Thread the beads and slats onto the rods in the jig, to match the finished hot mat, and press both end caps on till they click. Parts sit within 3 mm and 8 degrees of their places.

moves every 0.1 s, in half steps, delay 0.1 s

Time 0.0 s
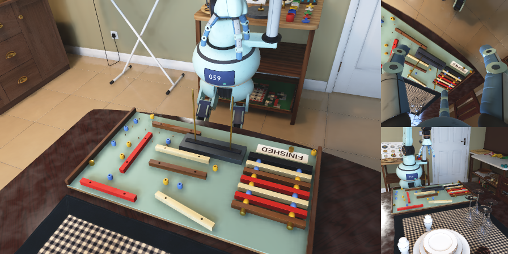C539 R524590457500600500596500472142t500418647i571541647m429541647e522503541

hold
B505500500
B516498500
B531497500
B545496500
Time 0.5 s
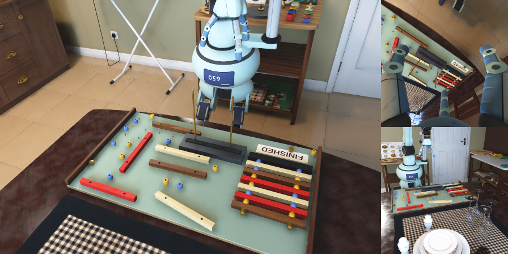C539 R522590454500600499596500472142t500418647i571541647m429541647e521503538

B554495500
B556494500
B553495501
B544496501
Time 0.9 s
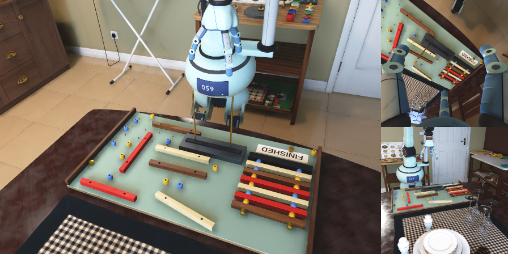C539 R513590431500600500596500472142t500418647i571541647m429541647e513503518

B533497500
B517498500
hold
hold
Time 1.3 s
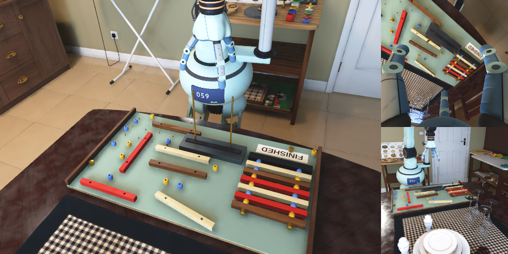C539 R508590420500600500596500472142t500418647i571541647m429541647e508503504

hold
hold
hold
hold
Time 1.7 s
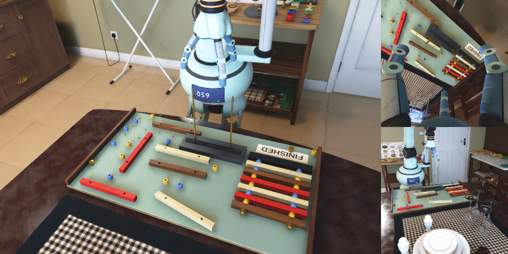C539 R509590421500600500596500472142t500418647i571541647m429541647e508503505

hold
hold
R498502504t500501500i499500500m501500500
R487504532t500512500i490494500m510494500
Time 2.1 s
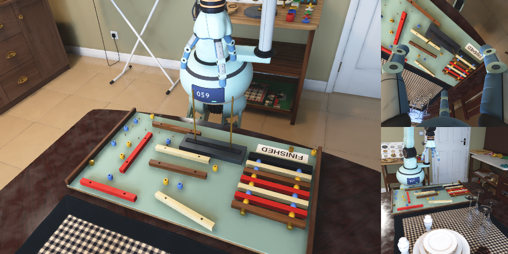C539 R509590421500600500596500472142t500418647i571541647m429541647e508503505

R477508561
R463514583t500511499i491495499m509495499
R453518588t500507499i491495499m509495499
R445520585t500506500i490495500m510495500
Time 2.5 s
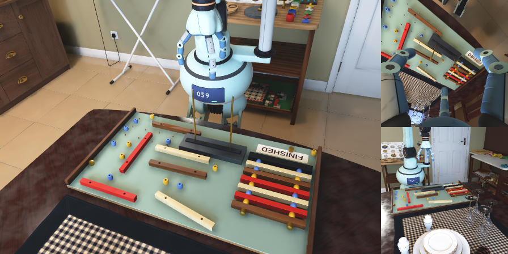C539 R503593435500600499596499472121t500431647i560534647m440534647e508500515

R438522579t500505500i490494500m510494500
R427524570t500506500i489494500m511494500
R418526559t500507500i490494500m510494500
R410530544t500508500i490494500m510494500
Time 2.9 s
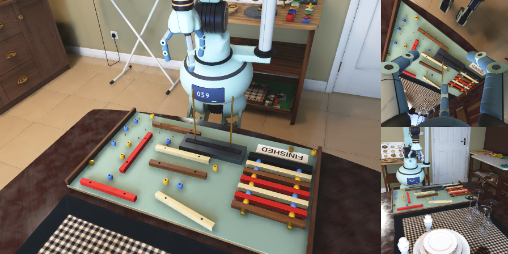C539 R488597451501600499596499472098t500439646i547528647m453528647e511499527

R405532535t500508500i490494500m510494500
R404532525502502502500t500508500i490494500m510494500
R401532519502506502500t500509500i490494500m510494500
R405534512500518502500t500510500i490494500m510494500
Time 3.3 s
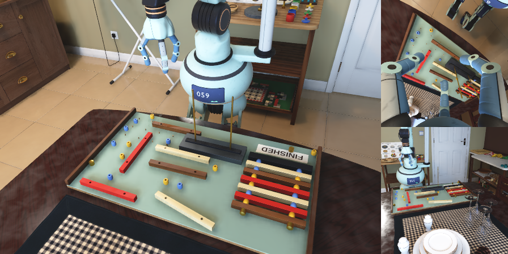C539 R470603458501600499596499471076t500447646i537522647m463522647e512499522

R414534507500528502500t500512500i490494500m510494500
R426536506500534502500t500512500i490494500m510494500
R438538505500536502500t500512500i496497500m504497500
R448542504500538502500t500512500i496498500m504498500
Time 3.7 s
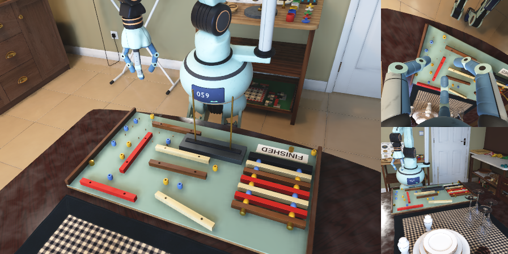C539 R450612460501600499587499452046t500463647i524514647m476514647e505501511

R456544505500538502500t500503500
R462548504500538502500t500502499i492496498m508496498
R470550501500536502500t500505500i499499500m501499500
R476556501500536502500t500504499i497498499m503498499
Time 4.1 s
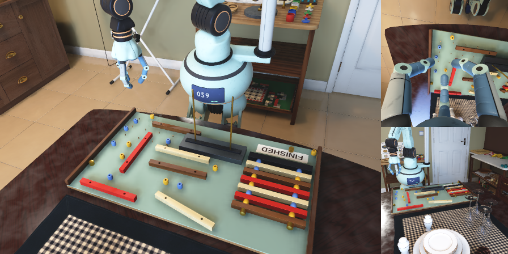C539 R441622461500600500570499429035t500470646i520512646m480512646e496504504

R480558502500536500500t500507499i495497498m505497498
R486564502500536500500t500502500i502501500m498501500
R492568501500536502500t500501501i503502501m497502501
R496580500500534502500
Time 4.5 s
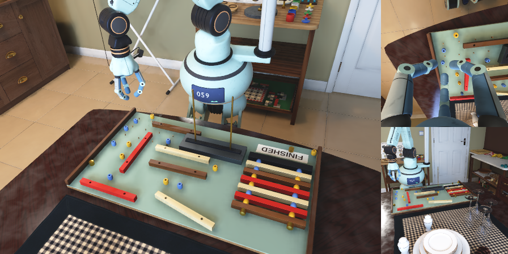C539 R438633461500600500552500414026t500476646i517510645m483510645e487509497

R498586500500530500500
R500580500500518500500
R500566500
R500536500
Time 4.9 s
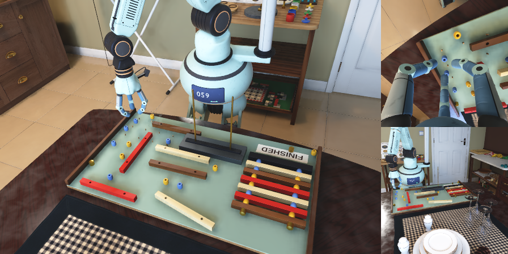C539 R437651461500600500532500405033t500475647i521512646m479512646e477516489

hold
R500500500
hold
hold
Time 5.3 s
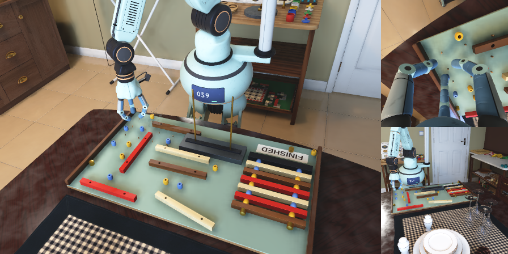C539 R437656461500600500532500405033t500475647i521512646m479512646e474519486

R517498476500512500500
R533498450500522500500
R538498444500522500500
R533500450498520500500
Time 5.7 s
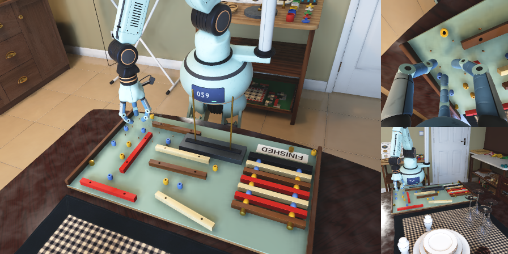C539 R441656455500600500522500403033t500475647i521512646m479512646e476519484

R519500470498512500500
hold
hold
hold
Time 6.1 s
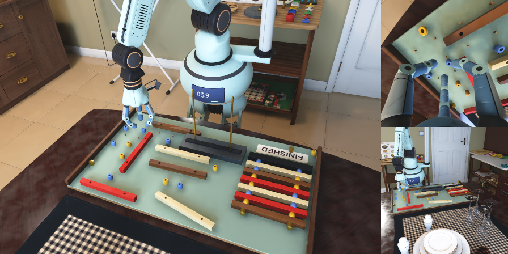C539 R445656449500600500515500401033t500475647i521512646m479512646e479519482

R505500491500482500500
R510500483500466500500
R509500487500474500500
R504500496500490500500
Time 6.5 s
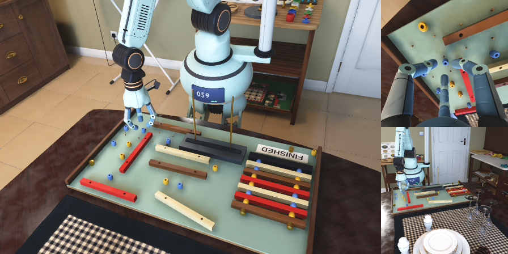C539 R446656447500600500530500405033t500475647i521512646m479512646e479520481

hold
hold
R500514502t500505500i496498500m504498500
R500526502
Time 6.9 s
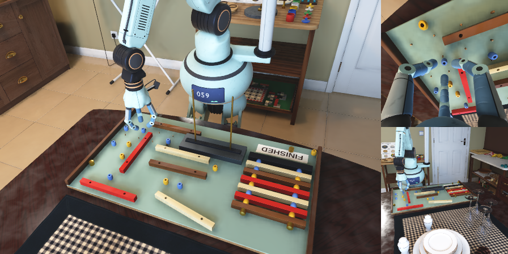C539 R446656447500600500532500405033t500475647i521512646m479512646e480520481

R500530500t500505500i496497500m504498500
R500526500t500505500i496497500m504497500
R500516500t500505500i496497500m504497500
Rt500505500i496498500m504497500
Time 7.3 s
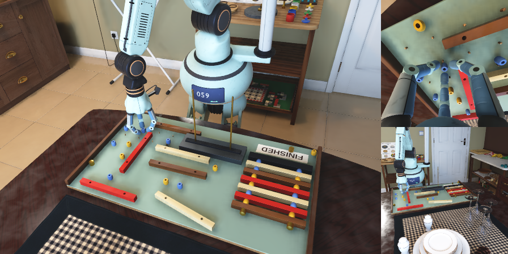C539 R446662447500600500532500405021t500482647i516509647m483510647e477523478

Rt500505500i495498500m505498500
Rt500505500i495498500m505498500
R500498500t500505500i495497500m505497500
R500492500t500503499i496498498m504498498
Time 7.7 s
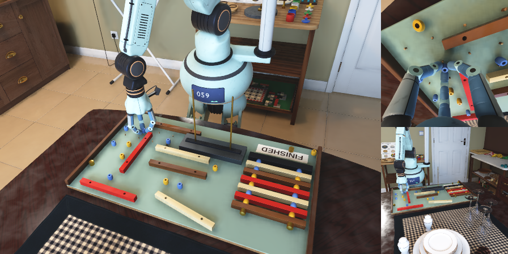C539 R447662447500600500532500405013t500487647i513508647m487508647e477523478

R506474497t500505496i492495495m508495495
R515452494t500509494i488493492m511493492
R531432487i489493493
R544418481t500508496m510494494
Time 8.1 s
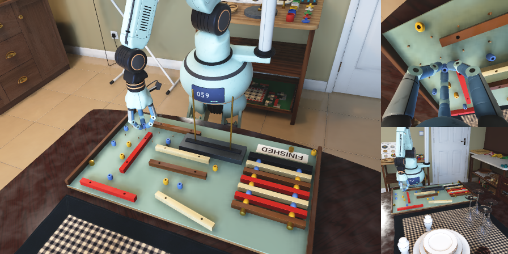C539 R449654446500600499532500405010t500487646i512507647m488507646e480520481

R552414478i490494494
R556416476
R559416473
R560418475
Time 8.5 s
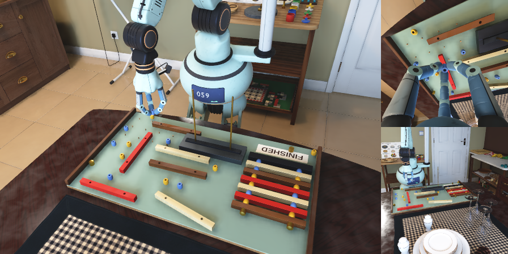C539 R460636441499600499532500405010t500487646i512507646m488507646e492510490

R560420475
R559420473
R563420471
R565424471
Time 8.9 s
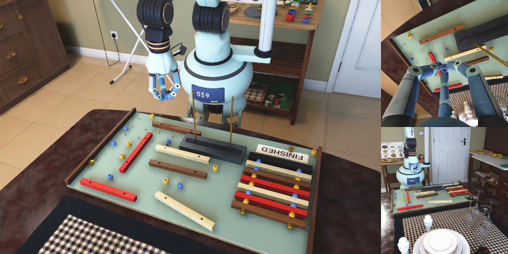C539 R472620436499600499532500405010t500487646i512507646m488507646e501505500

R567430469
R569438466
R563456467
R551476472
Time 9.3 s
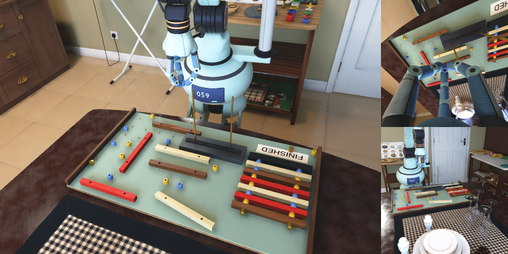C539 R489603429499600499532500405010t500487646i512507646m488507646e506502506

R530490483
hold
hold
hold
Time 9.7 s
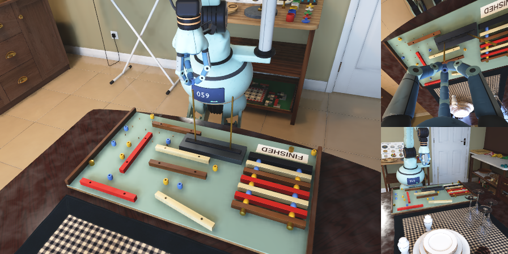C539 R494601426499600500532500405010t500487646i512507646m488507646e506503505

hold
R500512500
R498522502
R498526500
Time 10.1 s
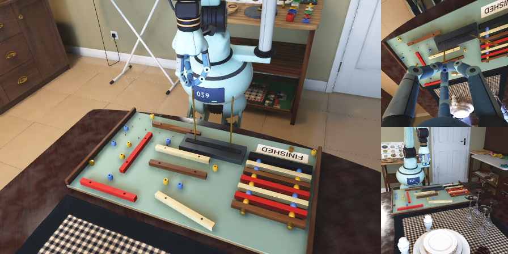C539 R494603426500600500532500405010t500487646i512507646m488507646e506503504

R500530500
R500546500
R500562500
R500574500
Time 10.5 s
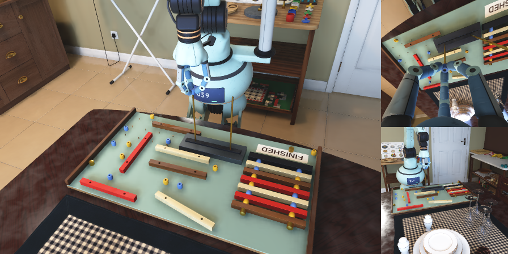C539 R494611426500600500532500405010t500487646i512507646m488507646e506504501

R500576500
R500576500
R500566500
R500540502
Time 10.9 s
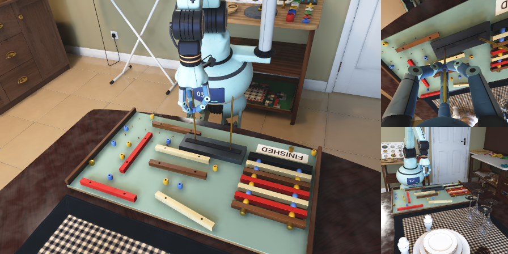C539 R494627426500600500532500405010t500487646i512507646m488507646e504507492

R500514500
hold
Rm509494495
Rt500506497i492495495m507496496
R500498500t500502499i497498499m502499499
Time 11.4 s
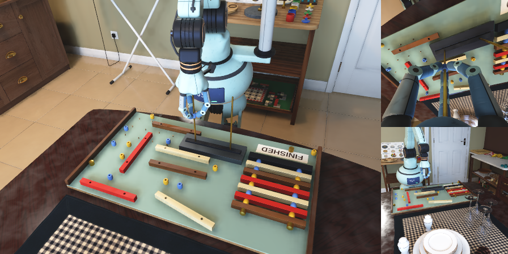C539 R494631426500600500532500405010t500487646i512507646m488506646e503509489

Rt500499500i501501500m499501500
R500496500t500497500i503502500m497502500
R500490500t500495500i504502500m496502500
R500466500t500488500i509505500m491505500
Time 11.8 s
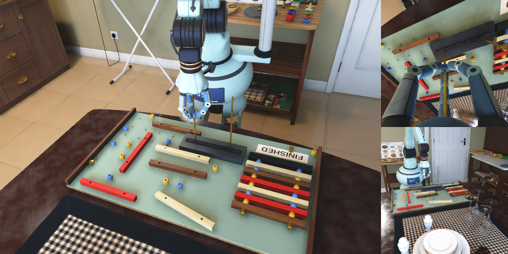C539 R494630426500600499532500405014t500486646i514508647m487508646e504509489

R500440502t500491500i507504500m493504500
R497418506500502500500
R492414515500504500500
R480448534502512500500
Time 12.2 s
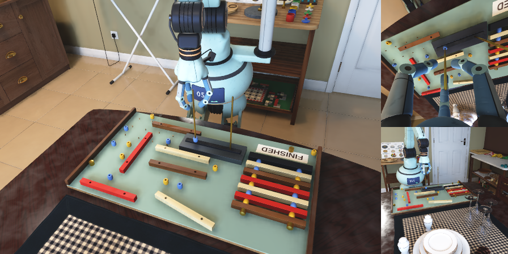C539 R494619426500600499531499405032t500476646i521512646m479512646e505505497

R469496552502520500500
R465542552500524500500
R466572542500526500500
R465586528502526500500
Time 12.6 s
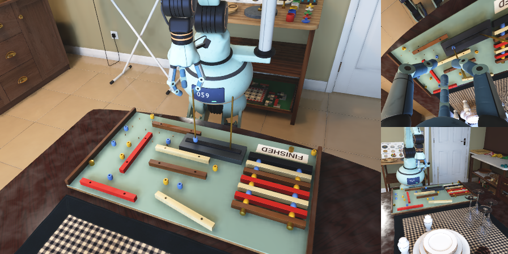C539 R488616436500600499519499402033t500475646i522512646m479512646e505503505

R461590514500526500500
R459586494500520502500
R458584481500514502500
R458582468
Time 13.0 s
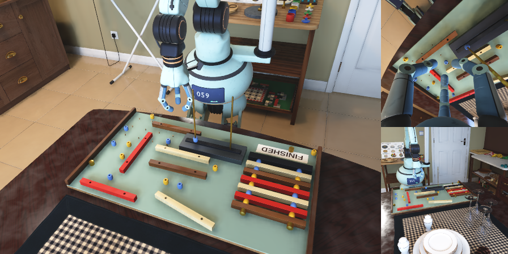C539 R480635439500600500501500400033t500475646i522512646m479512646e500507493

R460578466
R471568473
R482554482
R491530491
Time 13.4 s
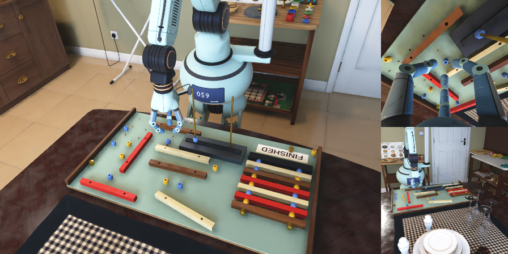C539 R472650433500600500498500400033t500475646i522512646m479512646e492517478

hold
R500500500
hold
R500502500t500504500i496498500m503498500
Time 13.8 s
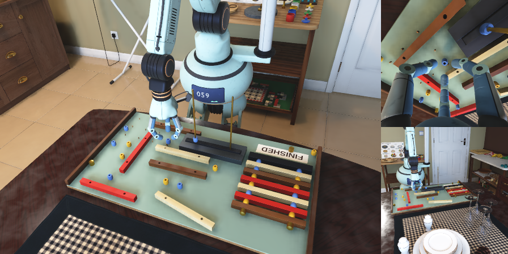C539 R470656431500600500498500400033t500475646i522512646m479512646e490520475

R500512500
R500526500t500504500i496498500m503498500
R500530500t500504500i496498500m504498500
R500524500t500504500i496498500
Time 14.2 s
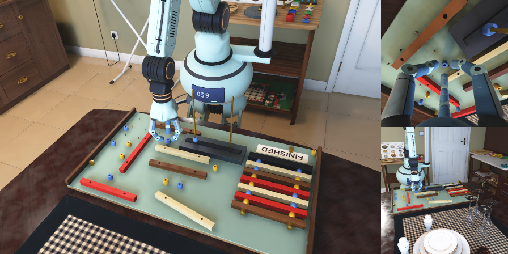C539 R470658431500600500498500400026t500479646i518510646m481511646e490522473

R500514500t500504500i496498500m504498500
Rt500504500i496498500m504498500
Rt500504500i496497500m504498500
Rt500504500i496497500m504498500
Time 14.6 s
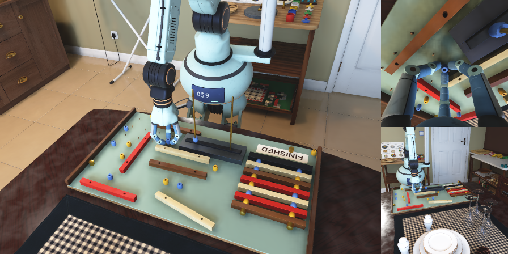C539 R470662431500600500498500400017t500484646i514508647m485508646e489524471

R500498500t500504500i496497500m504498500
R500492500t500501499i497499498m502499499
R500472500t500504497i493496495m506496496
R500446500t500508495i489494493m510494493
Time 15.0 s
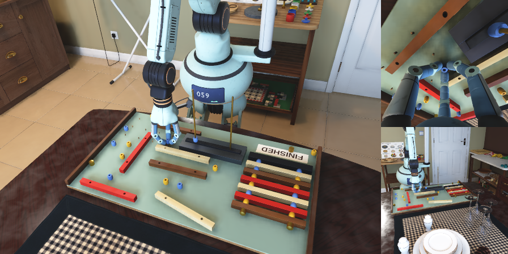C539 R470661431500600500498500400012t500486647i512507648m487508647e489523471

R504420498m510494494
R507402493
R516396482
R525398473
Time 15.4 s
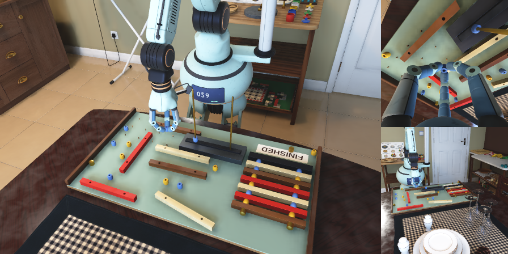C539 R471645430499600499498499400010t500487646i511506646m488507646e494515481

R531400468
R533402466
R534402466
R539408468
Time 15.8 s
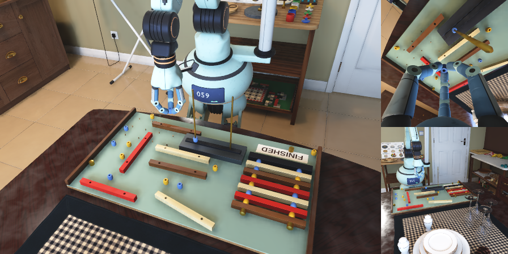C539 R477623424499600499498499400010t500487646i511506646m488507646e500508491

R557422470
R578440475
R595462482
R605480486
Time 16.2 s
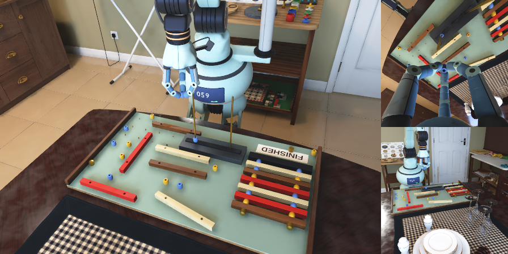C539 R490605418499600500498500400010t500487646i511506646m488507646e504506496

R607488488
R605490488
R592492492
R572494494
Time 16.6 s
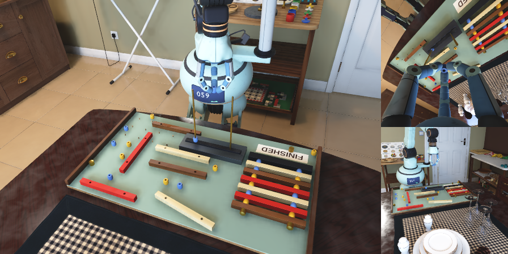C539 R512602415499600500498500400010t500487646i511506646m488507646e508506496

R538498496
hold
R500500500i491494495
hold
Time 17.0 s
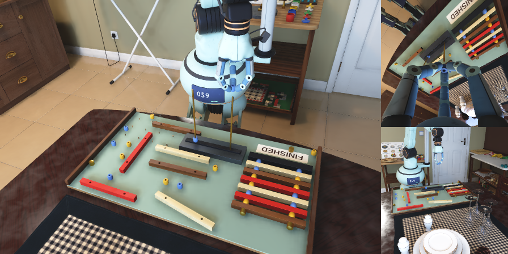C539 R522601415499600500498500400010t500487646i511506646m488507646e510506495

R500502500
R500512500
R502520500
R502526500
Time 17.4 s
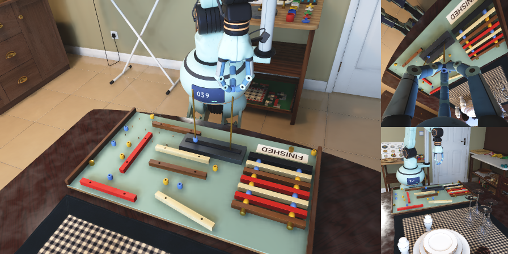C539 R522602415500600500498500400010t500487646i511506646m488507646e510506494

R500530500
R498544500
R500562500
R500574500
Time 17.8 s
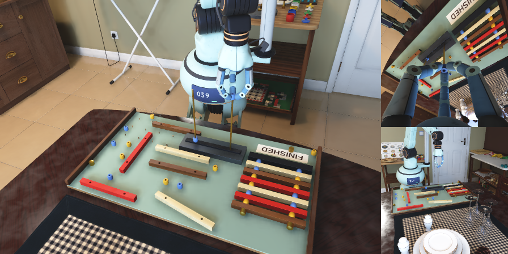C539 R522608415500600500498500400010t500487646i511506646m488507646e511507491

R500580500
R500576500
R500568502
R500540500
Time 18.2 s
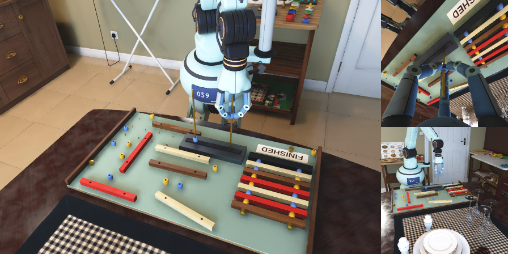C539 R522626415500600500498500400010t500487646i511506646m488507646e512511484

hold
hold
hold
R500498500t500506497i493496496m507495496
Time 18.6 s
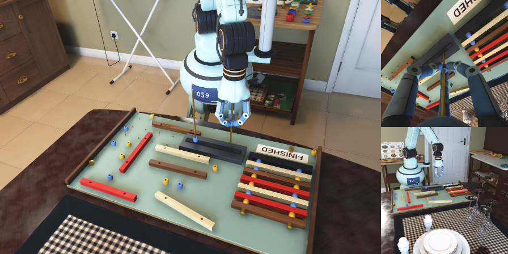C539 R522631415500600500498500400010t500487646i511506646m488507646e512513481

Rt500502499i498498499m502498499
R500496500t500499500i501501500m499501500
R500490500t500497500i503502500m497502500
R500466500t500495500i504503500m496503500
R498436500500498500500t500489500i510506500m491505500
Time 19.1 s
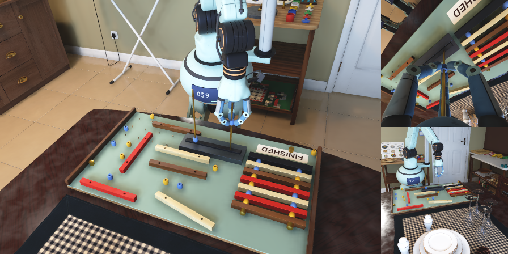C539 R522630415500600500498500400014t500485646i513507646m486508646e512512482

R496414498500488500500t500492500i508505500m493504500
R488404497500480500500m495503501
R471410489502474500500t500499501i502501501
R450424483502468500500
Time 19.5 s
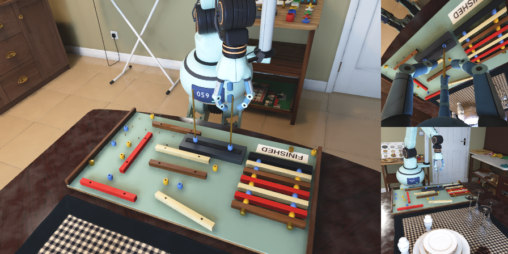C539 R522615414500600499504499400031t500476646i520512646m480512646e511508490

R429460478500466500500
R417496475500466500500
R415530481500466500500
R417548491500464502500
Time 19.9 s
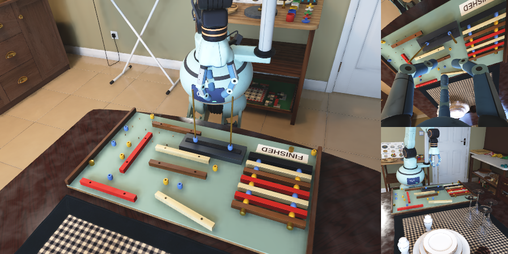C539 R509603411500600499527499404034t500475647i521512647m478512647e507508491

R426564508500466502500
R438574519500468502500
R449582526500472500500
R457588527500478500500
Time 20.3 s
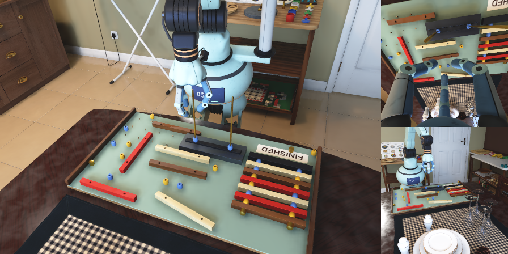C539 R491616411500600500553500415034t500475647i521512647m478513647e503511485

R466592524498488502500
R476594519498496502500
R483598514
R489594507
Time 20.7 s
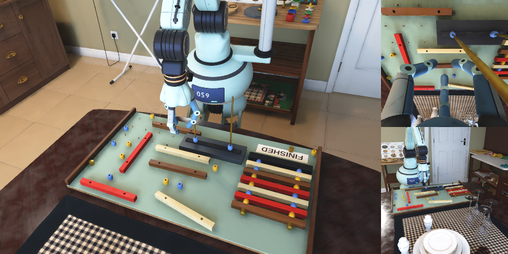C539 R484634415500600500562500421033t500475647i521512647m478513647e498515479

R494584505
R496564502
R498534502
R500512500
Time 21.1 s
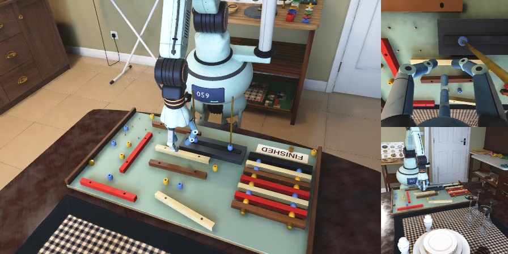C539 R481654417500600500562500421033t500475647i521512647m478512647e495523469

hold
hold
R500508500
R500518500
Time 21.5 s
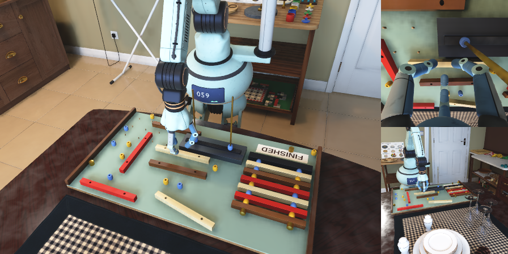C539 R481656417500600499562500421033t500475647i521512647m478512647e495524468

R500518500
R500512498
R497506492
R494502485
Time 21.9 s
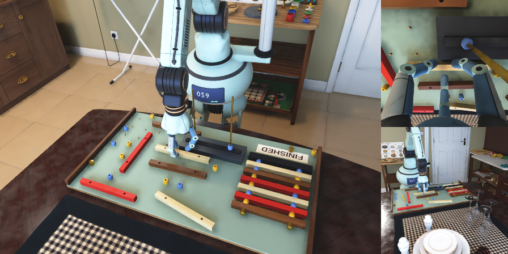C539 R481659416500600500562500421033t500475647i521512647m478512647e494526466

R492500479
R490500479
R489500477
R492500479
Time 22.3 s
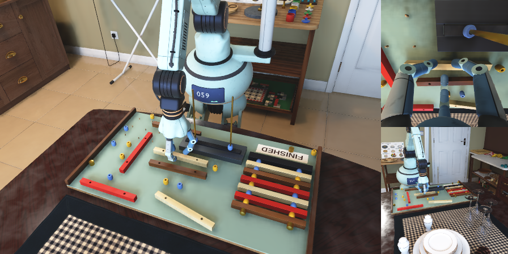C539 R479659412500600500562500421033t500475647i521512647m478512647e494528465

R497496488
R500494498
R500494502
hold
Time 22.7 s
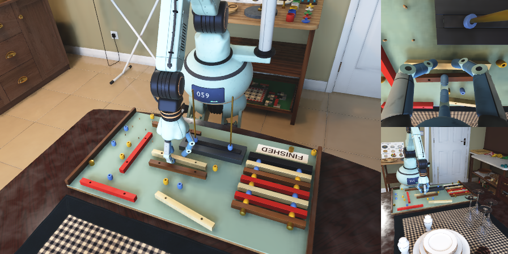C539 R479658410500600500562500421033t500475647i521512647m478512647e493529464

hold
hold
R500494500t500496500i504502500m497502500
R500488500500504500500
R502488498500524500500
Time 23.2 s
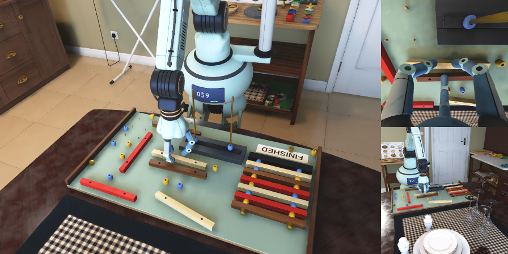C539 R479657410500600499562500421037t500473647i523513647m477513647e493528464

R502490496500544500500
R502494496500554500500
R502498496500554500500
R504500496500554500500
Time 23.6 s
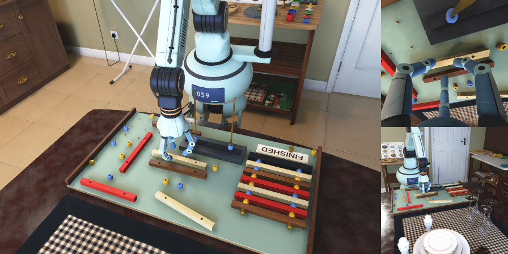C539 R479655409500600499533500406041t500471647i525514647m475514647e494527465

R506502495500558500500
R505504493502558504500
R504504496502556504500
R502500496500556502500
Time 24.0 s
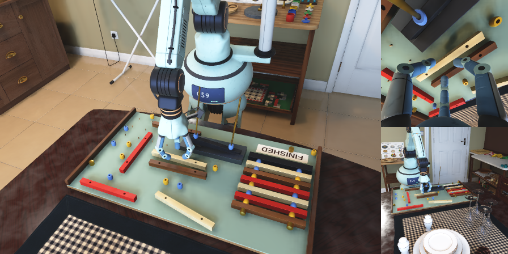C539 R480655408500600500492500400041t500471647i525514647m475514647e494528465

R502500496500552502500
R502500498500534502500
hold
hold
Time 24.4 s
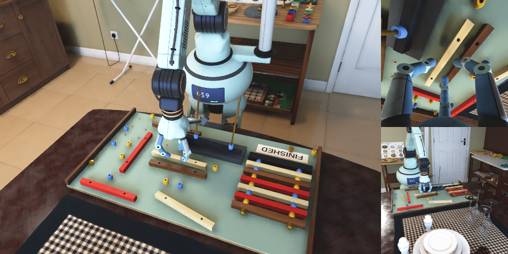C539 R480656408499600500463500407041t500471647i525514647m475514647e494528464

hold
R500514500500502500500
R500528500500504500500
R500532500
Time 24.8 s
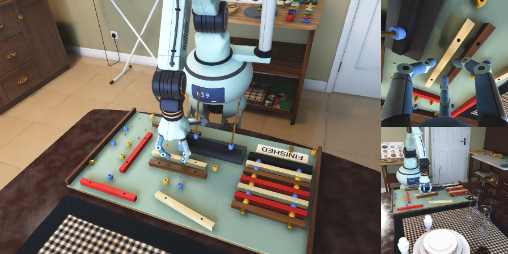C539 R480657408499600500462500407041t500471647i525514647m475514647e494529464

R500526500
R500514500
hold
hold
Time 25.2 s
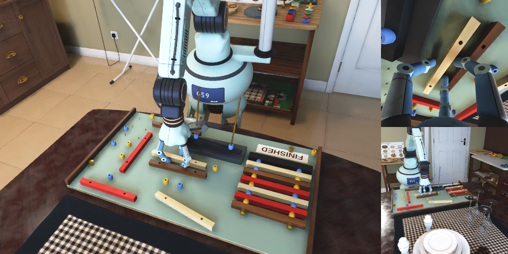C539 R480662408499600500461500408041t500471647i525514647m475514647e494532461

hold
Rt500508503i491496500m508495500
hold
Rt500509502
Rt500513498
Rt500515497
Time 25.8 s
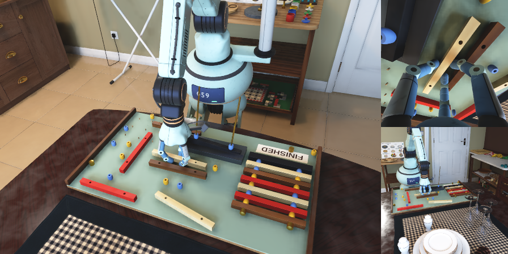C539 R480662408499600500461500408026t500479650i518511647m482510647e494532461

Rt500516495i499499499m502499499
Rt500519493i499496499m502497499
Rt500522490i499492498m503493498
Rt500524486i499488497m503489497
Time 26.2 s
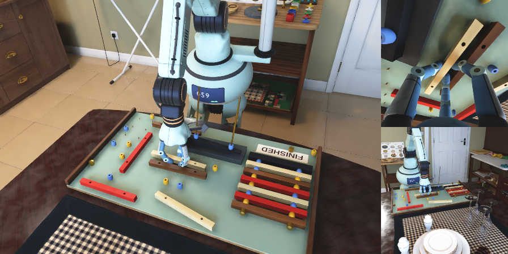C539 R480662408499600500461500408022t500487649i517514647m483514647e494532461

Rt500524486i497485496m503485496
Rt500524486i495484495m505484495
hold
hold
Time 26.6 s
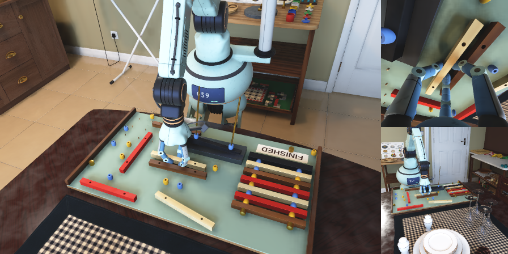C539 R480662408499600500461500408021t500489649i517514647m483515647e494532461

R500490500
R500476500
R508450499
R520428496
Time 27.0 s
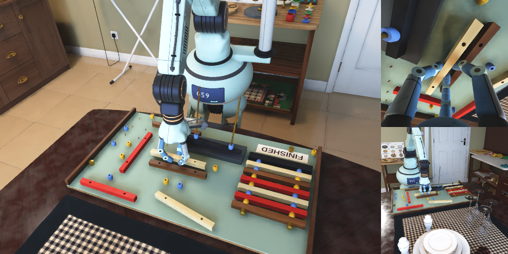C539 R480658408499600500461500408021t500489649i517514647m484515647e494530462

R530416495
R536412494
R538412496
R540410500
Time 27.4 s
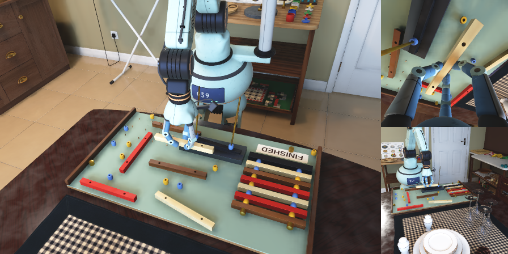C539 R487640407499600500461500408021t500489649i517514647m484515647e499521470

R541414510
R542416518
R543416525500498498500
R543418529
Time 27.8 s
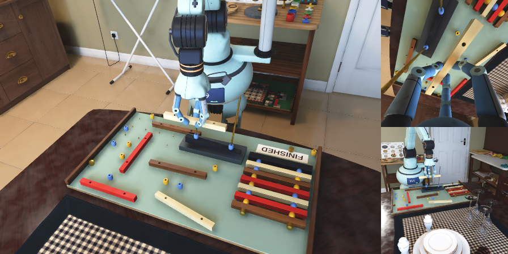C539 R496621409499600500462499408021t500489649i517514647m484515647e503513481

R542422534502498500500
R542426536502498500500
R536440532
R527452525
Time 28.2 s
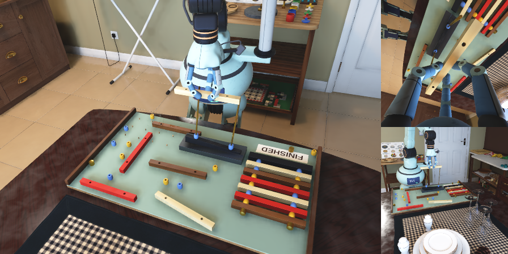C539 R505604417499600499463499407021t500489649i517514647m484515647e507506495

R513474513
R504492504
hold
hold
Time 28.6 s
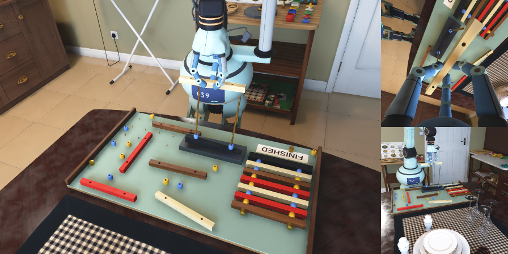C539 R508599419500600500463500407021t500489649i517514647m484515647e508504500

R485502508
R470504517
R462506524
R466508522
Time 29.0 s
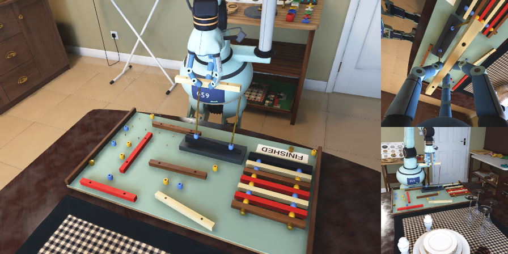C539 R504600422500600500463500407021t500489649i517514647m484515647e507504502

R479510512
R490510503
R494508503
R492506505
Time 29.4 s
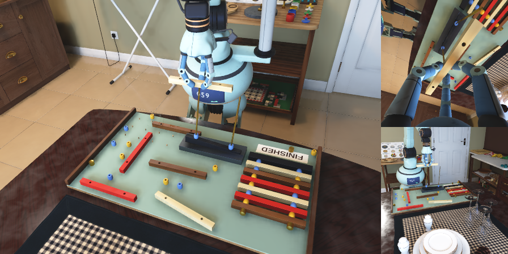C539 R499602424500600500463500407021t500489649i517514647m484515647e507503503

R492508505
R492510503
R494510503
hold
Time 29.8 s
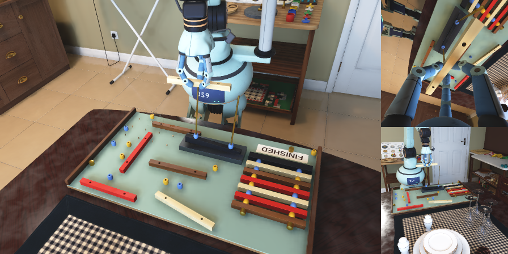C539 R498602425500600499463499407020t500489649i517514647m484515647e506503504

hold
R500508500
R502502498
R502498500
R502492500
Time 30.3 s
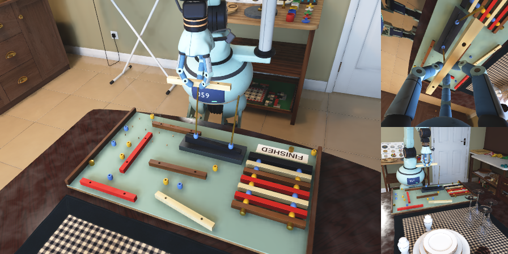C539 R498602425500600500463500407021t500489649i517514647m484515647e507503504

R500486500
R494486503
R478490519
R458496537
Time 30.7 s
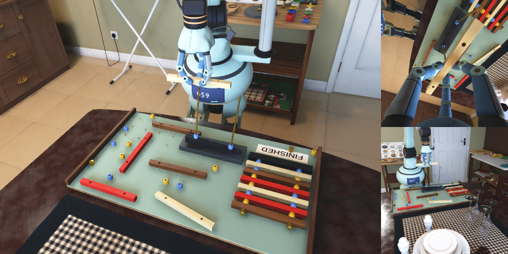C539 R498600425500600500463500407021t500489649i517514647m484515647e507503505

R439504553
R428514558
R421530553
R424546539
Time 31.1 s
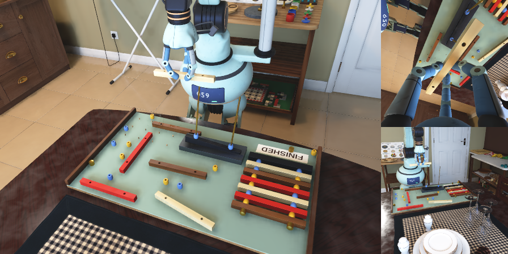C539 R486601435500600500463500407021t500489649i517514647m484515647e507501511

R428564520
R436576503
R445590496
R457594493
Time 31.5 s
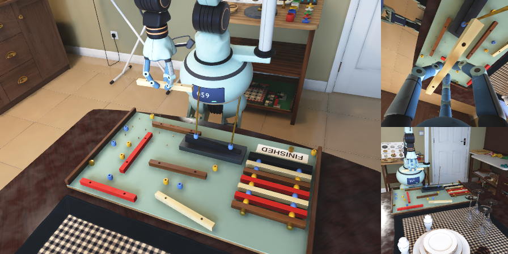C539 R470614440500600500463500407021t500489649i517514647m484515647e503503505

R469598493
R479600494
R485604496
R492598497
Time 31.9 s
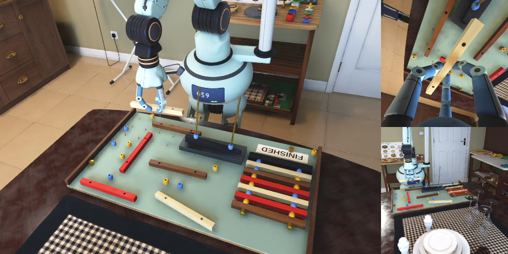C539 R463635439500600500463500407021t500489649i517514647m484515647e494510491

R496582500
R500562500
R500536500
R500512500
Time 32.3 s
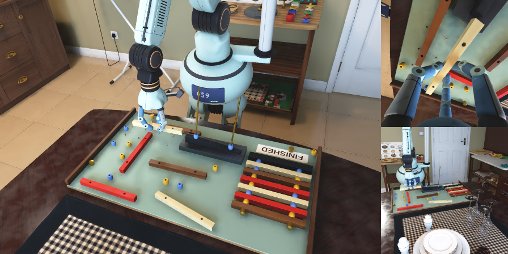C539 R461653439500600500463500407021t500489649i517514647m484515647e487518479

hold
hold
R506502497
R511502495
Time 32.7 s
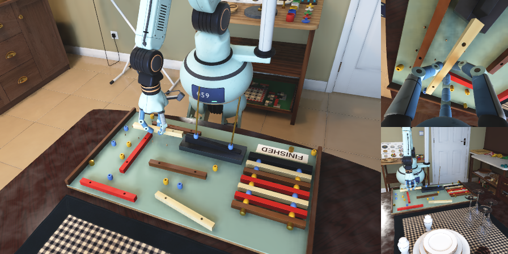C539 R461655439500600500463500407021t500489649i517514647m484515647e487519478

R511502495
R508502497
R506502499
R504502500
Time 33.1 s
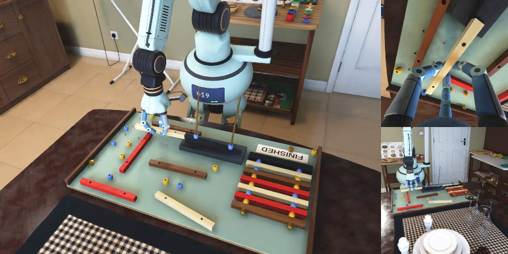C539 R464655438500600500463500407021t500489649i517514647m484515647e487519478

R502504500
R502506500
R502506500
R502506500
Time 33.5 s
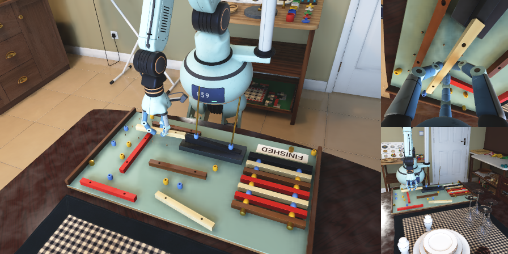C539 R464656438500600500463500407021t500489649i516514647m483515647e487519477

R496504500
R492502503
hold
hold
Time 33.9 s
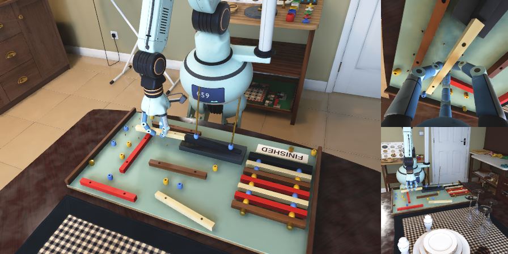C539 R463657438500600500463500407021t500489649i517514647m484515647e487520477

hold
R494494503
R490486503
R492466503
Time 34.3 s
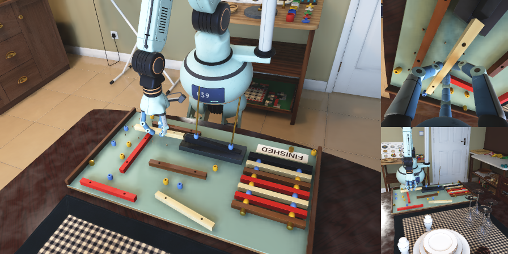C539 R462656438500600500463500407021t500489649i517514647m484515647e487519477

R502450502
R531454509
R562468517
R583488519
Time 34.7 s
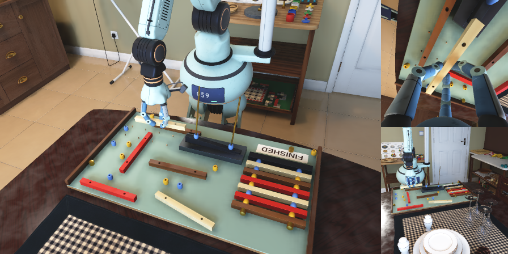C539 R466647440500600500463500407021t500489649i517514647m484515647e490514483

R594504516
R597514507
R599516501
R596518492
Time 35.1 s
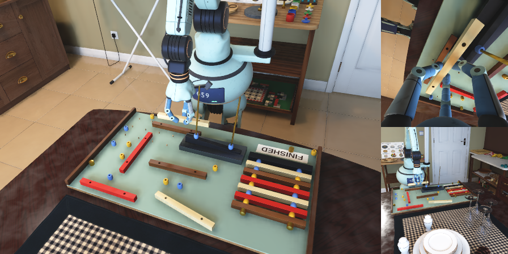C539 R486648443499600500463499407021t500489649i517514647m484515647e499511486

R597522485
R595522484
R595522482
R595524482
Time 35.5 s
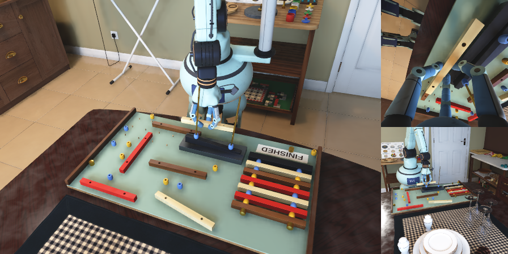C539 R507652440499600500463500407021t500489649i517514647m484515647e505512482

R591524482
R575526486
R553526488
R529522493
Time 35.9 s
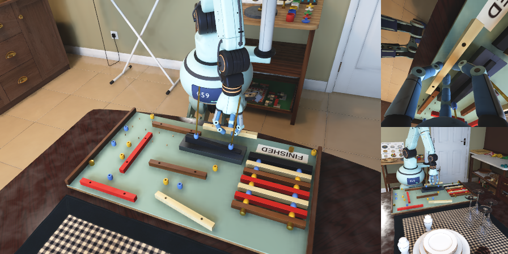C539 R525658437499600500463500407021t500489649i517514647m484515647e514517475

R510518497
R500516500
R500510500
R500504500
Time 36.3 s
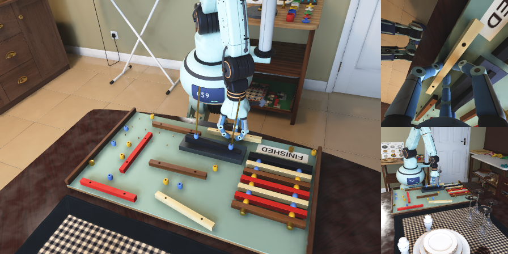C539 R527662436500600500463500407021t500489649i517514647m484515647e516520471

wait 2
Rt500502499i500497500m500497500
R500500498t500499500i499500500m500500501
R498498496t500498500i502501500m498501500
R497498494t500497499i504502499m496502499
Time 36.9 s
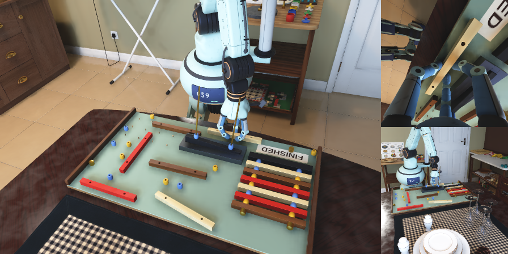C539 R527662436500600500463500407023t500486649i517515647m483515648e516520471

R497498494t500486498i510504499m490504499
R497492494t500484497i512503499m489503499
R499466494t500490498i507500500m494499500
R501438494t500498499i500497500m500496500
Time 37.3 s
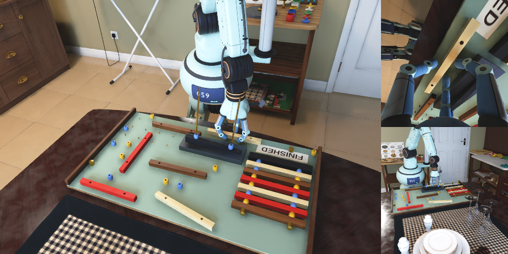C539 R527660434500600500463500407044t500473647i526518646m474518646e515520471

R501416490t500502500i495495500m504495500
R500406486t500502500
R502402484
R502400484
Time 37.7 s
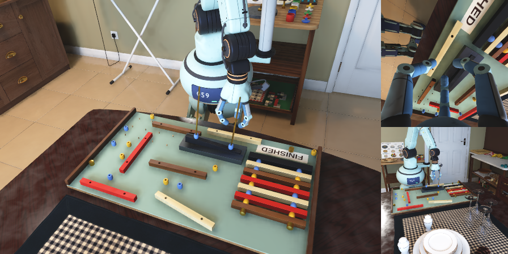C539 R527641432500600500463500407037t500473646i523514646m477514646e513512483

R502404482
R502402478
R501402474
R500406468
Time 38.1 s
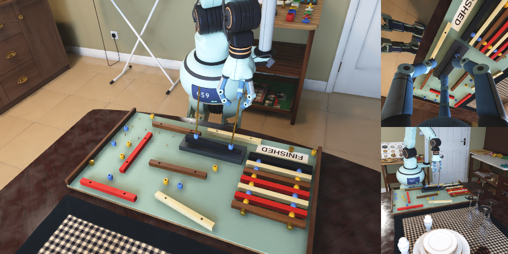C539 R527620428500600500463500407036t500474646i522513646m477513646e511506495

R499414456
R498430444
R498462442
R497488450
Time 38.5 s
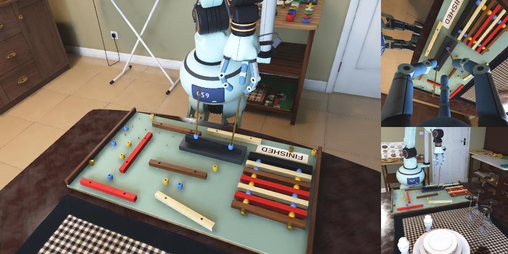C539 R527603418500600500463500407036t500474646i522513646m477513646e511505497

R497502470
R499502490
hold
hold
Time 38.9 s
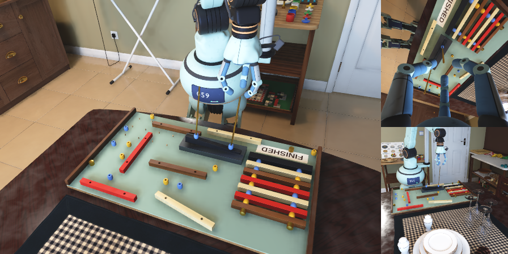C539 R527602413500600500463500407036t500474646i522513646m477513646e512507492

R502518500501500506500t500505500i496498500m504498500
R504536502503500512500
R502540502506500513500t500505500m504498500
R500536502505500511500t500505500i496498500m504497500
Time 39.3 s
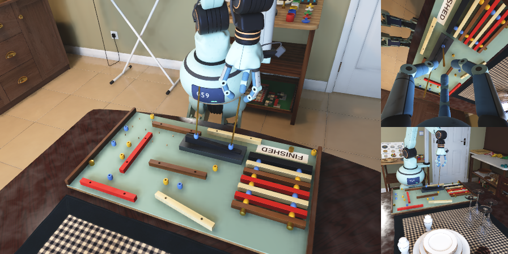C539 R527607413494600502463500407029t500478646i520512646m480512646e513508490

R498526500503500508500t500505500i496498500m504497500
R498518500t500505500i496498500m504497500
Rt500505500i496497500m504498500
R500502500t500505500i496497500m504498500
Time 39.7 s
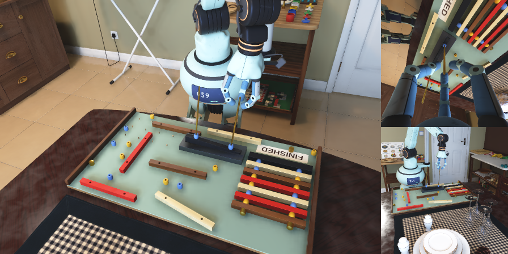C539 R527612413490599504463500407019t500484646i515509646m485509647e514510486

Rt500505500i496497500m504498500
Rt500505500i496498500m504498500
Rt500505500i496498500m504498500
Rt500505500i496498500m505497500
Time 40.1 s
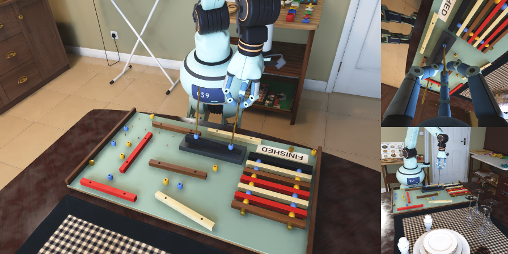C539 R527612413490599504463500407008t500490647i511506647m489506647e514510486

Rt500505500i496497500m505497500
Rt500504500i496497500m505497500
R496498500500500496500t500503498i496498497m504498497
R494494503497500494500t500507495i490494493m510494493
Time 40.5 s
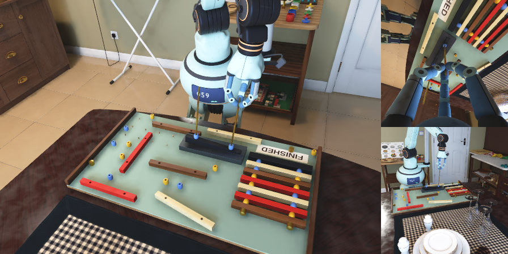C539 R527612413490599504463500407001t500493648i509505648m492505648e514510486

R490492505497502492500t500512492i484491488m516491488
R489488505497500490500i484491489
R488488503495500490500
R490486503495500490500
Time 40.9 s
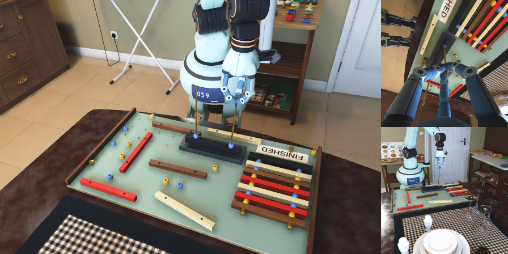C539 R525611414496600502463500407000t500495646i508504646m493503646e512509489

Ri484493490
R498496502
hold
hold
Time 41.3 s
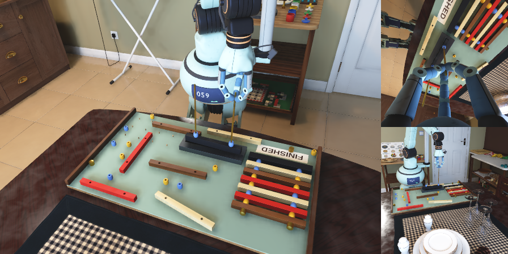C539 R524609414500600500463499407000t500495646i508504646m493503646e511507491

R500502500
R500506500
R498506500
R498506500
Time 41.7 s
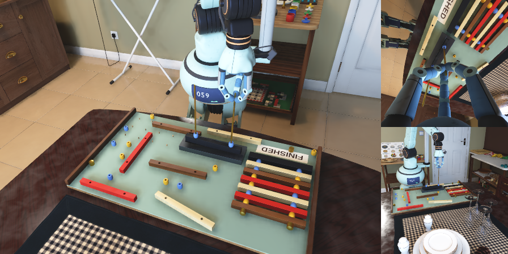C539 R524610414500600500463500407000t500495646i508504646m493503646e511507491

R496508500
R494508503
R494508503m516493490
R494508503
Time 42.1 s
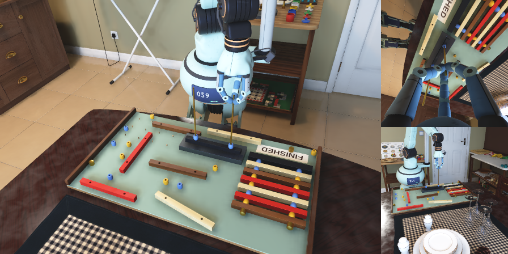C539 R523612415500600500463499407000t500495646i508504646m493503646e511508491

R496508502
R498506502
hold
hold
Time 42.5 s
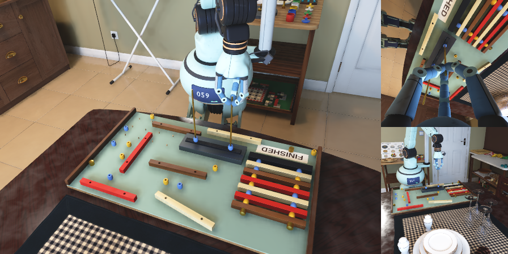C539 R522613415500600500463499407000t500495646i508504646m493504646e511508490

hold
Rt500505497i491496495m509497495
Rt500501500i499500500m501500500
Rt500498500i502501500m498501500
Rt500496500i503502500m497502500
Rt500488499i509505499m491505499
Rt500477500i519511500m481511500
Ri515509500m484509500
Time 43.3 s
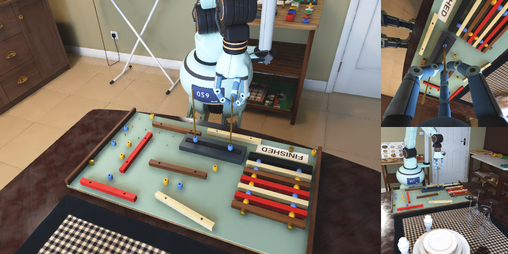C539 R522613415500600500463499407008t500489646i512506646m489506646e511508490

Rt500488501
Ri503502500
hold
Rt500499500
hold
R500498500
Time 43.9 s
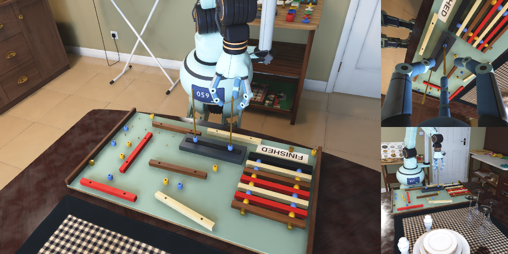C539 R522613415500600500463499407044t500470647i526515646m473515646e511508490

R500496500
R500480500
R500454502
R506460515
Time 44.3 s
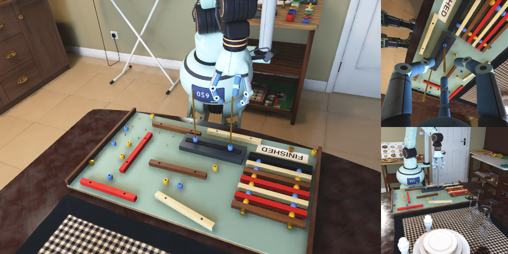C539 R522610415500600500463499407045t500469646i526515646m473515646e511507491

R516502532
R519544542
R515574541
R508586537
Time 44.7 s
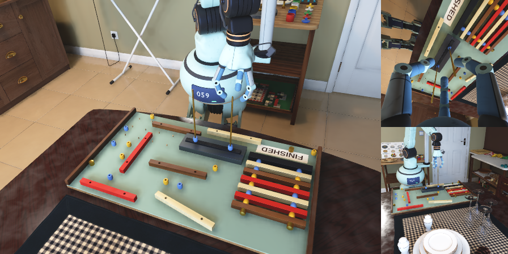C539 R525613422500600499463499407045t500469646i526515646m473515646e511505496

R506590536
R504590534
R503592530
R503590526
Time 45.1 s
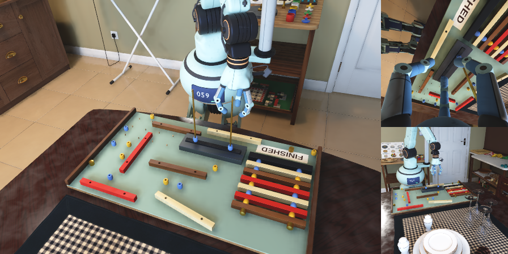C539 R526632429499600500463499407045t500469646i526515646m473515646e512508490

R502592522500498500500
R502582516
R501568510
R500544504
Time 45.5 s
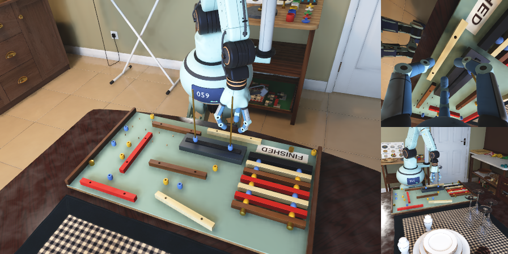C539 R527651434499600500464500407045t500469646i526515646m473515646e514514479

R500520502
hold
hold
hold
R500514500
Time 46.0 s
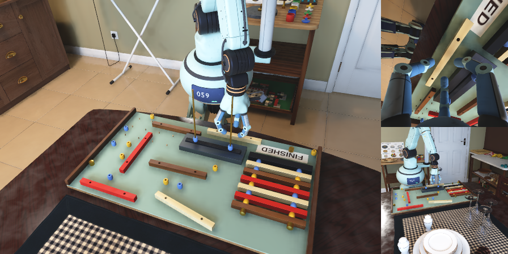C539 R527656434500600500464499407045t500469646i526515646m473515646e515517475

R500528500
R500530498
R500524500
R500514500
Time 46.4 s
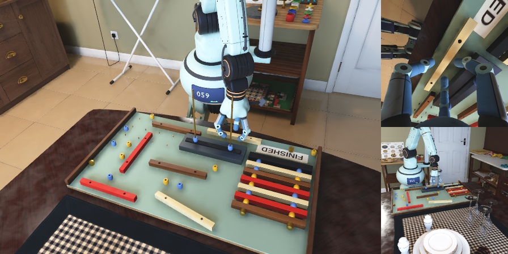C539 R527660434499600500464500407045t500469646i526515646m473515646e515520471

hold
hold
hold
Rt500507503i493497501m507497501
hold
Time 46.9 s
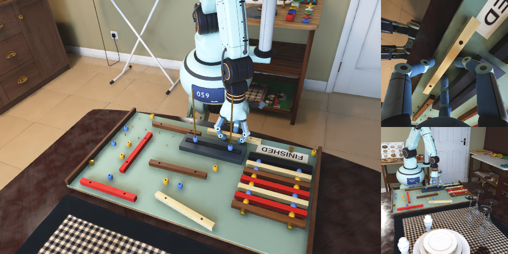C539 R527662434500600500464499407045t500469646i526515646m473515646e516521470

Rt500508503i493496501m507496501
Rt500512500i494496500m506496500
Rt500513498
Rt500514497
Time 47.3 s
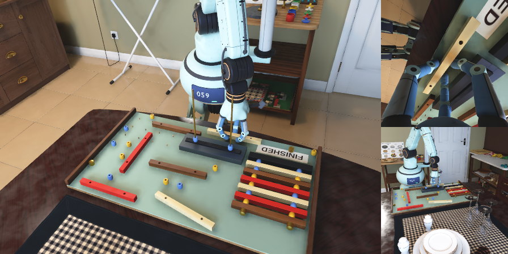C539 R527662434500600500464500407025t500481650i518511647m481511647e516521470

Rt500516495i497498499m503498499
Rt500518493i496496497m505496497
Rt500520490i495492496m506493496
Rt500523488i494488495m506488495
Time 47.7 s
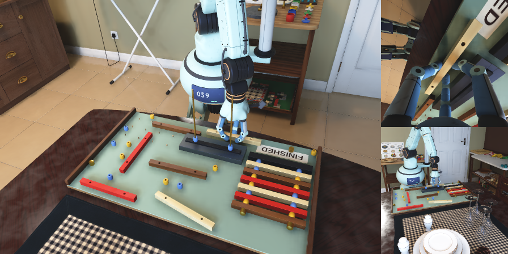C539 R527662434500600500464499407023t500487649i518514648m482514648e516521470

Rt500524485i493484494m507484494
Ri493483494m508483494
hold
R500490500
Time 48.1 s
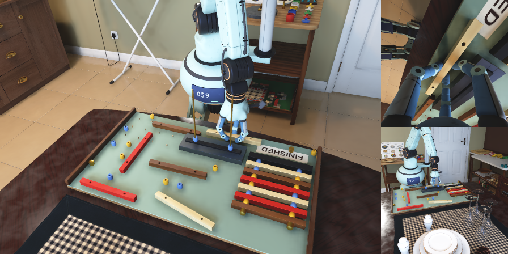C539 R527662434500600500464499407021t500488648i517514647m483514647e516521470

R500474500
R494444499
R485416496
R479400496
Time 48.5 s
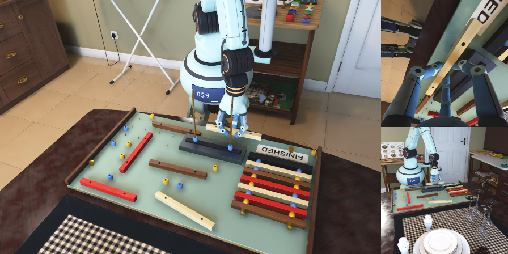C539 R526653434500600499464499407021t500488648i518514647m483514647e515517475

R477392494
R475392493
R473394491
R470394485
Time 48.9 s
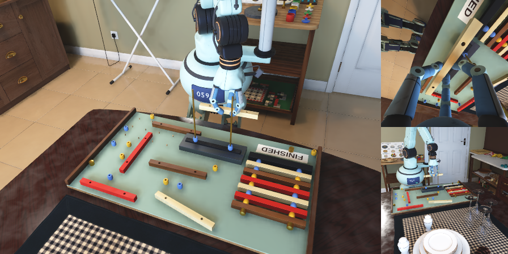C539 R521633433500600499464499407021t500488648i518514647m483514647e510507492

R468396479
R464402468
R461412458
R462432450
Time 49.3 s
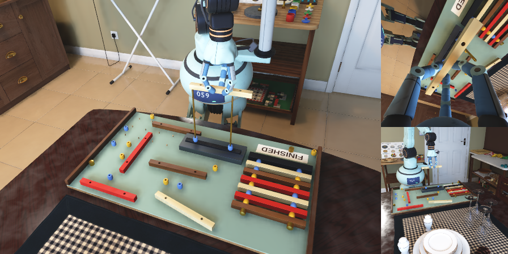C539 R514610428500600499464499407021t500488648i518514647m483514647e508503503

R469458453
R481478470
hold
hold
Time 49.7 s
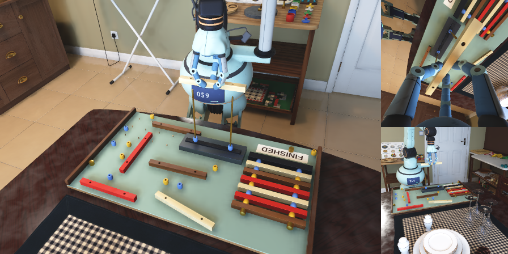C539 R508599419500600500464500407021t500488648i518514647m483514647e508504500

hold
R502512504500502500500
R503524510500504500500
R503528510500504500500
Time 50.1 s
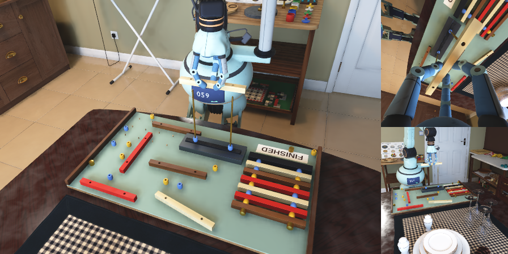C539 R508600420500600500463500407021t500488648i518514647m483514647e508504500

R500524504
R500524500
R500524498
R500516500
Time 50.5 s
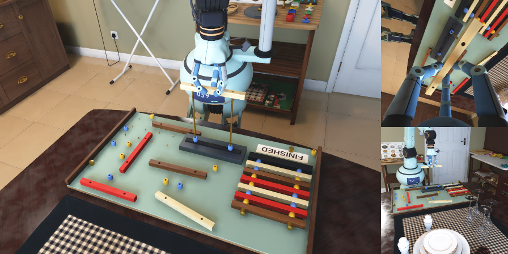C539 R508606421500600500462500408021t500488648i518514647m483514647e508504499

hold
hold
hold
R500538500
R500576500
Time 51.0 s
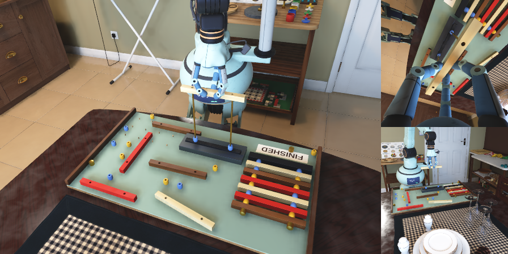C539 R508608421500600500462499408021t500488648i518514647m483514647e508505498

R500594498
R500596500
R500598502
R500596500
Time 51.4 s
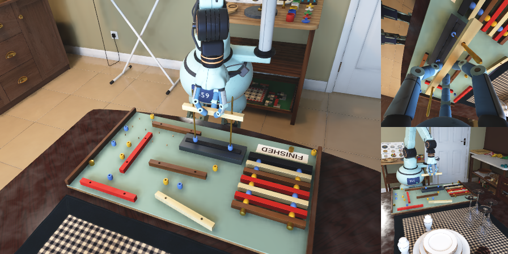C539 R508627421500600500462500408021t500488648i518514647m483514647e507509488

R500590500
R500578500
R500560502
R500538500
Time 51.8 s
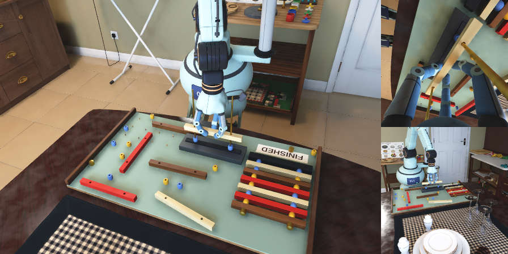C539 R508647421500600500462500408021t500488648i518514647m483514647e507516476

R500520500
R500506500
hold
hold
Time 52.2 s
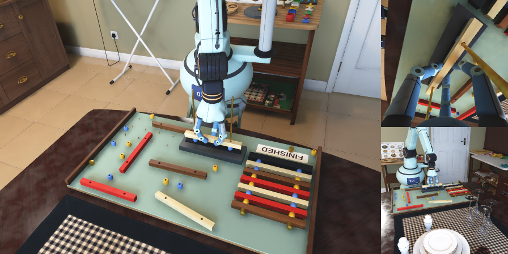C539 R508652421500600500462500408021t500488648i518514647m483514647e507519472

Rt500502499i499498500m500497500
R500498498t500501500i499500500m501500500
R498498496t500498500i502501500m498501500
R497498494t500497499i504502499m496502499
R497498494t500489498i507502499m493502499
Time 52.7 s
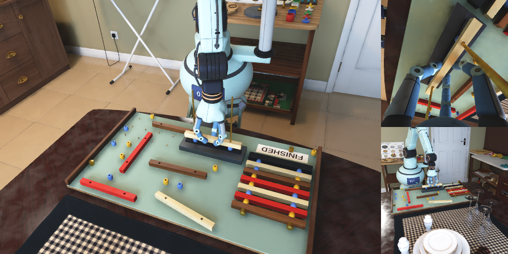C539 R508652420500600500462499408025t500485649i518515647m482515647e507519472

R498490496t500489498i507501500m493500500
R498462498t500493498i502498500m498497500
R500432498t500500499i496496500m503495500
R502410500i495496500
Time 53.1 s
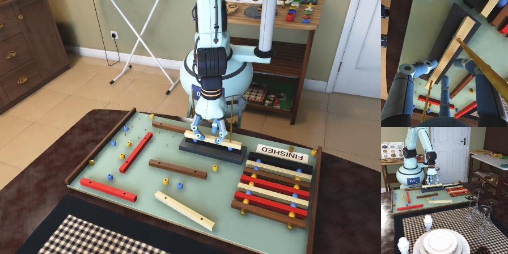C539 R507648419500600500462499408039t500475647i524516647m476515647e507517474

R502396500
R506390499
R510392499
R518396496
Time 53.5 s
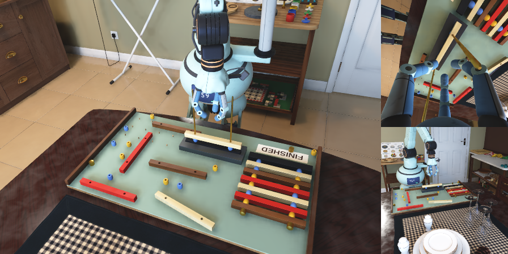C539 R508624419500600499462499408030t500477646i520512647m480512647e507509488

R532400495
R554420494502496500500
R576442492502490500500
R593480488502486500500
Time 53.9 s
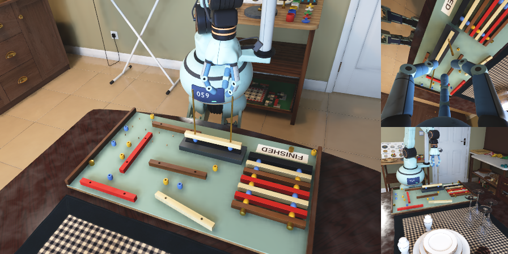C539 R517604418499600500464499407030t500477646i519512647m480512646e509505497

R601514487500484500500
R599538487500482498500
R593550490500480498500
R591558490500480498500
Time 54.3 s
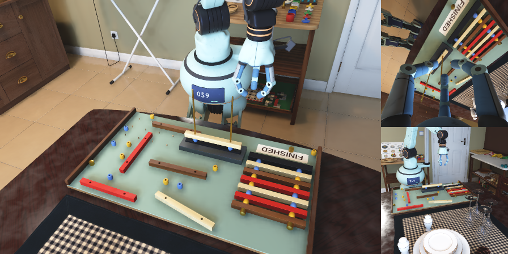C539 R539607416499600500476500403030t500477646i519512647m480512646e514507492

R587562490500480498500
R584568493500478498500
R582572493500478498500
R578572491500480498500
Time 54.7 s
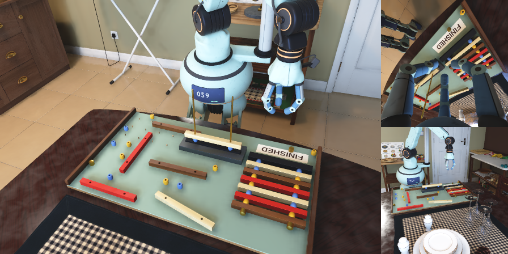C539 R556619414499600500489500401030t500477646i519512647m480512646e523513482

R578574493500480498500
R580576493498480498500
R578576493498482500500
R576576492500484500500
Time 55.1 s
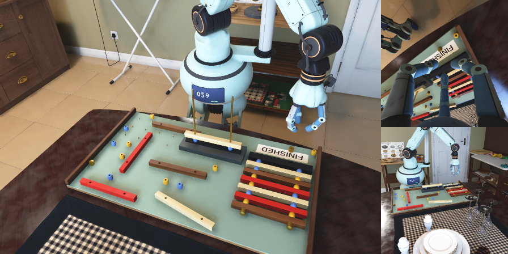C539 R573635413500600500504500400030t500477646i519512647m480512646e534522472

R574576492500486498500
R558568494
R538554498498496498500
R518530500
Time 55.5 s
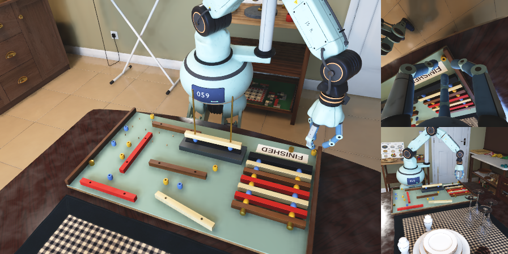C539 R588652411499600500514500401030t500477646i519512647m480512646e545534464

R506510499
hold
hold
Ri503501499
Ri505502501
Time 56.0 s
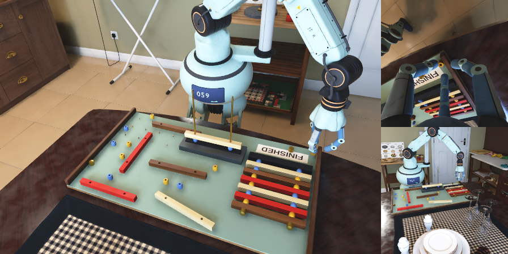C539 R590655411500600499515499401030t500477646i520512647m480512646e547537463

hold
Ri505503501
Ri505503501
hold
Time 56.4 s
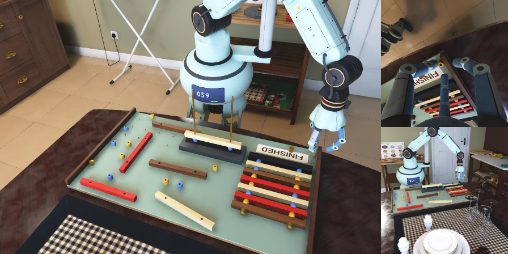C539 R590655411500600499515499401034t500477646i525514647m480512646e547537463

Ri504503500
Ri504502500
Ri504502500
Ri505503500
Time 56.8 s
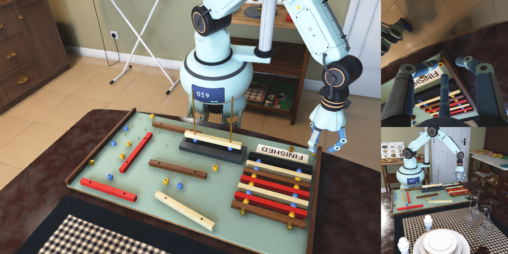C539 R590655411500600499515499401037t500477646i530517648m480512646e547537463

Ri504503500
Ri504503500
R500504500i505503500
R500518500i505502500
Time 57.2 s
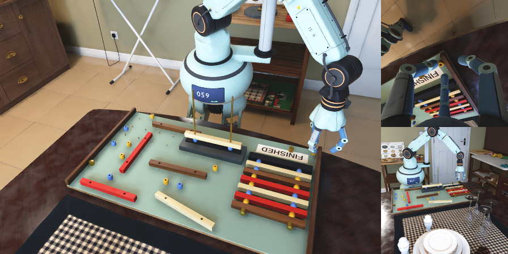C539 R590655411500600499515499401041t500477646i534520648m480512646e547537463

R500532500i505502500
R500532500i504502500
R500522500i504503499
R500510500i504503499
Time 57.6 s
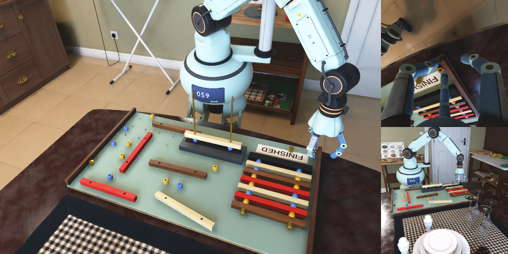C539 R590661411500600499515499401045t500477646i540523648m480512646e548540461

Ri504502499
Ri505503499
hold
Rt500503501i503502500m502498501
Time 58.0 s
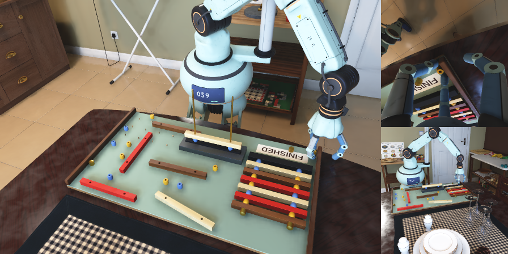C539 R590662411500600499515499401049t500477646i545526647m480512646e549541461

hold
Rt500503501m503499500
Rt500504500m503499500
Rt500505500m503499500
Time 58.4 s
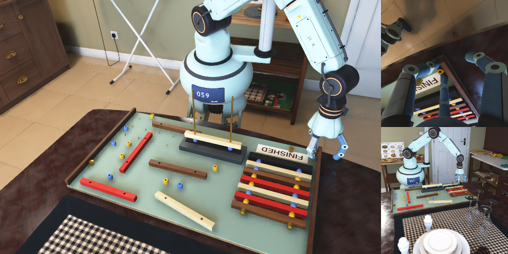C539 R590662411500600499515499401047t500480647i547527647m482510647e549541461

Rt500505499m503498500
Rt500504499m503498500
Rm503498500
Rt500504499m503497499
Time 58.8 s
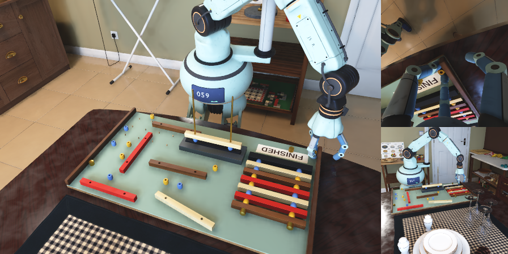C539 R590662411500600499515499401042t500485647i547527647m485509648e549541461

Rt500505499m504496499
Rm504496498
Rt500505499m505495497
Rm504494498
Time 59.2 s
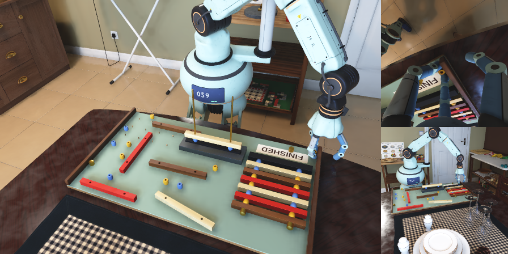C539 R590662411500600499515499401040t500486647i547527647m486509648e549541461

Rt500505498m504493497
R498500502
R494500503
R490500503
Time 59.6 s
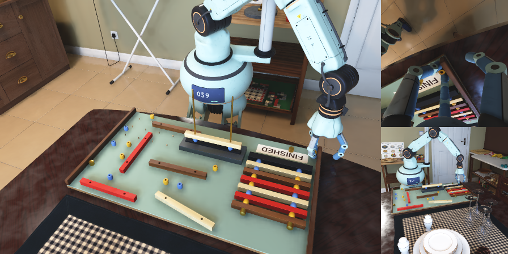C539 R590662411500600499515499401040t500486647i547527647m486509648e548540461

R487500506
R485500506
R487500506
R490502505
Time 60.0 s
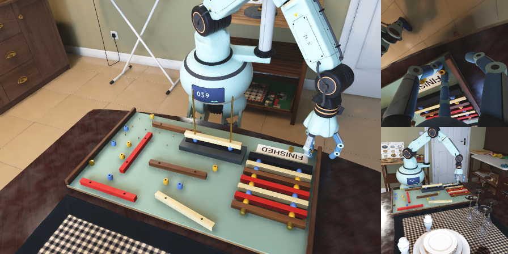C539 R587662412500600499515499401040t500487647i547527647m486509648e547539461

hold
R500500500
hold
Rt500497499m497501500
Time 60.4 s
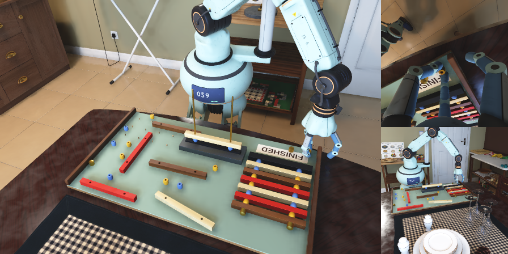C539 R586662413500600499515499401040t500486647i547527647m486509648e546538461

hold
Rt500497499m498502500
Rt500497499m498502500
Rt500497499m497502500
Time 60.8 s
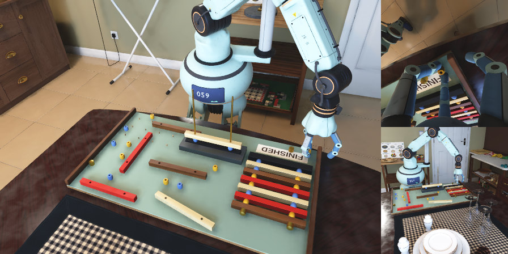C539 R586662413500600499515499401044t500484646i547527647m484510648e547539461

Rt500496500
Rt500494501m497501500
Rt500494501m497501499
Rt500496501
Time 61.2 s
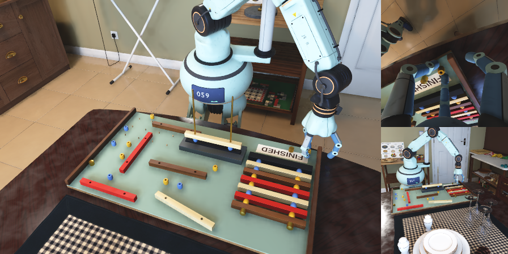C539 R586662413500600499515499401050t500478646i547527647m480512648e547539461

hold
hold
R500492500
R500484500
R500472500
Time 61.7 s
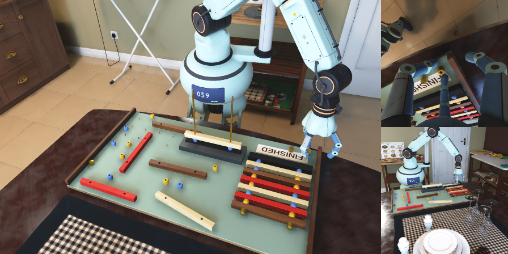C539 R586662413500600499515499401053t500475647i547527647m479513647e546538461

R500464500
R500474500
hold
hold
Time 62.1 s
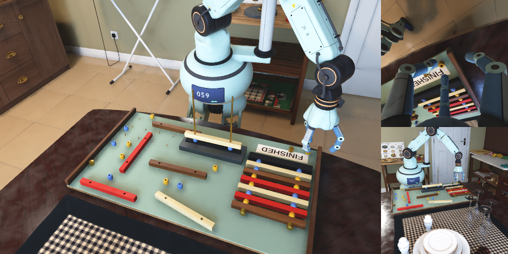C539 R586655413500600499515499401053t500475647i547527647m479513647e545535463

hold
R498500500500520500500i490494500
R496500500500540500500
R496500500500546500500i490494500
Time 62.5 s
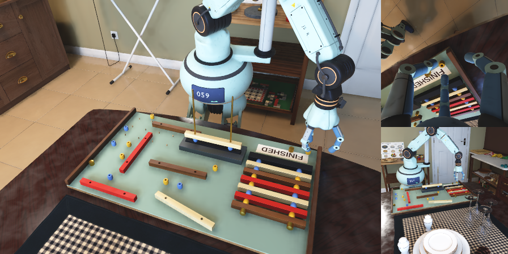C539 R586655413500600499505499400050t500475647i543525647m479513647e545535463

R496500500500546500500i490494500
R496500500500546500500i489494500
R496500502500546500500i489494500
R496500502500546500500i489494500
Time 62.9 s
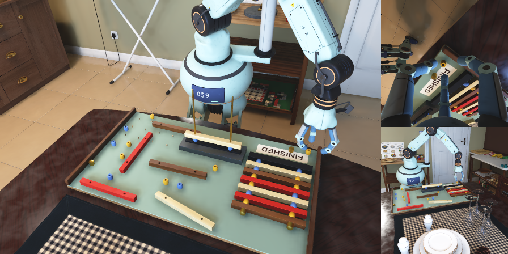C539 R585655413500600500470499404041t500475647i530518647m479513647e544535464

R496500502500546500500t500503498i498498498m504497498
R496500500500546500500t500500499i496497500m499500500
R496500500500546500500t500499500m499500500
R496500502500546500500t500498501
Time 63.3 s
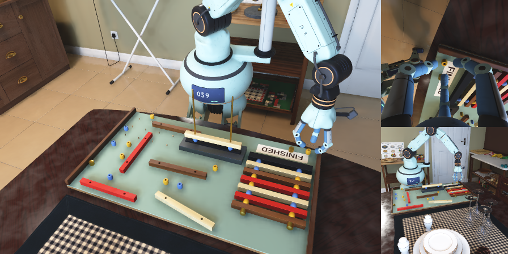C539 R584655413500600500440500420034t500476646i524514646m480512646e544534464

R498500502500542500500
R498500500500526500500
R500500500500510500500
hold
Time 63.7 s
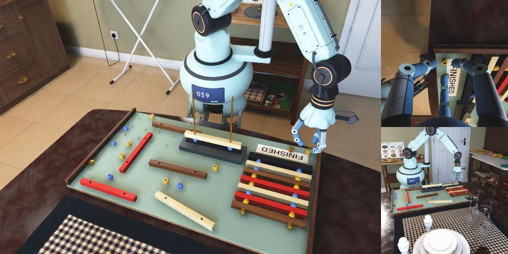C539 R584655414500600500422500438034t500475647i522512647m479512646e544534464

hold
R500514498t500505500i495497500m504498500
R500528498
R500530498t500505500i495497500m504498500
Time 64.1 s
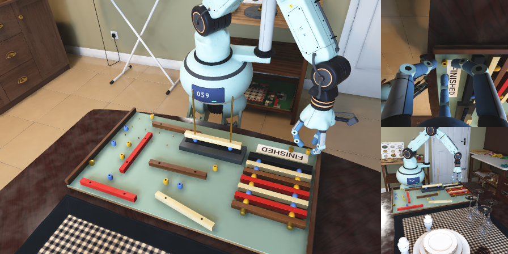C539 R584656414500600500421500438033t500476647i521512647m479512646e544535463

R500524500t500505500i495497500m504498500
R500514500t500505500i495497500m504498500
R500506500t500505500i495497499m504498500
Rt500505500i494497499m504497500
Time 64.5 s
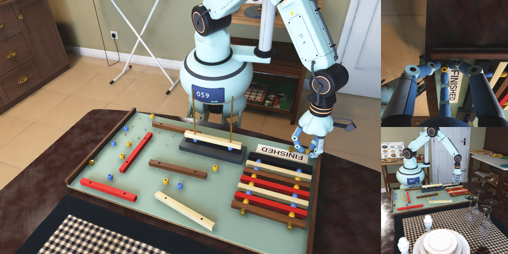C539 R584662413500600500421500438018t500483647i514508647m484509647e545538461

Rt500505500i495497500m504497500
R500498500t500505500i498499500m504497500
R498492500t500503498i496498498m504498498
R492472501500502500500t500506496i492496494m508496495
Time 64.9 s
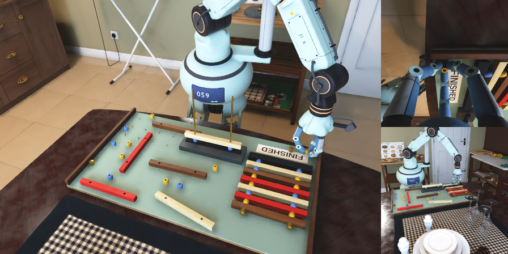C539 R584661413500600500421500438012t500487648i512507648m487508648e545538461

R480448502500506500500t500508494i488493492m512493492
R458428505500510500500t500508496m511494494
R438418507500516500500i490495494
R426414508502520500500i490496495
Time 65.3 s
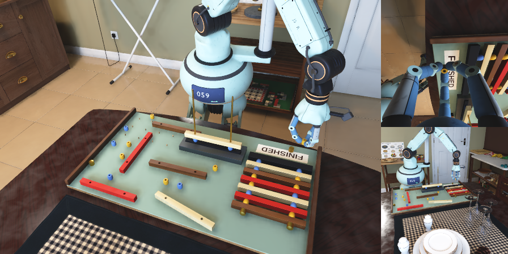C539 R578649414500600499418500443010t500487646i511505646m488508646e540530465

R425418510502520502500
R420420509500522502500
R420424507500524502500
R416424505502524500500
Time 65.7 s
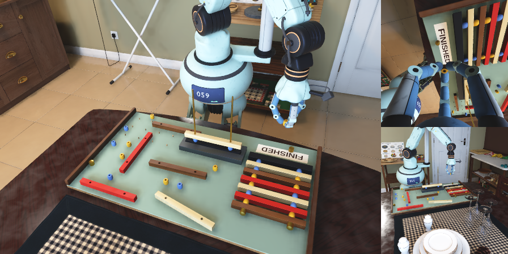C539 R561632416500600499410500457010t500487646i511505646m488508646e528518475

R416426503502522500500
R416430501500522502500
R415432499500522502500m510493494
R411432496500520502500
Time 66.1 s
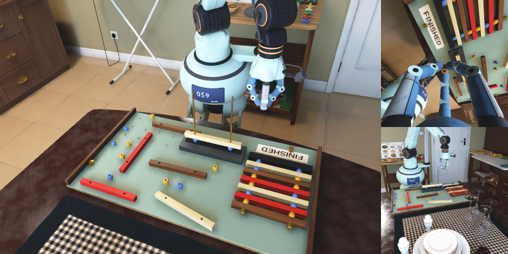C539 R542616416500600500404500473010t500487646i511505646m488508646e517510486

R413436493502516502500
R425446494502512502500
R443460494500510502500i489497495
R467478496
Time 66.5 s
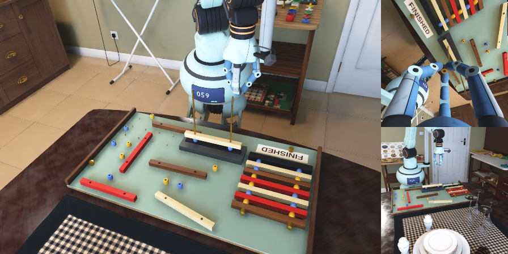C539 R525603415500600500401500484010t500487646i511505646m488508646e511506494

R488494499
hold
hold
hold
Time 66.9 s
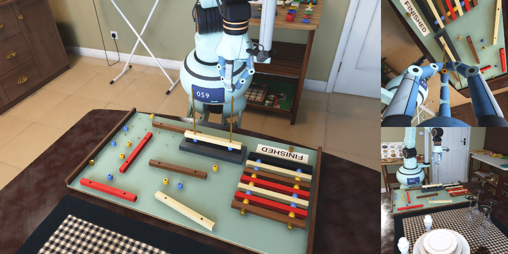C539 R522601415500600500401500485010t500488646i510506646m487508646e510506495

hold
R504502498
R506506495
R504512496
R500516498
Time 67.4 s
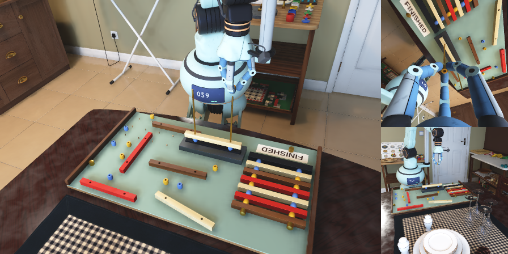C539 R523602414499600500401499485010t500488646i510506646m487508646e510506494

R498522500
R500530502
R500546500
R500562500
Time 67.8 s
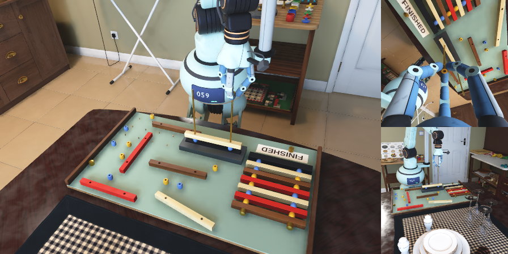C539 R523608414499600500401500485010t500488646i510506646m487508646e511507492

R500574500
R500580500
R500574500
R500566500
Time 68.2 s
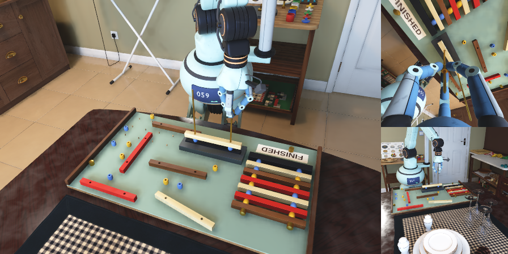C539 R522622414499600500401500485010t500488646i510506646m487508646e511510485

R500540500
hold
hold
hold
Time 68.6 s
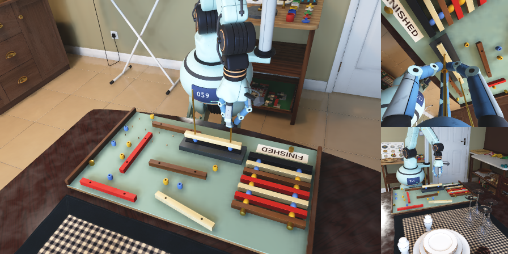C539 R522631414499600500401500485010t500488646i510506646m487508646e512513481

Rt500505497i492497496m508495495
R500498500t500502499i497499499m503498499
R500496500t500499500i501501500m499500500
R500490500t500497500i503502500m497502500
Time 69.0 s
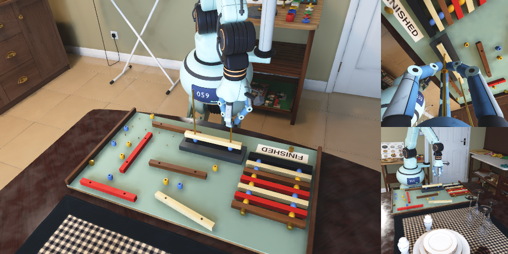C539 R522631414499600500401499485011t500487646i511506646m487508646e512513481

R500464500t500495500i504503500m496502500
R500434500t500489500i510506500m491505500
R500412500m494504500
R498402500
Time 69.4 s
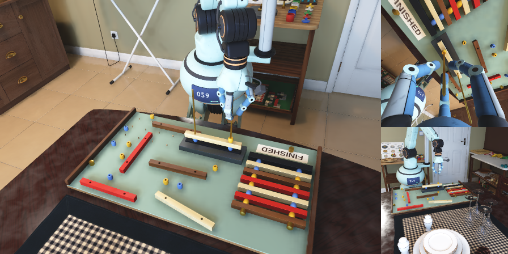C539 R522620414499600500401499485026t500479646i517510646m481511647e511510485

R481406496m499501500
R461424490502498500500
R432462483502492500500
R409504478500486500500
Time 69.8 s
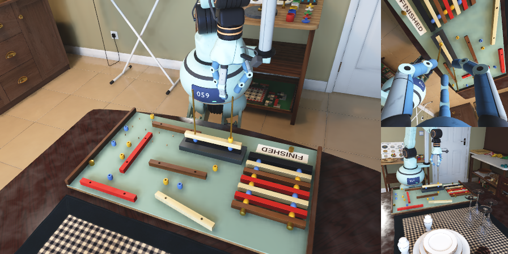C539 R517602413500600500401500484034t500475646i522513646m479513646e510507493

R401526475500480500500
R403530476500474500500
R401532477500472502500
R403532478500470502500
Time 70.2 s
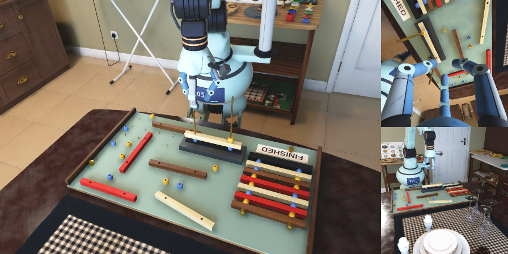C539 R495607408500600500405501468034t500475646i522513646m479513646e505509488

R405534478500468500500
R403536476498466500500
R407540478498464502500
R409546480498464502500
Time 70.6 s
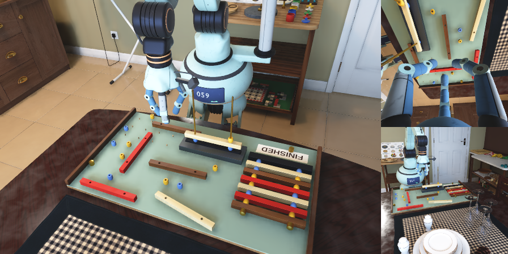C539 R477614403501600500414501449034t500475646i522513646m479513646e498515479

R415554481500464502500
R415562481500464502500
R419566481498466500500
R424568482498468500500
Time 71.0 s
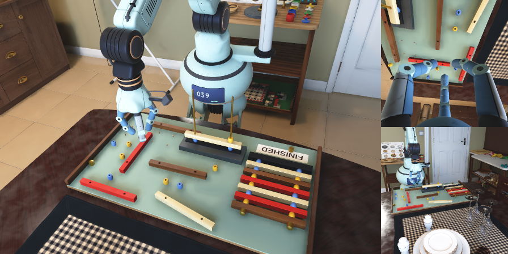C539 R458625399500600501431500427034t500475646i522513646m479513646e488524470

R426568484500468502500
R426570484500470502500
R428570484498474500500
R432572485498478500500
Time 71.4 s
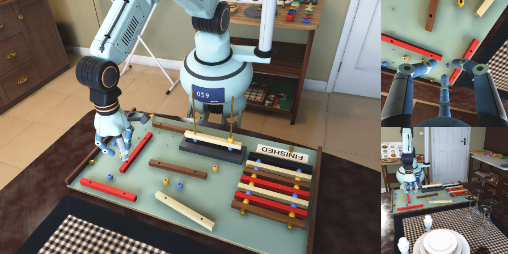C539 R441640395500600501450501413034t500475646i522513646m479513646e478537462

R446564488498482502500
R463554492498488502500
R483530496
R496510498500498500500
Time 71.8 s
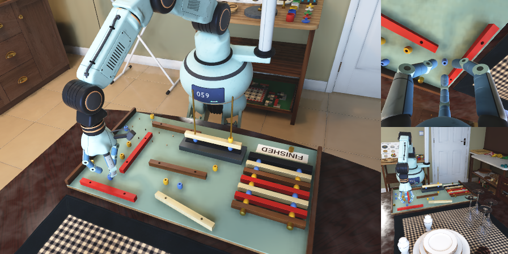C539 R429655392500600500463500407034t500475646i522513646m479513646e470550457

R500500500
hold
R500502500t500504500i496498500m504497500
R500514500
R502526500t500504500i496498500
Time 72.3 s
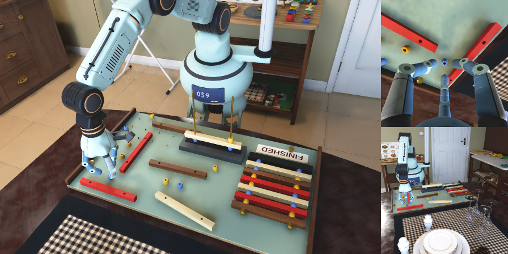C539 R429656392500600500463500407033t500476646i521513646m479512646e470552457

R502530500t500504500i496497500m504498500
R500526500t500504500i496497500m504498500
R500514500t500504500m504498500
R500504500t500504500i496498500m504497500
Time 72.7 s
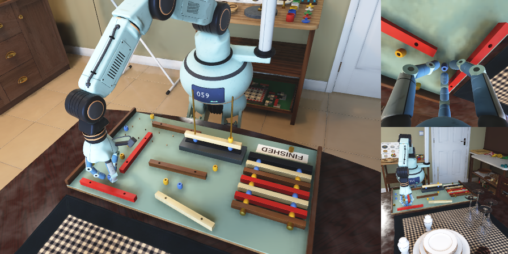C539 R429661392500600500463500407021t500481646i516510646m484509647e469555456

Rt500504500i496498500m504497500
Rt500504500i496498500m504497500
R500498500t500504500i496497500m505498500
R502494500t500501499i497498498m503498498
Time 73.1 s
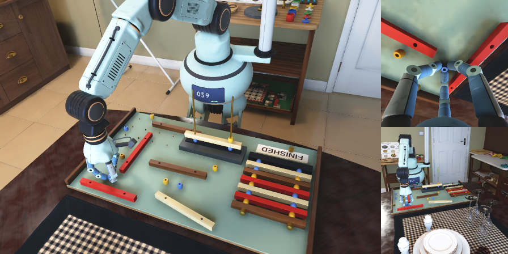C539 R429662392500600500463500407013t500485647i513508647m488507647e469555456

R509474505t500504497i493496495m507496495
R521452512t500508496i489494493m511493493
R541434522m510494494
R560426530t500508496i491495495
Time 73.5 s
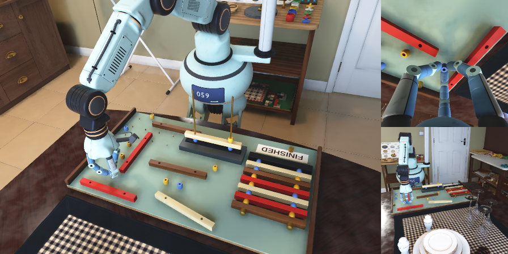C539 R430658393500600500463500407011t500485646i512507646m489506646e471550457

R570426535
R572428536
R575430538i491494495
R577430540
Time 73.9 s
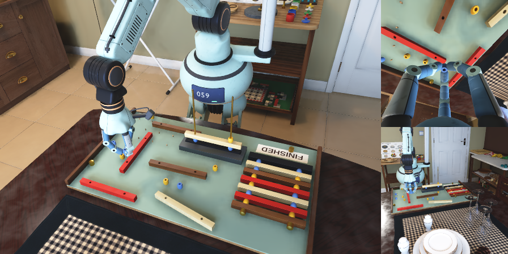C539 R443643400500600499463499407010t500486646i511507646m489506646e481532466

R577434538
R577434538
R579434538
R579434538
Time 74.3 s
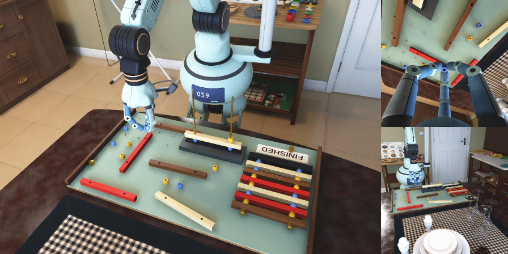C539 R459628408500600499463499407010t500486646i511507646m489506646e491518478

R577436540
R577438540
R579438540
R579442538
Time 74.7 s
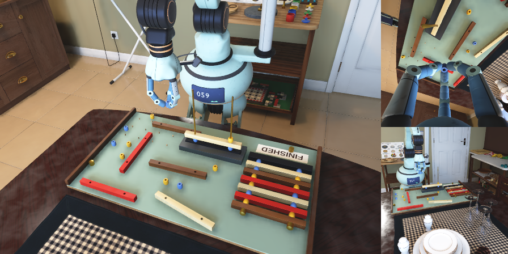C539 R478612418499600499463499407010t500486646i511507646m489506646e501508492

R570454535
R555466528
R530482515
hold
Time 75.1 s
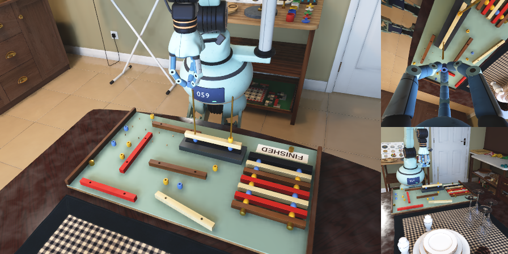C539 R493602425499600499463499407010t500486646i511507646m489506646e506503504

hold
R500500498
R502502500
R500510500
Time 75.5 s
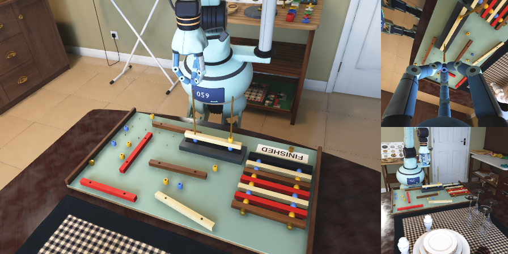C539 R494601426500600500463500407010t500486646i511507646m489506646e506503505

R500518500
R500524498
R500530498i492494496m509493495
R500546500
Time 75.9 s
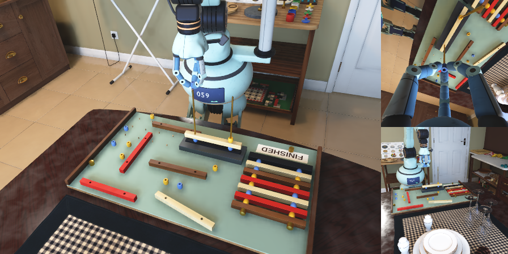C539 R494604426500600500463500407010t500486646i511507646m489506646e506503503

R500562500
R500574500
R500578500
R500576500
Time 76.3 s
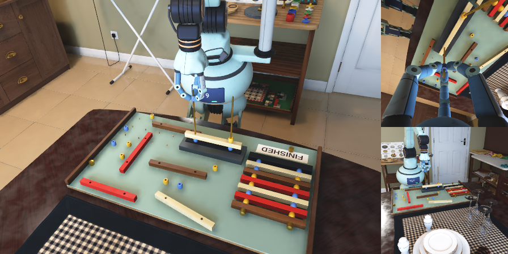C539 R494617426500600500463500407010t500486646i512506646m489506646e505505497

R500566500
R500540502
hold
hold
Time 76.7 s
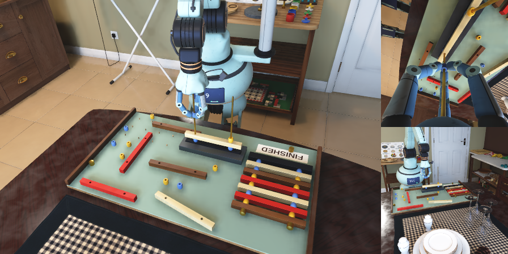C539 R494631426500600500463500407010t500486646i512506646m489506646e503509489

hold
Rt500506497i494495496m506495496
R500498500t500502499i498498499m502498499
R500496500t500499500i501501500m499501500
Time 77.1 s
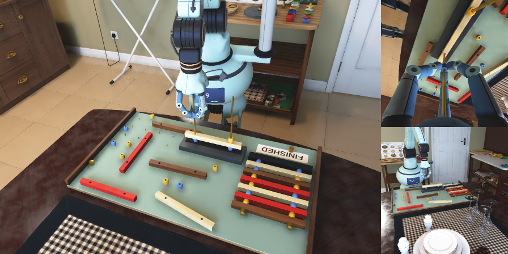C539 R494631426500600500463500407010t500486646i512506646m489506646e503509489

R500490500t500497500i503502500m497502500
R500466500t500495500i504503500m496503500
R500438498t500483500i514508500m485509500
R496418496t500487500i512507500m487508500
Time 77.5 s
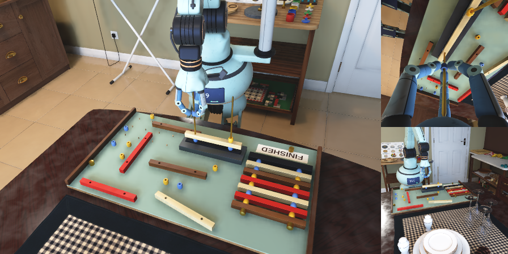C539 R494627426500600500463500407017t500482646i514508646m486507646e504508491

R489416493500498500500
R472458485t500498500
R457508475
R456552469502498502500
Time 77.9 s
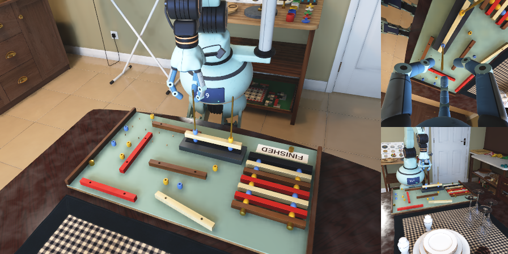C539 R492612425500600499464499407043t500470646i525514646m474514646e505505498

R462578466
R470586463498498500500
R475586456498498500500
R482584448
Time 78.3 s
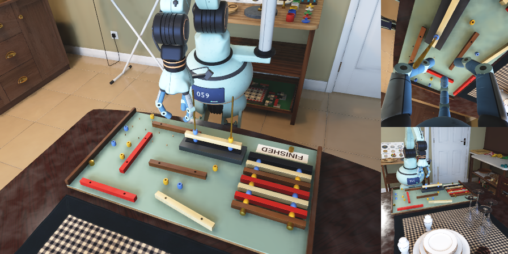C539 R483627417500600500465500406045t500469646i526515646m474515646e500512484

R487580441
R491576439
R493574440
R497564456
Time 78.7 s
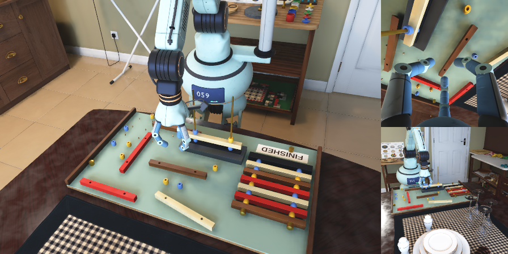C539 R480642406500600501466500406045t500469646i526515646m474515646e496524468

R499554470
R500530486
R500510496
hold
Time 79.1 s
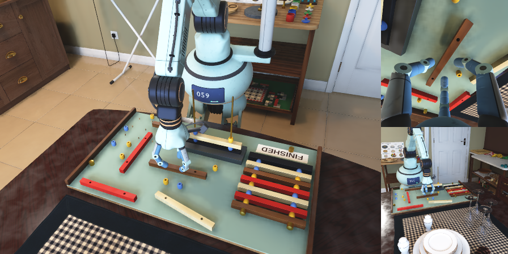C539 R479656397500600500466500406045t500469646i526515646m474515646e494533459

hold
R500514500
R500528500
R500532500
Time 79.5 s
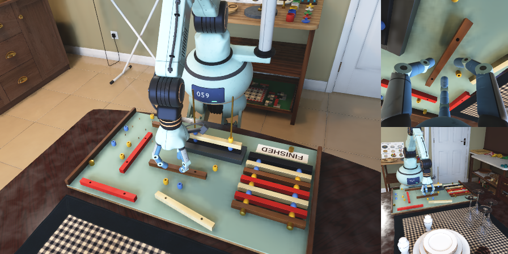C539 R479657397500600500466500406045t500469646i526515646m474515646e494534459

R500524500
R500514500
hold
hold
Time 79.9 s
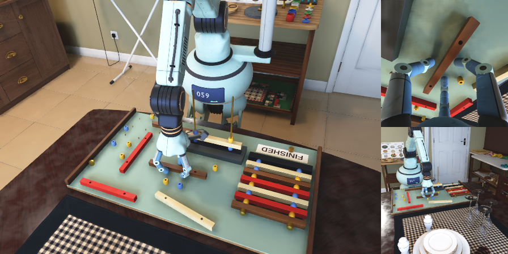C539 R479662397500600500466500406045t500469646i526515646m474515646e493537457

hold
Rt500507503i493496501m507496501
hold
Rt500508503i493496501m508496501
Rt500511500i494497500m506497500
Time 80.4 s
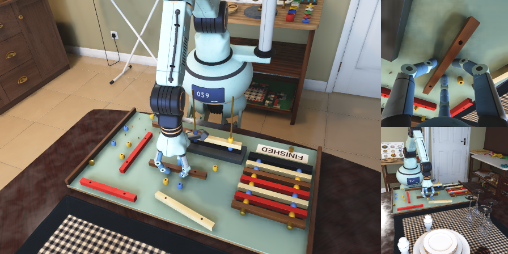C539 R479662397500600500466500406033t500475649i521512647m479512647e493537457

Rt500512499m504498499
R500502500t500513498
Rt500515496i498498499m502498499
Rt500517494i497496498m503496498
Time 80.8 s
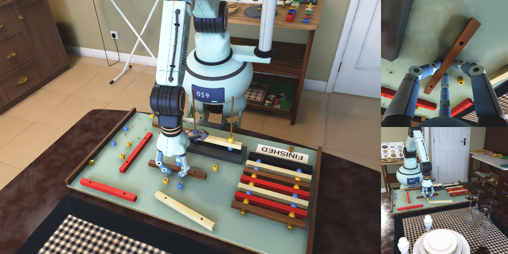C539 R479662398500600500466500406023t500483650i518512648m482512647e493537457

R500502500t500521490i497493496m504492497
Rt500523487i496489496m505488496
Rt500524486i496485495m505484495
Rt500524485i494483494m507483494
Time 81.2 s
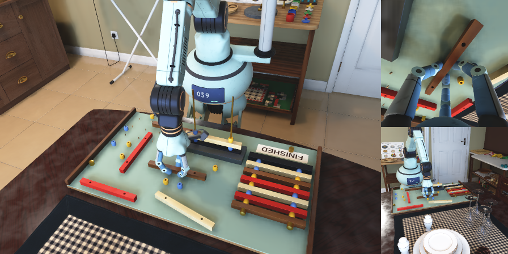C539 R479662398500600500466500406022t500488649i517514647m483514647e493537457

R500498500
R500490500
R502476502
R511452507
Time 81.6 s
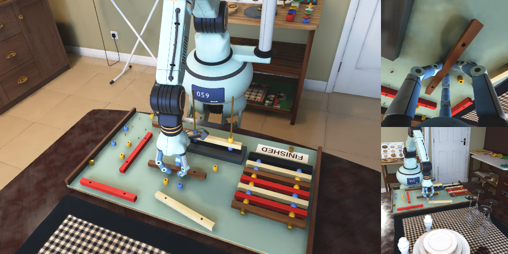C539 R479660398500600500466500406021t500488648i517514647m483514647e494536457

R524430514
R534418520
R541412524
R543414527
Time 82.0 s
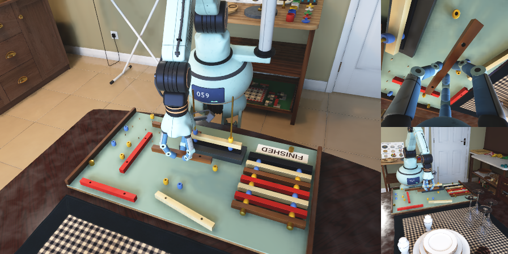C539 R485645401499600499466499406021t500488648i517514647m483514647e497527465

R545414529
R543416527502502500500
R543416527
R544416531
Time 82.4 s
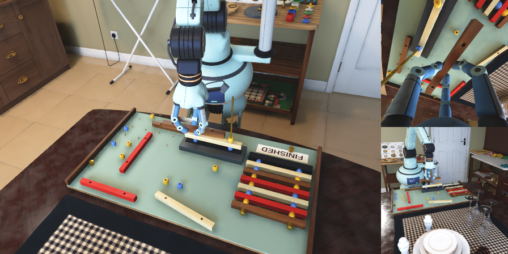C539 R494626407499600499465499406021t500488648i517514647m483514647e503516477

R544414533500502498500
R542416536
R538422536502502500500
R532436533
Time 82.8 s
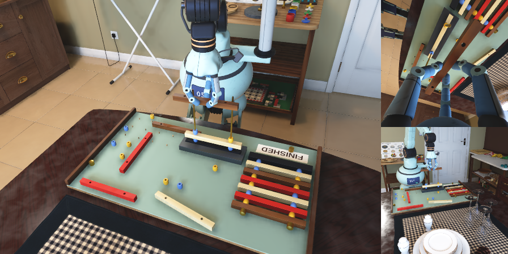C539 R504608415500600499464499407021t500488648i517514647m483514647e506507491

R523450528
R512474515
R502492504
hold
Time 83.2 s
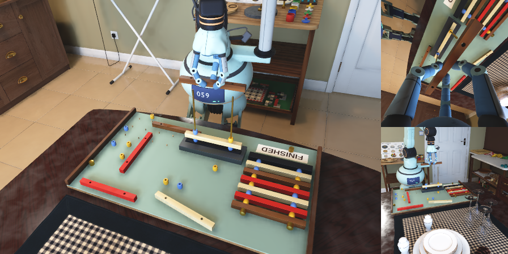C539 R508599420499600500464499407021t500488648i517514647m483514647e508504500

hold
R502512504500502500500
R505524508
R503528508500502500500
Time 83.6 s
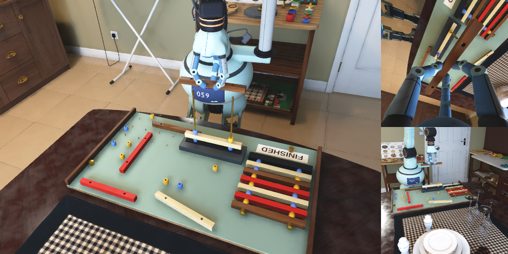C539 R508600420500600500463500407021t500488648i517514647m483514647e508504500

R500524502
R500526500
R500524500
R500514500
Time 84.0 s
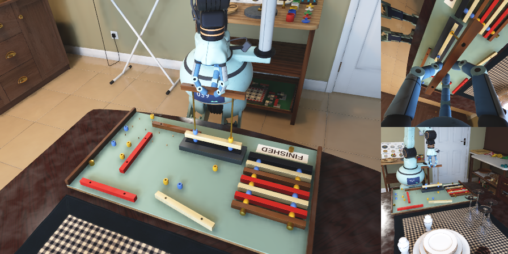C539 R508607420500600500462500407021t500488648i517514647m483514647e508505498

hold
hold
R500540500
R500582500
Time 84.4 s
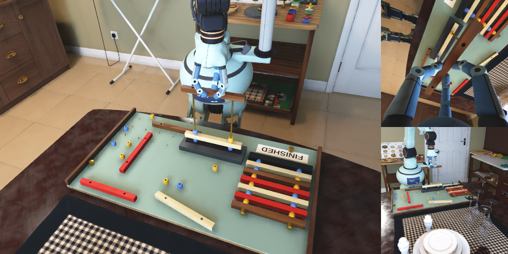C539 R508609420500600500462499407021t500488648i517514647m483514647e508505498

R500602500
R500604500
R500598502
R500586500
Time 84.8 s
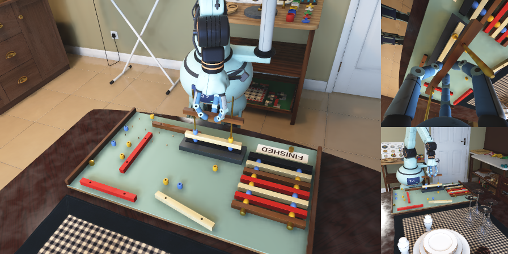C539 R508628420500600500462500407021t500488648i517514647m483514647e507510487

R500566500
R500546500
R500524502
hold
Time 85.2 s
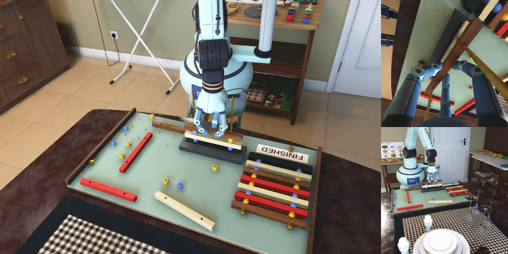C539 R508644421500600500462500407021t500488648i517514647m483514647e507515478

hold
hold
Rt500503499i500497500m500496500
R498498498t500501500i500499500m500499500
R498498496t500499500i501500500m499500500
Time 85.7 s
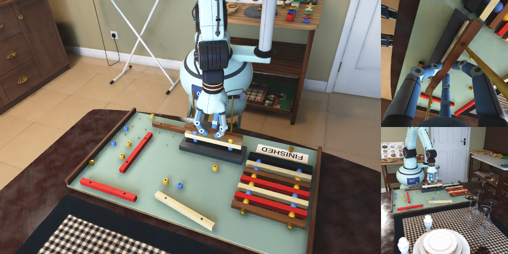C539 R509644421499600500462500407022t500487649i517514647m483514647e507515477

R497498494t500498499i503501500m497501500
R497498494t500497499i505502500m495502500
R497492494t500486498i510503500m490503500
R500466496t500487498i508502500m492501500
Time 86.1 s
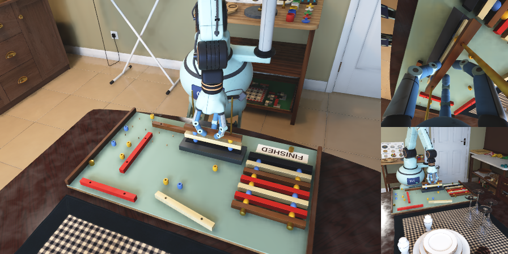C539 R508643419500600500462500407030t500483649i521515647m480516647e507515477

R500438498t500493498i502499499m498498499
R498414496t500500499i496496499m504496499
R493406493i495496500
R482406484t500502500m503498500
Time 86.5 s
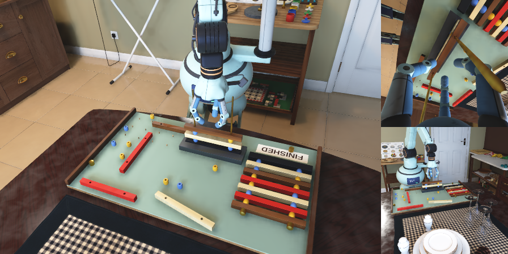C539 R507629419500600499462499407038t500473647i524515646m476514647e507511484

R471420471
R455466455
R441514442
R439550440
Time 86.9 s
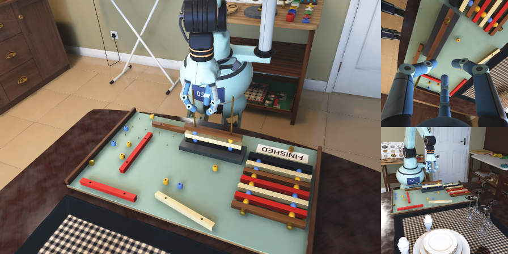C539 R501616413500600500462500407034t500475647i521513647m478513647e506509488

R446566448
R451576453
R453578455
R455578455498498500500
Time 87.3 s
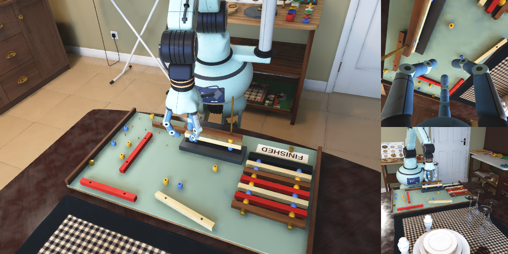C539 R488631400500600501462501407034t500475647i521513647m478513647e501519473

R453576455
R451574455
R451572457
R458562468
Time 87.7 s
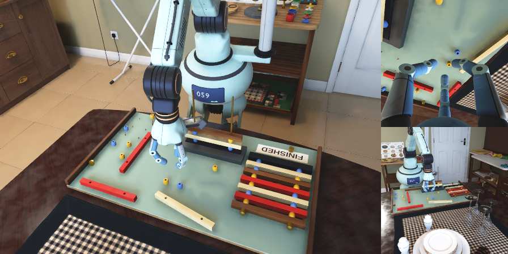C539 R479645391500600500463500407034t500475647i521513647m478513647e495532460

R468548481
R485524494
R496508498
hold
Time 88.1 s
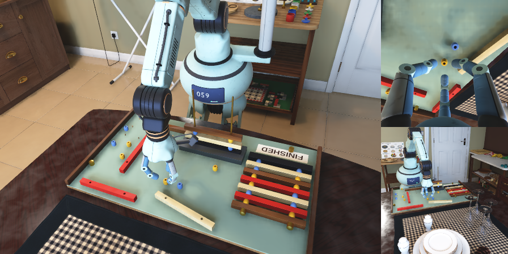C539 R472655386500600500463500407034t500475647i521513647m478513647e491542454

hold
R500514500t500505500i496497500m504497500
R500526500
R500530500t500505500i495497500m504497500
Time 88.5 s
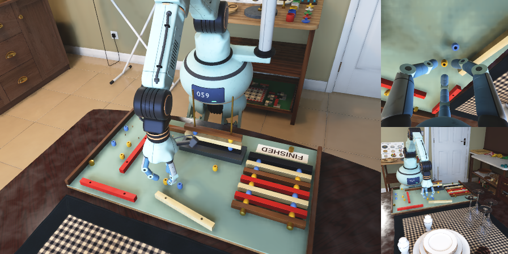C539 R472658386500600500463500407030t500477647i520512647m480512647e491542454

R500526500t500505500i495497500m505497500
Rt500505500i495497500m505498500
R500504500t500505500i495497500m505497500
Rt500505500i495497500m505497500
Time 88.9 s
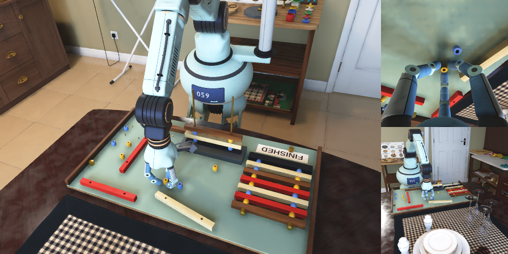C539 R472662386500600500463500407019t500483647i515509647m484509647e490545452

Rt500505500i495497500m505497500
R500498500t500501500i498499499m502499499
R502494502t500503498i494497497m506497497
R507474505t500507496i490494494m510494494
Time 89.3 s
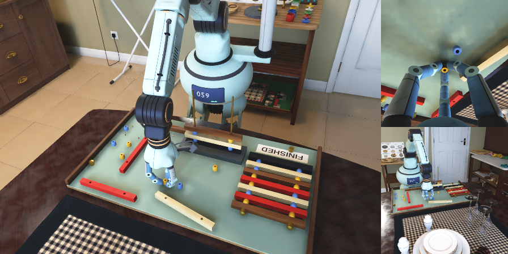C539 R472662386500600500463500407012t500486647i512507648m487507647e490545452

R515448508t500509495i488493493m512493493
R532428517
R547416527
R556412532m511494494
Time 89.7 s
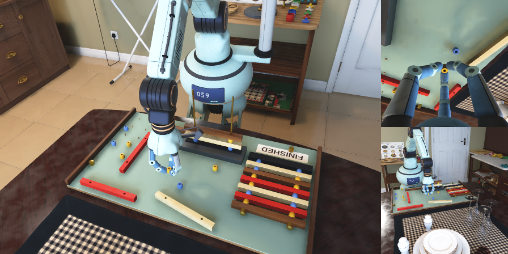C539 R476652388500600499463499407010t500487646i511506647m488507647e493537457

R560414534
R562420533
R562420533
R564418535
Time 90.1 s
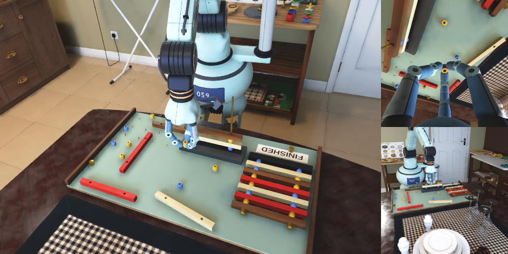C539 R490631396499600499463499407010t500487646i511506647m488507647e500523468

R564420537
R569422539
R571428539
R575434540
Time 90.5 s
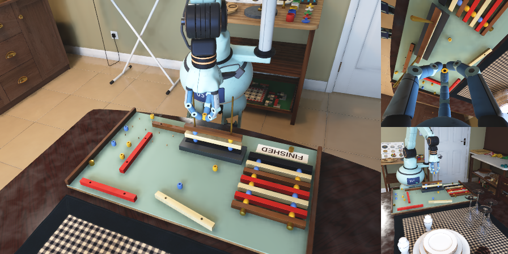C539 R505614405499600499463499407010t500487646i511506647m488507647e506513481

R575444542
R568454537
R554468530
R530484517
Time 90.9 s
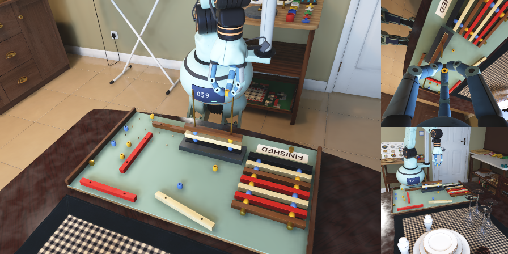C539 R520602413499600499463499407010t500487646i511506647m488507647e510507493

R511496505
R502500500t500507497i488495494
hold
R498502500
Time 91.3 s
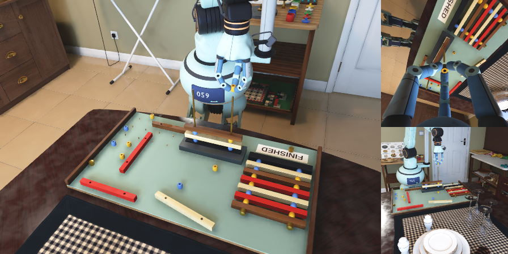C539 R522601415500600500463500407010t500487646i511506647m488507647e510506495

R500510500
R502520500
R502526500
R500530500
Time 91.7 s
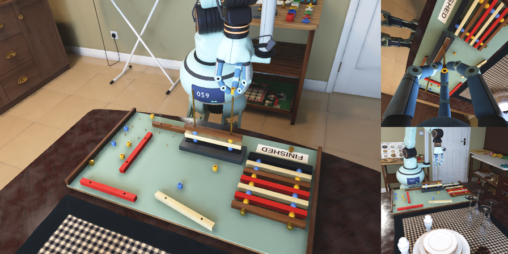C539 R523604415500600500463500407010t500487646i511506647m488507647e510506494

R500546500
R500562500
R500576500
R500580500
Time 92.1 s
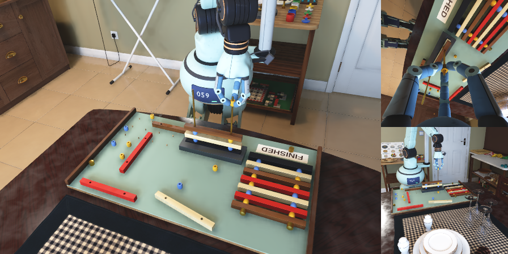C539 R523613415500600500463500407010t500487646i511506647m488507647e511508490

R500574500
R500564500
R500540502
hold
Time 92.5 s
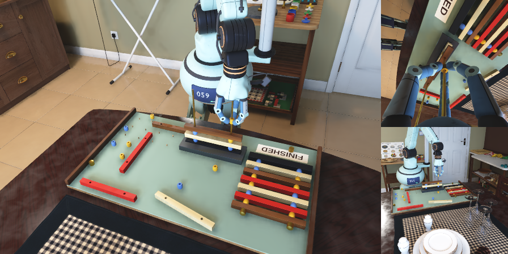C539 R523630415500600500463500407010t500487646i511506647m488507647e512512482

R500500500
hold
Rt500506497i491496495m508495495
Rt500502499i497499498m503498498
R500498500t500499500i501501500m499501500
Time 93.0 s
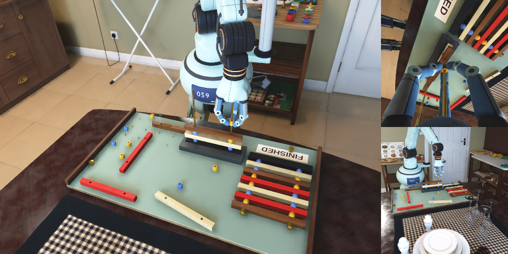C539 R523631415500600500463500407010t500487646i511506647m488507647e512513481

R500496500t500497500i503502500m498502500
R500490500t500495500i504502500m496502500
R500462500t500488500i511506500m490505500
R500432500t500491500i509505500m492504500
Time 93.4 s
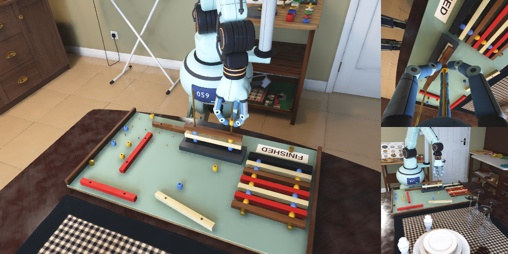C539 R523630415500600500463500407016t500484646i514508647m486508647e512512482

R500410500i506503500m495503500
R496400504i502501500
R482408518
R466424534
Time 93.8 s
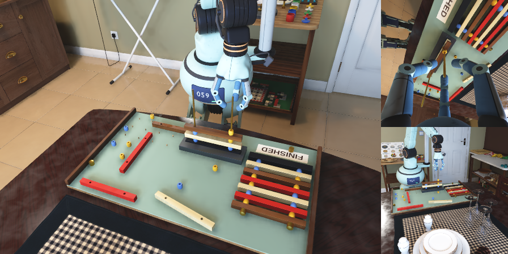C539 R522615415500600499463499407034t500475646i522512647m478512647e511507491

R445462552
R431500566
R425528569
R425542565
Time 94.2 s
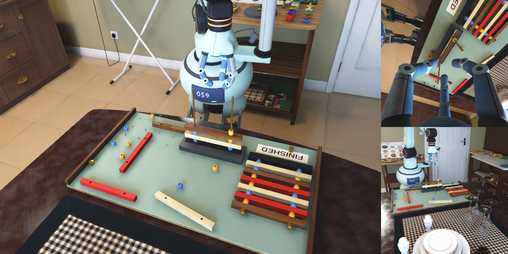C539 R513602424500600499463499407034t500475646i522512647m478512647e508503505

R428552556
R431558550
R431562548
R427564550
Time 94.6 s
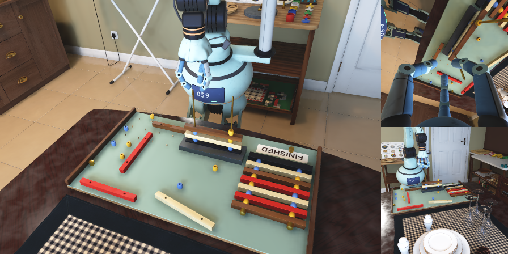C539 R495613438501600499463500407034t500475646i522512647m478512647e507501509

R429562550
R429564550
R431562548
R429562548
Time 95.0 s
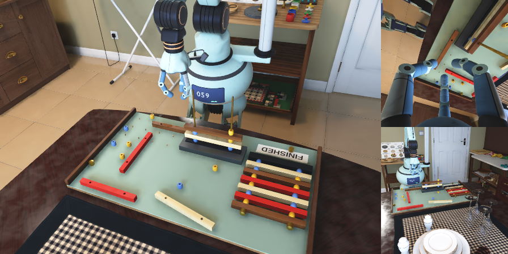C539 R480627449501600499463500407034t500475646i522512647m478512647e504503505

R431562548
R431566548
R431568548
R436564543
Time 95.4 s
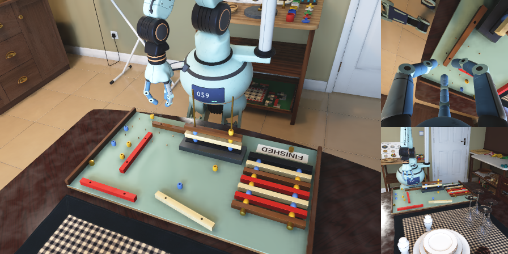C539 R466639458500600499463500407034t500475646i522512647m478512647e495507497

R448560536
R463552526
R481530512
hold
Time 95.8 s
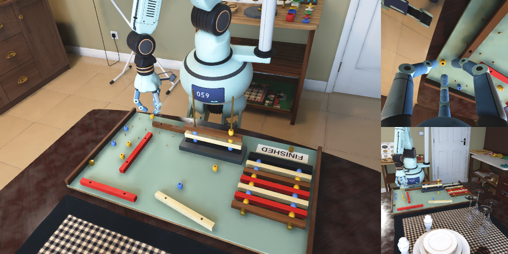C539 R454653467500600500463500407034t500475646i522512647m478512647e483513490

hold
hold
R500514500t500504500i495498500m505498500
R500528500
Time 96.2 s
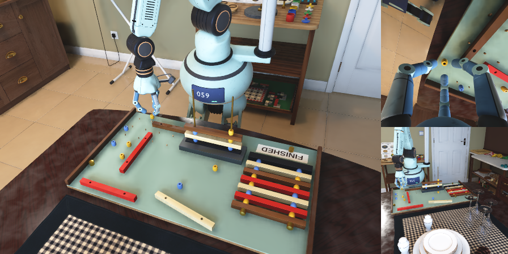C539 R452655468500600500463500407034t500475646i522512647m478512647e482514489

R500530500t500504500i495497500m505498500
R500524500t500504500i495497500m505497500
R500514502t500504500i495497500m504497500
R500504500t500504500i495497500m504497500
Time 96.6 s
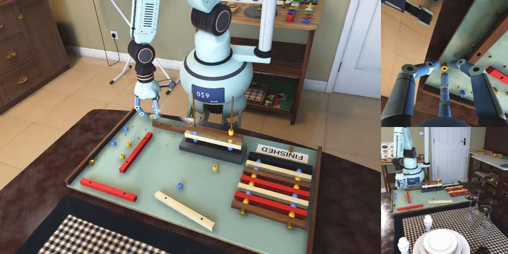C539 R452661468500600500463500407024t500479646i517510647m483510647e478517486

Rt500504501i495497500m505497500
Rt500504501i495497500m505497500
Rt500505500i495497500m505497500
R502494500t500503499i496498498m504498498
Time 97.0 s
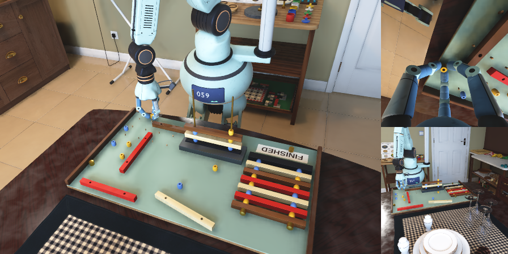C539 R452662468500600500463500407013t500484647i512507647m488507647e478518485

R507472493t500506497i492495495m508496495
R514448484t500509495i488493492m512493492
R527428471t500509495
R540418459i489494493
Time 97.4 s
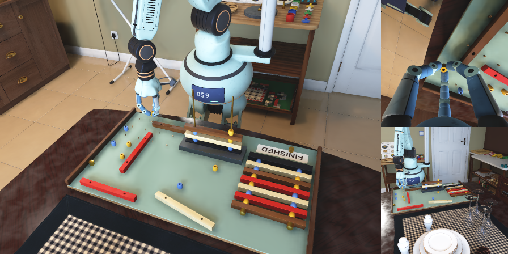C539 R453658467500600500463500407011t500485647i511506647m489507647e483514489

R545416453m510493494
R549416448
R550416444
R552418444
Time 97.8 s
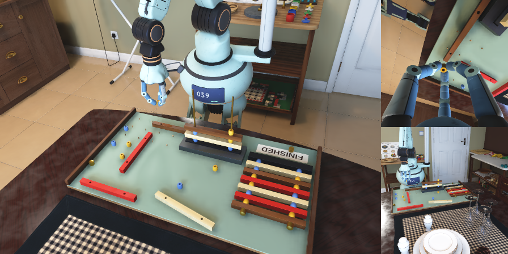C539 R463638457499600500463499407010t500485647i510506646m489506647e496506498

R552422444
R552422444
R554424442
R556426442
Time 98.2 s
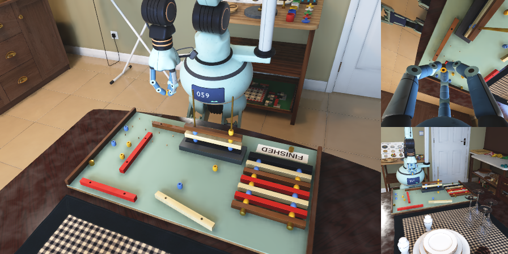C539 R475620445499600500463499407010t500485647i510506646m489506647e504503506

R562430439
R564438439
R558454445
R548472457
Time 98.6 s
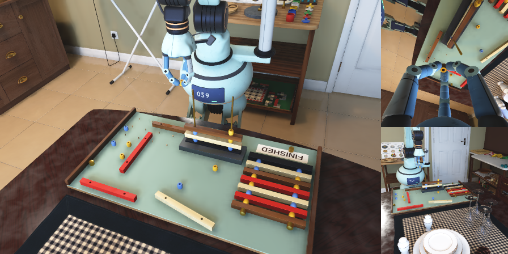C539 R488605432499600500463499407010t500485647i510506646m489506647e506502507

R527488475
hold
hold
Ri490495495
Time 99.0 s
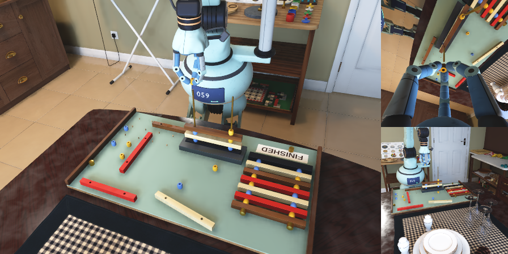C539 R494601426499600500463500407010t500485647i510506646m489506647e506503505

R500502500
R500510498
R500520498
R500526498
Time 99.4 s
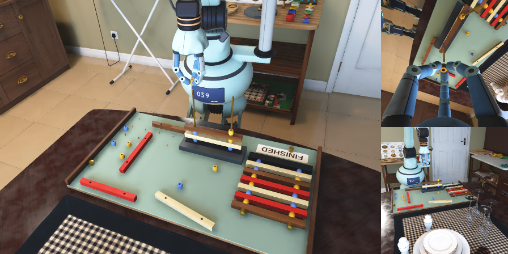C539 R494601426500600500463500407010t500485647i511506647m489506647e506503504

R500530500
R500546500
R500564500
R500574500
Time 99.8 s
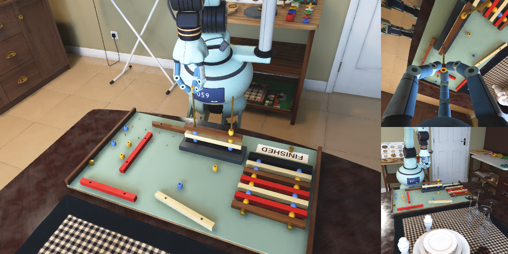C539 R494609426500600500463500407010t500485647i511506647m489506647e506504501

R500578500
R500576500
R500564500
R500540502
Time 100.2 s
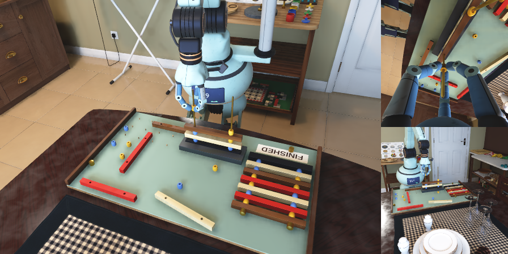C539 R494624425500600500463500407010t500485647i511506647m489506647e504507492

R500514500
hold
hold
R500498500t500507497i492496496m507494496
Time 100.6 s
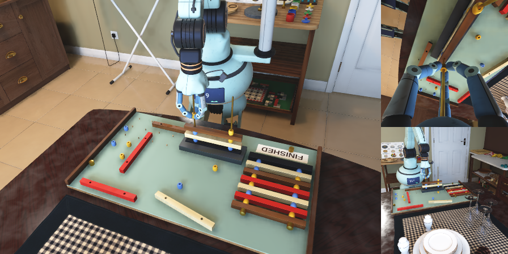C539 R494631426500600500463500407010t500485647i511506647m489506647e503509489

R500496500t500502499i497499499m502498499
R500496500t500499500i501501500m499501500
R500492500500498500500t500497500i503502500m498502500
R498466500500490500500t500495500i504502500m496502500
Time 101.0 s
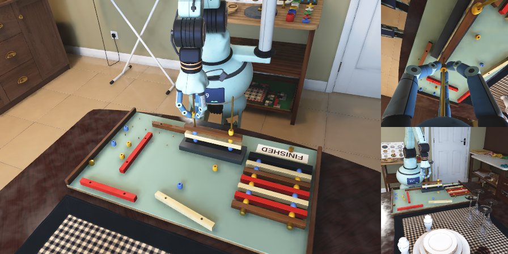C539 R494630426500600500463500407013t500484647i512507647m488507647e504509489

R496436500500480500500t500483499i516509499m484509499
R488416499500468500500t500487500i514508500m486508500
R475414497502456500500m490506500
R449446494502450500500
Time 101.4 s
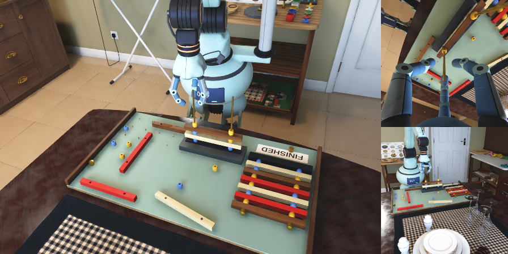C539 R492616425500600499482499402041t500470647i524514647m475514647e505506496

R424484490500446500500i501501500
R419520491500444500500
R423546492500442500500
R431558492500442502500
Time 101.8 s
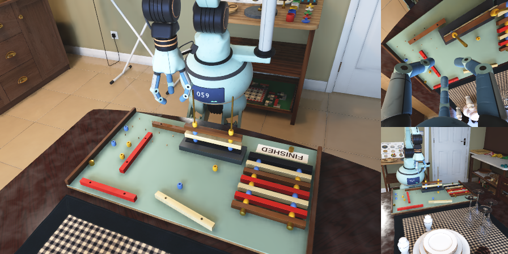C539 R479613424501600500517499401045t500469647i527515647m474515647e502506496

R433564493500442502500
R435566493500442502500
R437568493500442502500
R441572492498444500500
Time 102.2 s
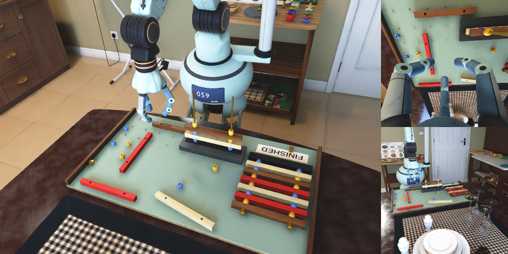C539 R463628422500600500561500421045t500469647i526515647m474515647e494512485

R441578492498444500500
R445582494500450502500
R453582493500456502500
R467574494498466500500
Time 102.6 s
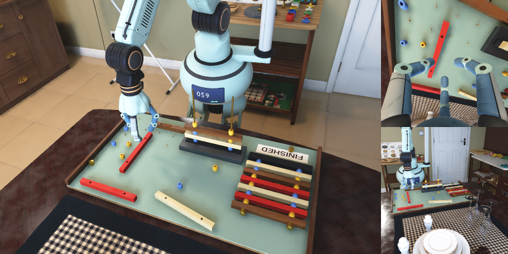C539 R450645420500600500587500450045t500469647i526515647m474515647e485522475

R477558496498478500500
R490532499500490502500
R498510500500496502500
hold
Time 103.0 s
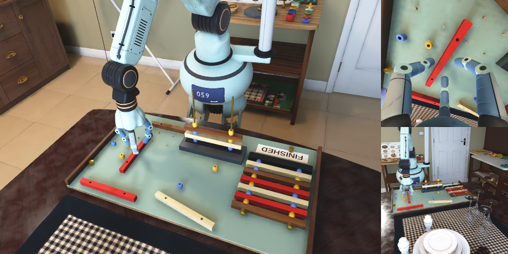C539 R446656420500600500593500463045t500469647i526515647m474515647e479529469

hold
R500514500
R498528500
R498530500
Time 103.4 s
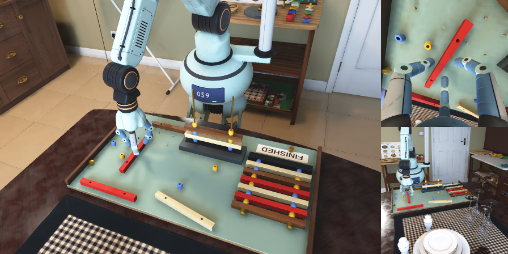C539 R446657420500600500593500463045t500469647i526515647m474515647e479530469

R500524500
R502516500
hold
hold
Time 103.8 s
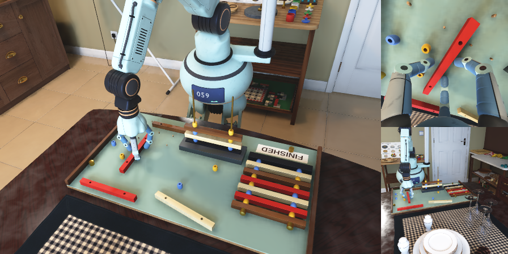C539 R446662420500600500593500463045t500469647i526515647m474515647e477533467

hold
Rt500508503i492495500m508495500
hold
Rt500508502i492495500m508495500
Rt500512500i495497500m505497500
Rt500512499
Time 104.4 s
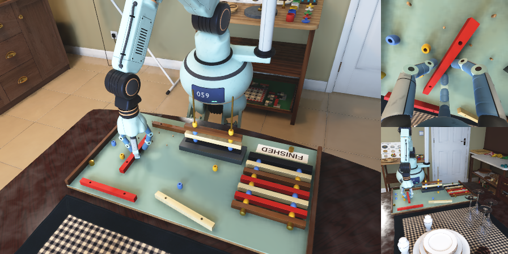C539 R446662420500600500593500463030t500476650i520511647m481511647e477533467

Rt500512499
R500502500t500516496i498498499m502498499
Rt500519492i497496498m503496498
Rt500524487i496493497m503494497
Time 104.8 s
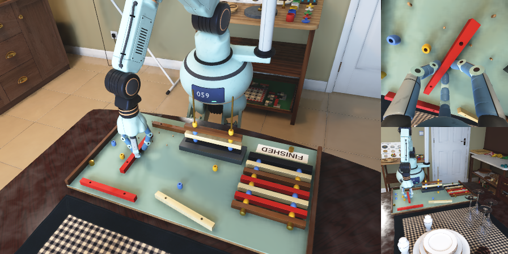C539 R446662420500600500593500463023t500483651i518512647m483512648e477533467

Rt500524486i496489496m503489495
Rt500524486i495484495m503485495
Rt500524485i493483495m506483495
R500498500
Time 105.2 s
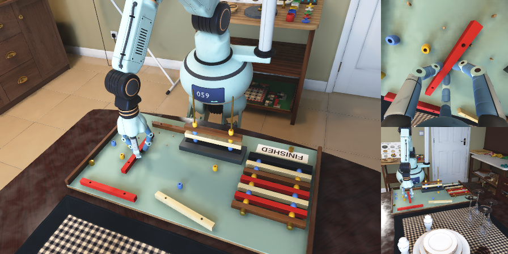C539 R446662420500600500593500463022t500489649i517515647m483515647e477533467

R500488500
R502476500500502500500
R515454494498512500500
R533434488500524500500
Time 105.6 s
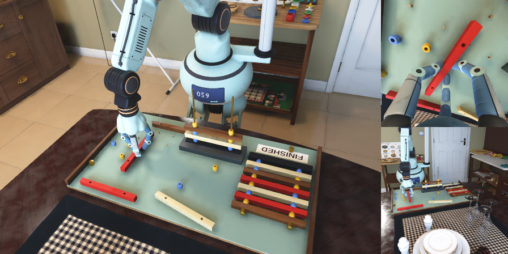C539 R446660420500600500593500463021t500489648i517515647m483515647e478531468

R548422483500536500500
R556420480500544500500
R560422479500550500500
R562424479500554498500
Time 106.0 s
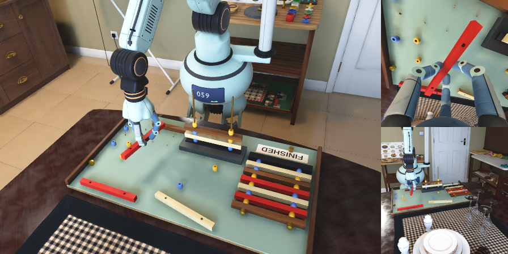C539 R456644416500600499581500441021t500489648i517515647m483515647e486522473

R560426479500556498500
R558430480502556500500
R559432484502558500500
R561434487500558498500
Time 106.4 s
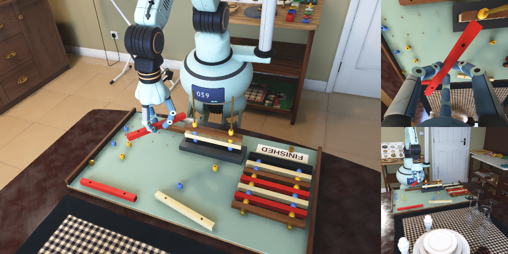C539 R467629413500600499555500416021t500489648i517515647m483515647e494516479

R566436495500558498500
R571438502500558500500
R576442510500556500500
R580446517500554498500
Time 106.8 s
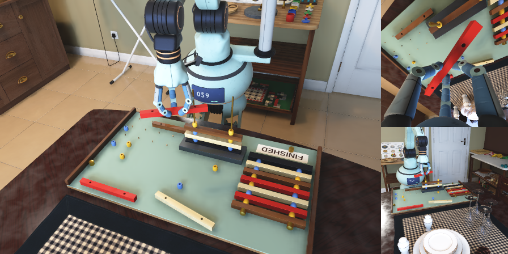C539 R483613411499600500509500400021t500489648i517515647m483515647e501511486

R581452527500550498500
R578460532500542500500
R568468529500532500500
R553476522502522498500
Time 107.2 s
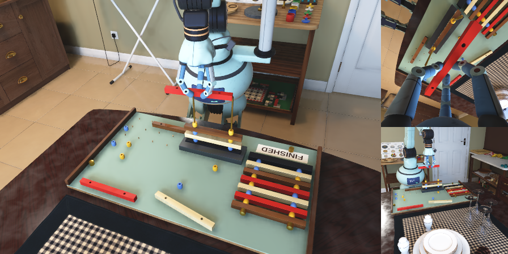C539 R501603416499600499473499404021t500489648i517515647m483515647e506505496

R530486513502512498500
hold
hold
hold
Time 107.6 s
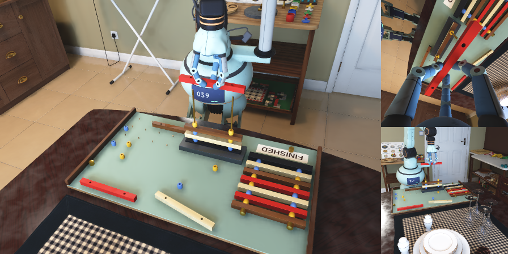C539 R508599420499600500463500407021t500489648i517515647m483515647e508504500

R502512504
R507522507
R505524508
R502524504
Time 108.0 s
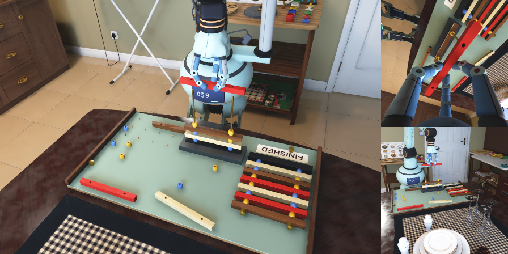C539 R509602420500600500463500407021t500489648i517515647m483515647e508504500

R500528500
R500528500
R500516500
R500506500
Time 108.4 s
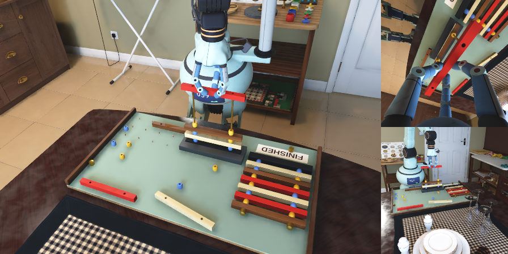C539 R509608421500600500463500407021t500489648i517515647m483515647e508505498

hold
hold
R500532500
R500564500
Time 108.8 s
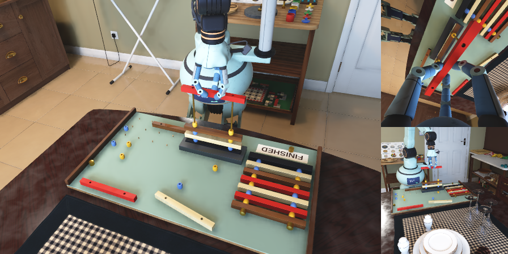C539 R509609420500600500463500407021t500489648i517515647m483515647e508505497

R500580498
R500584500
R500576502
R500564502
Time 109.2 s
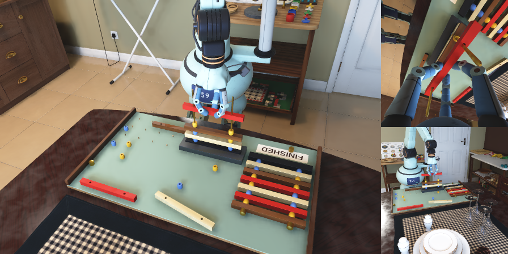C539 R509627421500600501463500407021t500489648i517515647m483515647e508508489

R498546500
R498534500
R500518500
hold
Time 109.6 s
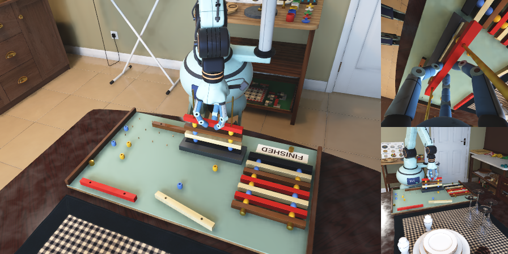C539 R509636421500600500463500407021t500489648i517515647m483515647e507512483

hold
hold
R500500498t500503499i500496500m500496500
R500498498t500501500i500499500m500499500
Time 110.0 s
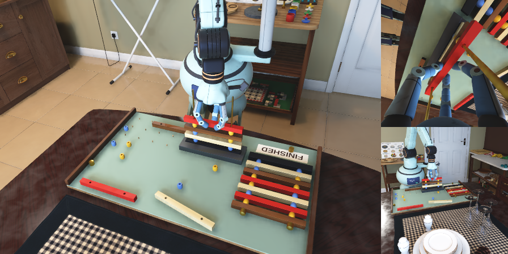C539 R509636421500600500463500407021t500489648i517515647m483515647e507512482

R498498496t500499500i501500500m499500500
R497498494t500498499i503502500m497501500
R497498494t500497499i505502500m495502500
R497492494t500486498i510503499m489503499
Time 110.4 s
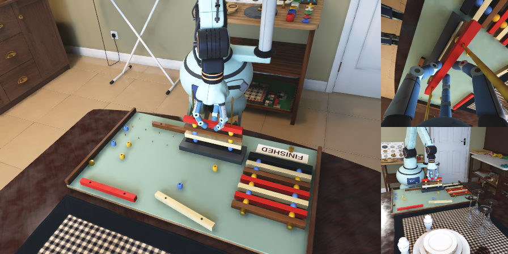C539 R508636420500600500463500407026t500485649i518516648m481516647e507512482

R498464496t500487497i507500499m492501499
R496434498t500492498i502497499m497498499
R492410503t500499499i497496500m503496500
R487402506t500502500i496496500m505496500
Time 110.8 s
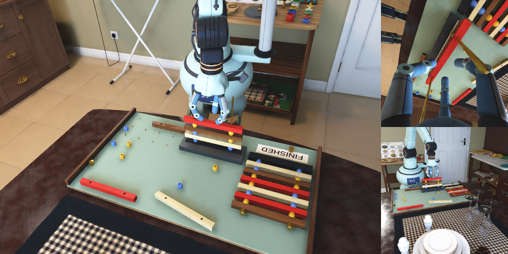C539 R507626419500600500463500407042t500473646i525516647m474516646e507510486

R471404509
R453416513
R430448522
R413482528
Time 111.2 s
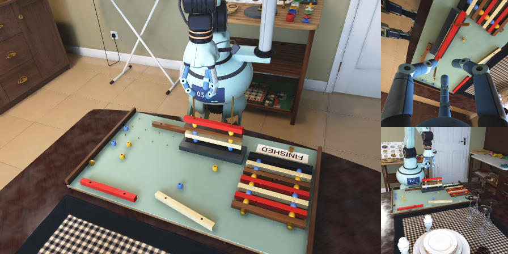C539 R501608421500600500463500407034t500475646i522513647m478513646e506505498

R407512528
R408536524
R412550520
R411556516
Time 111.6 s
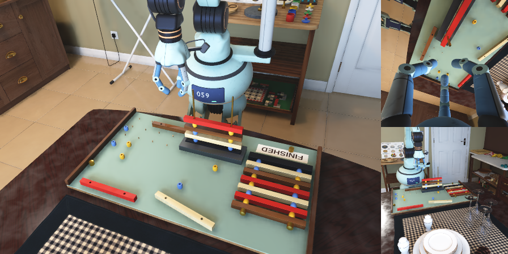C539 R482609427500600500463500407034t500475646i521513647m478513646e503504500

R417562513
R418570509
R424572504
R428574500
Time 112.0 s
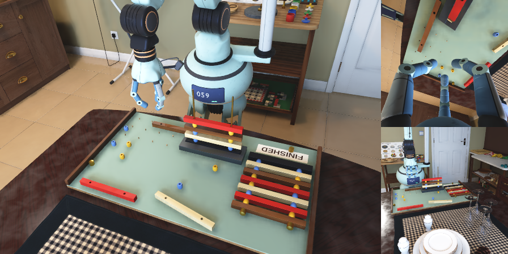C539 R461624430500600500463500407034t500475646i521513647m478513646e496509492

R430578500
R431580497
R433582497
R439578497
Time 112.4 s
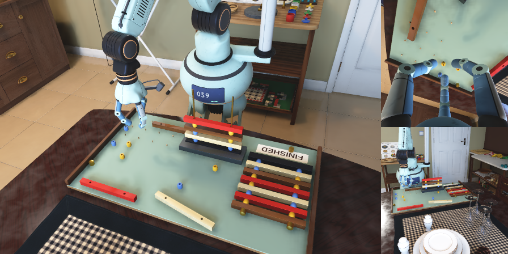C539 R446641429500600500463500407034t500475646i521513647m478513646e485517481

R454568499
R468558500
R484534500
hold
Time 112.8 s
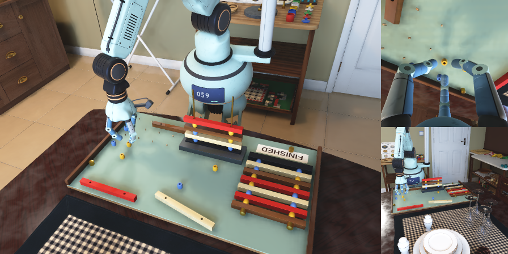C539 R437655429500600500463500407034t500475646i521513647m478513646e475527474

hold
hold
R500514500t500504500i496497500m504498500
R500528500
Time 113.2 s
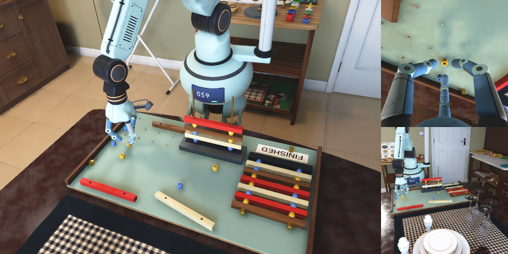C539 R437655429500600500463500407034t500475646i521512647m478513646e475528473

R500530500t500504500i496497500m504497500
R500524500t500504500i495498500m504497500
R502514500t500504500i495498500m504497500
Rt500504500i495498500m504498500
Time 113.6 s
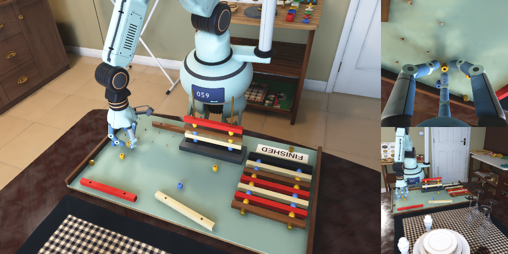C539 R437662429500600500463500407022t500480646i516509647m483510646e473531471

R500500500t500504500i495497500m504498500
Rt500504500i495497500m504498500
R500498500t500504500i495497500m504498500
R500494500t500501500i498499499m501499500
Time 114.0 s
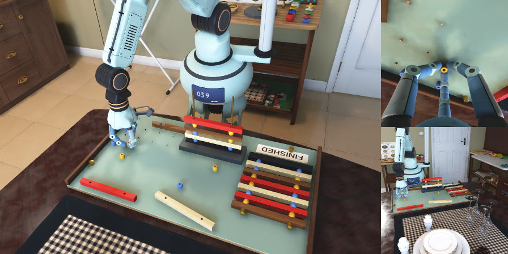C539 R437662429499600500463500407013t500485647i511507647m487508647e473532471

R508474499t500503498i494496496m505497497
R518450498t500506496i490494493m509495494
R538430496t500509495i489493493m512494493
R556420494m510495494
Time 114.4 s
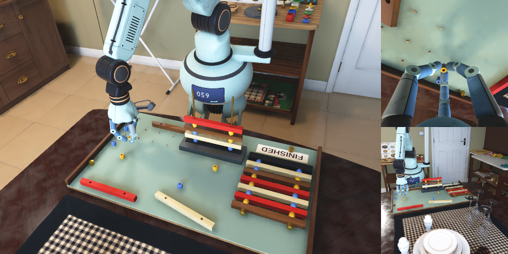C539 R439654429499600500463500407011t500485646i510506646m488506646e475528473

R568416493i491494495
R574418492t500508497
R576424492m509495495
R576422492
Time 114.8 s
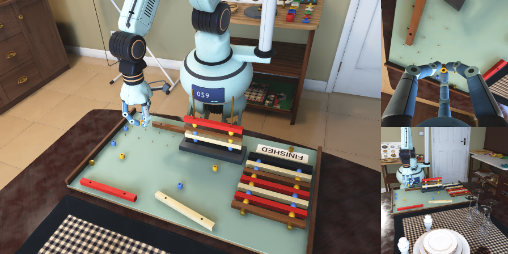C539 R454636427499600500463499407010t500485646i510506646m489507646e487517481

R576424494
R578426491
R580426493
R578428495
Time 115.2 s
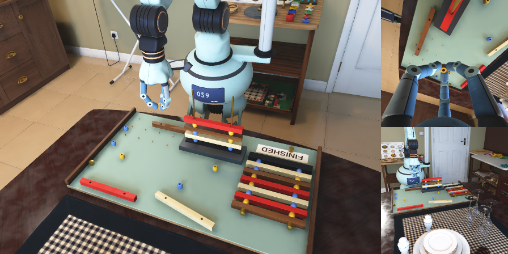C539 R471620426499600500463499407010t500485646i510506646m488507646e498509491

R580430497
R580434499
R571446502t500508496i491493495
R557460504
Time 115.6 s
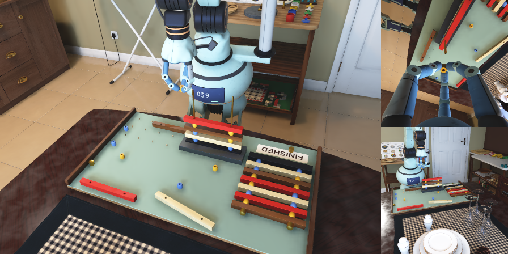C539 R488605426499600500463499407010t500485646i510506646m488507646e505504501

R532480502
hold
R500500498
hold
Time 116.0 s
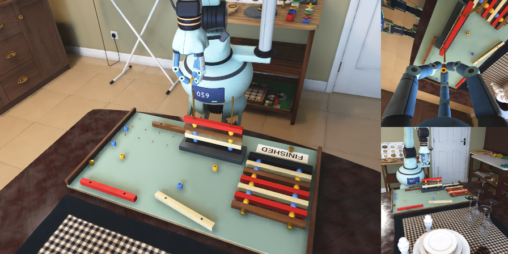C539 R494601426499600500463500407010t500485646i510506646m489507646e506503505

R500502500
R500510498
R500520498i491492494m508494496
R500526498
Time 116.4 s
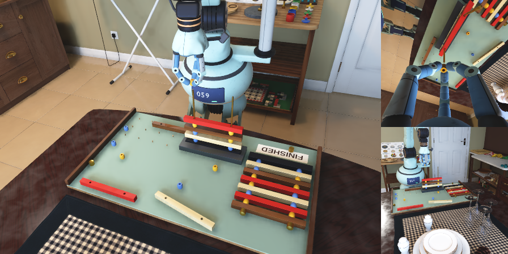C539 R494602426500600500463500407010t500485646i510506646m489507646e506503504

R500530498
R500544500
R500562500
R500574500
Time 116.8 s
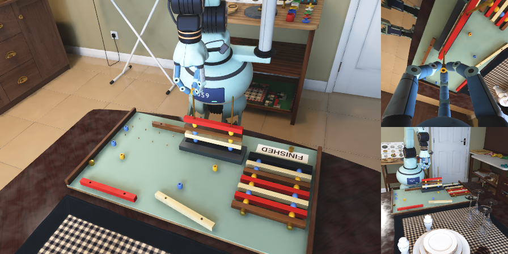C539 R494611426500600500463500407010t500485646i510506646m488506646e506504500

R500580500
R500574500
R500566500
R500540502
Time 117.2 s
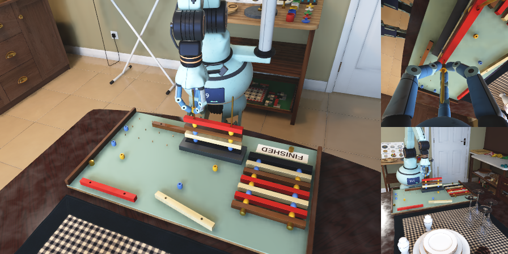C539 R494626425500600500463500407010t500485646i510506646m488506646e504508492

R500514500t500509496i492492495m509495495
hold
hold
R500498500t500505498i496496498m504497498
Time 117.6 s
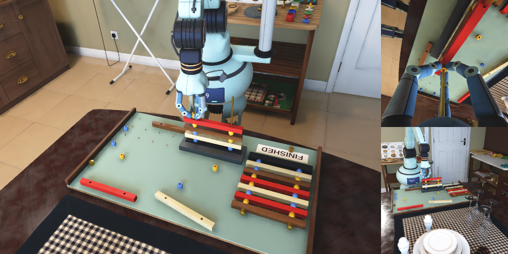C539 R494631425500600500463500407010t500485646i510506646m488506646e504509488

R500496500t500499500i499500500m499500500
Rt500498500i501501500m498501500
R500490500t500496500i503502500m496502500
R498464500500498500500t500492500i510506499m493505500
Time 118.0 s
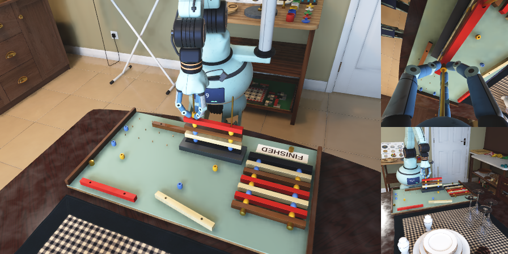C539 R494630426500600500463500407014t500483647i511507647m486507646e504509489

R494438501500496500500t500492500i510506499
R482420502500492500500t500496500i507504500
R466418504500486500500
R438444505500482500500
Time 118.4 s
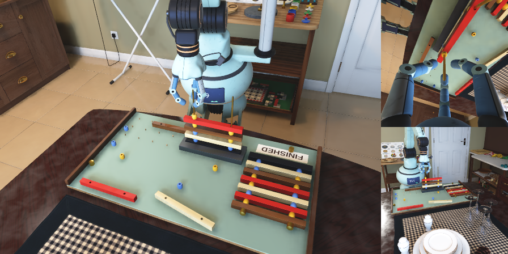C539 R493618426500600500466500406030t500476647i520512646m481511646e504506496

R414478505500478500500
R406512506502476500500
R408536506502474500500
R412550508500474502500
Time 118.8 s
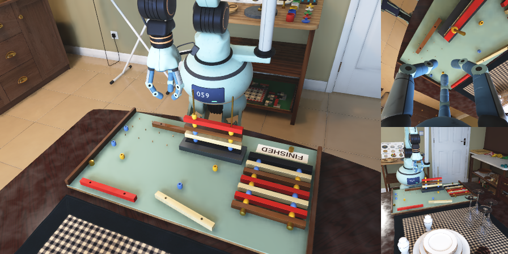C539 R474613427501600500484500401031t500476647i520512647m480512646e502505497

R414554507500476502500
R414558507500476502500
R416560507500476502500
R418560507498480502500
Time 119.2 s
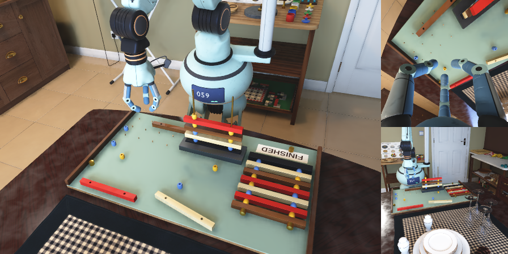C539 R455625429500600500503500400031t500476647i520512647m480512646e493511489

R418562507498484500500
R420562505500488500500
R422564505500494502500
R426568506
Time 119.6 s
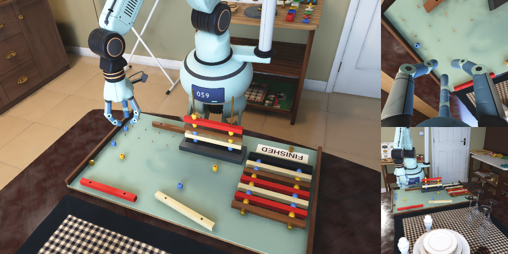C539 R437639430501600500514500401031t500476647i520512647m480512646e481519481

R432570505
R448564504
R466554502
R486530502
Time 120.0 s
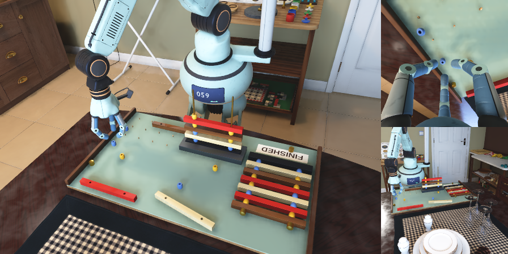C539 R424653431500600500514500401031t500476647i520512647m480512646e470529475

hold
R502500500
R500500500500498500500
R500500500
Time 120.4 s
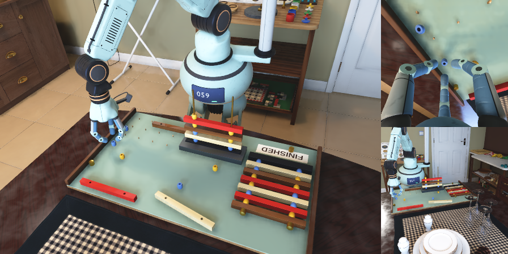C539 R423655431500600500514500401031t500476647i520512647m480512646e468532474

hold
R500502500t500505500i496497500m504498500
R500514500
R500526500t500505500i496497500m504498500
R500530500t500505500i495498500m504498500
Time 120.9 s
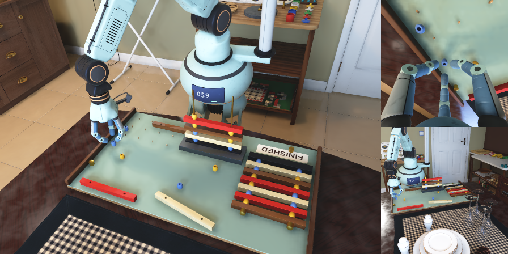C539 R423656431500600500515500401027t500479647i519511647m481511646e467533474

R500524500t500505500i496498500m504498500
R500514500t500505500i495498500m504498500
Rt500505500i495497500m504497500
Rt500505500m504497500
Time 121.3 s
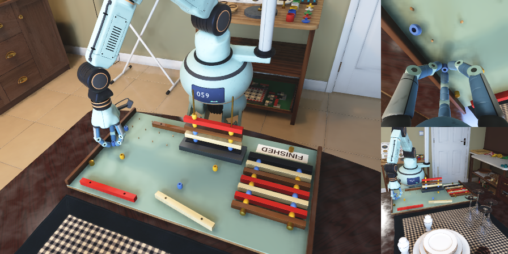C539 R423662431500600500515500401016t500485647i514508647m486509646e466535472

Rt500501499i498498499m502499499
Rt500504497i494496496m506496496
R502496500t500507495i490494493m510494493
R512474497t500509496i489494494m511494494
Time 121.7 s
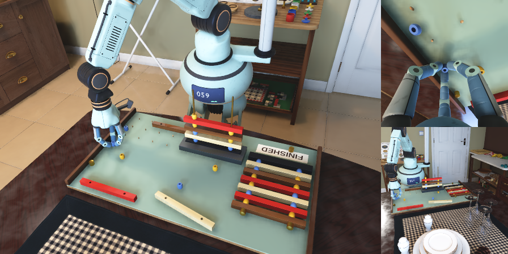C539 R423662431500600500515500401012t500487647i512507647m487508647e466535472

R525452493t500508496i490495494
R549436489
R568430482
R578432479
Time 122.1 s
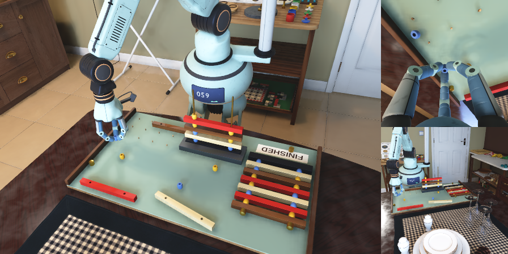C539 R429653429500600499515500401010t500488646i511506646m488507646e472529474

R584434479
R586436478
R586438476
R588440476
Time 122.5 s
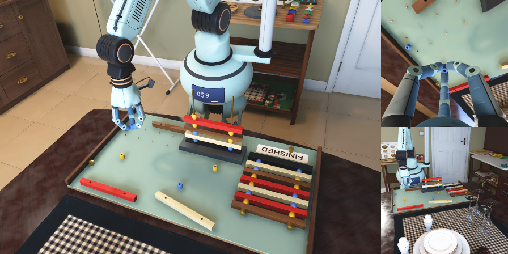C539 R447638425499600500515500401010t500488646i511506646m488507646e484519479

R586442476
R586442478i490496495m510493494
R588442478
R588442476
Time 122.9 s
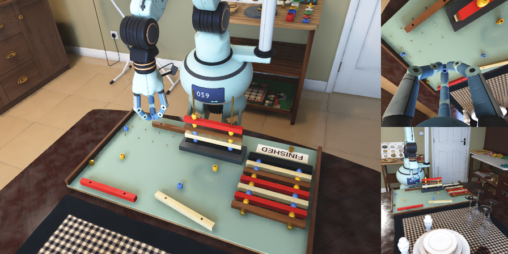C539 R466625420499600500515500401010t500488646i511506646m488507646e495512485

R586442476
R590444480
R595450484
R599458489
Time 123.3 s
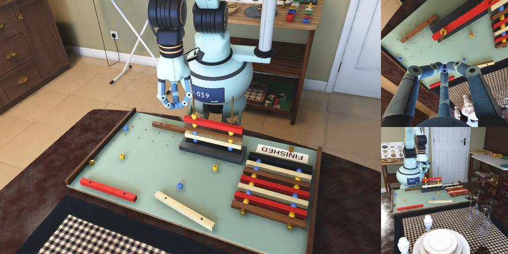C539 R485612415499600500515500401010t500488646i511506646m487507646e502508490

R602464495
R602470499
R601476503
R587482503
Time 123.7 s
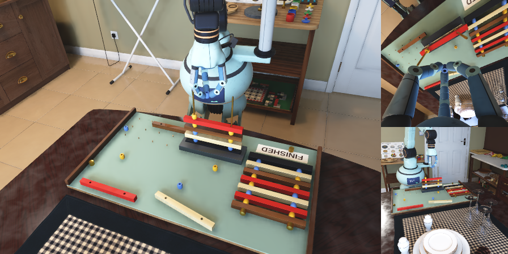C539 R507604414499600500515500401010t500488646i511506646m487507646e508506494

R569488503
R538494502
hold
hold
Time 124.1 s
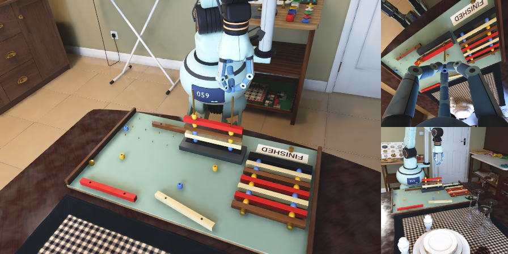C539 R522601415499600500515500401010t500488646i511506646m487507646e510506495

hold
R500510502
R502520504
R500526502
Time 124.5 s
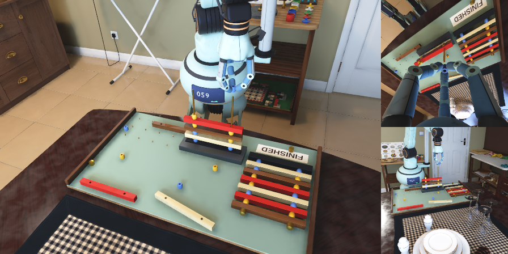C539 R522602415500600500515500401010t500488646i511506646m487507646e510506495

R500530500i490496495m511494494
R500546500
R500562500
R500574500
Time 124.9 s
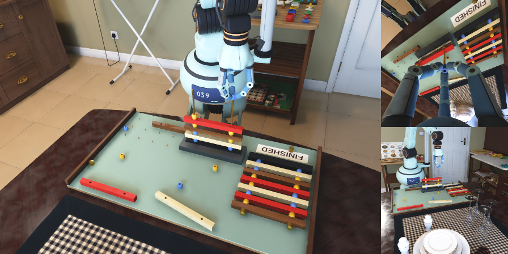C539 R523608415500600500515500401010t500488646i511506646m488507646e511507492

R500578500
R500576500
R500566500
R500542502
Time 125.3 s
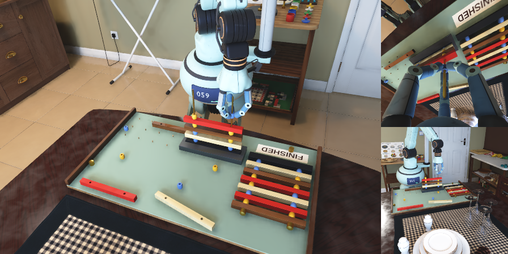C539 R523624415500600500515500401010t500488646i511507646m488507646e511511484

hold
hold
hold
Rt500505498i493497497m509495496
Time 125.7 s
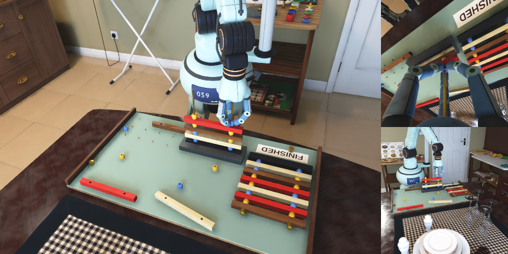C539 R523631415500600500515500401010t500488646i511507646m488507646e512512481

R500498498t500502499i497499499m503498499
R500496500t500499500i501500500m499500500
R500490500t500497500i503502500m497501500
R498464498500506500500t500495500i504502500m496502500
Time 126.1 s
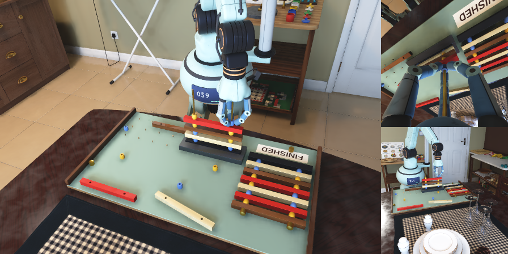C539 R523630415500600500515500401013t500487646i512507647m486508647e512512482

R495436494500510500500t500483500i514508500m486509500
R486420479500514500500m488507500
R474424461500520500500t500489500m491505500
R459460438500524500500m497502500
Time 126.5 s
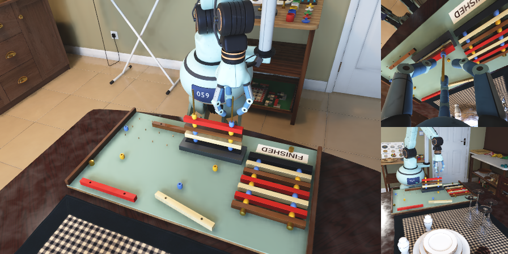C539 R521619413500600499508499400037t500473646i522513646m477514647e511510486

R450508425502524502500
R447540421500526502500
R448554425500528500500
R450562431498530500500
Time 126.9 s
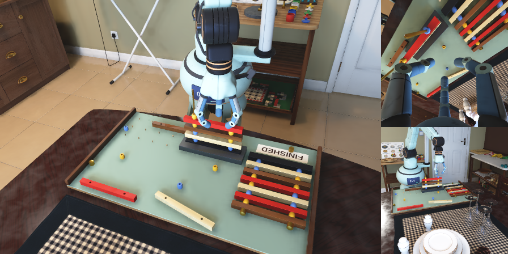C539 R511617398500600500489500401045t500470646i526515646m474515647e509516476

R452568433498530500500
R454570431498528500500
R454570431498528502500
R454568433498526502500
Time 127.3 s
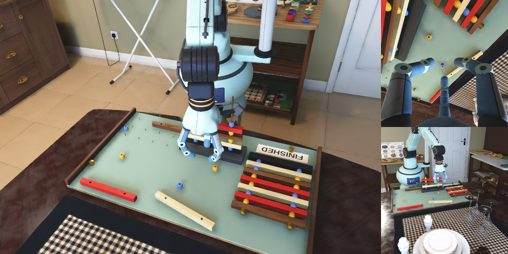C539 R499633381500600501465501406045t500470646i526515646m474515647e505530461

R452570433498526500500
R452568433498522500500
R455564435498520500500
R466558447498516500500
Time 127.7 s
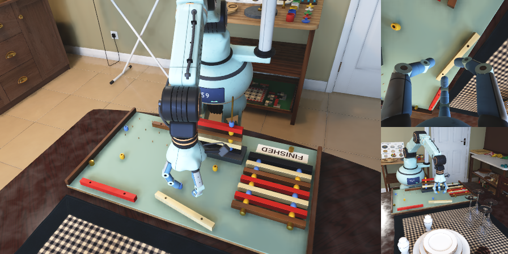C539 R489647367500600501449501414045t500470646i526515646m474515647e500549448

R478552466498510502500
R488530483
R497512494498502500500
R500500500
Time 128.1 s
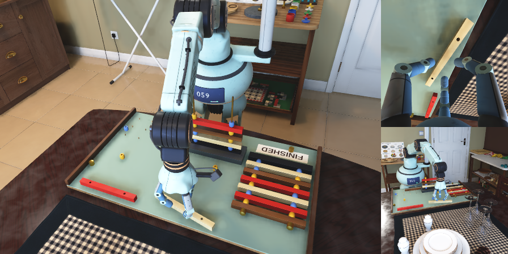C539 R485655360500600500444500417045t500470646i526515646m474515647e497564442

hold
R500502500
R502514500
R502528500
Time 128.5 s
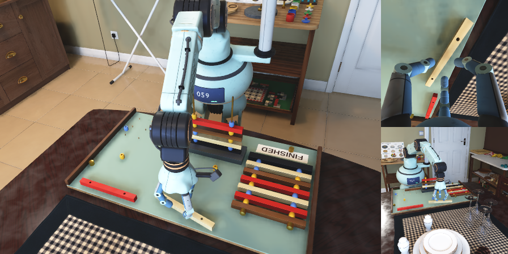C539 R485656361500600500443500418045t500470646i526515646m474515647e497564442

R500532500
R500526500
R500514500
hold
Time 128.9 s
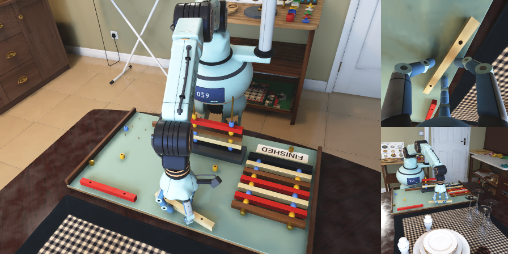C539 R485662361500600500443500418045t500470646i526515646m474515647e497567441

hold
Rt500508500i492495500m508495500
Rt500507503i493496501
Rt500508503i492496500m508495500
Rt500508502i495497500m505497500
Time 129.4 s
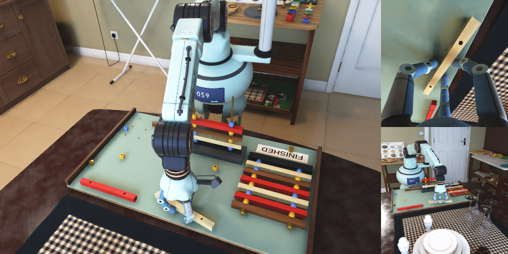C539 R485662361500600500443500418034t500475647i522513647m479512647e497567441

Rt500511500
Rt500511500
Rt500513498i498498499
Rt500516495i497497499m502497499
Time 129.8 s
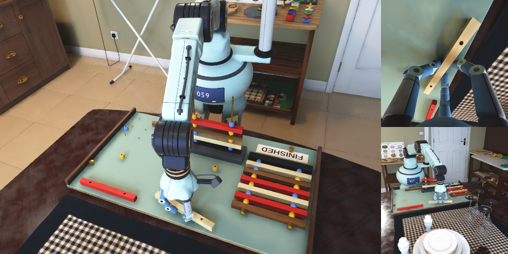C539 R485662361500600500443500418023t500482650i518511647m483511647e497567441

Rt500522490i496494498m503495498
Rt500524487i495491497m503491497
Rt500524487i495487496m504488496
Rt500523486i494484494m504484495
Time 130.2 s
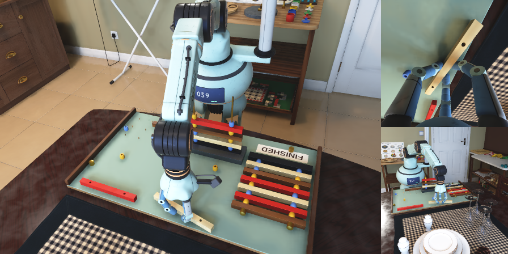C539 R485662361500600500443500418021t500488649i517515648m483514647e497567441

R500500500
R500492500
R500476504
R508452521
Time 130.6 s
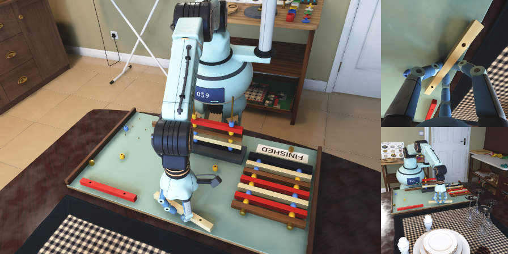C539 R485661361500600500443500418021t500488649i516514647m483513647e497567441

R517434542500498500500
R525424560500496500500
R526424568500494500500
R528424573502492500500
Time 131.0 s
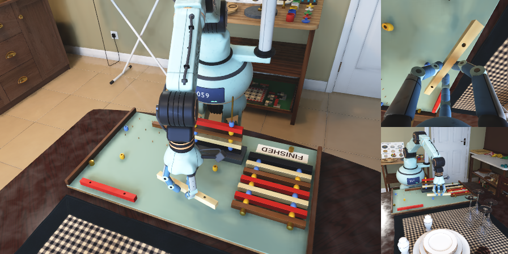C539 R489647371500600499445499417021t500488649i516514647m483513647e499550447

R530428575502492500500
R530428575502490500500
R528428573502490500500
R528428573502490500500
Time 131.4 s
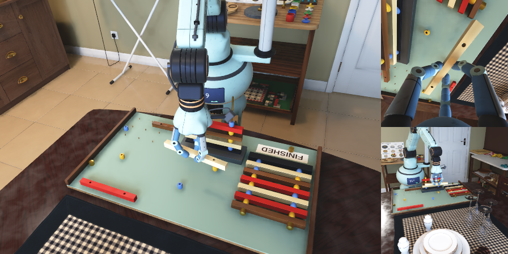C539 R495633385500600499450499414021t500488649i516514647m483513647e502529462

R530426575502488500500
R530428575502488500500
R528428575502490500500
R528430573502492500500
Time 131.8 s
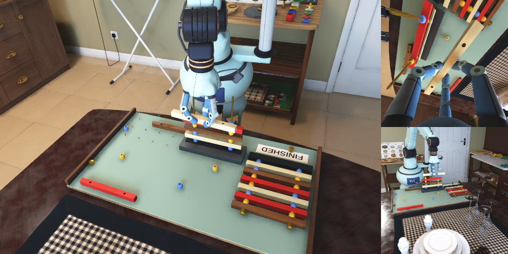C539 R502615403499600499458499409021t500488649i516514647m483513647e505514479

R528432569502492500500
R523440560504494500500
R519452548502496500500
R511474525
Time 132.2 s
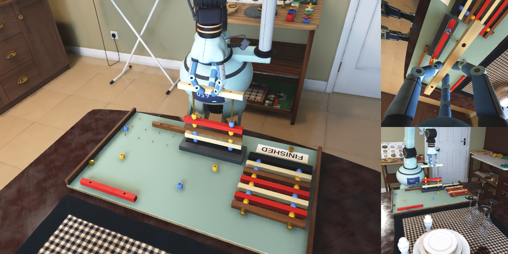C539 R506603416499600499462499407021t500488649i516514647m483513647e507505496

hold
hold
R500500500
R500502502
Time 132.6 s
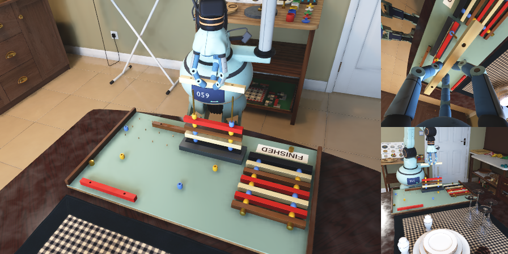C539 R508600419499600499463499407021t500488649i516514647m483513647e508504500

R502512504502498500500
R505522506502496500500
R503526506
R500524504
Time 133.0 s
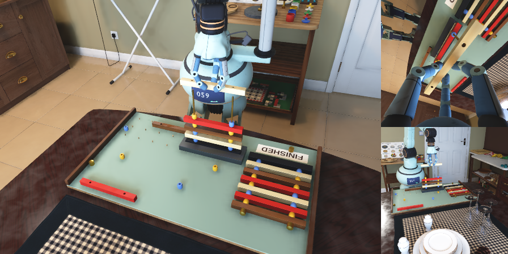C539 R508603420499600501464500407021t500488649i516514647m483513647e508504500

R500524500
R500528500
R500550500
R500570500
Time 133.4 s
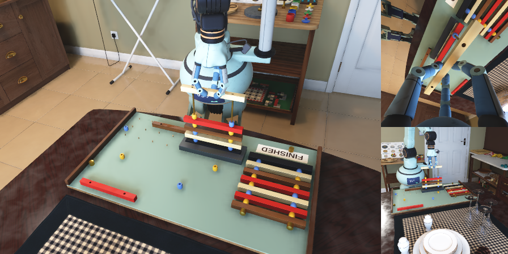C539 R508608421499600500464500407021t500488649i516514647m483513647e508505498

R500576500
R500568500
R500554500
R500538500
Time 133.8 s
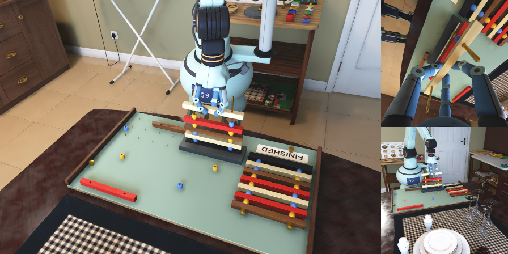C539 R508623421499600501464500407021t500488649i516514647m483513647e507508490

R500520500
hold
hold
hold
Rt500502499i500498500m500498500
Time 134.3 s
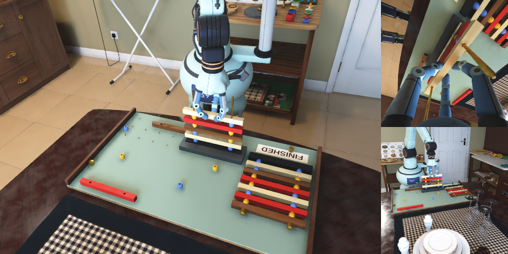C539 R508628421499600500464500407021t500488649i516514647m483513647e507509487

R500498498t500499500i499500500m501500500
R498498496t500498500i502501500m498501500
R497498494t500497500i504502500m496502500
R497498494t500486498i510504499m490504499
R497492494t500485497i510502499m490503499
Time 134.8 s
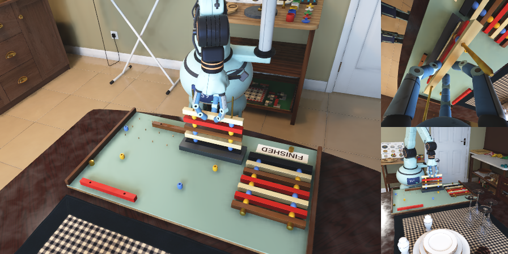C539 R508628420499600500464500407026t500484649i518515647m481515647e507510487

R498466496t500492498i505499500m496500500
R497440494t500500499i499496500m502497500
R488430481i496496500m505496500
R478436464i496497500
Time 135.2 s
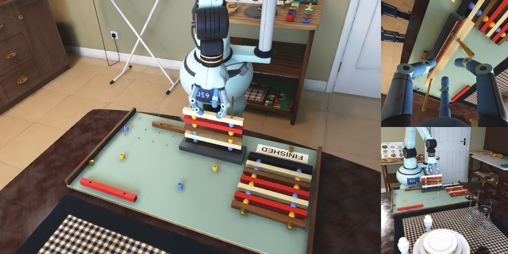C539 R508623419499600500464500407044t500472647i526517647m474517647e507508490

R468480445500502500500t500501500m502498500
R461530436
R459562436
R463572442
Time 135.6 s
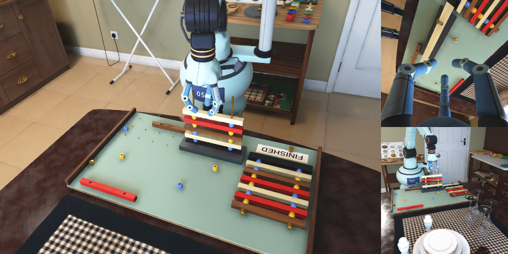C539 R502614410500600500464500407035t500474647i522513647m478513647e506511484

R466576445498502500500
R466576445
R464578446
R464578448
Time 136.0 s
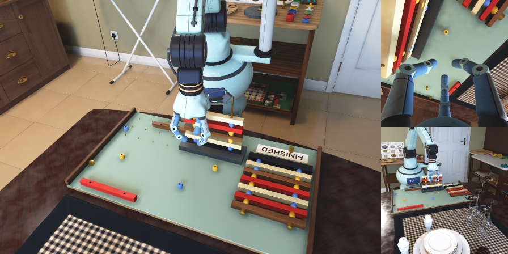C539 R493632396500600501463500407034t500475647i522513647m478513647e502523468

R462576448
R463572452
R470566465
R480554482
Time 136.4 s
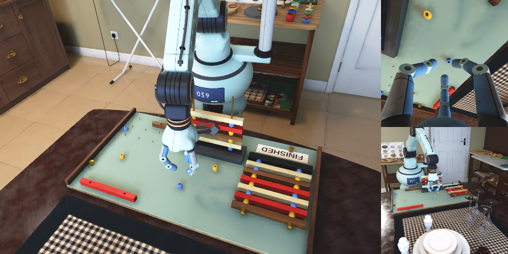C539 R485648385500600501463501407034t500475647i522513647m478513647e497537456

R491530493
R498510498
hold
hold
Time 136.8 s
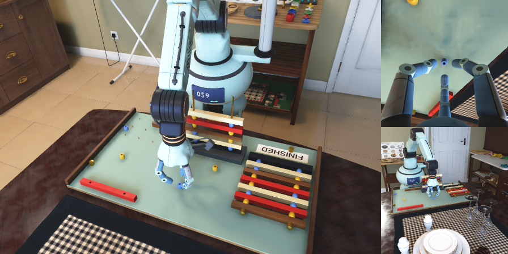C539 R483656382500600500463500407034t500475647i522513647m478513647e496543452

R500512500t500506500i496497500m504497500
R500526500
R500532502t500506500i496497500m504497500
R500526500t500506500i496497500m505497500
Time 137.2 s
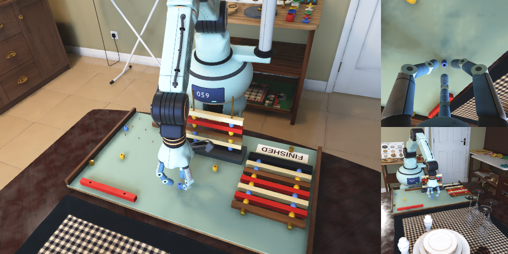C539 R483657382500600500463500407030t500477647i520512647m480512647e495544451

R500514500t500506500i496498500m505498500
Rt500506500i495498500m505497500
Rt500506500i495498500m505497500
Rt500506500i495497500m505497500
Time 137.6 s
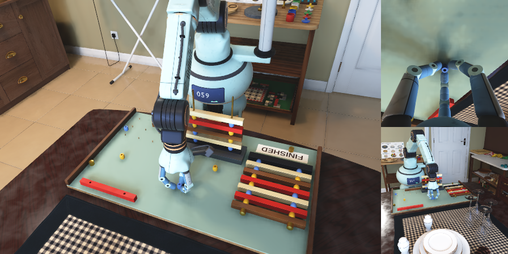C539 R483662382500600500463500407016t500486647i515509647m486508647e495546450

R500498500t500502499i498499499m502499499
R502494500t500504497i494496496m506496496
R507474505t500508495i490494494m510494493
R511452513t500509495i489493493m512493493
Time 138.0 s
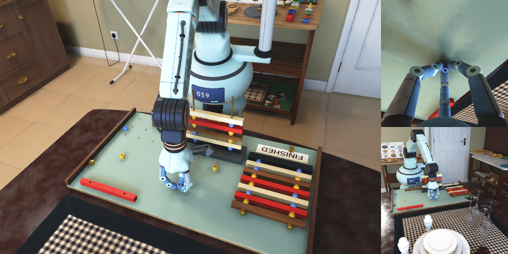C539 R483661382500600500463500407012t500488647i513508647m487507647e495546450

R522430522
R536420532i490494495m511494494
R543416540
R545416543
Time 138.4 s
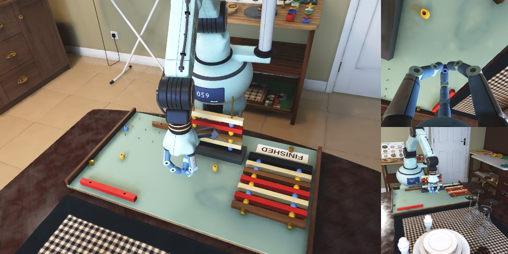C539 R486650386500600500463499407010t500489646i512507646m488507646e498535457

R547418543
R549420545
R549420547
R549420545
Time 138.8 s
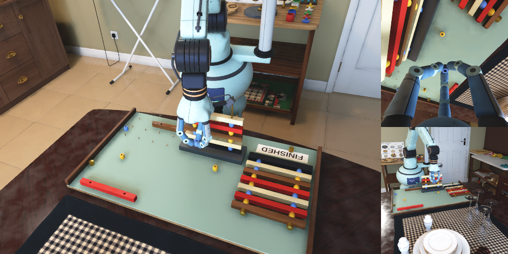C539 R496632395499600499463499407010t500489646i512507646m488507646e504521470

R549422545
R553426544
R559428546
R561434542
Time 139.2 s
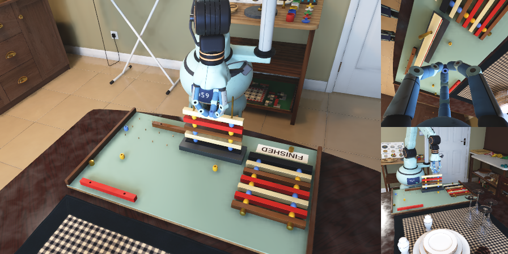C539 R509613406499600499463499407010t500489646i512507646m488507646e508511485

R558450536
R549468527
R530486513
R510496503
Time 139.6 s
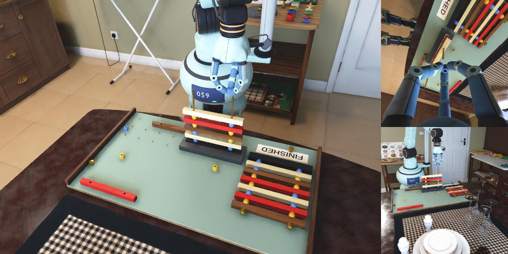C539 R521602414499600499463499407010t500489646i512507646m488507646e510506494

hold
hold
R500512502
R502522504
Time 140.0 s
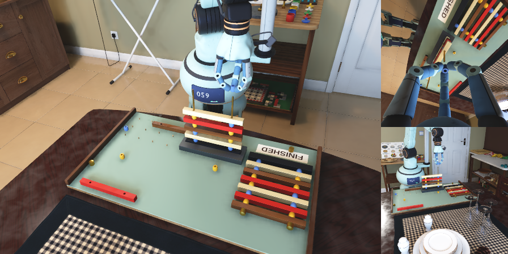C539 R522601415500600500463500407010t500489646i512507646m488507646e510506495

R502526502
R500530500i490495495
R500548500
R500564500
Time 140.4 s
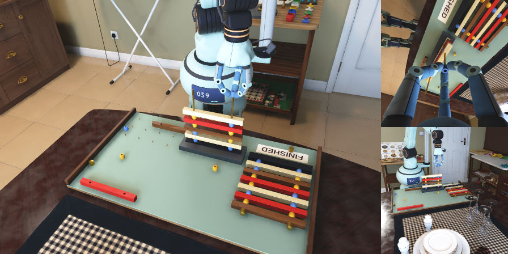C539 R523607415500600500463500407010t500489646i512507646m488507646e511507493

R500564500
R500558500
R500544500
R500532500
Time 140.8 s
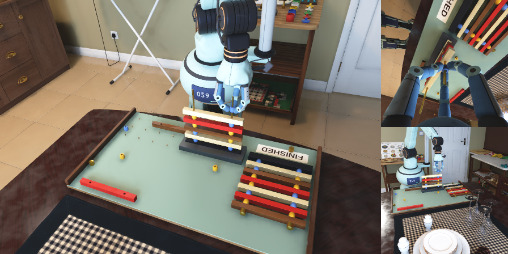C539 R523618415500600500463500407010t500489646i512507646m488507646e511509487

R500518500
hold
hold
hold
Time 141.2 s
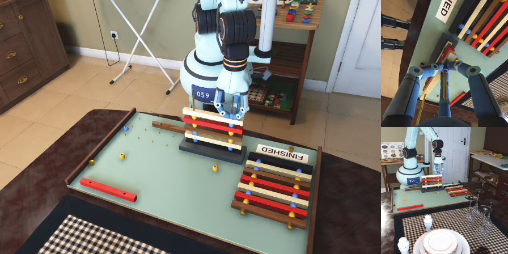C539 R523624415500600500463500407010t500489646i512507646m488507646e511511485

R500498500t500504498i495497497m506497497
Rt500500501i499500500m501500500
R500496500t500498500i502501500m498501500
R500490500t500496500i504502500m497502500
R498462500t500488499i509505500m491505500
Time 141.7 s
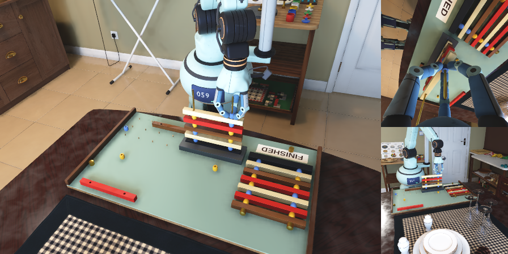C539 R523624415500600500463500407013t500487647i513508647m486508647e511510485

R494432501t500488500i510505500m491505500
R480410504i506503500m494503500
R462406506t500497500i502501500
R435426509500498500500
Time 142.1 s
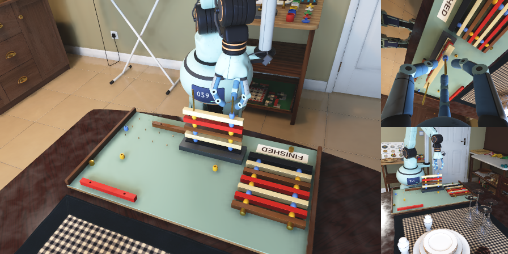C539 R521611416500600500463500407034t500475647i522513646m478512647e510507492

R411456514500492500500
R399486517500484500500
R398510521502478502500
R400528525502472502500
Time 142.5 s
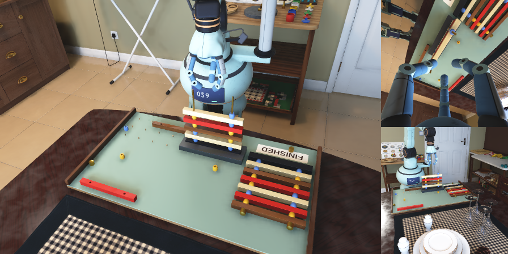C539 R506600418500600499467499406034t500475647i522513646m478512647e507504499

R403540531500468502500
R409550534500466502500
R416558537500466502500
R420566539500470502500
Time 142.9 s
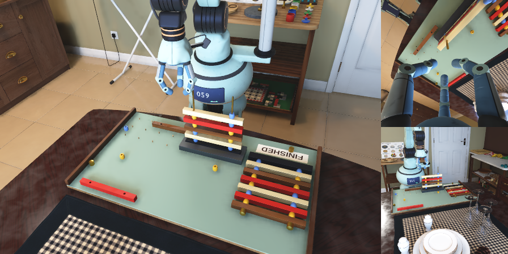C539 R482608425500600500491500400034t500475647i522512646m478512647e503505499

R422568541500472502500
R422568541500478500500
R424564539500486500500
R422566541
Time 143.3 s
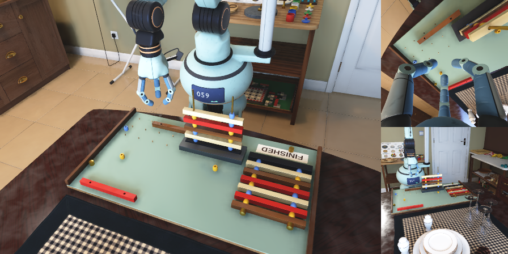C539 R465622433501600500511500401034t500475647i522512646m478512647e497507494

R424566541500498502500
R422568541
R426566538
R426568538
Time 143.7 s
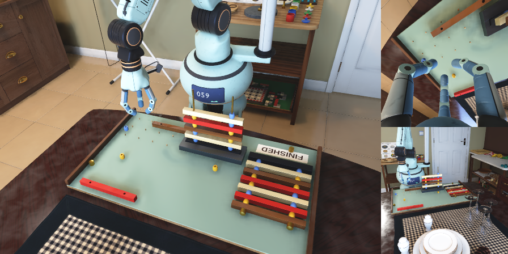C539 R450635441501600500514500401034t500475647i522512646m478512647e487512489

R430570538
R445564530
R462554520
R481530510
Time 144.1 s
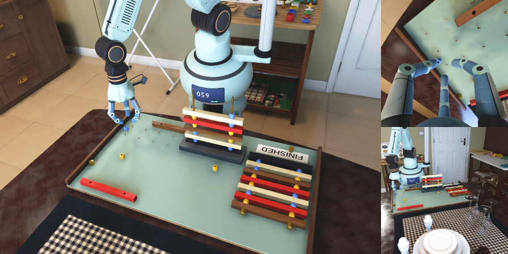C539 R433652450501600500514500401034t500475647i522512646m478512647e474520484

hold
R500500500
hold
R500502500t500505500i496498500m505498500
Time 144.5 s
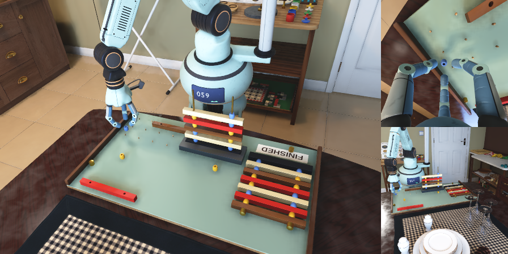C539 R430655451500600500514500401034t500475647i522512646m478512647e472523482

R500510500
R500520500t500505500i496498500m505498500
R500526500t500505500i496498500m505497500
R500526500t500505500i496498500m504497500
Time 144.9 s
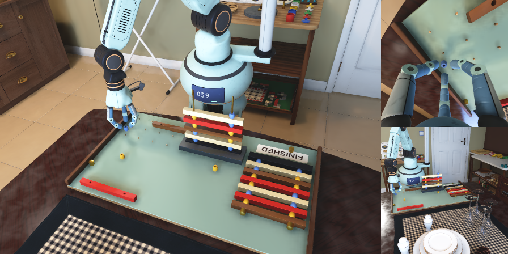C539 R431658451500600500514500401025t500480647i518511646m482511647e471524481

R500514500t500505500i496498500m504497500
Rt500505500i496497500m505497500
Rt500505500i496497500m505497500
Rt500505500i496497500m505497500
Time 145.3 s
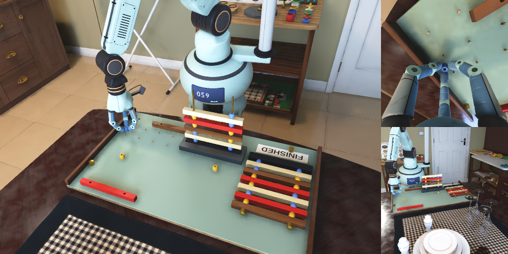C539 R430661451500600500514500401015t500486647i514508647m487507647e469526480

Rt500502499i497499499m503498498
R502494500t500505497i493496496m508496495
R510476497t500508495i489494493m511493492
R519454492t500509495m512493493
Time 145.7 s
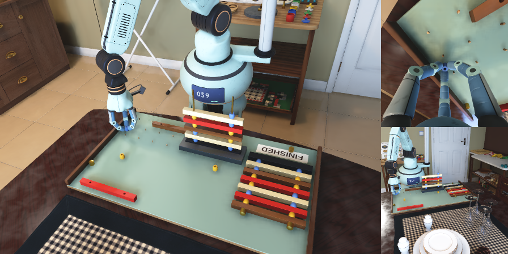C539 R431661451500600500514500401012t500487647i513508647m488507648e469526480

R539436486
R556426480
R566424475t500508496
R570426474
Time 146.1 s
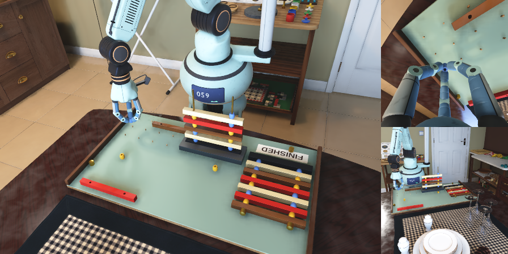C539 R438648448500600500514500401010t500488646i512507646m489507647e479517485

R572428474
R572430474
R573432472
R575432472
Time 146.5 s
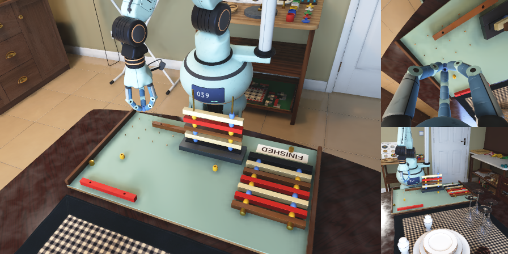C539 R454632442499600500514500401010t500488646i512507646m489507647e492509492

R575434472
R573436472
R575434470
R577436467
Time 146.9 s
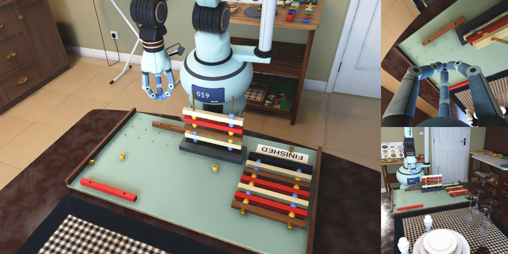C539 R470617436499600500514500401010t500488646i512507646m489507647e501504500

R577442467
R577446465
R567458470
R552472476
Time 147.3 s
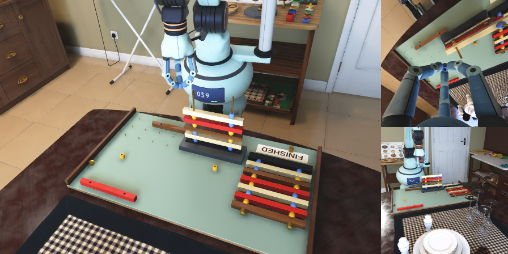C539 R487604429499600500514500401010t500488646i512507646m489507647e505503505

R529486485
hold
hold
R500502500
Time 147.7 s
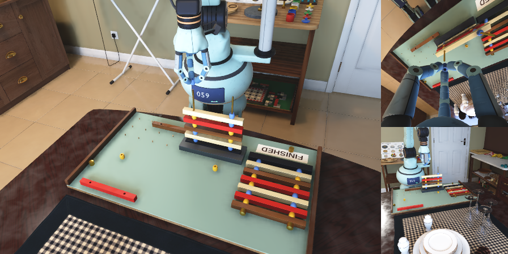C539 R494600426500600500514500401010t500488646i512507646m489507647e506503505

hold
R500510502
R498518502
R498524502
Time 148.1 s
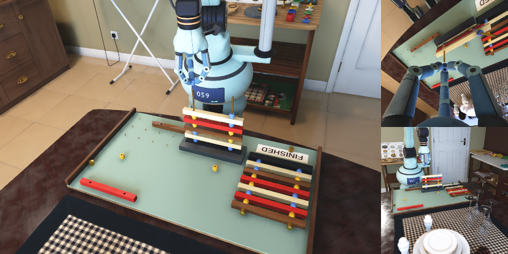C539 R494601426500600500514500401010t500488646i512507646m489507647e506503505

R500530500
R500548500
R500564500
R500566500i490496495m511492494
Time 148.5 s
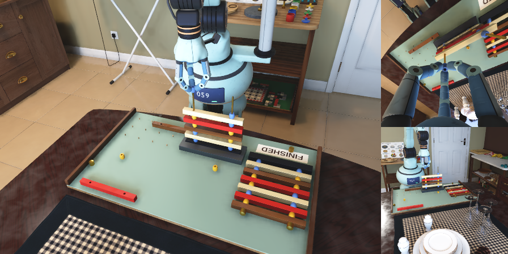C539 R494608426500600500514500401010t500488646i512507646m489507647e506504502

R500558500
R500544500
R500532500
R500518500
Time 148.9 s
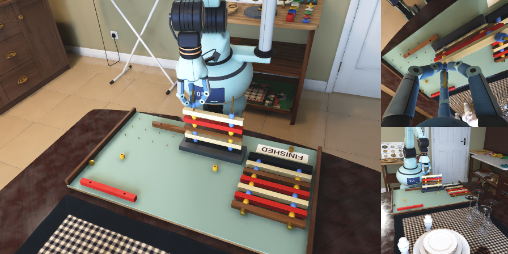C539 R494621426500600500514500401010t500488646i512508646m488506647e505506495

hold
hold
hold
Rt500506497i493496496m509495495
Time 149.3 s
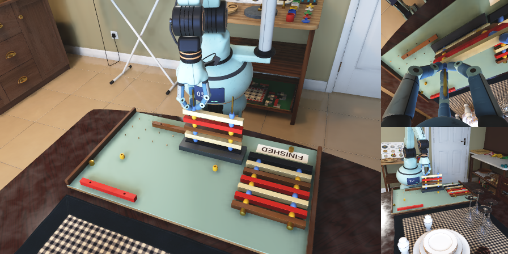C539 R494623426500600500514500401010t500488646i512508646m488506647e504507494

R500498500t500502499i498499499m503498499
R500496500t500499500i501501500m499500500
R500490500t500497500i503502500m497502500
R498466498t500495500i504502500m496502500
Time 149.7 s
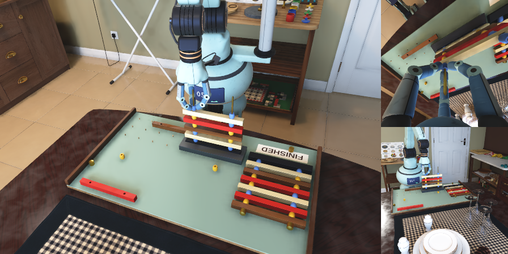C539 R494623426500600500514500401012t500487646i513508646m487507647e504506494

R491442493t500483500i515508500m485509499
R467442477i512506500m487508499
R443460460500502500500t500489500m491506499
R428496448500506500500
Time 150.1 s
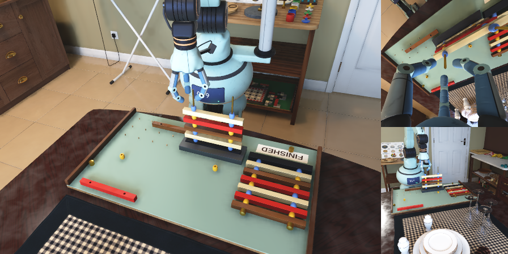C539 R490612423500600500514499401041t500471647i524514646m475514646e504505497

R423526444500512502500
R428546446500518502500
R430554449500522500500
R430560449498526500500
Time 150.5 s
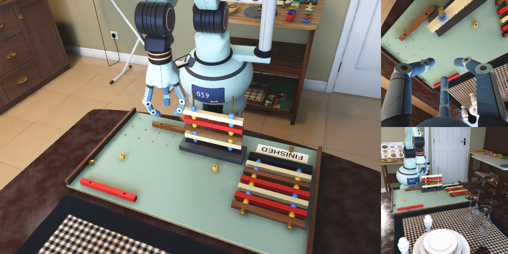C539 R474618411500600500504500400045t500469647i526515646m473515646e498511485

R432560451498528502500
R432562451498528502500
R430562451500528502500
R430560451500528500500
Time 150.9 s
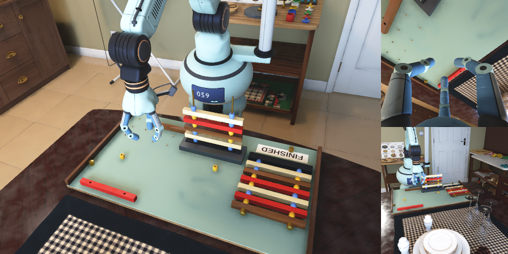C539 R459631401500600500484500401045t500469647i526515646m473515646e490523471

R430558449498526500500
R430556449498522502500
R430554449498518502500
R428552450
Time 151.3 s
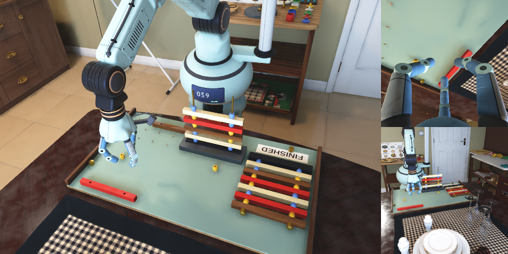C539 R444643390500600501466501406045t500469647i526515646m473515646e480539460

R430546451498504500500
R445546460
R463544474498500502500
R483526488
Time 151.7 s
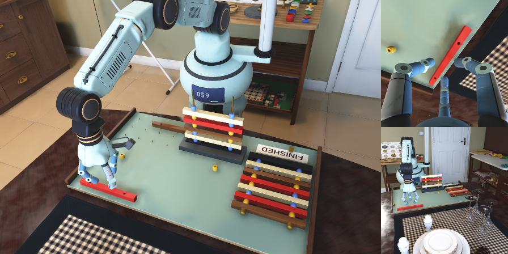C539 R431653380501600501463501407045t500469647i526515646m473515646e471560452

R496508496
hold
hold
R500516500
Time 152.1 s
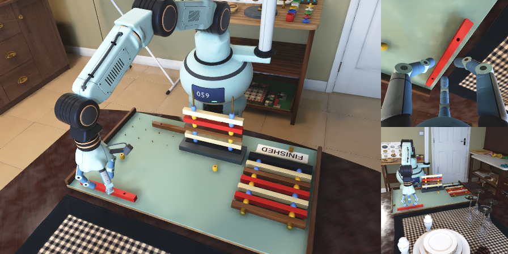C539 R429655379500600500463500407045t500469647i526515646m473515646e470564451

R500530500
R502530498
R502524498
R500514500
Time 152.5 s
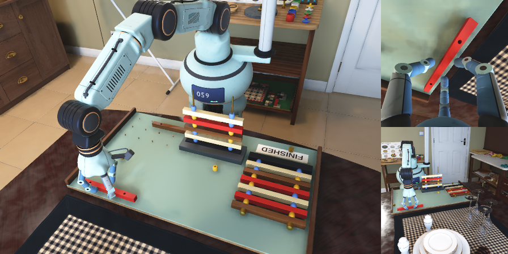C539 R429660379500600500463500407045t500469647i526515646m473515646e469567450

hold
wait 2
Rt500508503i493496501m507496501
R500502500
Rt500508503i493496501m507496501
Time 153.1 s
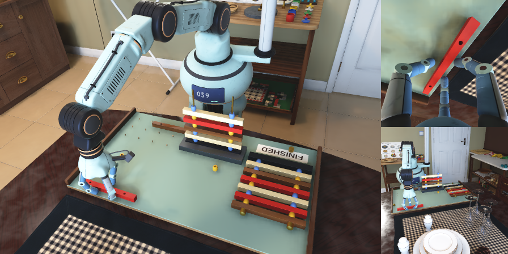C539 R429662379500600500463500407043t500471647i525515646m474515646e469568450

R500500500t500512500i494497500m506497500
Rt500512499
Rt500514497
Rt500517495i497497499m503497499
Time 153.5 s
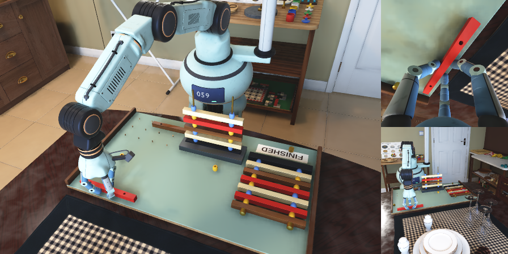C539 R429662379500600500463500407024t500482650i518511647m482511648e469568450

Rt500520491i497494497m504495497
Rt500523488i496491496m505492496
Rt500524486i496487495m506488495
Rt500524485i494484494m507483494
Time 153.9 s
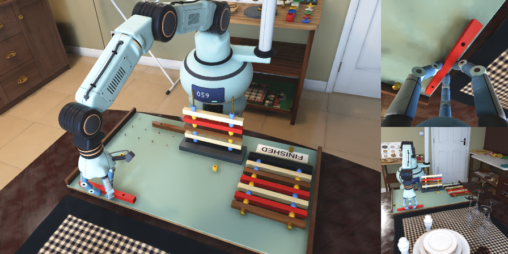C539 R429662379500600500463500407022t500488649i518514647m483514647e469568450

Rt500524485i493483494m507483494
R500498500
R500490500
R504476502
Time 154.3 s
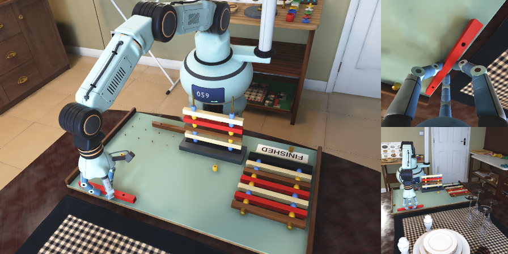C539 R429662379500600500463500407021t500488648i517514647m483514647e469568450

R523458512
R547442523
R564436531
R572438536
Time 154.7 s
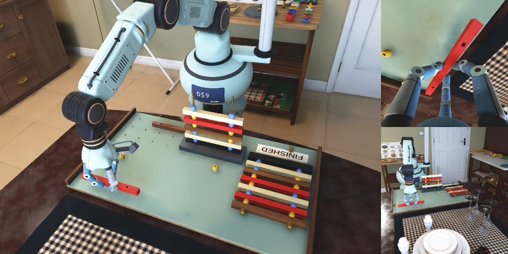C539 R434654382499600500463499407021t500488648i517514647m483514647e473557452

R577440538
R579442538
R579444538
R577444538
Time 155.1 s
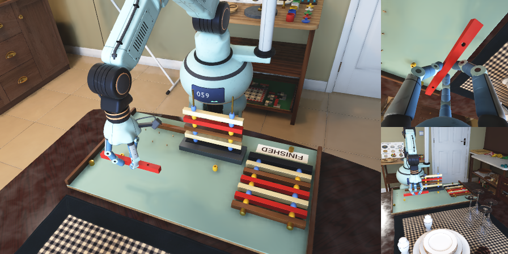C539 R448642389499600499463499407021t500488648i517514647m483514647e483537460

R579444538
R581444539
R581444539
R577444538
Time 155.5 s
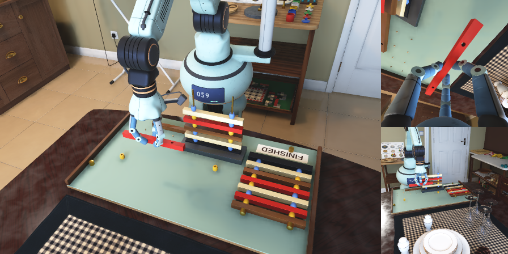C539 R468628398499600499463499407021t500488648i517514647m483514647e493523471

R577444538
R579444540
R579444540
R577444540
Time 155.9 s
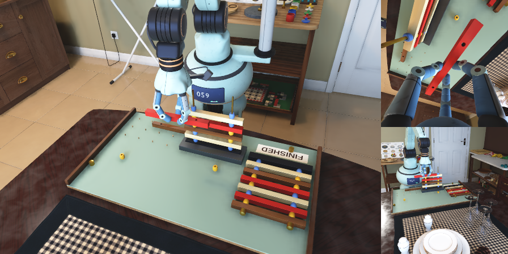C539 R483618406499600499463499407021t500488648i517514647m483514647e501513483

R579444540
R575446538
R562454533
R547464527
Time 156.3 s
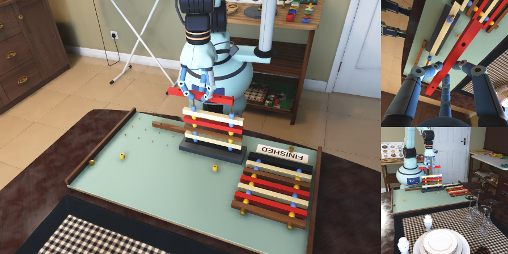C539 R501604416499600499463499407021t500488648i517514647m483514647e506506495

R526480513
hold
hold
R500500498
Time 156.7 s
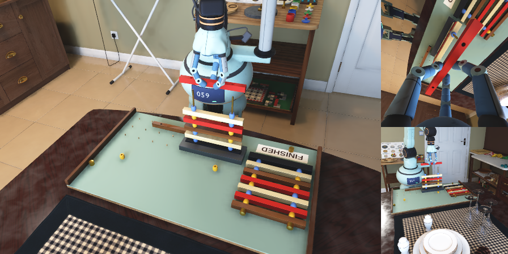C539 R508599420499600499463499407021t500488648i517514647m483514647e508504500

R500502500
R502512504500502500500
R503524508500504500500
R503526508
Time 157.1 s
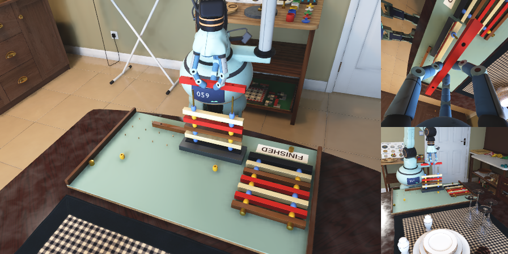C539 R508601420500600500463500407021t500488648i517514647m483514647e508504500

R500524502
R500524500
R500528500
R500544500
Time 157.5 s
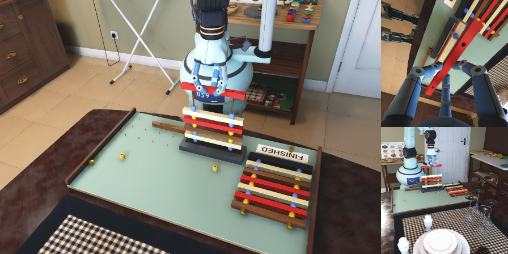C539 R508606421500600500462500408021t500488648i517514647m483514647e508505499

R500560500
R500558500
R500542500
R500522500
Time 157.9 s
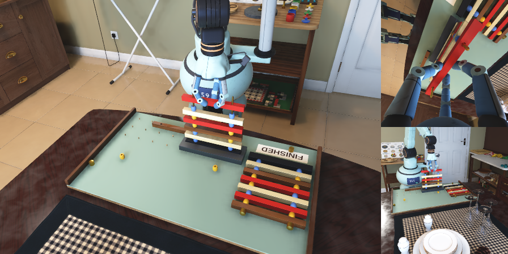C539 R508617421500600500462500408021t500488648i517514647m483514647e508507493

hold
hold
hold
Rt500503499i499496500m500496500
R500498498t500501500i500499500m500499500
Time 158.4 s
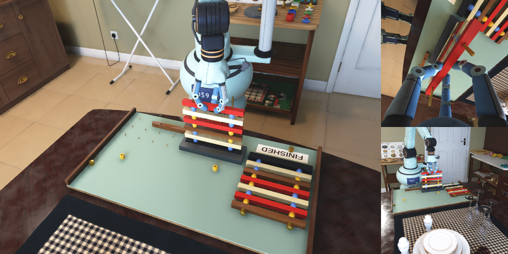C539 R508620421500600500462500408021t500488648i517514647m483514647e507507492

R498498496t500499500i501500500m499500500
R498500496t500498499i503501500m497501500
R497498494t500497499i505502500m495502500
R497492494t500486498i510503500m490503500
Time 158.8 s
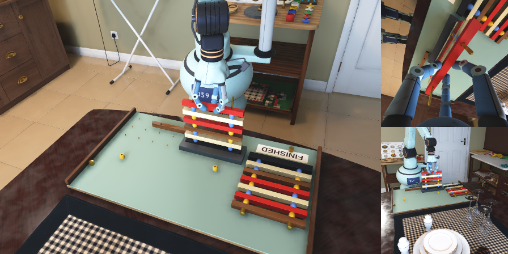C539 R508620420500600500462500408025t500485649i518515647m482515647e507507491

R497466494500504500500t500487497i508501499m492501499
R497444490500510500500t500492498i502499499m497498499
R491454473500514500500t500500499i496496500m503496500
R484484449500518500500m505496500
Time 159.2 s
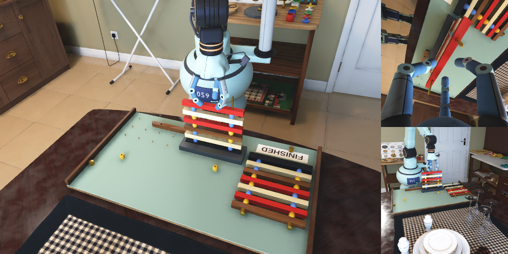C539 R508615419500600500460500409043t500473647i526517647m474517647e507506494

R481528440500524500500
R484564441500526500500
R488584449500526500500
R493588456498524500500
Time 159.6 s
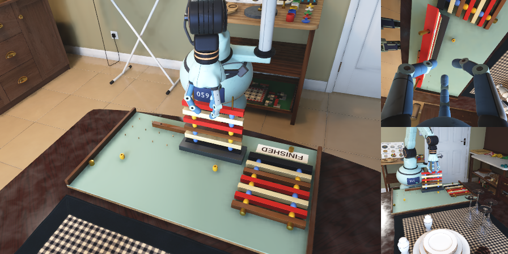C539 R504618407500600501444500417034t500475646i522513647m478513646e506512482

R502592468498524500500
R514592478498524500500
R523594485498522500500
R525590493498520500500
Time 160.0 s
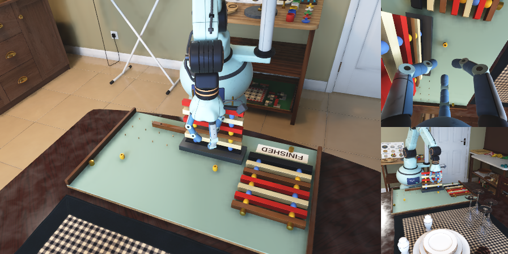C539 R505637400500600501429500429034t500475646i522513647m479513646e506522468

R522580498500516500500
R514560498500510500500
R506532499
hold
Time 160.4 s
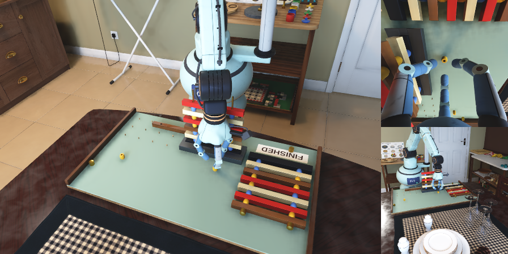C539 R509654398500600501422500438034t500475646i522513647m479513646e507530460

hold
hold
R500514500t500504500i495497499m504497500
R500528500
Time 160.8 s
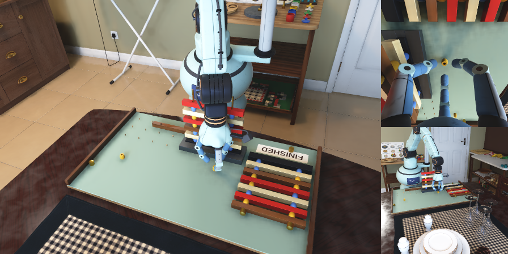C539 R509655398500600500422500438034t500475646i522513647m479513646e508531459

R500530500t500504500i495497500
R500524500t500504500i496498500m504498500
R498514502t500504500i497498500m504498500
R498504500t500504500i496497500m504498500
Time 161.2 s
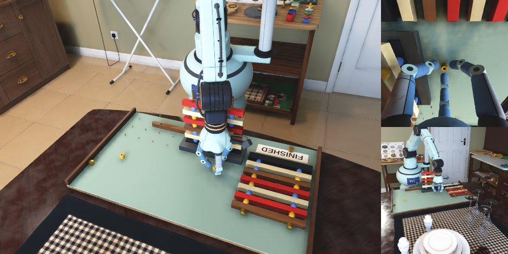C539 R509661398500600500422500438024t500479646i517510647m483510646e508534457

R500500500t500504500i496497500m504497500
Rt500504500i496498500m504497500
R500498500t500504500i496498500m504497500
R500492500t500499500i499500500m501500500
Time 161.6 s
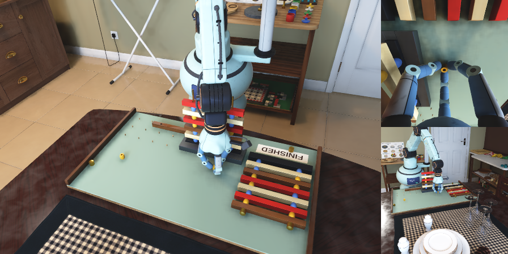C539 R509662399500600500422500438014t500484646i513507647m487507647e507534456

R500474500500502500500t500503498i495497497m505498497
R502452502500504500500t500506497i491495495m509495495
R506428503500510500500t500509496i489493493m511494493
R511410505500516500500i490494494
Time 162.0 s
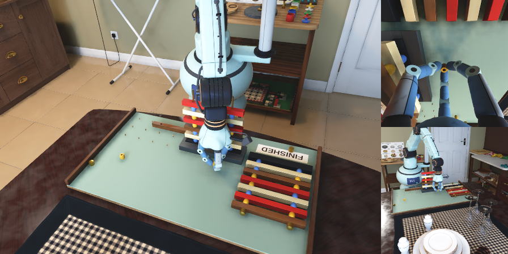C539 R509658398500600500421500439012t500485646i512507647m488507647e508531459

R515402506500522500500
R519404508500526500500m510495495
R521402508500528500500
R521402510502528500500
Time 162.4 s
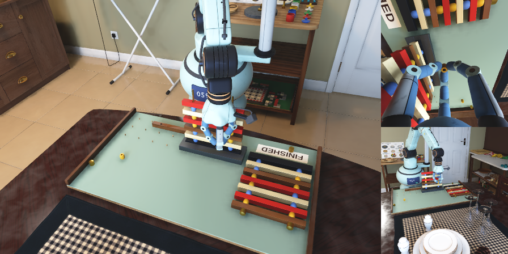C539 R512639400500600500414500450010t500486646i511506646m489506646e509521470

R522406518502528500500
R523408524500528500500
R524412536500526500500
R525422544502522500500
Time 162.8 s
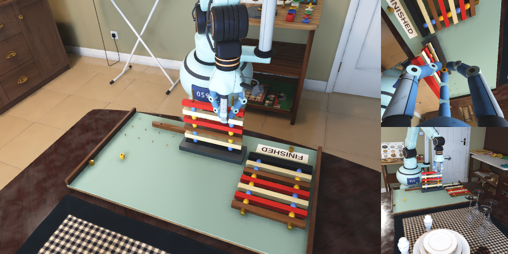C539 R517615404500600499404500472010t500486646i511506646m489506646e510513481

R521444548502516500500
R517464544502512500500
R509482527
hold
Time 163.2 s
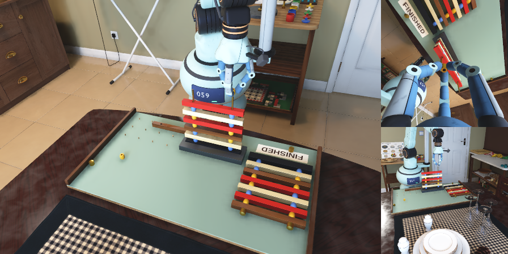C539 R522602414500600500401500485010t500486646i511506646m489506646e510506494

hold
hold
R500510500
R498520500
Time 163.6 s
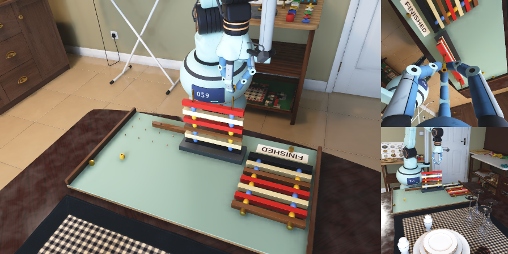C539 R522601415500600500401500486010t500486646i511506646m489506646e510506494

R498526500
R500530500
R500540500
R500548500
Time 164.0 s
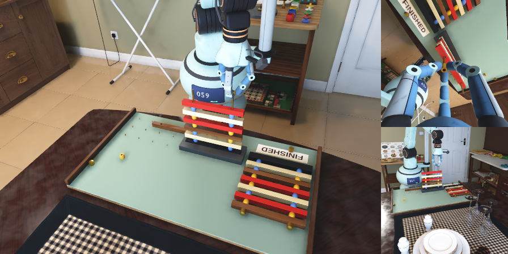C539 R522606415500600500401500486010t500486646i511506646m489506646e510507492

R500544500
R500534500
R500520500i490493494m510496495
hold
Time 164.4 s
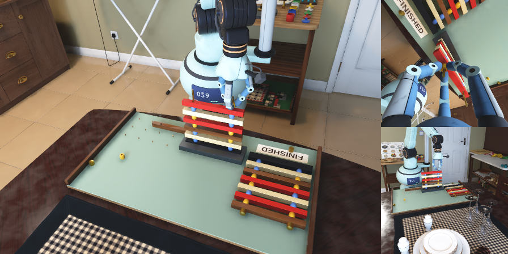C539 R522615415500600501401500486010t500486646i511506646m489506646e511509489

hold
hold
Rt500506498i492495496m507497497
R500498500t500502499i497498499m502499499
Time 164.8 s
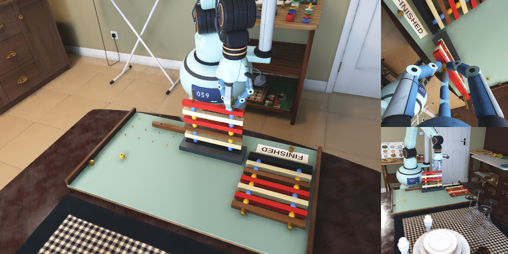C539 R522616415500600501401500486010t500486646i511506646m489506646e511509488

R500496500t500499500i501501500m499500500
R500490500t500497500i503502500m497502500
R500464500t500495500i504502500m496502500
R494440501t500489500i510506500m490506500
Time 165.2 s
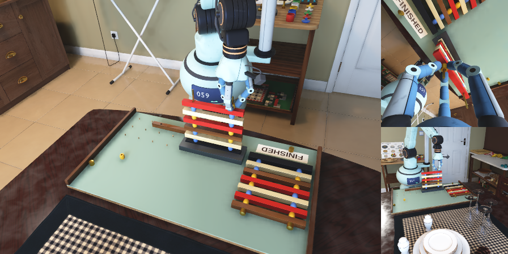C539 R522615415500600500401500486014t500484646i513507647m487507646e511508489

R466440502t500492500i508505500m492505500
R436456499t500496500
R415494499
R407524498
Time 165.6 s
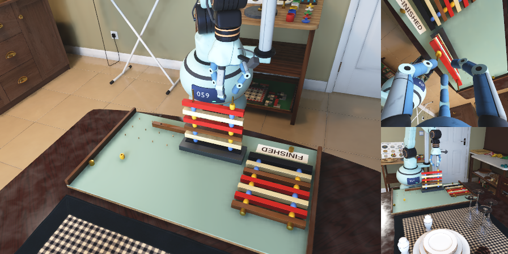C539 R515604415500600500401500486033t500475646i521512646m479512646e509506494

R407540498
R407542500
R405546500
R407548500
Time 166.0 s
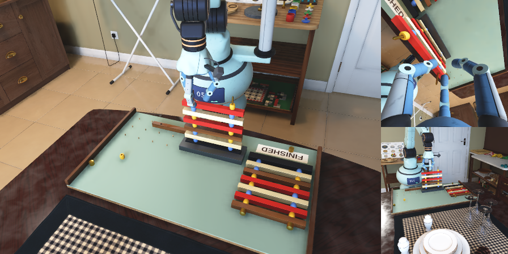C539 R495611414501600501401501486034t500475646i522512646m478512646e504508491

R407552500
R409552500
R411554500
R413556499
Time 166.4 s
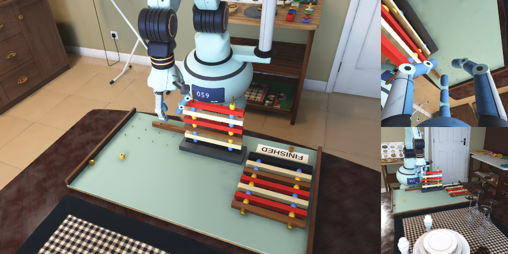C539 R475622414501600501401501486034t500475646i522512646m478512646e497512484

R416558501
R418560501
R420564501
R420564501
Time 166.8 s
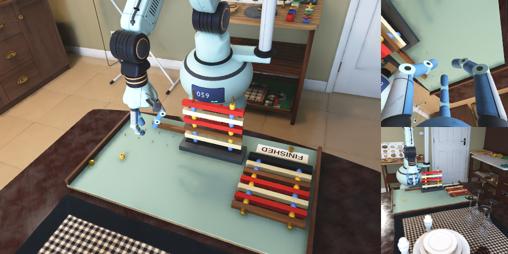C539 R456634414500600501401501486034t500475646i522512646m478512646e488520476

R422564501
R426566500
R442560500
R460550500
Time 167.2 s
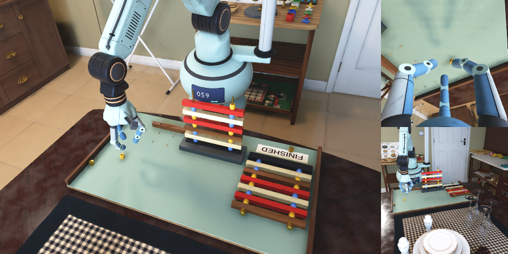C539 R439649414500600501401500486034t500475646i522513646m478512646e477531469

R480528500
hold
hold
hold
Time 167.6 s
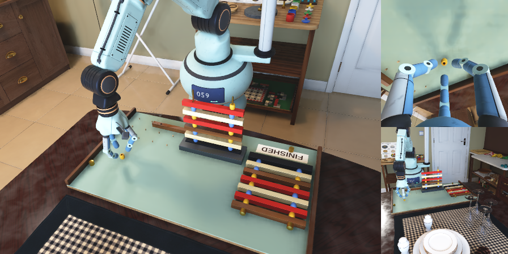C539 R433656414500600501401500486034t500475646i522513646m478512646e473536467

R500514500t500504500i496498500m504498500
R500528500
R502530500t500504500i496498500
R502524500t500504500i496498500m504498500
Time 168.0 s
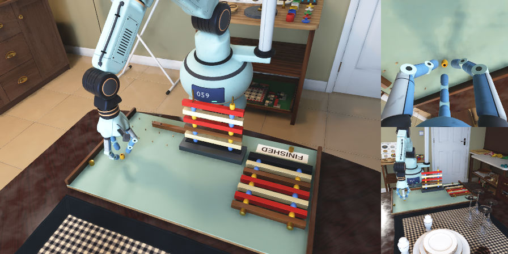C539 R433658415500600501401500486030t500477646i521512647m480512646e472537466

R500514500t500504500i496498500m504498500
Rt500504500i496498500m504498500
Rt500504500i496497500m504498500
Rt500504500i496497500m504498500
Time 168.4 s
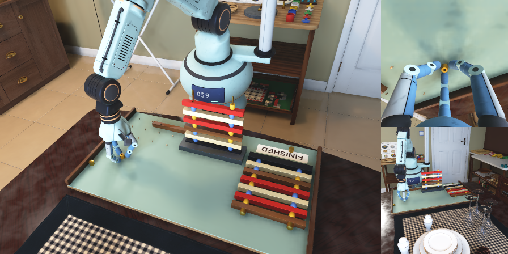C539 R434662414500600501401500486019t500483646i516509647m485509646e471539465

Rt500504500i496497500m504498500
R502494500t500504500i495498500m504497500
R510472501t500502499i497498498m503498498
R521446504t500505497i492496495m507496496
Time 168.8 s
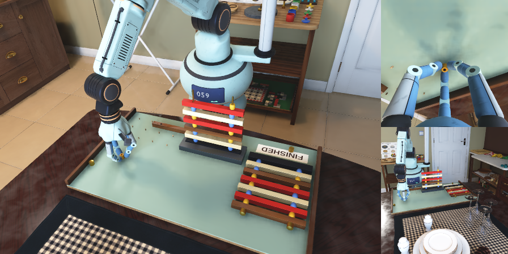C539 R434662414500600500401500486013t500486647i513507647m487508647e471539465

R541428508t500508495i489493492m511494493
R559418510i489494494
R572414512
R576416512i490494495
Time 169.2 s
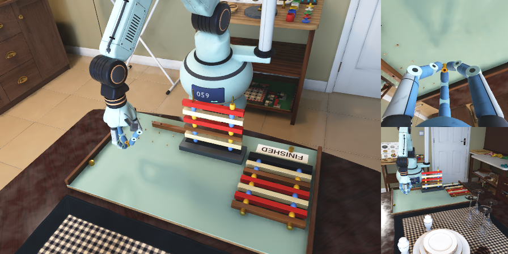C539 R442647416499600500401499486010t500487646i511506646m488507646e479528471

R578416512
R580418511
R580420511
R578424512
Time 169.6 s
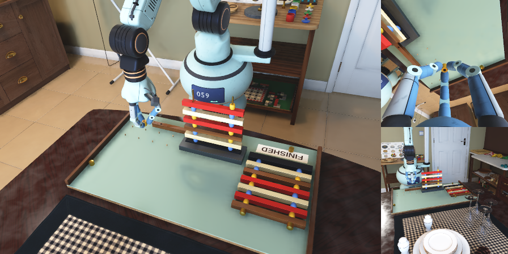C539 R459629418499600500401499485010t500487646i512507646m489507646e491515481

R578424514
R582422513
R584430517
R587438519
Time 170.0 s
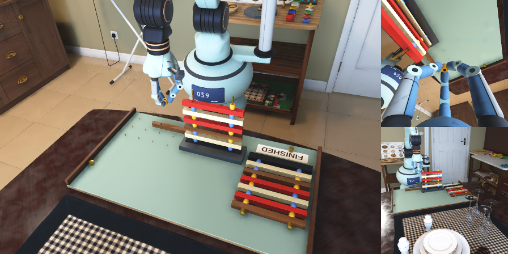C539 R476612421499600500401499485010t500487646i512507646m489507646e501507494

R579454520
R562472517
R537488510
hold
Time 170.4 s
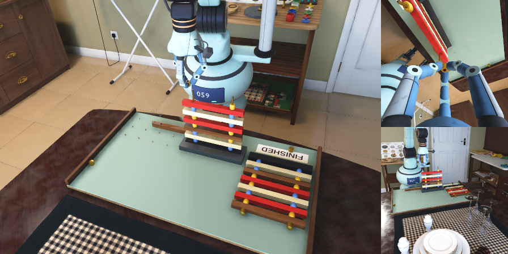C539 R493601426499600500401499486010t500487646i512506646m489507646e506503504

R502500500
hold
R500502500
R500510500
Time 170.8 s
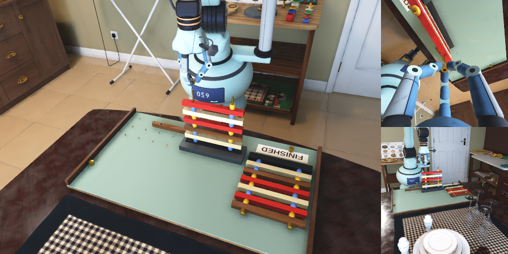C539 R494601426500600500401500486010t500487646i512506646m489507646e506503504

R500520500
R500524500
R500528500
R500540500
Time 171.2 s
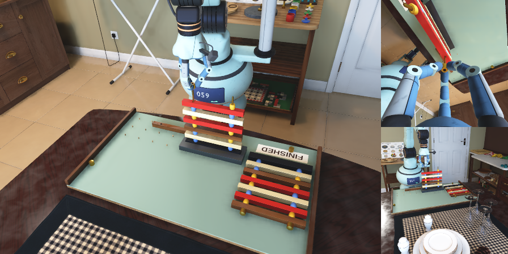C539 R494605426500600500401500486010t500487646i512506646m489507646e506503503

R500548500
R500544500
R500534500
R500518500
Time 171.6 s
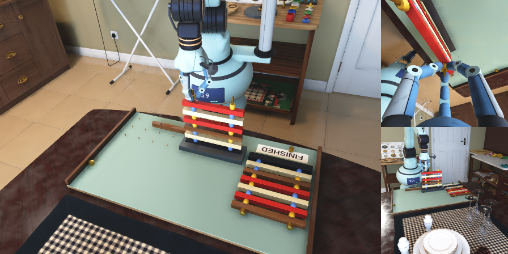C539 R494615426500600501401500486010t500487646i512506646m489507646e505505499

Ri490493494m509494495
hold
hold
Rt500506498i492495496m507496497
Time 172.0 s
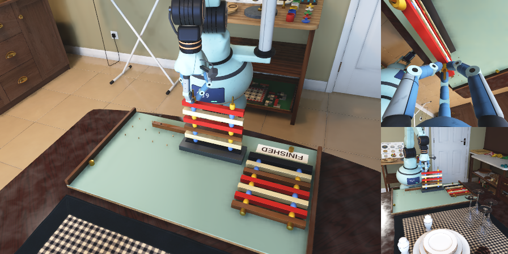C539 R494616426500600500401500486010t500487646i512506646m488507646e505505497

R500498500t500502499i497498499m502499499
R500496500t500499500i501501500m499501500
R500490500t500497500i503502500m497502500
R498466502500492500500t500495500i504503500m496502500
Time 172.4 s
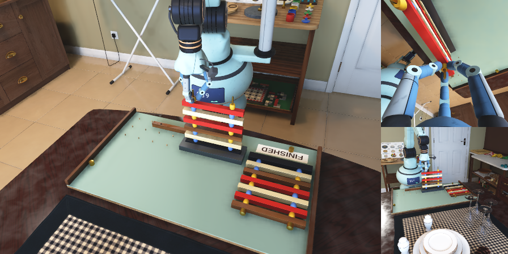C539 R494615426500600500401500486013t500485646i513507647m487507646e505505498

R493444507500482500500t500484500i515509500m486508500
R475452525500474500500t500486500i513507500m488507500
R458478541500468500500i509505500
R454512543500466500500
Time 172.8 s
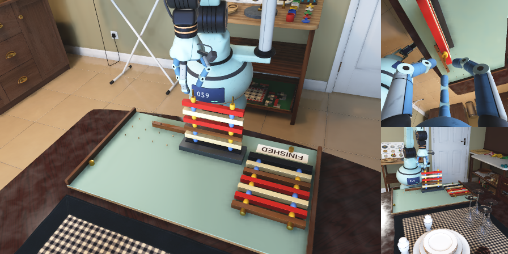C539 R491606430500600500404500471040t500471646i525514647m476514646e506503504

R458538541500466500500i501501500
R462552536500466500500
R467554534500466502500
R471556531500464502500
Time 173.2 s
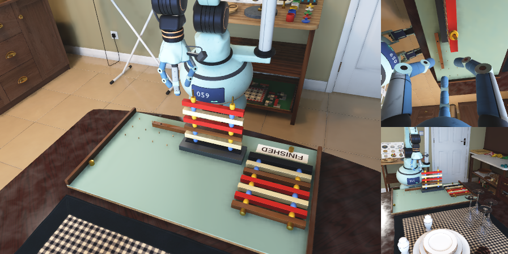C539 R482614438500600500415500448044t500470646i526515647m474515646e505502506

R475558527500464500500
R478560522500466500500
R480566522500466502500
R484568520500466502500
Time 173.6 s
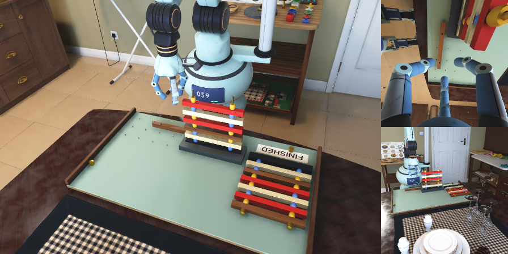C539 R477628444500600500432500427045t500470646i526515647m474515646e502504502

R488574517500464500500
R491582511500466500500
R493586507500468500500
R496578504500474500500
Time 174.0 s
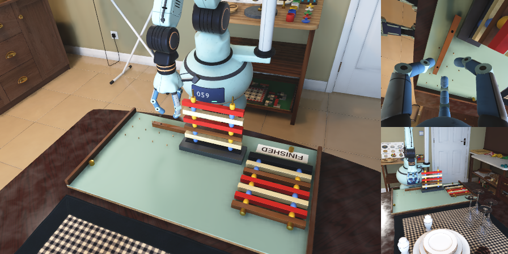C539 R474645447500600500453500412045t500470646i526515647m474515646e497508492

R500560502500482500500
R502532500
hold
R500500500
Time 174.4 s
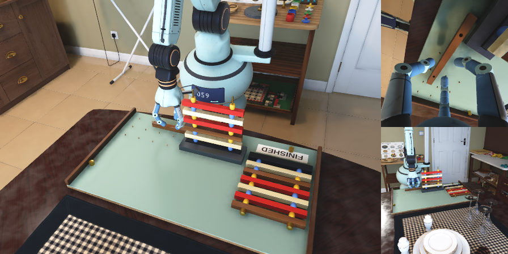C539 R474656447500600500463500407045t500470646i526515647m474515646e492515482

hold
R500502500
R500514500
R500526500
R500530500
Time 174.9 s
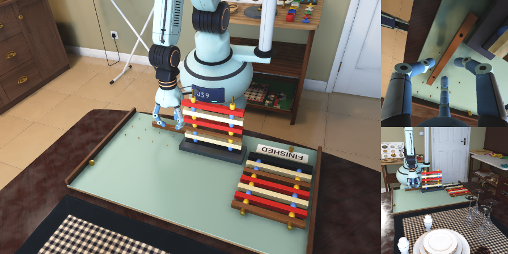C539 R474657447500600500463500407045t500470646i526515647m474515646e491516481

R500526500
R500514500
R500504500
hold
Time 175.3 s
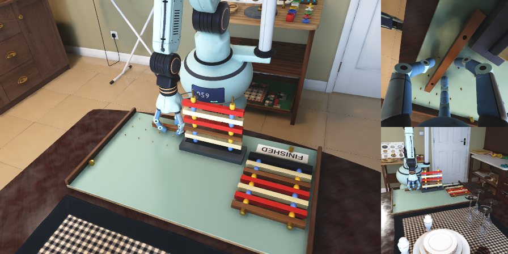C539 R474662447500600500463500407045t500470646i526515647m474515646e490519477

hold
Rt500508500i492495500m507496501
Rt500507503i492496501
Rt500508502i492496500m507496500
Rt500508502i495497500m506497500
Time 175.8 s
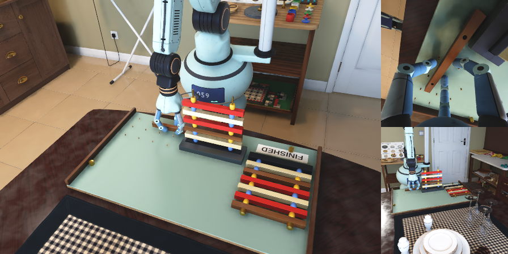C539 R474662447500600500463500407034t500475647i522512647m478513647e490519477

Rt500512499i497498499
Rt500513498
Rt500514497i498498499m502498499
Rt500516496i497496499m502496498
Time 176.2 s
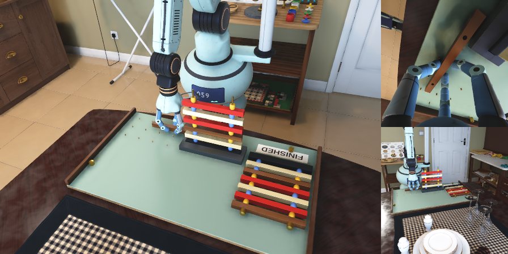C539 R474662448500600500463500407023t500483649i518512647m483512648e490519477

Rt500518493i496493498m503492497
Rt500521490i495489497m503488496
Rt500523487i495485496m504485495
Rt500523486i493483494m506484494
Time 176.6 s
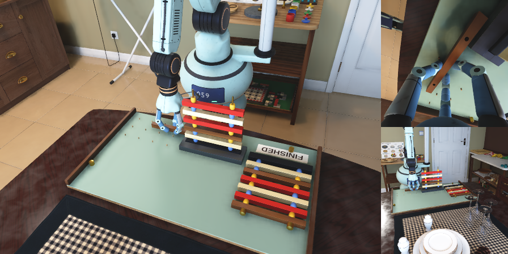C539 R474662448500600500463500407022t500487650i517514647m483514647e490519477

R500498500
R500490500
R502476500
R514454500
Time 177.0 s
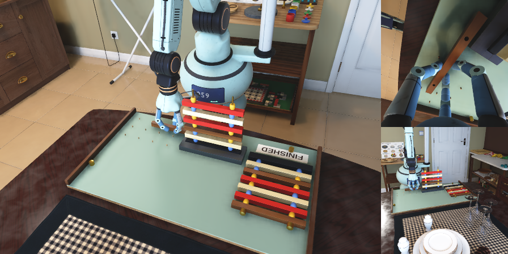C539 R474661448500600500463500407021t500487649i517513647m483513647e490518478

R530434503
R545420503
R555420504
R559420504
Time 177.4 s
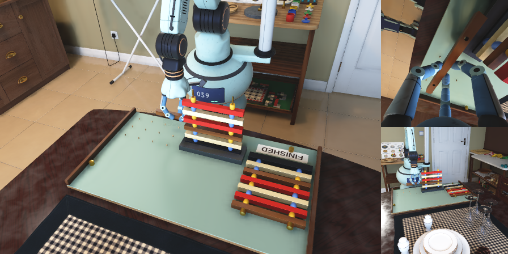C539 R481646448500600500463500407021t500487649i517513647m483513647e497510488

R561420501
R558422494
R555420484
R549422468
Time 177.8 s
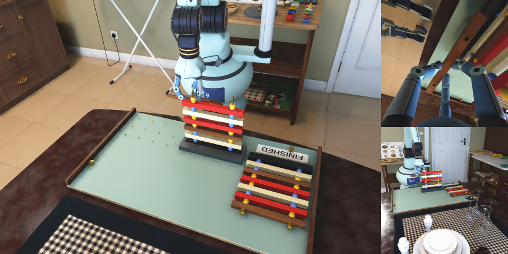C539 R494628448499600500463499407021t500487649i517513647m483513647e505503505

R543424455
R534428444
R527432435
R520438427
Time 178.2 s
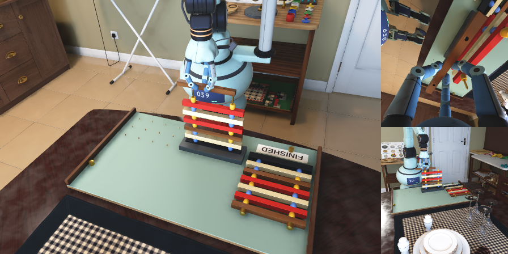C539 R502614439500600500463500407021t500487649i517513647m483513647e507501510

R514446426500500500500
R509456433
R504468449
R503482472
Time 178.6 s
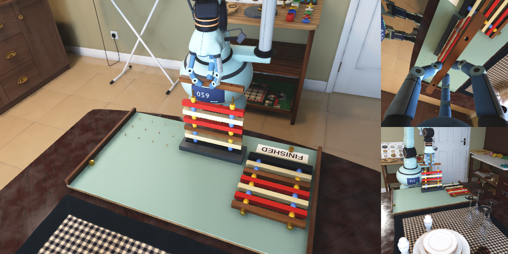C539 R505602424500600500463500407021t500487649i517513647m483513647e507503503

hold
hold
hold
R502512504
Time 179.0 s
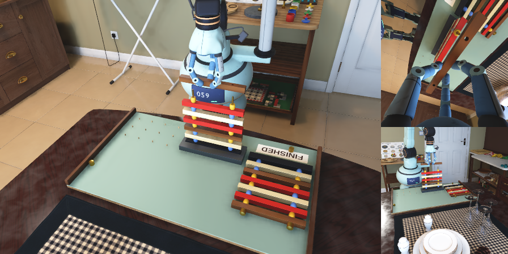C539 R506599420500600500463500407021t500487649i517513647m483513647e507504501

R505522506
R504524504
R502524502
R500526502
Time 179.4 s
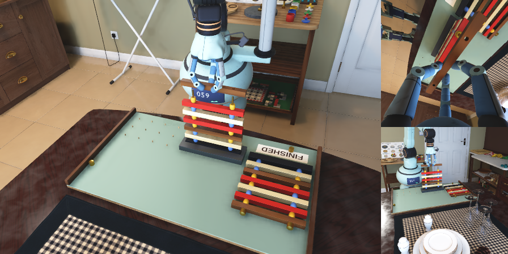C539 R506604421500600500463500407021t500487649i517513647m483513647e507504500

R498530500
R498532500
R500532500
R502520500
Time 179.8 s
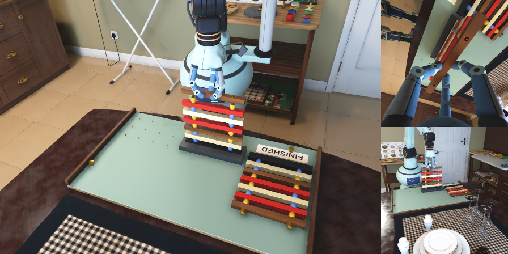C539 R506609421500600500463500407021t500487649i517513647m483513647e507505498

hold
R500500500
hold
hold
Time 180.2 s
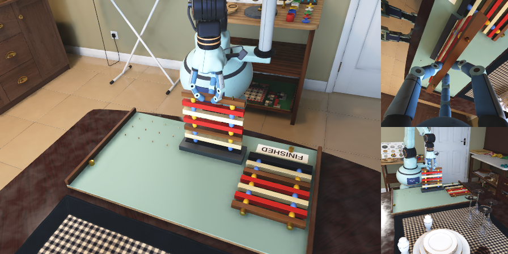C539 R506612421500600500463500407021t500487649i517513647m483513647e507505496

Rt500504498i500497500m500497500
R500498500t500501499i500499500m500499500
R498498498t500499500i501500500m499500500
R498498496t500498500i503501500m497501500
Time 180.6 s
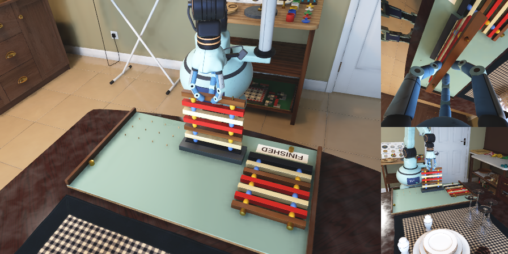C539 R506612421500600500463500407023t500485649i517514648m483514647e507505496

R497498494t500497499i505502499m495502499
R501492494t500486497i510504499m489504499
R512470499t500488497i508502500m492502500
R528454503t500493498i502499500m497499500
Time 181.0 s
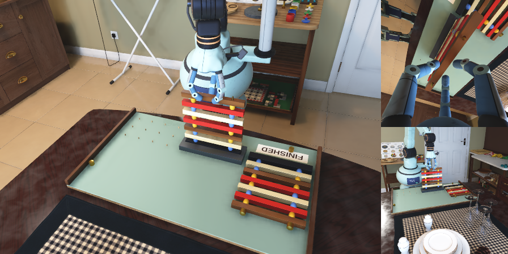C539 R506610420500600500463500407038t500477648i523516647m476516646e507506496

R557472510t500500499i497496500m503496500
R584504511t500502500m505496500
R594530512t500502500
R594544510
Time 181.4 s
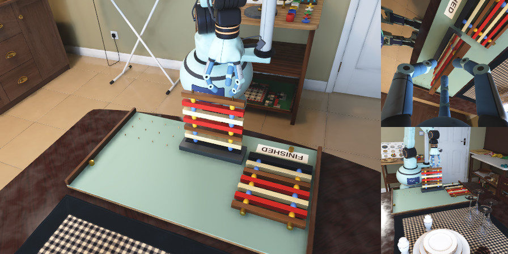C539 R520607422499600500463500407037t500474646i523513647m477513647e509504499

R587550507
R585558503
R582562499
R578564495
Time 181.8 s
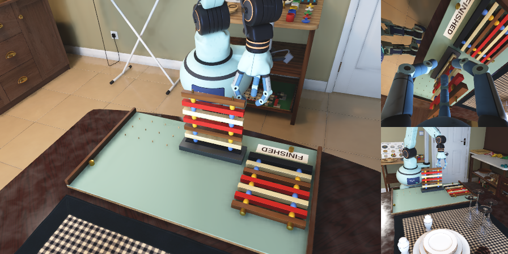C539 R537617423499600500463500407034t500475646i522513647m478513647e514507492

R574568492
R571570488
R569572484
R565574483
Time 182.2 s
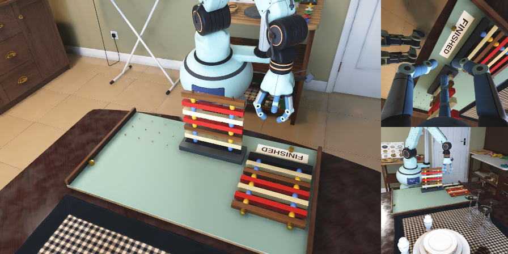C539 R556633421499600500463500407034t500475646i522513647m478513647e523513481

R562576481
R559576484
R545566487
R529552491
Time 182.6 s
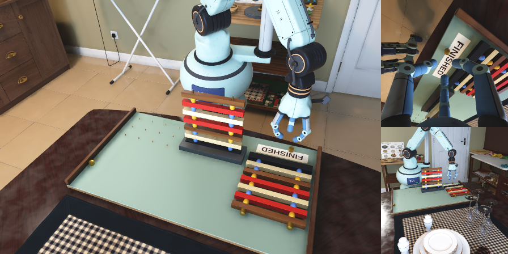C539 R569650418499600501463500407034t500475646i522513647m478513647e533524469

R514530496
R504510500
hold
hold
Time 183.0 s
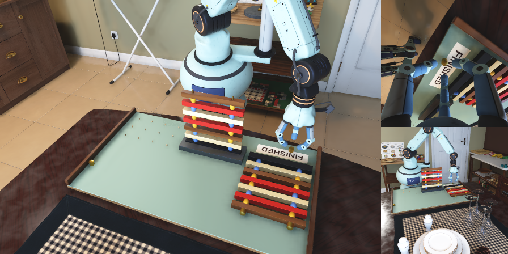C539 R572656417500600500463500407034t500475646i522513647m478513647e537529465

hold
R500514500t500504500i496497500m504498500
R500528500
R500532500t500504500i495497500m504497500
R500526500t500504500i495498500m504497500
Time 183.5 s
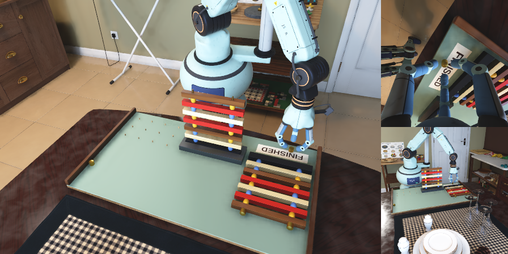C539 R572657417500600500463500407031t500477646i521512647m480512647e538531464

R500514500t500504500i495498500m504497500
Rt500504500i495497500m505498500
Rt500504500i495497500m505498500
Rt500504500i495497500m505498500
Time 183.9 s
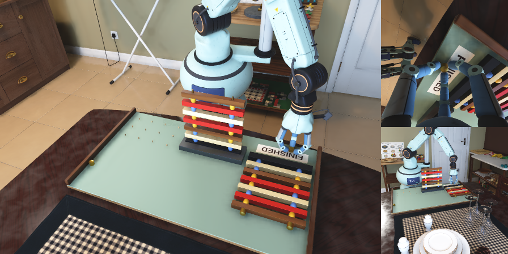C539 R572662417500600500463500407018t500482646i514509647m485508647e539533462

Rt500504501i495497500m505497500
Rt500501500i498499499m502499499
R500500500t500503498i494497496m506497496
R500496500t500507496i490494494m510494494
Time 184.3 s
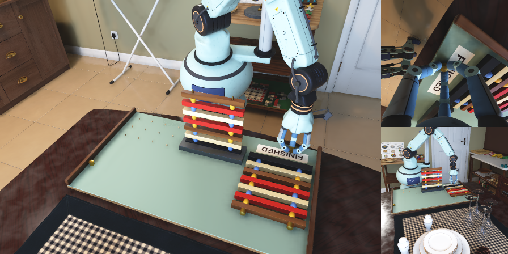C539 R572662417500600500463500407013t500485647i512507648m488507648e539533463

R496474500t500509495i488493493m512493493
R488450501t500508496
R474428503
R458414505
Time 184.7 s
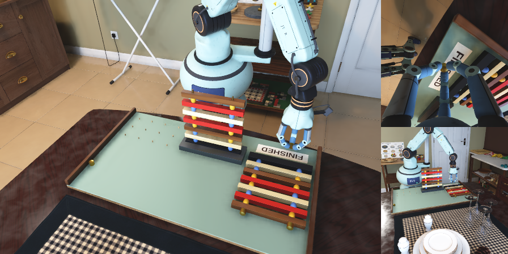C539 R571658417500600500463500407011t500486646i511506647m488507647e537529465

R446410506
R443412508
R440414507
R440414507
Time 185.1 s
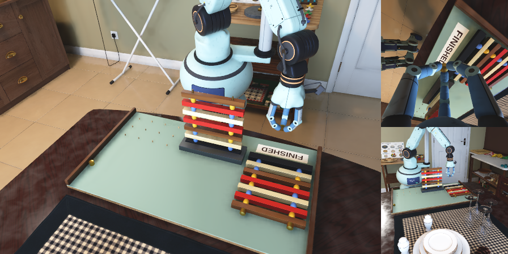C539 R560637418500600500463500407011t500486646i511506647m488507647e527518475

R440416507
R436416505
R432420501
R427424496
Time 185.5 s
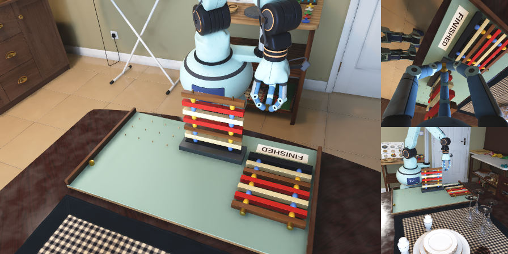C539 R549621420500600500463500407011t500486646i511506647m488507647e518509487

R422434488
R422444482
R429460480
R443476480
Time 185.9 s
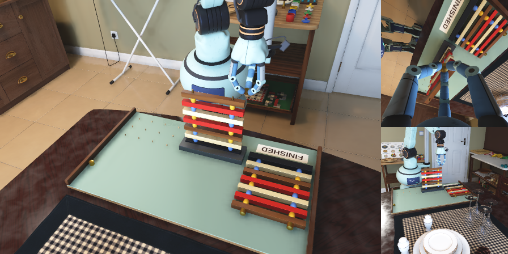C539 R530604417500600500463500407011t500486646i511506647m488507647e512506495

R466490488
hold
Ri488495494
hold
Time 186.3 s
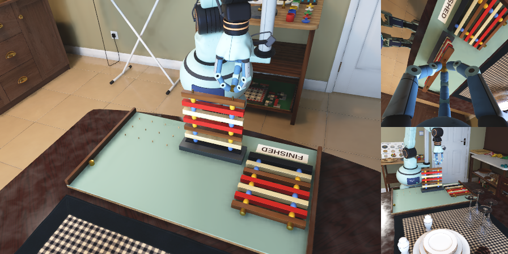C539 R522601415500600500463500407011t500486646i511506647m488507647e510506495

R500502500
R500510500
R500520500
R500524500
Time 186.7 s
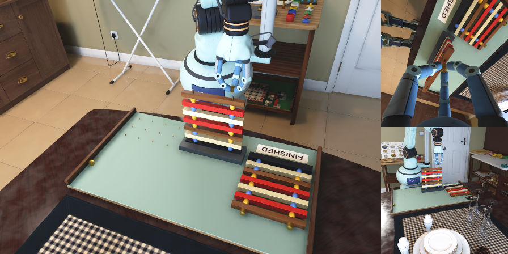C539 R522602415500600500463500407011t500486646i511506647m488507647e510506494

R500522500
R500518500
R500516500
R500510500
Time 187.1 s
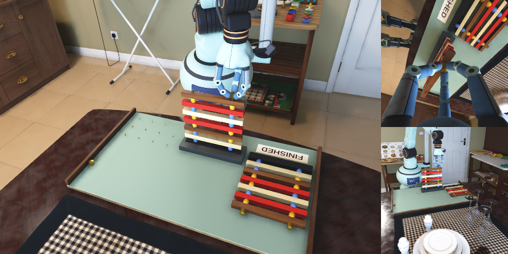C539 R522607415500600500463500407011t500486646i511506647m488507647e511507493

R500504500
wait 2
Rt500504498i494497497m506497497
R500500500t500499500i499500500m501500500
R502498500t500498500i502501500m498501500
R498494498t500496500i504502500m496502500
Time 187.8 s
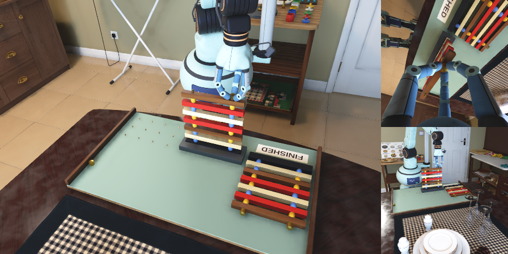C539 R522608415500600500463500407012t500485646i511507647m488507647e511507492

R481472496t500493500i508505500m493504500
R461456494
R432474489500504500500t500497500i505503500
R408504486500508500500
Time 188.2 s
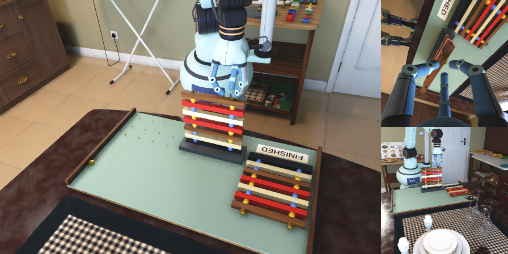C539 R518602414500600500463500407026t500478646i518510647m482510647e510506494

R398524485500512500500
R398536489500518502500
R403542495500522502500
R403544497500524502500
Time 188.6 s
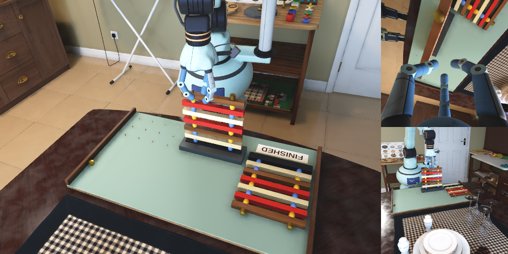C539 R500605411500600500456500410029t500478646i520511647m480511647e505508490

R403546497500524502500
R403548497498526502500
R403548499498526500500
R403550501500526500500
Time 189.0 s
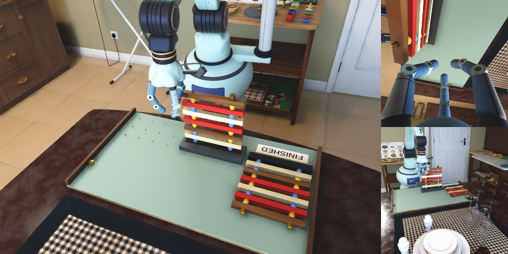C539 R479615410500600500441500419029t500478646i520511647m480511647e498512484

R403550499500524502500
R405548498500520502500
R405550498500518502500
R403550499498514502500
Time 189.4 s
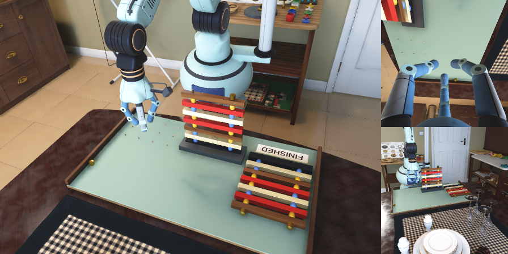C539 R458626410500600500427501432029t500478646i520511647m480511647e488520476

R403550499
R403550499
R405550498
R407550500
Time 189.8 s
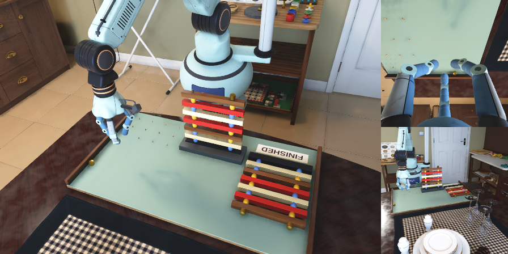C539 R434638409500600500422500438029t500478646i520511647m480511647e476530470

R407552500
R411554500
R429552498
R450546499
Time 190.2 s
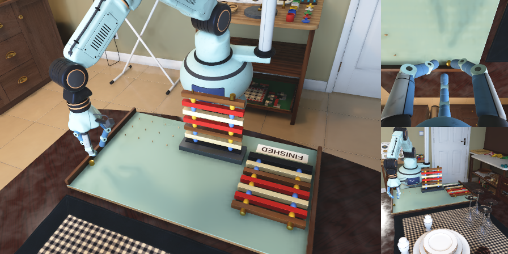C539 R414649409500600500422500438029t500478646i520511647m480511647e464543466

R474528499
hold
R500500500
hold
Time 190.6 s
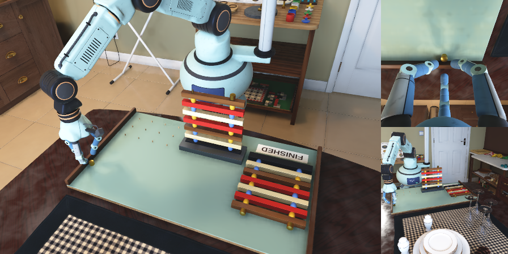C539 R407656409500600500422500438029t500478646i520511647m480511647e459551465

Rm498502500
Rm496502500
Rm496502500
Rm496502501
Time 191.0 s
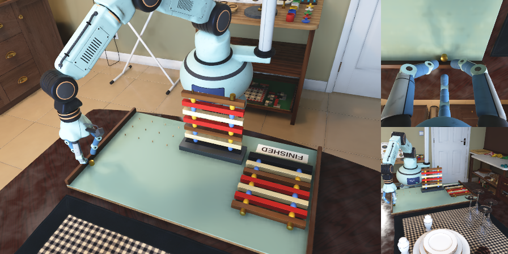C539 R407656409499600500422499438031t500478646i520511647m478513647e459550465

Rm496503501
Rm496503501
Rm496502500
Rm496502500
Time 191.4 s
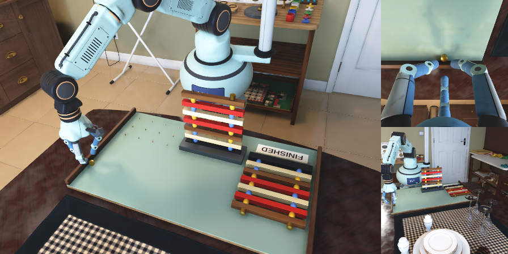C539 R407655409499600500422499438034t500478646i520511647m474515648e459550465

Rm496502500
Rm496502500
Rm496502500
Rm496502500
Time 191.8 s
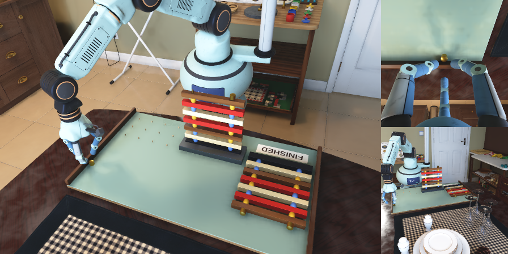C539 R407655409499600500422499438038t500478646i520511647m469518648e459550465

Rm496503500
R500504500m496503500
R500518500m496503500
R500532500m496502500
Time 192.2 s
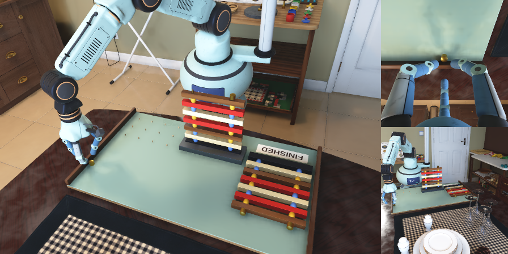C539 R407656409499600500422499438041t500478646i520511647m465521648e459551465

R502532500m496502500
R500522500m496502500
R500510500m496502500
Rm496502499
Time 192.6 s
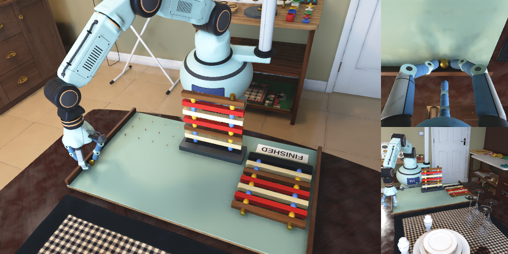C539 R407662409500600500422500438044t500478646i520511647m461523648e458554464

Rm496502499
R500500500m496502499
Rt500503501i497499500m496502499
Rm497502500
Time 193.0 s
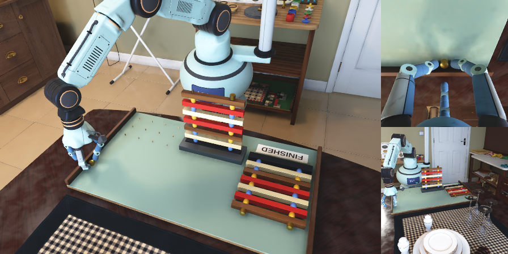C539 R407662409499600500422499438048t500478646i520511647m456525647e458554463

Rt500503501
Rt500504500i498498500
Rt500505500i498498501
Rt500505499i498498500
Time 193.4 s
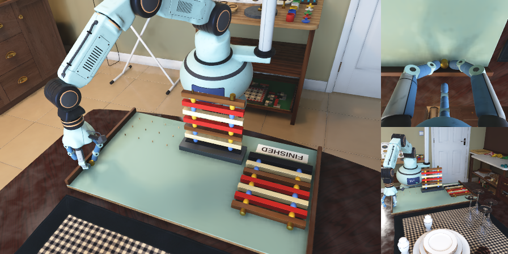C539 R407662409499600500422499438044t500482647i517510647m454527647e458554463

Ri497498500
Rt500504499i497498500
Rt500505499
Rt500506498i497497499
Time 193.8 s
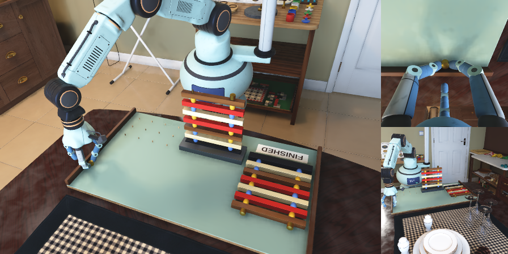C539 R407662409499600500422499438042t500485647i516510648m454527647e458554463

Rt500507498i496496498
Rt500506497i495494497
Rt500505497i496494497
hold
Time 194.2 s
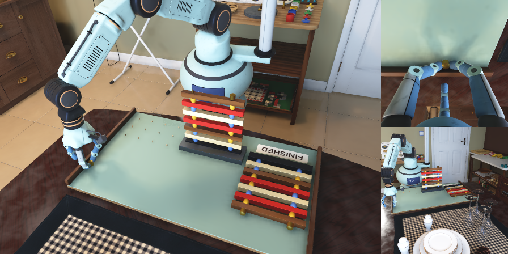C539 R407662409500600500422499438040t500487647i515510648m454527647e458554463

R502500498
R506500497
R513500494
R519500494
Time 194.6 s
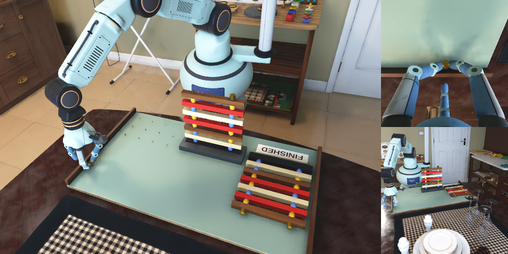C539 R408662409499600500422499438040t500487646i516510648m454527647e459554463

R521500492
R519500492
R513500494
hold
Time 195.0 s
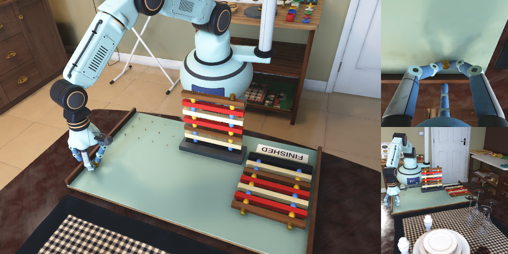C539 R412662407499600500422499438040t500488646i516510648m454527647e461552462

hold
hold
Rt500497499i503501499
hold
Rt500497499
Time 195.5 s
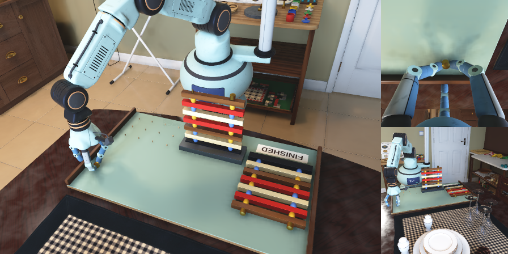C539 R413662407499600500422499438041t500487646i517510648m454527647e461552462

Rt500497499i503502500
Rt500495500
Rt500494501i502501500
Rt500493502
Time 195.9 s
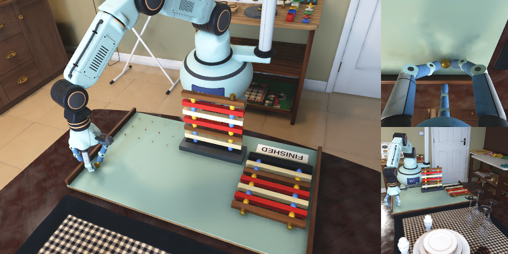C539 R413662407499600500422499438047t500483645i520512647m454527647e461552462

hold
hold
R500494500
R500486500
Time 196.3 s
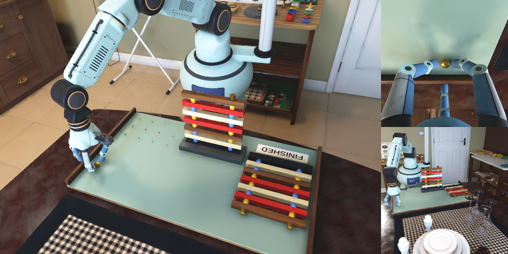C539 R413662407499600500422499438052t500476646i521512647m454527647e461552462

R500472500
R500464500
R500474500
hold
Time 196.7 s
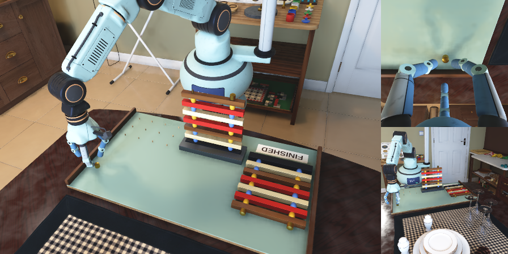C539 R413656407499600500422499438052t500476646i521512647m454527647e462549463

hold
hold
R502500498500484500500t500499500i501500499m504497499
R504500498500468500500m510494499
R504500500500462500500m510494500
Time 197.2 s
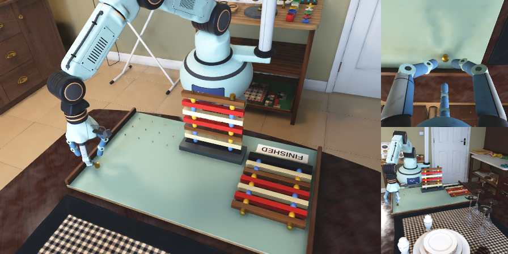C539 R413656407499600500425499434051t500476646i521512647m454526647e462549464

R504500500500462500500m511494500
R504500498500462500500m510494500
R504500498500462500500m511494500
R504500498500462500500m511494500
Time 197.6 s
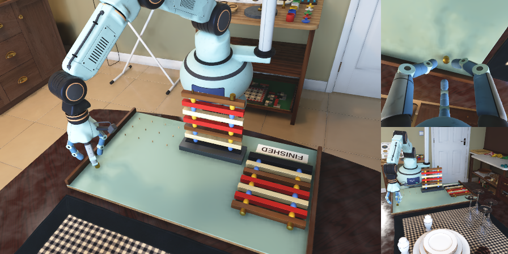C539 R414656407500600500446499416043t500475646i522512646m466519647e463548464

R504500500500462500500t500501500i499499500m501500500
R504500500500462500500t500505498i494497498m503498498
R504500498500462500500t500501500i499500500m502499500
R504500498502462500500t500503499i496498499m507496499
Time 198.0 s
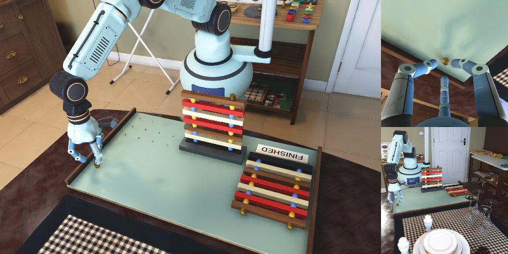C539 R414655406499600499473499404036t500476646i520511646m473515646e463548463

R504500500502464500500t500505498i494497497m510494497
R502500500500478500500t500499500i502501500m499500500
Rt500496501i505503501m499500501
Ri506503503m497502502
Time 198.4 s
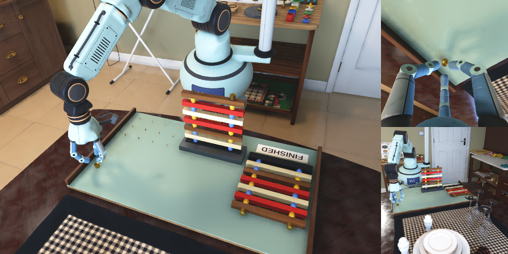C539 R415655406500600500497500400024t500480645i516509644m481511644e463548463

Rt500497501
R500502500t500503501i498498501m503498501
R500514498i496498500m504498500
R500528496t500505500i495497500m504498500
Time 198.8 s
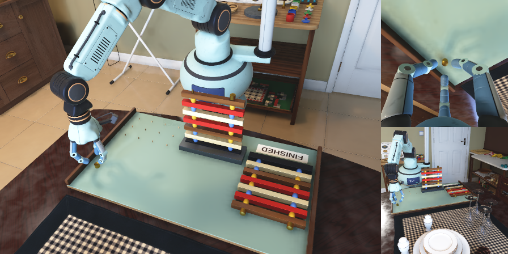C539 R415656406500600500497500400033t500476646i521512647m478512647e463548463

R500530496t500505500i495498500m505497500
R500526498t500505500i495498500
R500514500t500505500i495497500m504497500
R500504500t500505500i495497500m505497500
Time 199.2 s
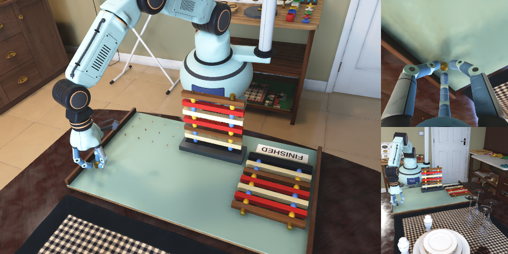C539 R415661405500600500497500400022t500481647i516509647m483510647e462552462

Rt500505500i495497500m505497500
Rt500505500i495497500m505497500
Rt500502499i496498498m504498498
Rt500505497i492495495m508496495
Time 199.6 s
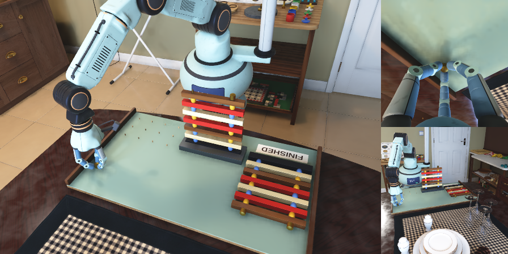C539 R415662405500600500497500400012t500486648i512507648m487507648e462552462

Rt500509495i488493492m512494493
R500494500t500509495m511494493
R508474503
R521454506
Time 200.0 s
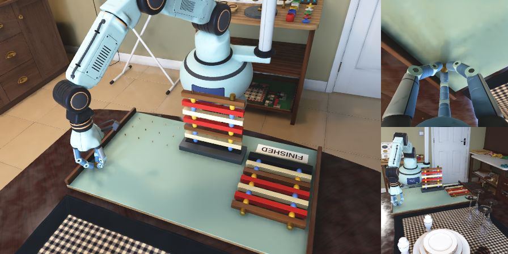C539 R415661406500600500497500400011t500487646i511506647m487507647e462552462

R543438511
R560430516
R572428518
R577430520
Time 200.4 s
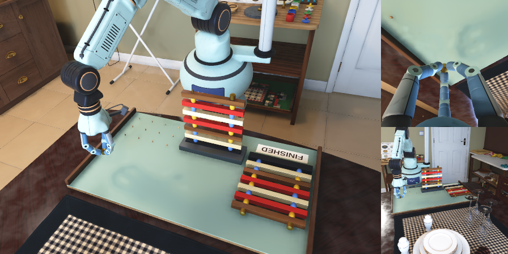C539 R425647408499600499497499400011t500487646i511506647m487507646e469539466

R579434520
R579436520
R581436519
R581436519
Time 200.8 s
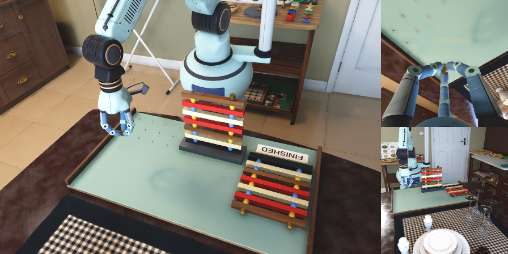C539 R440635412499600499497499400011t500487646i511506647m487507646e481524474

R583436521
R583438521
R583438521
R583438521
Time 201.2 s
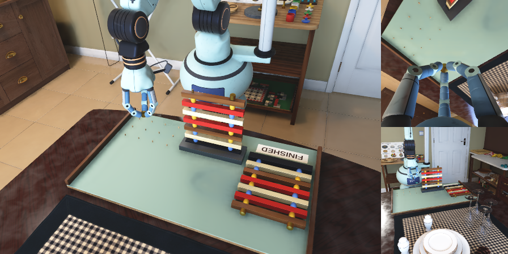C539 R460619417499600499497499400011t500487646i511506647m487507646e492514484

R585444521
R587452521
R591458522
R591462522
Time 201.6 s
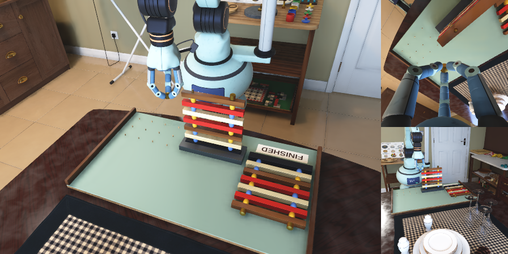C539 R479608422499600499497499400011t500487646i511506647m487507646e501506495

R576468518
R558476514
R533486506
hold
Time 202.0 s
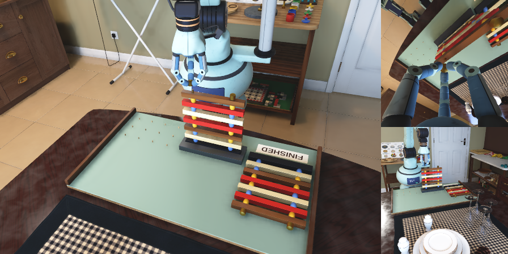C539 R493602426499600499497499400011t500487646i511506647m487507646e506503504

hold
hold
R502510500
R504520502
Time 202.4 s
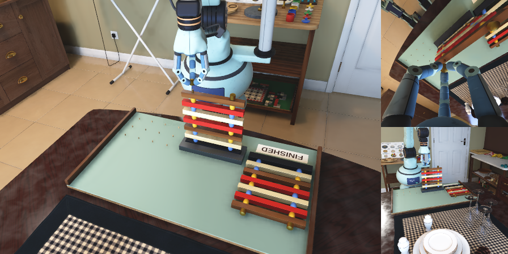C539 R495601426500600500497500400011t500487646i511506647m487507646e506503504

R502522500
R500522500
R500520500
R500516500
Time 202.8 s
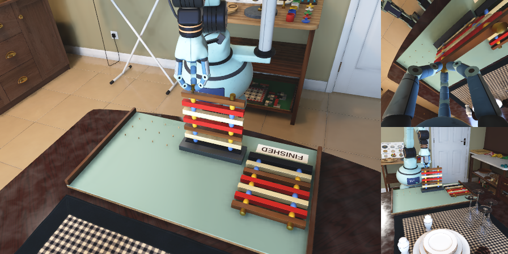C539 R495606426500600500497500400010t500487646i511506647m487507646e506503503

R500510500
hold
R502502500
hold
Rt500506497i492496496m508495496
Rt500502499i497499499m503498499
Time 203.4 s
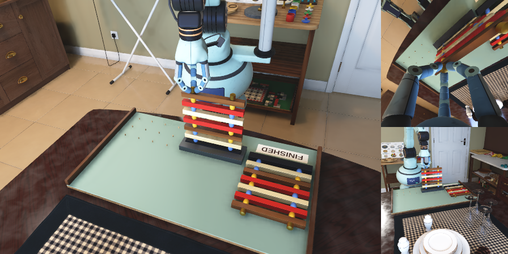C539 R495608426500600500497500400010t500487646i510506646m487507646e506504502

R500500500t500499500i501501500m499501500
R500498500t500497500i503501500m498502500
R500496500500504500500t500495500i505502500m496503500
R502496500500520500500t500483500i516509500m485509500
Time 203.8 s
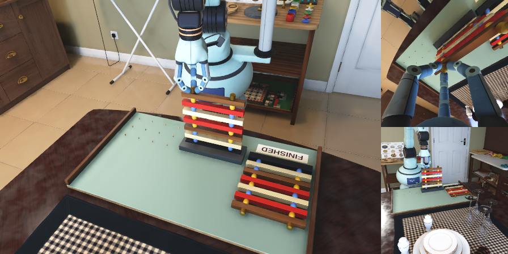C539 R495608426500600500497500400014t500485647i512507647m485507647e506504502

R500496500500536500500t500477500i525514500m476514500
R500494498500544500500t500472500i528516500m475515500
R500494498500544500500t500479500
R500498500500528500500
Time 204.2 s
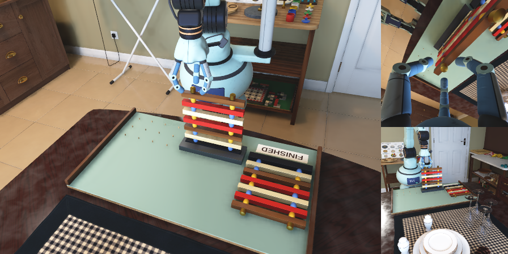C539 R495607426500600500479500402052t500466647i529517647m469517647e506503502

hold
hold
hold
R500526500
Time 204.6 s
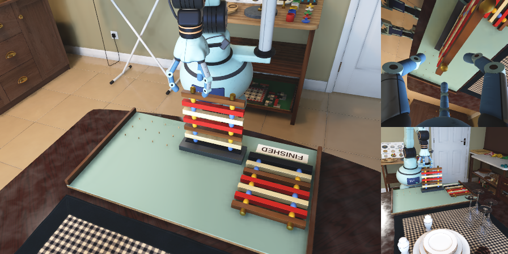C539 R495606426500600500463500407084t500450647i544525647m457525647e506503502

R500556500
R498580500
R498588500
R500578500
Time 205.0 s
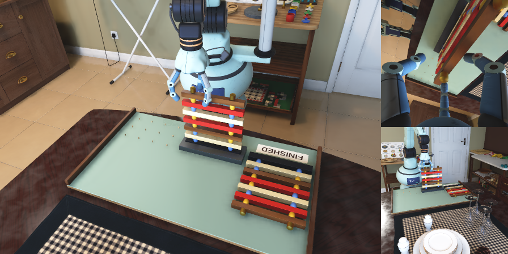C539 R495617426500600500463500407084t500450647i544525647m457525647e505505497

R500560500
R500544500
R500534500
R500528502
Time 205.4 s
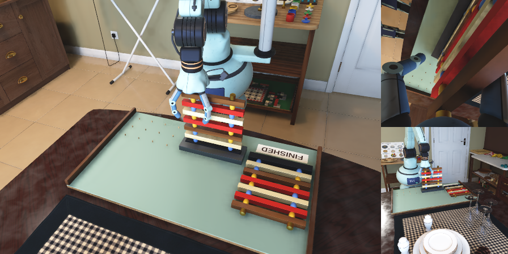C539 R495631426500600500463500407084t500450647i544525647m457525647e504509489

R500536502
hold
R500532502
R500506502
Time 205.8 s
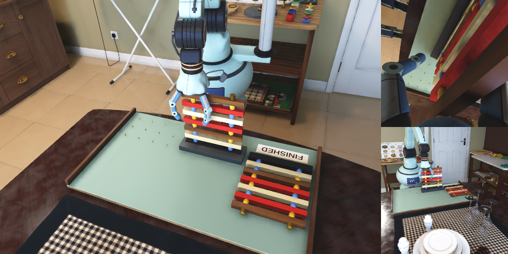C539 R495631425500600499463499407084t500450647i544525647m457525647e504509488

R506482499
R529478489
R558484478
R581494467
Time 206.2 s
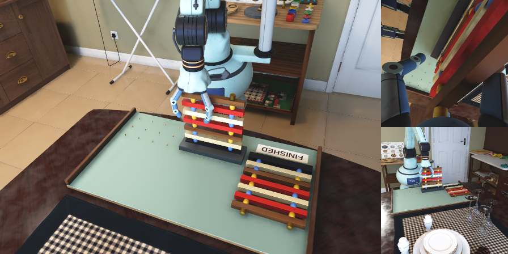C539 R497628425500600500463500407084t500450647i544525647m457525647e505508490

R592498462
R594500459
R583502467
R550512480
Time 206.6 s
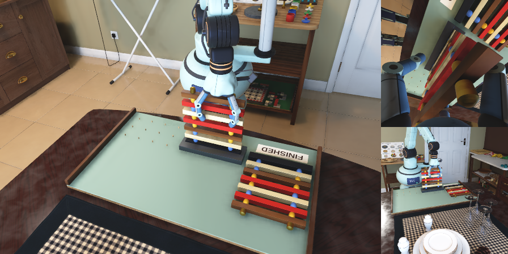C539 R516628417499600500463500407084t500450647i544525647m457525647e510511485

R517522494
R500526500
R498526500
R498532500
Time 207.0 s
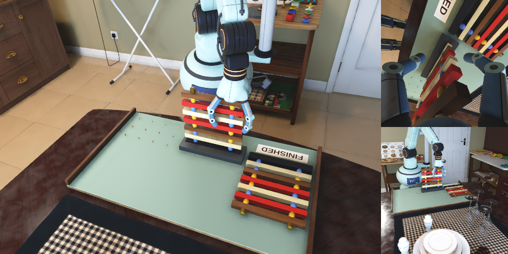C539 R523631414499600500463500407084t500450647i544525647m457525647e512513481

R498536502
R498536502
hold
hold
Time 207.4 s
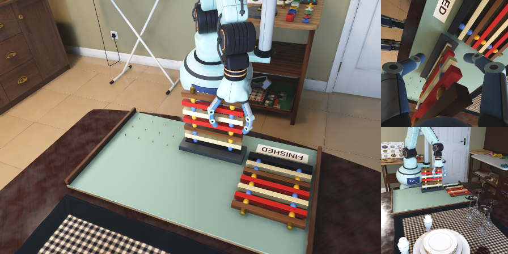C539 R523631414499600499463499407084t500450647i544525647m457525647e512513480

hold
R498500502
R498460502
R498424500
R498406502
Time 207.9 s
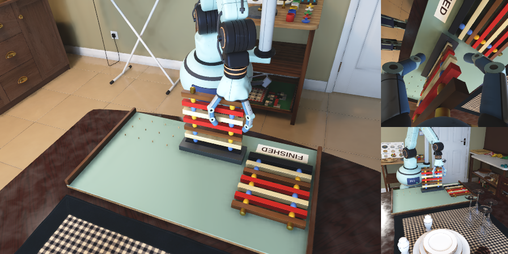C539 R523628414499600500463500407084t500450647i544525647m457525647e512512483

R500400500
R500404500
R498402504
R499406512
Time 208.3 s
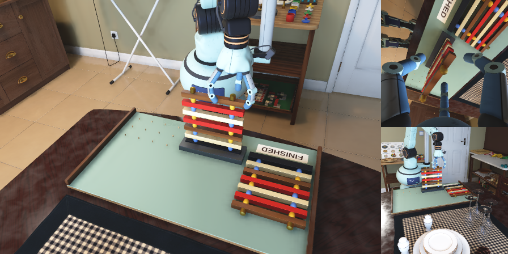C539 R523609415500600500463500407084t500450647i544525647m457525647e511507492

R498426536
R494444559
R493462565
R494478555
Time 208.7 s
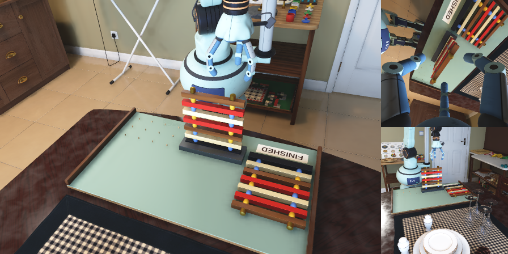C539 R522591420500600500463500407084t500450647i544525647m457525647e509503505

R497492530
hold
R500500500
hold
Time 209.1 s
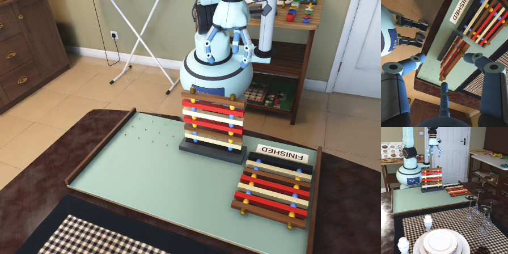C539 R521587430500600500463499407084t500450647i544525647m457525647e508501512

hold
hold
hold
hold
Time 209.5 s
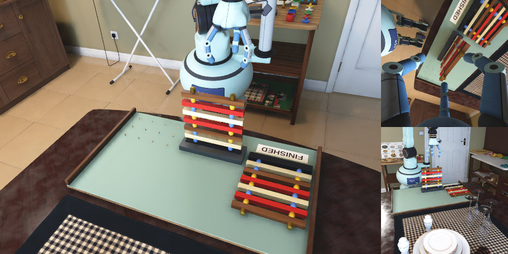C539 R521587430500600500463500407084t500450647i544525647m457525647e508501512

hold
hold
hold
hold
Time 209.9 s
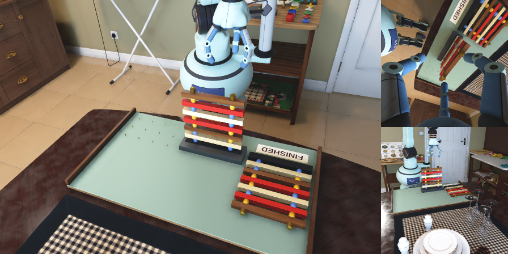C539 R521587430500600500463500407084t500450647i544525647m457525647e508501512

done
